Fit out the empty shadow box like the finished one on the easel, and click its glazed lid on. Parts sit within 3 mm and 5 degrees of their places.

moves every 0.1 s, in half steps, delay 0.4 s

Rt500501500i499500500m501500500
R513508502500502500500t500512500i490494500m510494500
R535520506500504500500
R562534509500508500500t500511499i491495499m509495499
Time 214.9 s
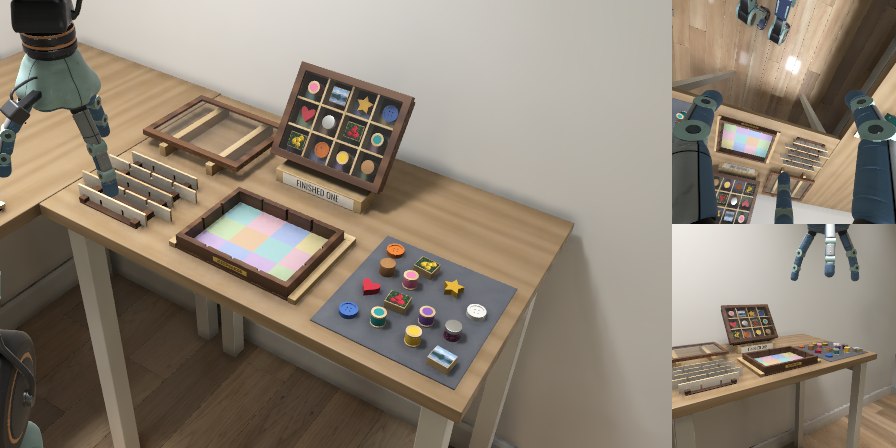C538 R423633448501600500425500567142t500418647i571541647m429541647e432542365

R585546512500512500500t500507499i491495499m509495499
R599556513500514500500t500506500i490495500m510495500
R604558513500514500500t500505500i490494500m510494500
R608560513501516497500t500505500i489494500m511494500
R609560515501516497500t500507500i490494500m510494500
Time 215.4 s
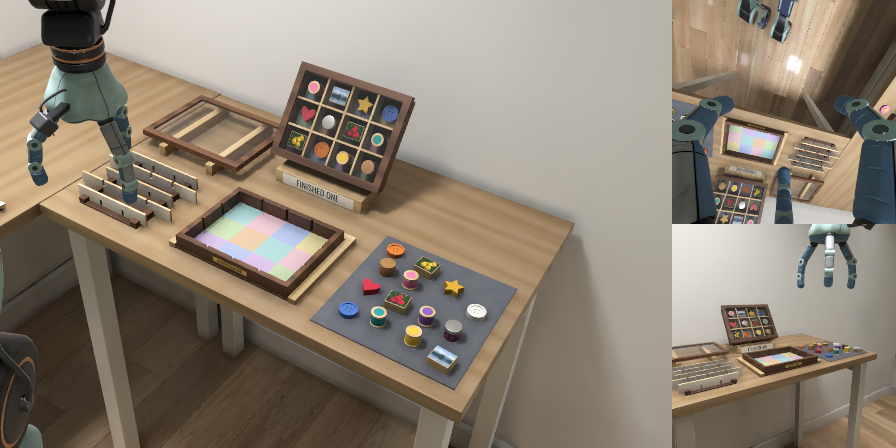C538 R435639449500600500429500571120t500432646i559534647m441534647e432543369

R607558516501514497500t500508500i490494500m510494500
R605558515501514497500t500509500i490494500m510494500
R605558515502516499500t500509500i490494500m510494500
R607560516502516499500t500509500i490494500m510494500
R606558514499514498500t500508500i490494500m510494500
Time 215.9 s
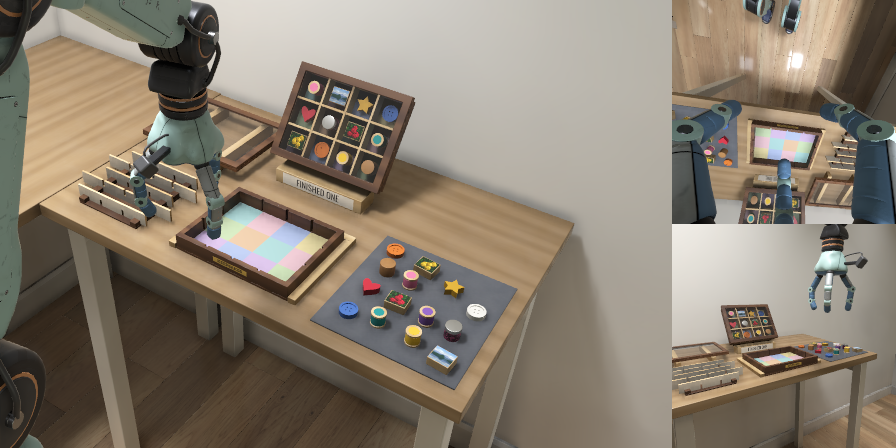C538 R464656453500600500440500580090t500442647i543525647m457525647e439547384

R609560515499514498500t500512500i490494500m510494500
R607558516501514497500t500512500i489494500m511494500
R607560516501516497500t500512500i496497500m504497500
R605560515501516497500t500512500i495497500m505497500
R599556513502514499500t500512500
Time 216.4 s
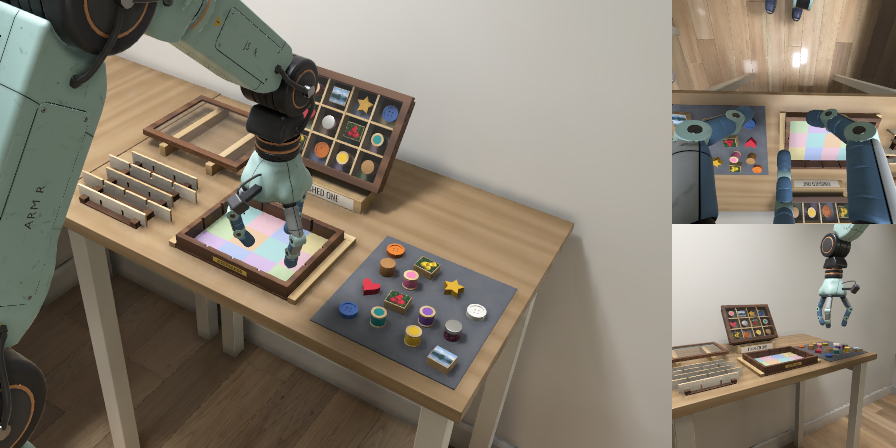C538 R493672457499600500451500587059t500456647i529517647m471517647e454558398

R586548511502512499500t500504499i492496498m508496498
R563534511501508497500t500513494i480488490m520488490
R536520507501504497500t500505499i494497498m506497498
Rt500512496i489494494m511494494
Rt500496503i511507505m489507505
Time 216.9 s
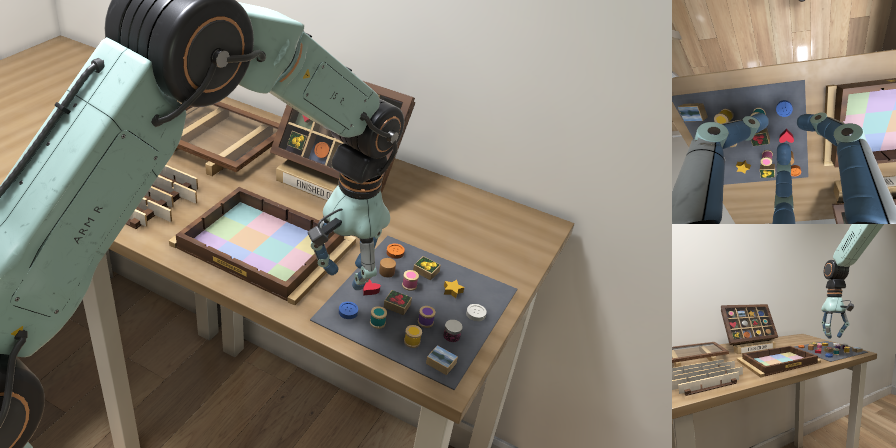C538 R520687460499600500463500593034t500473646i521512647m479512647e471575408

hold
R500500500i511506505m489506505
B505501501
B517505502
B533510504
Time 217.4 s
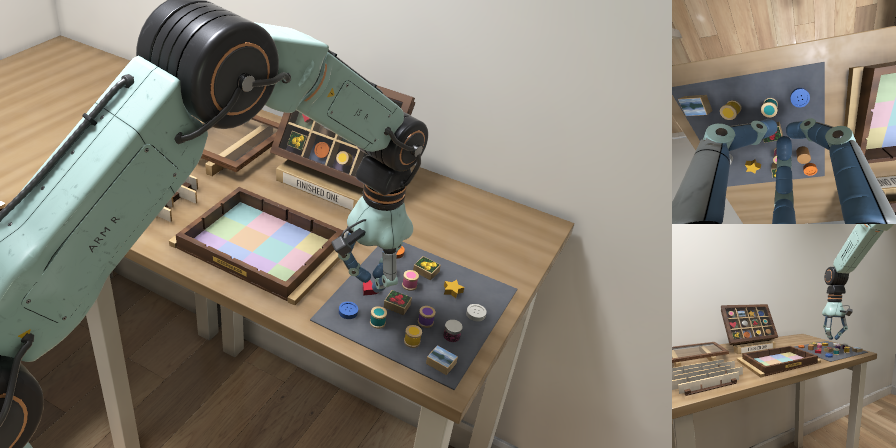C538 R524689461500600500465500594023t500478645i516509645m484509645e474578409

B544514505
B548515506
B542513506
B531509504
B515504502
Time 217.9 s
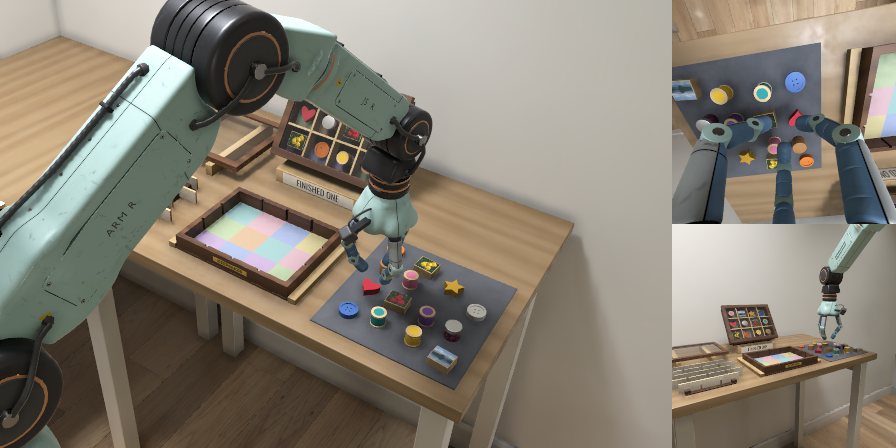C538 R528689473500600501464500593032t500476646i520512646m480512646e479578421

hold
hold
hold
hold
hold
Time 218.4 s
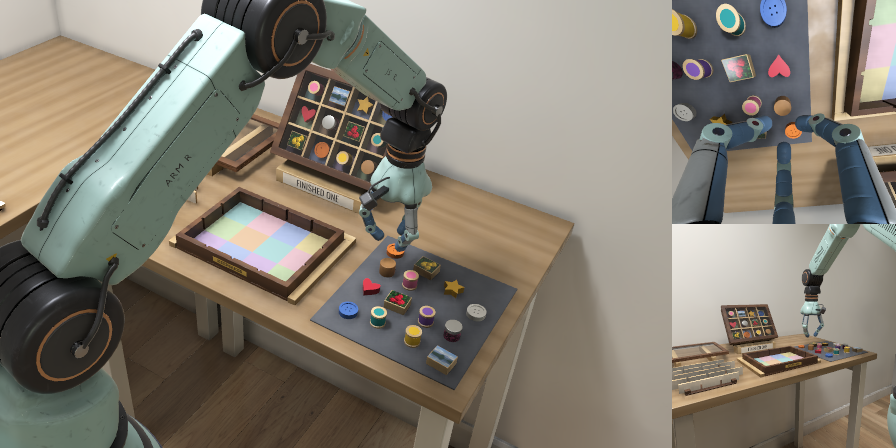C538 R534689488500600500463500593032t500476646i520512646m479512646e484578435

hold
hold
R499516498
R497534495
R497544495
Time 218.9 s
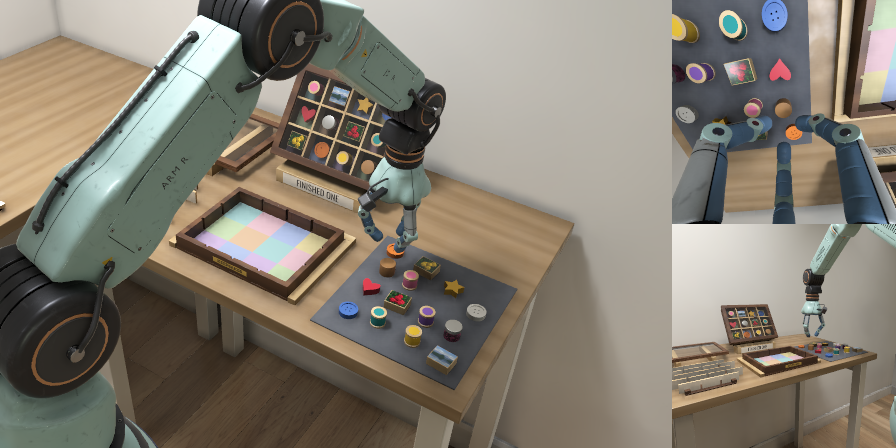C538 R533689487500600500463500593032t500476646i520512646m479512646e484578434

R497546495
R498542497
R499534498
R500518500
hold
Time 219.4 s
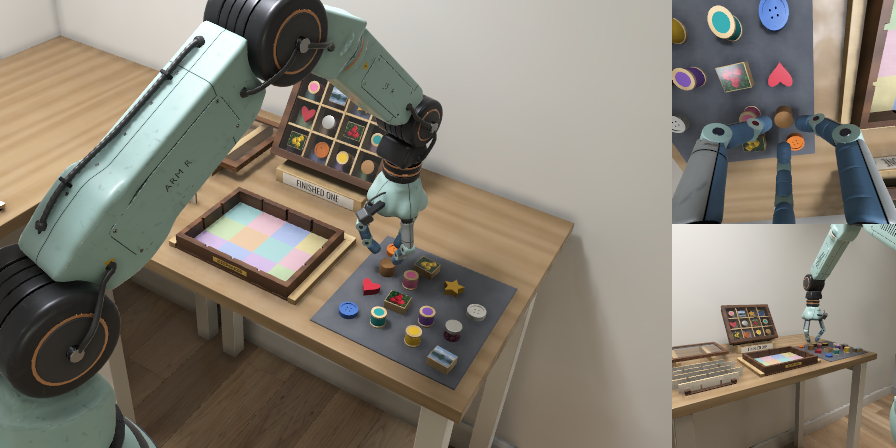C538 R533698486500600500463500593032t500476646i520512646m479512646e486581436

R500500500
Rt500504500i496498500m504498500
hold
Rt500504500i496498500m504498500
Rt500504500i496497500m504497500
Rt500502500i500499500m501500500
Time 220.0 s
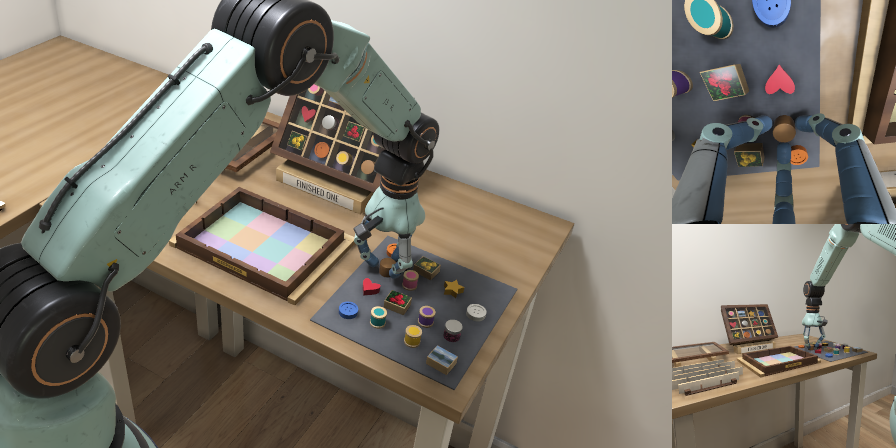C538 R532702486500600500463500593031t500476646i520512647m480512647e487584437

Rt500502499i496497498m504497498
Rt500505497i491495495m508495495
Rt500508496i488494494m511493494
hold
Ri490495495m510495495
hold
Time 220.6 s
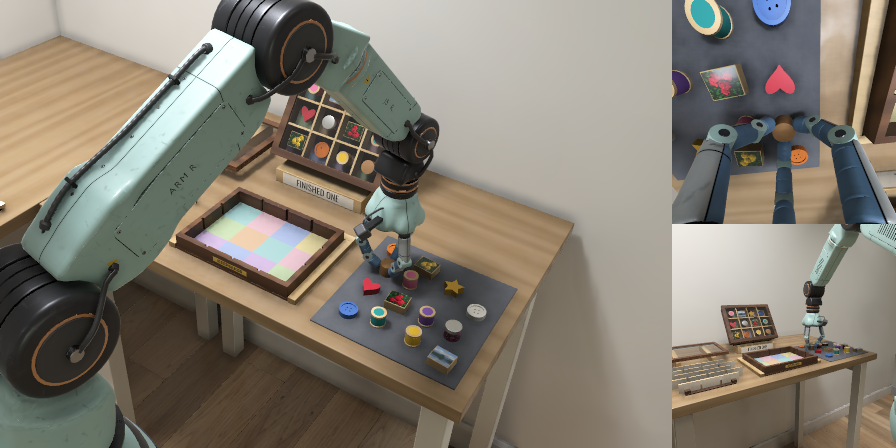C538 R532702486500600500463500593023t500480646i517509646m483509646e487584437

hold
R500474500
R493448499498502501500
R458446494495504498500
R418462489491506496500
R390482484487510498500
R375498481485512497500
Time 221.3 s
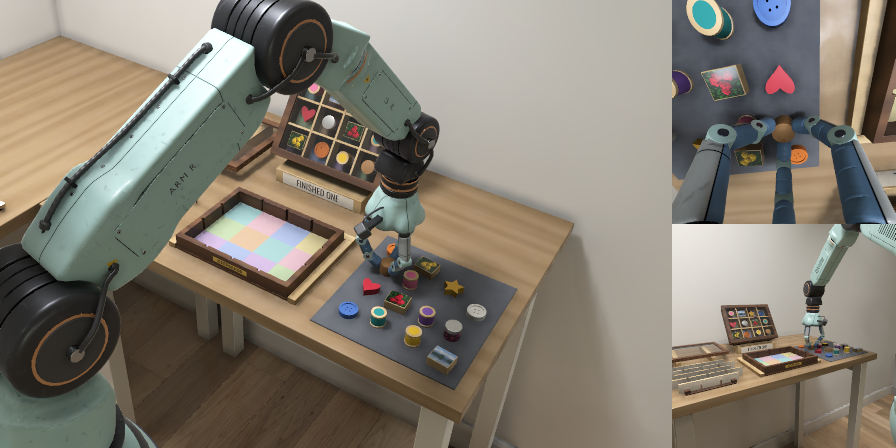C538 R532698486500600500463500593022t500480646i516509646m484509646e485580436

R375504481485510497500
R377504481486510496500
R403504486489508497500
R433502491492506498500
R469500497
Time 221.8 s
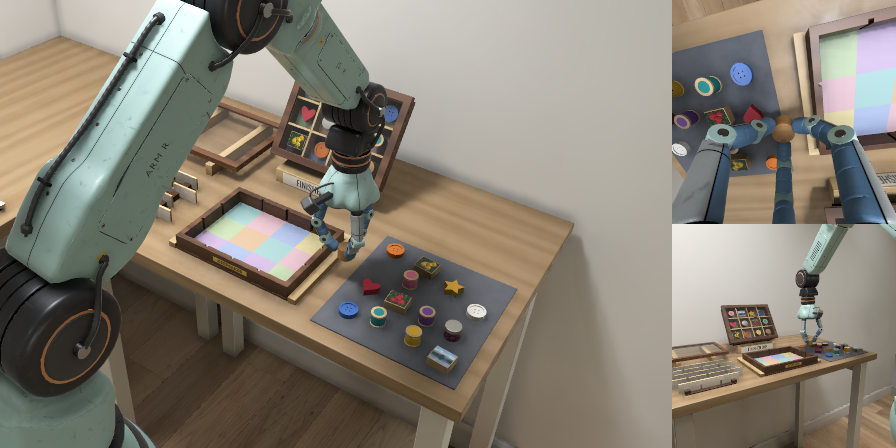C538 R507692482503599490470510595022t500480646i516509646m484509646e470569435

R490500499
R500502500499500503500
hold
R500500500
R500502500
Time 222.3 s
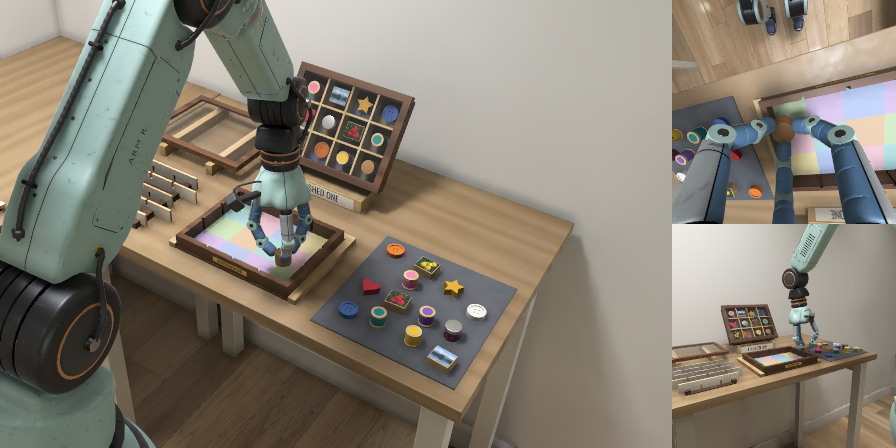C538 R488693479505598483476517596022t500480646i516509646m484509646e463566436

R499518503
R500536504
R500542504
R501536502t500506498i493496497m507495497
R500522500t500502499i498498499m502498499
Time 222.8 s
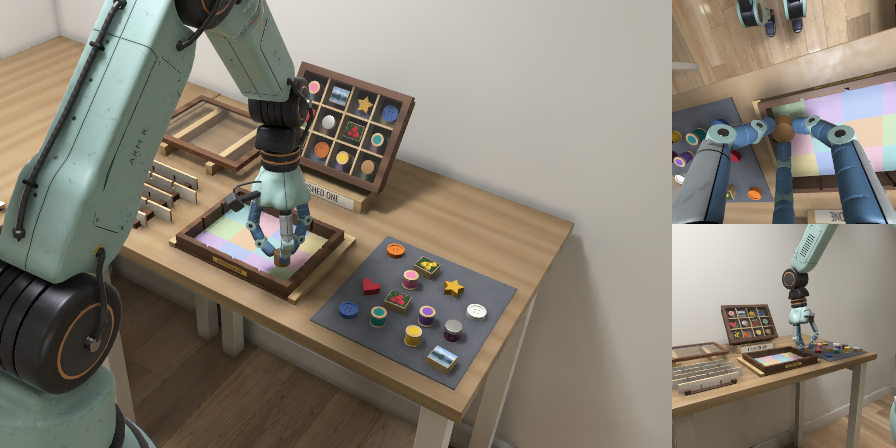C538 R488693479504598483476517595022t500480646i516509646m484509646e464567437

Rt500499500i501501500m499501500
Rt500497500i502502500m498502500
hold
hold
Rt500501500i502501500m498501500
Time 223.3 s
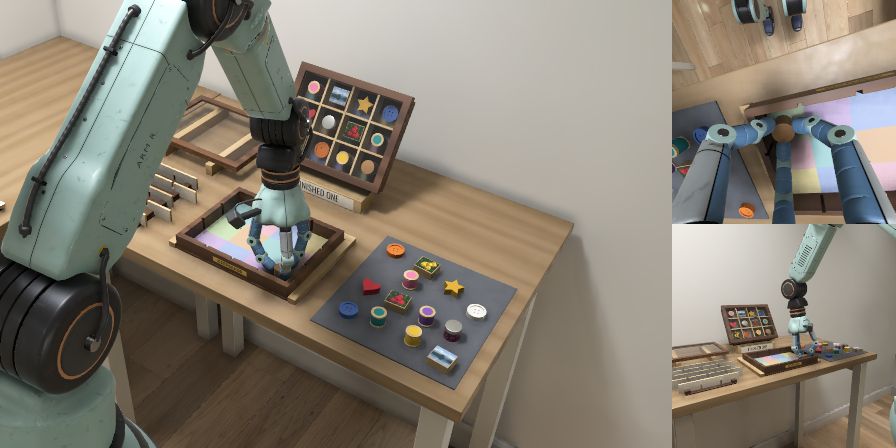C538 R488702480504598483476517595023t500480646i516509646m483509646e465571441

Rt500500501
Rt500499500i502501500
hold
Rt500499500
R500496500m499500500
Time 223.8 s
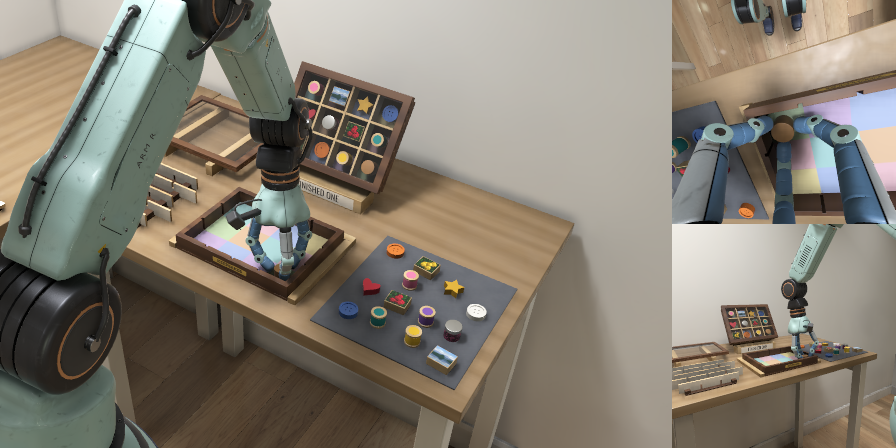C538 R488702480504598483476517595028t500478646i519511646m481511646e465571441

R500480500
R503462496500498500500t500498500i503501500m497502500
R524458482504490503500
R549466466509480504500t500498500
R572488453512472505500
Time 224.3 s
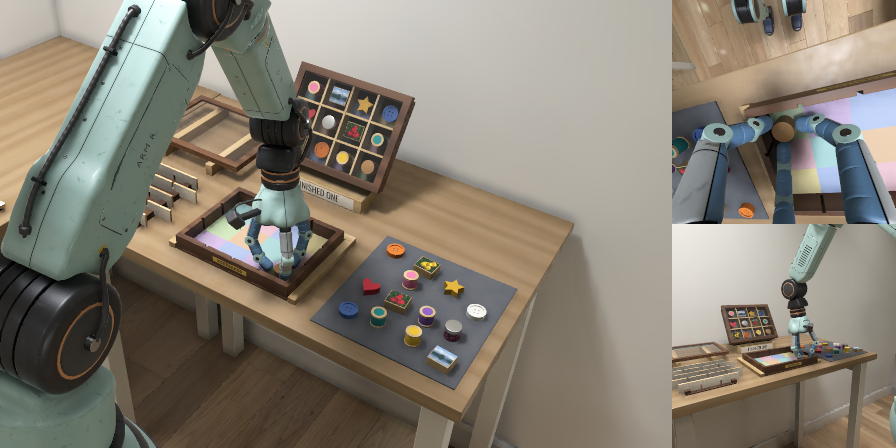C538 R488701480504598483476517595031t500476647i520512646m480511646e465570440

R585506443513468507500
R584512442513468507500
R578510447514468504500
R556508462510476501500
R536506475505484502500
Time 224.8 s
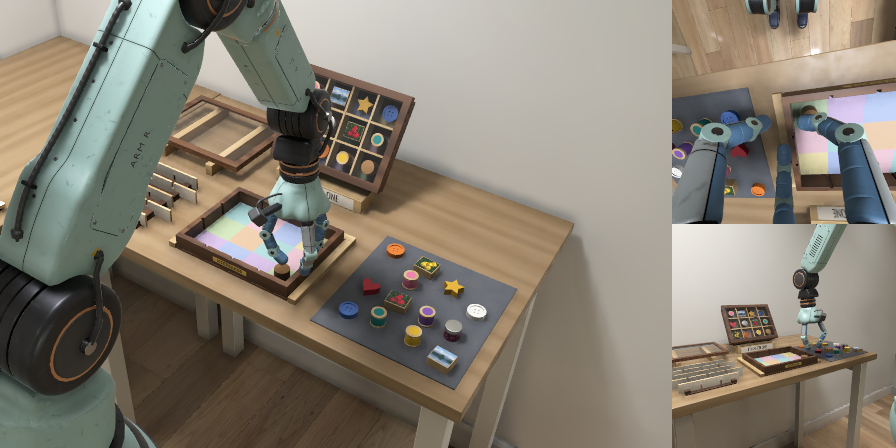C538 R500694472503600491460510591036t500474647i523513646m477513646e470564429

R518504488
hold
hold
hold
R498514501500518500500
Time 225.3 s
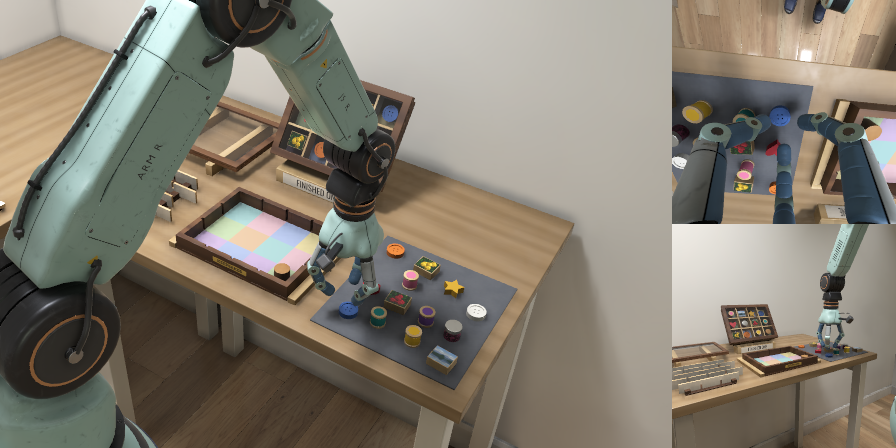C538 R516696461500600500441500581037t500474647i523513646m477513646e477565424

R498530501500534500500
R500540500500532500500
R500542500500520500500t500505500i496498500m503498500
R500526500
Rt500505500m503498500
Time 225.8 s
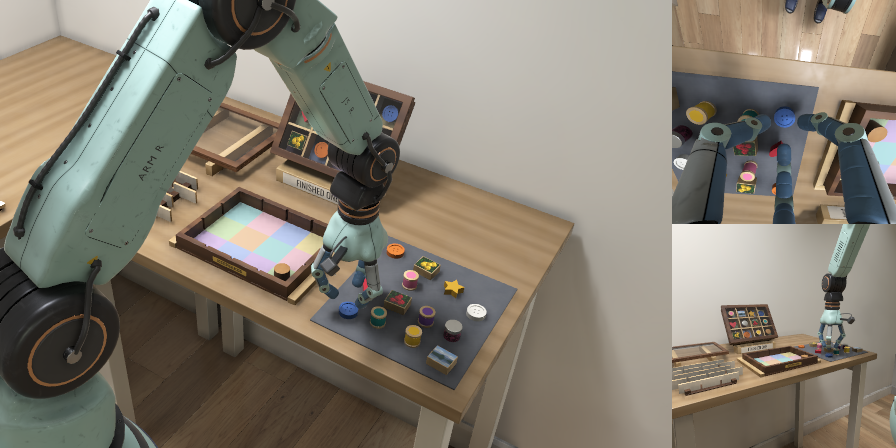C538 R516698461500600500448500585037t500474647i523513646m477513646e478566425

R500500500t500505500i496498500m504498500
Rt500501500i499499500m504498500
Rt500502499i498499499m502499499
Rt500505497i494497497m505497497
Rt500509496i490494495m509495495
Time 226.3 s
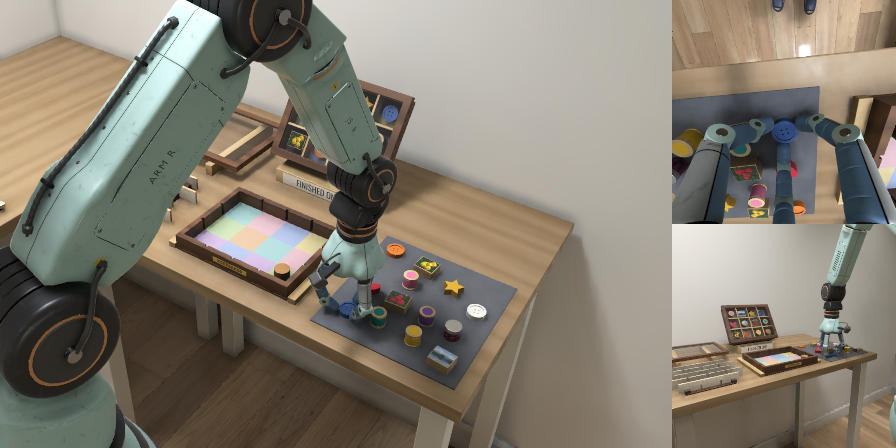C538 R516705461500600500459500591028t500479647i520511647m480512647e481570428

Rt500507497i491495496
hold
Rm508495497
Ri491495496
Rt500507497
R500496500m509494496
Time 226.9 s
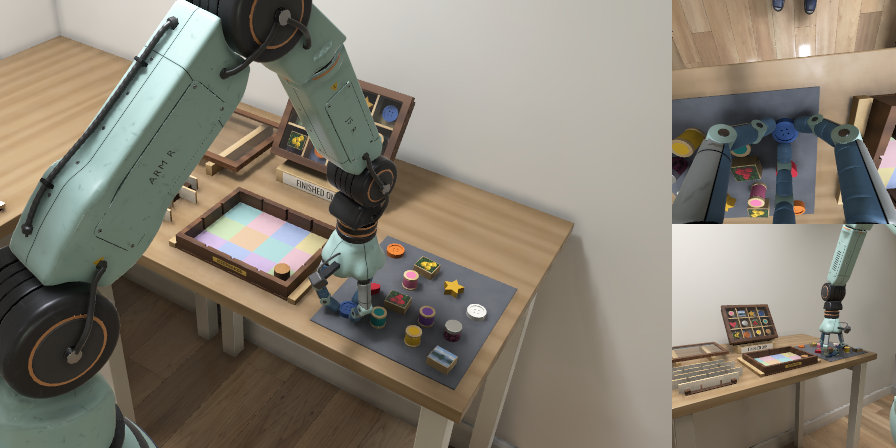C538 R516705461500600500459500591026t500480646i519511646m481511646e481570428

R500476500i491494496
R499454503501498497500
R493442513500486496500i490494496
R487444530501470493500t500508497
R477468554500448488500
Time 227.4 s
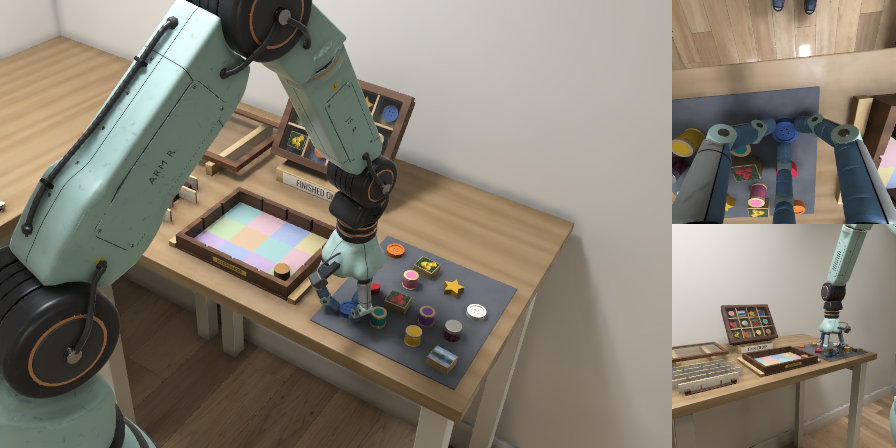C538 R516704461500600500459500591026t500480646i519511646m481511646e480568427

R473494570500430484500
R469504579496422481500
R469506579494422481500
R469508579493424479500
R468508578490424478500
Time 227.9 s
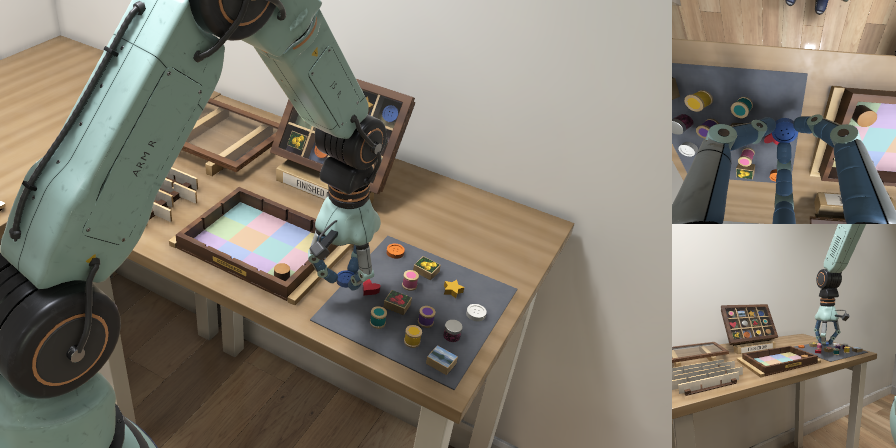C538 R512692470508600502434504575026t500480646i518511646m481511646e472563427

R470506574488428479500
R473506570488432479500
R479504553491450484500
R487502535492468490500
R494502515497484495500
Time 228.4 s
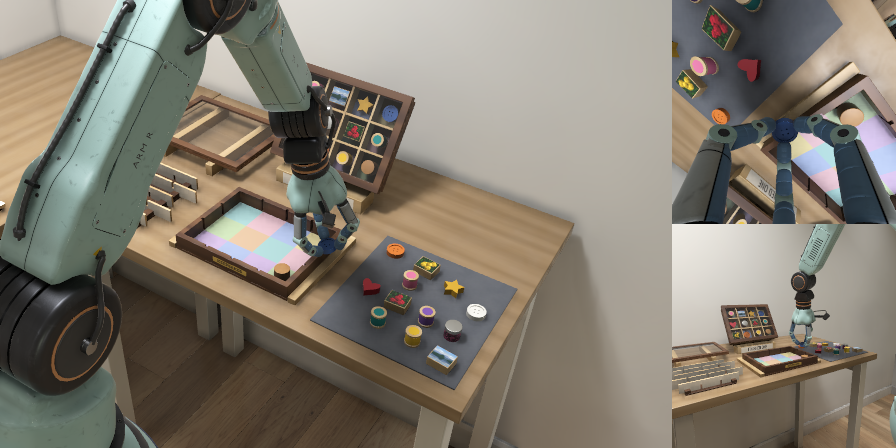C538 R504694491524597505403524511026t500480646i518511646m481511646e465568437

hold
hold
hold
hold
R500518500
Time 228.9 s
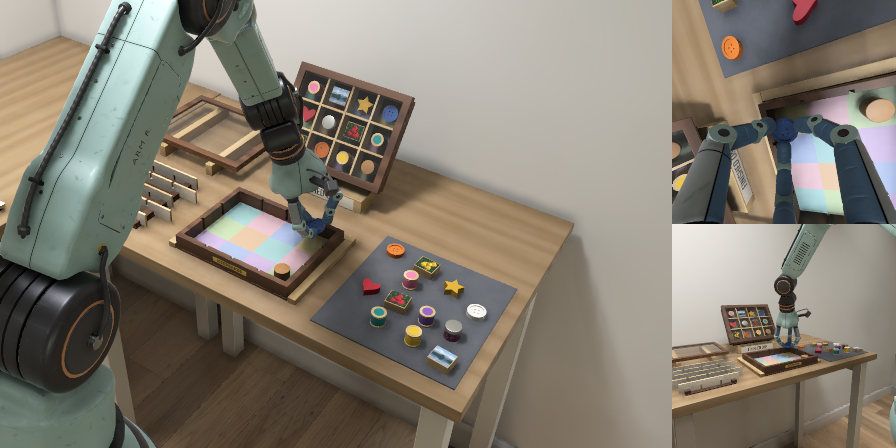C538 R500695502532594508409533476026t500480646i518511646m481511646e462571442

R500536500
R501542502
R503534501t500505498i493495497m507495497
R502520499t500502499i497498499m503498499
Rt500499500i501501500m499501500
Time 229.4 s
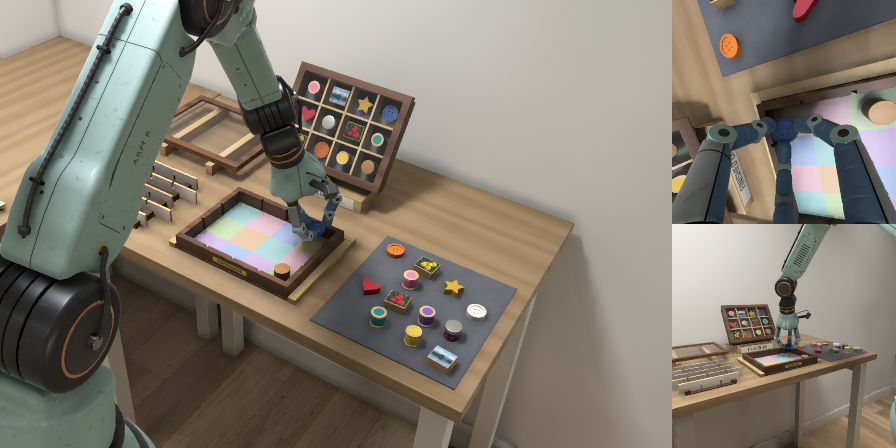C538 R500699502532594509409533477026t500480646i518511646m481511646e463573443

Rt500497500i503502500m497502500
hold
hold
Rt500498500m500500501
hold
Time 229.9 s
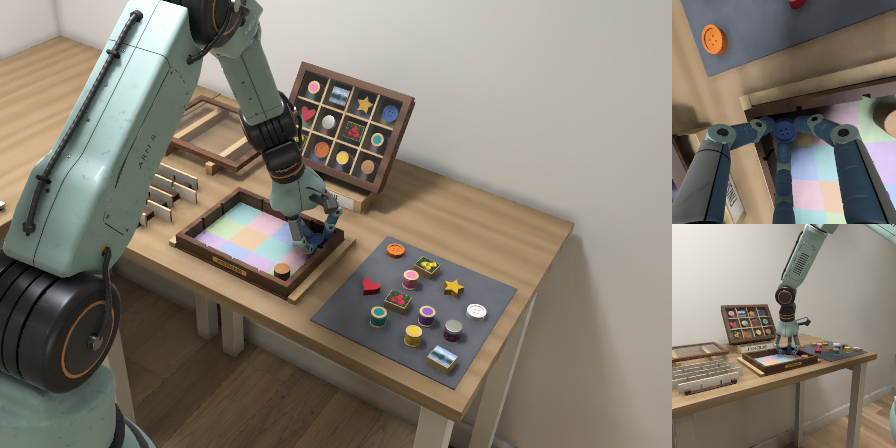C538 R501703502532594509409533477030t500478646i520511646m480512646e464576446

hold
R500474500t500499500
R503450496498502501500m501500500
R519446473501508506500t500503499i496498499m505497498
R540456445504518511500t500502500i499499500m501499499
R559474421504526516500t500503499i497498499m504497498
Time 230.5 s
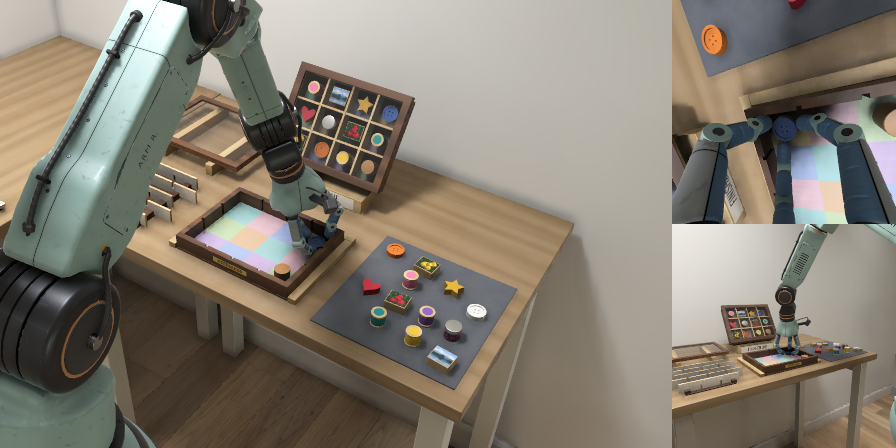C538 R501701502532594509409533477034t500475646i522512646m479512647e463574445

R569492406504532519500t500499501i501501501m499501501
R572502400502534520500t500500501i500500501
R574502399501534518500t500499501
R575502401501534518500
R575502401501534518500m499500500
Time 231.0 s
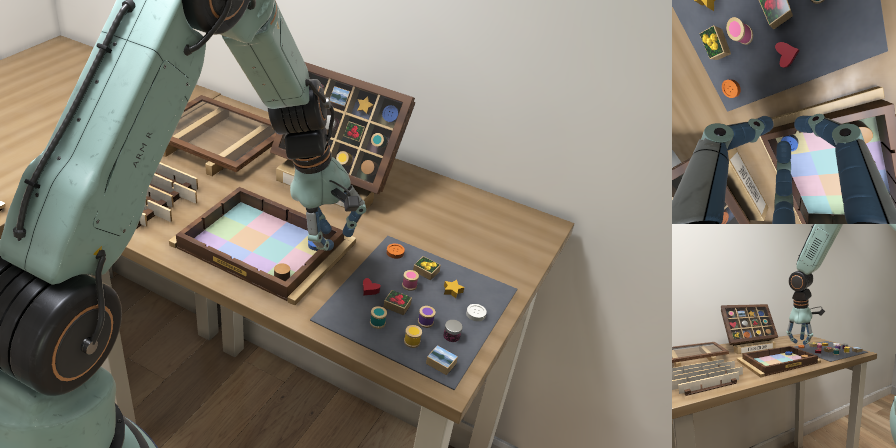C538 R512692486523597506403523495028t500478646i519511646m482510645e469566432

R573502402498534517500
R567502407497532515500
R552502430498524513500
R535502453498516508500
R517500477497508504500
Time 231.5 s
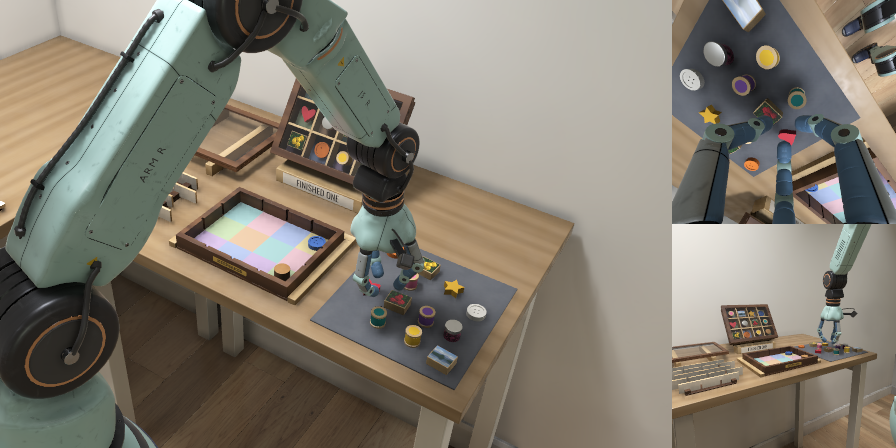C538 R532693458507600502404506527030t500477647i520511647m480512647e481566421

hold
R500500500
hold
R500504500
R500520500
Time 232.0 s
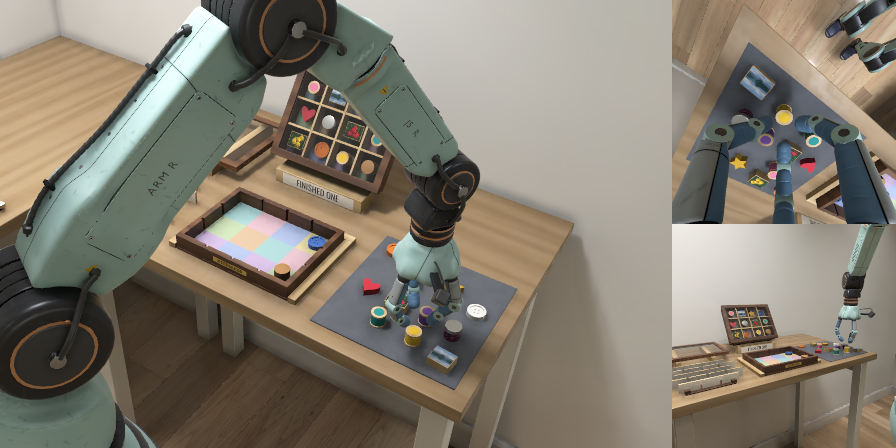C538 R540693447500600501408500539030t500477647i520511647m480511647e487568417

R499534498
R499540498
R500538500
R500522500
hold
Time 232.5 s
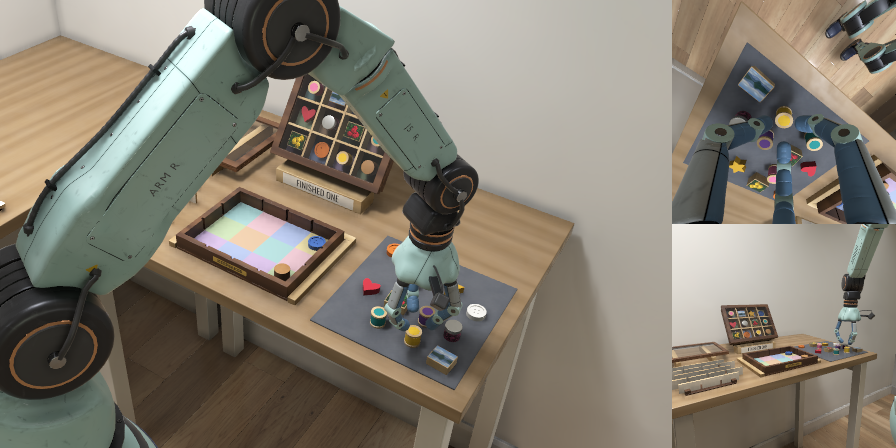C538 R540697447500600500408500539030t500477647i520511647m480511647e489570418

hold
Rt500506500i495497500m505498500
hold
Rt500506500i495497500m505497500
Ri498499500m502498500
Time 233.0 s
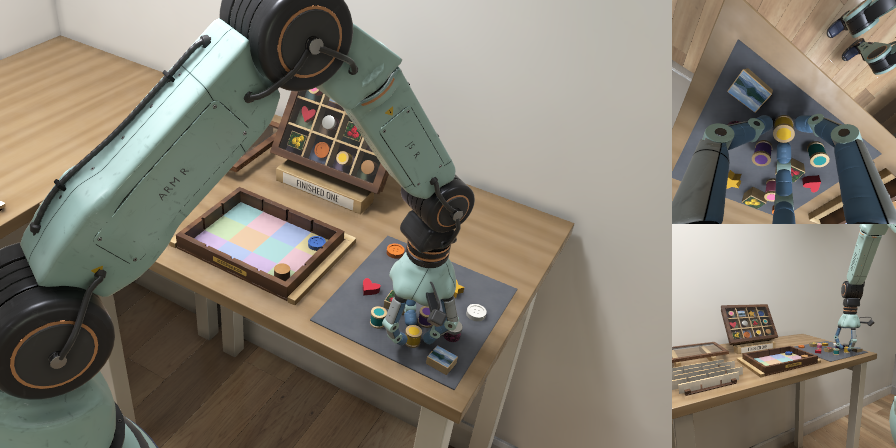C538 R540702446500600500408500539030t500477647i520511647m480511647e491572419

Rt500504498i495497497m505497497
Rt500507496i491495495m509495495
Rt500509495i488493493m512493493
Rm511494494
hold
Ri489494495m510494495
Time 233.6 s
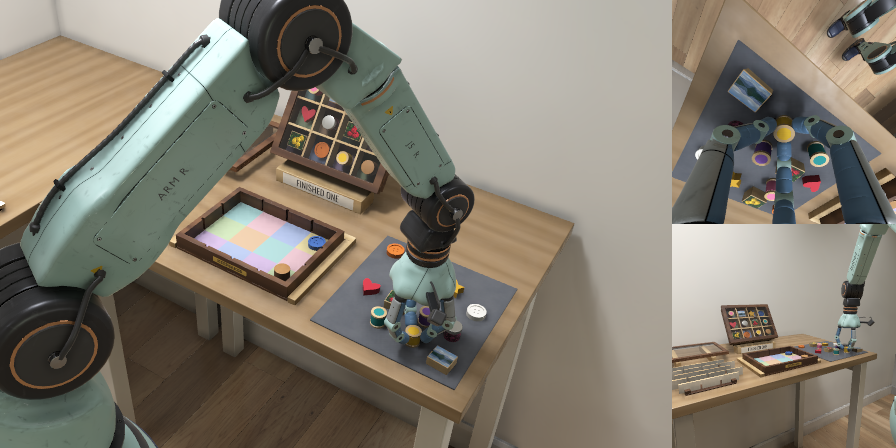C538 R540702446500600500408500539021t500482647i516509647m484510647e491572419

hold
R500496500
R500478500
R497458502500502500500
R472452516498508501500
R445460533498516501500
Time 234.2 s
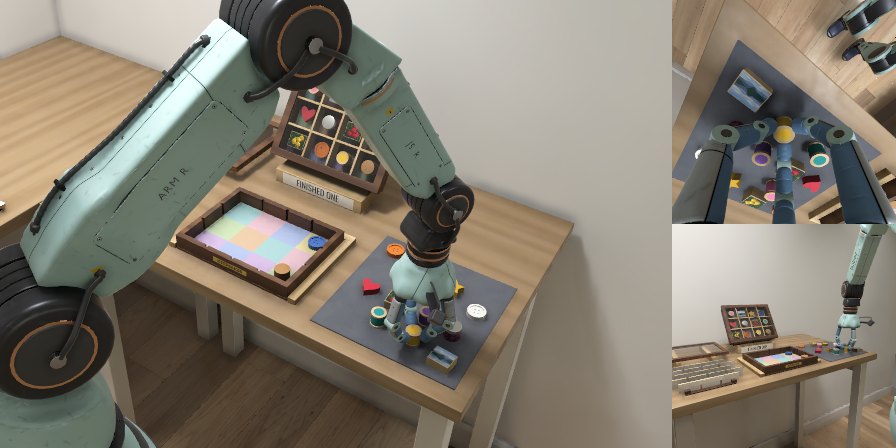C538 R540702446500600500408500539020t500482646i515509646m484509646e491572419

R423476550500522500500
R409494558500526500500
R401502560500530500500
R402504559500530500500
R402502559501528502500
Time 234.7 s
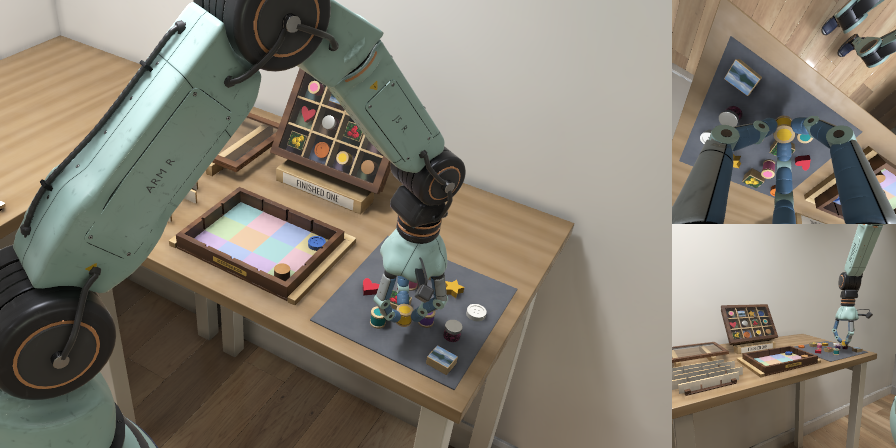C538 R532692451501600500412501547020t500482646i515509646m484509646e482565419

R402502562501528502500
R402504559499530503500
R402504559499530503500
R406504557501528502500
R414502555501526502500
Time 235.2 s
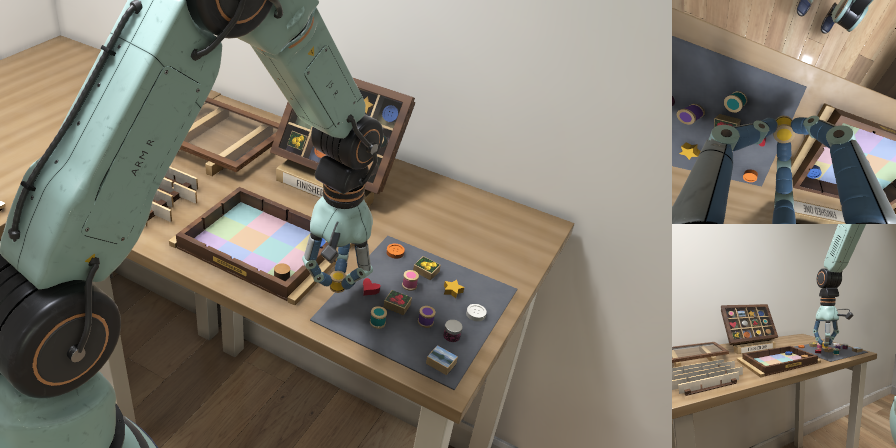C538 R505692468501600500427501569020t500483646i515509646m484509646e469562426

R434502542500520500500
R454502528500514500500
R477500513
hold
R501500502501500502500
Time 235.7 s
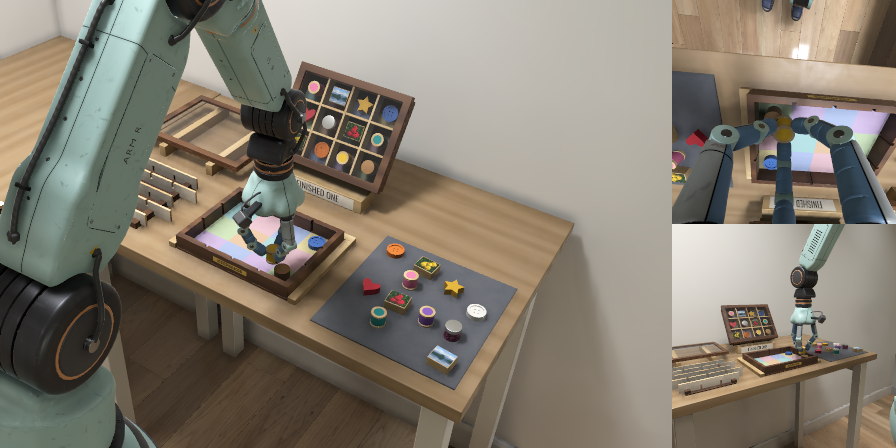C538 R480693483501600499447501585020t500483646i515509646m484509646e460563433

hold
R500500500
R502502499
R502518499
R502536499
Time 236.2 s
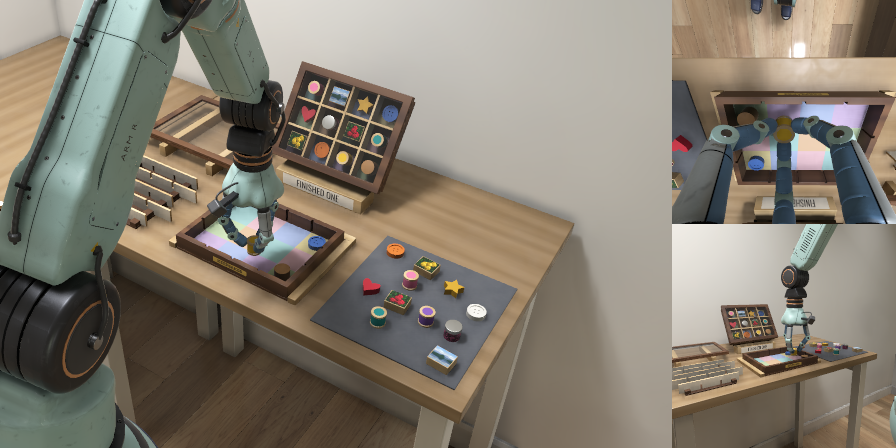C538 R476693486500600500451501587020t500483646i515509646m484509646e459563434

R502542499
R500534500t500506498i492495496m508496497
R500518500t500502499i497498499m503499499
Rt500499500i501501500m499500500
Rt500497500i503502500m497502500
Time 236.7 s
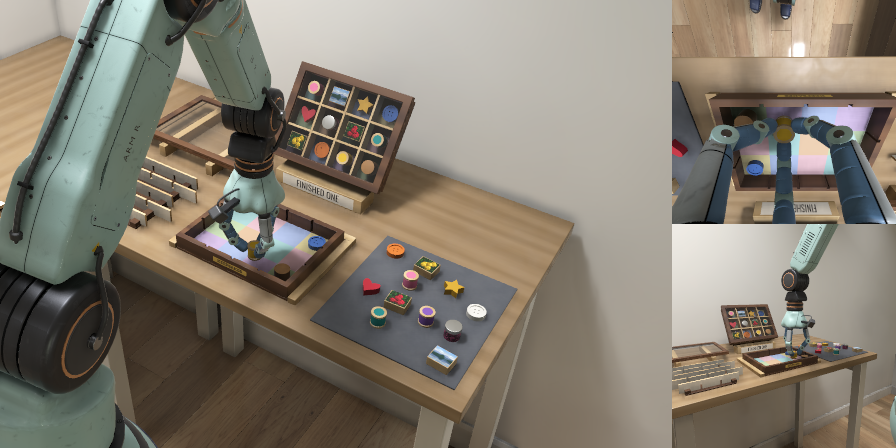C538 R476698486500600499451500587020t500483646i515509646m484509646e461566437

R500502500t500497500
hold
Ri502501500
Rt500499500
Rt500499500
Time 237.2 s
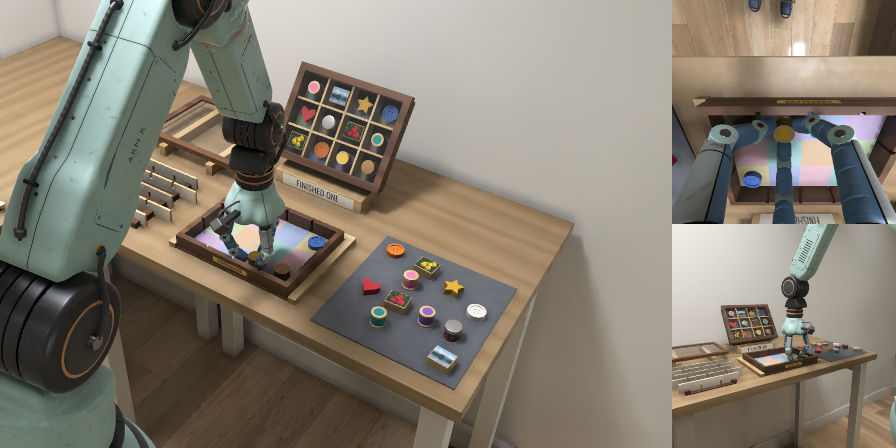C538 R476702486500600500451500587025t500480646i518510647m482510646e461568439

Rm499500500
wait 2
R500476500
R505456497t500494500i505503500m495503500
R529454477502490499500t500489500i509505500m491505500
R556464457500478500500
R578480443500470500500
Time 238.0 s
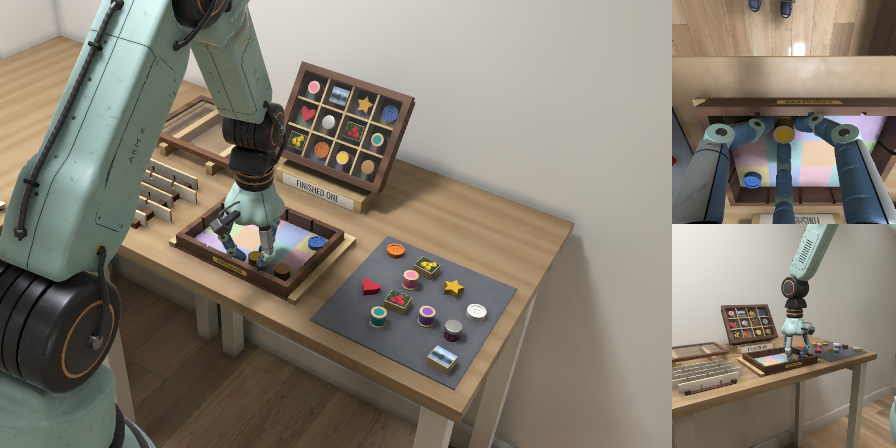C538 R476700486500600500451500587029t500478647i520511647m480511646e461566438

R588498437500466500500
R595504433500464500500i501501500
R597504432500464500500
R594504431499464498500
R594504431499462498500
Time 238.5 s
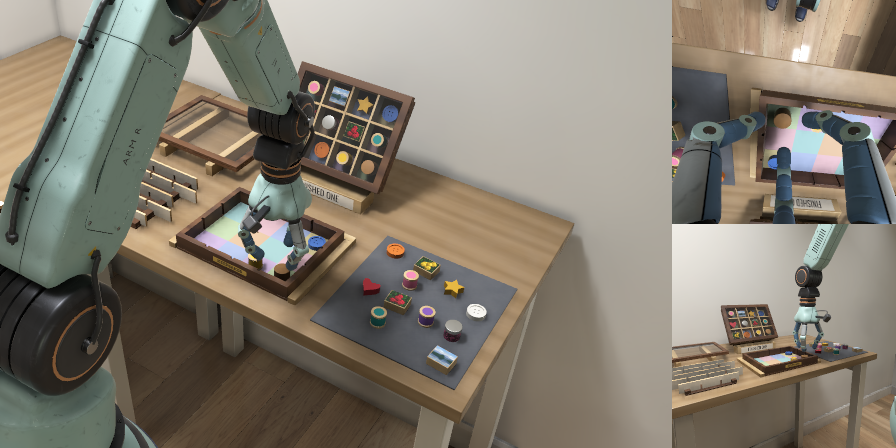C538 R492692474500600500434500576050t500467647i528516647m472516646e465561428

R593504432499462498500
R594506431499464498500
R594506434499464498500
R594504434499464498500
R589504434499466498500
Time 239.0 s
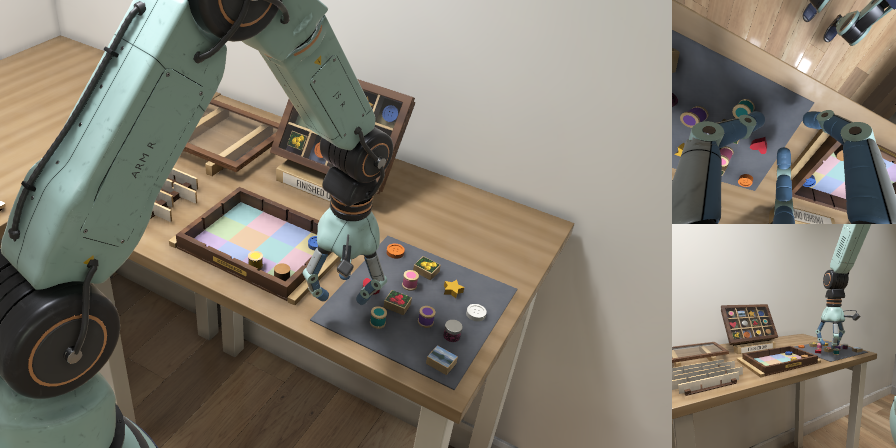C538 R518694455500600500413500549050t500467647i529517647m471516646e477563420

R583504440501468497500
R565504452502474499500
R541502470500484500500
R520500487499492498500
hold
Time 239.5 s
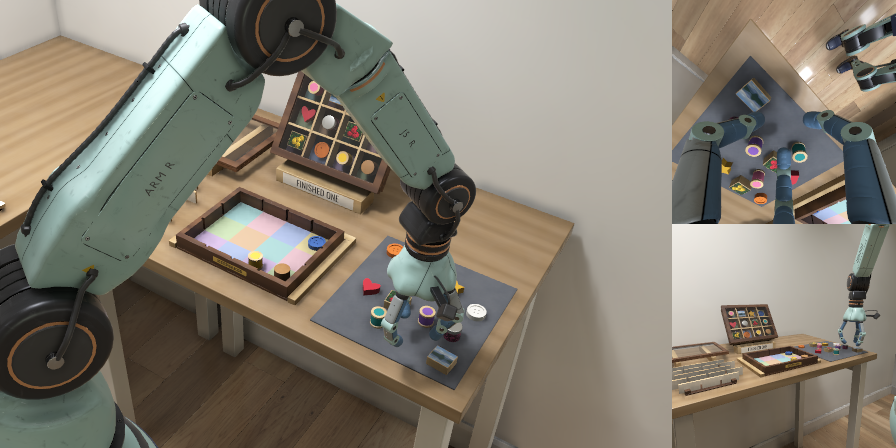C538 R543695437500600501402500518050t500467647i529517647m471516646e489568413

hold
R500500500
R500504500
R500518500
R499534498
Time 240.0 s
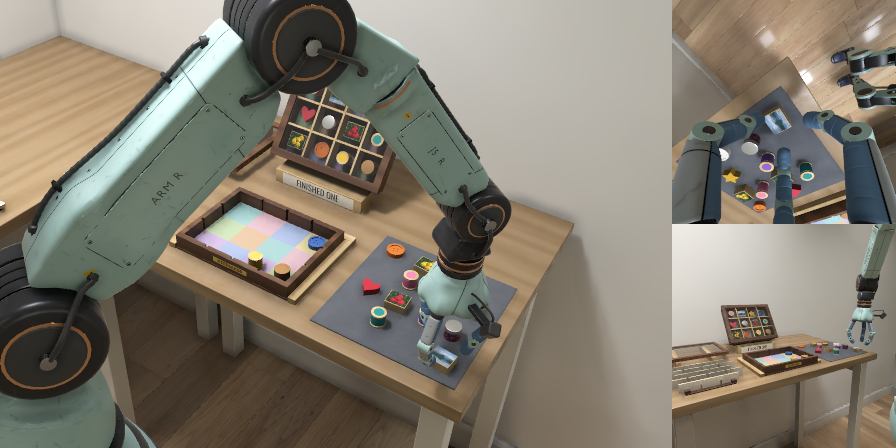C538 R549695433500600501401500511050t500467647i529517647m471516646e492569411

R500540500
R500538500
R500522500
hold
hold
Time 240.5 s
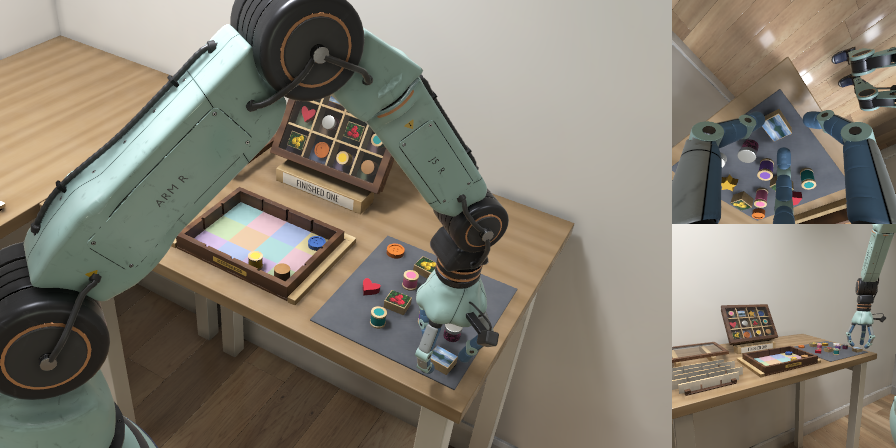C538 R548701433500600500401500511050t500467647i529517647m471516646e495572413

R500500500t500506500i495497500m505497500
Rt500502500i498499500m502499500
Rt500505499i493496498m506496498
Rt500505500i496497500m504498500
hold
Rt500499500i497499501m498501501
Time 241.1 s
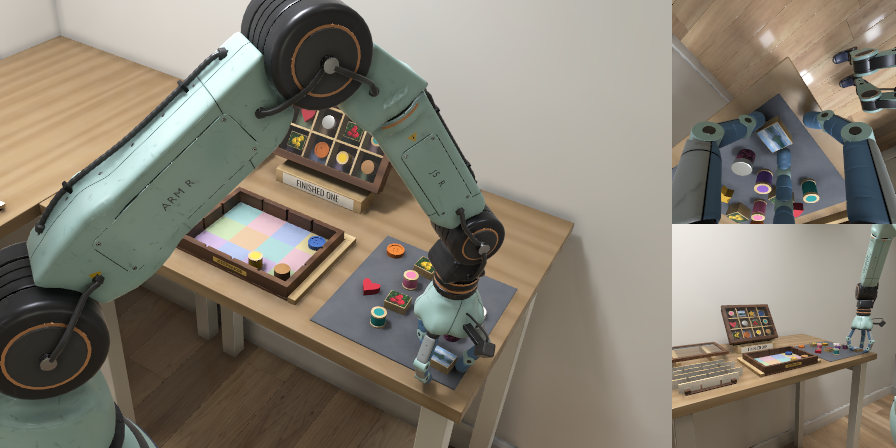C538 R548704433500600501401500511046t500469647i527516647m473515646e496574413

Rt500501500i499500500m501499500
Rt500505498i496498498m505496498
Rt500509497i492495496m510493496
Rt500510497i491495496m512492495
hold
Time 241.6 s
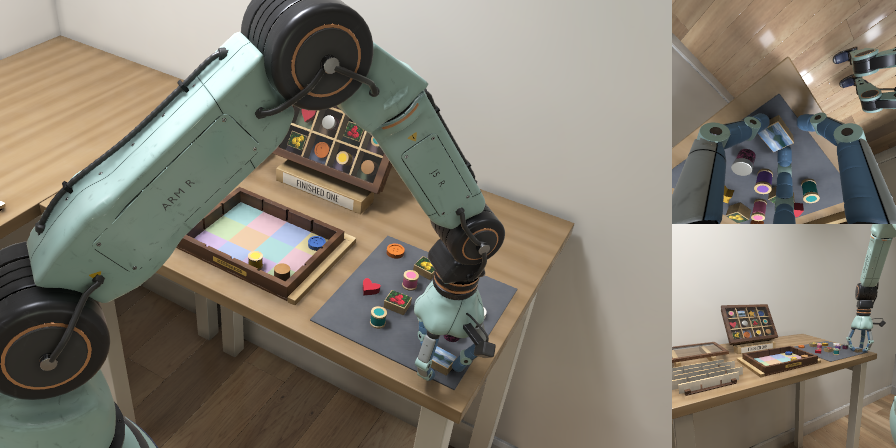C538 R548704433500600501401500511039t500472647i521513646m475515647e496574413

Rm509490496
hold
Rm507488496
hold
R500496500
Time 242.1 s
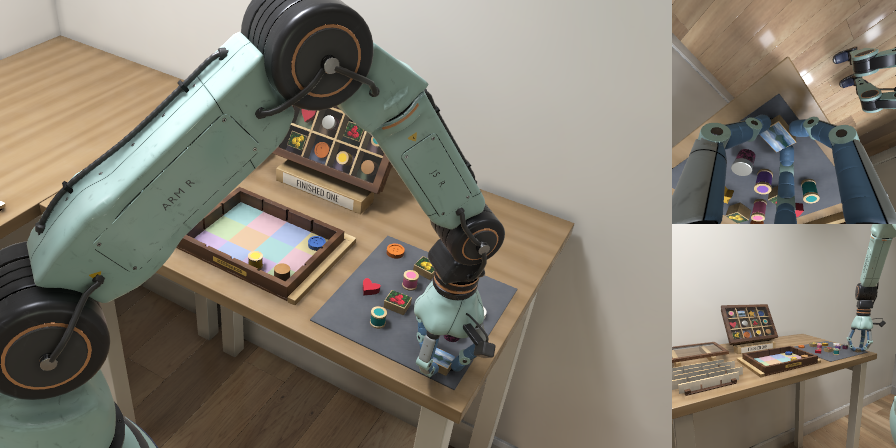C538 R548704433500600501401500511029t500474646i513508642m479517646e496574413

R500476500
R496452505
R479444521
R461450545498498501500t500509497m506488496
R439472571
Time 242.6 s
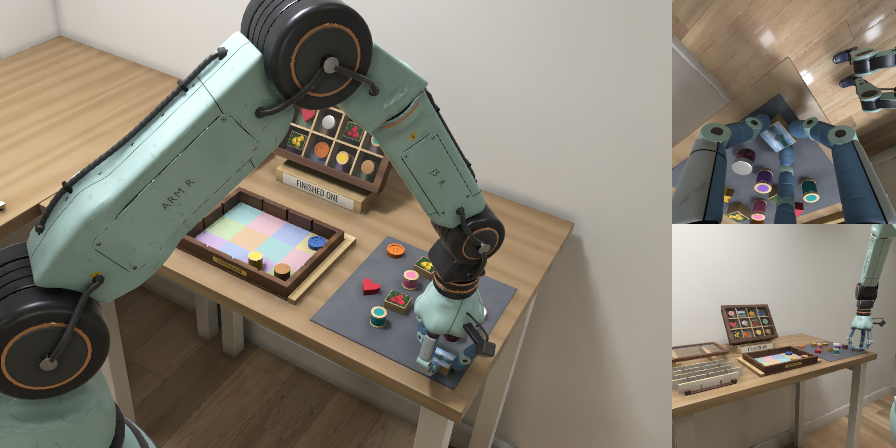C538 R549702433501600501401500511029t500474647i512507642m479516646e495573413

R424494586500498500500
R418502591500496500500
R416504592
R416504592501498502500
R416504592501496502500
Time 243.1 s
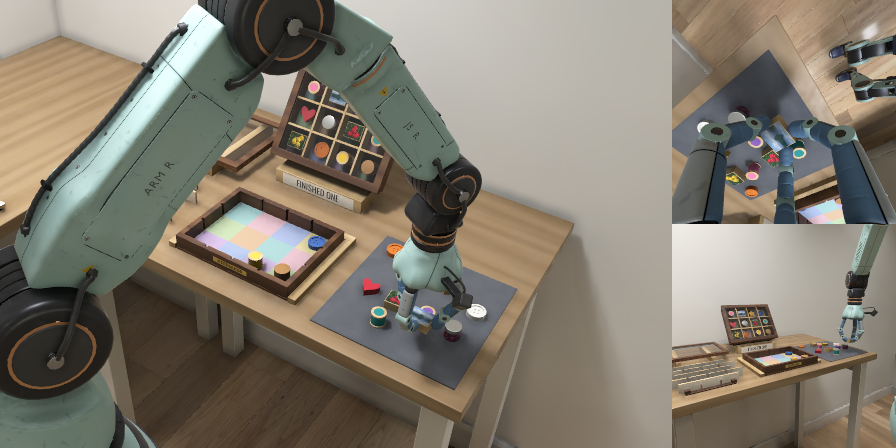C538 R536692447501600500400501510029t500474647i512507642m478515646e485566417

R418504591
R420504590501498502500
R419504593501496502500m506487496
R421504592
R418504591501496502500
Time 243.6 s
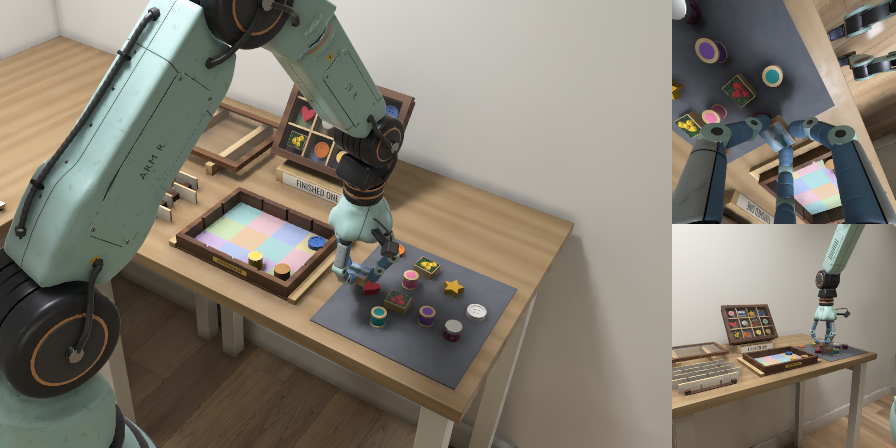C538 R513693472501600500400501506029t500474647i512507642m478515646e475566428

R418504591
R417504590502498499500
R424504586502496499500
R441502567
R461502545
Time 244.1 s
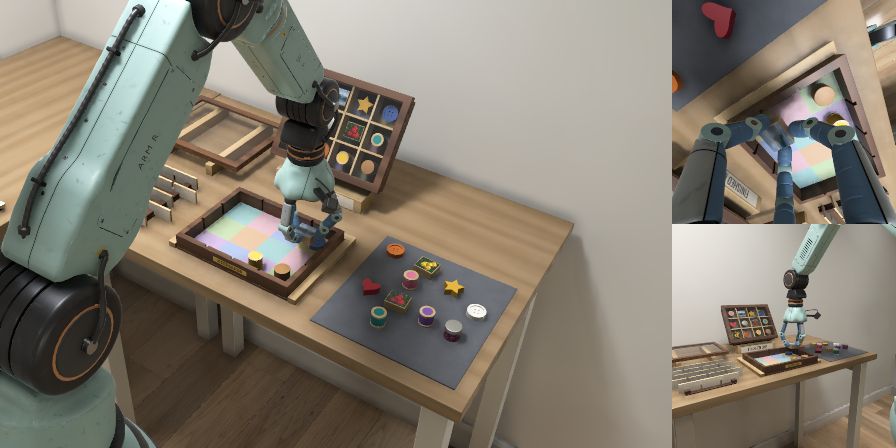C538 R491694498500600499400500503029t500474647i512507642m477514646e466571440

R479502523
hold
hold
hold
hold
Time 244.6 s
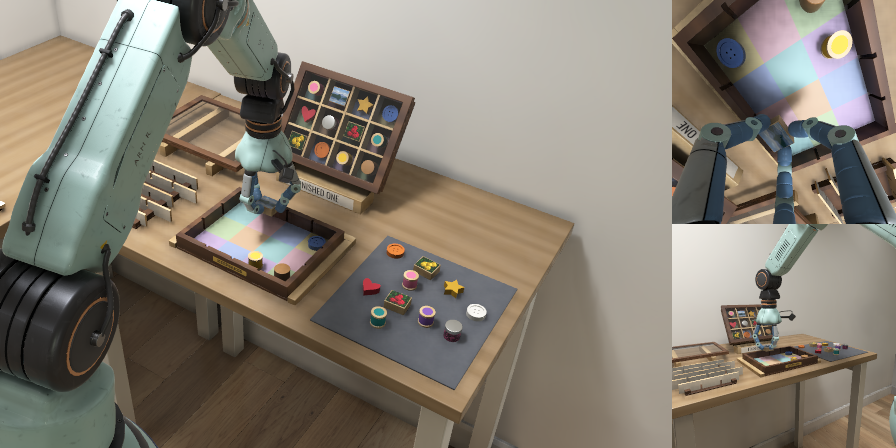C538 R477695514501600500400501502029t500474647i512507642m477514646e459577449

R502518499501500502500
R502536499501502502500
R502542499501502502500
R500536500t500507497m506493497
R500520500t500502499m502497499
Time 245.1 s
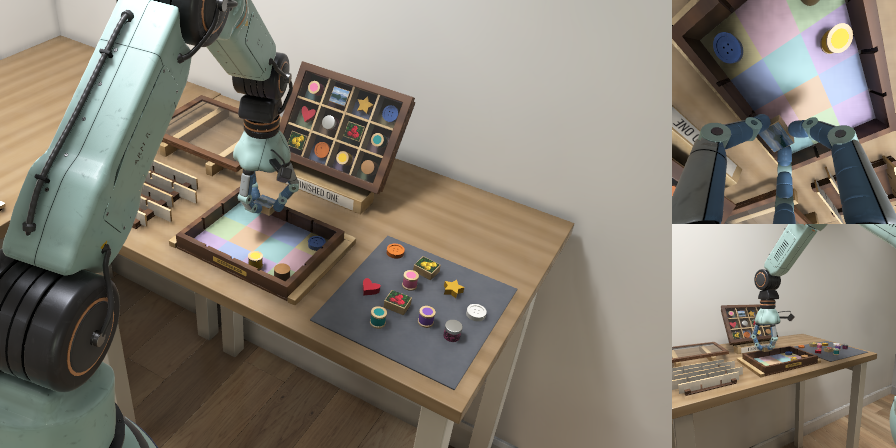C538 R477696513500600500400500502029t500474647i512507642m477514646e460578449

Rt500499500i501501500m499500500
Rt500496500i503502500m497501500
Rt500495500i505503500m496502500
Rt500495500i510506503m495502500
Rt500498500i511506503m497500500
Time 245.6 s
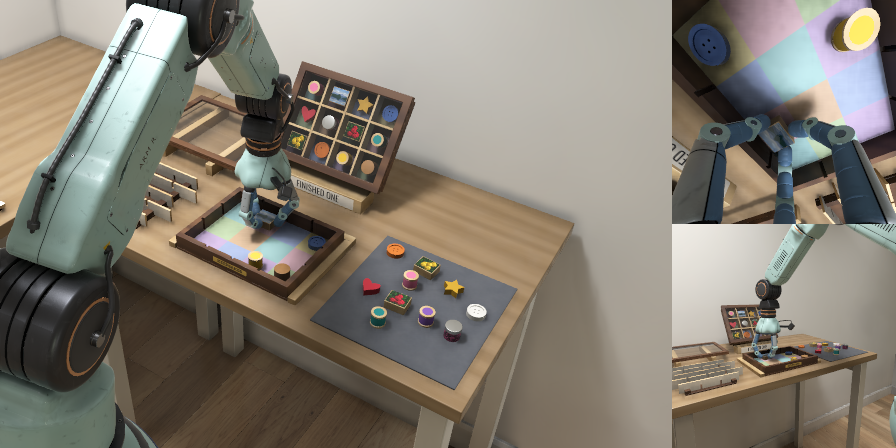C538 R477704513499600501400499502031t500473646i512507642m476515646e461581452

Ri510505503m499499500
Ri506503502
hold
Ri502501501
hold
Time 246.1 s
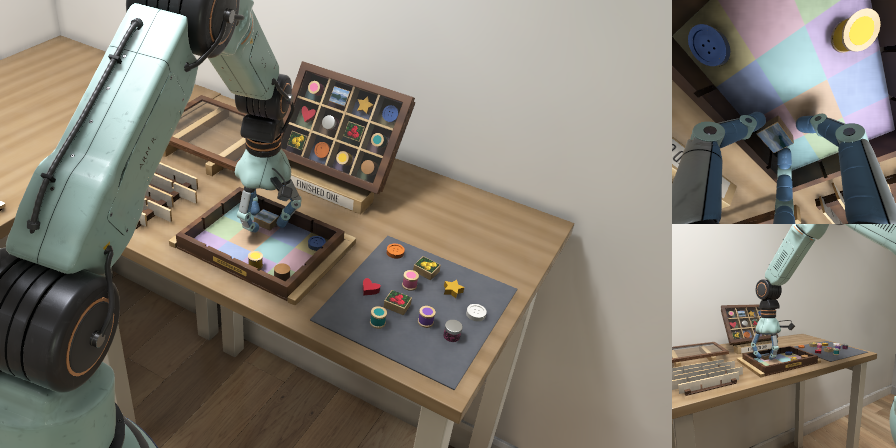C538 R477704513499600501400499502046t500468647i524514645m471517647e461581452

hold
R500476500
R503452498500502500500t500505500i496498500m504498500
R518446479500508500500
R537452456500516500500t500505500i496498500m504498500
R559470433498526501500t500505500i496498500m504498500
R572492416498532501500t500504500i496498500m504498500
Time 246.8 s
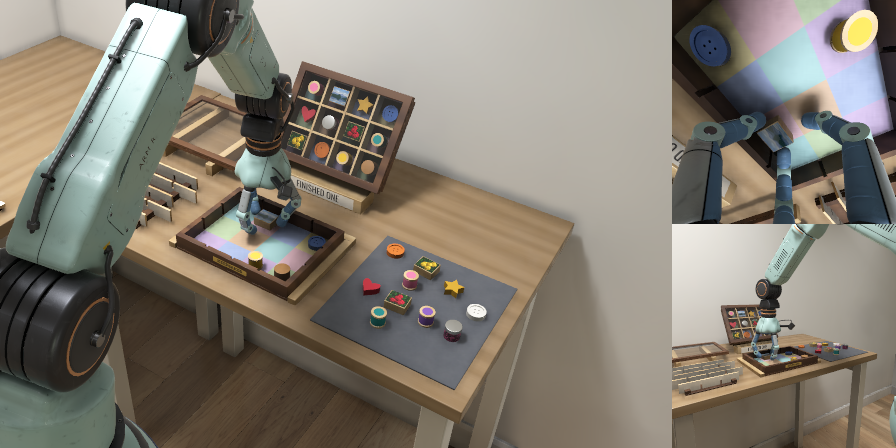C538 R477700514499600501400499503048t500468647i527516646m472516647e460579449

R577502411500534500500t500501500i499499500m501499500
R578502410499534498500t500504499i495497498m506497498
R577502409497536499500t500501500i500499500m500499500
R578502410497536499500t500504499i496498499m504498499
R580504410497534499500t500506498i493496498m507496498
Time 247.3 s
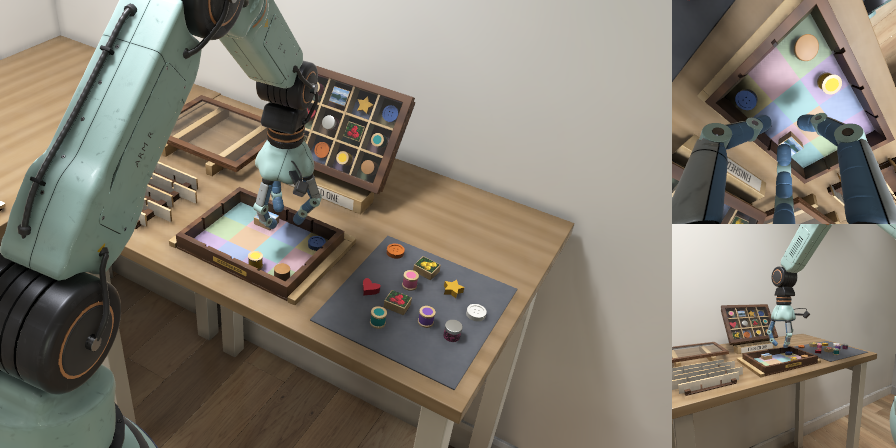C538 R493692495499600501404499527033t500476647i521512646m478513647e467569438

R578504410499534498500t500499501i501501501m500500501
R575502412499534498500t500497501
R568502421499530498500
R554502438497524499500
R536502457498516501500
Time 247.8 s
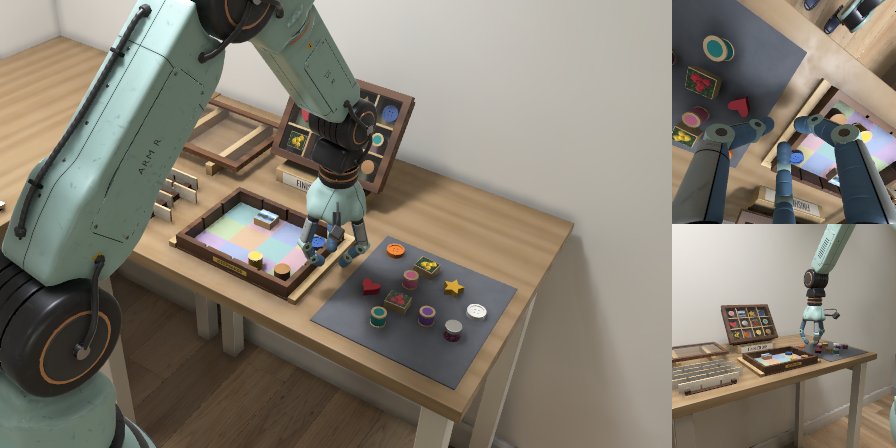C538 R513693473500600501416499554022t500481645i516509645m483510645e476566427

R518500479500508500500
hold
R500500500499500498500
hold
hold
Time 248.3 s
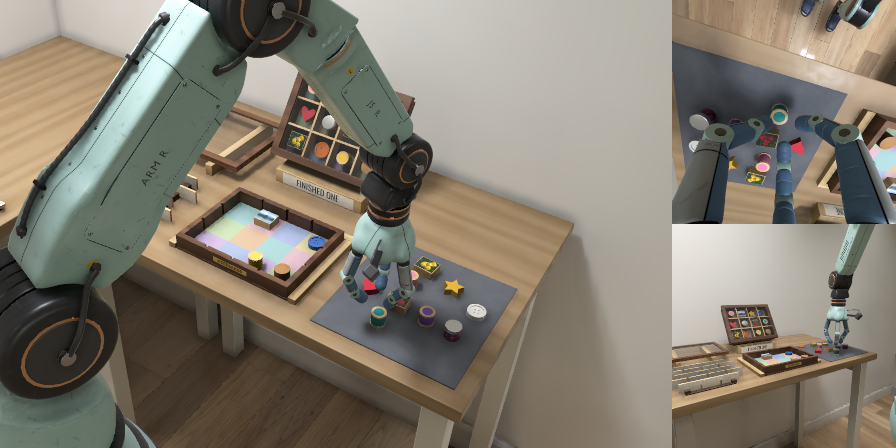C538 R527693456500600501430499571030t500477647i520512647m480511647e481565420

R499518503
R500536504
R502540503
R503536501
R500520500
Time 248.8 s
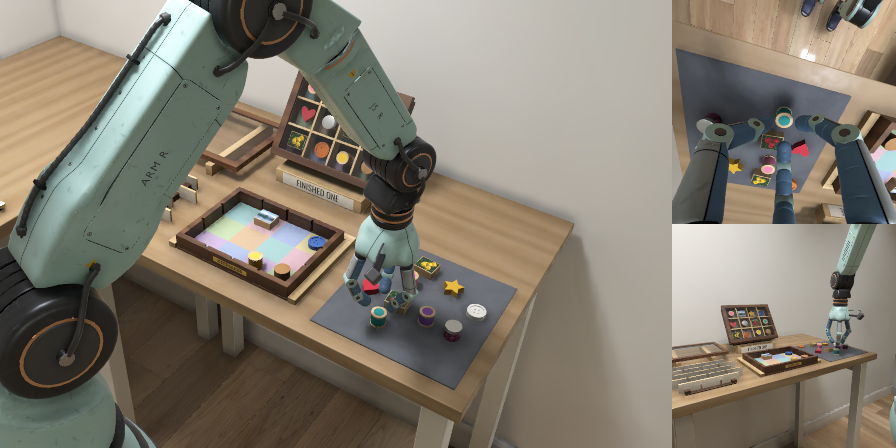C538 R527694455500600500430500572030t500477647i520512647m480511647e482566421

R499506498
hold
R500500500t500505500i496497500m505497500
hold
Rt500505500i495497500
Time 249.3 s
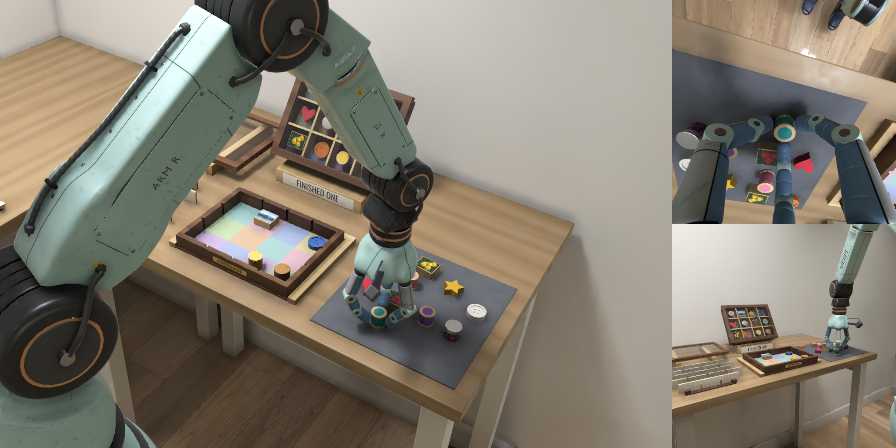C538 R527702456500600500430500572030t500477647i520512647m480511647e485570424

Rt500505500i495497500m504498500
Rt500503499i495498498m505497498
Rt500506497i492495495m509495495
Rt500508495i489494493m512493493
hold
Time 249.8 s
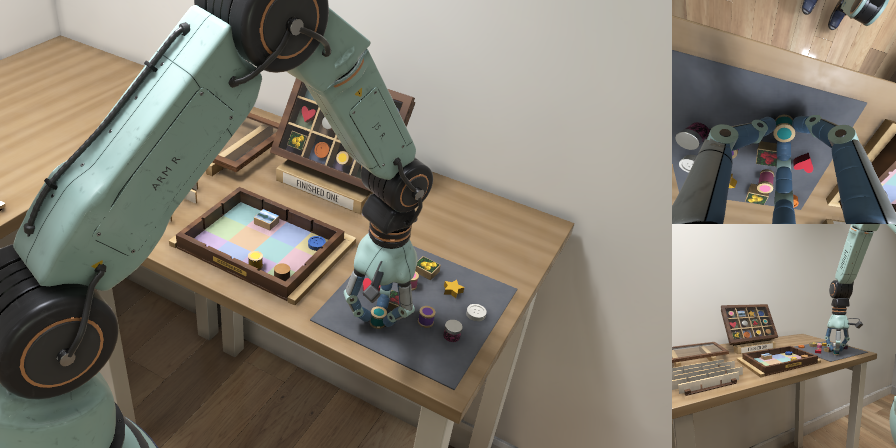C538 R527702456500600500430500572022t500481647i517509648m484509648e485570424

hold
Rm510494495
hold
R500496500
R500478500
R497460502500502500500
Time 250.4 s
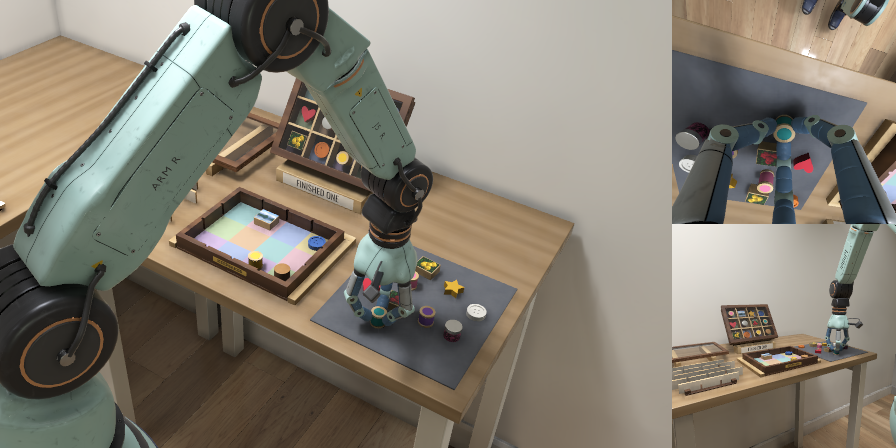C538 R527702456500600500430500572020t500482646i516509646m485508646e485570424

R479454521500514500500
R458460544500528500500
R439476566498542501500
R429494578498550501500
R424504581500554500500
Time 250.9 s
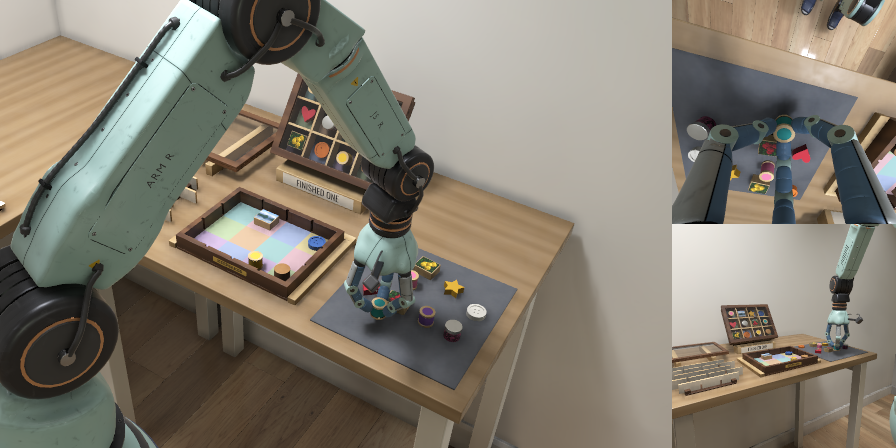C538 R526695458501600501434500575020t500482646i516509646m485508646e481566422

R422504582501554502500
R427504578501552502500
R434504571500548500500
R450502553502536499500
R468502534503522501500
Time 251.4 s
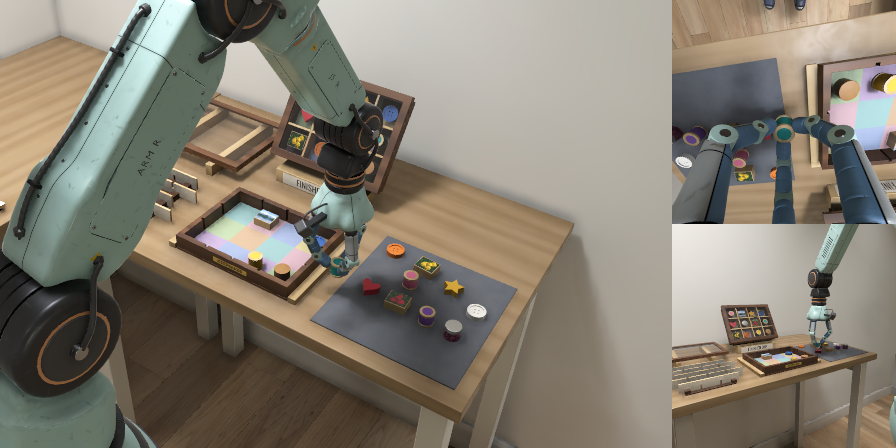C538 R507692478501600500473501596020t500482646i516509646m485508646e472566430

R484500516501512502500
R496500505
hold
hold
R502518499
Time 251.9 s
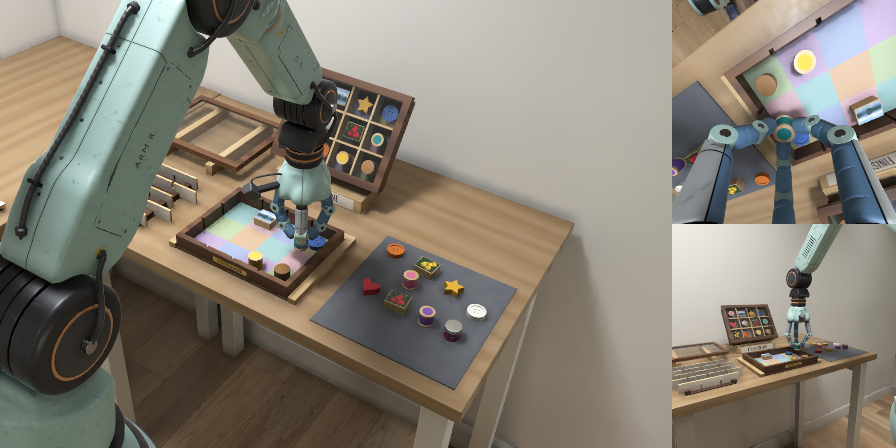C538 R495693490501600500502500600020t500482646i516509646m485508646e467568436

R502536499
R502540499
R501536497t500506498i492496497m508496496
R499520498t500502499i497499499m503499499
Rt500499500i501501500m499500500
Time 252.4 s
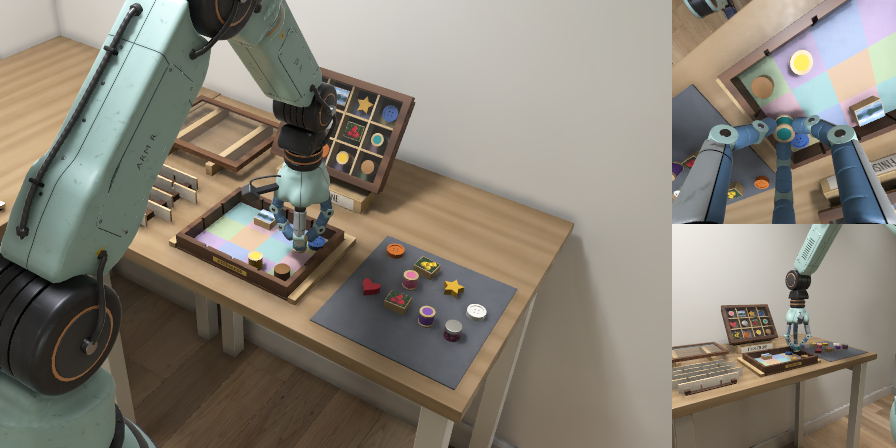C538 R495698490500600500502500600020t500482646i516509646m485508646e468570438

R500500500t500497500i503502500m497501500
Rm498501500
hold
Rm498502500
Rt500499500
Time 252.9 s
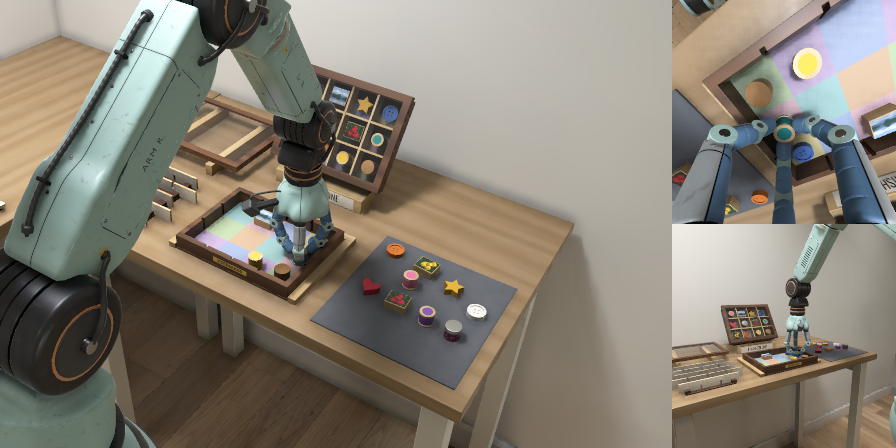C538 R495702490500600500502500600025t500480646i518510646m483509647e469573440

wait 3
R500478500
R504458500i500501500
R530456492500508500500
R562464484500516500500
R587480479500520500500
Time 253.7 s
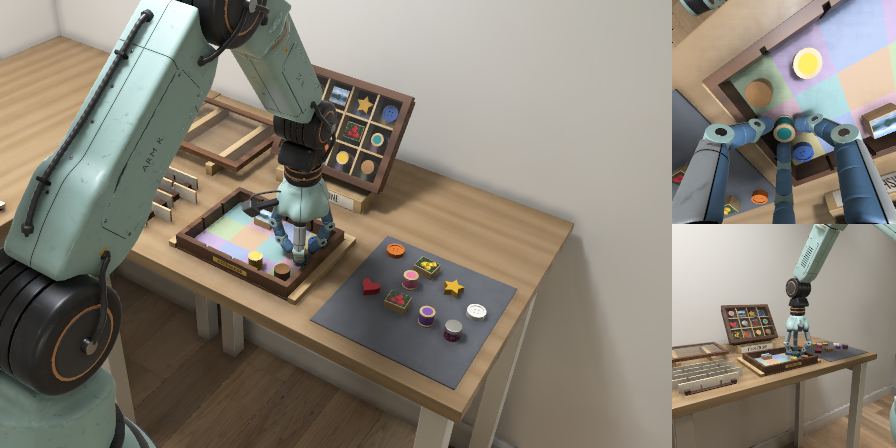C538 R495701490500600500502500600029t500478646i520511646m481511647e469572439

R601494476500524500500
R606502473500526500500
R608504472500526500500
R604504474500526500500
R596504476501524497500
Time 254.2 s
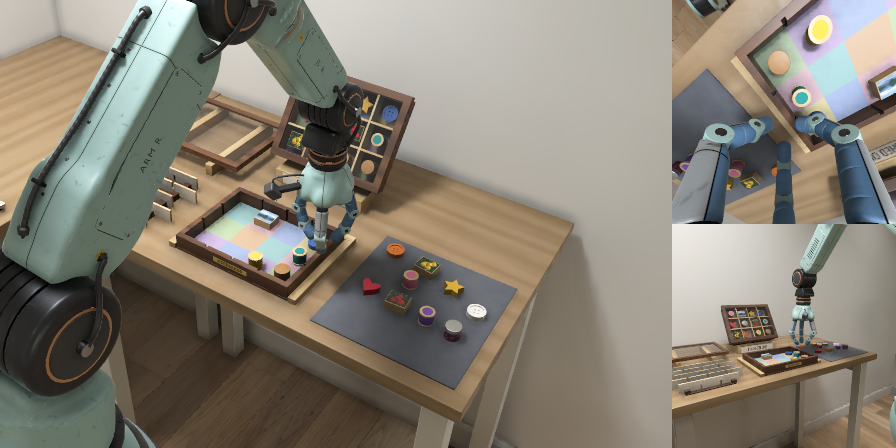C538 R510692487500600500514500599029t500478646i519512646m481511647e475571434

R573504482501518497500
R546502488500512500500
R522500495
hold
hold
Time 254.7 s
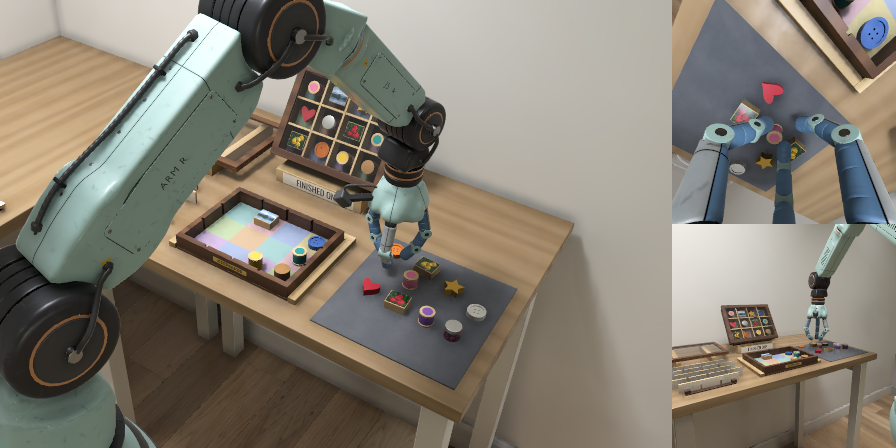C538 R537693479500600500536499593029t500478646i519512646m481511647e487578432

hold
R501518502
R501534502
R500540500
R500538500
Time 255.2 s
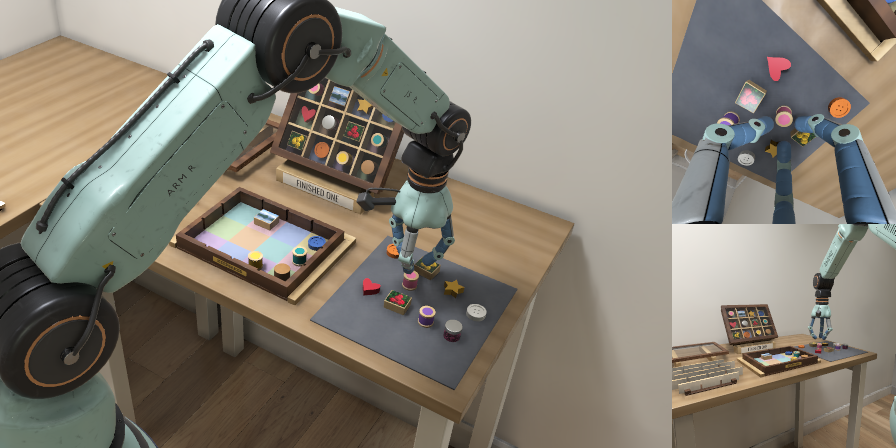C538 R541693478500600500540500592029t500478646i519512646m481511647e489580431

R500524500
hold
R500500500499500498500
Rt500504500i496497500m504497500
hold
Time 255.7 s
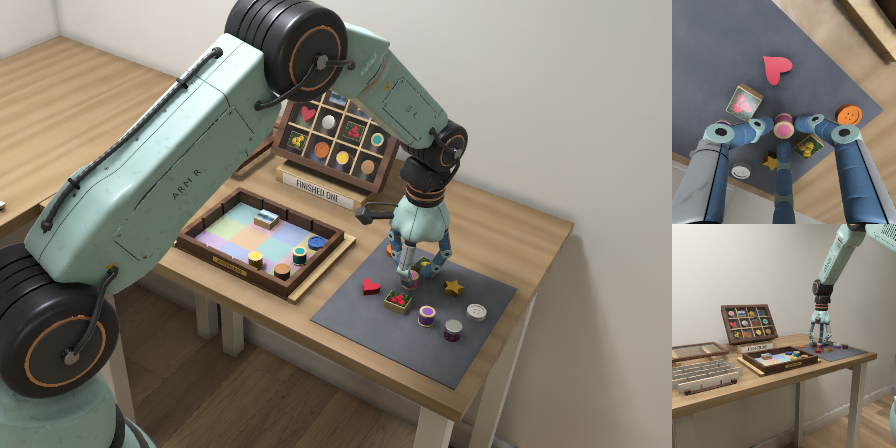C538 R542702478500600500540500592029t500478646i519512646m481511647e491584433

Rt500504500m505497500
Rt500504500i496498500m504498500
Rt500502499i496498498m504498498
Rt500505498i492496496m508495496
Rt500508496i489493494m512493493
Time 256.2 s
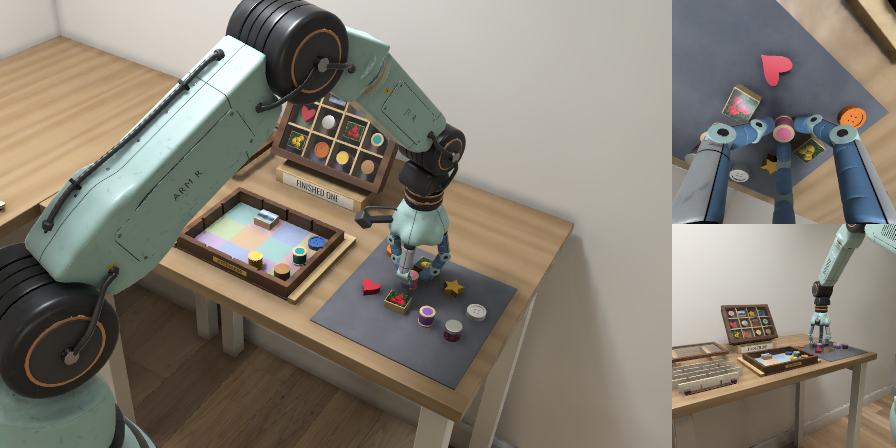C538 R542702479501600500540500592023t500481646i517510647m483509647e491584434

Ri489494494m511494494
hold
Ri490495495
hold
R500496500
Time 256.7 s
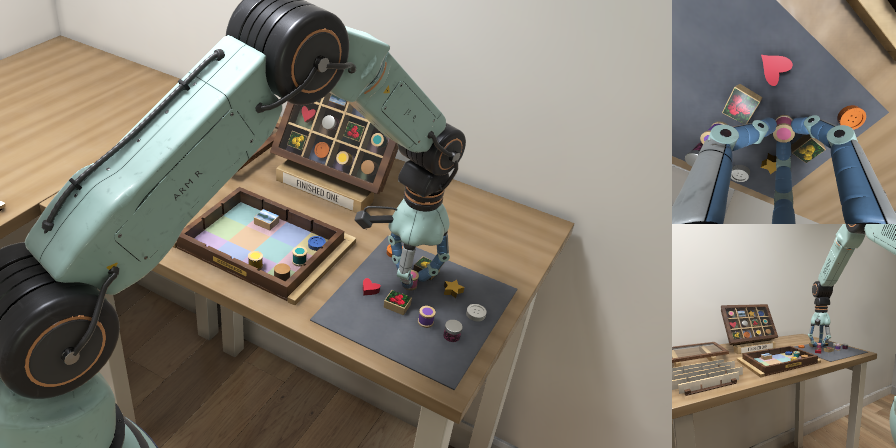C538 R542702479501600500540500592020t500482646i516509646m485508646e491584434

R500472500
R494450501
R465448519503506501500
R430462539505510502500
R405480555505514502500
R394496561506516503500
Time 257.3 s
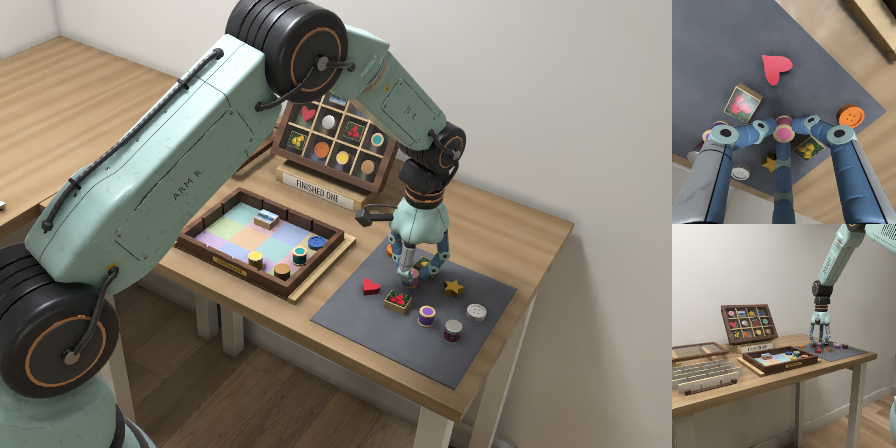C538 R542698479501600500540500592020t500482646i516509646m484508646e489581432

R389502564507516505500
R391502563506516503500
R391502563506518503500
R389502564507518505500
R389504564507516505500
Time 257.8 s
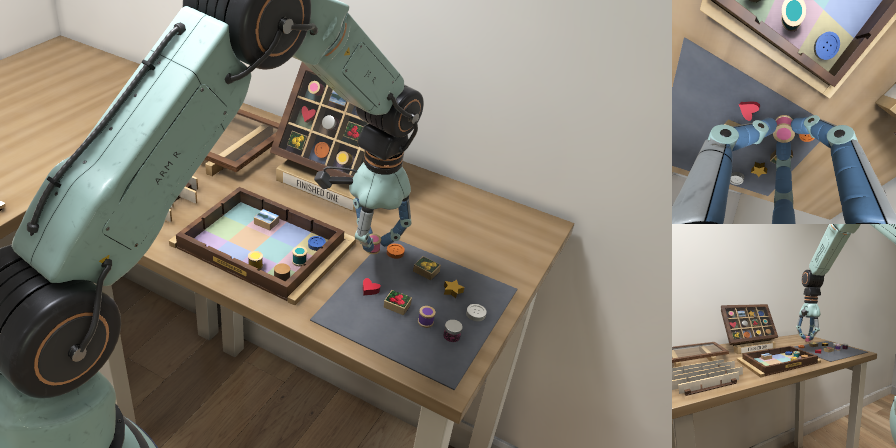C538 R519691491500600505550496587020t500482646i516509646m484508646e477573436

R389504564507516505500
R392504560507516505500
R400502558507514505500
R421502547506512503500
R445500533505508504500
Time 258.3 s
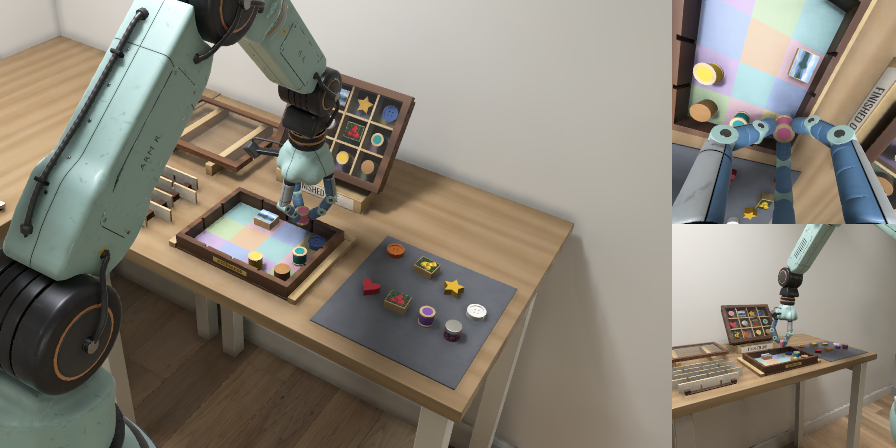C538 R489692509498599512563492577020t500482646i516509646m484508646e464572442

R472500516504504503500
hold
hold
hold
hold
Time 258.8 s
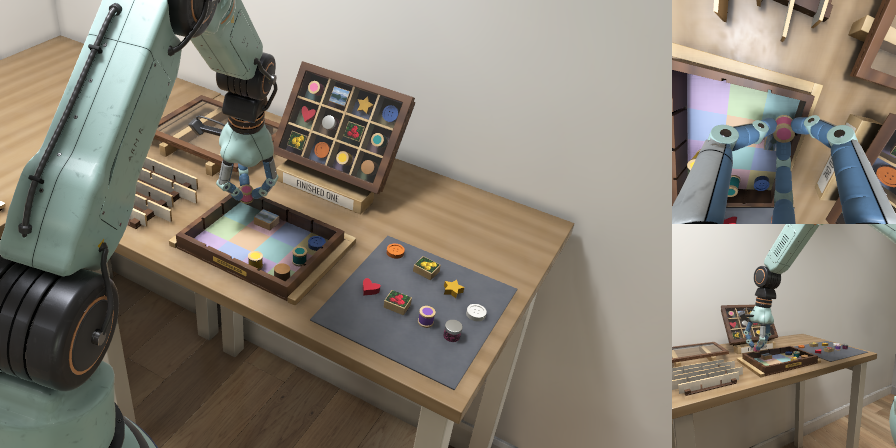C538 R467692522496599517572491569020t500482646i516509646m484508646e456574447

hold
R502520499
R503538501
R504542503
R503534501t500506497i493496496m508496496
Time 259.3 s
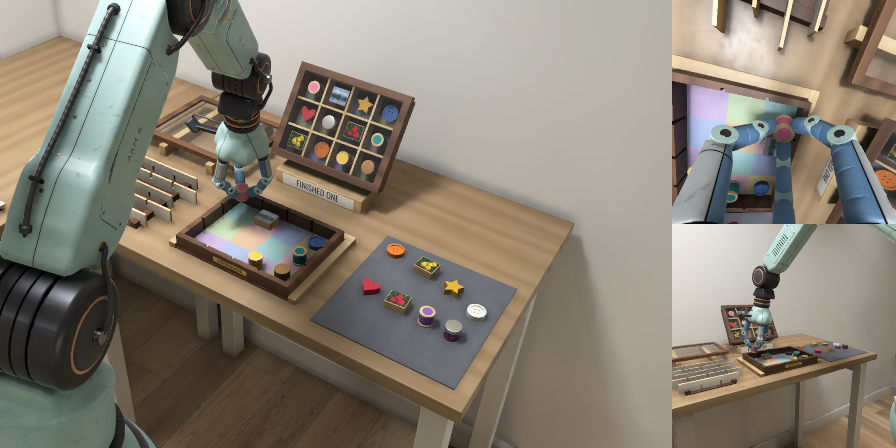C538 R467693522496598518572490569020t500482646i516509646m484508646e456574447

R500518500t500502499i498499499m503499499
R500506500t500499500i501500500m499500500
Rt500496500i502501500m497501500
Ri502501500m497501500
hold
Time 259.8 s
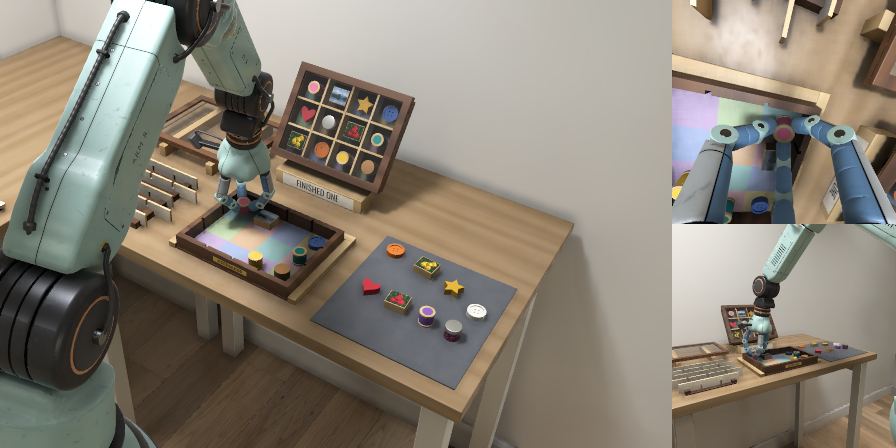C538 R468701522496598518572490569021t500482646i517509646m484509647e457578450

Rm498501500
Ri501501500m499501500
Rm499501500
Rt500499501
hold
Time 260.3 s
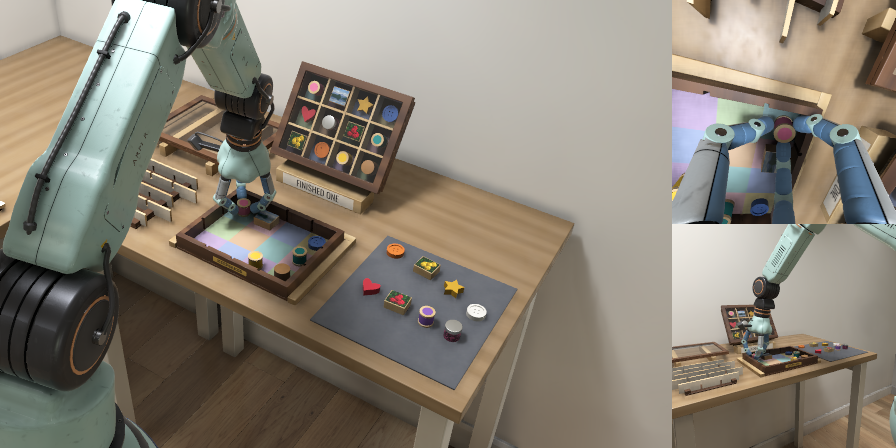C538 R468701522496598517572490569028t500478646i519510646m481510647e457579451

R500496500
R500474500
R509452495498502501500t500498500i502502500m498502500
R545454477497510502500
R582472459494518501500
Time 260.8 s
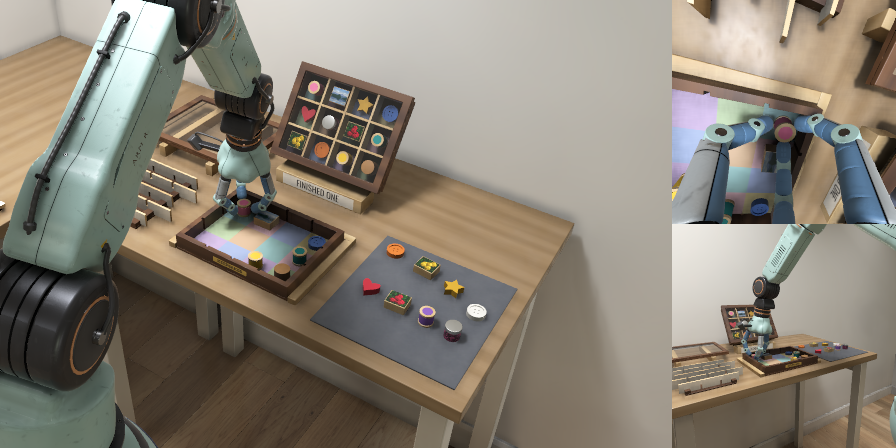C538 R468701522496598518572490569029t500477647i520511646m480511647e457578450

R607490449494522501500
R614500446494524501500
R616504445492524502500
R614504446494524501500
R616506445493524499500
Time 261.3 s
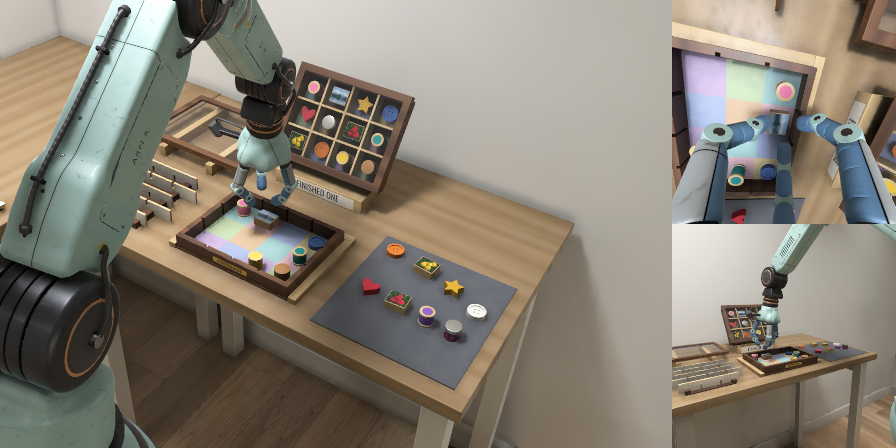C538 R483692515497599515579493561034t500475647i521513646m478513647e463573444

R617504444493524499500
R613504444493524499500
R613504444493524499500
R616506445493524499500
R616506445493524499500
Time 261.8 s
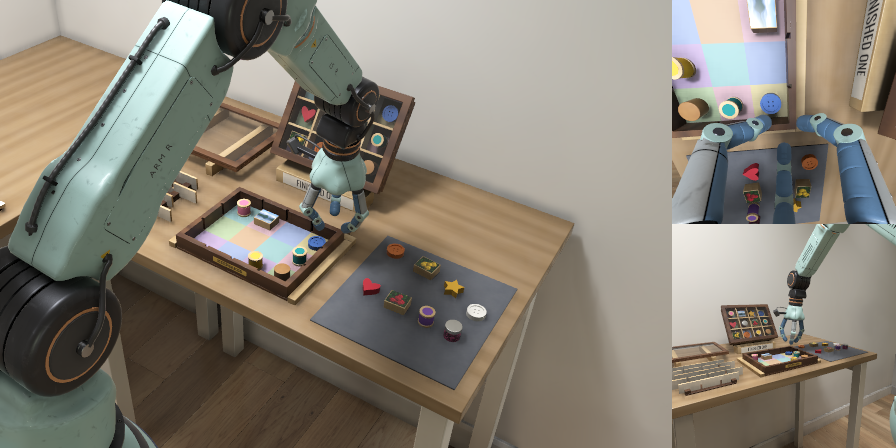C538 R515694499498600509591498541034t500475647i521513646m478513647e477576438

R614504446492524498500
R606504448494524497500
R585504459496518497500
R558502472496512497500
R527502487
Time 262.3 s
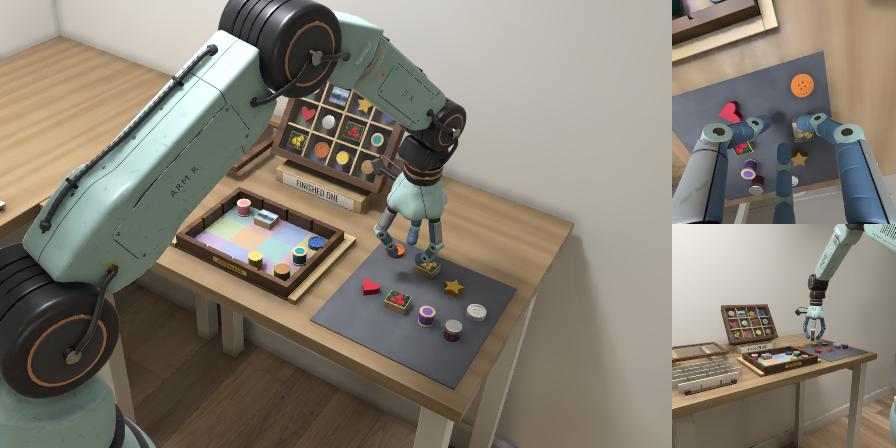C538 R546695484499600503598500520034t500475647i521513646m478513647e492585433

R507500496
R500500500500500500500
hold
hold
R500518500
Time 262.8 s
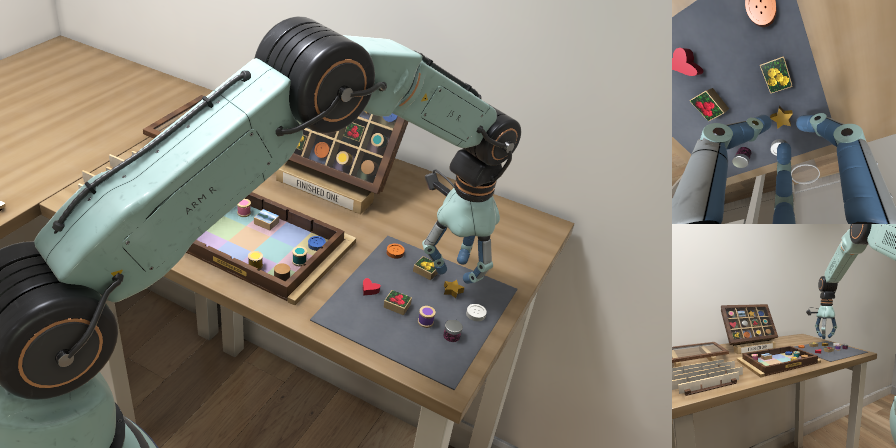C538 R560695477501600500600499510034t500475647i521513646m478513647e498591431

R500536500500498500500
R500544500
R501538502500498500500
R498524501
hold
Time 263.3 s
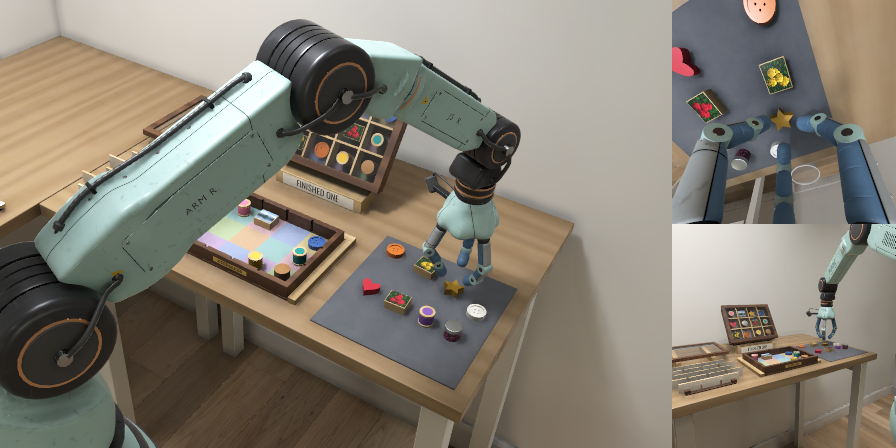C538 R560699477500600500599500510034t500475647i521513646m478513647e499593432

R500500500
Rt500506500i496497500m504497500
hold
Rt500506500m505497500
Rt500505500i496498500m505497500
Ri496498500m505498500
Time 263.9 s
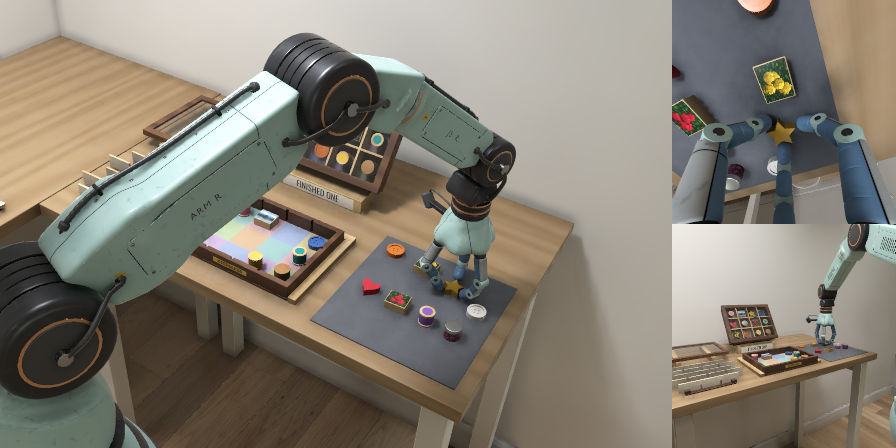C538 R560704477500600500599500511034t500475647i521513646m478513647e500596433

Rt500502499i499500500m502499499
Rt500505498i495497498m506497497
Rt500508496i491495495m510494494
Rt500509496i489493494m512493494
Rm511493494
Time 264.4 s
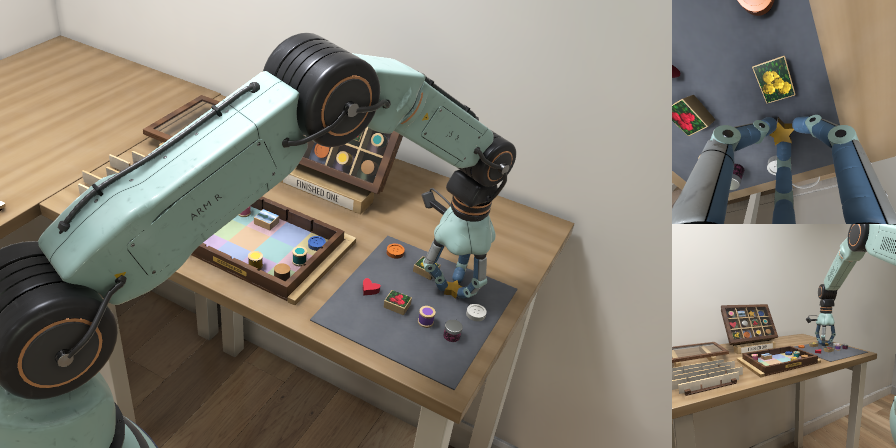C538 R560704477500600500599500511023t500482647i517510647m483510648e500596433

hold
Ri490495495
hold
R500496500
R500476500
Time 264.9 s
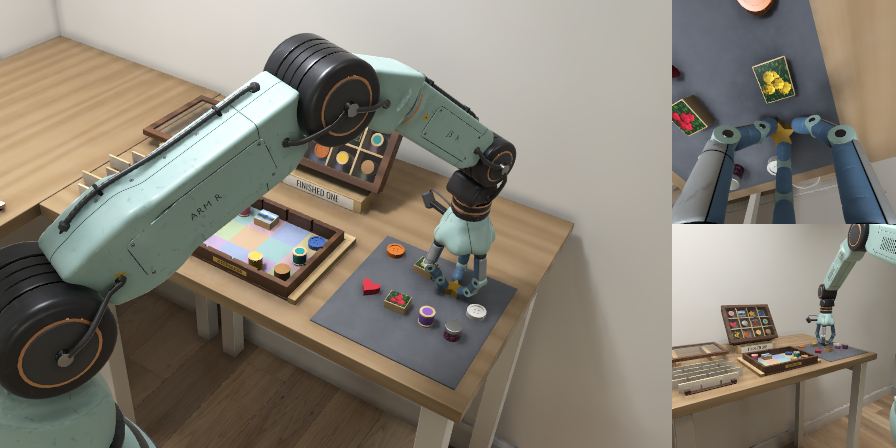C538 R560705477500600500599500511020t500483647i517509646m484509646e500596433

R497454502
R480440509502510499500
R455444518504524500500
R426468532507544501500
R403492543508558502500
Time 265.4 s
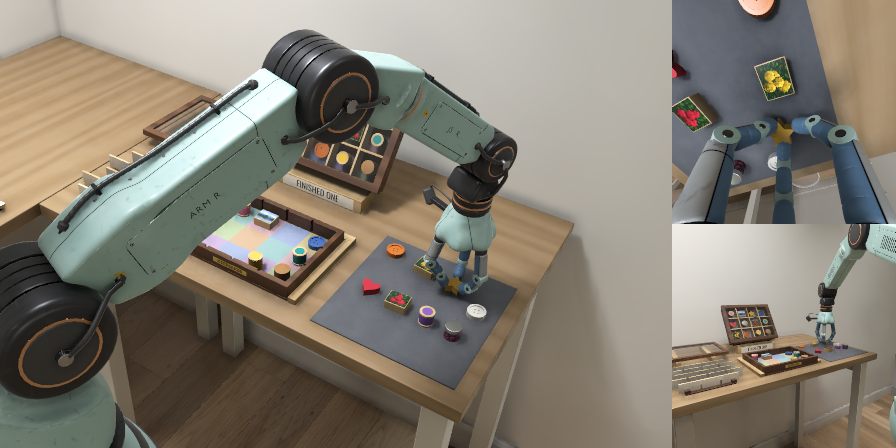C538 R560699477500600500599500511020t500483647i516509646m484509646e499593432

R392504549509562504500
R389506548510564506500
R389506548511564508500
R388506549512566509500
R390506550512566509500
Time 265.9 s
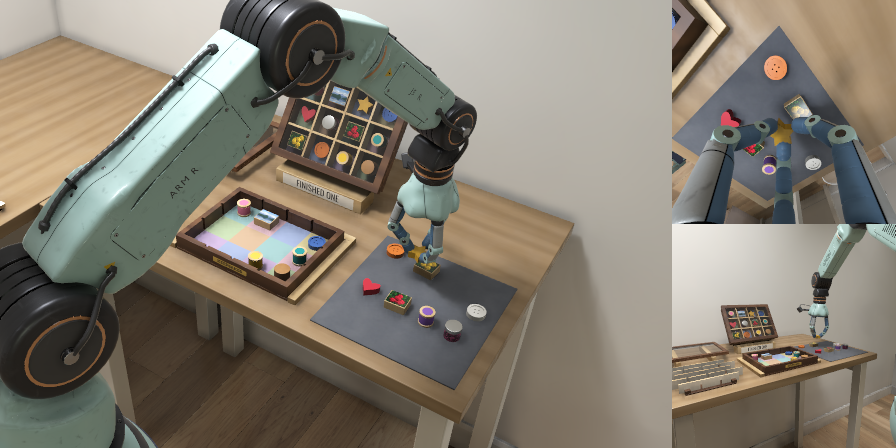C538 R538692487501600507595501469020t500483647i516509646m484509646e487579433

R389506551510566510500
R396504547510560510500
R404504542510556510500
R428504531508542510500
R454502521507528508500
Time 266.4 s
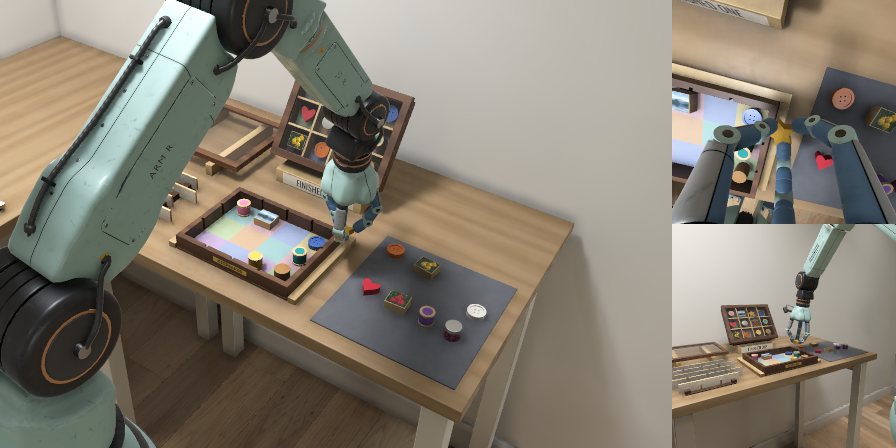C538 R508694500501599517560513421020t500483647i516509646m484509646e473572437

R478502510503514505500
hold
R500500500
hold
R500502500
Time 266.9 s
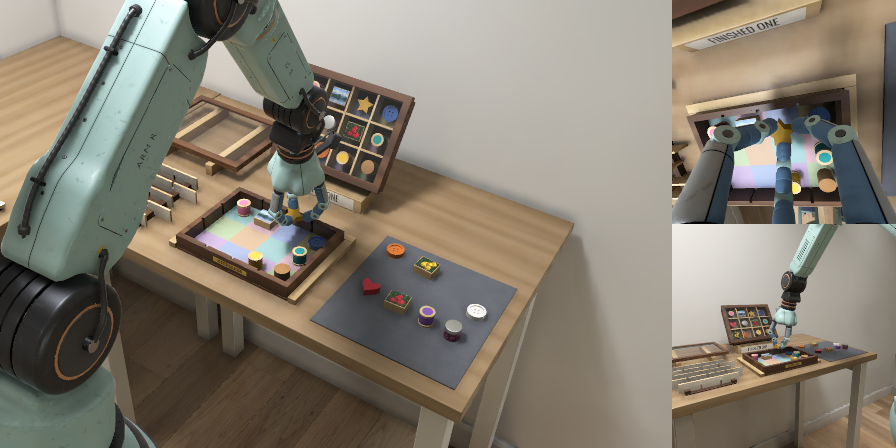C538 R491695508501597523529521407020t500483647i516509646m484509646e466570439

R500518500501496497500
R500534500501492497500
R500538500499492498500
R500534500499494498500t500506497i492496496m508496496
R500520500t500502499i497499499m503499499
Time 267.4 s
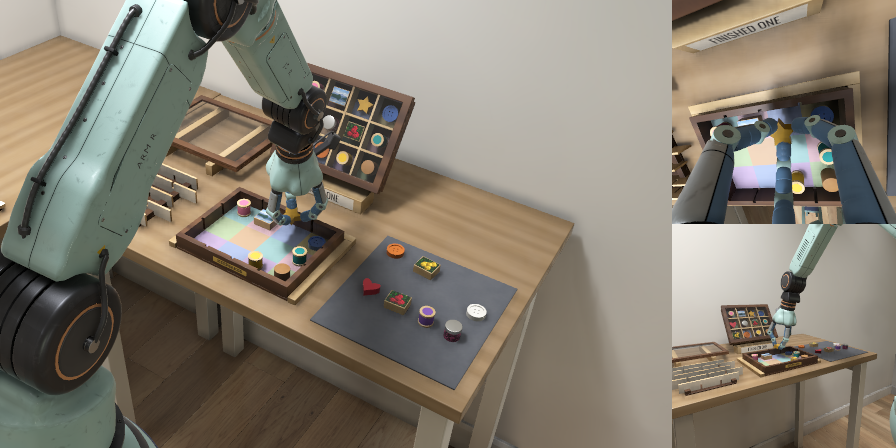C538 R491696508502597523530521407020t500483647i516509646m484509646e466571440

Rt500499500i501501500m499500500
Rt500497500i503501500m497501500
Rt500496500i504502500m497502500
hold
Rt500497500i501500500
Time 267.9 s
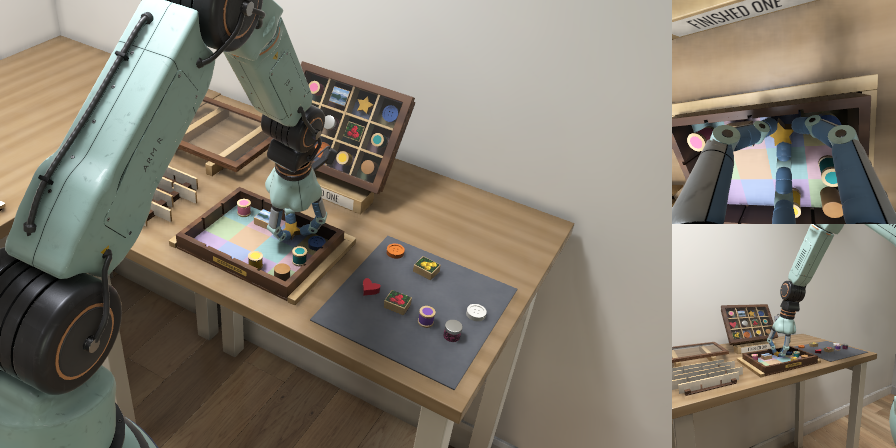C538 R491703508502597523535521408022t500482647i517510646m483510647e468575443

Rt500498500
Ri499500500
hold
Ri500501500
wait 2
R500472500
R505448497500496500500t500494500i505503500m495503500
R530446488497476495500t500493500i506503500m494503500
R563462477492452490500m495503500
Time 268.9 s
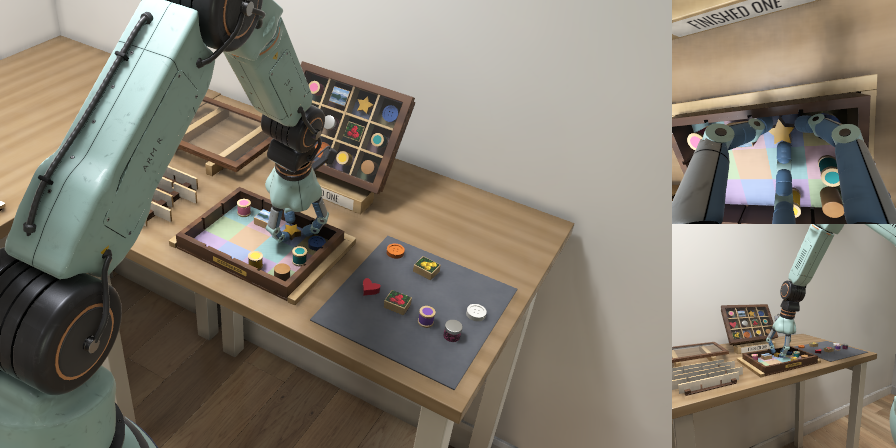C538 R491703508502597523535521409030t500477647i520512646m480511647e468575443

R593480469490432487500
R608498463488418486500
R616506461486412487500
R614506462487414489500
R613506460489412488500
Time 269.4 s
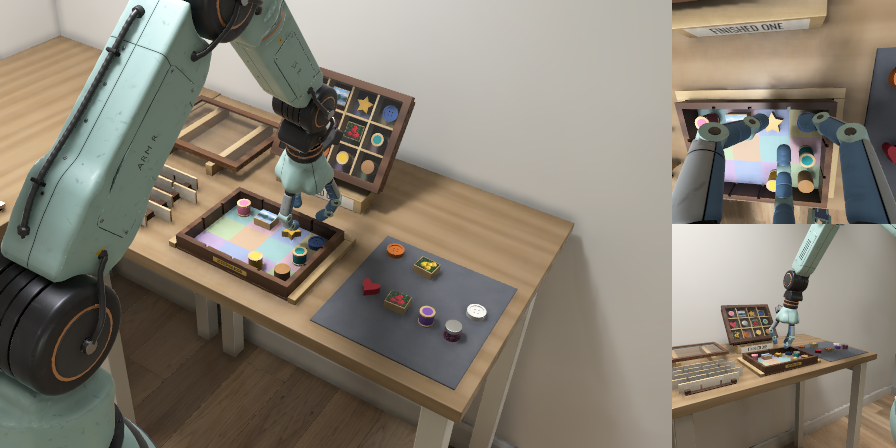C538 R500692505501598520557515419042t500470647i525515646m475514647e471571437

R613506460488410491500
R608506463487416493500
R600506465488422495500
R570504474494442497500
R548502483496462497500
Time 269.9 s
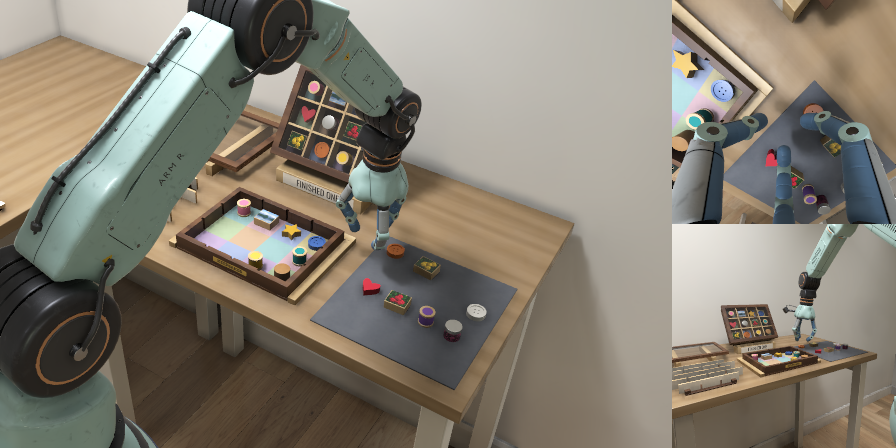C538 R531694493501600508599501485044t500470647i526515646m474515647e485581436

R523500492497482499500
hold
hold
hold
hold
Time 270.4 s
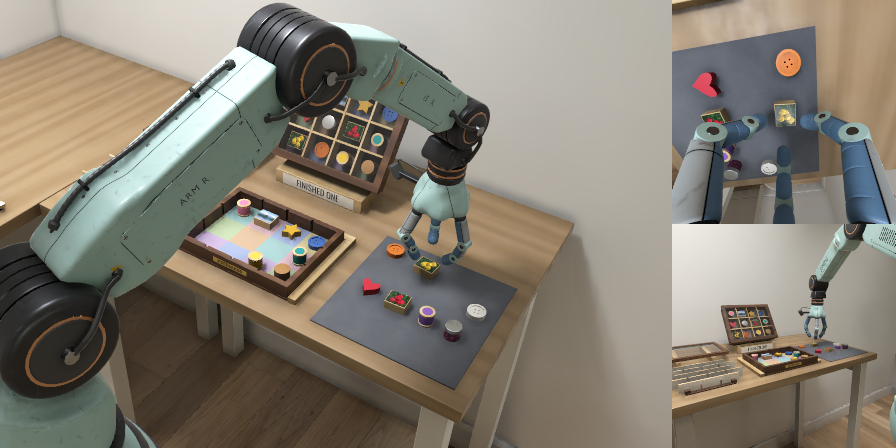C538 R552695486501600501592499539044t500470647i526515646m474515647e494590435

R501518502
R501536502
R501542502
R498538501
R500522500
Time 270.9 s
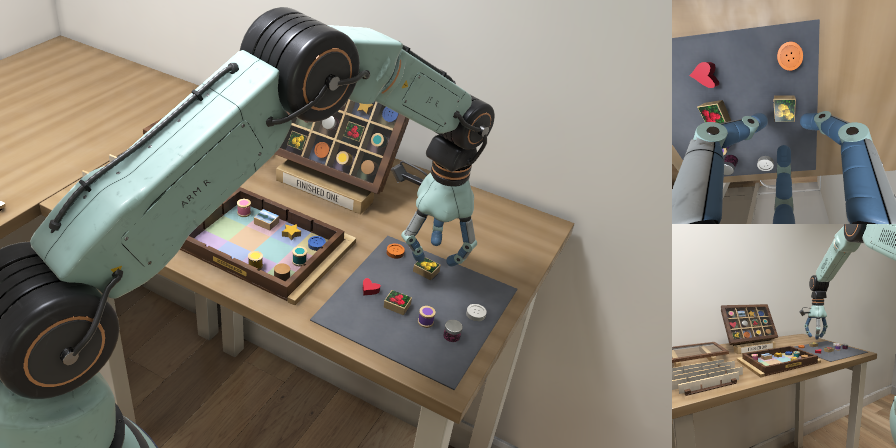C538 R552695486501600501592499540044t500470647i526515646m474515647e494591435

hold
R500500500
Rt500505500i496497500m505497500
Ri492495500
Rt500505500i496498500
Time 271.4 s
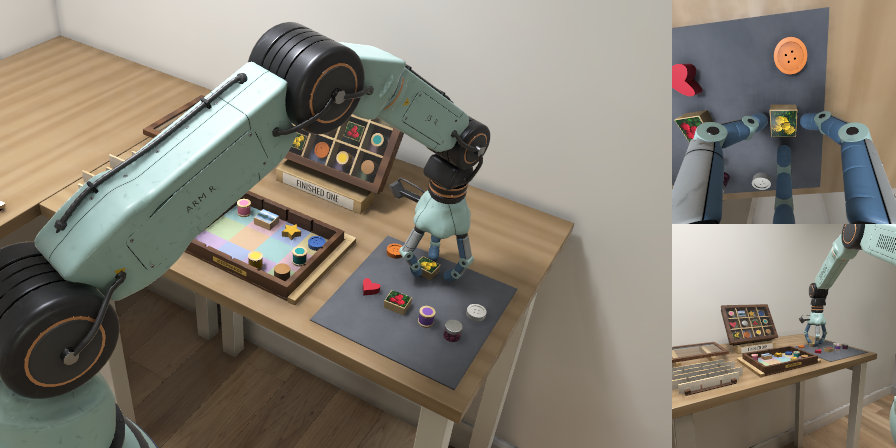C538 R552704486501600500592499540044t500470647i526515646m474515647e496595437

Rt500505500i496498500m505497500
Rt500503499i498499499m503498499
Rt500505498i494495497m506496497
Rt500508496i490492495m509495495
Ri490492495
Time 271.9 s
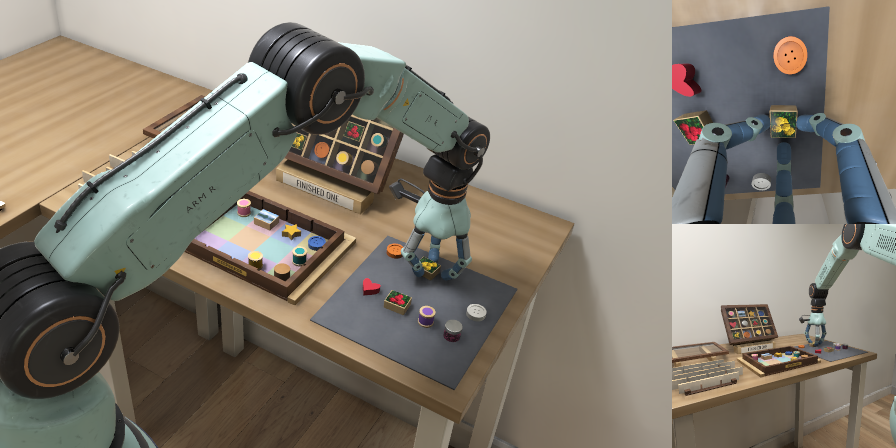C538 R552704486501600501592499540033t500475647i521513647m479512647e496595437

Rt500509497i490491496m506497498
hold
hold
R500474500t500506498i495492497m501500500
R494450501
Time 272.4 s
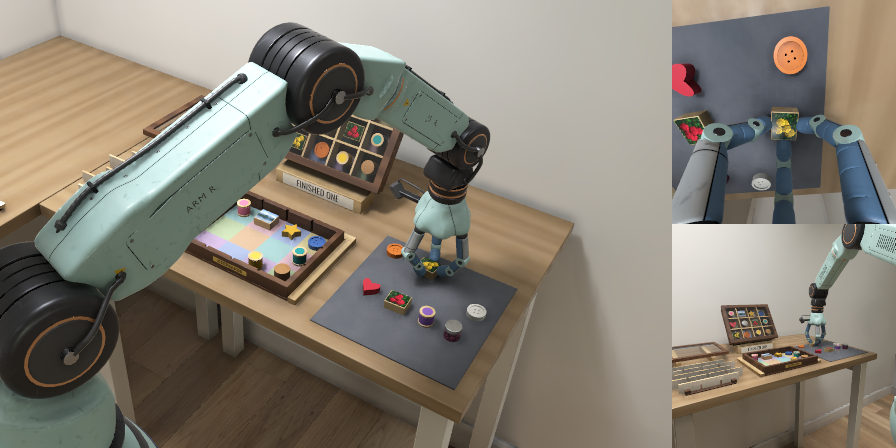C538 R552704486501600500592499540025t500477646i519513646m487508643e496595437

R468442504497498502500
R437450510493496504500i494491497
R406472516488496507500
R384494519486496508500
R377504518484494509500i493490496m502499499
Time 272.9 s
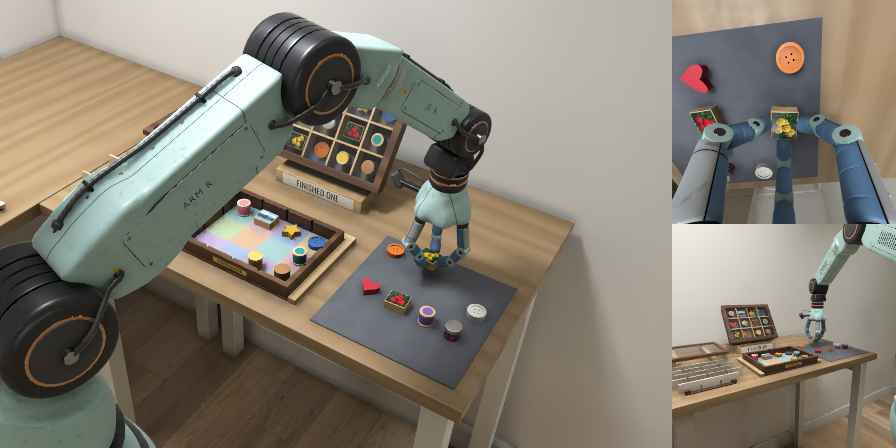C538 R549695486500600500592500540026t500476646i520513646m487508644e493589436

R375504517484494509500t500507497i492490495
R376502519485496511500t500508497i491489495m504498498
R374504520485496511500t500509497
R378504520485496511500
R377504518485494511500
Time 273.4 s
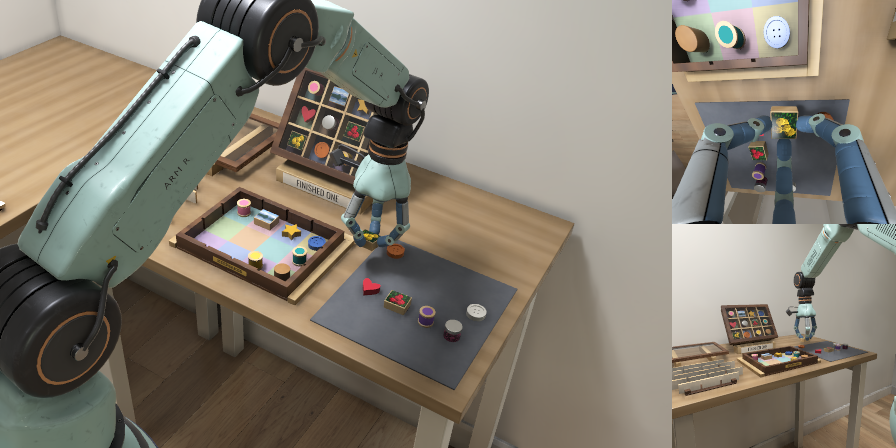C538 R519692491494599487589511544026t500476646i520512647m487508644e480581441

R377504518487494510500
R378504520487496510500
R380504519486496512500
R386504518488496511500
R409504514490498508500
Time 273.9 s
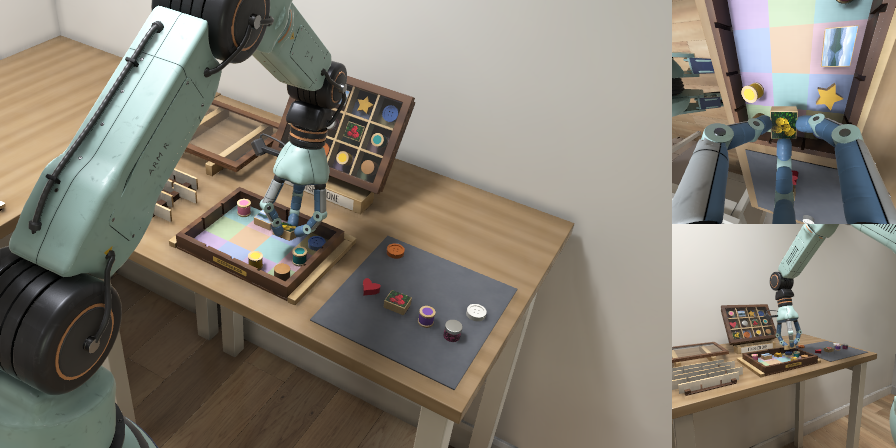C538 R481693496487595473585525546025t500476647i520512646m488507644e467580448

R439502509492498507500m502499499
R471502505
hold
R500500500
hold
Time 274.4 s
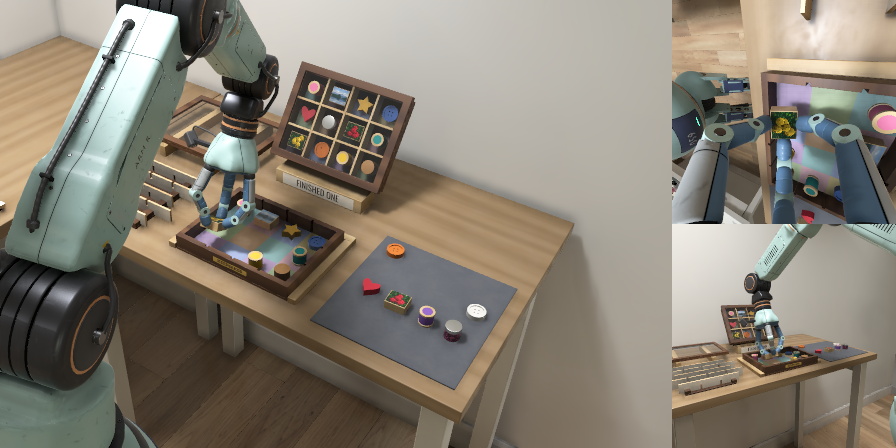C538 R458694499481591464582535545025t500476647i520512646m488508644e456584455

R500502500i492488495
R503516501501500502500
R503532501502502503500
R503538501502502503500
R503532501t500507497i493492496m501499499
R503518501t500502499i498497499m501500500
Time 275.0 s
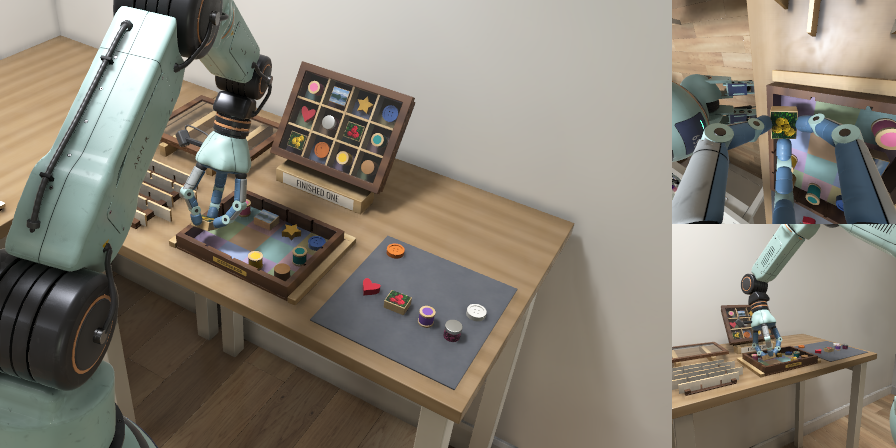C538 R457695500480591463582536545025t500476647i520512646m488508644e456585455

Rt500499500i501500500m499501500
R500500500t500497500i503502500m497502500
Rt500496500i504502500m495503500
hold
Ri501501500m494503501
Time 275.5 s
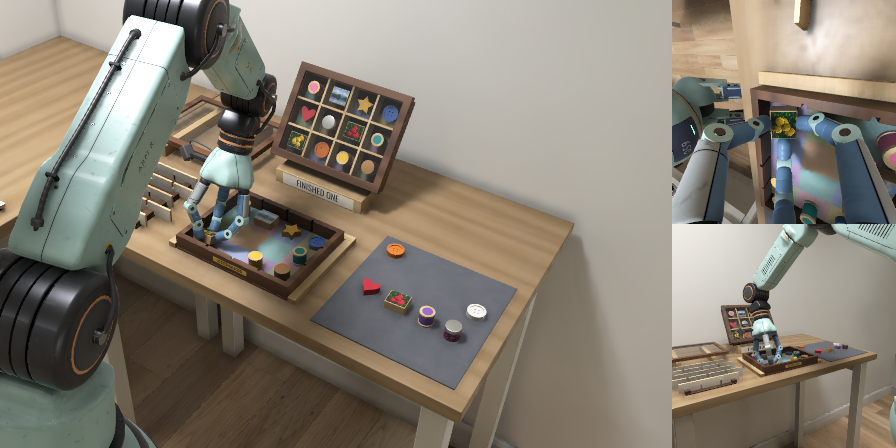C538 R457702500478591464581537545026t500475647i521512647m487508644e457589457

Rm494503502
Rm494503502
hold
Rm497502501
Rm498501501
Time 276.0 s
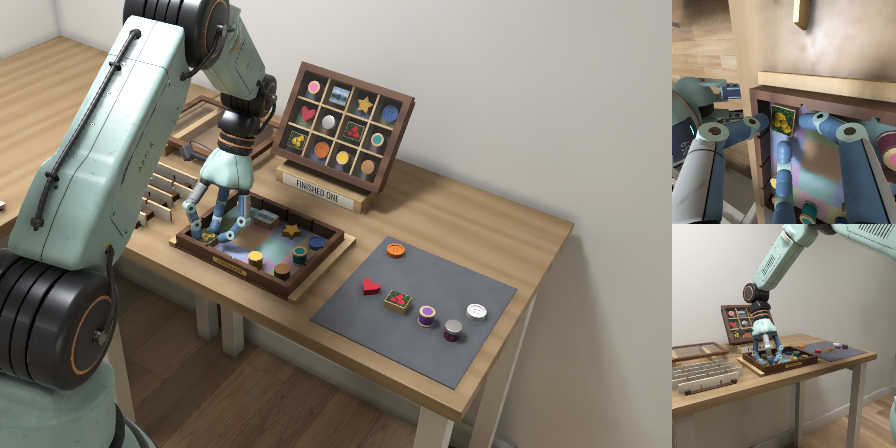C538 R457702500478591464581537545036t500471647i525514647m482511644e457588457

hold
R500496500
R500474500
R507452496502502499500t500506500i495497500m504498500
R540454482505512493500
R580470467507522484500t500506500m504497500
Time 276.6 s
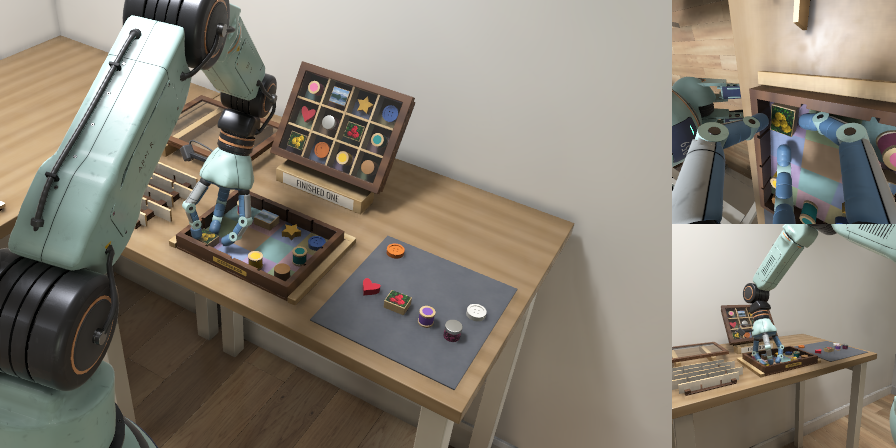C538 R457702500478591464582537545041t500471647i524514647m476514646e457588457

R605488458510528481500t500502499i498499499m502499499
R614502455512530480500t500505498i494496498m506496498
R618506453513532479500t500502499i498499499m502499499
R618506453514532481500t500505499i494497498m505497498
R618506453515532482500t500506498i492496497m507496497
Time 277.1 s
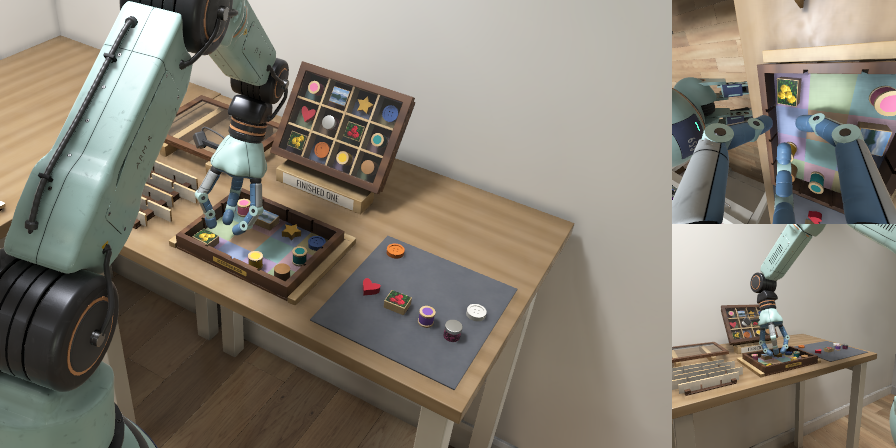C538 R472693494483595473590526534030t500477647i520511647m480512646e462578448

R616508454515532482500t500507497i491495496m508495496
R614508455515532482500t500496501i504502502m497502502
R606506457515530485500t500494503
R583504465512524489500m493504504
R555504476508516493500
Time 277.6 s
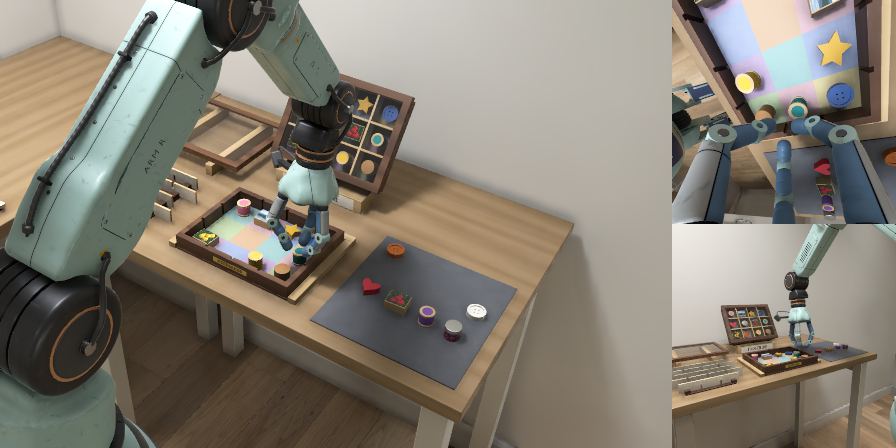C538 R502695483492599488599509510015t500484644i513507644m486508644e474572436

R528502489504508495500
hold
hold
hold
R499518503
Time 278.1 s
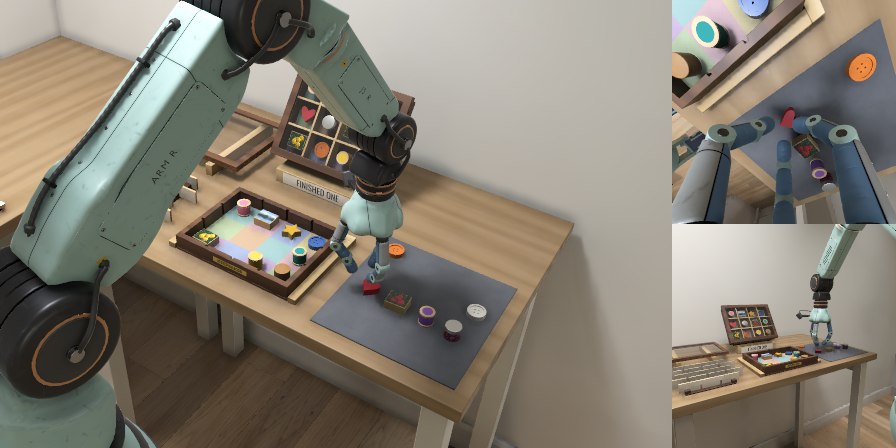C538 R524696474500600500599500488026t500479647i518510646m482511646e481572430

R499536503
R500542500500498500500
R500536500
R500522500
hold
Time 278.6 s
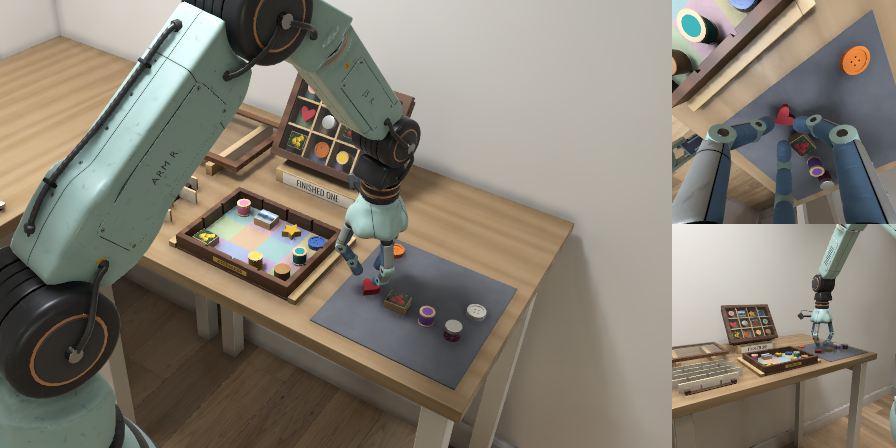C538 R524699474501600500599499488026t500479647i518510646m482511647e482574431

hold
Rt500506500i496498500m504498500
hold
Rt500506500i496498500m504497500
Rt500504500i496497500m504497500
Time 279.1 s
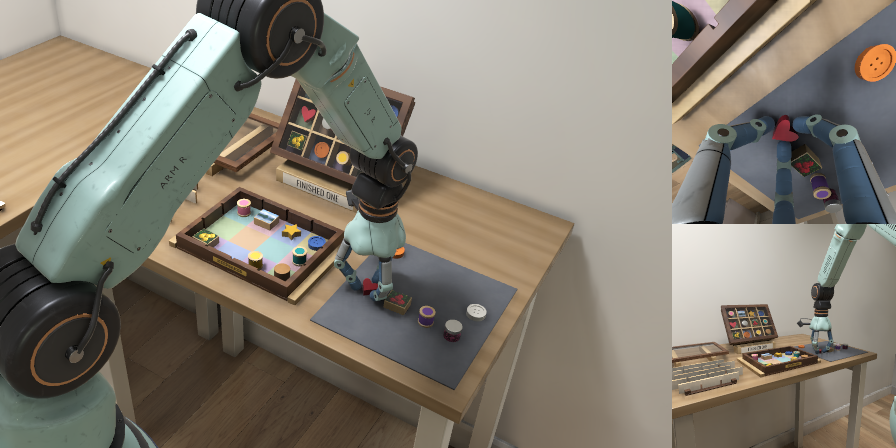C538 R524705474501600501599499489026t500479647i518510646m482511647e484577433

Rt500503499i497498499m503498499
Rt500506497i493496496m507496496
Rt500509495i489494493m511494493
hold
hold
Ri490494495
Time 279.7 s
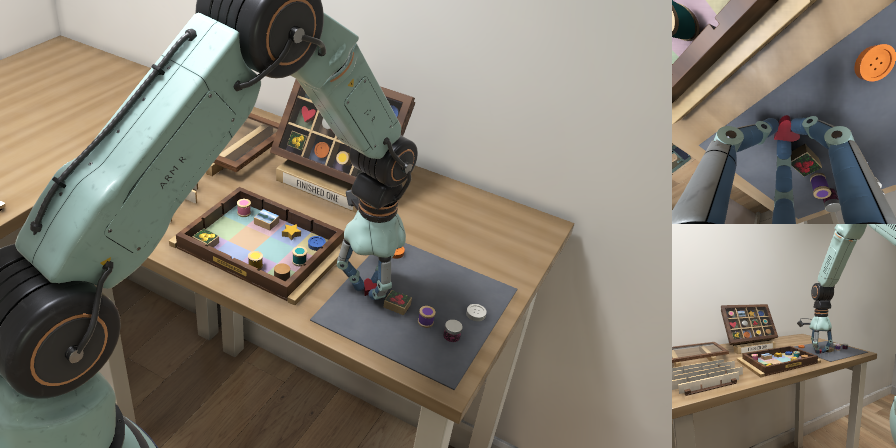C538 R524705474501600501599499489017t500485647i515509647m485509647e484576433

hold
Rm509495495
hold
R499496498
R497478499
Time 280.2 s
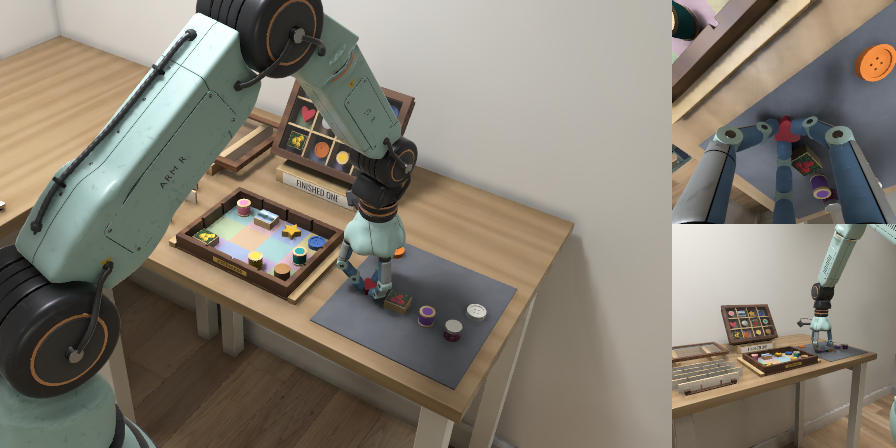C538 R524705474501600501599499489015t500486646i514508646m486508646e484576433

R497456502
R485440511501498502500
R465442519503498505500
R435466536505498509500
R412492551507496512500
R401504557508496514500
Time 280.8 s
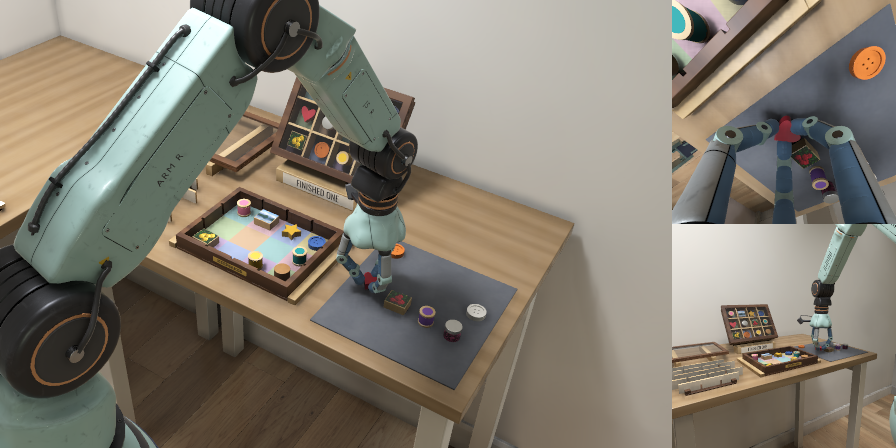C538 R524698474501600501599499489015t500486646i514508646m486508646e480572430

R400506558508496514500
R398506559508494514500
R401506557511496515500
R400506558511496515500
R401504557510496513500
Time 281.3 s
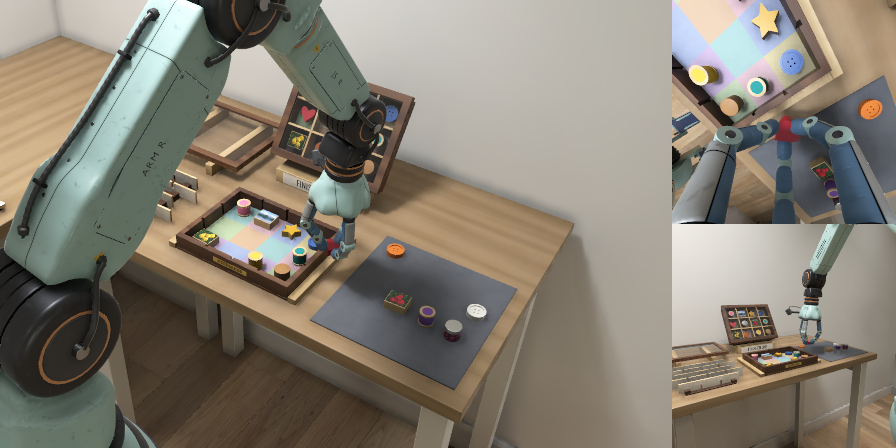C538 R503693487492599506599509492015t500486646i514508646m486508646e472568433

R406504557510496513500
R410506552510496513500
R431506541506496510500
R454502528504498507500
R478500514505500504500
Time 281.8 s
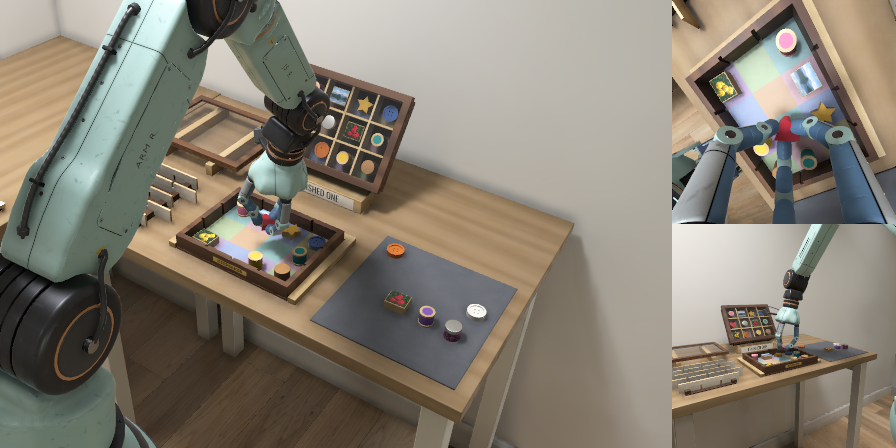C538 R475694503480597513598521498015t500486646i514508646m486508646e464570440

R493500504
hold
hold
R500518500498502501500
R500536500497504502500
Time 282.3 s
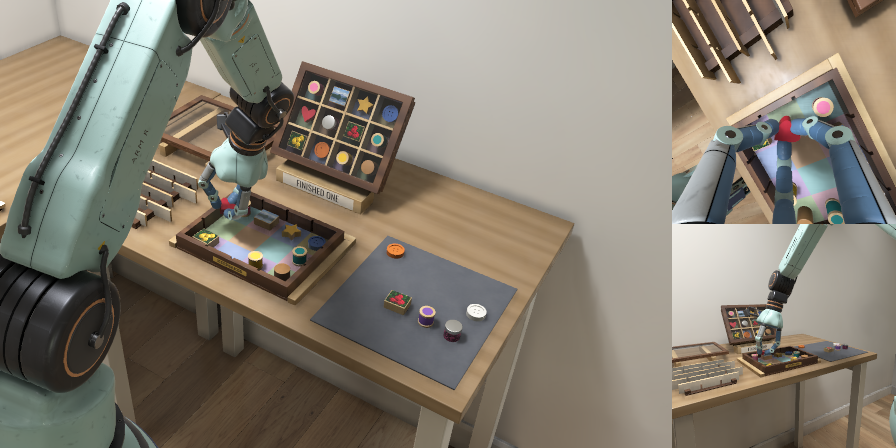C538 R461695511473595517596527501015t500486646i514508646m486508646e461572443

R501540502
R503532501498502501500t500506497i492495496m507496497
R502520499t500502499i497498499m502499499
R499506498500502500500t500499500i501501500m499501500
Rt500497500i503502500m497502500
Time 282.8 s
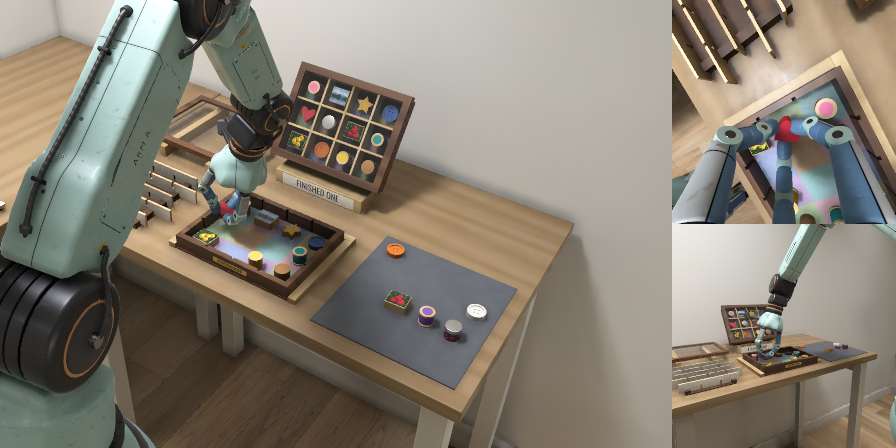C538 R461700511472595516596528499015t500486646i514508646m486508646e462575446

Rt500497500
hold
Rt500497500
hold
hold
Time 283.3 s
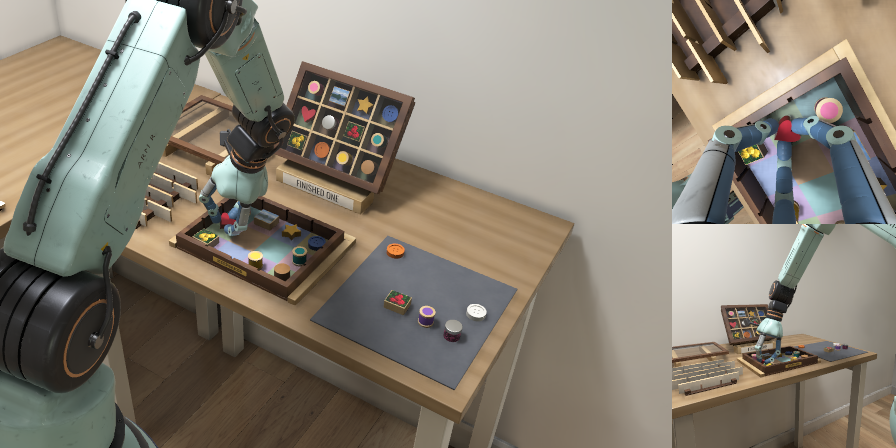C538 R461703511472595516596528497020t500483646i516510646m484510646e462577447

Ri501500500
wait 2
R500478500
R504454500500498500500t500494500i505503500m494503500
R529450495502490495500
R561458491501480490500
R590480489501470486500
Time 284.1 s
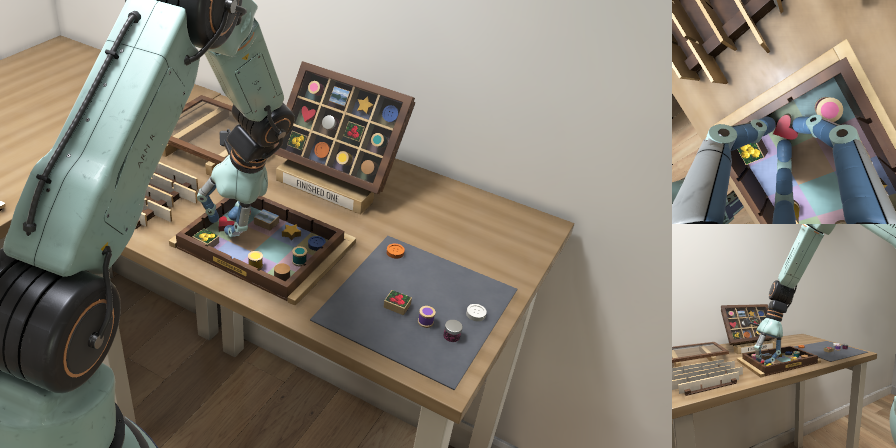C538 R461702511472595516596528497024t500480646i518510646m483510646e462575446

R610498487502464483500
R617506485501460481500
R615506484499462482500
R617508483499462482500
R615508484499460482500
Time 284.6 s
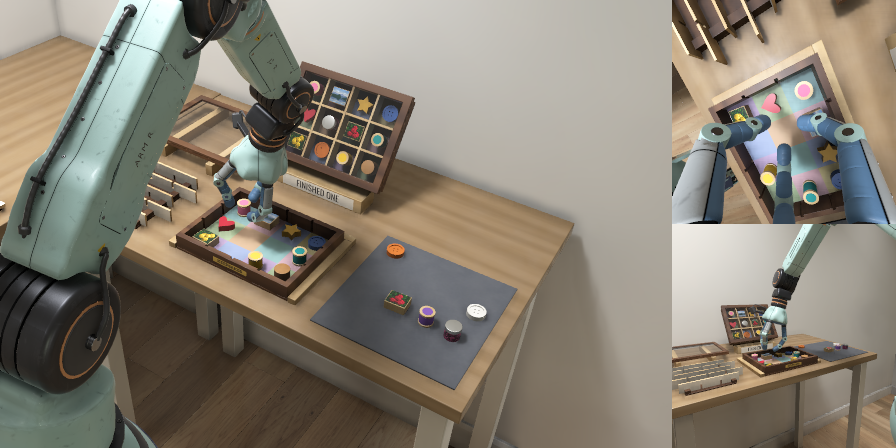C538 R476693508478597513597520515036t500474646i522513646m477513646e467573442

R615508484497460483500
R615506484496462484500
R611506486496462484500
R601506487495464487500
R577506489496474489500
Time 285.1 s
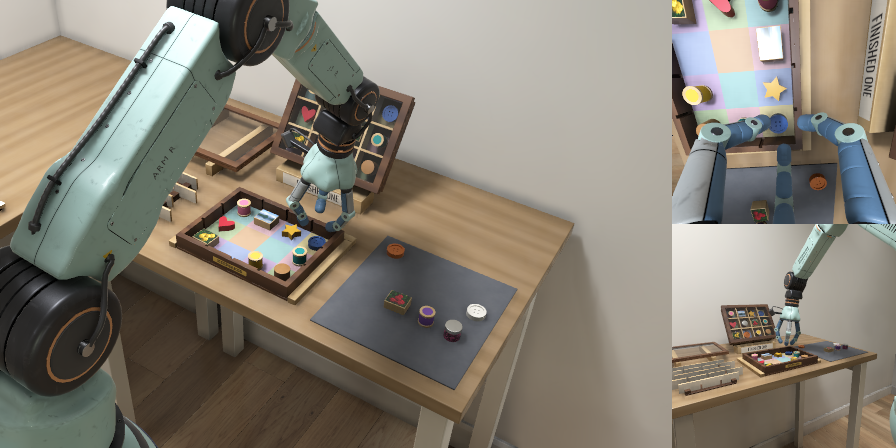C538 R508695504489599507587506550037t500474646i523513646m477513646e478581442

R551504492498484492500
R525502495498492497500
R506500499499498498500
hold
hold
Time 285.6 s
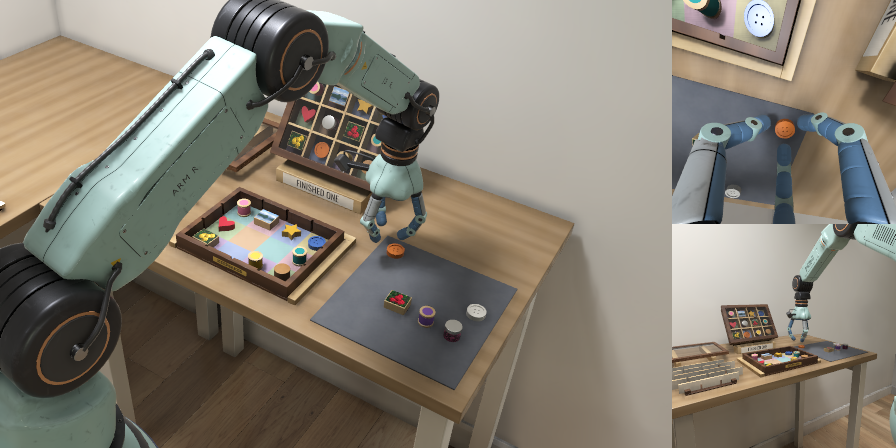C538 R535696500500600501568500573037t500474646i523513646m477513646e487590442

hold
hold
R500518500500498500500
R502536499
R502542499
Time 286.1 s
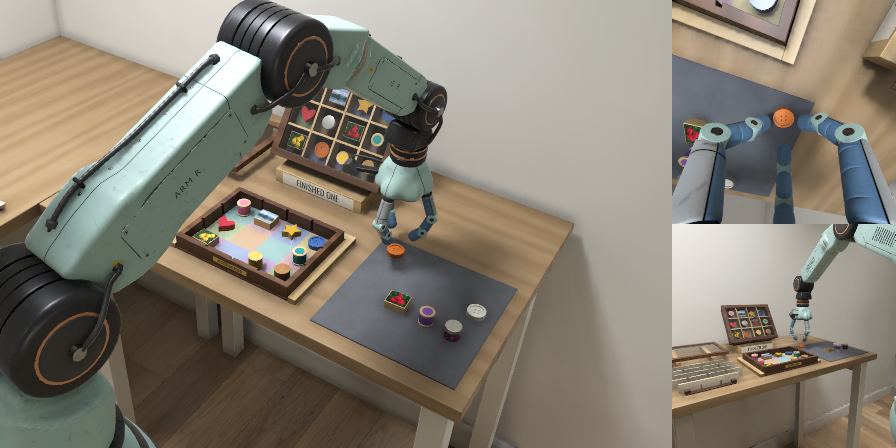C538 R537696500501600500566499575037t500474646i523513646m477513646e487590442

R500536500
R500522500
hold
hold
Rt500505500i496498500m504498500
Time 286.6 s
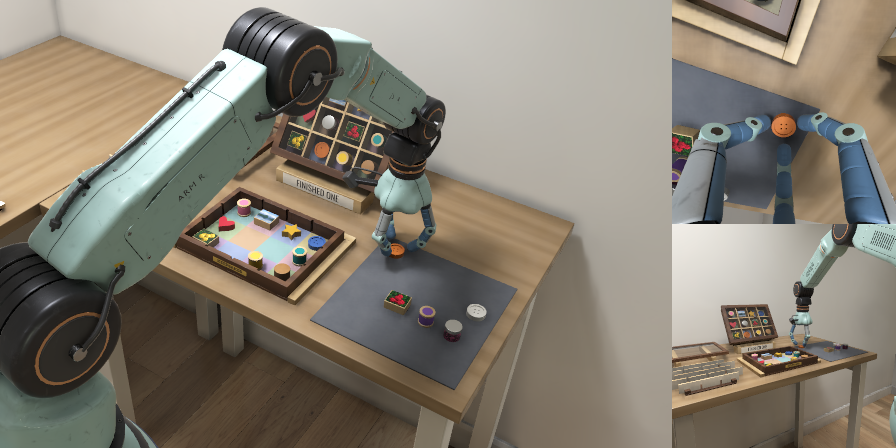C538 R537704500501600500566500575037t500474646i523513646m477513646e489594444

Rm508495500
Rm503498500
Rt500505500i496498500m503498500
Rt500502499i498499499
Rt500504498i494497497m507496497
Rt500505497i493495496m509495496
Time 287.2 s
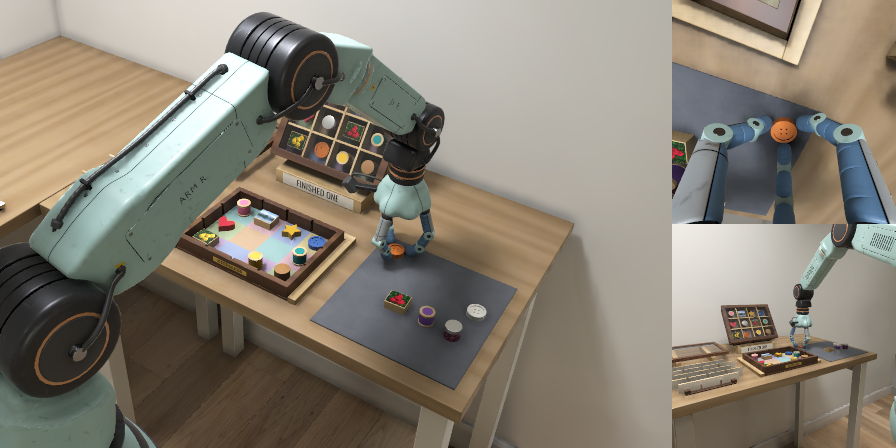C538 R537705500501600500566499575029t500478647i520512646m481511646e489595444

hold
Ri494496498
Ri494497498m507496497
hold
Ri493497497
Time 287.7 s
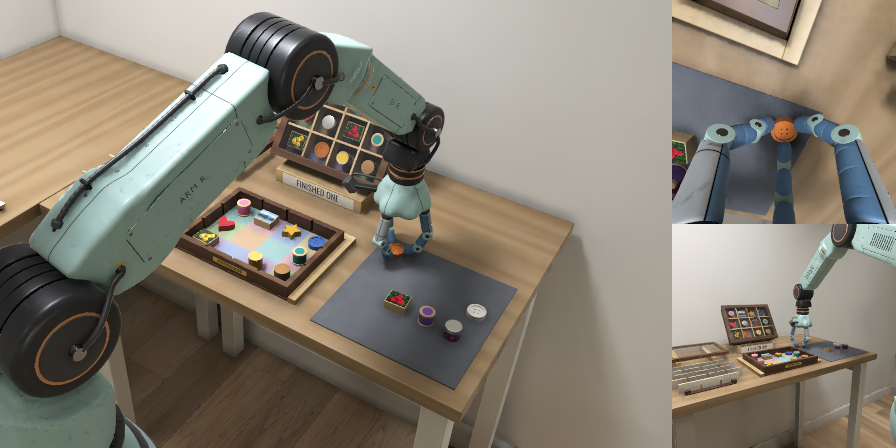C538 R537705500501600500566499575027t500479646i519511646m482511646e489595444

hold
R500496500
R500476500
R497454499500498500500
R483440498500490500500
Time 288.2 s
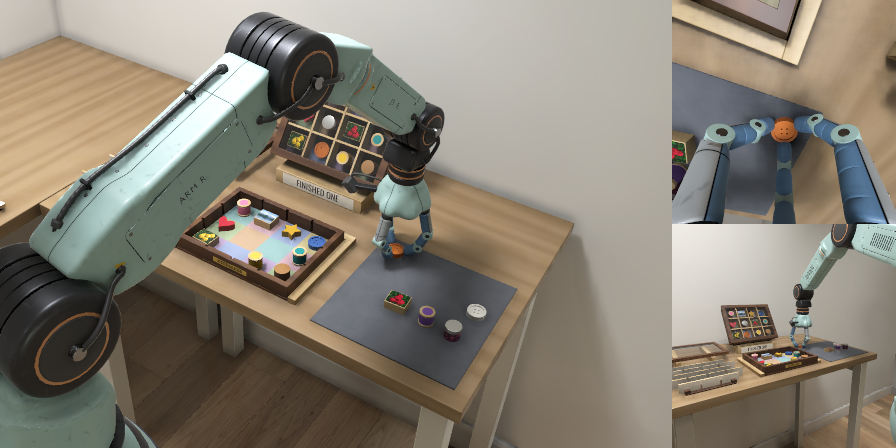C538 R537705500501600500566499575027t500479646i519511646m482511646e489595444

R463440495499482503500
R430462493499466507500
R399492492501450511500
R384504489501442511500i493497497m508495496
R383506487503442510500t500506498i492496497m509494496
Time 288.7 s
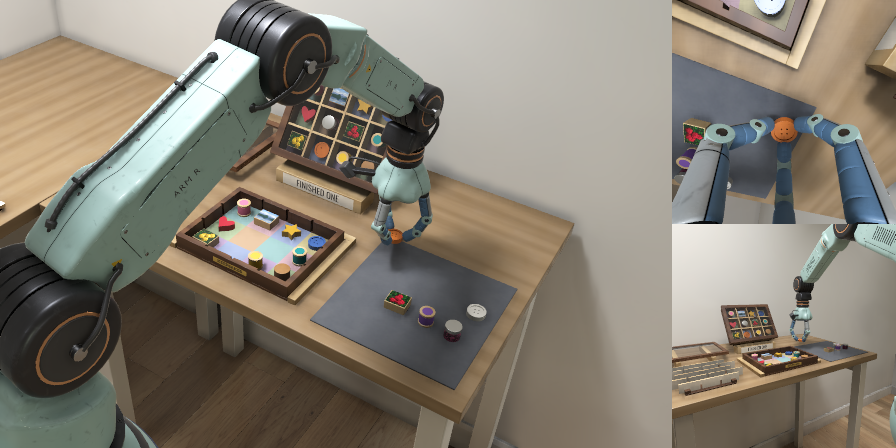C538 R533693499500600500560500580027t500479646i519511646m482511646e485586441

R383506487504442511500t500507497i490496496m510494495
R384508489505442513500t500508497i490495496
R384508489507442512500
R386506488509444511500
R390506488509446511500
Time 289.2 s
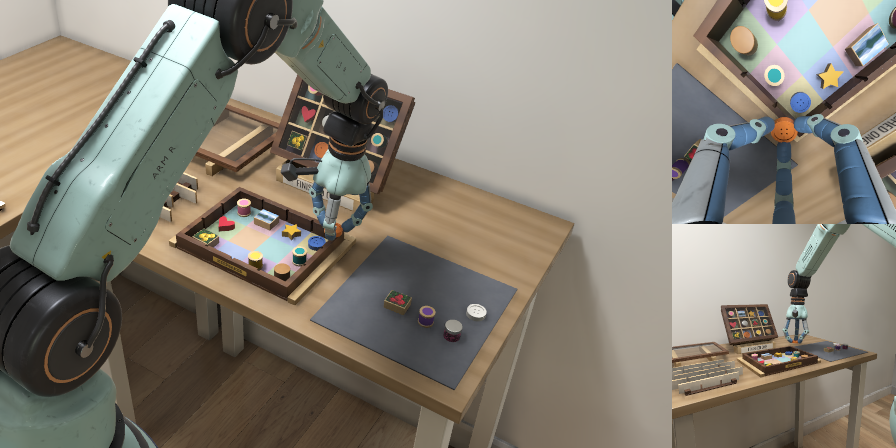C538 R503693496491600500513501599026t500479646i519511646m482510646e473575439

R398504490509450511500t500506498i492496497m509495496
R425504494507464508500i491495496m510494495
R454502496504478507500t500507497i490495496
R477502497502488503500t500506498i492496497m509495496
Rt500505498i493497497m507496497
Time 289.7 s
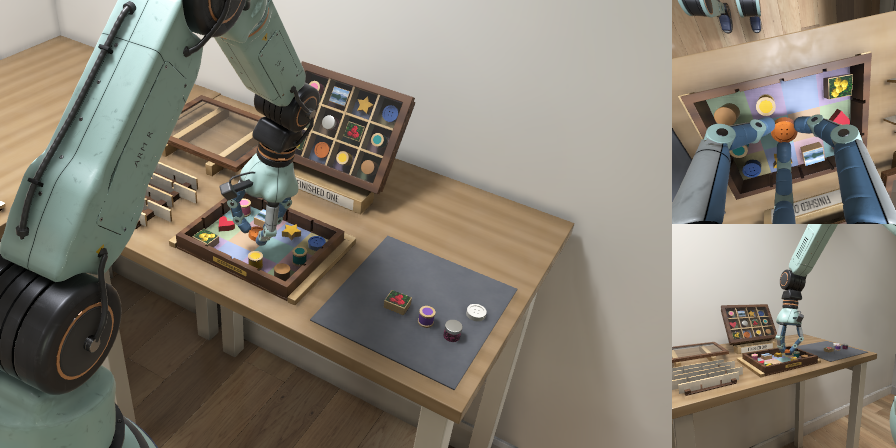C538 R472695493481598500462492592026t500479646i518511646m482510646e463569439

hold
hold
R501520502
R501538502501500502500
R503540501
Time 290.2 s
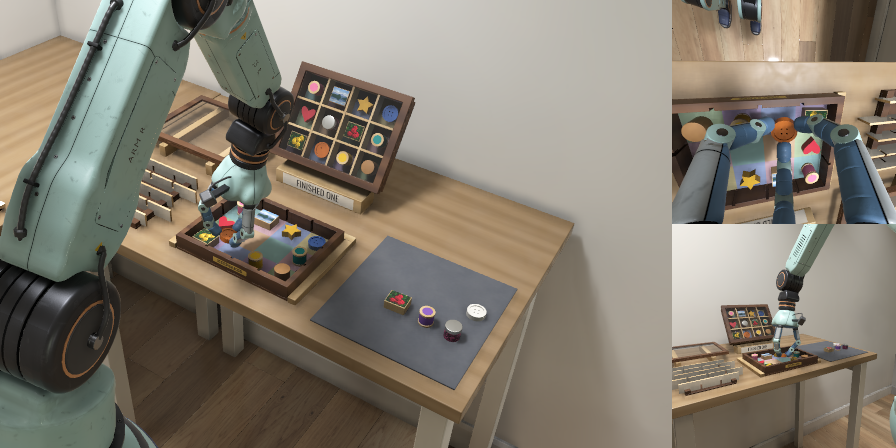C538 R465695493479598500452490587026t500479646i519511646m482510646e461568439

R503532501t500504499i495498498m505497498
R502518499t500501499i498499499m502499499
R500506500t500499500i501500500m499501500
Rt500497500i502501500m498501500
Ri502501500
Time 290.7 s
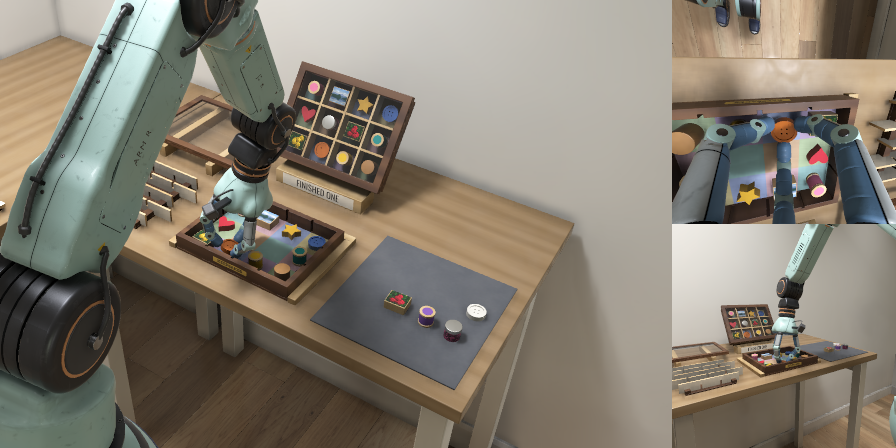C538 R466703493478598500452489587027t500479646i519511646m482511646e463572443

hold
hold
hold
R500478500
R503454498500502500500t500494500i504502500m495503500
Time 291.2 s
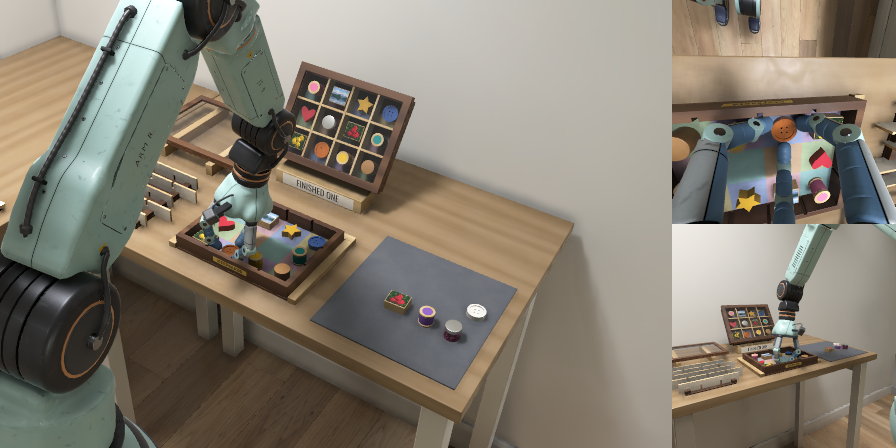C538 R466704493478598501452489587031t500477646i521512646m480512646e463573443

R525446491499506498500
R549450482498510497500i504502500
R577472471496514493500
R598494462495518491500
R609504457494520490500
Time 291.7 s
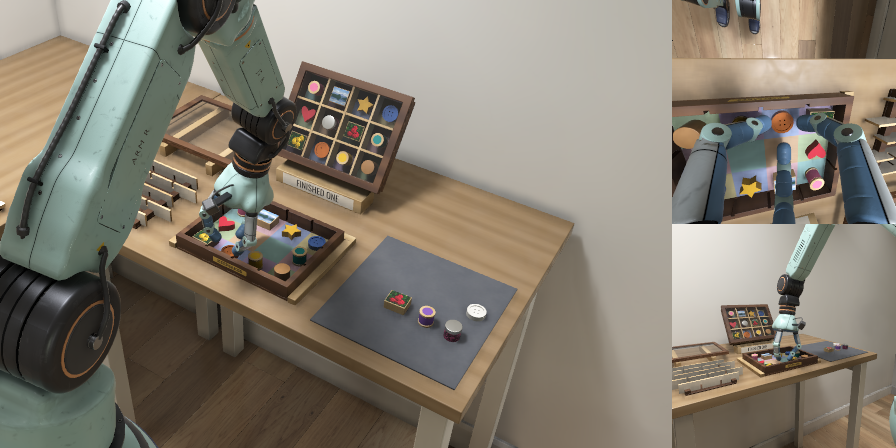C538 R468696492479598501454489588039t500472646i523513646m477513646e462568439

R609506457496520489500
R607506458496520489500
R607506458498520488500
R610506459498522488500
R607504458499522489500
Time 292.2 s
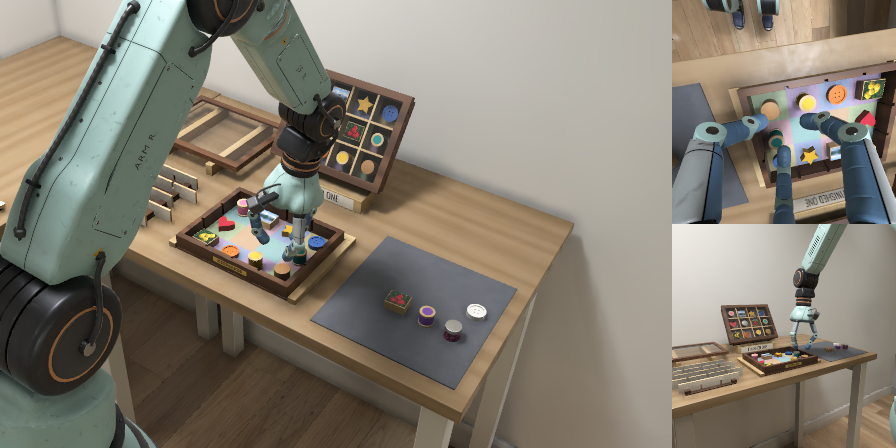C538 R494693482487599500469495595043t500470646i525514646m475515646e470567432

R604504460499520489500
R599504463499518489500
R576504471498514492500
R551502481499510494500
R524502489
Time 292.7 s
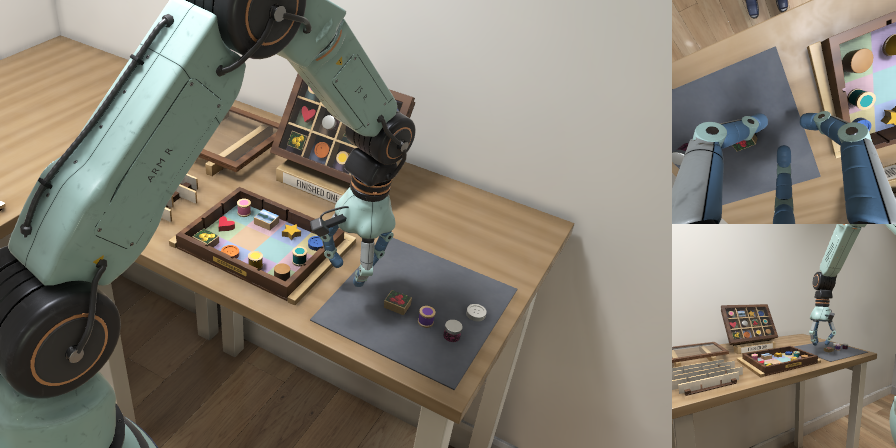C538 R524694471496600501488499599043t500470646i525514646m475515646e481570428

hold
hold
hold
hold
R501518502
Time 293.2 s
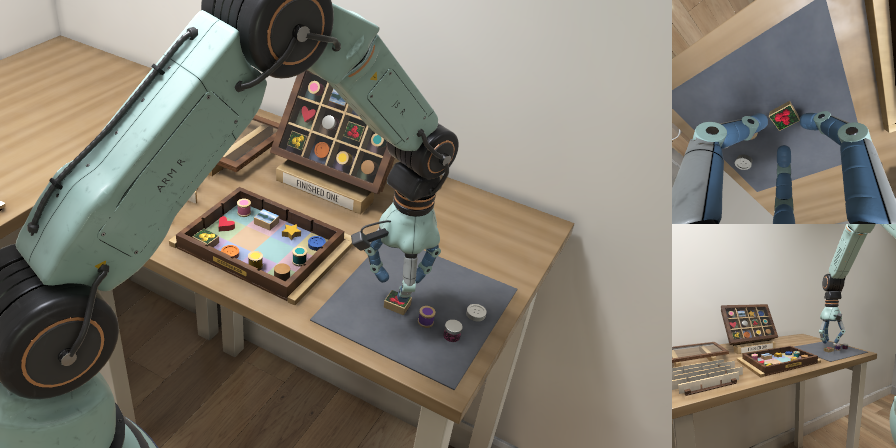C538 R536695466500600500495500600043t500470646i525514646m475515646e486573426

R498536501
R498542501
R500538500
R500522500
hold
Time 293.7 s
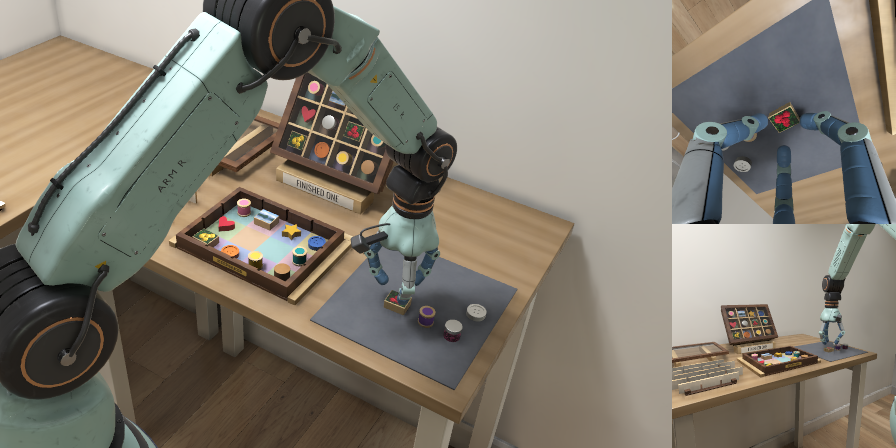C538 R536699466500600500495500600043t500470646i525515646m475515646e487575427

R500500500
Rt500504500i496498500m504498500
hold
hold
Rt500504500i496498500m504498500
Rt500504500m503498500
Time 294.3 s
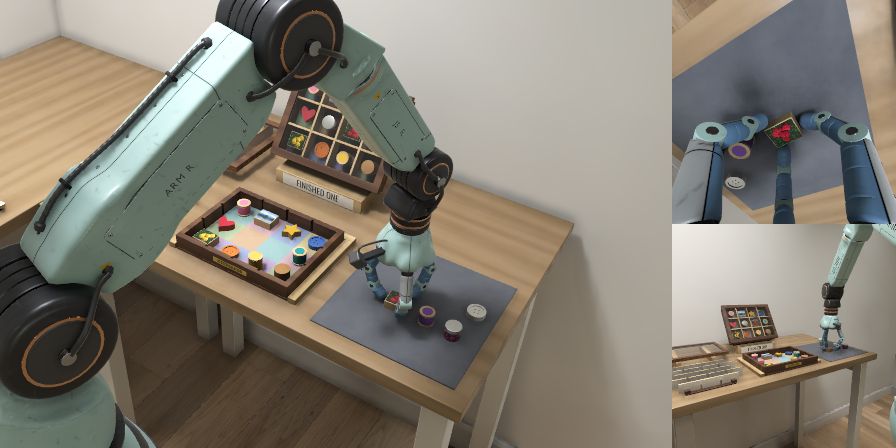C538 R536704466500600500495500600043t500470646i525514646m475515646e489578429

Rt500501500i497498499m503498499
Rt500504498i493496497m507496497
Rt500506497i491495495m509494495
Rt500507497i492495496
Rt500508497i492496497m509494496
Ri494496498m508493497
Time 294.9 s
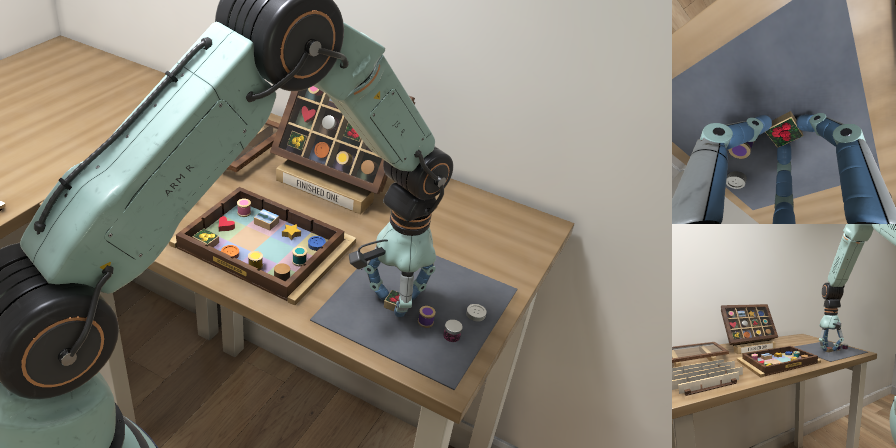C538 R536704466500600500495500600034t500475647i521512647m479513647e489578429

Rt500509497
hold
R500496500i493496498m508492496
R500476500
R497456502
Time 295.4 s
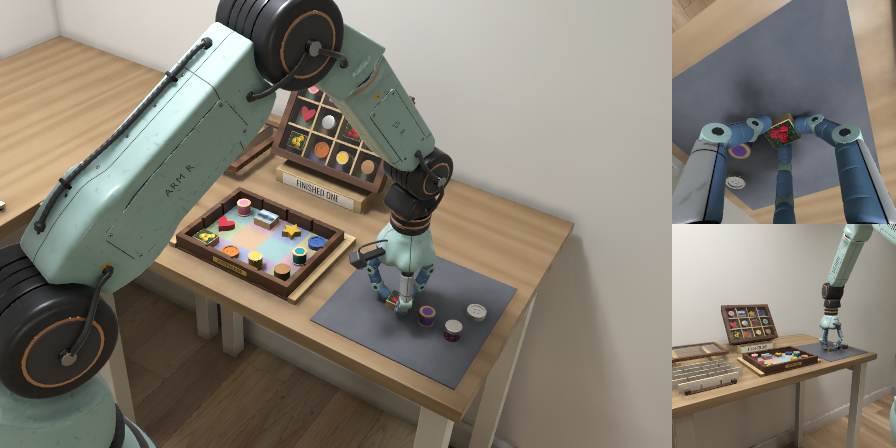C538 R536704466500600500495500600030t500475646i518510645m481512646e489578429

R479446512
R456448524500502500500
R429470542
R408494556500504500500
R397506562
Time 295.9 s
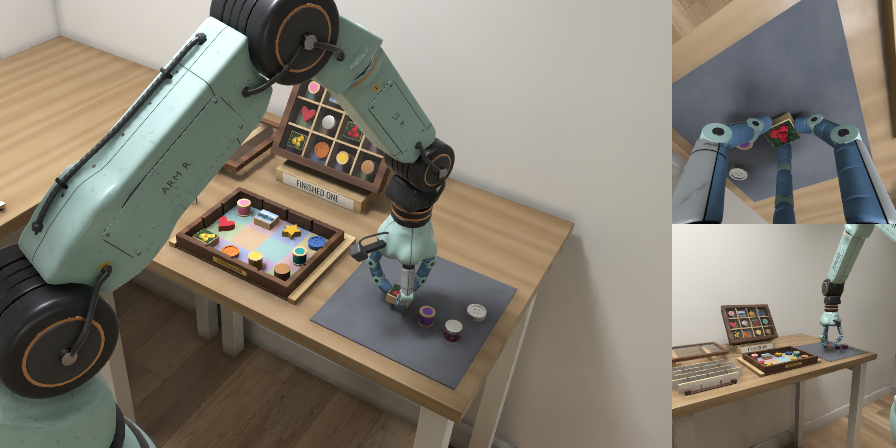C538 R535697466501600500495500600030t500476646i518511646m480512646e485573427

R399508561500504500500
R399508561i494496497m508491496
R398506559501504502500
R401506557
R408506556501502502500
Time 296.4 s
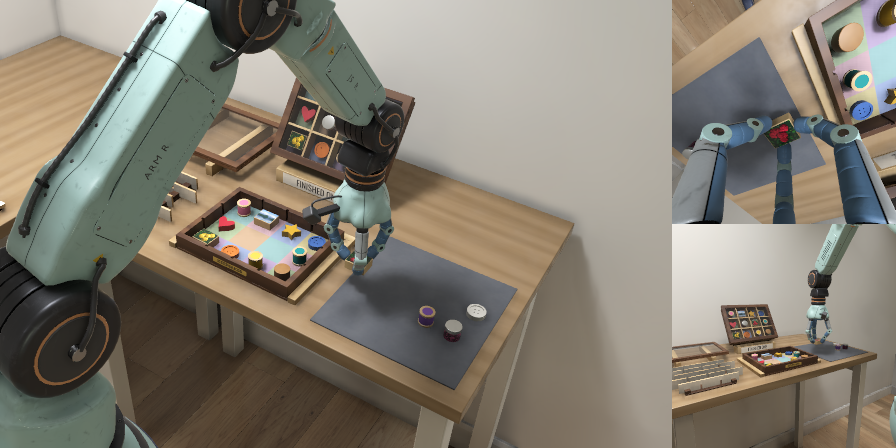C538 R513693480501600500498500600030t500476646i518511646m480512646e473568432

R430506543500502500500
R454504528500502500500
R476502514
hold
R500500500501500502500
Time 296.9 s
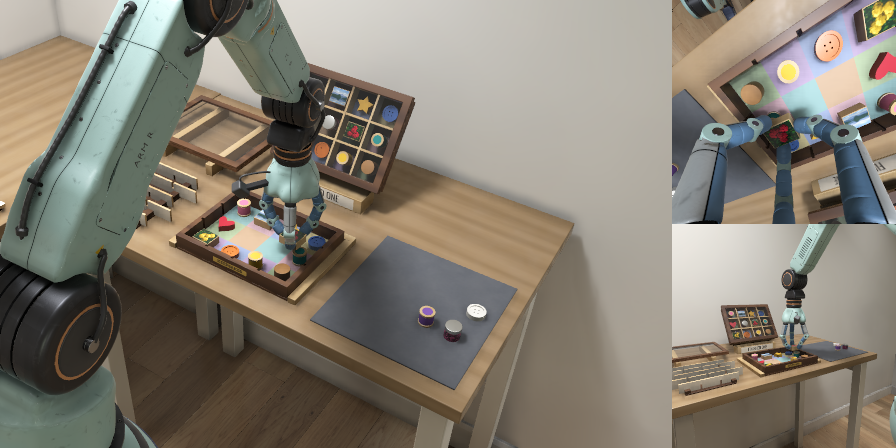C538 R487694495501600500501500600030t500475646i518510646m480511646e463569440

Rt500510496i496496497m508491495
hold
R500502500
R500518500500498500500
R503536501497496499500t500506498i499498500m505493497
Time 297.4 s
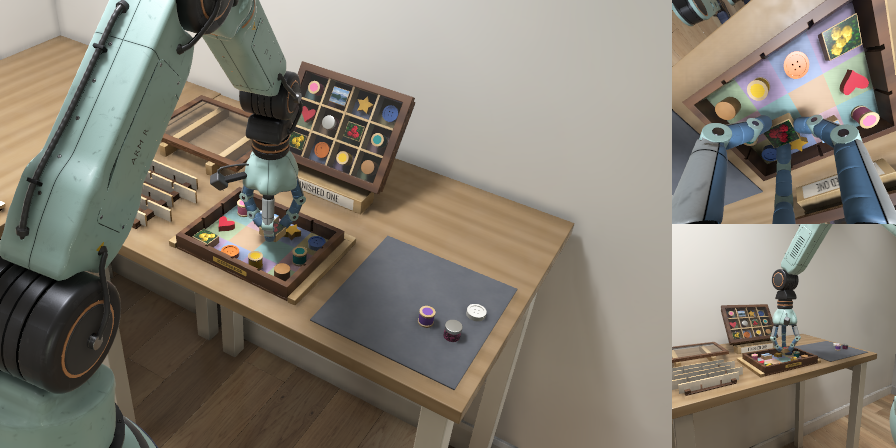C538 R482695498501600500502500600030t500476646i518510645m480511646e462570441

R503540501497494499500
R501536502499496498500t500505498i500499500m504495498
R500520500t500502499m501498499
Rt500499500i500500499m499500500
Rt500497500i502501499m497501500
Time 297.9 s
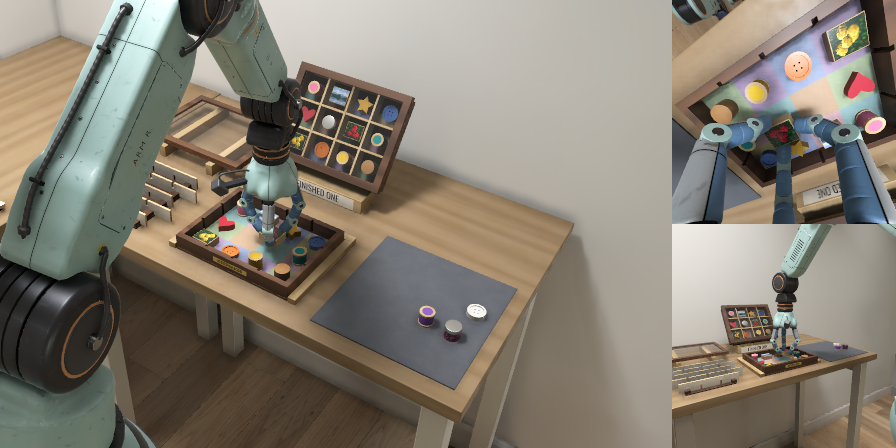C538 R482700498501600499500501600030t500475646i519510645m480511646e463573444

Rt500498500m498501500
hold
Ri501501501
Ri502502501m499501500
Ri503502501m498501500
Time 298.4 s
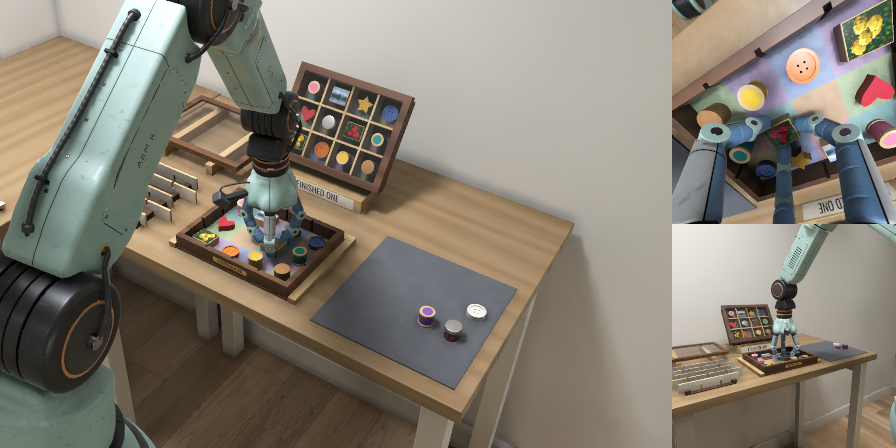C538 R482704498502600499498501600035t500472646i520511645m478513646e463575445

Rt500499500i503502501
Rm499501501
R500496500
R500476500
R503456498t500504500i497498500m504498500
R522448486500496500500
R545450470500492500500t500501500i499500500m502499499
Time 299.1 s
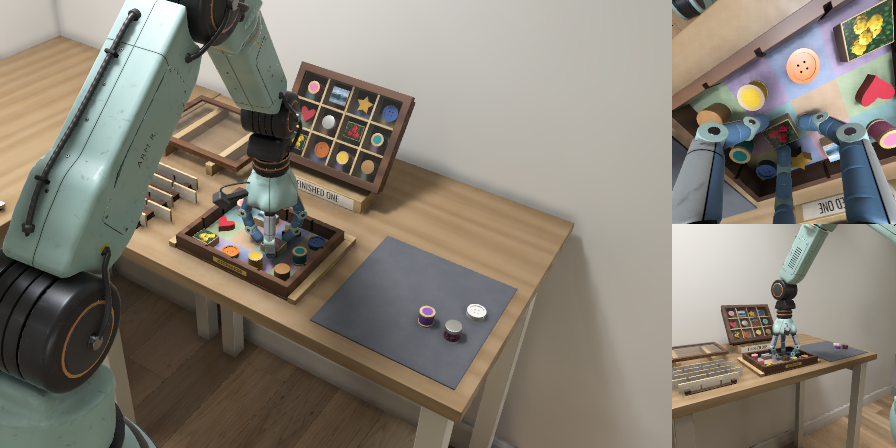C538 R482703498502600499498501600040t500472646i524514646m476514647e463575445

R570472454500490500500t500504499i495497499m506496498
R590492443500488500500t500499500i500501500m500499500
R600502437498486501500t500503499i496498499m504498499
R598502438500486500500t500506498i493496497m507496497
R599502436500486500500t500509497i490494496m510494496
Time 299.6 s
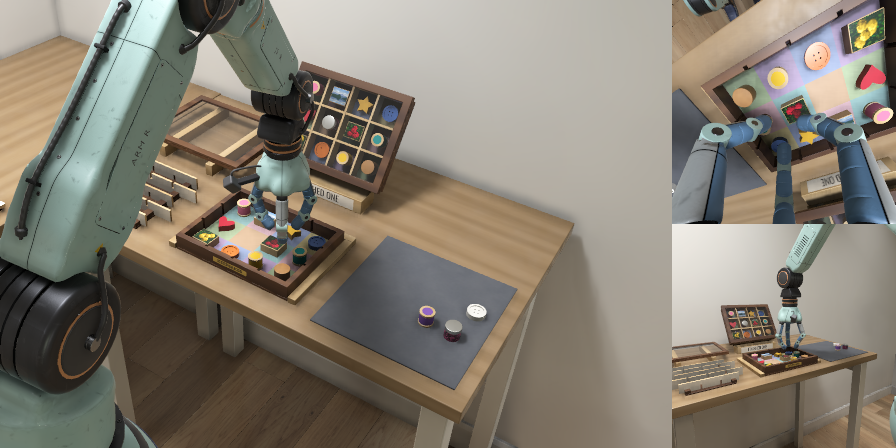C538 R491692492502600500493500600034t500475646i522512646m479512646e465568437

R597502436500486500500t500497501i502501501m497502501
R598504438500486500500t500495502m493504503
R598504438500486500500
R598502438499486498500
R597502439499488498500
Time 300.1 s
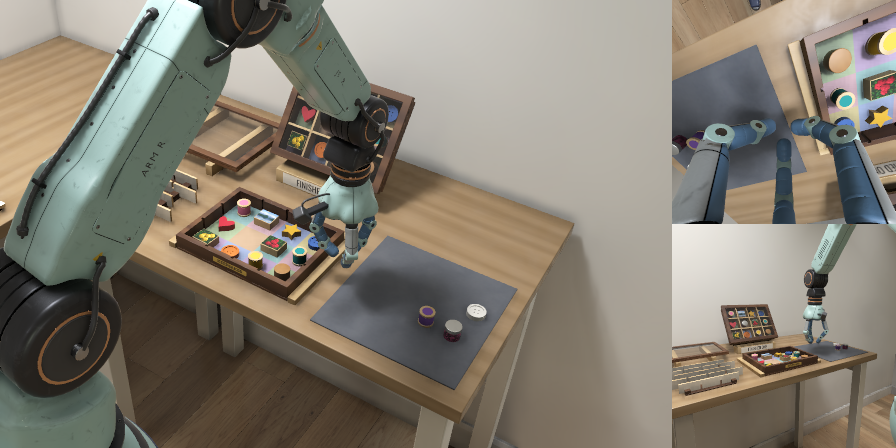C538 R519692475501600500480500598017t500482644i514508643m487507643e477568429

R594502438500488500500
R590502443500488500500
R570500457501490497500
R543500471501492497500
R522500486
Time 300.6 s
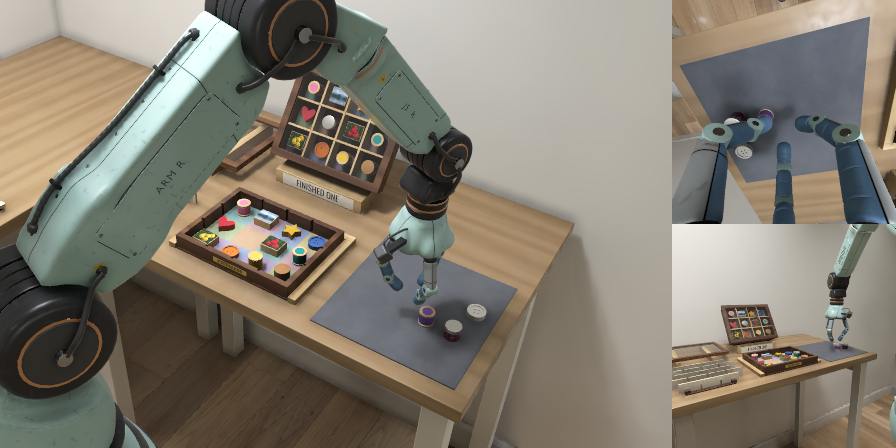C538 R545693458500600500468500595032t500476646i520512646m479512646e490573422

hold
hold
hold
R499518498
R500536496
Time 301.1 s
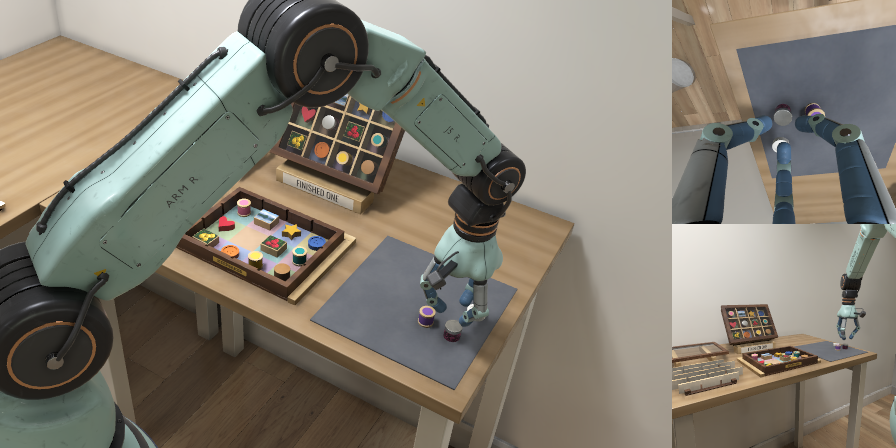C538 R556693451501600501463500593032t500476646i520512646m479512646e495576419

R501542497
R500536500
R498522501
hold
R500500500
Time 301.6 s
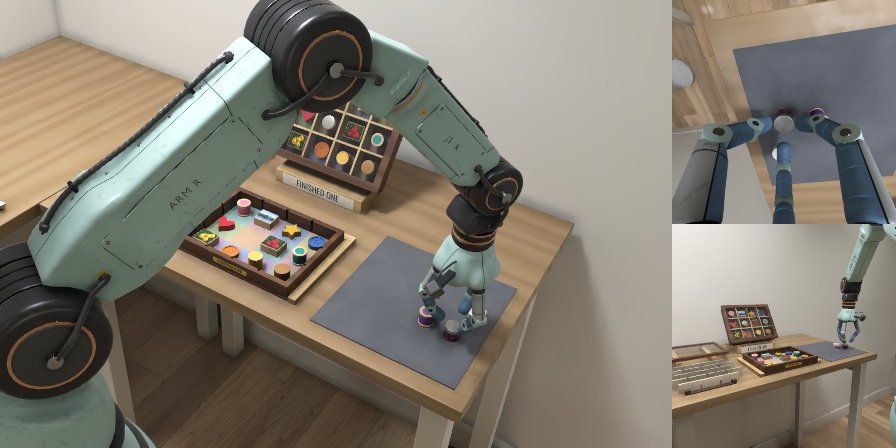C538 R556699450501600500463500593032t500476646i520512646m479512646e497579420

Rt500504500i497498500m504498500
hold
Rt500504500i497498500m504498500
Rt500504500i497498500m504497500
Rt500501500i500499500m501499500
Rt500503499i496498498m505497498
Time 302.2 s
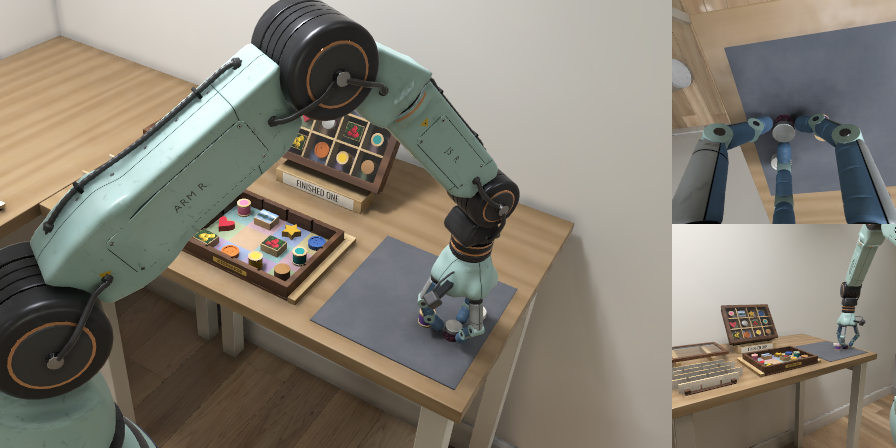C538 R556702450501600500463500593026t500479646i518510646m482510647e498581420

Rt500506497i492495496m509495495
Rt500508496i489494495m511494494
Ri490495495
hold
Rm509494495
hold
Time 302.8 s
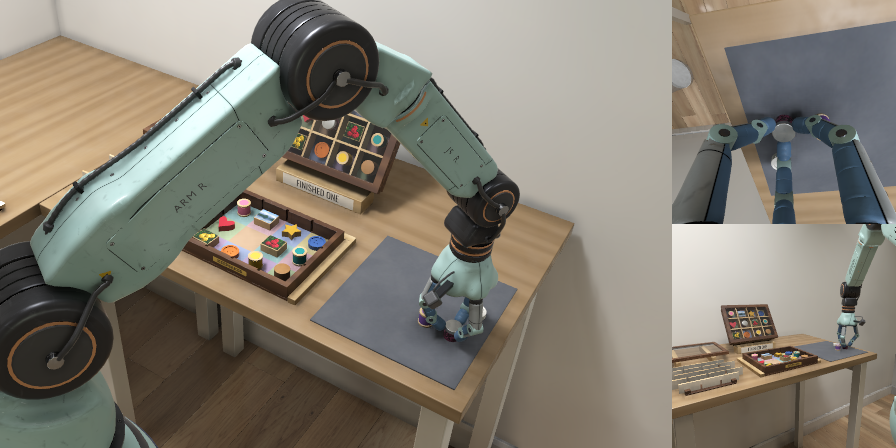C538 R556702450501600500463500593022t500481646i517509646m484509646e498581420

Ri491495496
R500496500
R500474500
R495452503
R466448521
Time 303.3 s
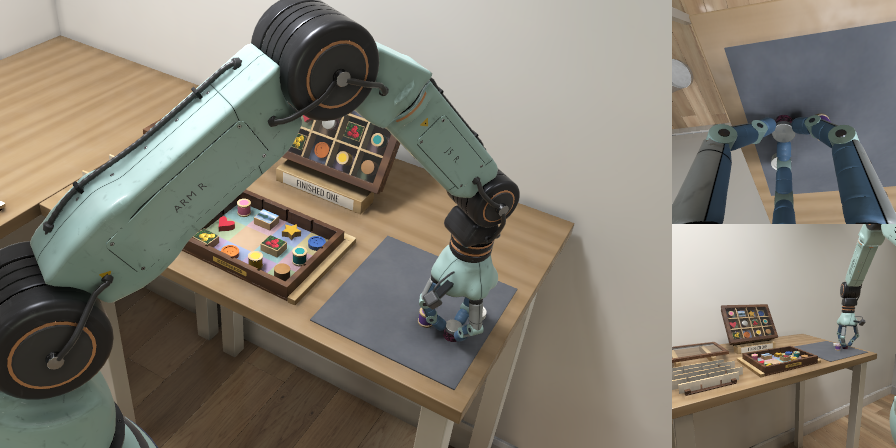C538 R556702450501600500463500593021t500481646i516509646m484509646e498581420

R432462542498500501500
R409480558
R397496566
R392502569
R392502569
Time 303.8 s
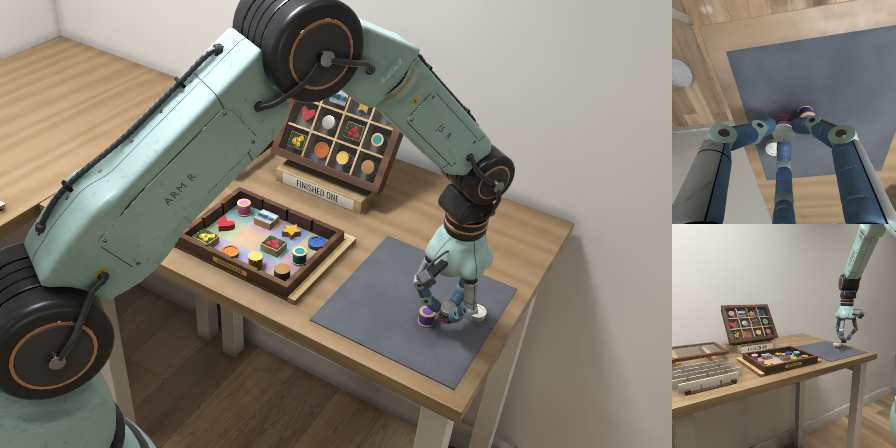C538 R549692455501600500463500593021t500481646i516509646m484509646e491573420

R390502570
R393502567
R393502567
R394502568
R394502568
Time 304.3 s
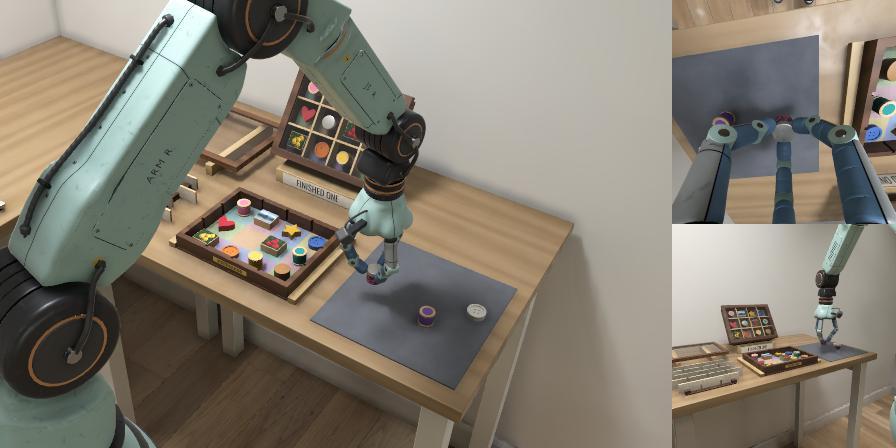C538 R520692474501600500463501593021t500481646i516509646m484509646e477568428

R392504569
R396504567
R399502565
R421502551
R446500535
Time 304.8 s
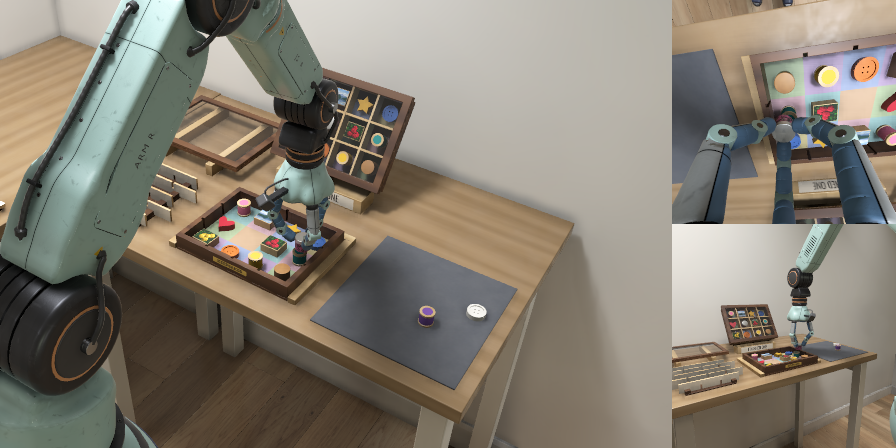C538 R490693492501600500463501593021t500481646i516509646m484509646e465568437

R474500515
R491500505
hold
hold
R503518501
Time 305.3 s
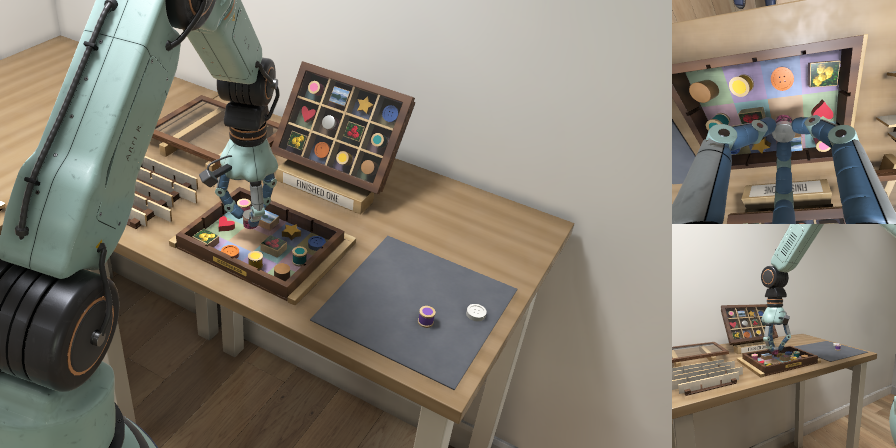C538 R472693504501600500463500593021t500481646i516509646m484509646e457570443

R503538501
R503542501
R501534502t500505498i493496497m507496497
R500520500t500502499i498499499m502499499
Rt500499500i501501500m499501500
Rt500497500i503502500m497501500
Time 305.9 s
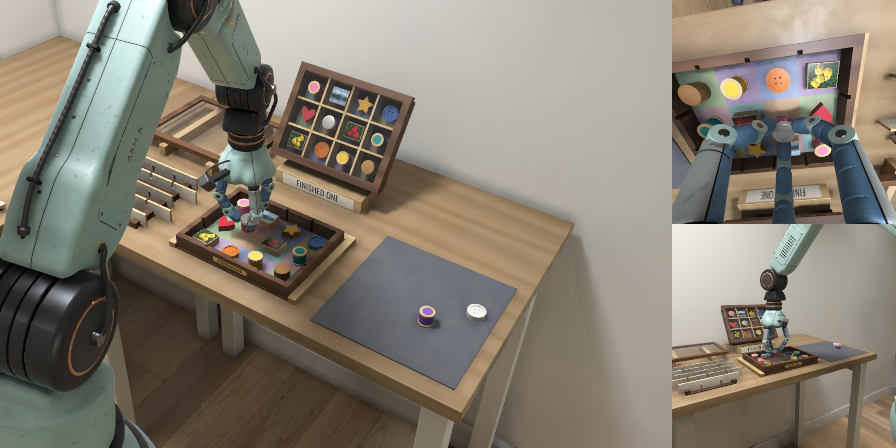C538 R472698504501600500463500593021t500481646i516509646m484509646e458573446

Ri502501500m498501500
hold
Rm498501500
Rt500499500i501501500m498501500
hold
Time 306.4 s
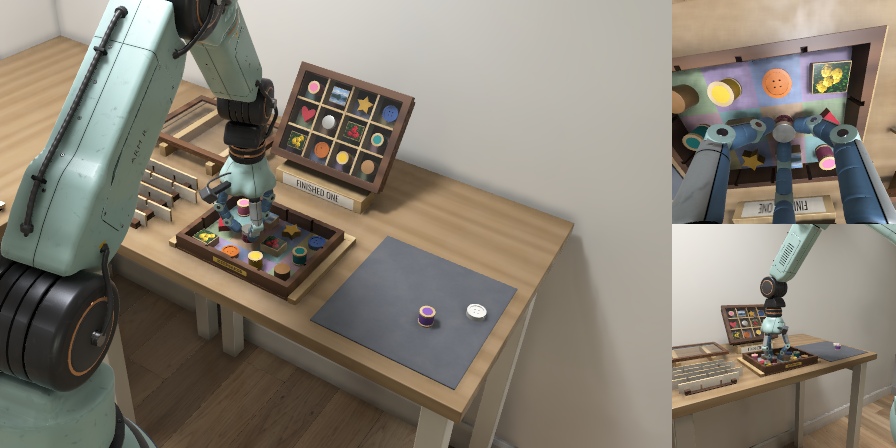C538 R472702505501600500463500593027t500478646i519511646m482510646e458575447

Rt500499501i502501501
hold
R500496500
R500476500
R500456500500504500500
R498450501499526498500
R497458502497548495500
R495474503496566493500
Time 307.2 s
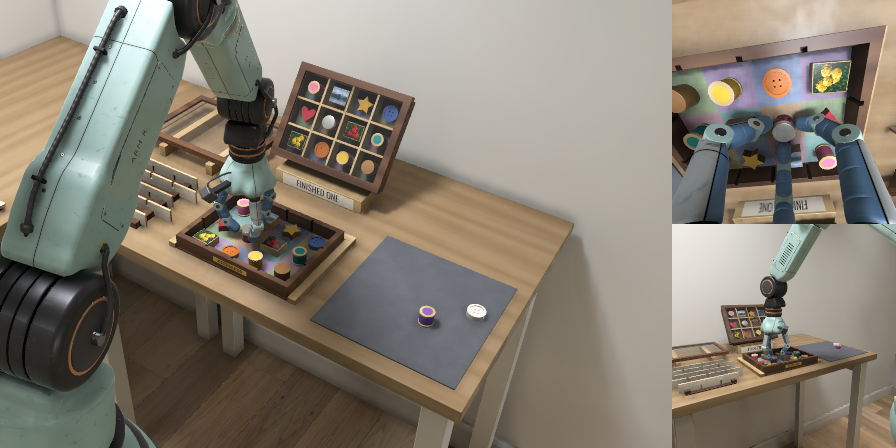C538 R472700505501600500463500593031t500476647i521512647m480511646e458574446

R495486503497576490500t500494500i505503500m495503501
R495494503499582489500t500482500i515509500m485509501
R495496503500582488500t500471500i525514500m475515501
R495496503502582487500t500465500i531518500m468519500
R495496503502580487500t500463499i534520499m465520499
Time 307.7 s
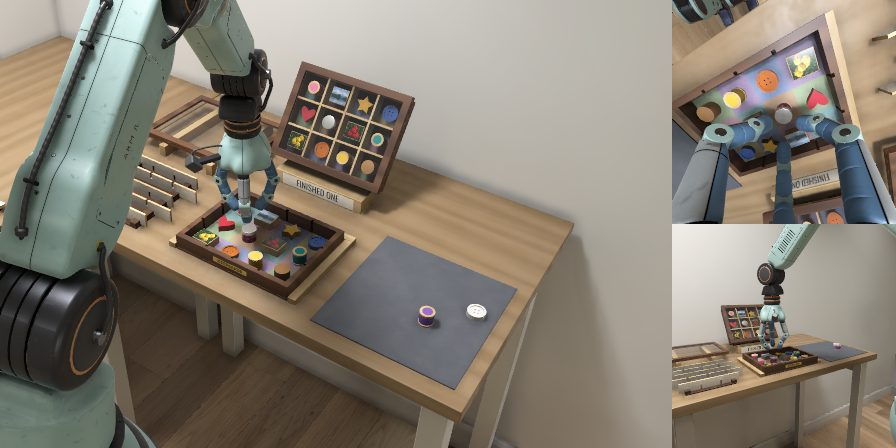C538 R471690505505600497509502600033t500476647i521512647m479512646e455570443

R495496503504580486500t500470500i529517499m471516499
R495498503506580485500t500483500m482510499
R495498503507582484500t500492500m492505499
R494498501509582483500t500496499
R494498501508580482500
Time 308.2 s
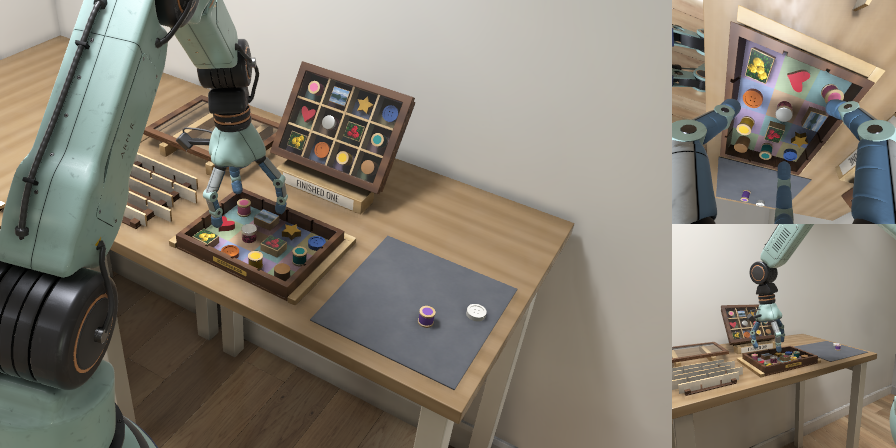C538 R470689506513599492575495566130t500427647i563536648m437536648e452570445

R495498503511578482500t500499499
R497500504511576482500
R497500502511572482500
R494500501510558485500
R497500502508540489500
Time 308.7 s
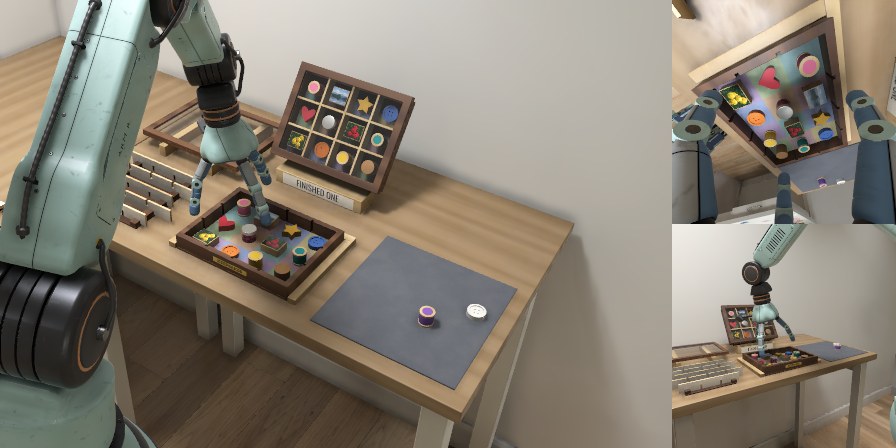C538 R469689506521597488598479496142t500417647i571541647m429541647e450572447

R500500500503522494500
R500500500
hold
hold
R509506483
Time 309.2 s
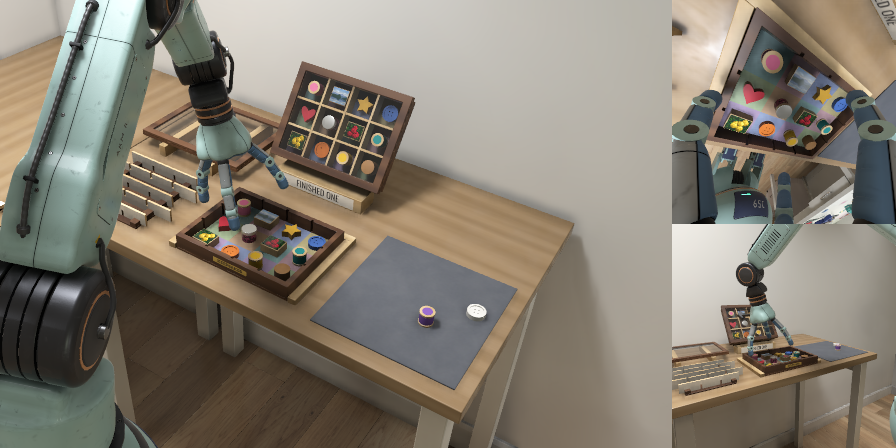C538 R468688506526595485582470451142t500418646i571541647m429541647e448574449

R515516466
R518524462
R515530469
R509534483
R504532495
R502520499
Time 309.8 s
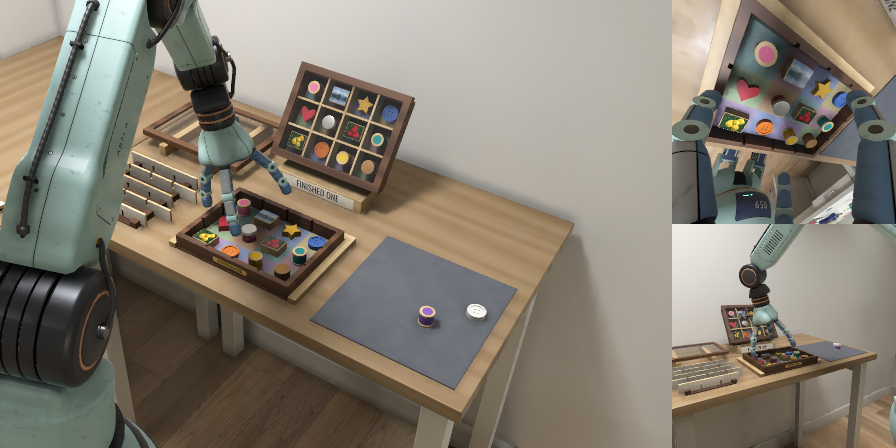C538 R471692501526595485582470451142t500418646i571541647m429541647e449572447

R503510498
R506504499
hold
R503500501
R500498500
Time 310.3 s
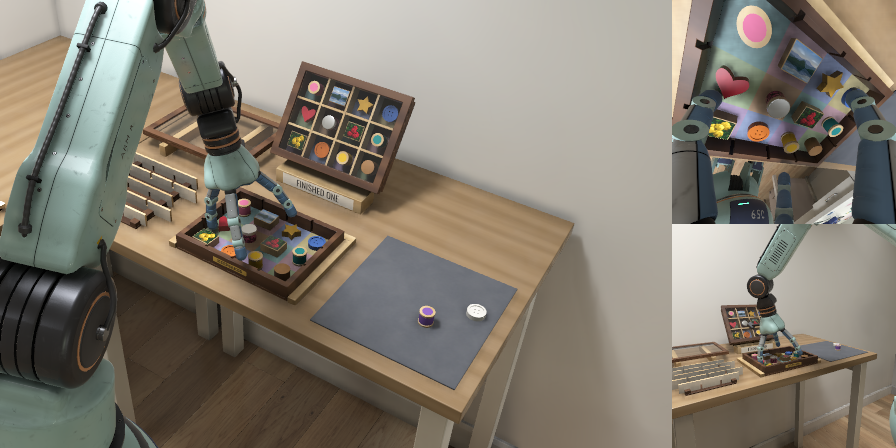C538 R472698499526595485582470451142t500418646i571541647m429541647e451575449

R497490499
R494480501
R489464513
R485454527
R481464536
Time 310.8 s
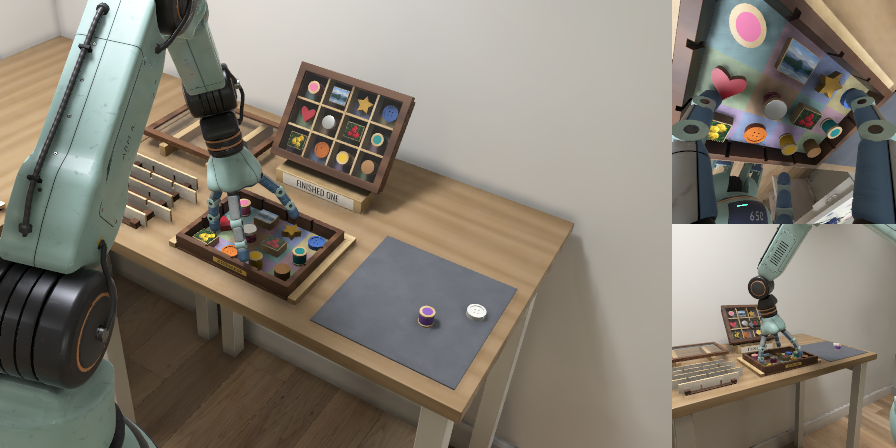C538 R473698499526595485582470451142t500418646i571541647m429541647e451574449

R479480537
R488492523
hold
R500500500
hold
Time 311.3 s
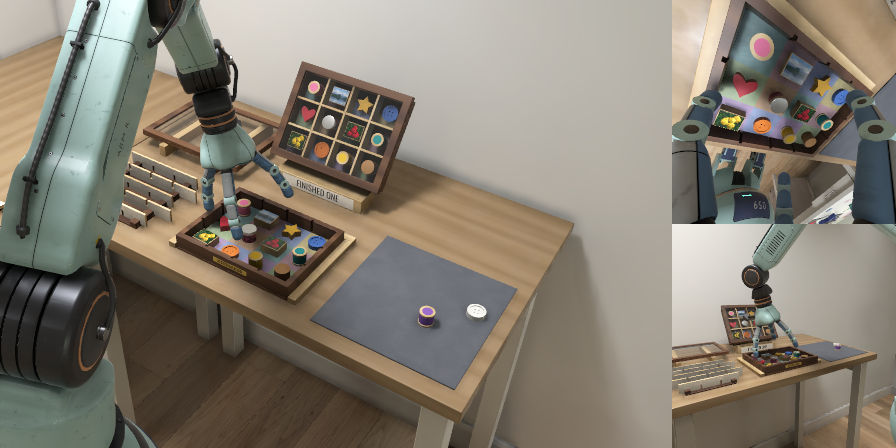C538 R469689505526595485582470451142t500418646i571541647m429541647e448573448

R497500502t500506500i495497500m505497500
R488502511500490504500t500513500i489494500m510494500
R473504522498476508500t500512500i490494500
R454504537495458512500t500510500i491495499m509495499
R439506550494442517500t500506500i491495499m509495499
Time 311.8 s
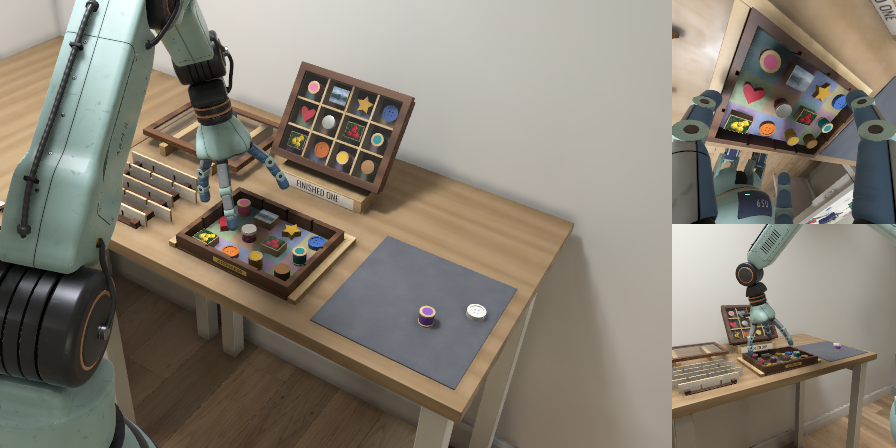C538 R468688506526595485582470451142t500418646i571541647m429541647e448573449

R428508556493432520500t500505500i490494500m509494500
R422508562494426522500t500505500i489494500m510494500
R419508564496422521500t500506500i489493500m511494500
R421508564499422519500t500507500i489494500m510494500
R421508564501422518500t500508500i489494500m510494500
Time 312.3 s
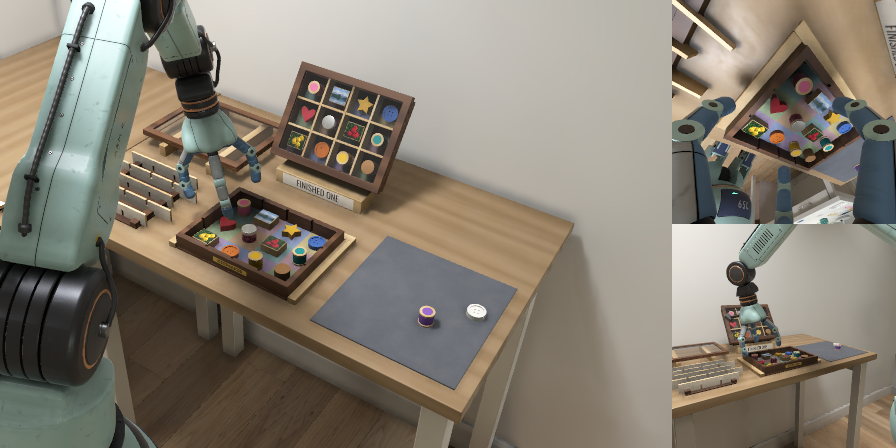C538 R456690516520597489597479485114t500434647i556532646m444532646e443578453

R422508562501424518500t500508500i489494500m510494500
R426508560504428516500t500509500i490494500m510494500
R435506552505438513500t500509500i490494500m510494500
R452504538505452509500t500511500i490494500m510494500
R468504525503468505500t500512500i490494500m511494500
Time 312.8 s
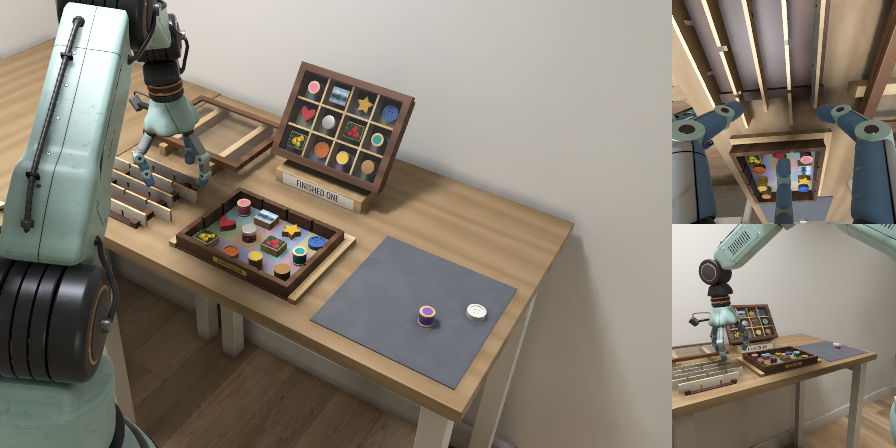C538 R434692533509600496584495555084t500444647i540523646m459524647e435589461

R486502512502484503500t500512500i490494500m511494500
Rt500512500i490494500m511494500
Rt500512500i496497500m505497500
Rt500512500i496498500m505497500
Rt500507500i499499500m502499500
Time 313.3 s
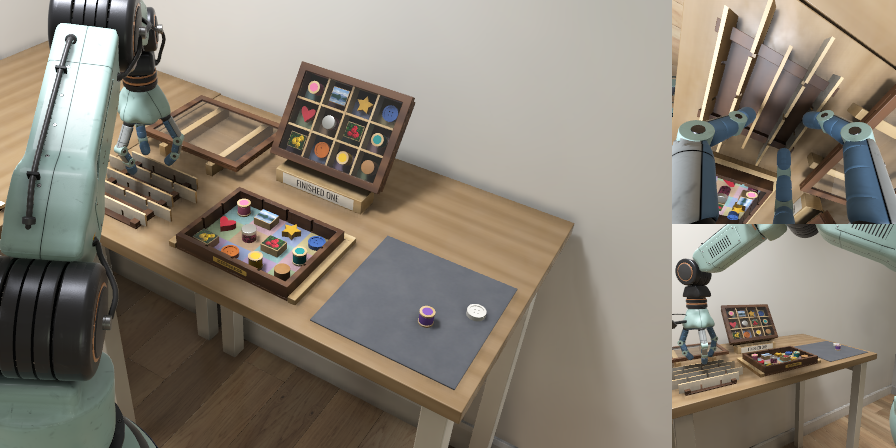C538 R421693544501600500551499586051t500460647i526515647m473515647e431596465

Rt500503499i493496498m507496498
Rt500504500i499499500m501499500
Rt500503499i497499499m503498499
Rt500502501i502501501m498501501
Rt500502500
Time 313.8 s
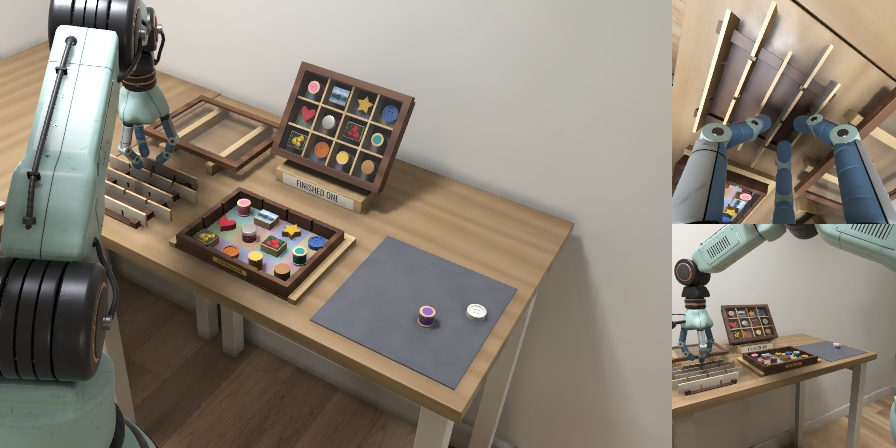C538 R421693544501600500551499586027t500476647i518510646m483510647e431596465

hold
hold
R501518502
R502536503500502500500
R502540503
R501532502
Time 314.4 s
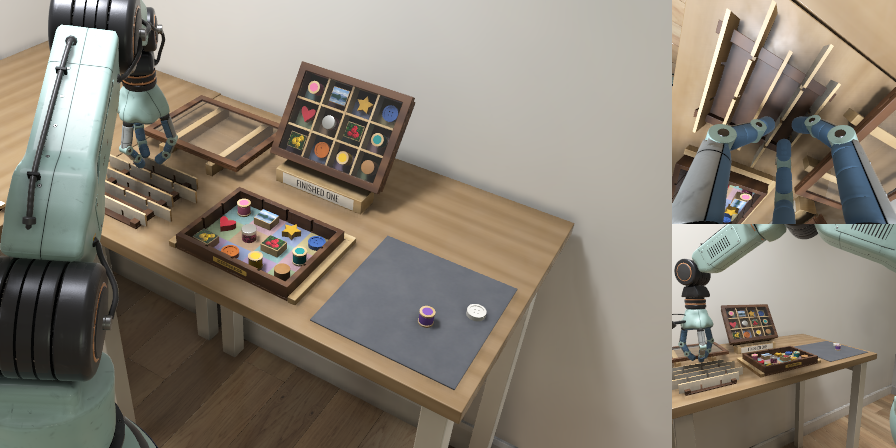C538 R421693544501600500551499586024t500480647i517510647m483510647e431596465

R500518500
R500506500
hold
Rt500505500i495498500m505497500
hold
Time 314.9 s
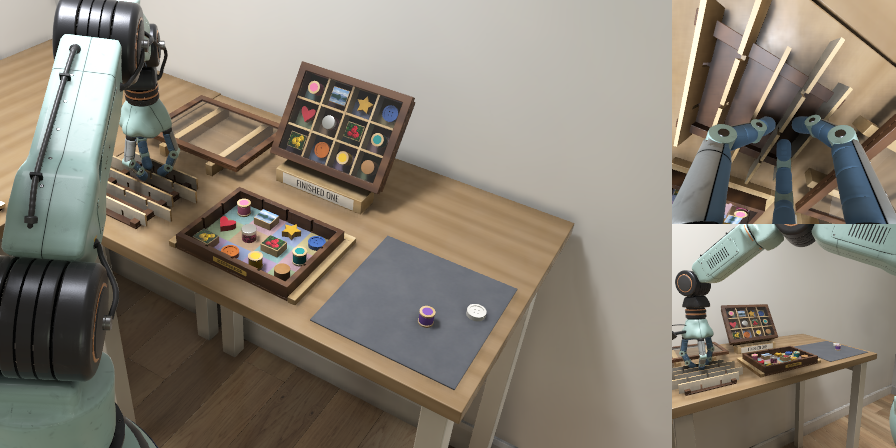C538 R421701545501600500552500586024t500480647i517510647m483510647e431601467

Rt500505500i495497500m505497500
Rt500505500i495497500m505497500
Rt500505500i495497500m505497500
Rt500505500i495497500m505497500
Rt500501500i495497499m506497499
Rt500501499i498499499
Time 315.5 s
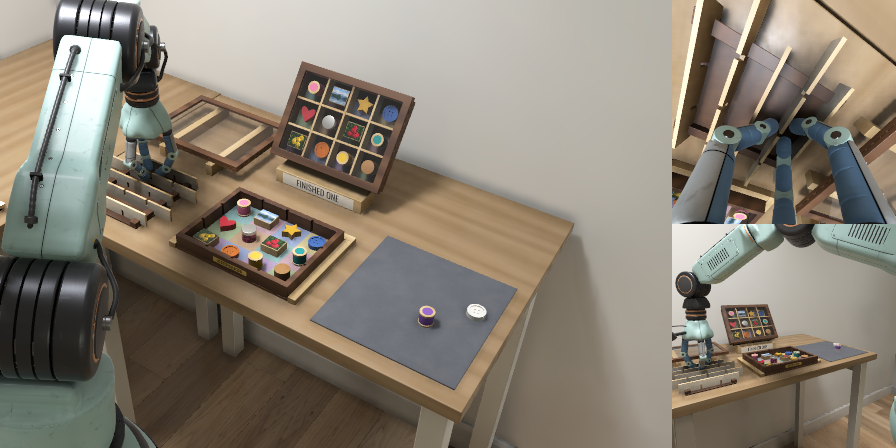C538 R421701545501600500552499586013t500485647i513507647m488507647e431601467

Rt500513493i485491490m515491490
Rt500524485i474484478m526484478
Rt500531478i466480466m533479466
Rt500529479m532480466
Rt500528480
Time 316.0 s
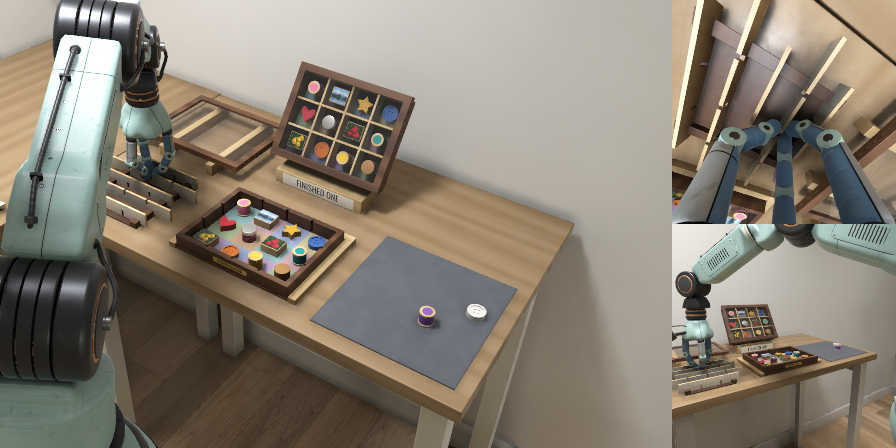C538 R421701545501600500552499586004t500487647i508505647m493505647e431601467

Rm532480467
hold
R500496500
R500474500
R505450497
R532444480
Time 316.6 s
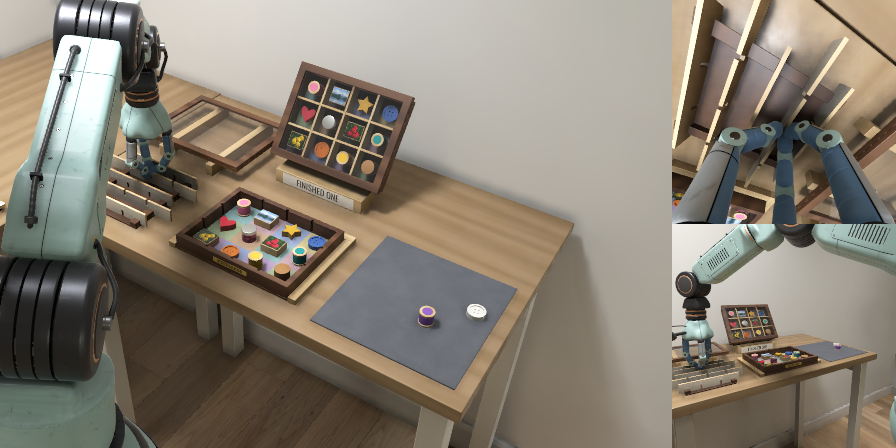C538 R421701545500600500552499586000t500490645i506504645m496504645e431601467

R564456459
R589474446
R605490437
R611500431
R611500431
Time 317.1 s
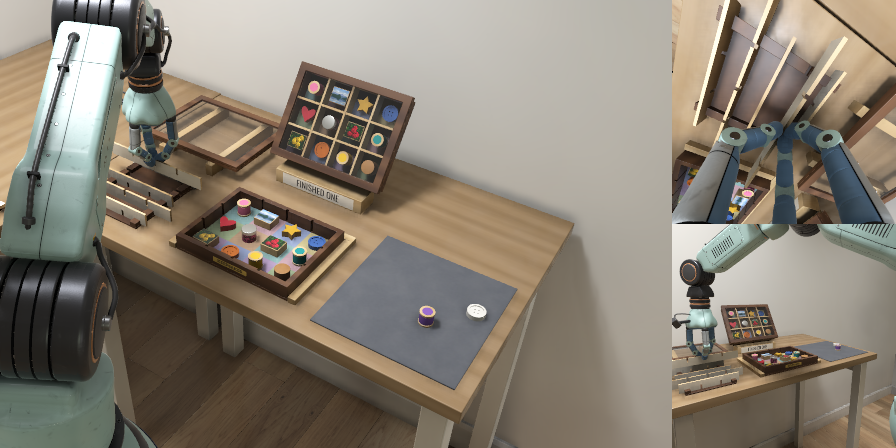C538 R428691540501600501552499586000t500491645i506504645m496504645e435590462

R609500432
R609500432
R609500432
R599502440
R575512454
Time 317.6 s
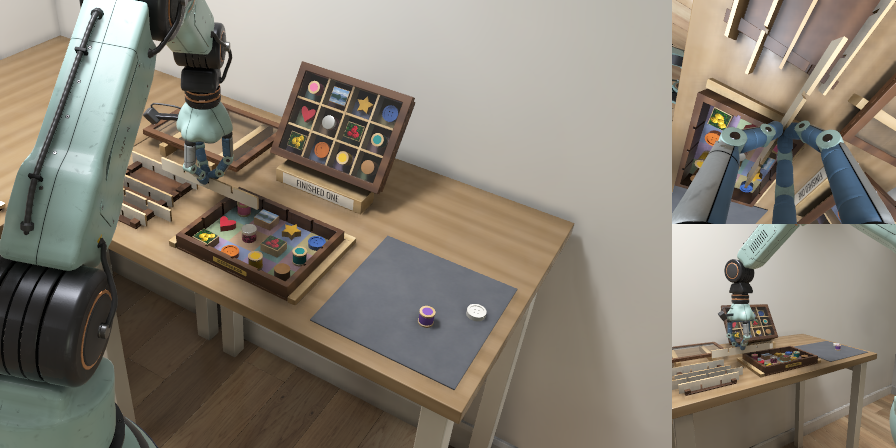C538 R457690523500600501552499586000t500491645i506504645m496504645e450577451

R546520472
R521516488
hold
hold
hold
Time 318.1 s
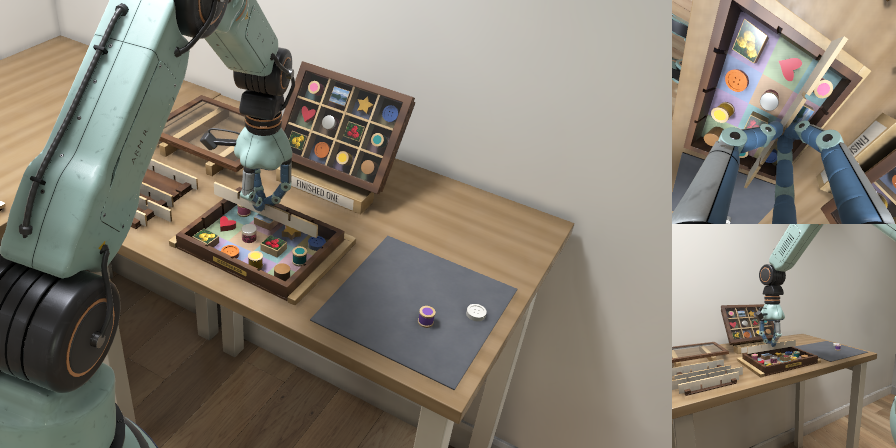C538 R480692508500600500552500586000t500491645i506504645m496504645e460573445

R500504500
R499508498500502500500
R499508498
R500506500
R501504502
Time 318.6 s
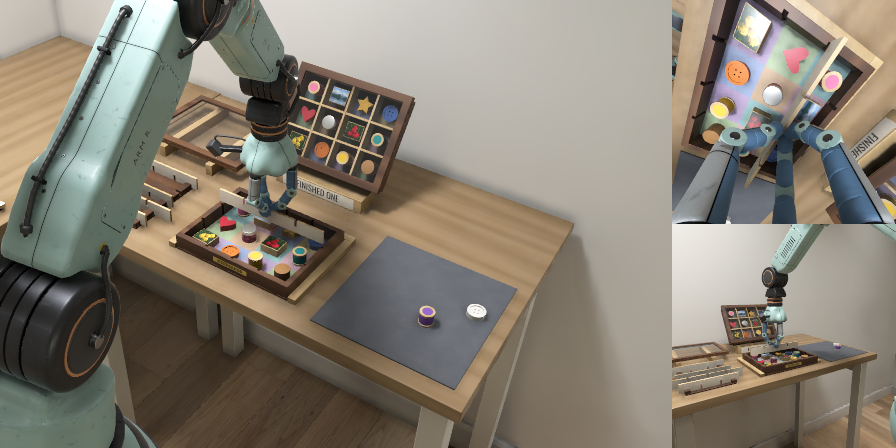C538 R481693508501600500552500586000t500491645i506504645m496504645e461574445

R501504502
hold
R500502500
hold
R499502498
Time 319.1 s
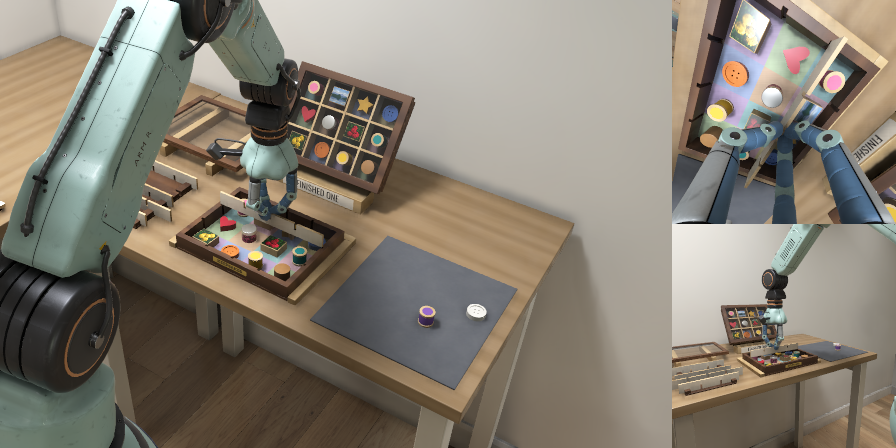C538 R481695508500600500552500585000t500491645i506504645m496504645e461574446

hold
R499500498
hold
R500500500
R501502502
hold
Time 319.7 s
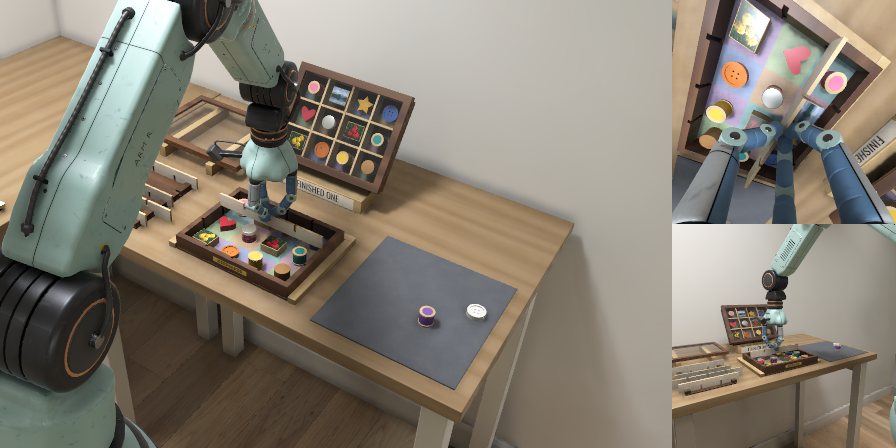C538 R480695508500600500552500585000t500491645i506504645m496504645e461574446

R500502500
R500504500
hold
hold
hold
R500508500
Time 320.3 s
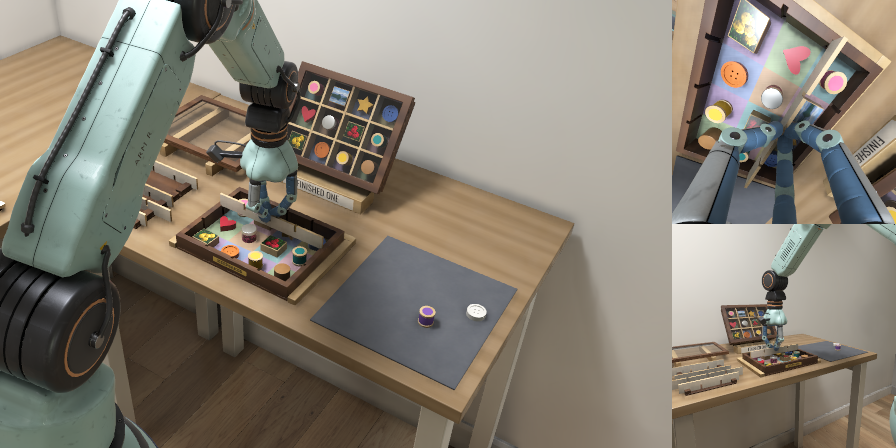C538 R480696508500600500552500585000t500491645i506504645m496504645e461575446

R500516500
R502518499
R502516499t500522486i474484477m525484477
R500510500t500508496i490494494m510494494
Rt500499500i501500500m499500500
R500500500t500497500i503501500m497501500
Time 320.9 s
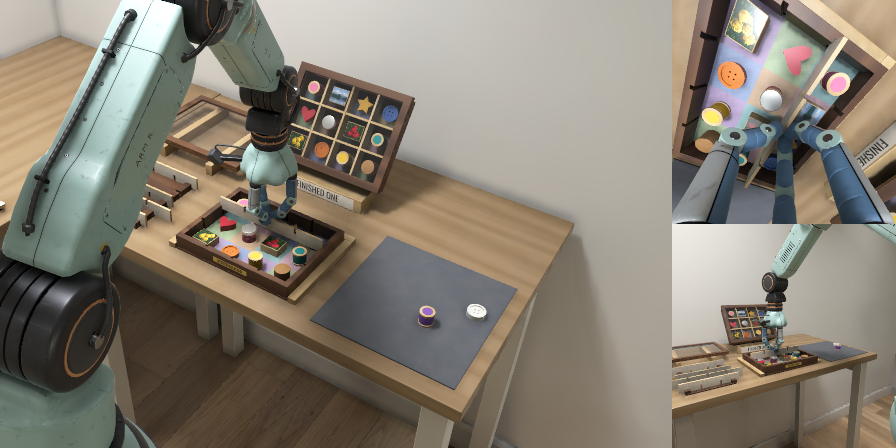C538 R481699508500600500552500585000t500491645i506504645m496504645e462576447

Rt500496500i504502500m496502500
Rt500494500i506503500m493503500
Rt500494500m492503500
Rt500498501i505502501m494502501
hold
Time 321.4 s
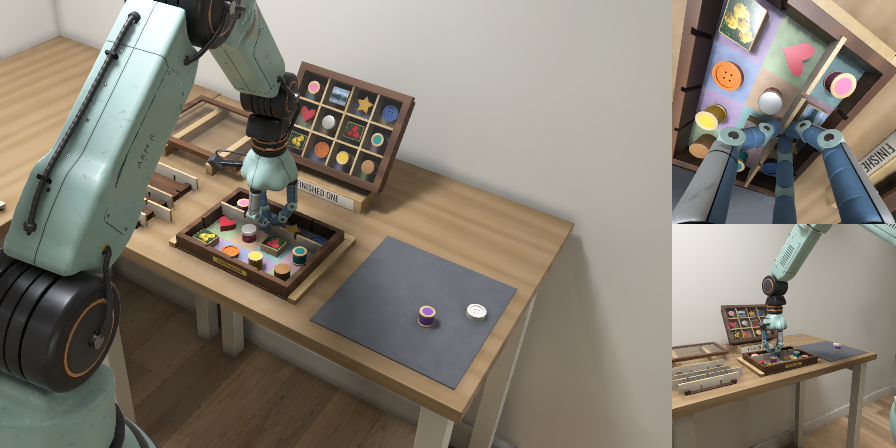C538 R481700508500600500552500585005t500487646i508505646m494505646e462577448

hold
R498476501
R490454503t500497500i503502500m497502500
R454456512
R415474524
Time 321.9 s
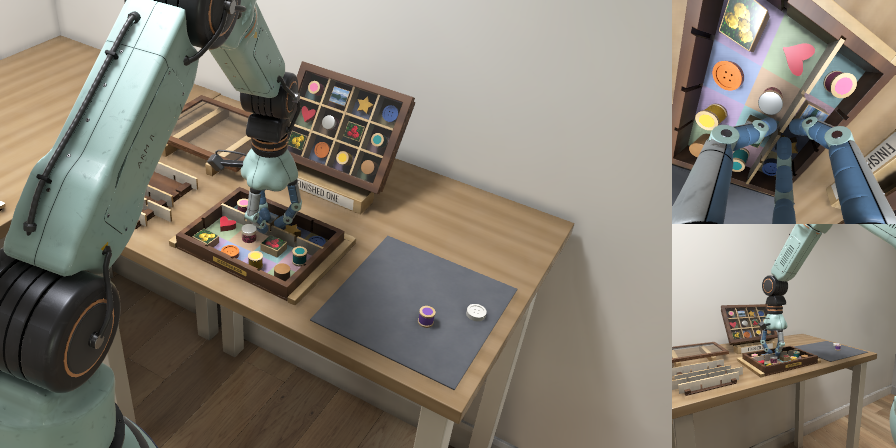C538 R481700508500600500552500585017t500483647i514508646m486508646e462577448

R392490533
R387500536500498500500
R386504534
R384504535
R381504537
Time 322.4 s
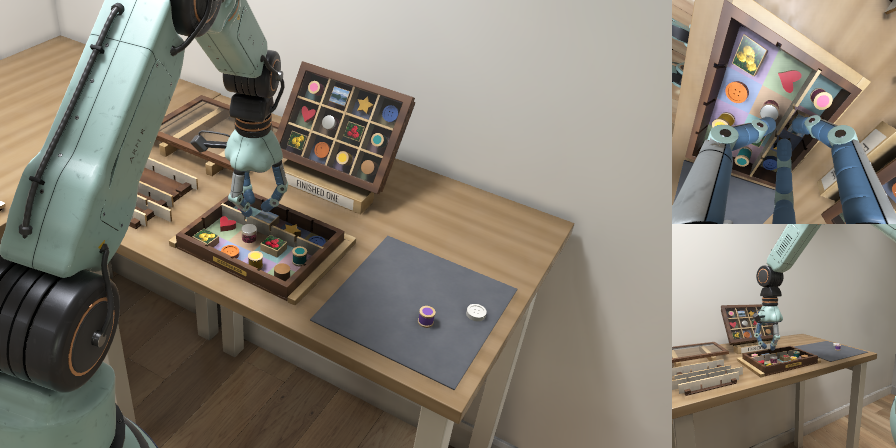C538 R468692512501600500552499585024t500480647i517510646m483510647e453573447

R382504534
R386504534
R396504531
R415502524
R441502517500498500500
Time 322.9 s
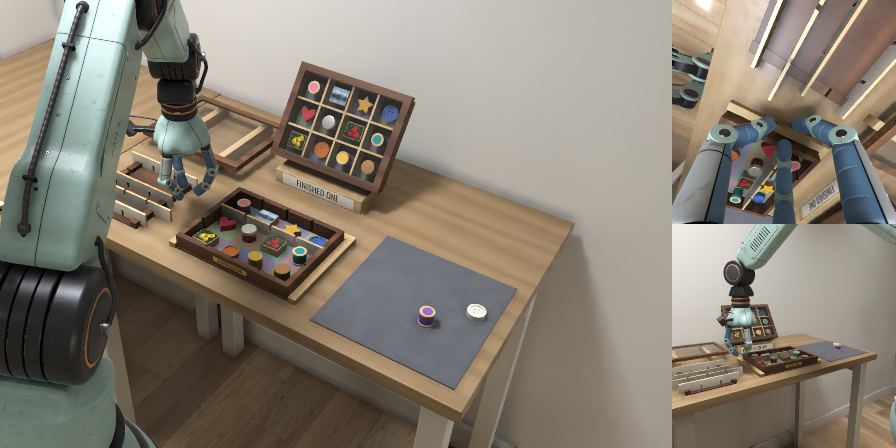C538 R436693521501600500552499586024t500480647i517510646m483510647e438577453

R471500509
hold
hold
hold
R502520503
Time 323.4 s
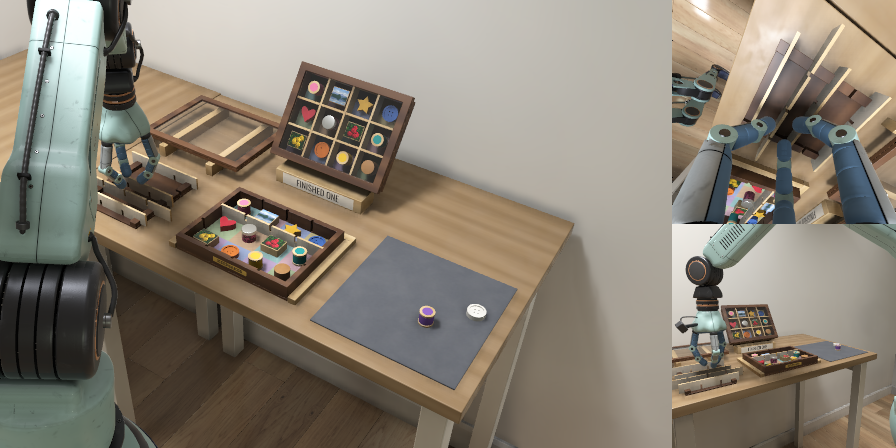C538 R413693528501600500551499586024t500480647i517510646m483510647e428582457

R503536505
R502540503500502500500
R501532502
R500520500
hold
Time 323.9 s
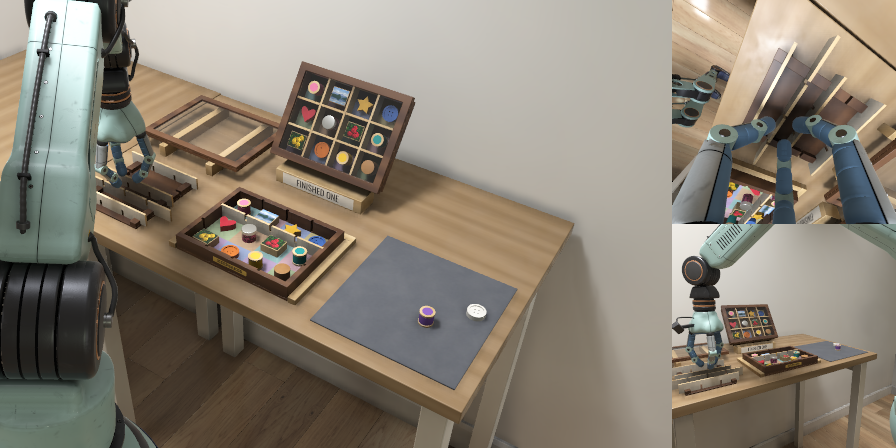C538 R414696528501600500551499586024t500480647i517510646m483510647e428585459

hold
Rt500506500i496498500m504497500
hold
Rt500506500i496497500m504497500
Rt500506500i496497500m505497500
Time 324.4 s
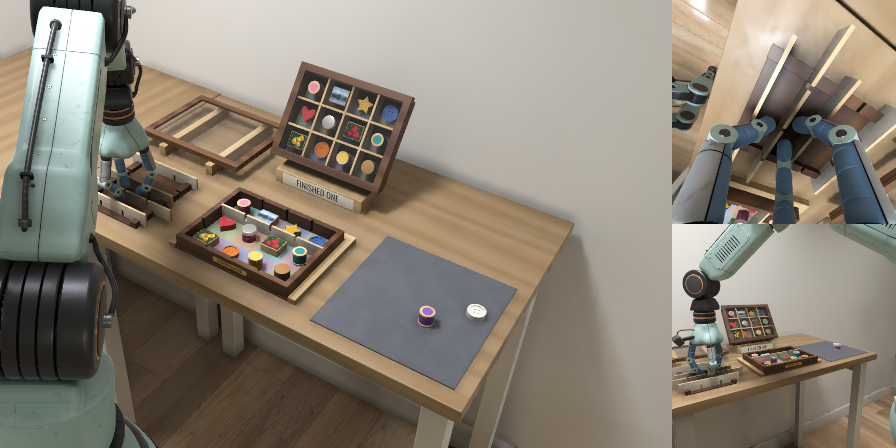C538 R414701529501600500552499586024t500480647i517510646m483510647e428587460

Rt500506500i496497500m505498500
Rt500506500i496498500m505498500
Rt500501499i495497500m505497500
Ri500500499m505496500
Ri501500499m506496499
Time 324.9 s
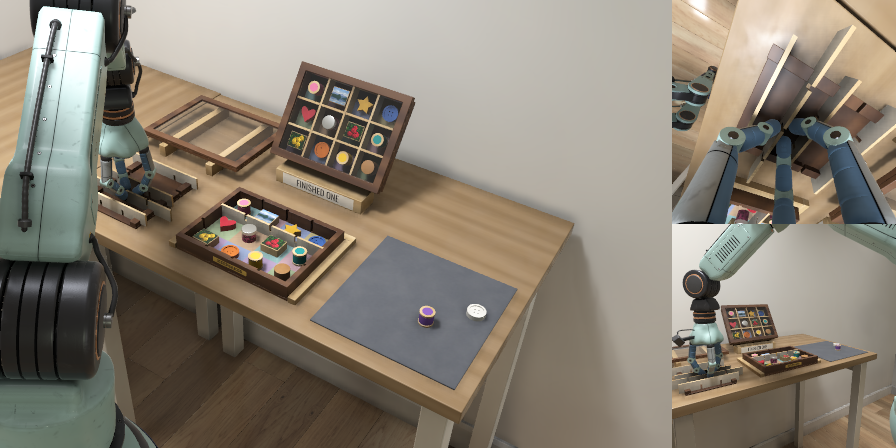C538 R414701529501600500552499586010t500488647i512507647m489507647e428587460

Rt500510496i492495495m508494495
Rt500521489i477486485m521487483
Rt500530480i467481472m531480469
Rt500532477i467480468m532479465
Ri469481469
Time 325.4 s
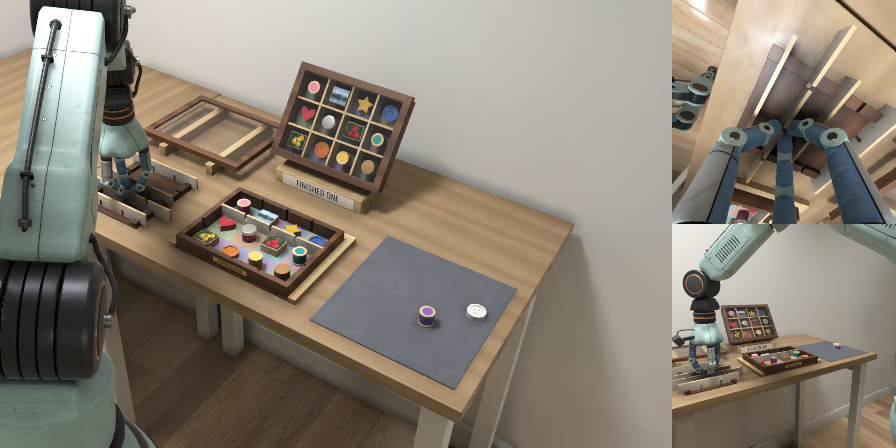C538 R414701529501600500552499586005t500489647i510506646m494505648e428587460

Rm532480466
Rt500530478i469481470
hold
R501494502
R500472500
R505450497
R535446481
R568456462
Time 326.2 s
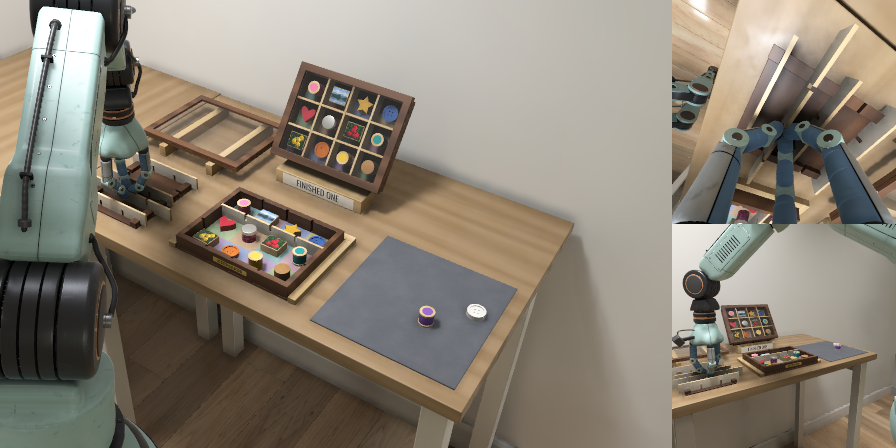C538 R414701529501600500552499586000t500491646i505504644m496504646e428587460

R594476450
R608494442
R611500440500500500500
R614500438
R613500439
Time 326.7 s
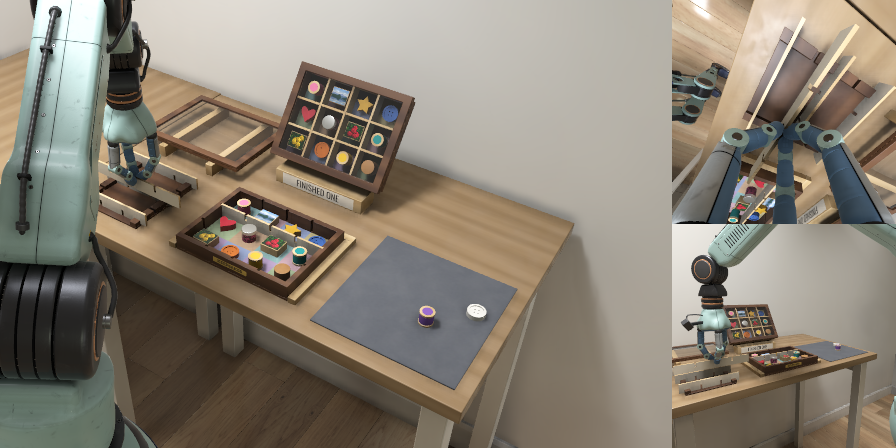C538 R424690523501600501552499586000t500491646i505504644m496505646e436575452

R614500437
R610500439
R606502443
R578512459
R546520476
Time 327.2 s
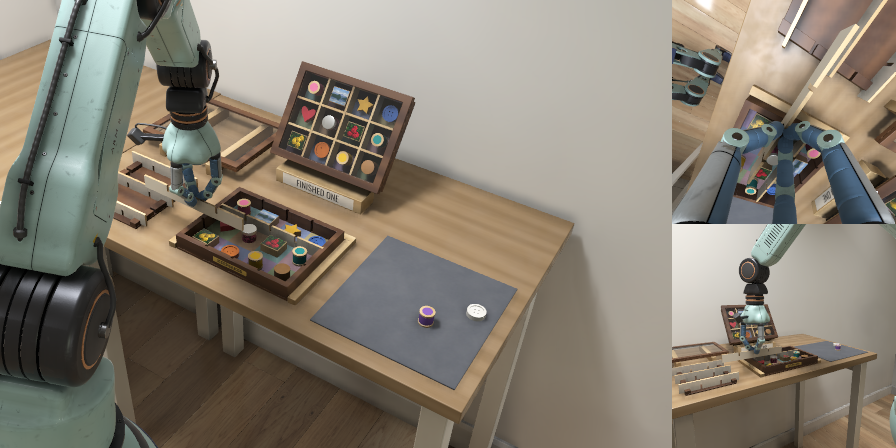C538 R454690507500600501551499586000t500491646i505504644m496505646e450567442

R519516489
R505506497
hold
hold
R498506501497500499500
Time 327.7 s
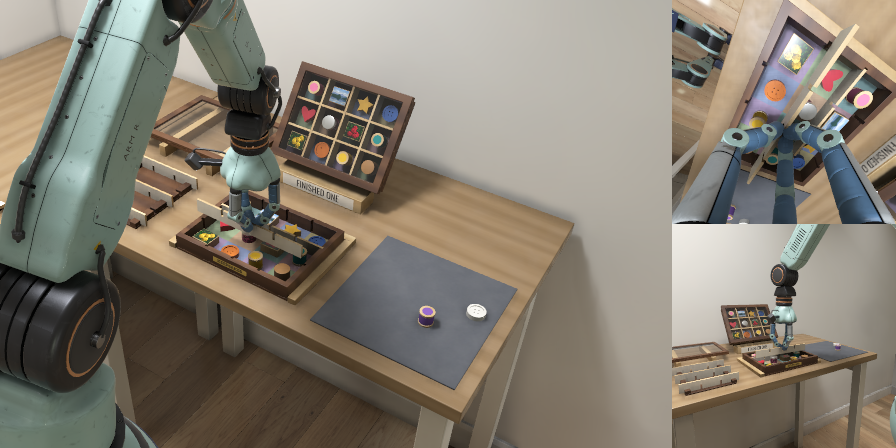C538 R475693495501600501551499586000t500491646i505504644m496505646e459566438

R500510500
R500510500
R501506502
hold
R500502500
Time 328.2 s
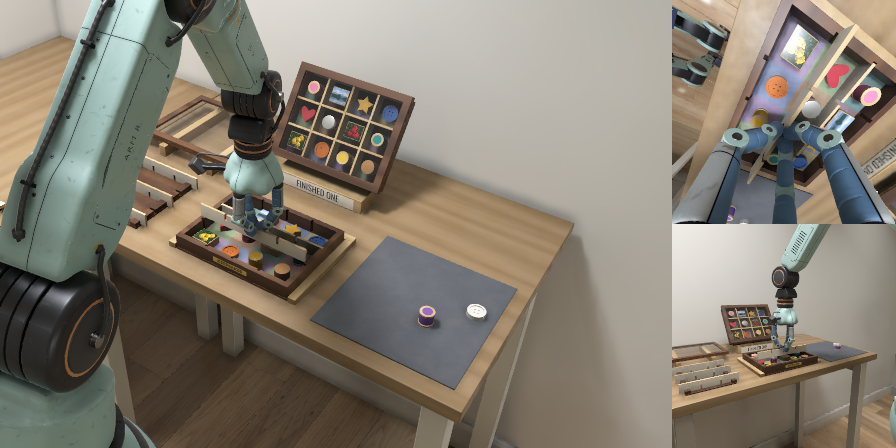C538 R475694495501600499551500586000t500491646i505504644m496505646e459567439

R499502498
hold
R499500498
hold
hold
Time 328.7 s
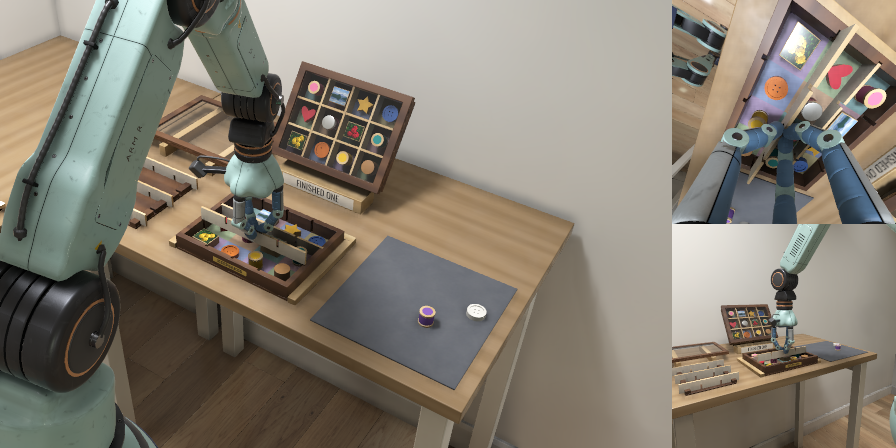C538 R475695495501600499551500586000t500491646i505504644m496505646e459568440

R500502500
hold
R501502502
R501502502
R500504500
hold
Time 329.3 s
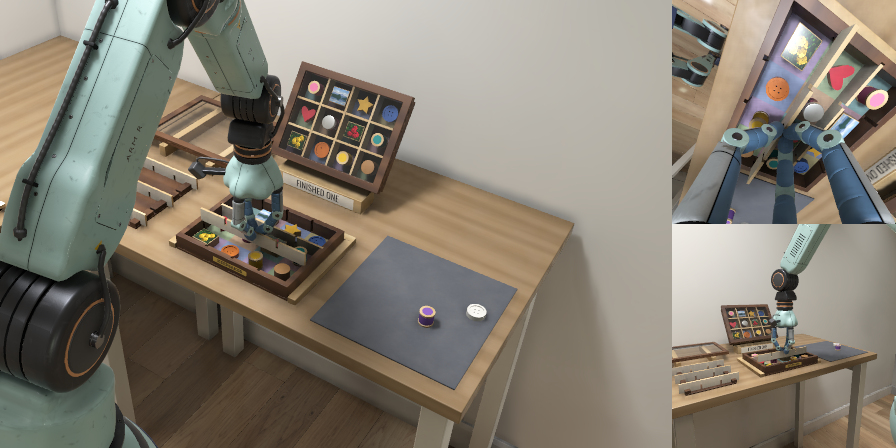C538 R475696495501600499551500586000t500491646i505504644m496505646e459568440

hold
hold
R500506500
R500514500
R500518500
R500516500t500524485i475485479m526483477
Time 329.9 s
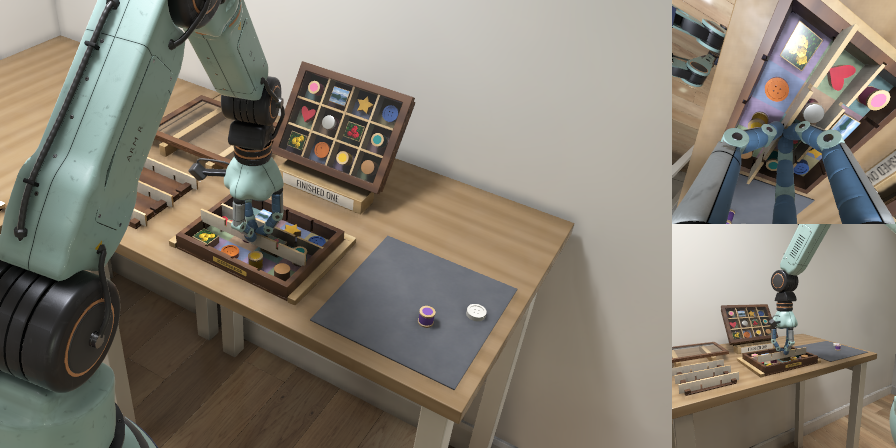C538 R475696495501600499551500586000t500491646i505504644m496505646e459568440

Rt500508496i491494495m510494494
R500502500t500499500i501500500m499500500
R500500500t500497500i503501500m498501500
Rt500496499i504502499m496502499
Rt500494499i506502500m493503499
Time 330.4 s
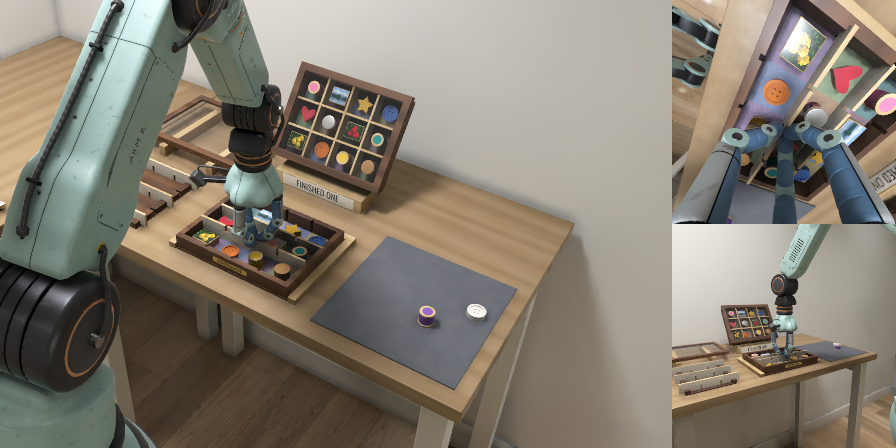C538 R475700495501600499551500586000t500491646i505505645m495505646e460570442

Rt500494499i506502501m493503500
Rt500497500i505502502m494502501
hold
Ri502501501
hold
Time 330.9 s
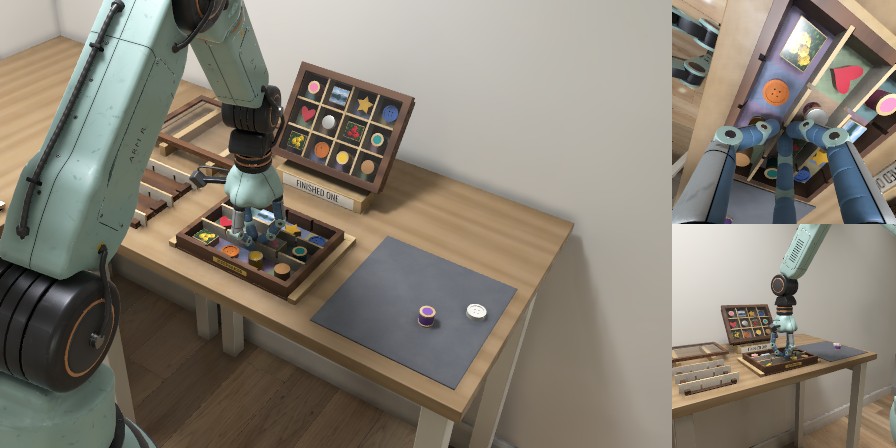C538 R475700495501600499551500586013t500483646i511507645m489508646e460570442

hold
R498476501
R490454506t500497500i503501500m497501500
R458458528
R426476553
R407492568
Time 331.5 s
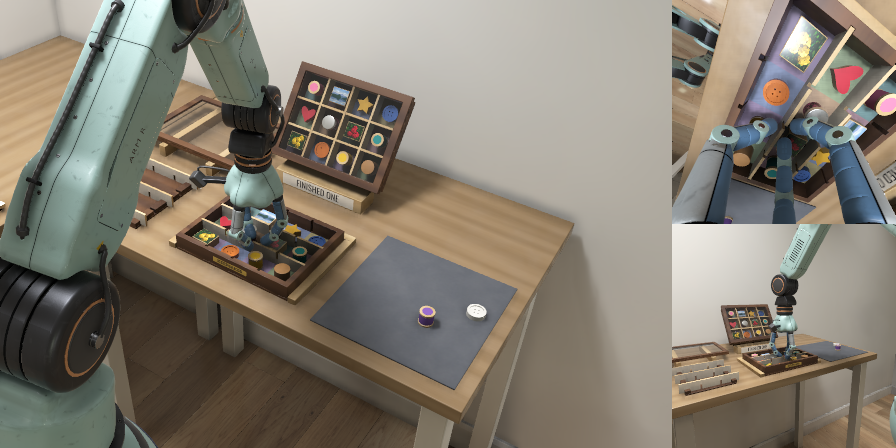C538 R475698495501600499551500586018t500483646i514509646m486509647e459569441

R400500572
R399502570501500502500
R399504570
R402504571
R402504571
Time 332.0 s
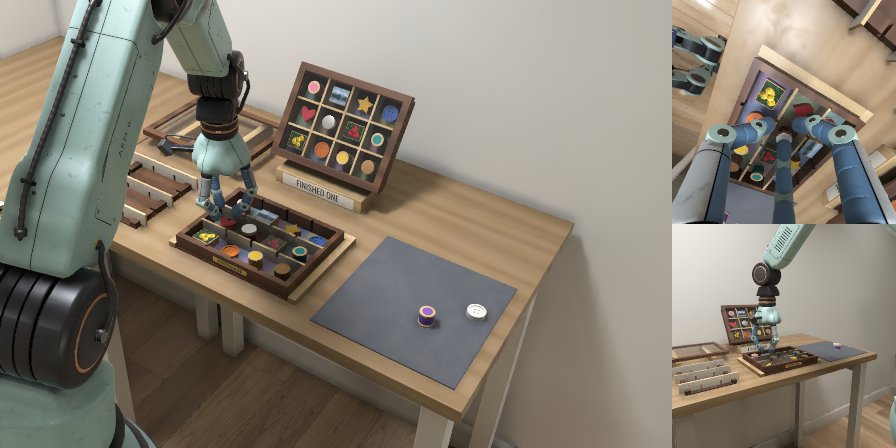C538 R456692509502600499552500586024t500480646i517510646m483510647e450570445

R401502569
R406502566
R427502550503498501500
R449502535
R476500518
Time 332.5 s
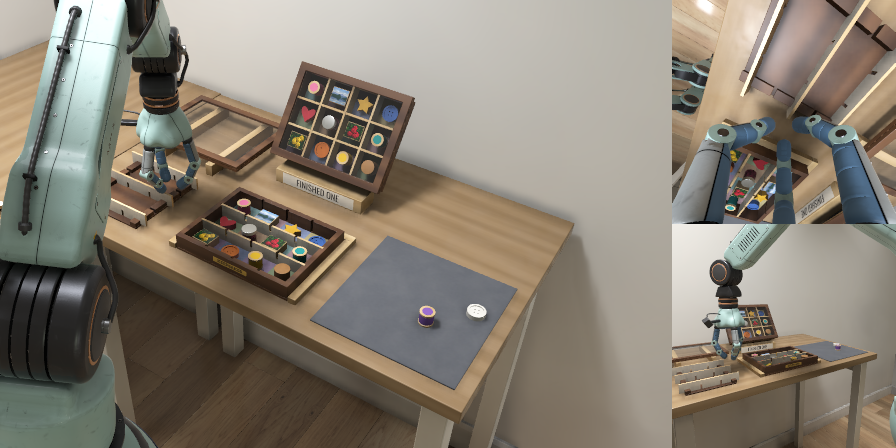C538 R429693528501600499552500586024t500480646i517510646m483510647e436582457

hold
hold
hold
R503520501
R504538503
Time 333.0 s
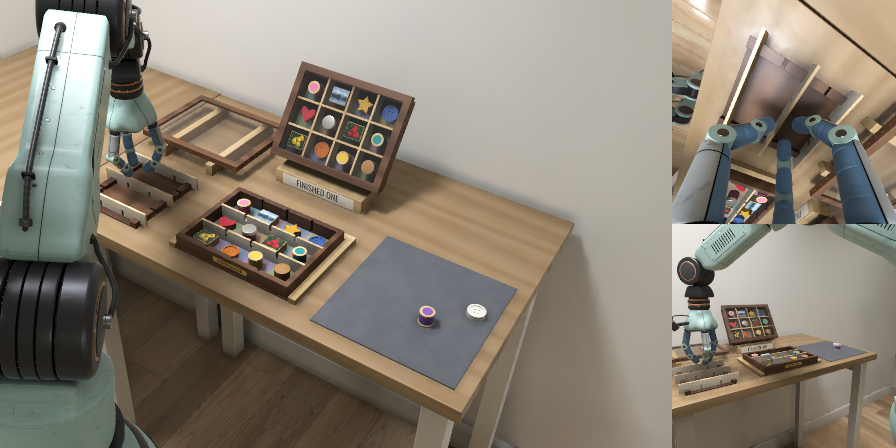C538 R417693536501600500551499586024t500480646i517510646m483510647e430589461

R502540503
R501534502500502500500
R500518500
R500506500
hold
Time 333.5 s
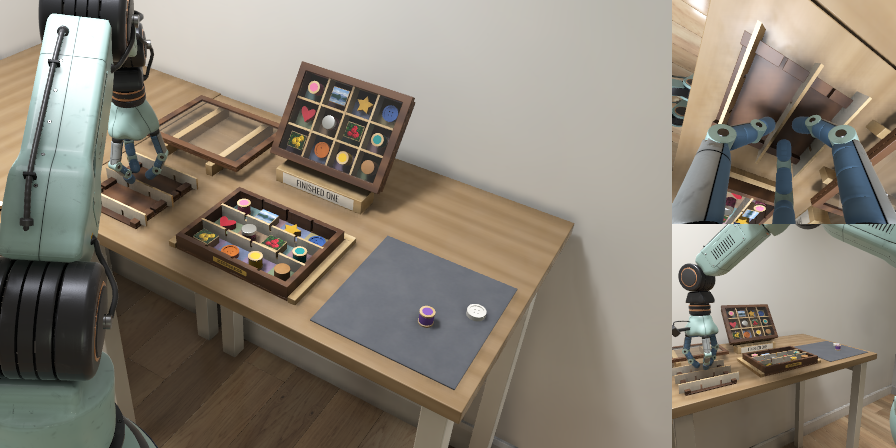C538 R417699537501600500551499586024t500480646i517510646m483510647e430592463

Rt500504500i496498500m505497500
hold
Rt500504500
Rt500504500i496498500m505497499
Rt500504500i496498500m505497500
Rt500504500i496498500
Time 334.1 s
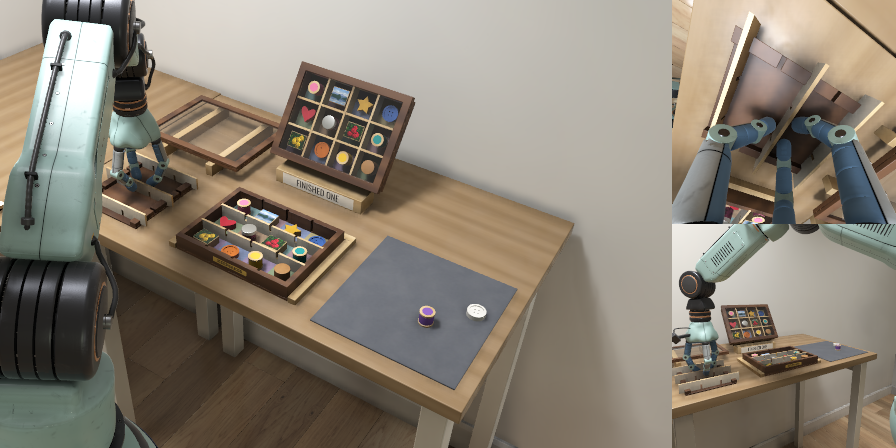C538 R417702537501600500552499586018t500482646i515509646m486508647e430593463

Rt500504500i496497500m504498500
Rt500502500i496497500m505497500
Rt500499500i496497500m505497499
Rt500506497i493496496m508495495
Rt500519489i480488484m520487483
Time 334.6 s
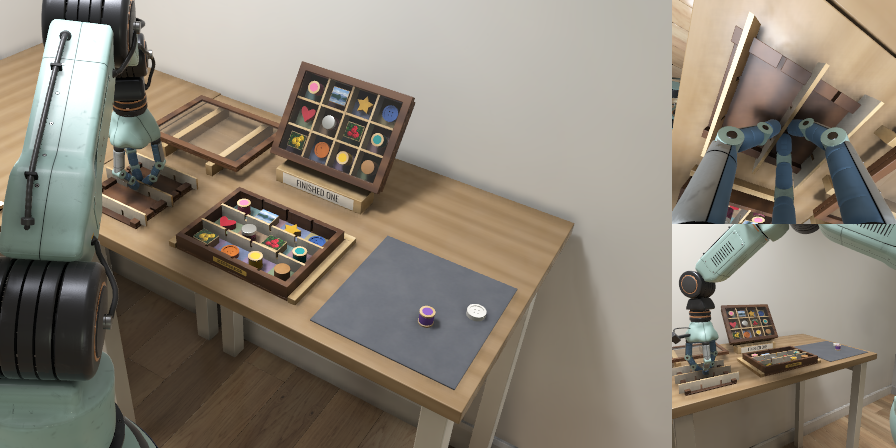C538 R417702537501600500552499586007t500487647i510506647m491505647e430593463

Rt500529481i469482470m530482470
Rt500529479i468481467m533481466
Rt500528480i468482468m532481467
hold
Ri469481469
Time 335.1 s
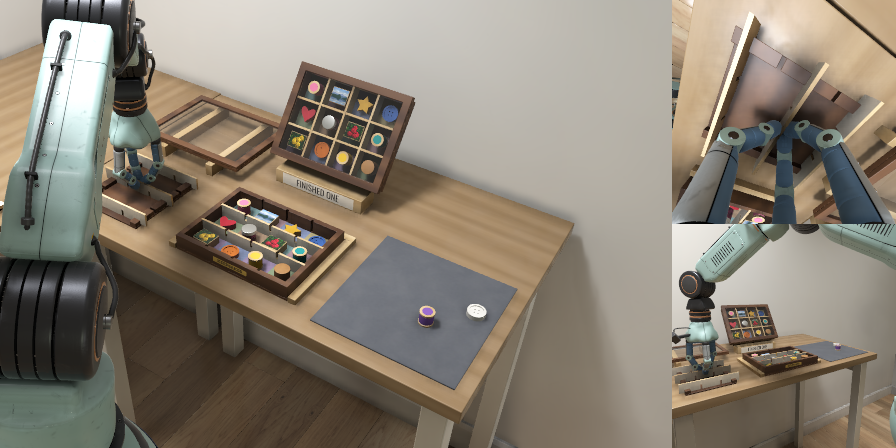C538 R417702537501600500552499586000t500489646i506503645m495503645e430593463

Rt500527481
R500496500
R500476500
R503456498500502500500
R522448486500512500500
R546452472500528500500
R572470457500544500500
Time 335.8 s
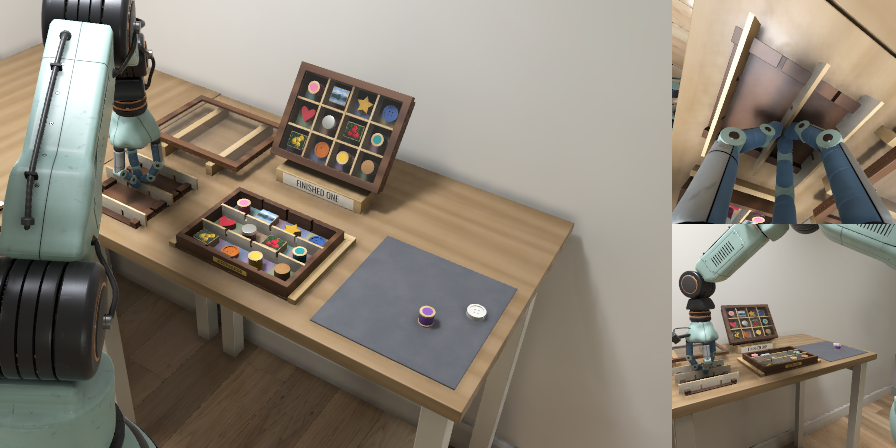C538 R417701537501600500552499586000t500490645i506504645m496504645e430592463

R593490446498558501500
R599500443498562501500
R602500441500564500500
R601500439499564498500
R599500440499562498500
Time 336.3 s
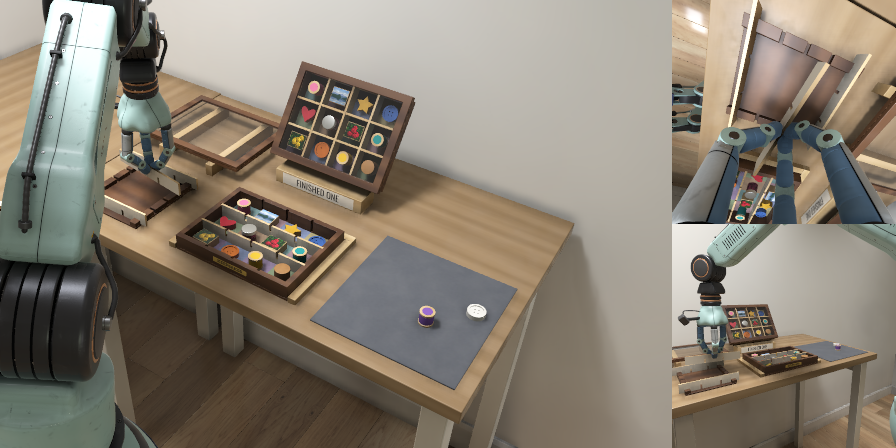C538 R429690530501600501571499570000t500490645i506504645m496504645e438580455

R599500440500562500500
R599500440500562500500
R600500442499562498500
R600500442499562498500
R592500444497558499500
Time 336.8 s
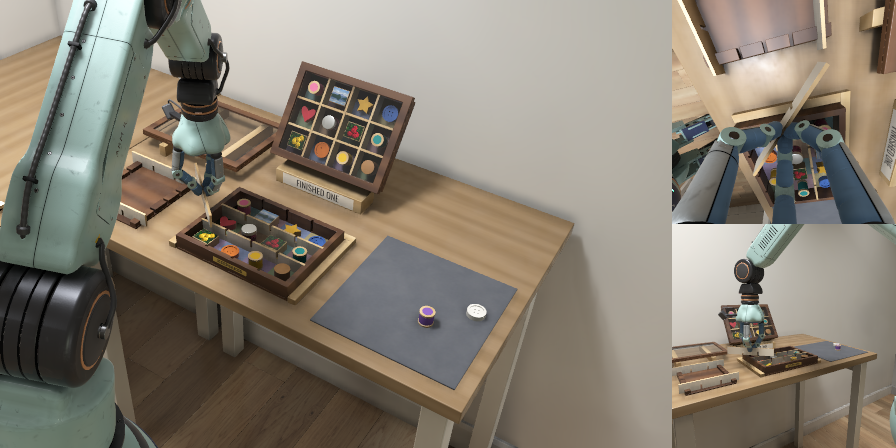C538 R457690513500600501599500517000t500490645i506504645m496504645e451571445

R583502451500552500500
R558512465500536500500
R530520481499520498500
R512516493
R503506498
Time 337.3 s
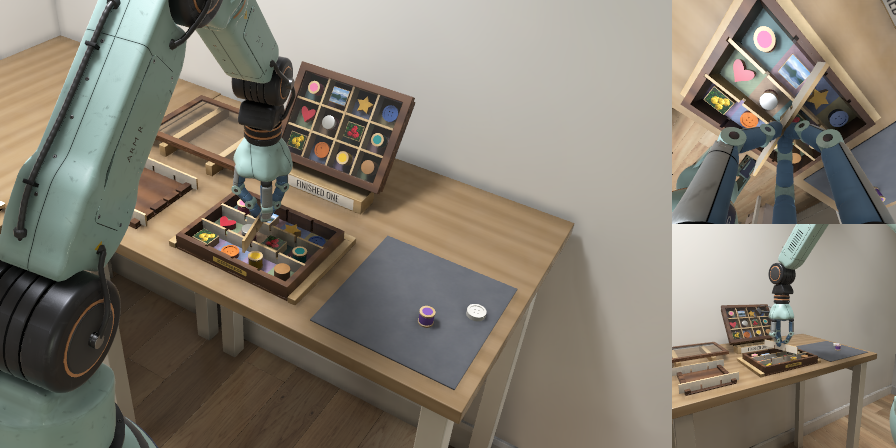C538 R483690497500600500592500461000t500490645i506504645m496504645e463567437

hold
R500500500
hold
R500504500500502500500
R501508497497504499500
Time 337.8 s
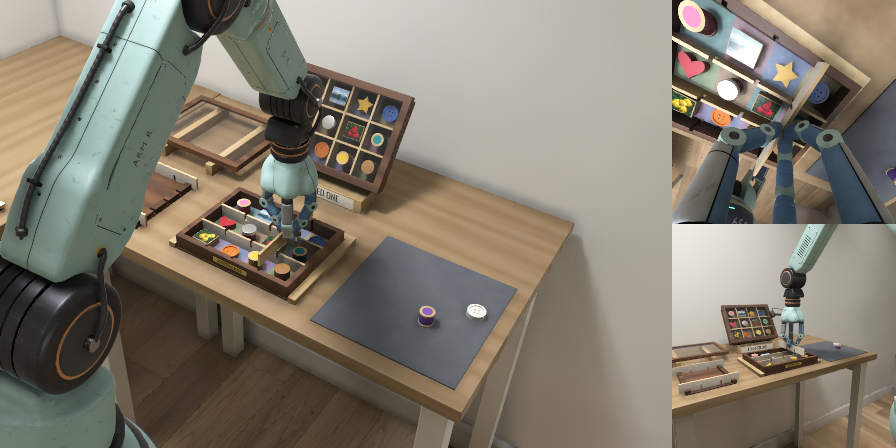C538 R490693493501600500586500449000t500490645i506504645m496504645e465568437

R501508497497504499500
R500506500
hold
R498504501
hold
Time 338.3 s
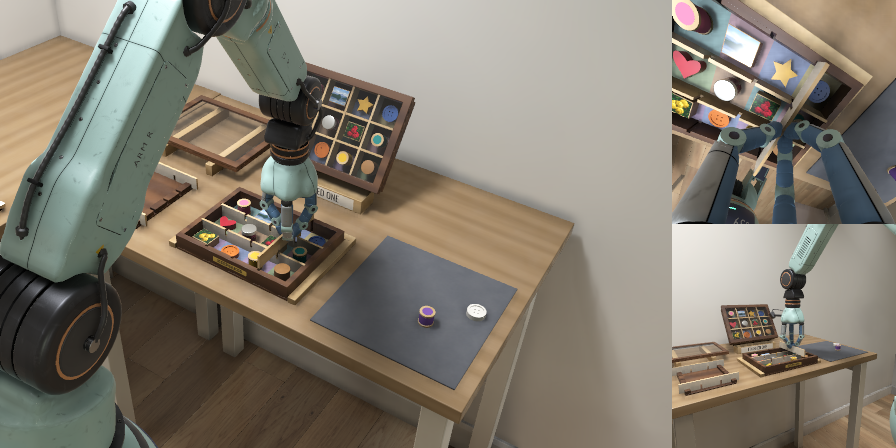C538 R490694493501600499585499447000t500490645i506504645m496504645e465569438

R500502500
hold
R502502499
R502502499
hold
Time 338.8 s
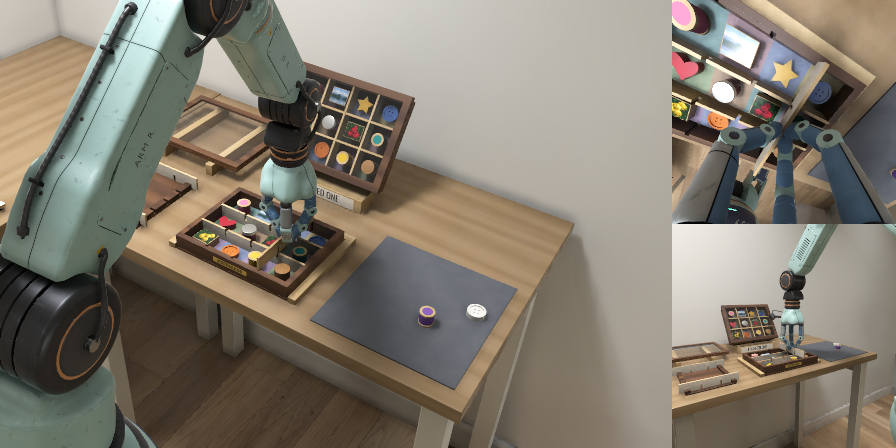C538 R490695493501600499585499447000t500490645i506504645m496504645e465569439

hold
hold
R500502500
hold
R500504500
R500504500
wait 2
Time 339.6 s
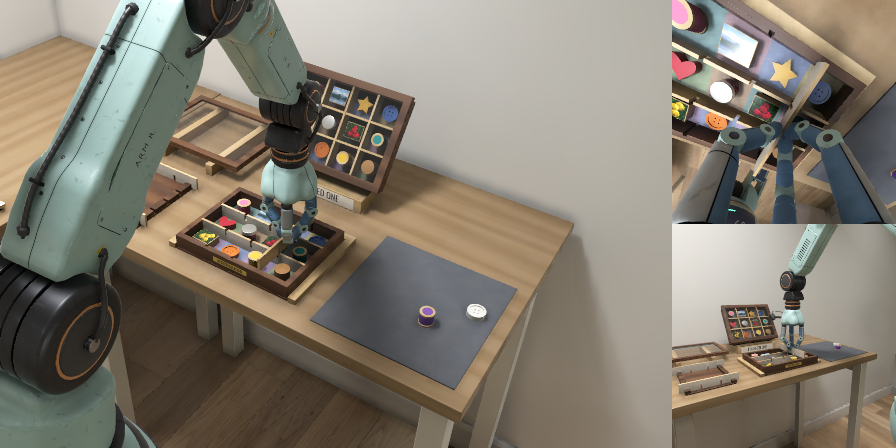C538 R490696493501600499585499447000t500490645i506504645m496504645e465570439

R500506500
R500512500
R499512503
R499506503
R501502502
hold
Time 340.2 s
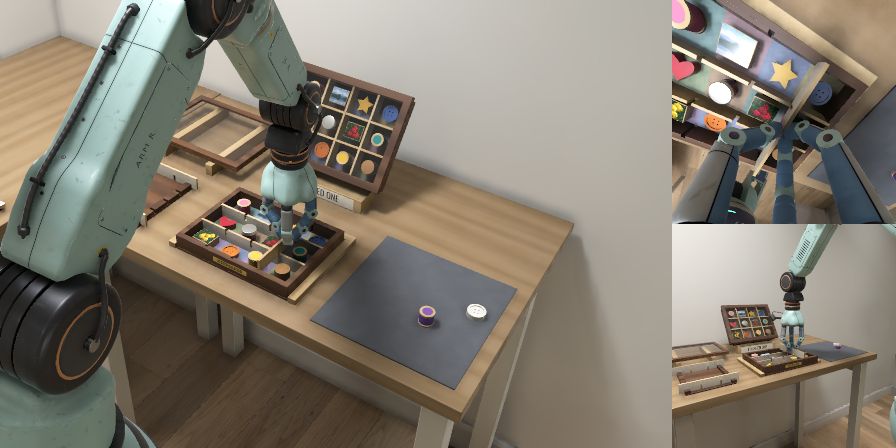C538 R490697493501600499585499447000t500490645i506504645m496504645e466571440

R502502499
hold
hold
R499502498
hold
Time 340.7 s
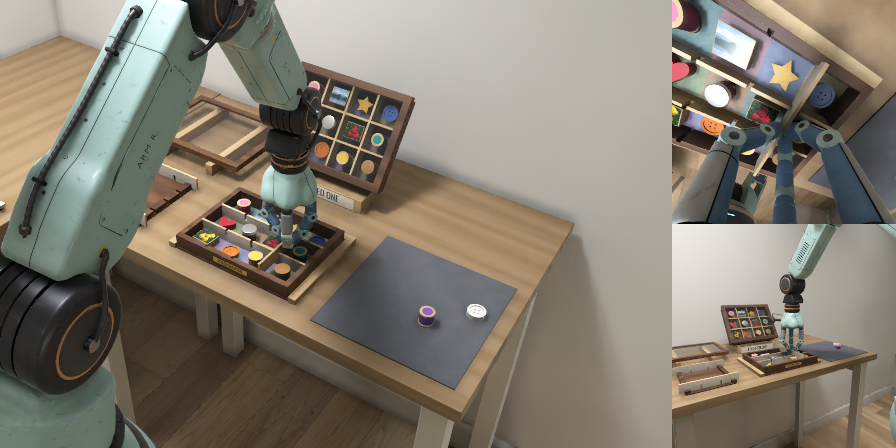C538 R490699493501600499585499447000t500490645i506504645m496504645e466571440

R498502501
hold
R500502500
hold
hold
hold
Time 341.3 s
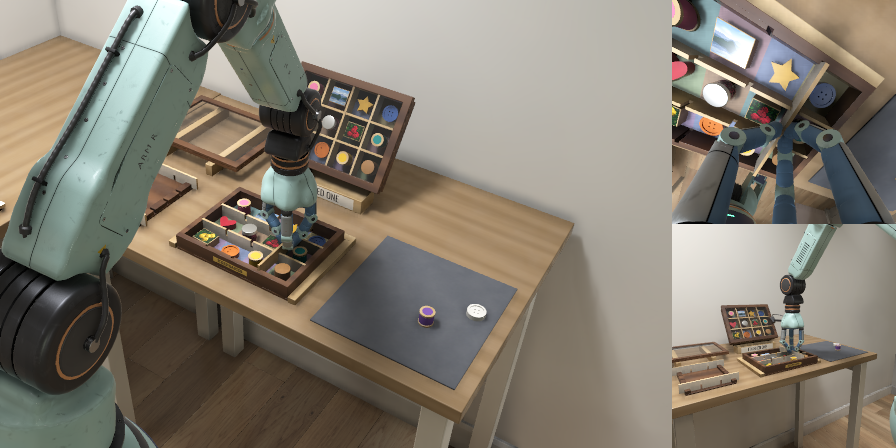C538 R490699493501600499585499447000t500490645i506504645m496504645e466572441

Rt500515492i482489487m518489486
Rt500501500i499500500m501500500
Rt500498500i502501500m498501500
Rt500496500i503502500m497502500
Rt500496499i503501499m497501499
hold
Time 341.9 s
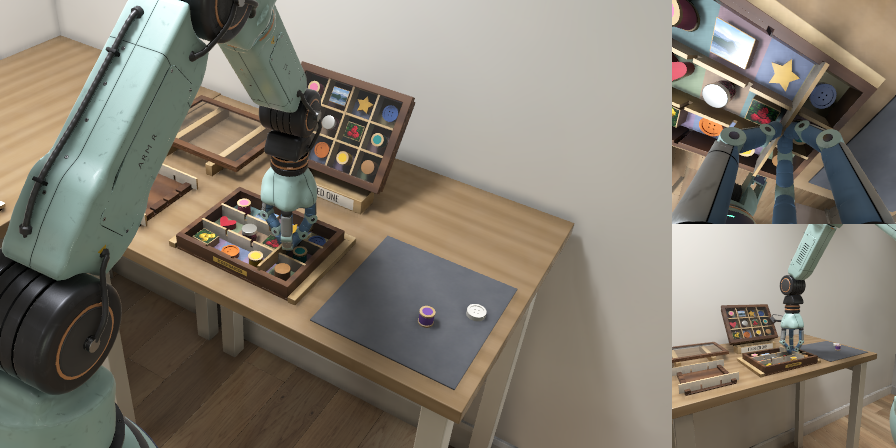C538 R490699493501600499585499447000t500490645i506504645m495504645e466572441

Rt500499500i503502500m496502500
Ri504502501m495502501
Rt500499501i504502501m495502501
Rm496501501
Ri502501501
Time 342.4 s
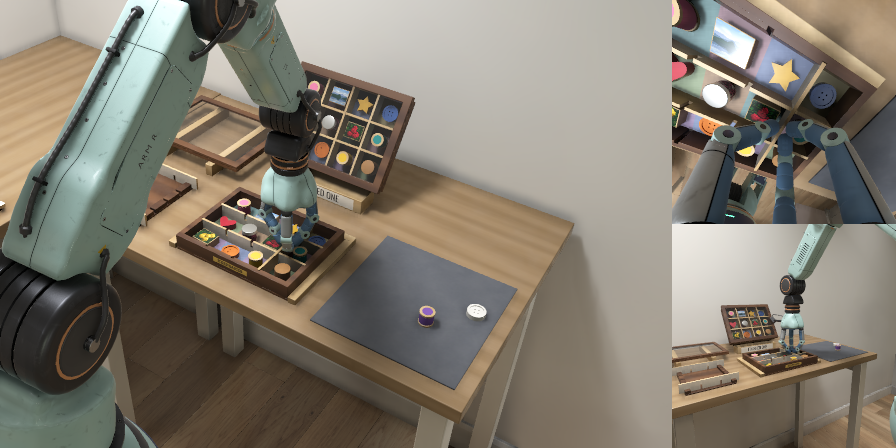C538 R490699493501600499585499447009t500485645i510506645m492506645e466572441

hold
hold
R497474504500498500500i501500500m499500500
R490452510500492500500t500496500i503501500m497502500
R460458536500472500500m497502500
R429480562501450502500
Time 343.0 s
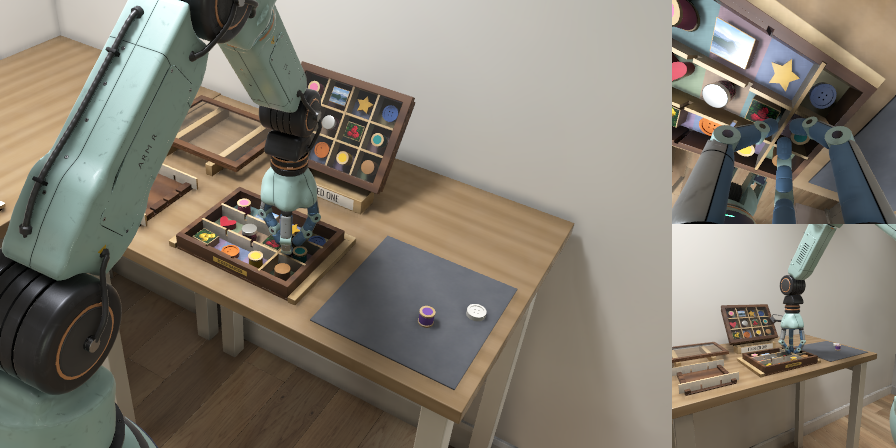C538 R490699493501600499585499447017t500484646i514508646m486508646e466572441

R411496579501438502500
R407502584500434500500
R405502588500432500500
R407502584501432502500
R405504585501432502500
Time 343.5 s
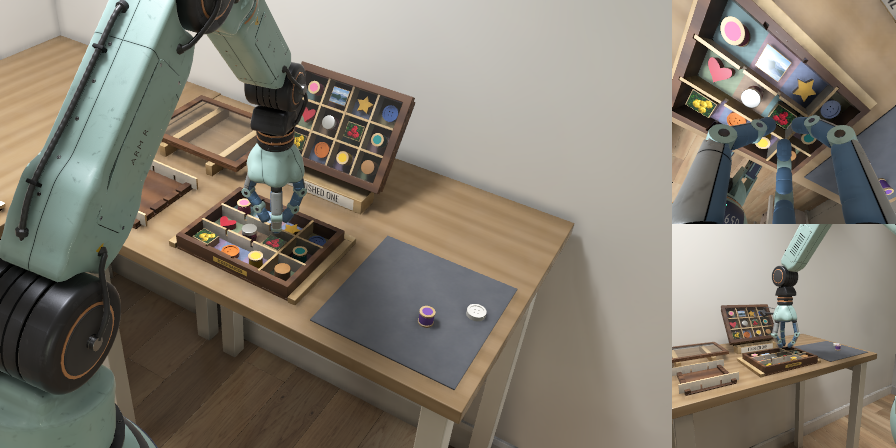C538 R479692503501600500596499471023t500480646i517509647m483510646e459571443

R407504584501434502500
R405504585501432502500
R405502585501432502500
R411502579501436502500
R419502573501442502500
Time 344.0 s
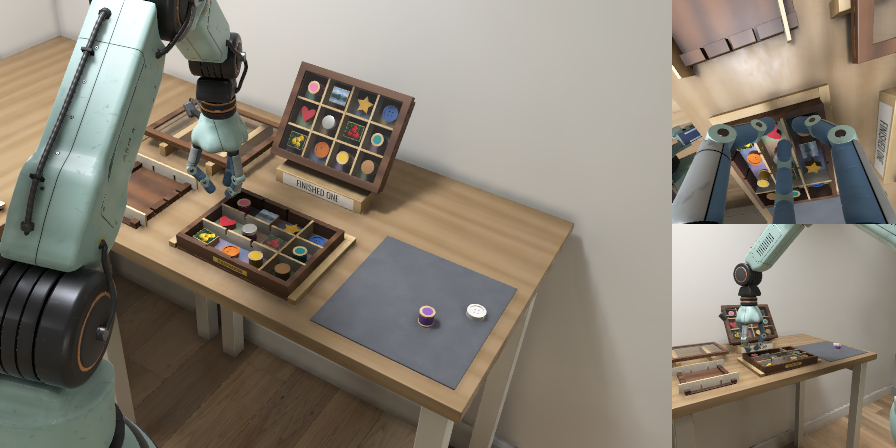C538 R453692526501600499594499534024t500480646i517510647m483510646e446582456

R438502557503456501500
R460502539503470501500
R482500517501486502500
R496500505
hold
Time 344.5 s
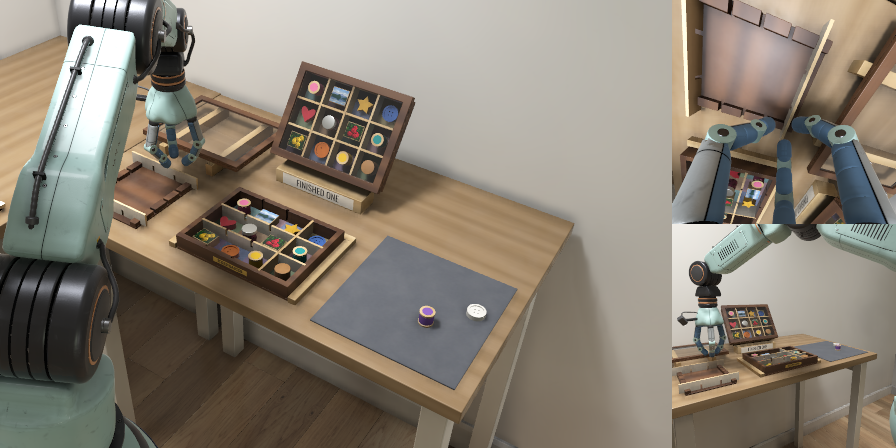C538 R429693548501600499559500581024t500480646i517510647m483510646e434601467

R501500502502500499500
hold
hold
R503518501
R505536504
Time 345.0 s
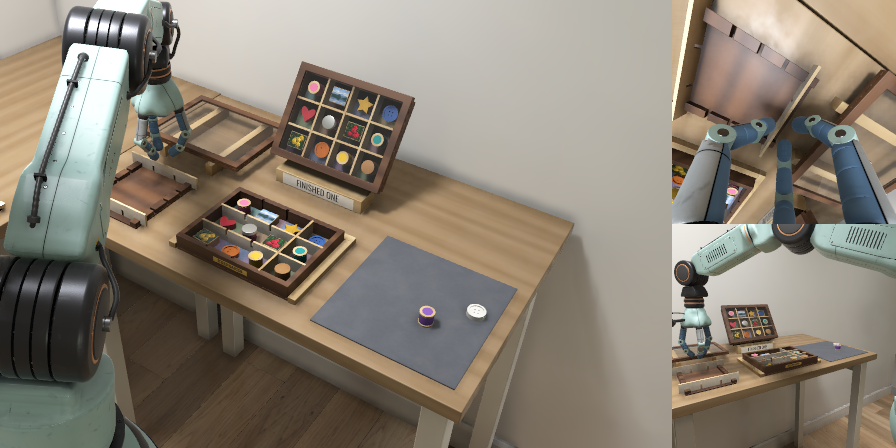C538 R426693551500600500551500586024t500480646i517510647m483510646e432605468

R503542505
R501534502
R500518500
hold
hold
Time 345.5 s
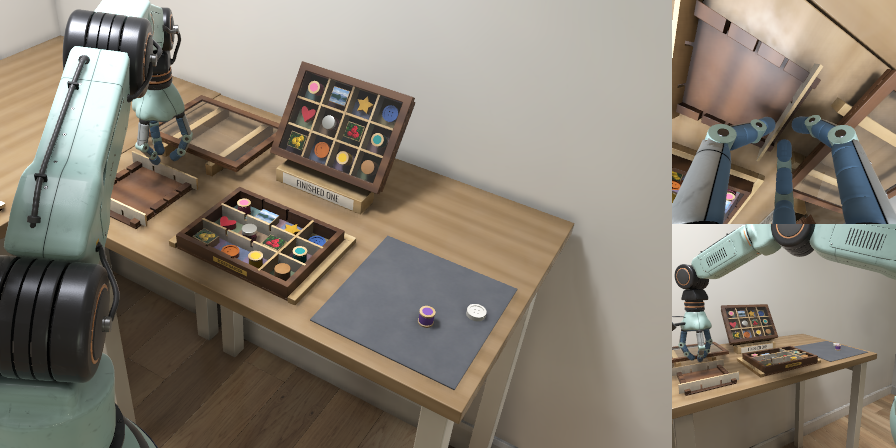C538 R426698552501600500551500586024t500480646i517510647m483510646e432609470

R499502498t500504500i496498500m504498500
hold
R500500500t500504500i496498500m504497500
Rt500504500i495498500m504497500
Rt500504500i496498500m504497500
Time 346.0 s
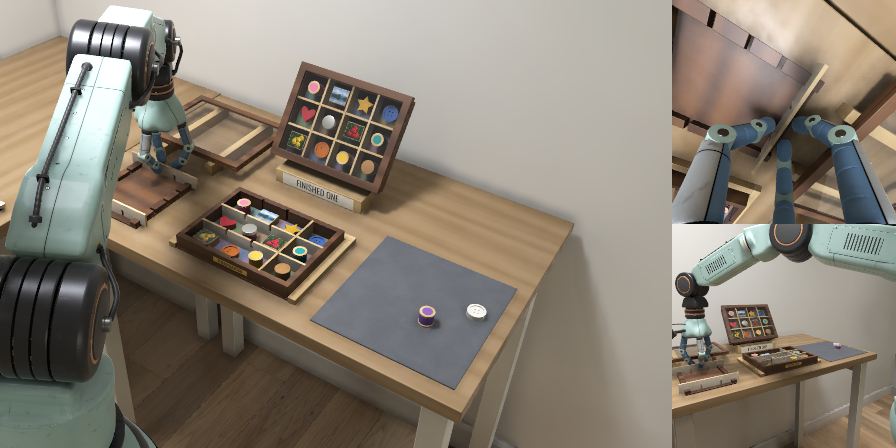C538 R426701552501600500551499586023t500480646i516509647m483510646e432610470

Rt500504500i496497500m504498500
Rt500504500i495497500m504498500
Rt500504500m504497500
Rt500499500i499499500m505497500
Rm505497500
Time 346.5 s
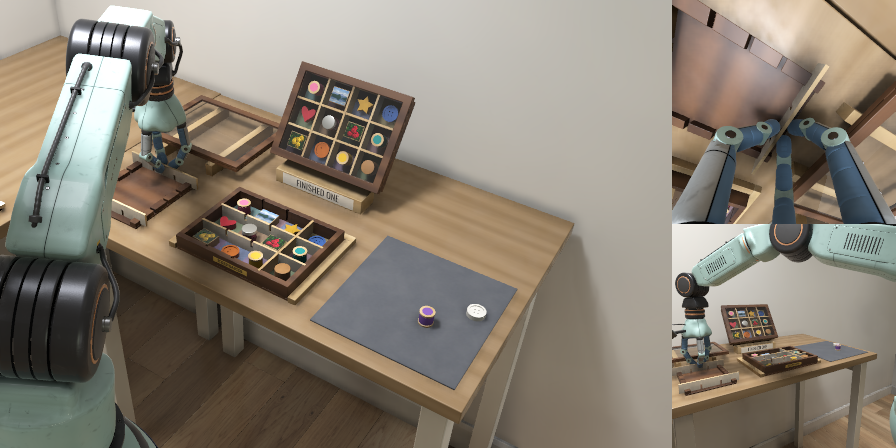C538 R426701552501600500551499586009t500487646i510506647m489506647e432610470

Rt500507497i492494495m507495495
Rt500520490i477486484m520488484
Rt500529481i466481469m530482469
Rt500530479i465480465m533480466
hold
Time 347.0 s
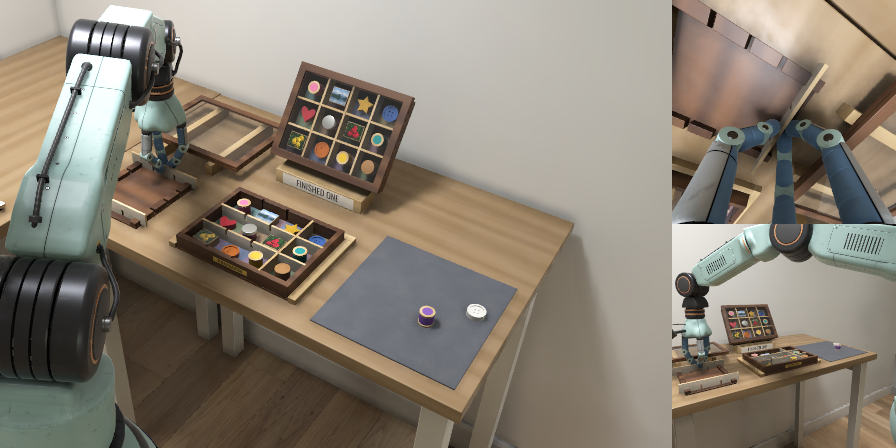C538 R426701552501600500551499586002t500488647i507504647m494504647e432610470

hold
R500476500i467480466
R503454496500498500500
R519446480500484500500
R539452462500466500500
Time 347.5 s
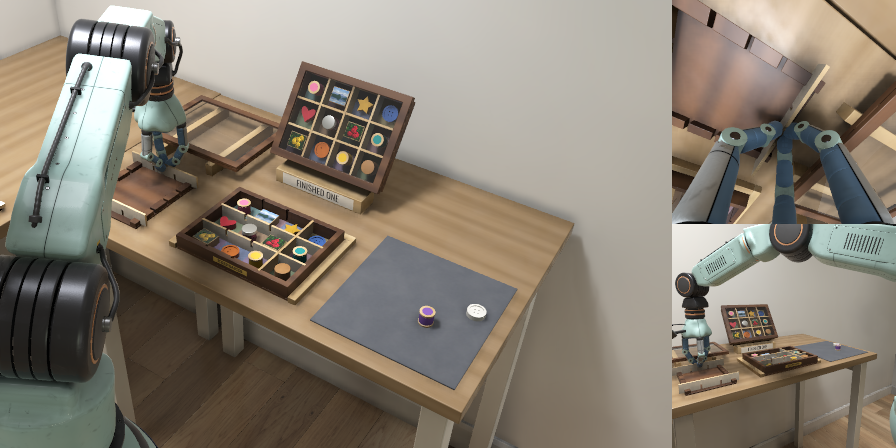C538 R426702552501600500551499586000t500490646i505504646m495504645e432610470

R561470441498446501500
R576490423498432501500
R584498417500428500500
R584500417500426500500
R584500417497424499500
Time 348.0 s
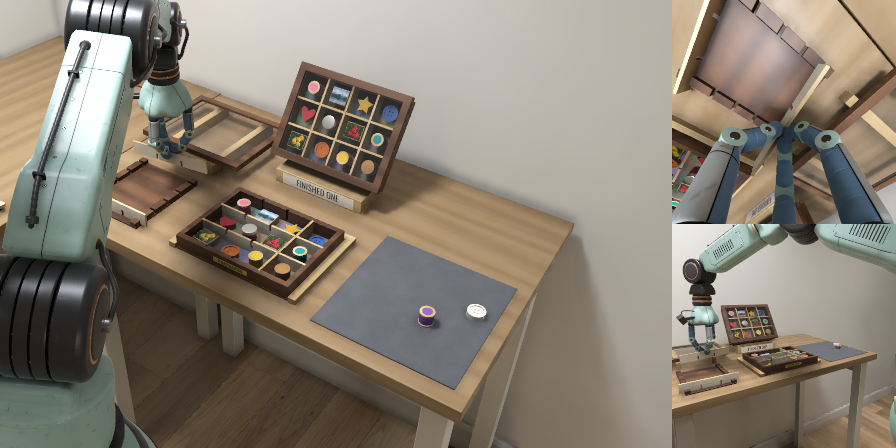C538 R434690544501600500529500596000t500490646i505504646m495504645e437594464

R582500417497426499500
R584500417499426498500
R580500418500426500500
R576500423498430501500
R568502432497438499500
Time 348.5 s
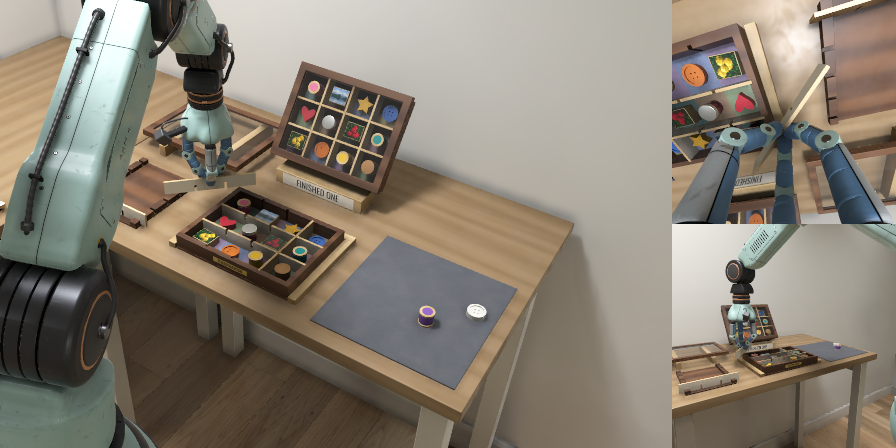C538 R459690519500600500454500589000t500490646i505504646m495504645e450576451

R547512453499456498500
R526520476499476498500
R511516491499490498500
hold
hold
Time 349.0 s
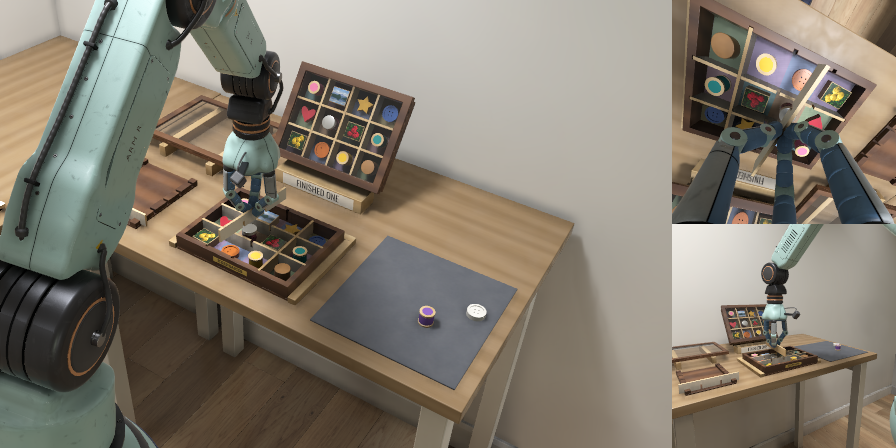C538 R476691502500600500417500555000t500490646i505504646m495504645e458569441

hold
hold
R500506500498500501500
R498510501
R498508501498498501500
R498504501
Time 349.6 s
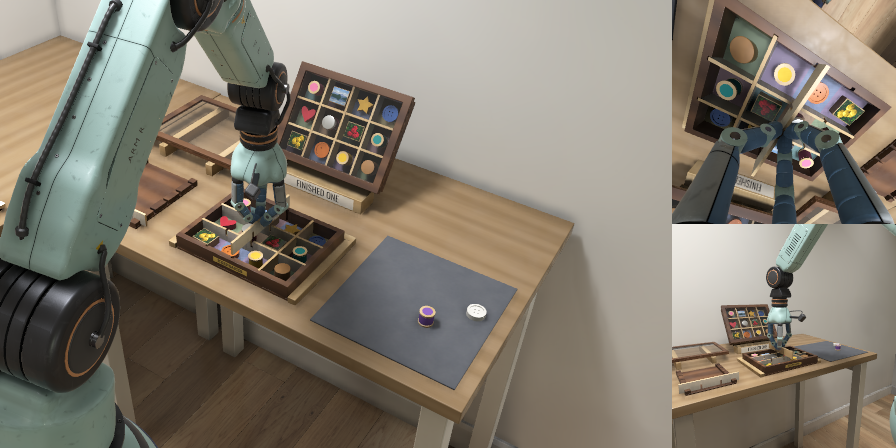C538 R477693501501600500414501551000t500490646i505504646m495504645e459569442

hold
R500502500
hold
R502502499
hold
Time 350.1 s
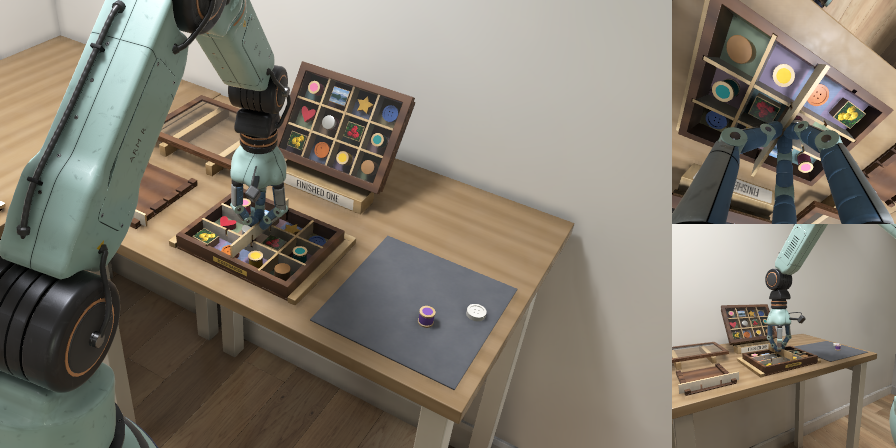C538 R477695501500600499414501550000t500490646i505504646m495504645e460571443

R502502499
hold
hold
R498502501
hold
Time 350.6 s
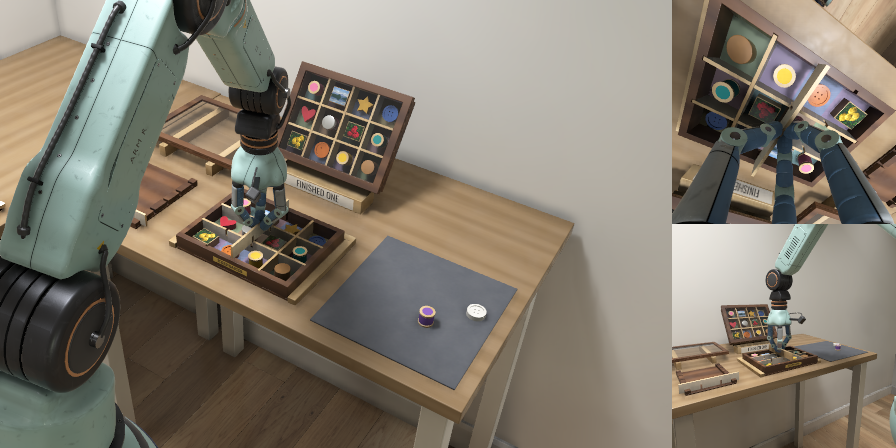C538 R477696501500600499414501550000t500490646i505504646m495504645e460571443

R498502501
R500504500
hold
hold
hold
R500506500
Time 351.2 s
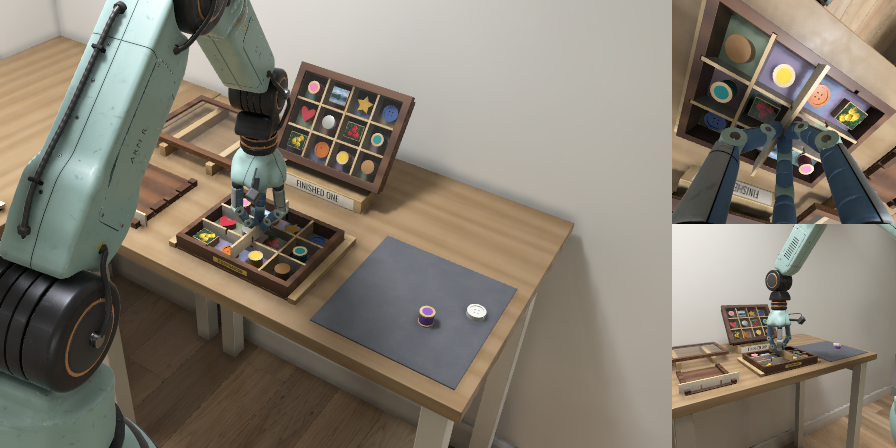C538 R477696501500600499414501550000t500490646i505504646m495504645e460571443

R501512502
R501510502
R501506502
hold
hold
R500500500
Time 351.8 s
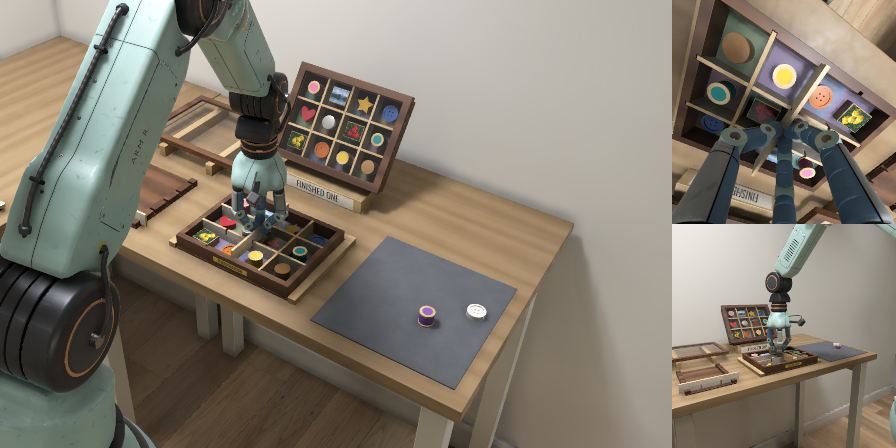C538 R477698501500600499414501550000t500490646i505504646m495504645e460573444

R502502499
R501502497
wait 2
R498500501
R498502501
hold
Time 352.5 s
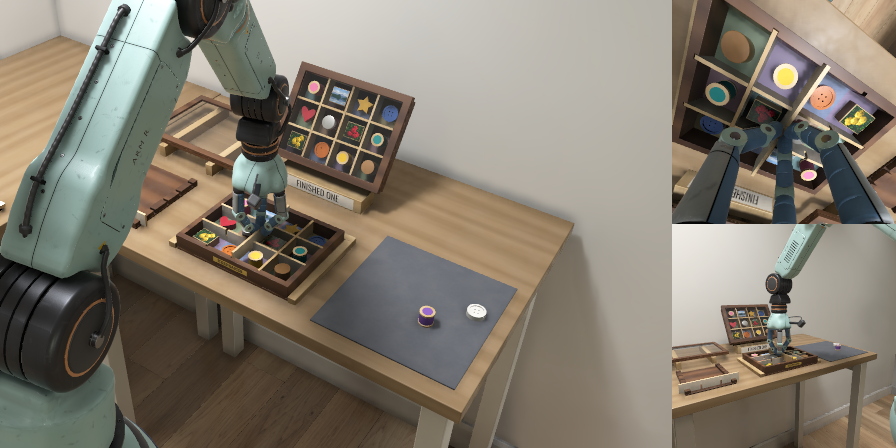C538 R477699501500600499414501550000t500490646i505504646m495504645e460573444

hold
hold
Rt500518489i478486482m522487482
Rt500503499i496497498m504497498
Rt500498500i501501500m499501500
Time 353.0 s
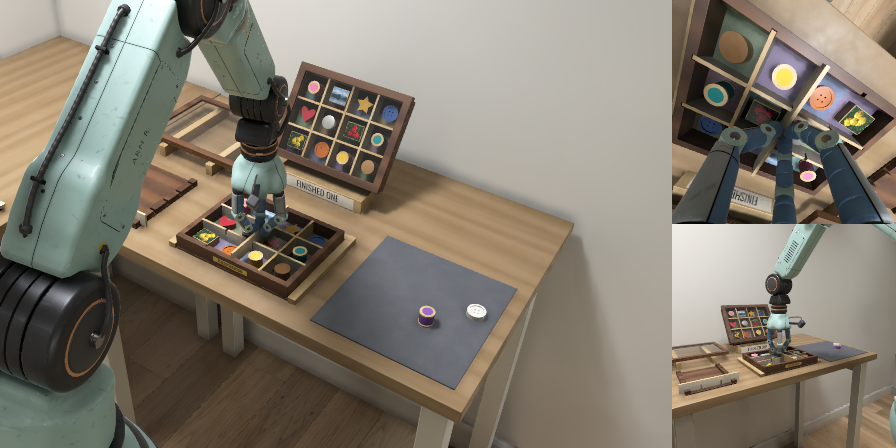C538 R477699501500600499414501550000t500490646i505504646m495504645e460573445

Rt500497500i503502500m497502500
Rt500494499i507504499m493504499
Rt500494500i507503500m493503500
hold
Rt500500501m496501501
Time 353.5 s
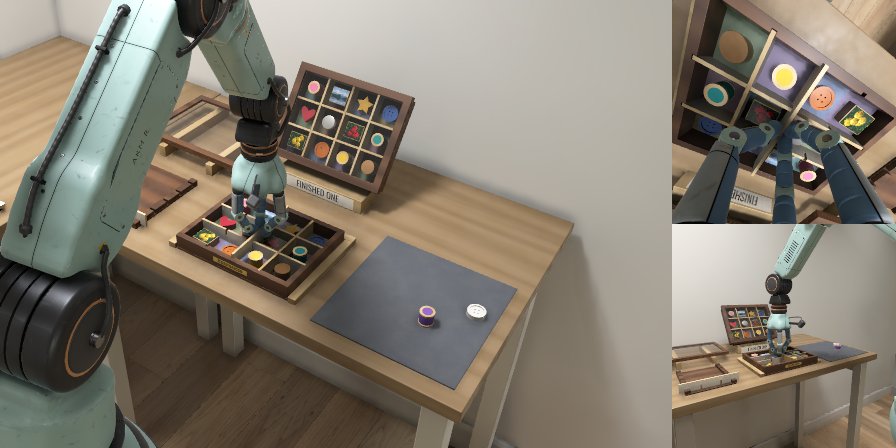C538 R477699501500600499414501550003t500488647i507505646m494505646e460573445

hold
Ri501500500
hold
hold
R497476502500504500500t500497500i503502500m497502500
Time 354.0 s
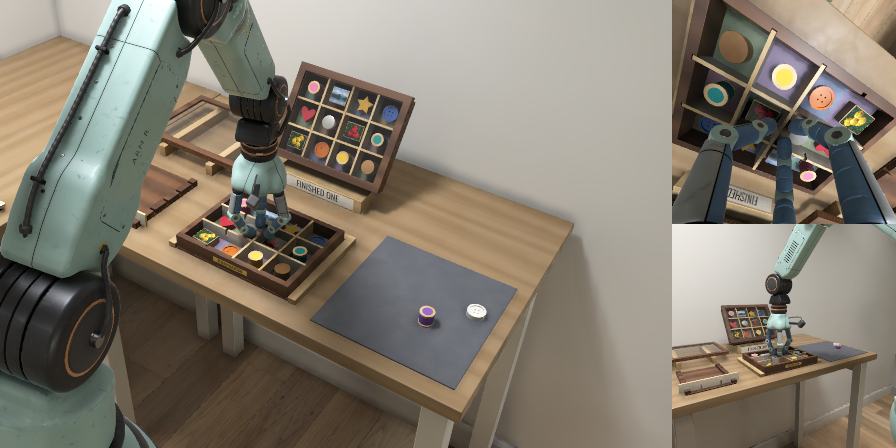C538 R477699501500600499414501550017t500482647i514508646m486508646e460573445

R486454503500510500500
R448462513500534500500t500497500
R411482525500560500500
R388498533500572500500
R378502536500578500500
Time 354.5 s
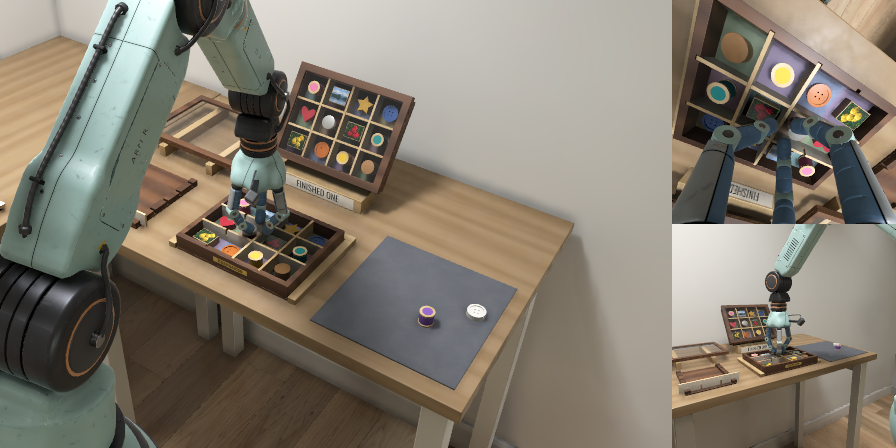C538 R476694502500600499415501553021t500481647i516509646m484509646e459570443

R375502535500582500500
R379502533500582500500
R377504534502584499500
R380504535502580499500
R386504534501576502500
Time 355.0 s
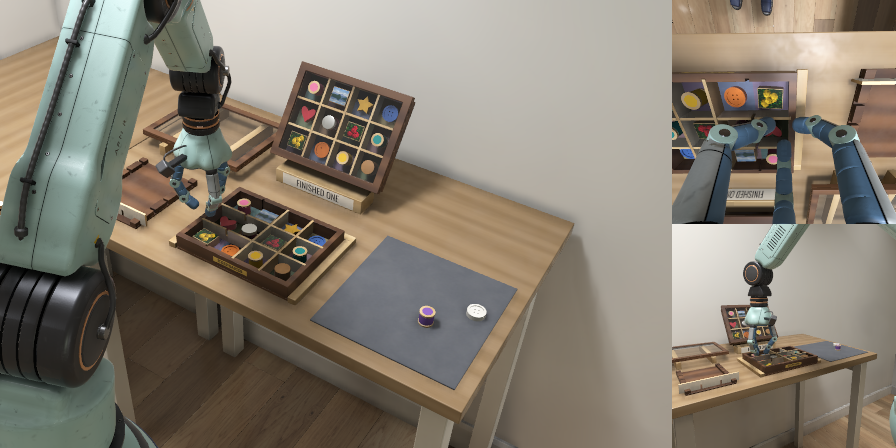C538 R446692510500600499466501594024t500480647i517510646m483510646e446570446

R397504530501570502500
R423502522501554502500
R450500514501534502500
R476500506501516502500
hold
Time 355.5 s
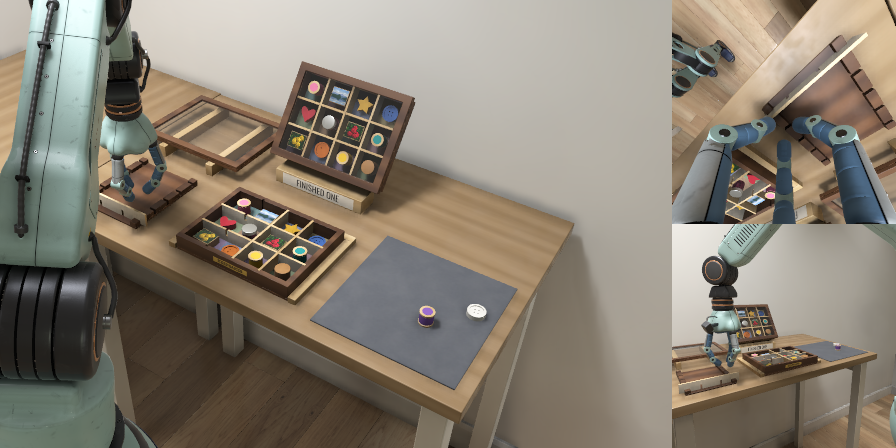C538 R415693519501600500537500593024t500480647i517510646m483510646e430576453

hold
R502500499500500500500
hold
R500504500
R500518504
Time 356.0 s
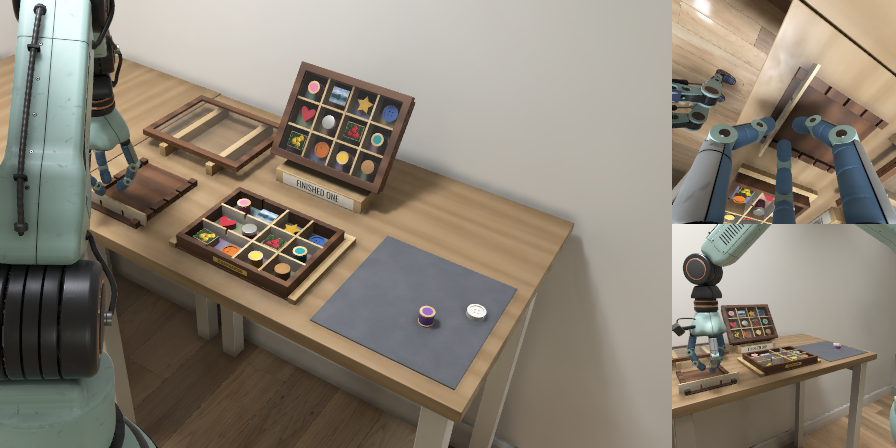C538 R408693521500600500551500586024t500480647i517510646m483510646e427578454

R501534506
R502538503
R501534502
R500520500
hold
hold
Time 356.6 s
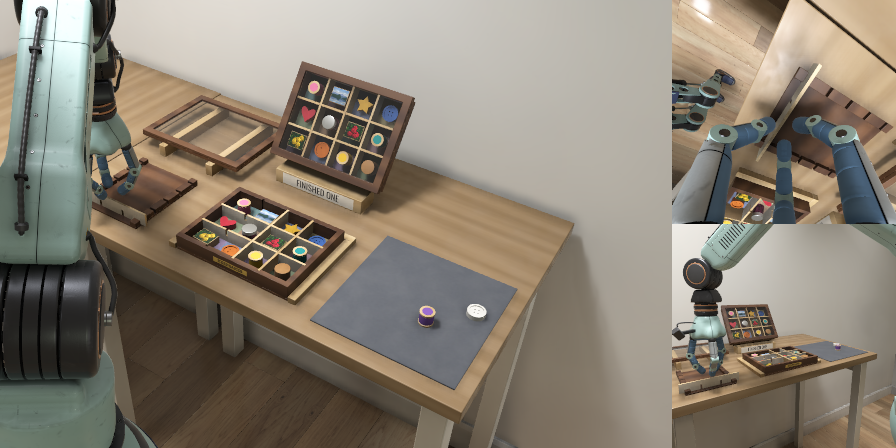C538 R408698522500600500551500586024t500480647i517510646m483510646e426582456

Rt500506500i496498500m504498500
hold
Rt500506500i496498500m504498500
Rt500506500i496497500m504497500
Rt500506500i496497500m504497500
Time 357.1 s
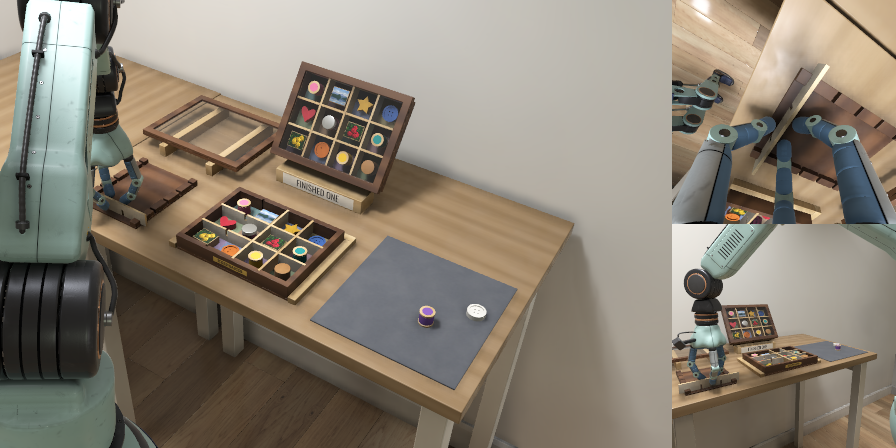C538 R408702522500600500551500586023t500481647i517510646m483510646e426583457

Rt500506500i496497500m504497500
Rt500501499i496497500m504497500
Rt500500499i495497500m505497500
Ri495496500m505497500
Ri494496499m501499499
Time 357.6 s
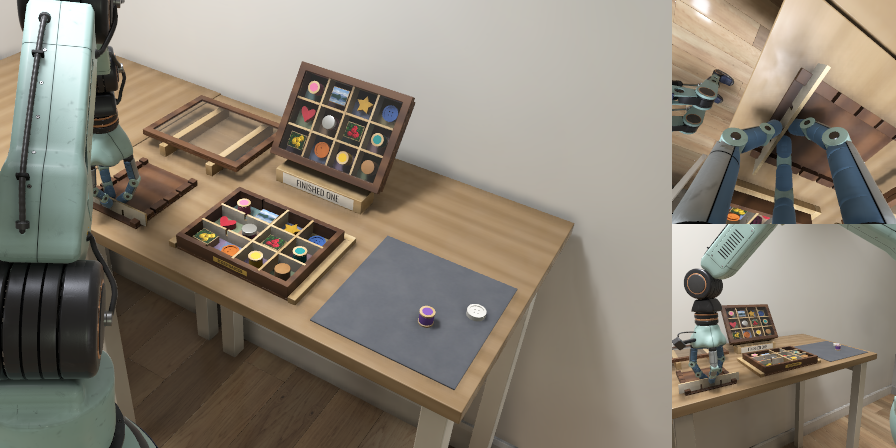C538 R408702522500600500551500586009t500489648i511507647m489507647e426583457

Rt500508496i492495495m508495495
Rt500520488i479487483m521487483
Rt500530480i470481470m532481470
Rt500531478i468480467m534480466
Ri468480466m533480467
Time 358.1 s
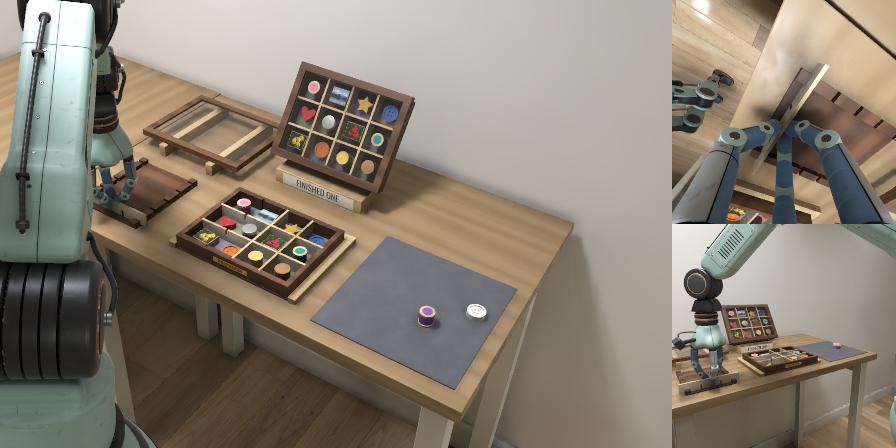C538 R408702522500600500551500586004t500488647i506505647m492505647e426583457

Ri468480467
hold
Rt500529480
hold
R500496500
R500474500
R506450499500506500500
R532446491500524500500
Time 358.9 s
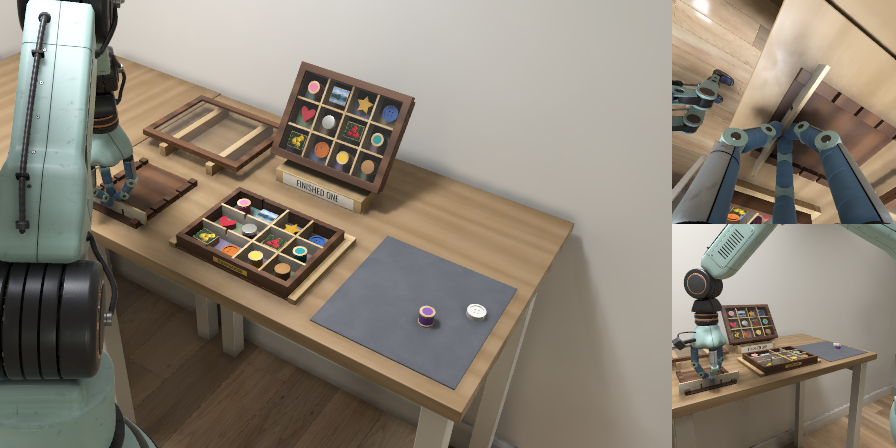C538 R408702522500600500551500586000t500491646i505504646m495504645e426583457

R560456485500548500500
R587476479500568500500
R604492474499580498500
R612500472499586498500
R615500472500588500500
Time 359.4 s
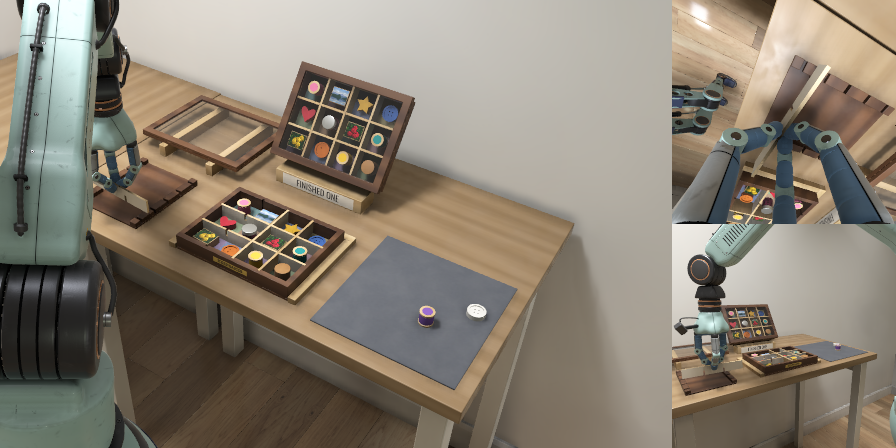C538 R415691520500600501566499575000t500491646i505504646m495504645e430576452

R612500472500588500500
R611500473500586500500
R604500474499582498500
R595502477499574498500
R569512484499552498500
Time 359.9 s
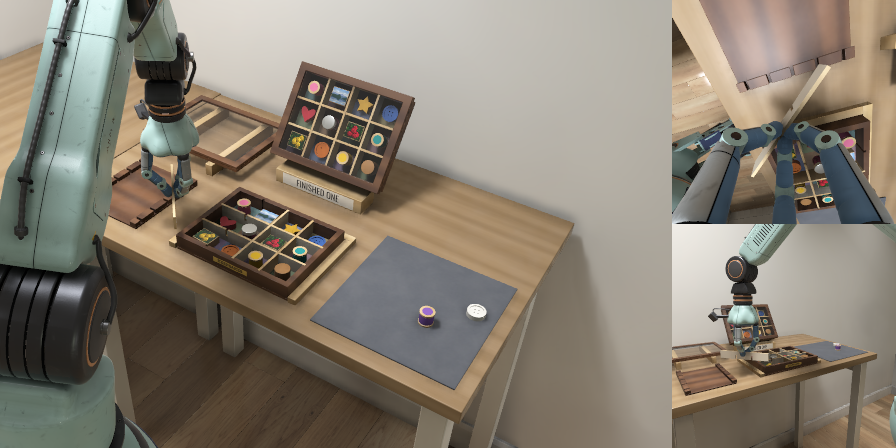C538 R445690513500600501600500505000t500491646i504504646m495504645e445570447

R539520492499530498500
R516516496
R503504498502502499500
R500500500
R498500501500500500500
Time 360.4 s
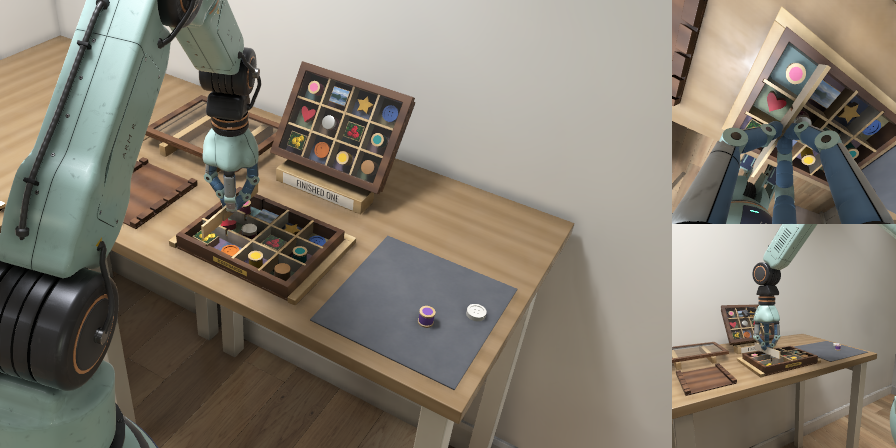C538 R466693507500600500586500450000t500491646i504504646m495504645e454571445

hold
hold
R501504502
R501508502501498497500
R499508503
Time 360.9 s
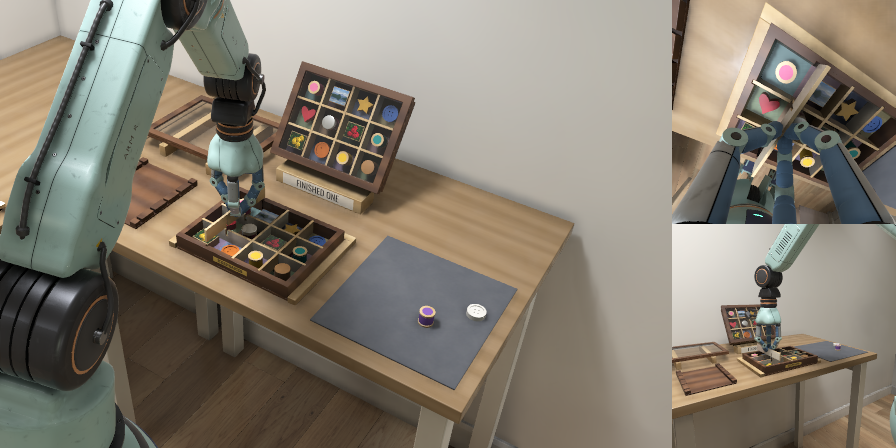C538 R467693507500600500586500449000t500491646i504504646m495504645e455571445

R498506501
R500504500
R500504500
hold
hold
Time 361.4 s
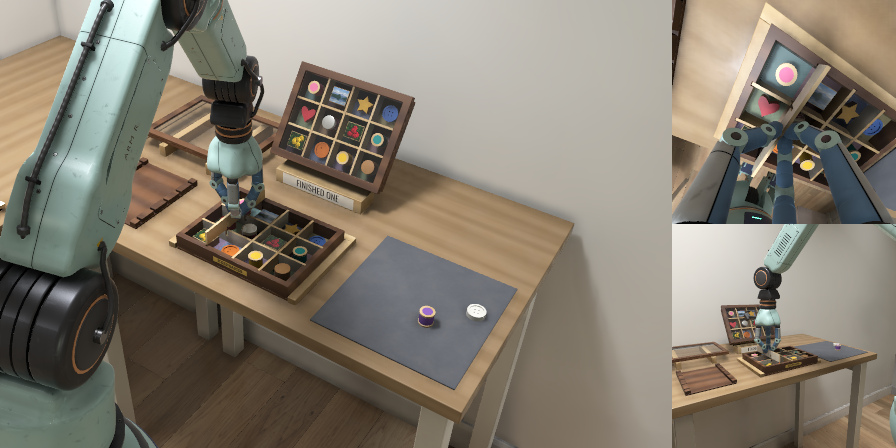C538 R467695508502600501586499449000t500491646i504504646m495504645e455572445

R500502500
R502502499
hold
hold
hold
R500502500
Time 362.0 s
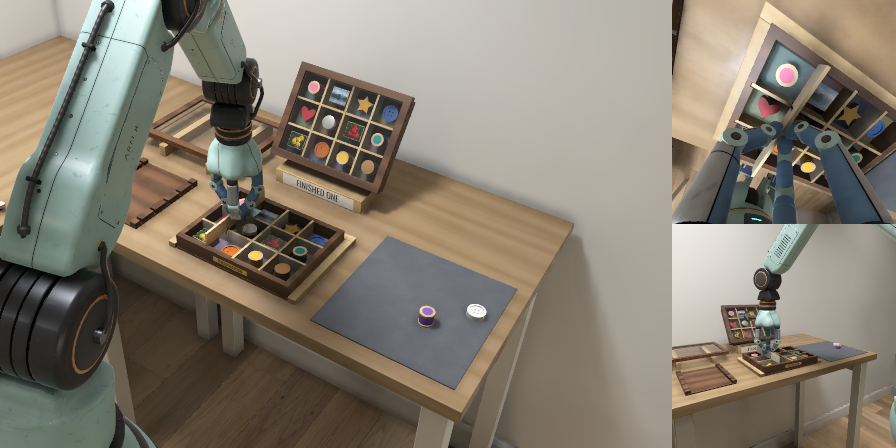C538 R467696508502600501586499449000t500491646i504504646m495504645e455572446

hold
R498502501
R498502501
R500504500
hold
hold
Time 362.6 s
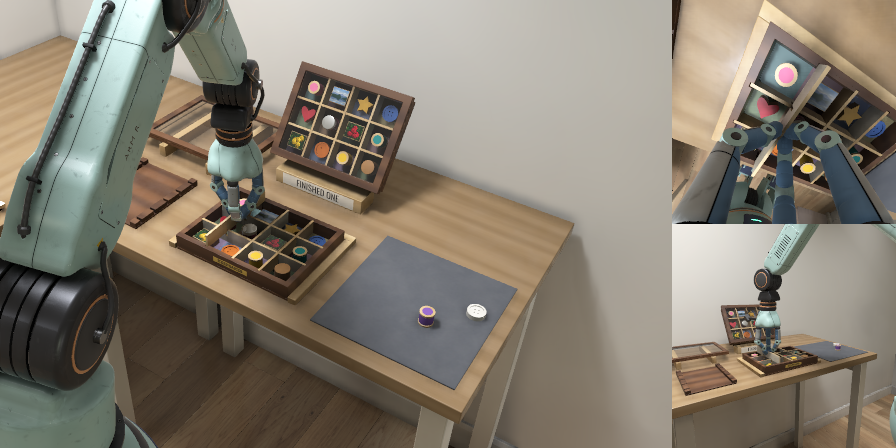C538 R467696508502600501586499449000t500491646i504504646m495504645e455572446

hold
R500506500
R500512500
R501510502
R501506502
R500504500
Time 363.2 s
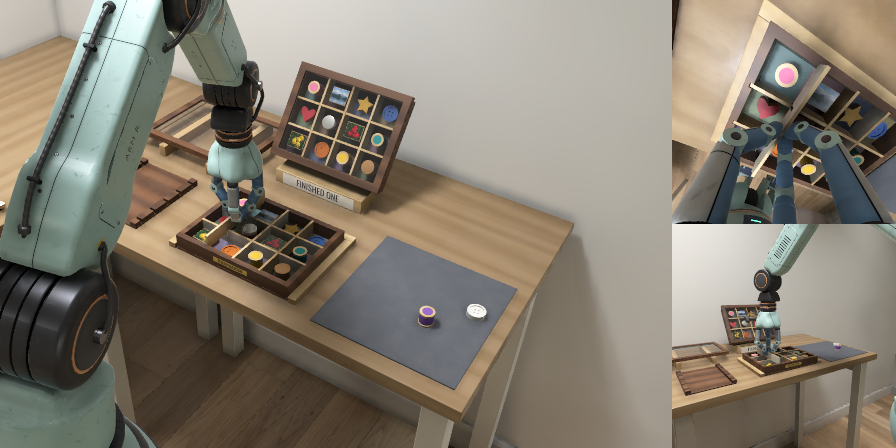C538 R467697508502600501586499449000t500491646i504504646m495504645e455573446

hold
hold
hold
R502502499
R499502498
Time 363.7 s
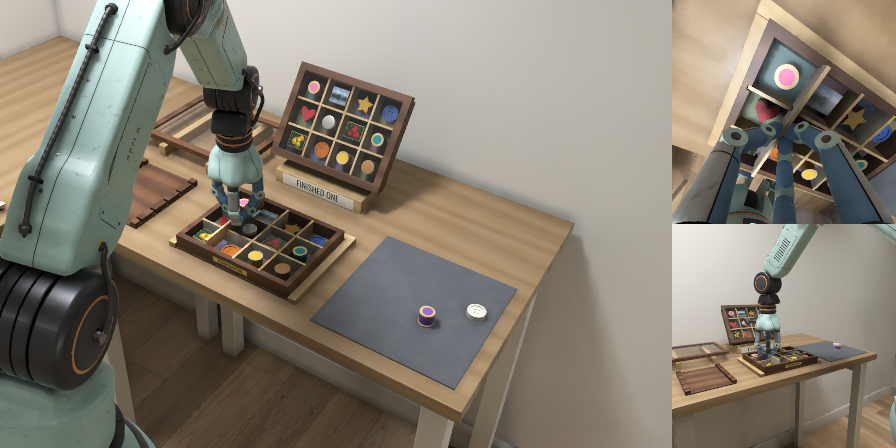C538 R467699508502600501586499449000t500491646i504504646m495504645e455574447

hold
hold
R500502500
R501502502
hold
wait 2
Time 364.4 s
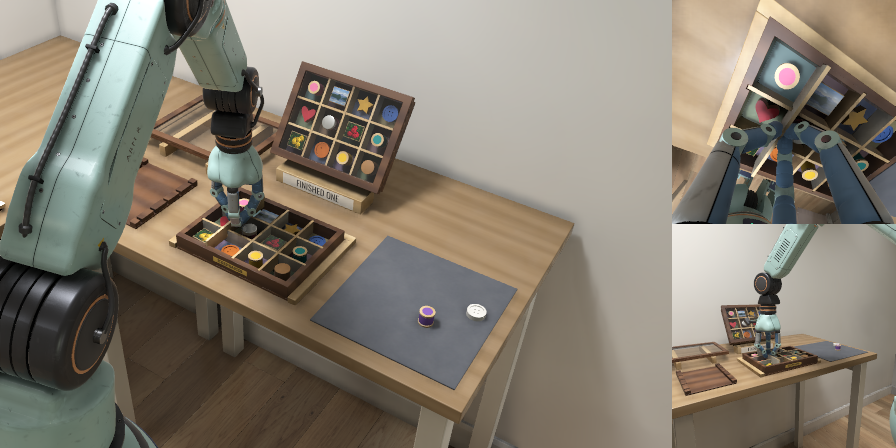C538 R467699508502600501586499449000t500491646i504504646m495504645e455574447

Rt500516491i482488486m519489486
Rt500499500i499500500m501500500
Rt500498500i502501500m498501500
Rt500496500i503502500m497502500
Rt500494499i507503499m494503499
Rt500494499i507503500m494502500
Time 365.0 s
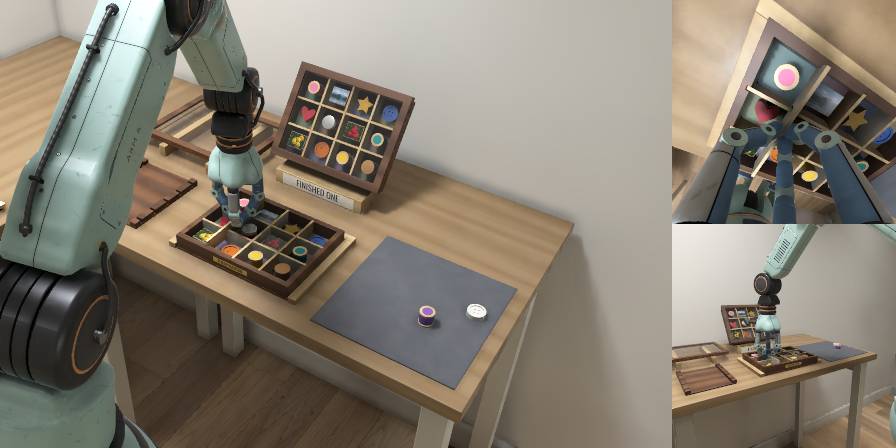C538 R467699508502600501586499449000t500490646i505504646m495504645e455574448

Rt500497500
Ri504501501m496501501
Rt500501501
hold
hold
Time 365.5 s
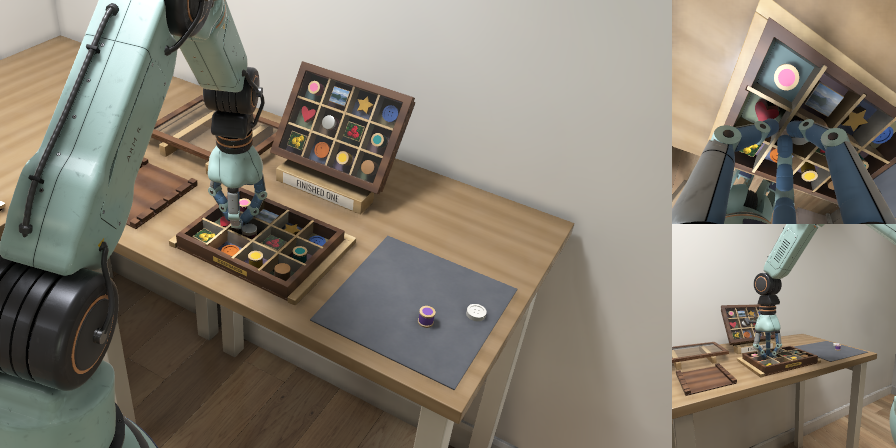C538 R467699508502600501586499449015t500482646i512508646m488508645e455574447

hold
R500476500t500494500i506503500m494503501
R499450498t500491500i508505500m492505501
R499442498
R500452500
R501470502i502501500
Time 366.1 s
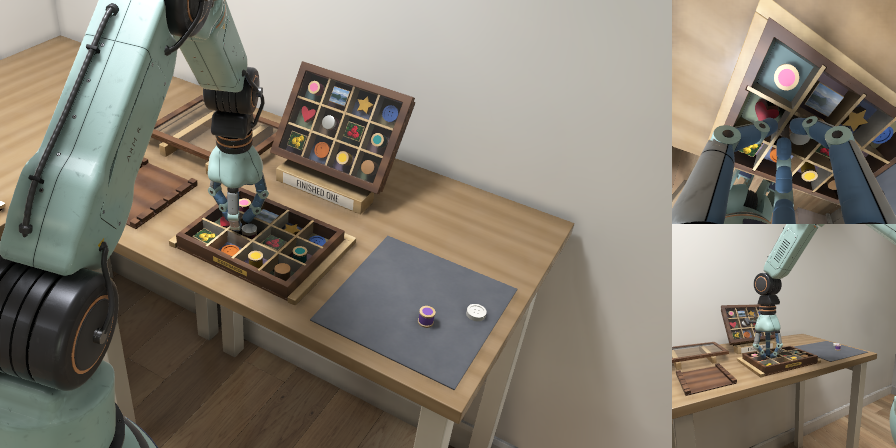C538 R467697508502600501586499449019t500482647i515509647m485509646e455573447

hold
hold
hold
B496498500
B486492500
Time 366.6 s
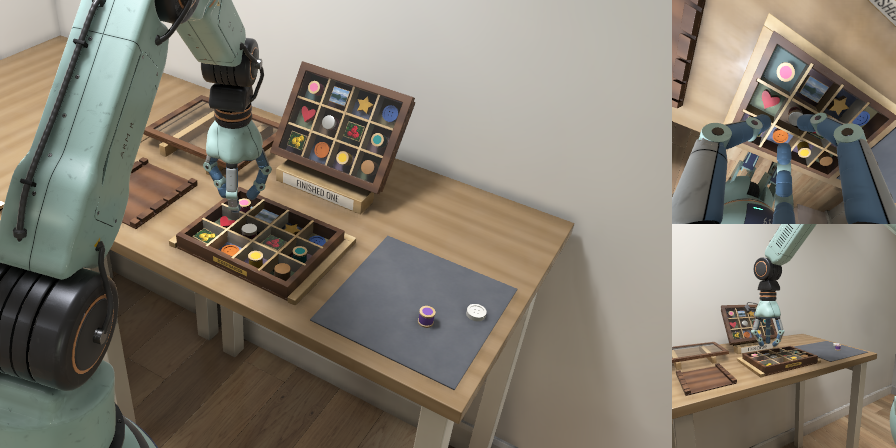C538 R467687508502600501586499449036t500474647i522513647m478513647e454568442

R498498497 B472485500
R498496492503500501500 B460479500
B454476500
B455476499
B462480499
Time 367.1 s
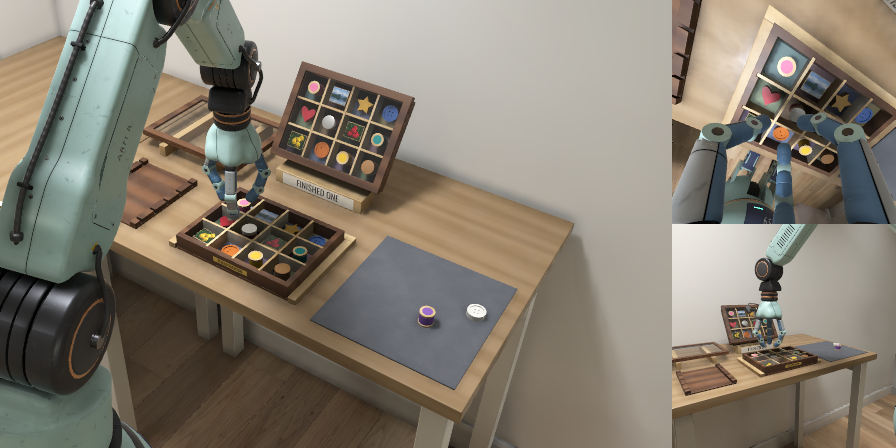C538 R466688502502600500586499449036t500474647i522513647m478513647e452568436

B473486500
B487493500
hold
hold
hold
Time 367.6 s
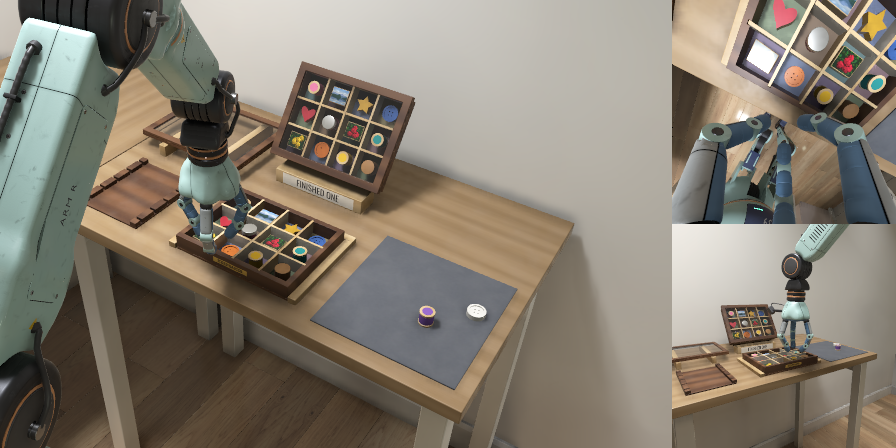C538 R460687477501600502586500449036t500474647i522513647m478513647e447568411

hold
hold
hold
hold
R499496503506498503500
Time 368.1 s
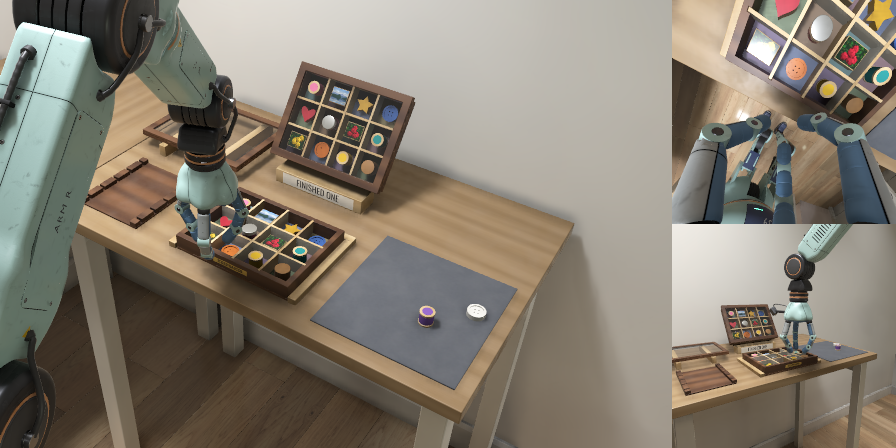C538 R460687477501600501586500449036t500474647i522513647m478513647e447568411

R497492504516494507500
R494490510521492509500
R492488518524490507500
R486488533530486504500
R478490547533484502500
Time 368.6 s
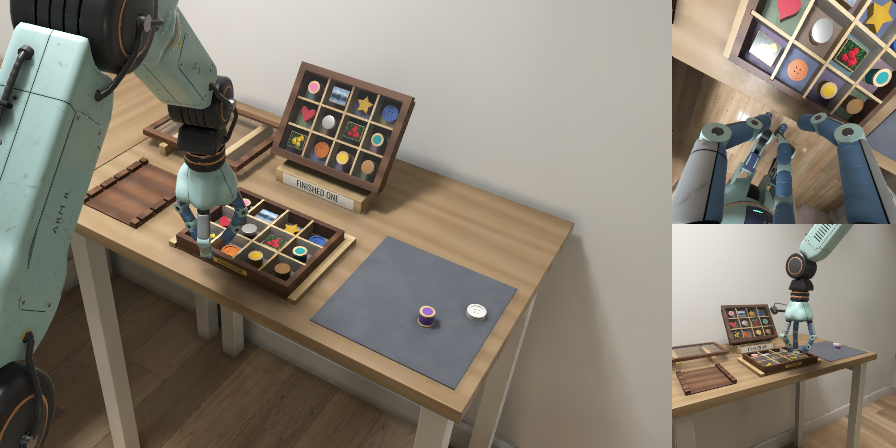C538 R459686477499600507587504451036t500474647i522513647m478513647e447566409

R470492565536482498500
R463494578537482493500
R458498592539482487500
R453500604539480483500
R455506603534484479500
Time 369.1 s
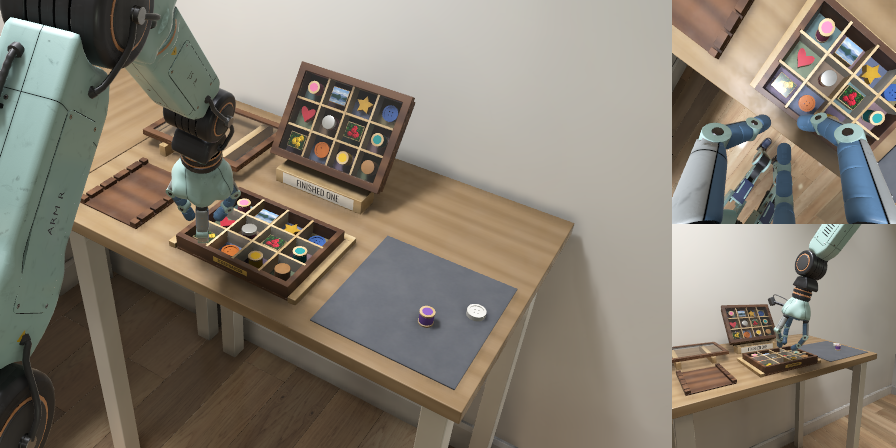C538 R454683489493594533592519467036t500474647i522513647m478513647e447564406

R457508600530488476500
R455508596526490476500
R458508590521492477500
R463510585520496475500
R462516588518498471500
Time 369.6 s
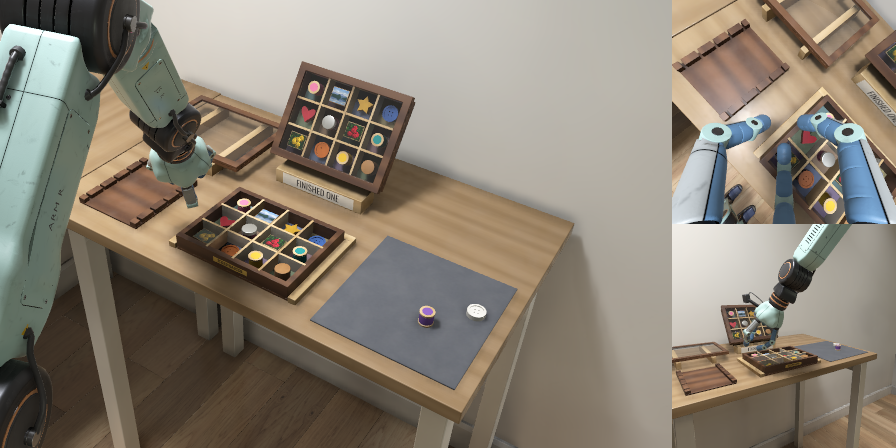C538 R443684515500579561599510487036t500474647i522513647m478513647e441572416

R460522593519500469500
R463528589517504465500
R470532578515508466500
R479532560510510469500
R487532546507510471500
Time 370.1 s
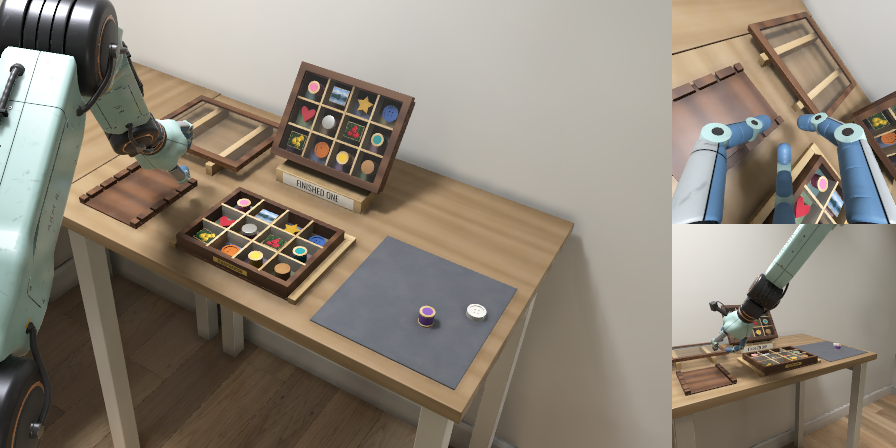C538 R434688539516565574599487491036t500474647i522513647m478513647e431588429

R491530533505510476500
R494528522501510481500
R498518513500508488500
R500508504
hold
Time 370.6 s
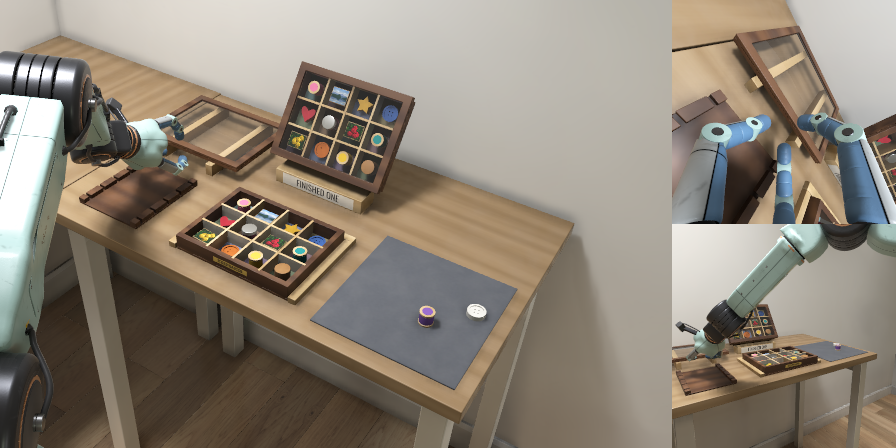C538 R430695554539552576590461481036t500474647i522513647m478513647e419610439

hold
R499502503
R507508512
R514514522
R518518529
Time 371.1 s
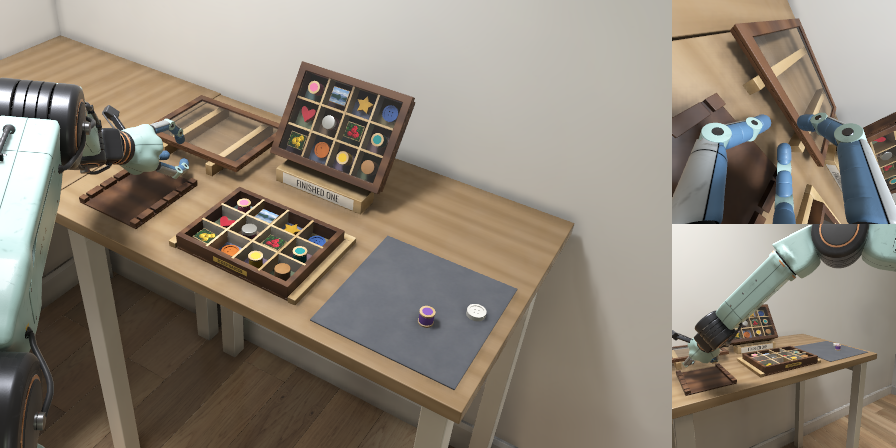C538 R430698556544550575587457477036t500474647i522513647m478513647e417616440

R519518530501502497500
R518512529
R515504526500500500500
R513500523
R511500519t500501500i499500500
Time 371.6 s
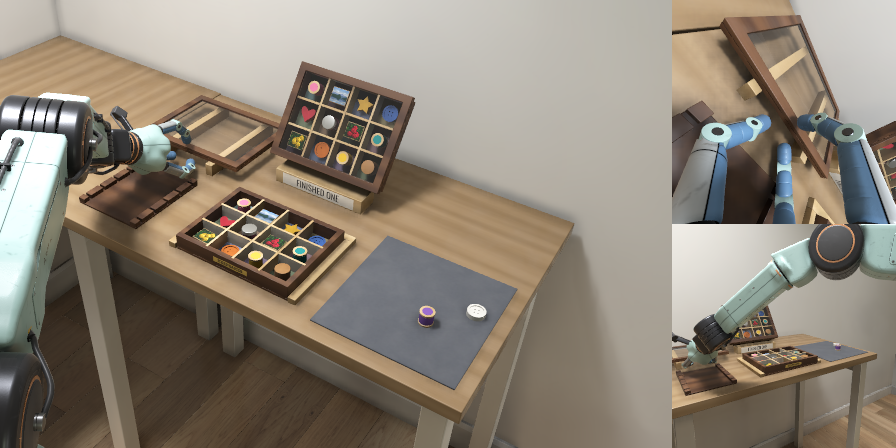C538 R434701562545550574587456477036t500474647i522513647m478513647e418626441

R506494510507500496500
R501490502512500493500m502499499
R498486497516500491500t500504498i495497498m506496497
R498486497518500488500t500508497i491494496m511493495
R498488497520500487500t500513495i485491493m516490493
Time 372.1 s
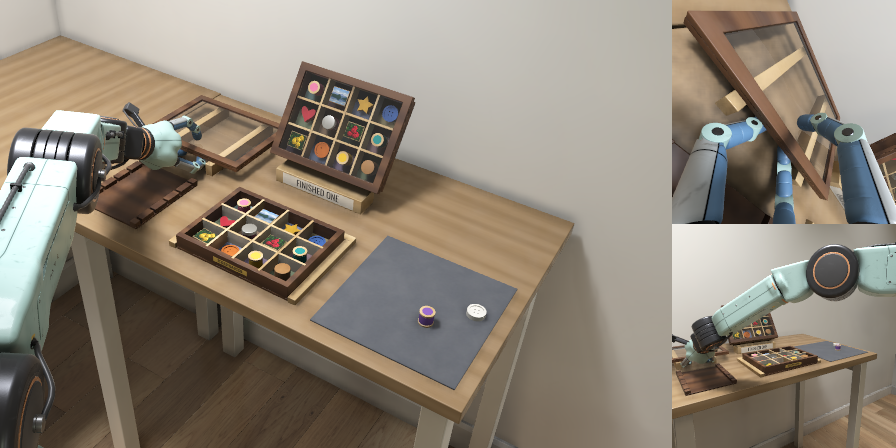C538 R437702567546548575586455476035t500475647i522513646m478513647e419634442

R498488497523500487500t500513495i485491492m516491492
R498488497521500488500t500511495i487492493m513493493
R497488499519500489500t500505498i492495496m506498497
R499492498516500491500t500503500i494496498m502500500
R499494498511500491500t500500501i496497499m500502502
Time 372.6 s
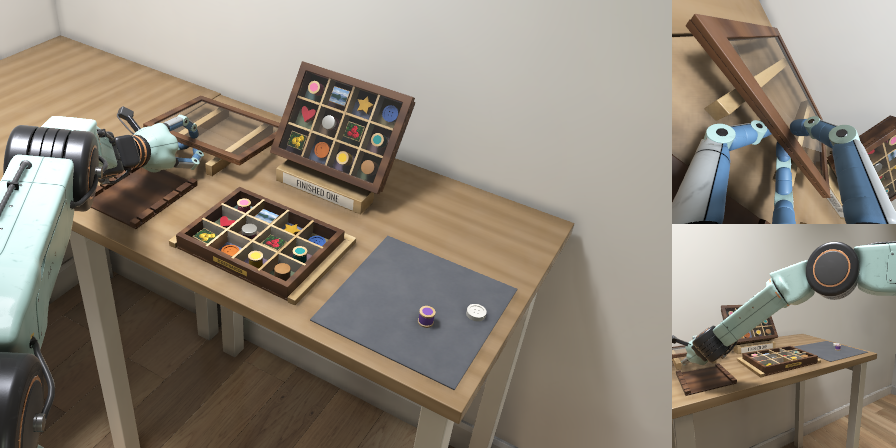C538 R437697566550530582581452468011t500485643i512507642m491504641e418633442

Rt500498502i498499500m498503503
R500498500502500499500t500497502i500500501m496504503
Rt500496502i502501501m495505503
Rt500503498i494496497m504500498
Rt500512494i485491490m514493491
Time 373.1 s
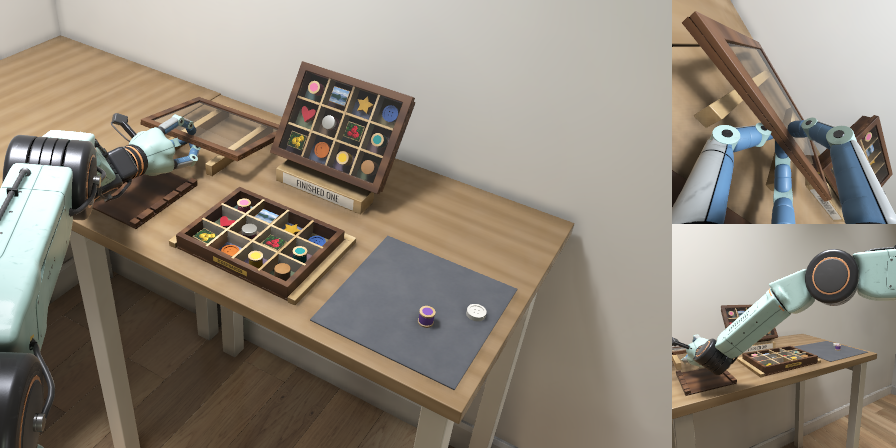C538 R436695566551515585578450462007t500487643i512507643m492503641e417637442

Rt500511495i487492493m513493493
Rt500510495i485492491m513493492
Rt500510495i483490489m514494491
Rt500513493i480489486m517492488
Rt500515491i478487483m520491485
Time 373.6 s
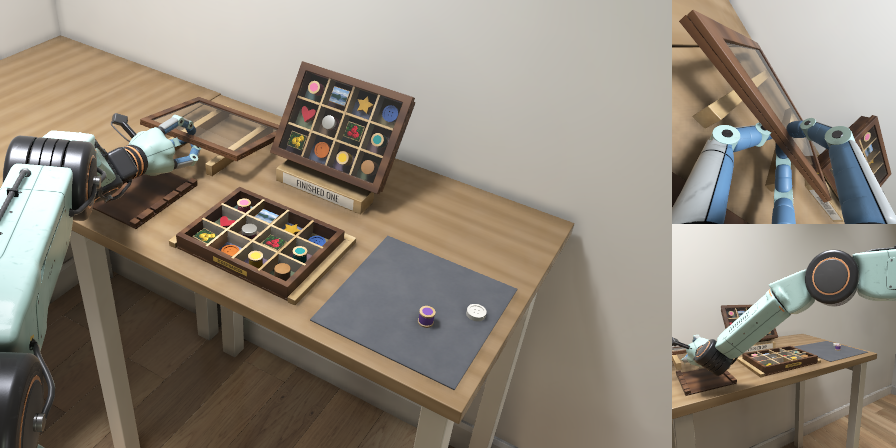C538 R436695566551515585578450462002t500491642i509505642m494502640e417637442

Rt500517489i475485479m522489481
Rt500518488i474484478m523488480
R497494499503500501500t500519488i473484477m524487479
R490480499508500498500
R482466492514500492500
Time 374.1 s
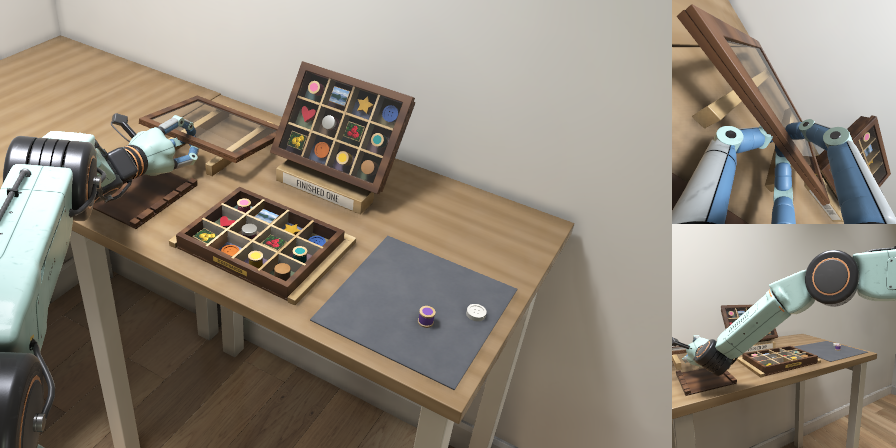C538 R436695566551515585578450462000t500492641i508505642m495501640e417637442

R474458482516500489500i474483478
R464462460515500489500t500520487
R453478432508500493500m526489479
R447492413i474484477
R445498405499500498500t500520486
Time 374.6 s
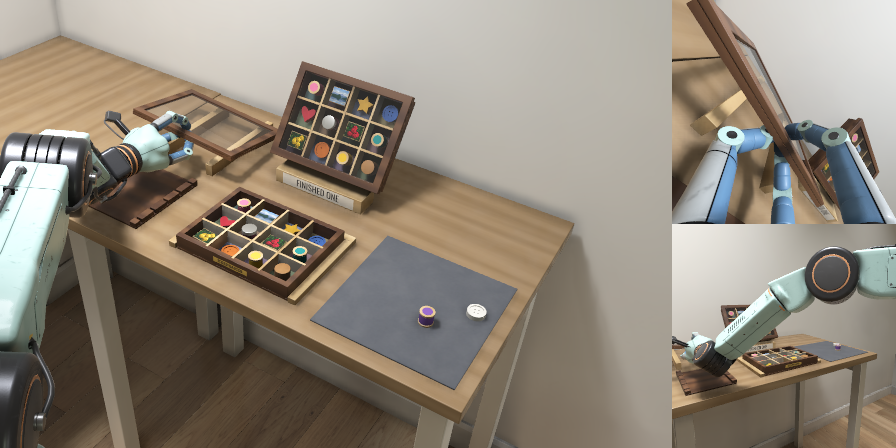C538 R433688564551505586575449458000t500492642i507505642m494500640e415634442

R444500403498502497500m526488478
R444500403498502497500
R446500404
R452500401499502498500
R472500397496502497500
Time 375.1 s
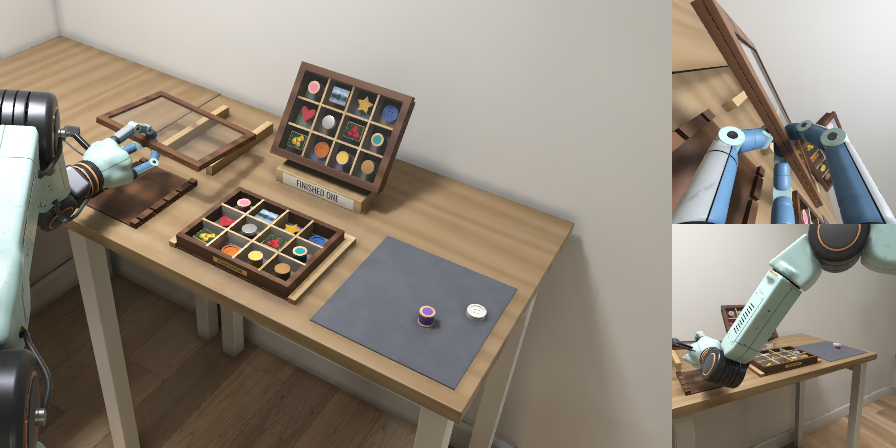C538 R417685539551501586574447457000t500492642i507505642m494500641e407616438

R501500394496502497500i475483476
R535500403496504497500
R565500420
R587500431499504498500
R598500438497504499500i475483477
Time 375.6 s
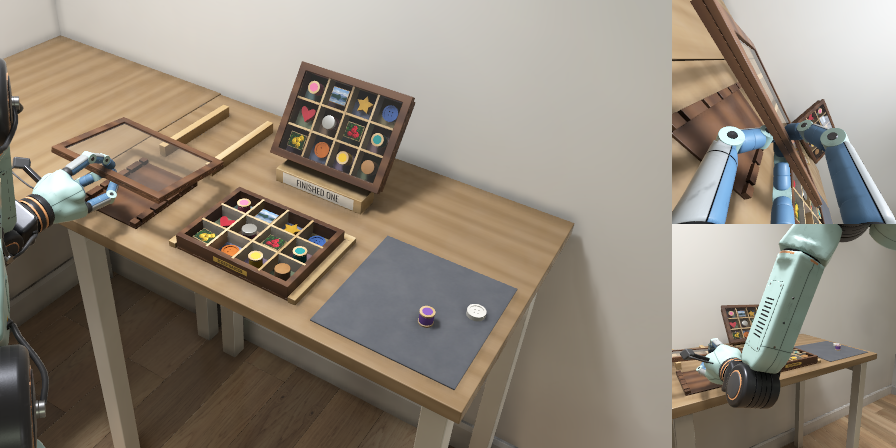C538 R409685514550503586573445459000t500492642i506505642m494500641e400604433

R600500444497504499500
R601500446497504499500
R600500444496504497500
R600498444
R591498449499504498500
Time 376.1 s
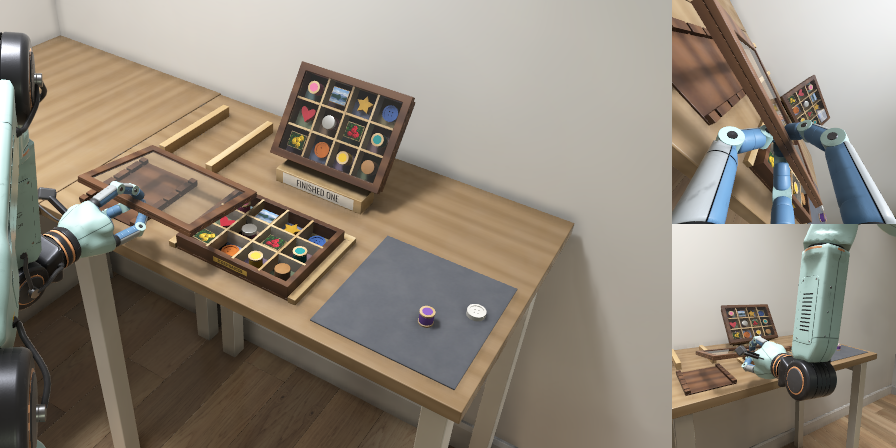C538 R434685494552505585572444459000t500492642i507504642m494500641e412597433

R584500453
R566500463499502498500
R547498474
R526500485500502500500
R509500495
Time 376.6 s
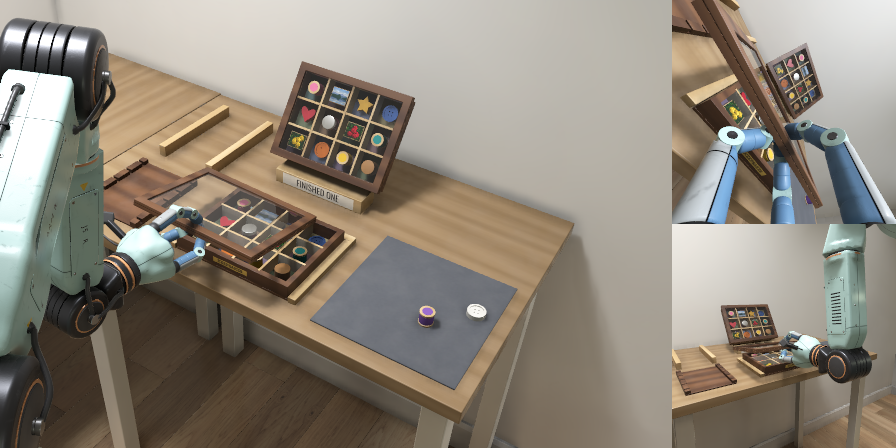C538 R457685481554506584571442459000t500492642i507504642m494500641e432595433

hold
hold
R500500500
R500502500
R497514502498498497500i475482477
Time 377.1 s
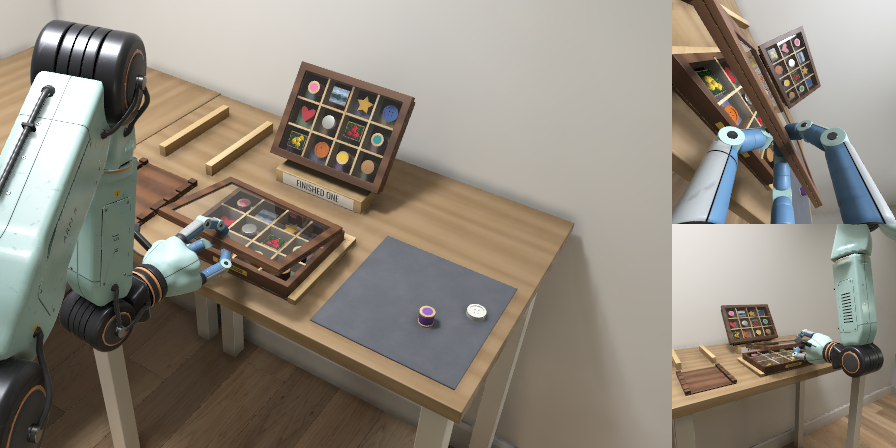C538 R463685478555507583570442459000t500492642i507504642m494500641e438595432

R492528502497496495500
R494530501
R497526502499498498500
R498522501
R500520500
R500518500
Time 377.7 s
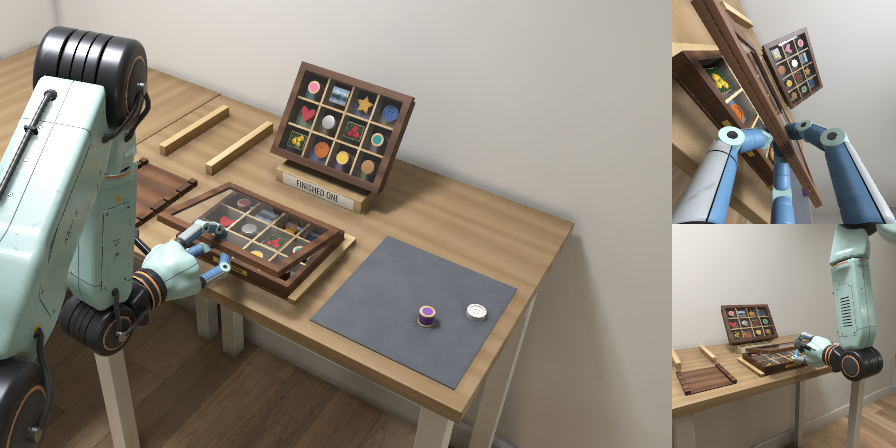C538 R463689478553507584570440461000t500492642i507504642m494500641e438600435

R500520500i476482477
R500520500
R500520500
R501518502
R501518502
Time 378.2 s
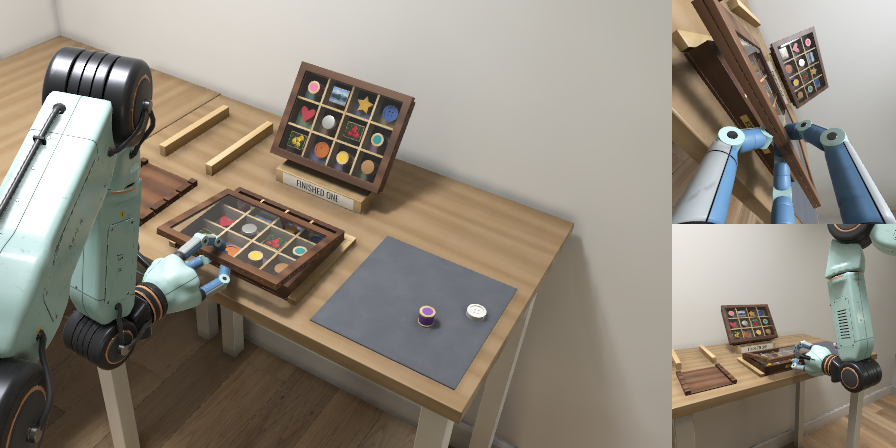C538 R462695478553506585569439461000t500492642i507504642m494500641e438606437

R501516502
R500512500m525488479
R502510499
R502510499
R500508500t499521485
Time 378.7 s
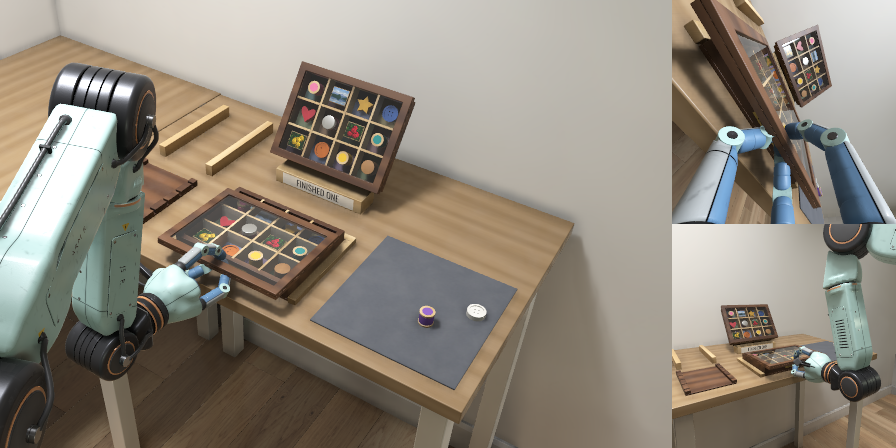C538 R462700478553505585569440460000t500492642i507505642m494500641e438611438

R501506502
Ri474481476
hold
hold
R500500500500500500500
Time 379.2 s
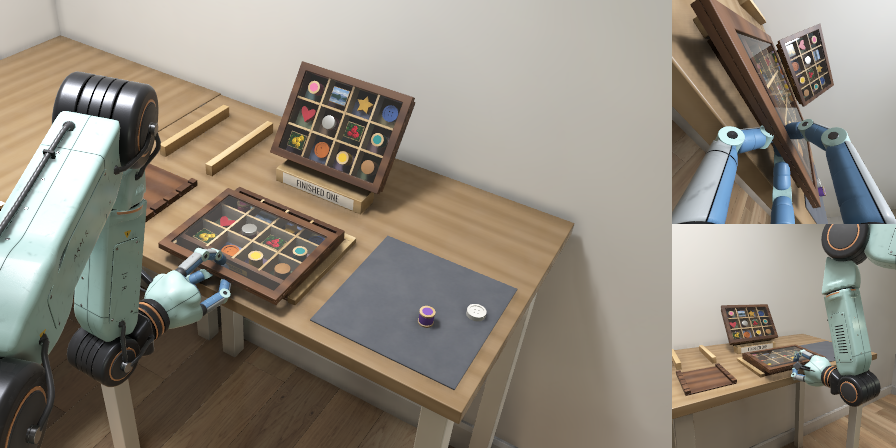C538 R462702478553505585569440460000t500492642i508505642m494500641e438613439

hold
hold
Ri475481477
R500500500500500500500
hold
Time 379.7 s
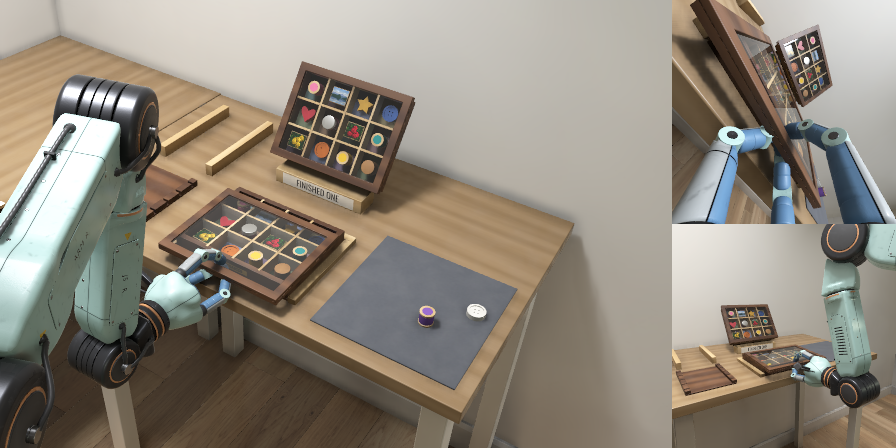C538 R462702478553503585569440459000t500492642i508505642m494500641e438614439

Rm524488479
Rt500520485
Rt500514490i481486485m517492486
R500502500492500502500t500503497i494495497m504499497
R500504500489500504500t500496500i501500501m497503501
R500504500490500508500t500494500i502501500m496505501
R500502500491502509500t500493500i504502500m493507501
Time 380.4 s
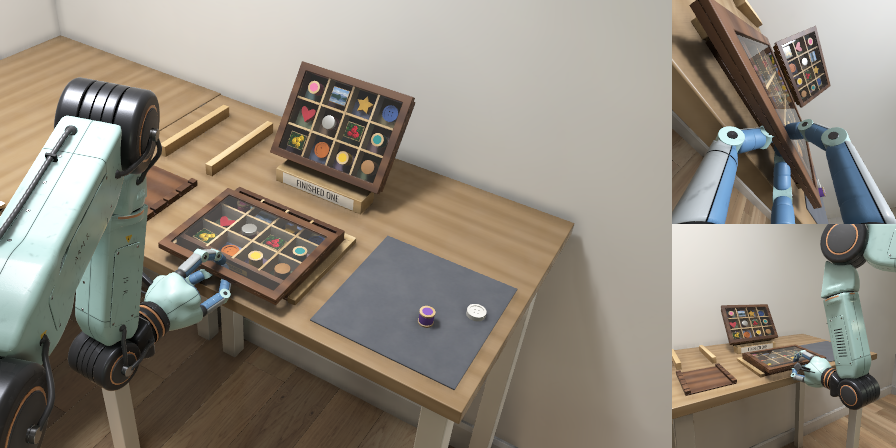C538 R462701478553502585569440459000t500492642i508505642m494500641e438615439

R500500500491502512500t500488502i508504501m489510503
R500500500490502515500t500487505i510505503m487511505
R500500500489502518500t500487505m491508504
R500500500490502519500t500490504i504502502m496503502
R500500500492502518500m500500501
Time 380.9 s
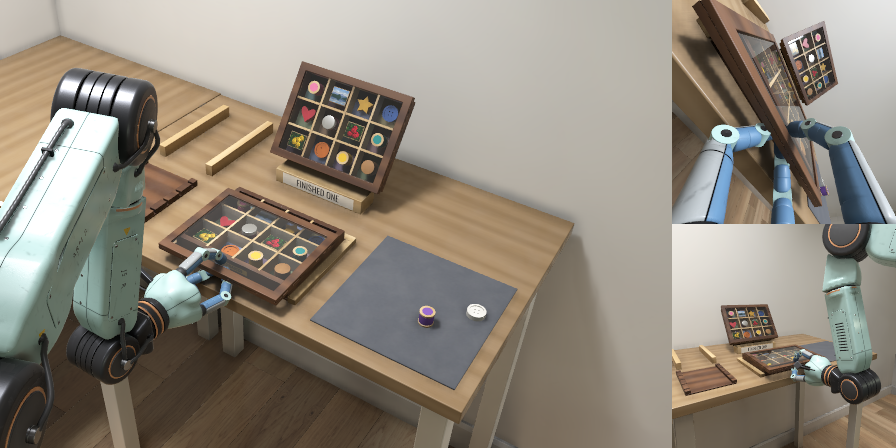C538 R462702478553511584572441462011t500486642i512507643m489504642e438609438

R500500500492502514500t500501501
Rt500505499
R500500500497500504500
Rt500504499
R500498500
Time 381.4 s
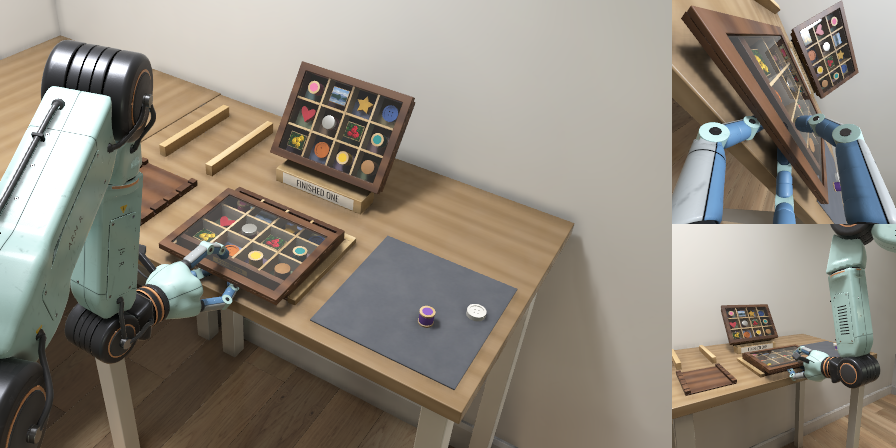C538 R462703478551526582580451466036t500470648i520512646m479513646e439599434

R499500498
R495500491
R489500484
R484500475
R484500472
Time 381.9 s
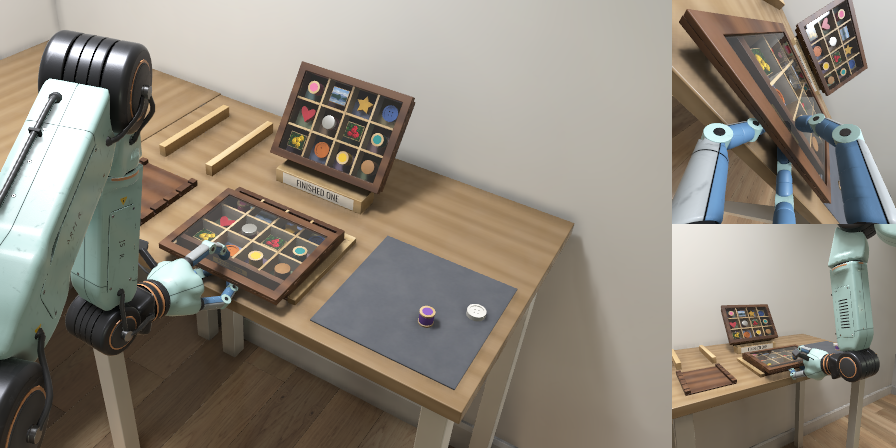C538 R462703478551529581581452467032t500476647i520512646m479512647e439598434

R487494477
R493488483500498500500
R499482494
R503482501500498500500
R508488510
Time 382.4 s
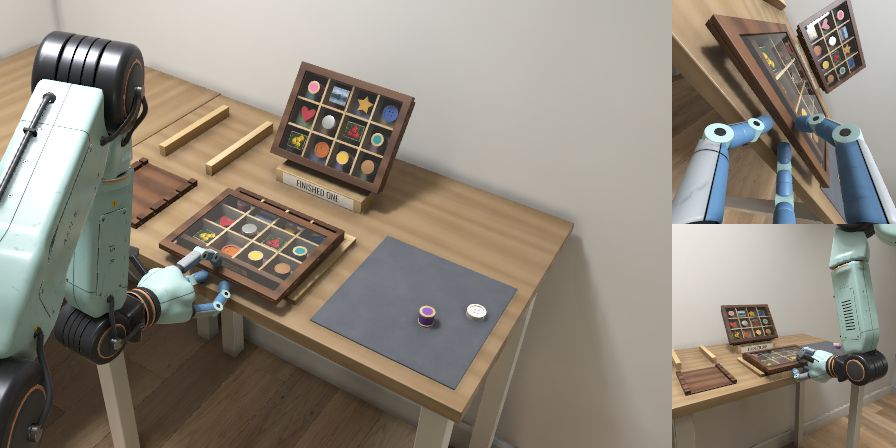C538 R459702472550529581581452467031t500477647i520512646m479512647e436598434

R511496516
R512500518
R511498519
R510498517
R508500514
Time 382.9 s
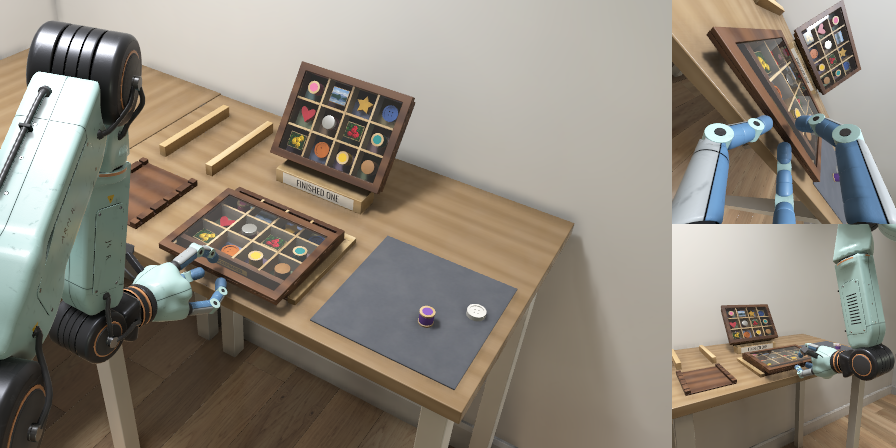C538 R459699472549529582582452468031t500477647i520512646m479512647e438595432

R505500509
R503500505m501499500
hold
hold
hold
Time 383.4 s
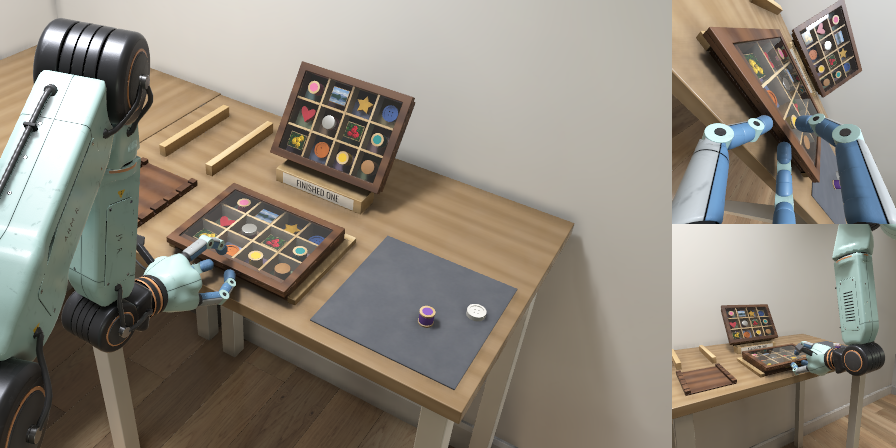C538 R462699476549529582582452468031t500477647i520512646m479512647e439594432

R501500502
R502500503
R503500505m499500500
R503500505
Rm499501500
R502500503
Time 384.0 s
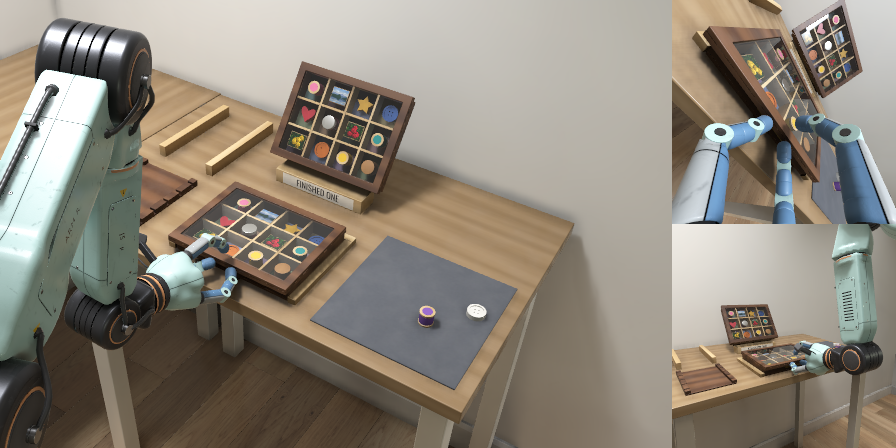C538 R462699477549529582582452468031t500477647i520512646m480511647e440594432

hold
hold
hold
R501500502
hold
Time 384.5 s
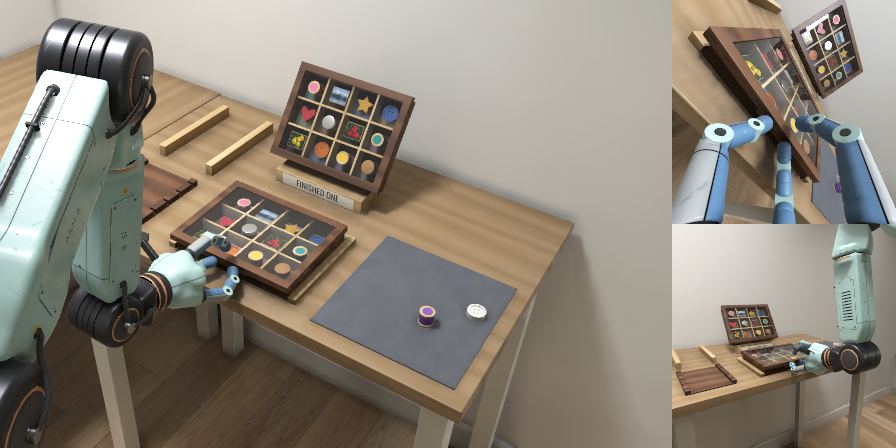C538 R463699478549529582582452468031t500477647i520512646m479512647e440594432

hold
hold
R498498497
R496496493t500494500i506503500m495503500
R496490493495500507500t500482500i516509500m485509500
R499486498490498515500t500481500i516509500m484509500
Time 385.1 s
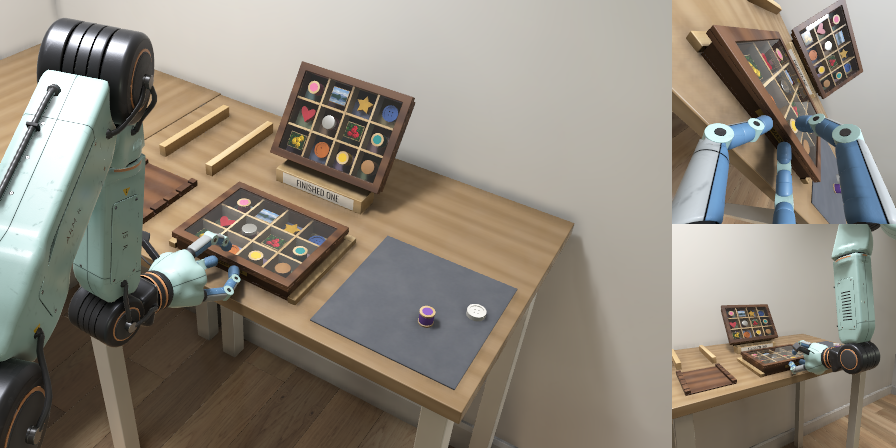C538 R463699478549529582582452468031t500477647i520512646m479512647e440594432

R503482501487498521500i512507500
R505478504484498525500
R505476509482500529500
R507476512480498530500
R510476517480498530500
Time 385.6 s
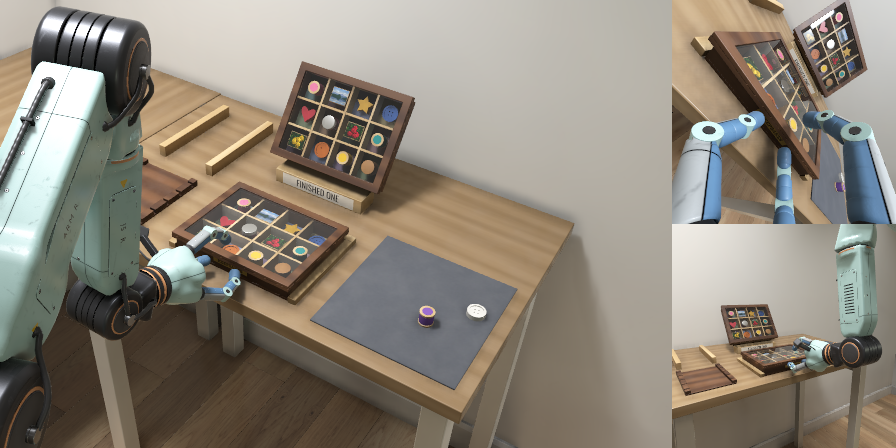C538 R462696477545539580586458472066t500458647i535520646m465520647e441585426

R515478523477498529500
R518482529474496528500
R520484532472494527500
R521488534470494524500
R522490536468492520500
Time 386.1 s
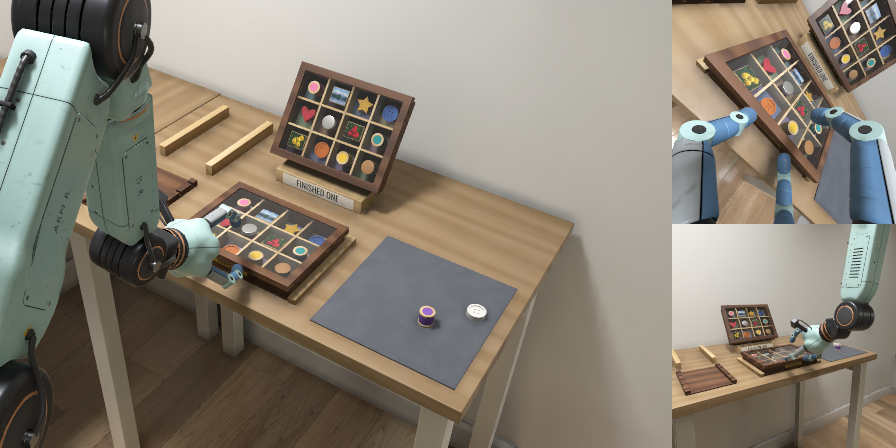C538 R464691481533560573594475478070t500457647i537521646m463521647e446568411

R520494539466490521500
R520498539464492518500
R519500538464492513500
R520502532464492509500
R516506528465492508500
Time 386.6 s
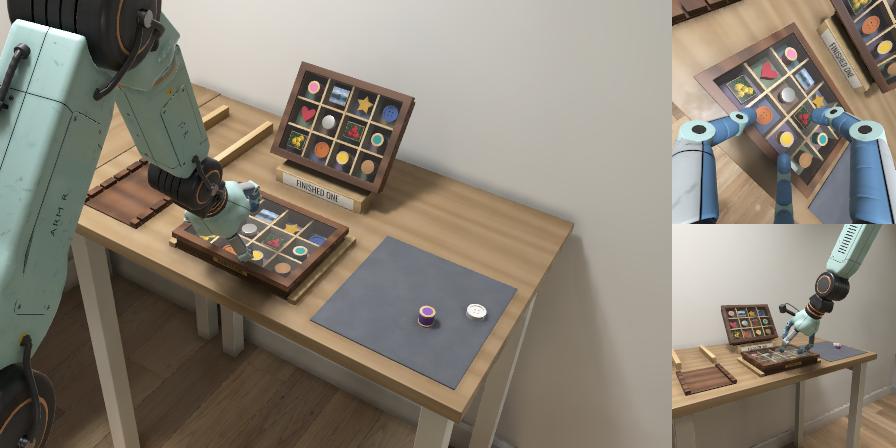C538 R470688489514583554599491488070t500457647i537521646m463521647e450565407

R513508527464494506500
R510508522468496504500
R507508517471496502500
R507506512478496501500
R505506509482498501500
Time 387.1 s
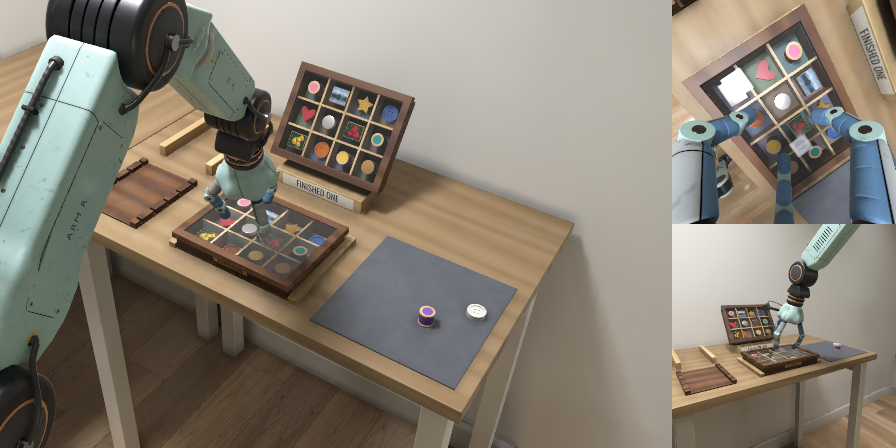C538 R475689498502597524600499496070t500457647i537521646m463521647e454578417

R502504503488498500500
hold
hold
R501510502
R504520503
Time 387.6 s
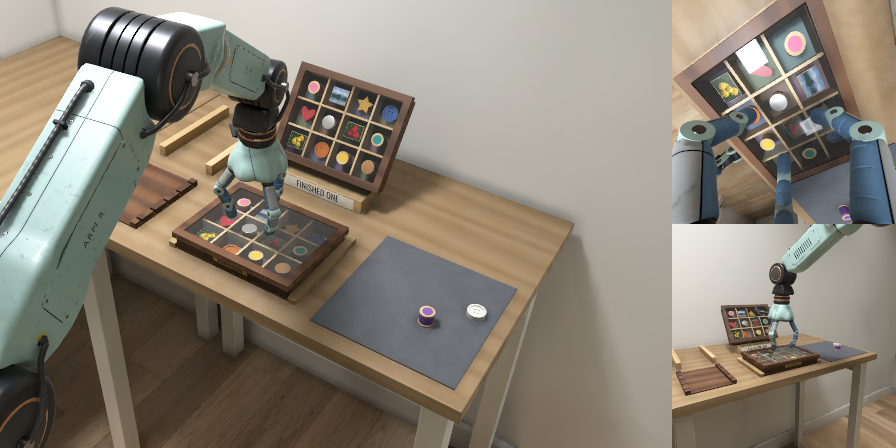C538 R477691501500600501600500499070t500457647i537521646m463521647e455589425

R505524502499502498500
R505522502
R503518501
R502514499
R502512499
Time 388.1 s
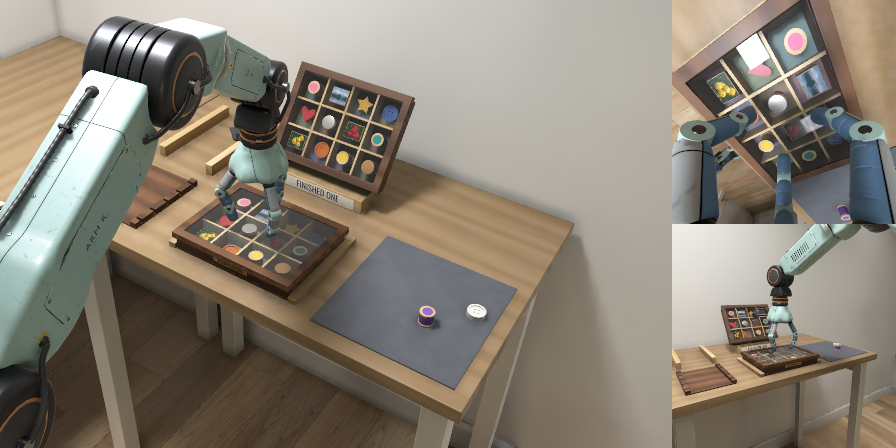C538 R477694501500600500600500499070t500457647i537521646m463521647e455592427

R500512500
R500516500
R500518500
Ri501501501
R500518500500500500500t500501500
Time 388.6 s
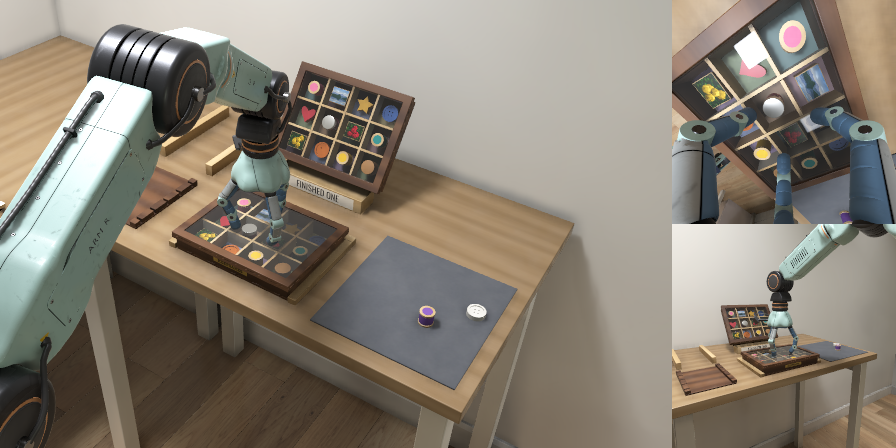C538 R478697501501600500600499499070t500457647i537521646m463521646e455593427

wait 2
R500522500m501501501
R500526500i501502501
R500528500t500501501m501501502
R502532499
Ri502502501
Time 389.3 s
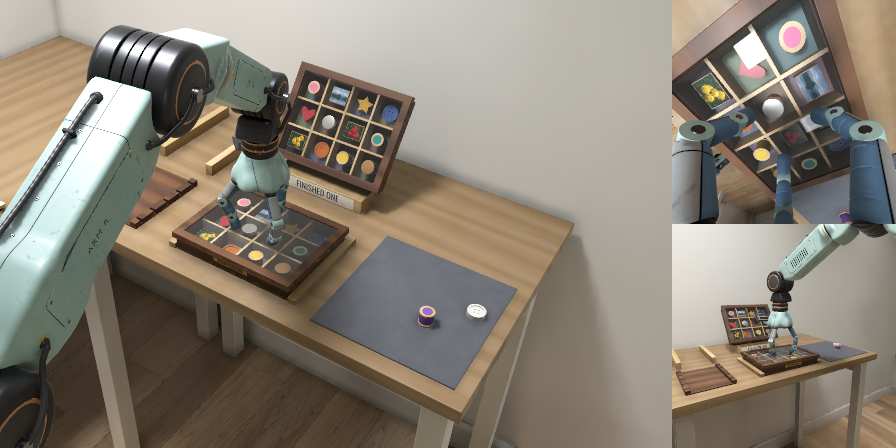C538 R478697501501600501600499499070t500457646i537521646m462521646e455594428

hold
hold
R500510500
R499486498t500495500i508506501m495505502
R496454493t500480500i520513500m482512501
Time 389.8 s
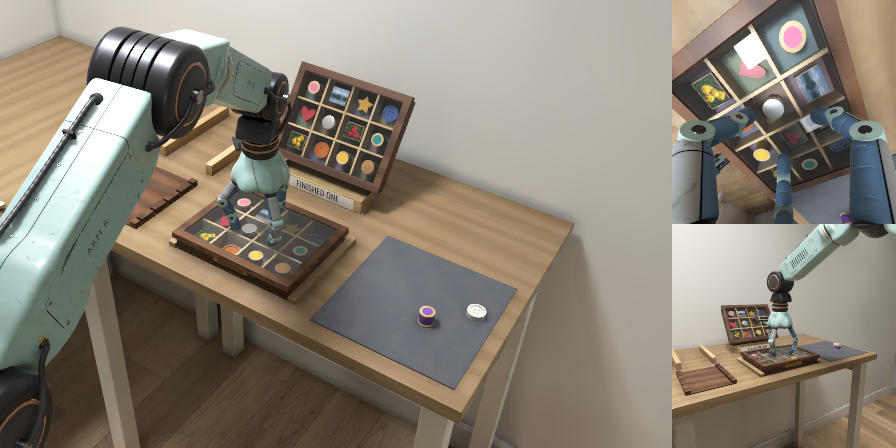C538 R478697501501600501600499499070t500457647i537521646m463521646e455594428

R490422483t500470499i526515499m473516499
R479406466t500466499i527515499m471516498
R471404452t500479499m480510498
R474424457t500490500
R480448468t500497500
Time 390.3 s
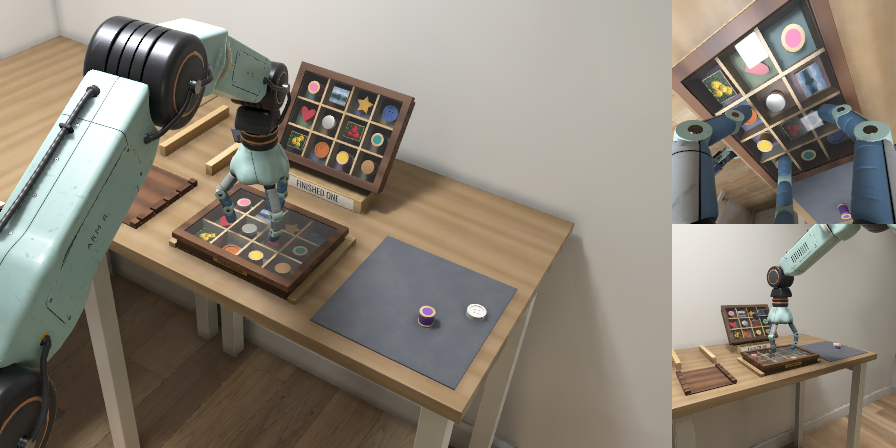C538 R477688499501600501600499499105t500440647i553532647m449531648e454587424

R491476484t500499500
hold
R500500500
hold
hold
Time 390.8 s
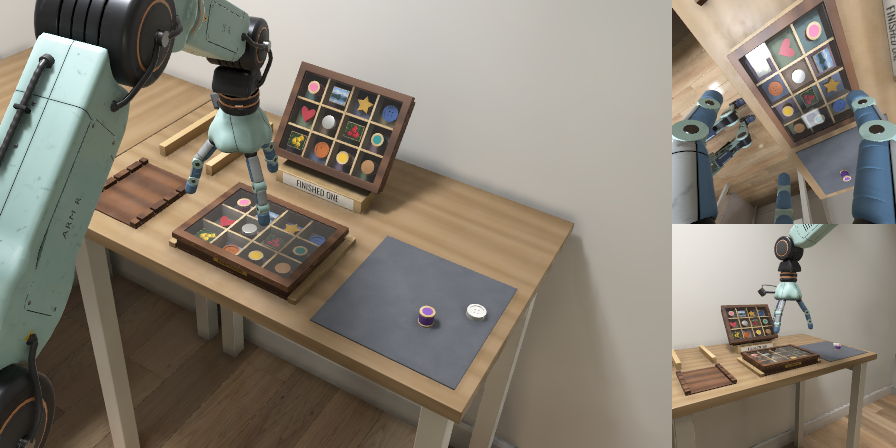C538 R471671490501600501600499499142t500418647i571541646m429541646e450571413

hold
hold
hold
hold
hold
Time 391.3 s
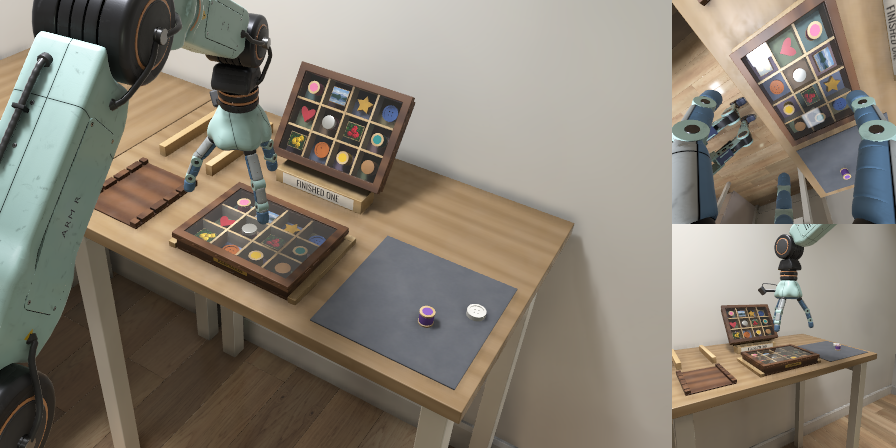C538 R471671490501600500600499499142t500418646i571541646m429541646e450572413

hold
hold
hold
hold
hold
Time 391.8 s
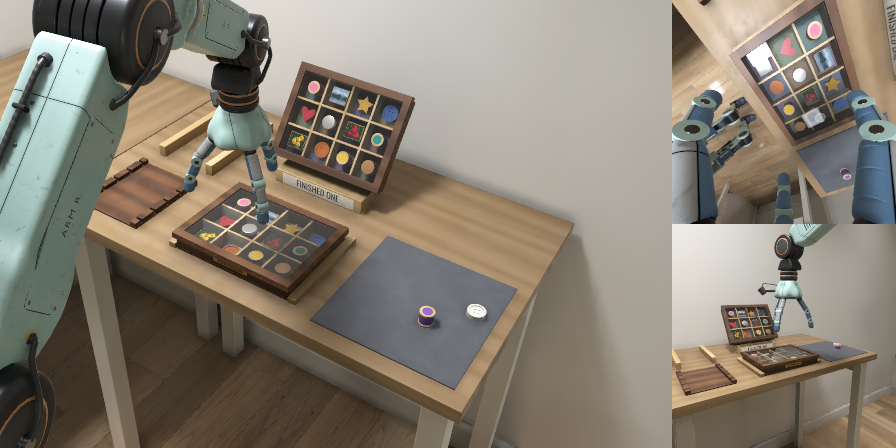C538 R471671490501600500600499499142t500418646i571541646m429541646e450572413

done
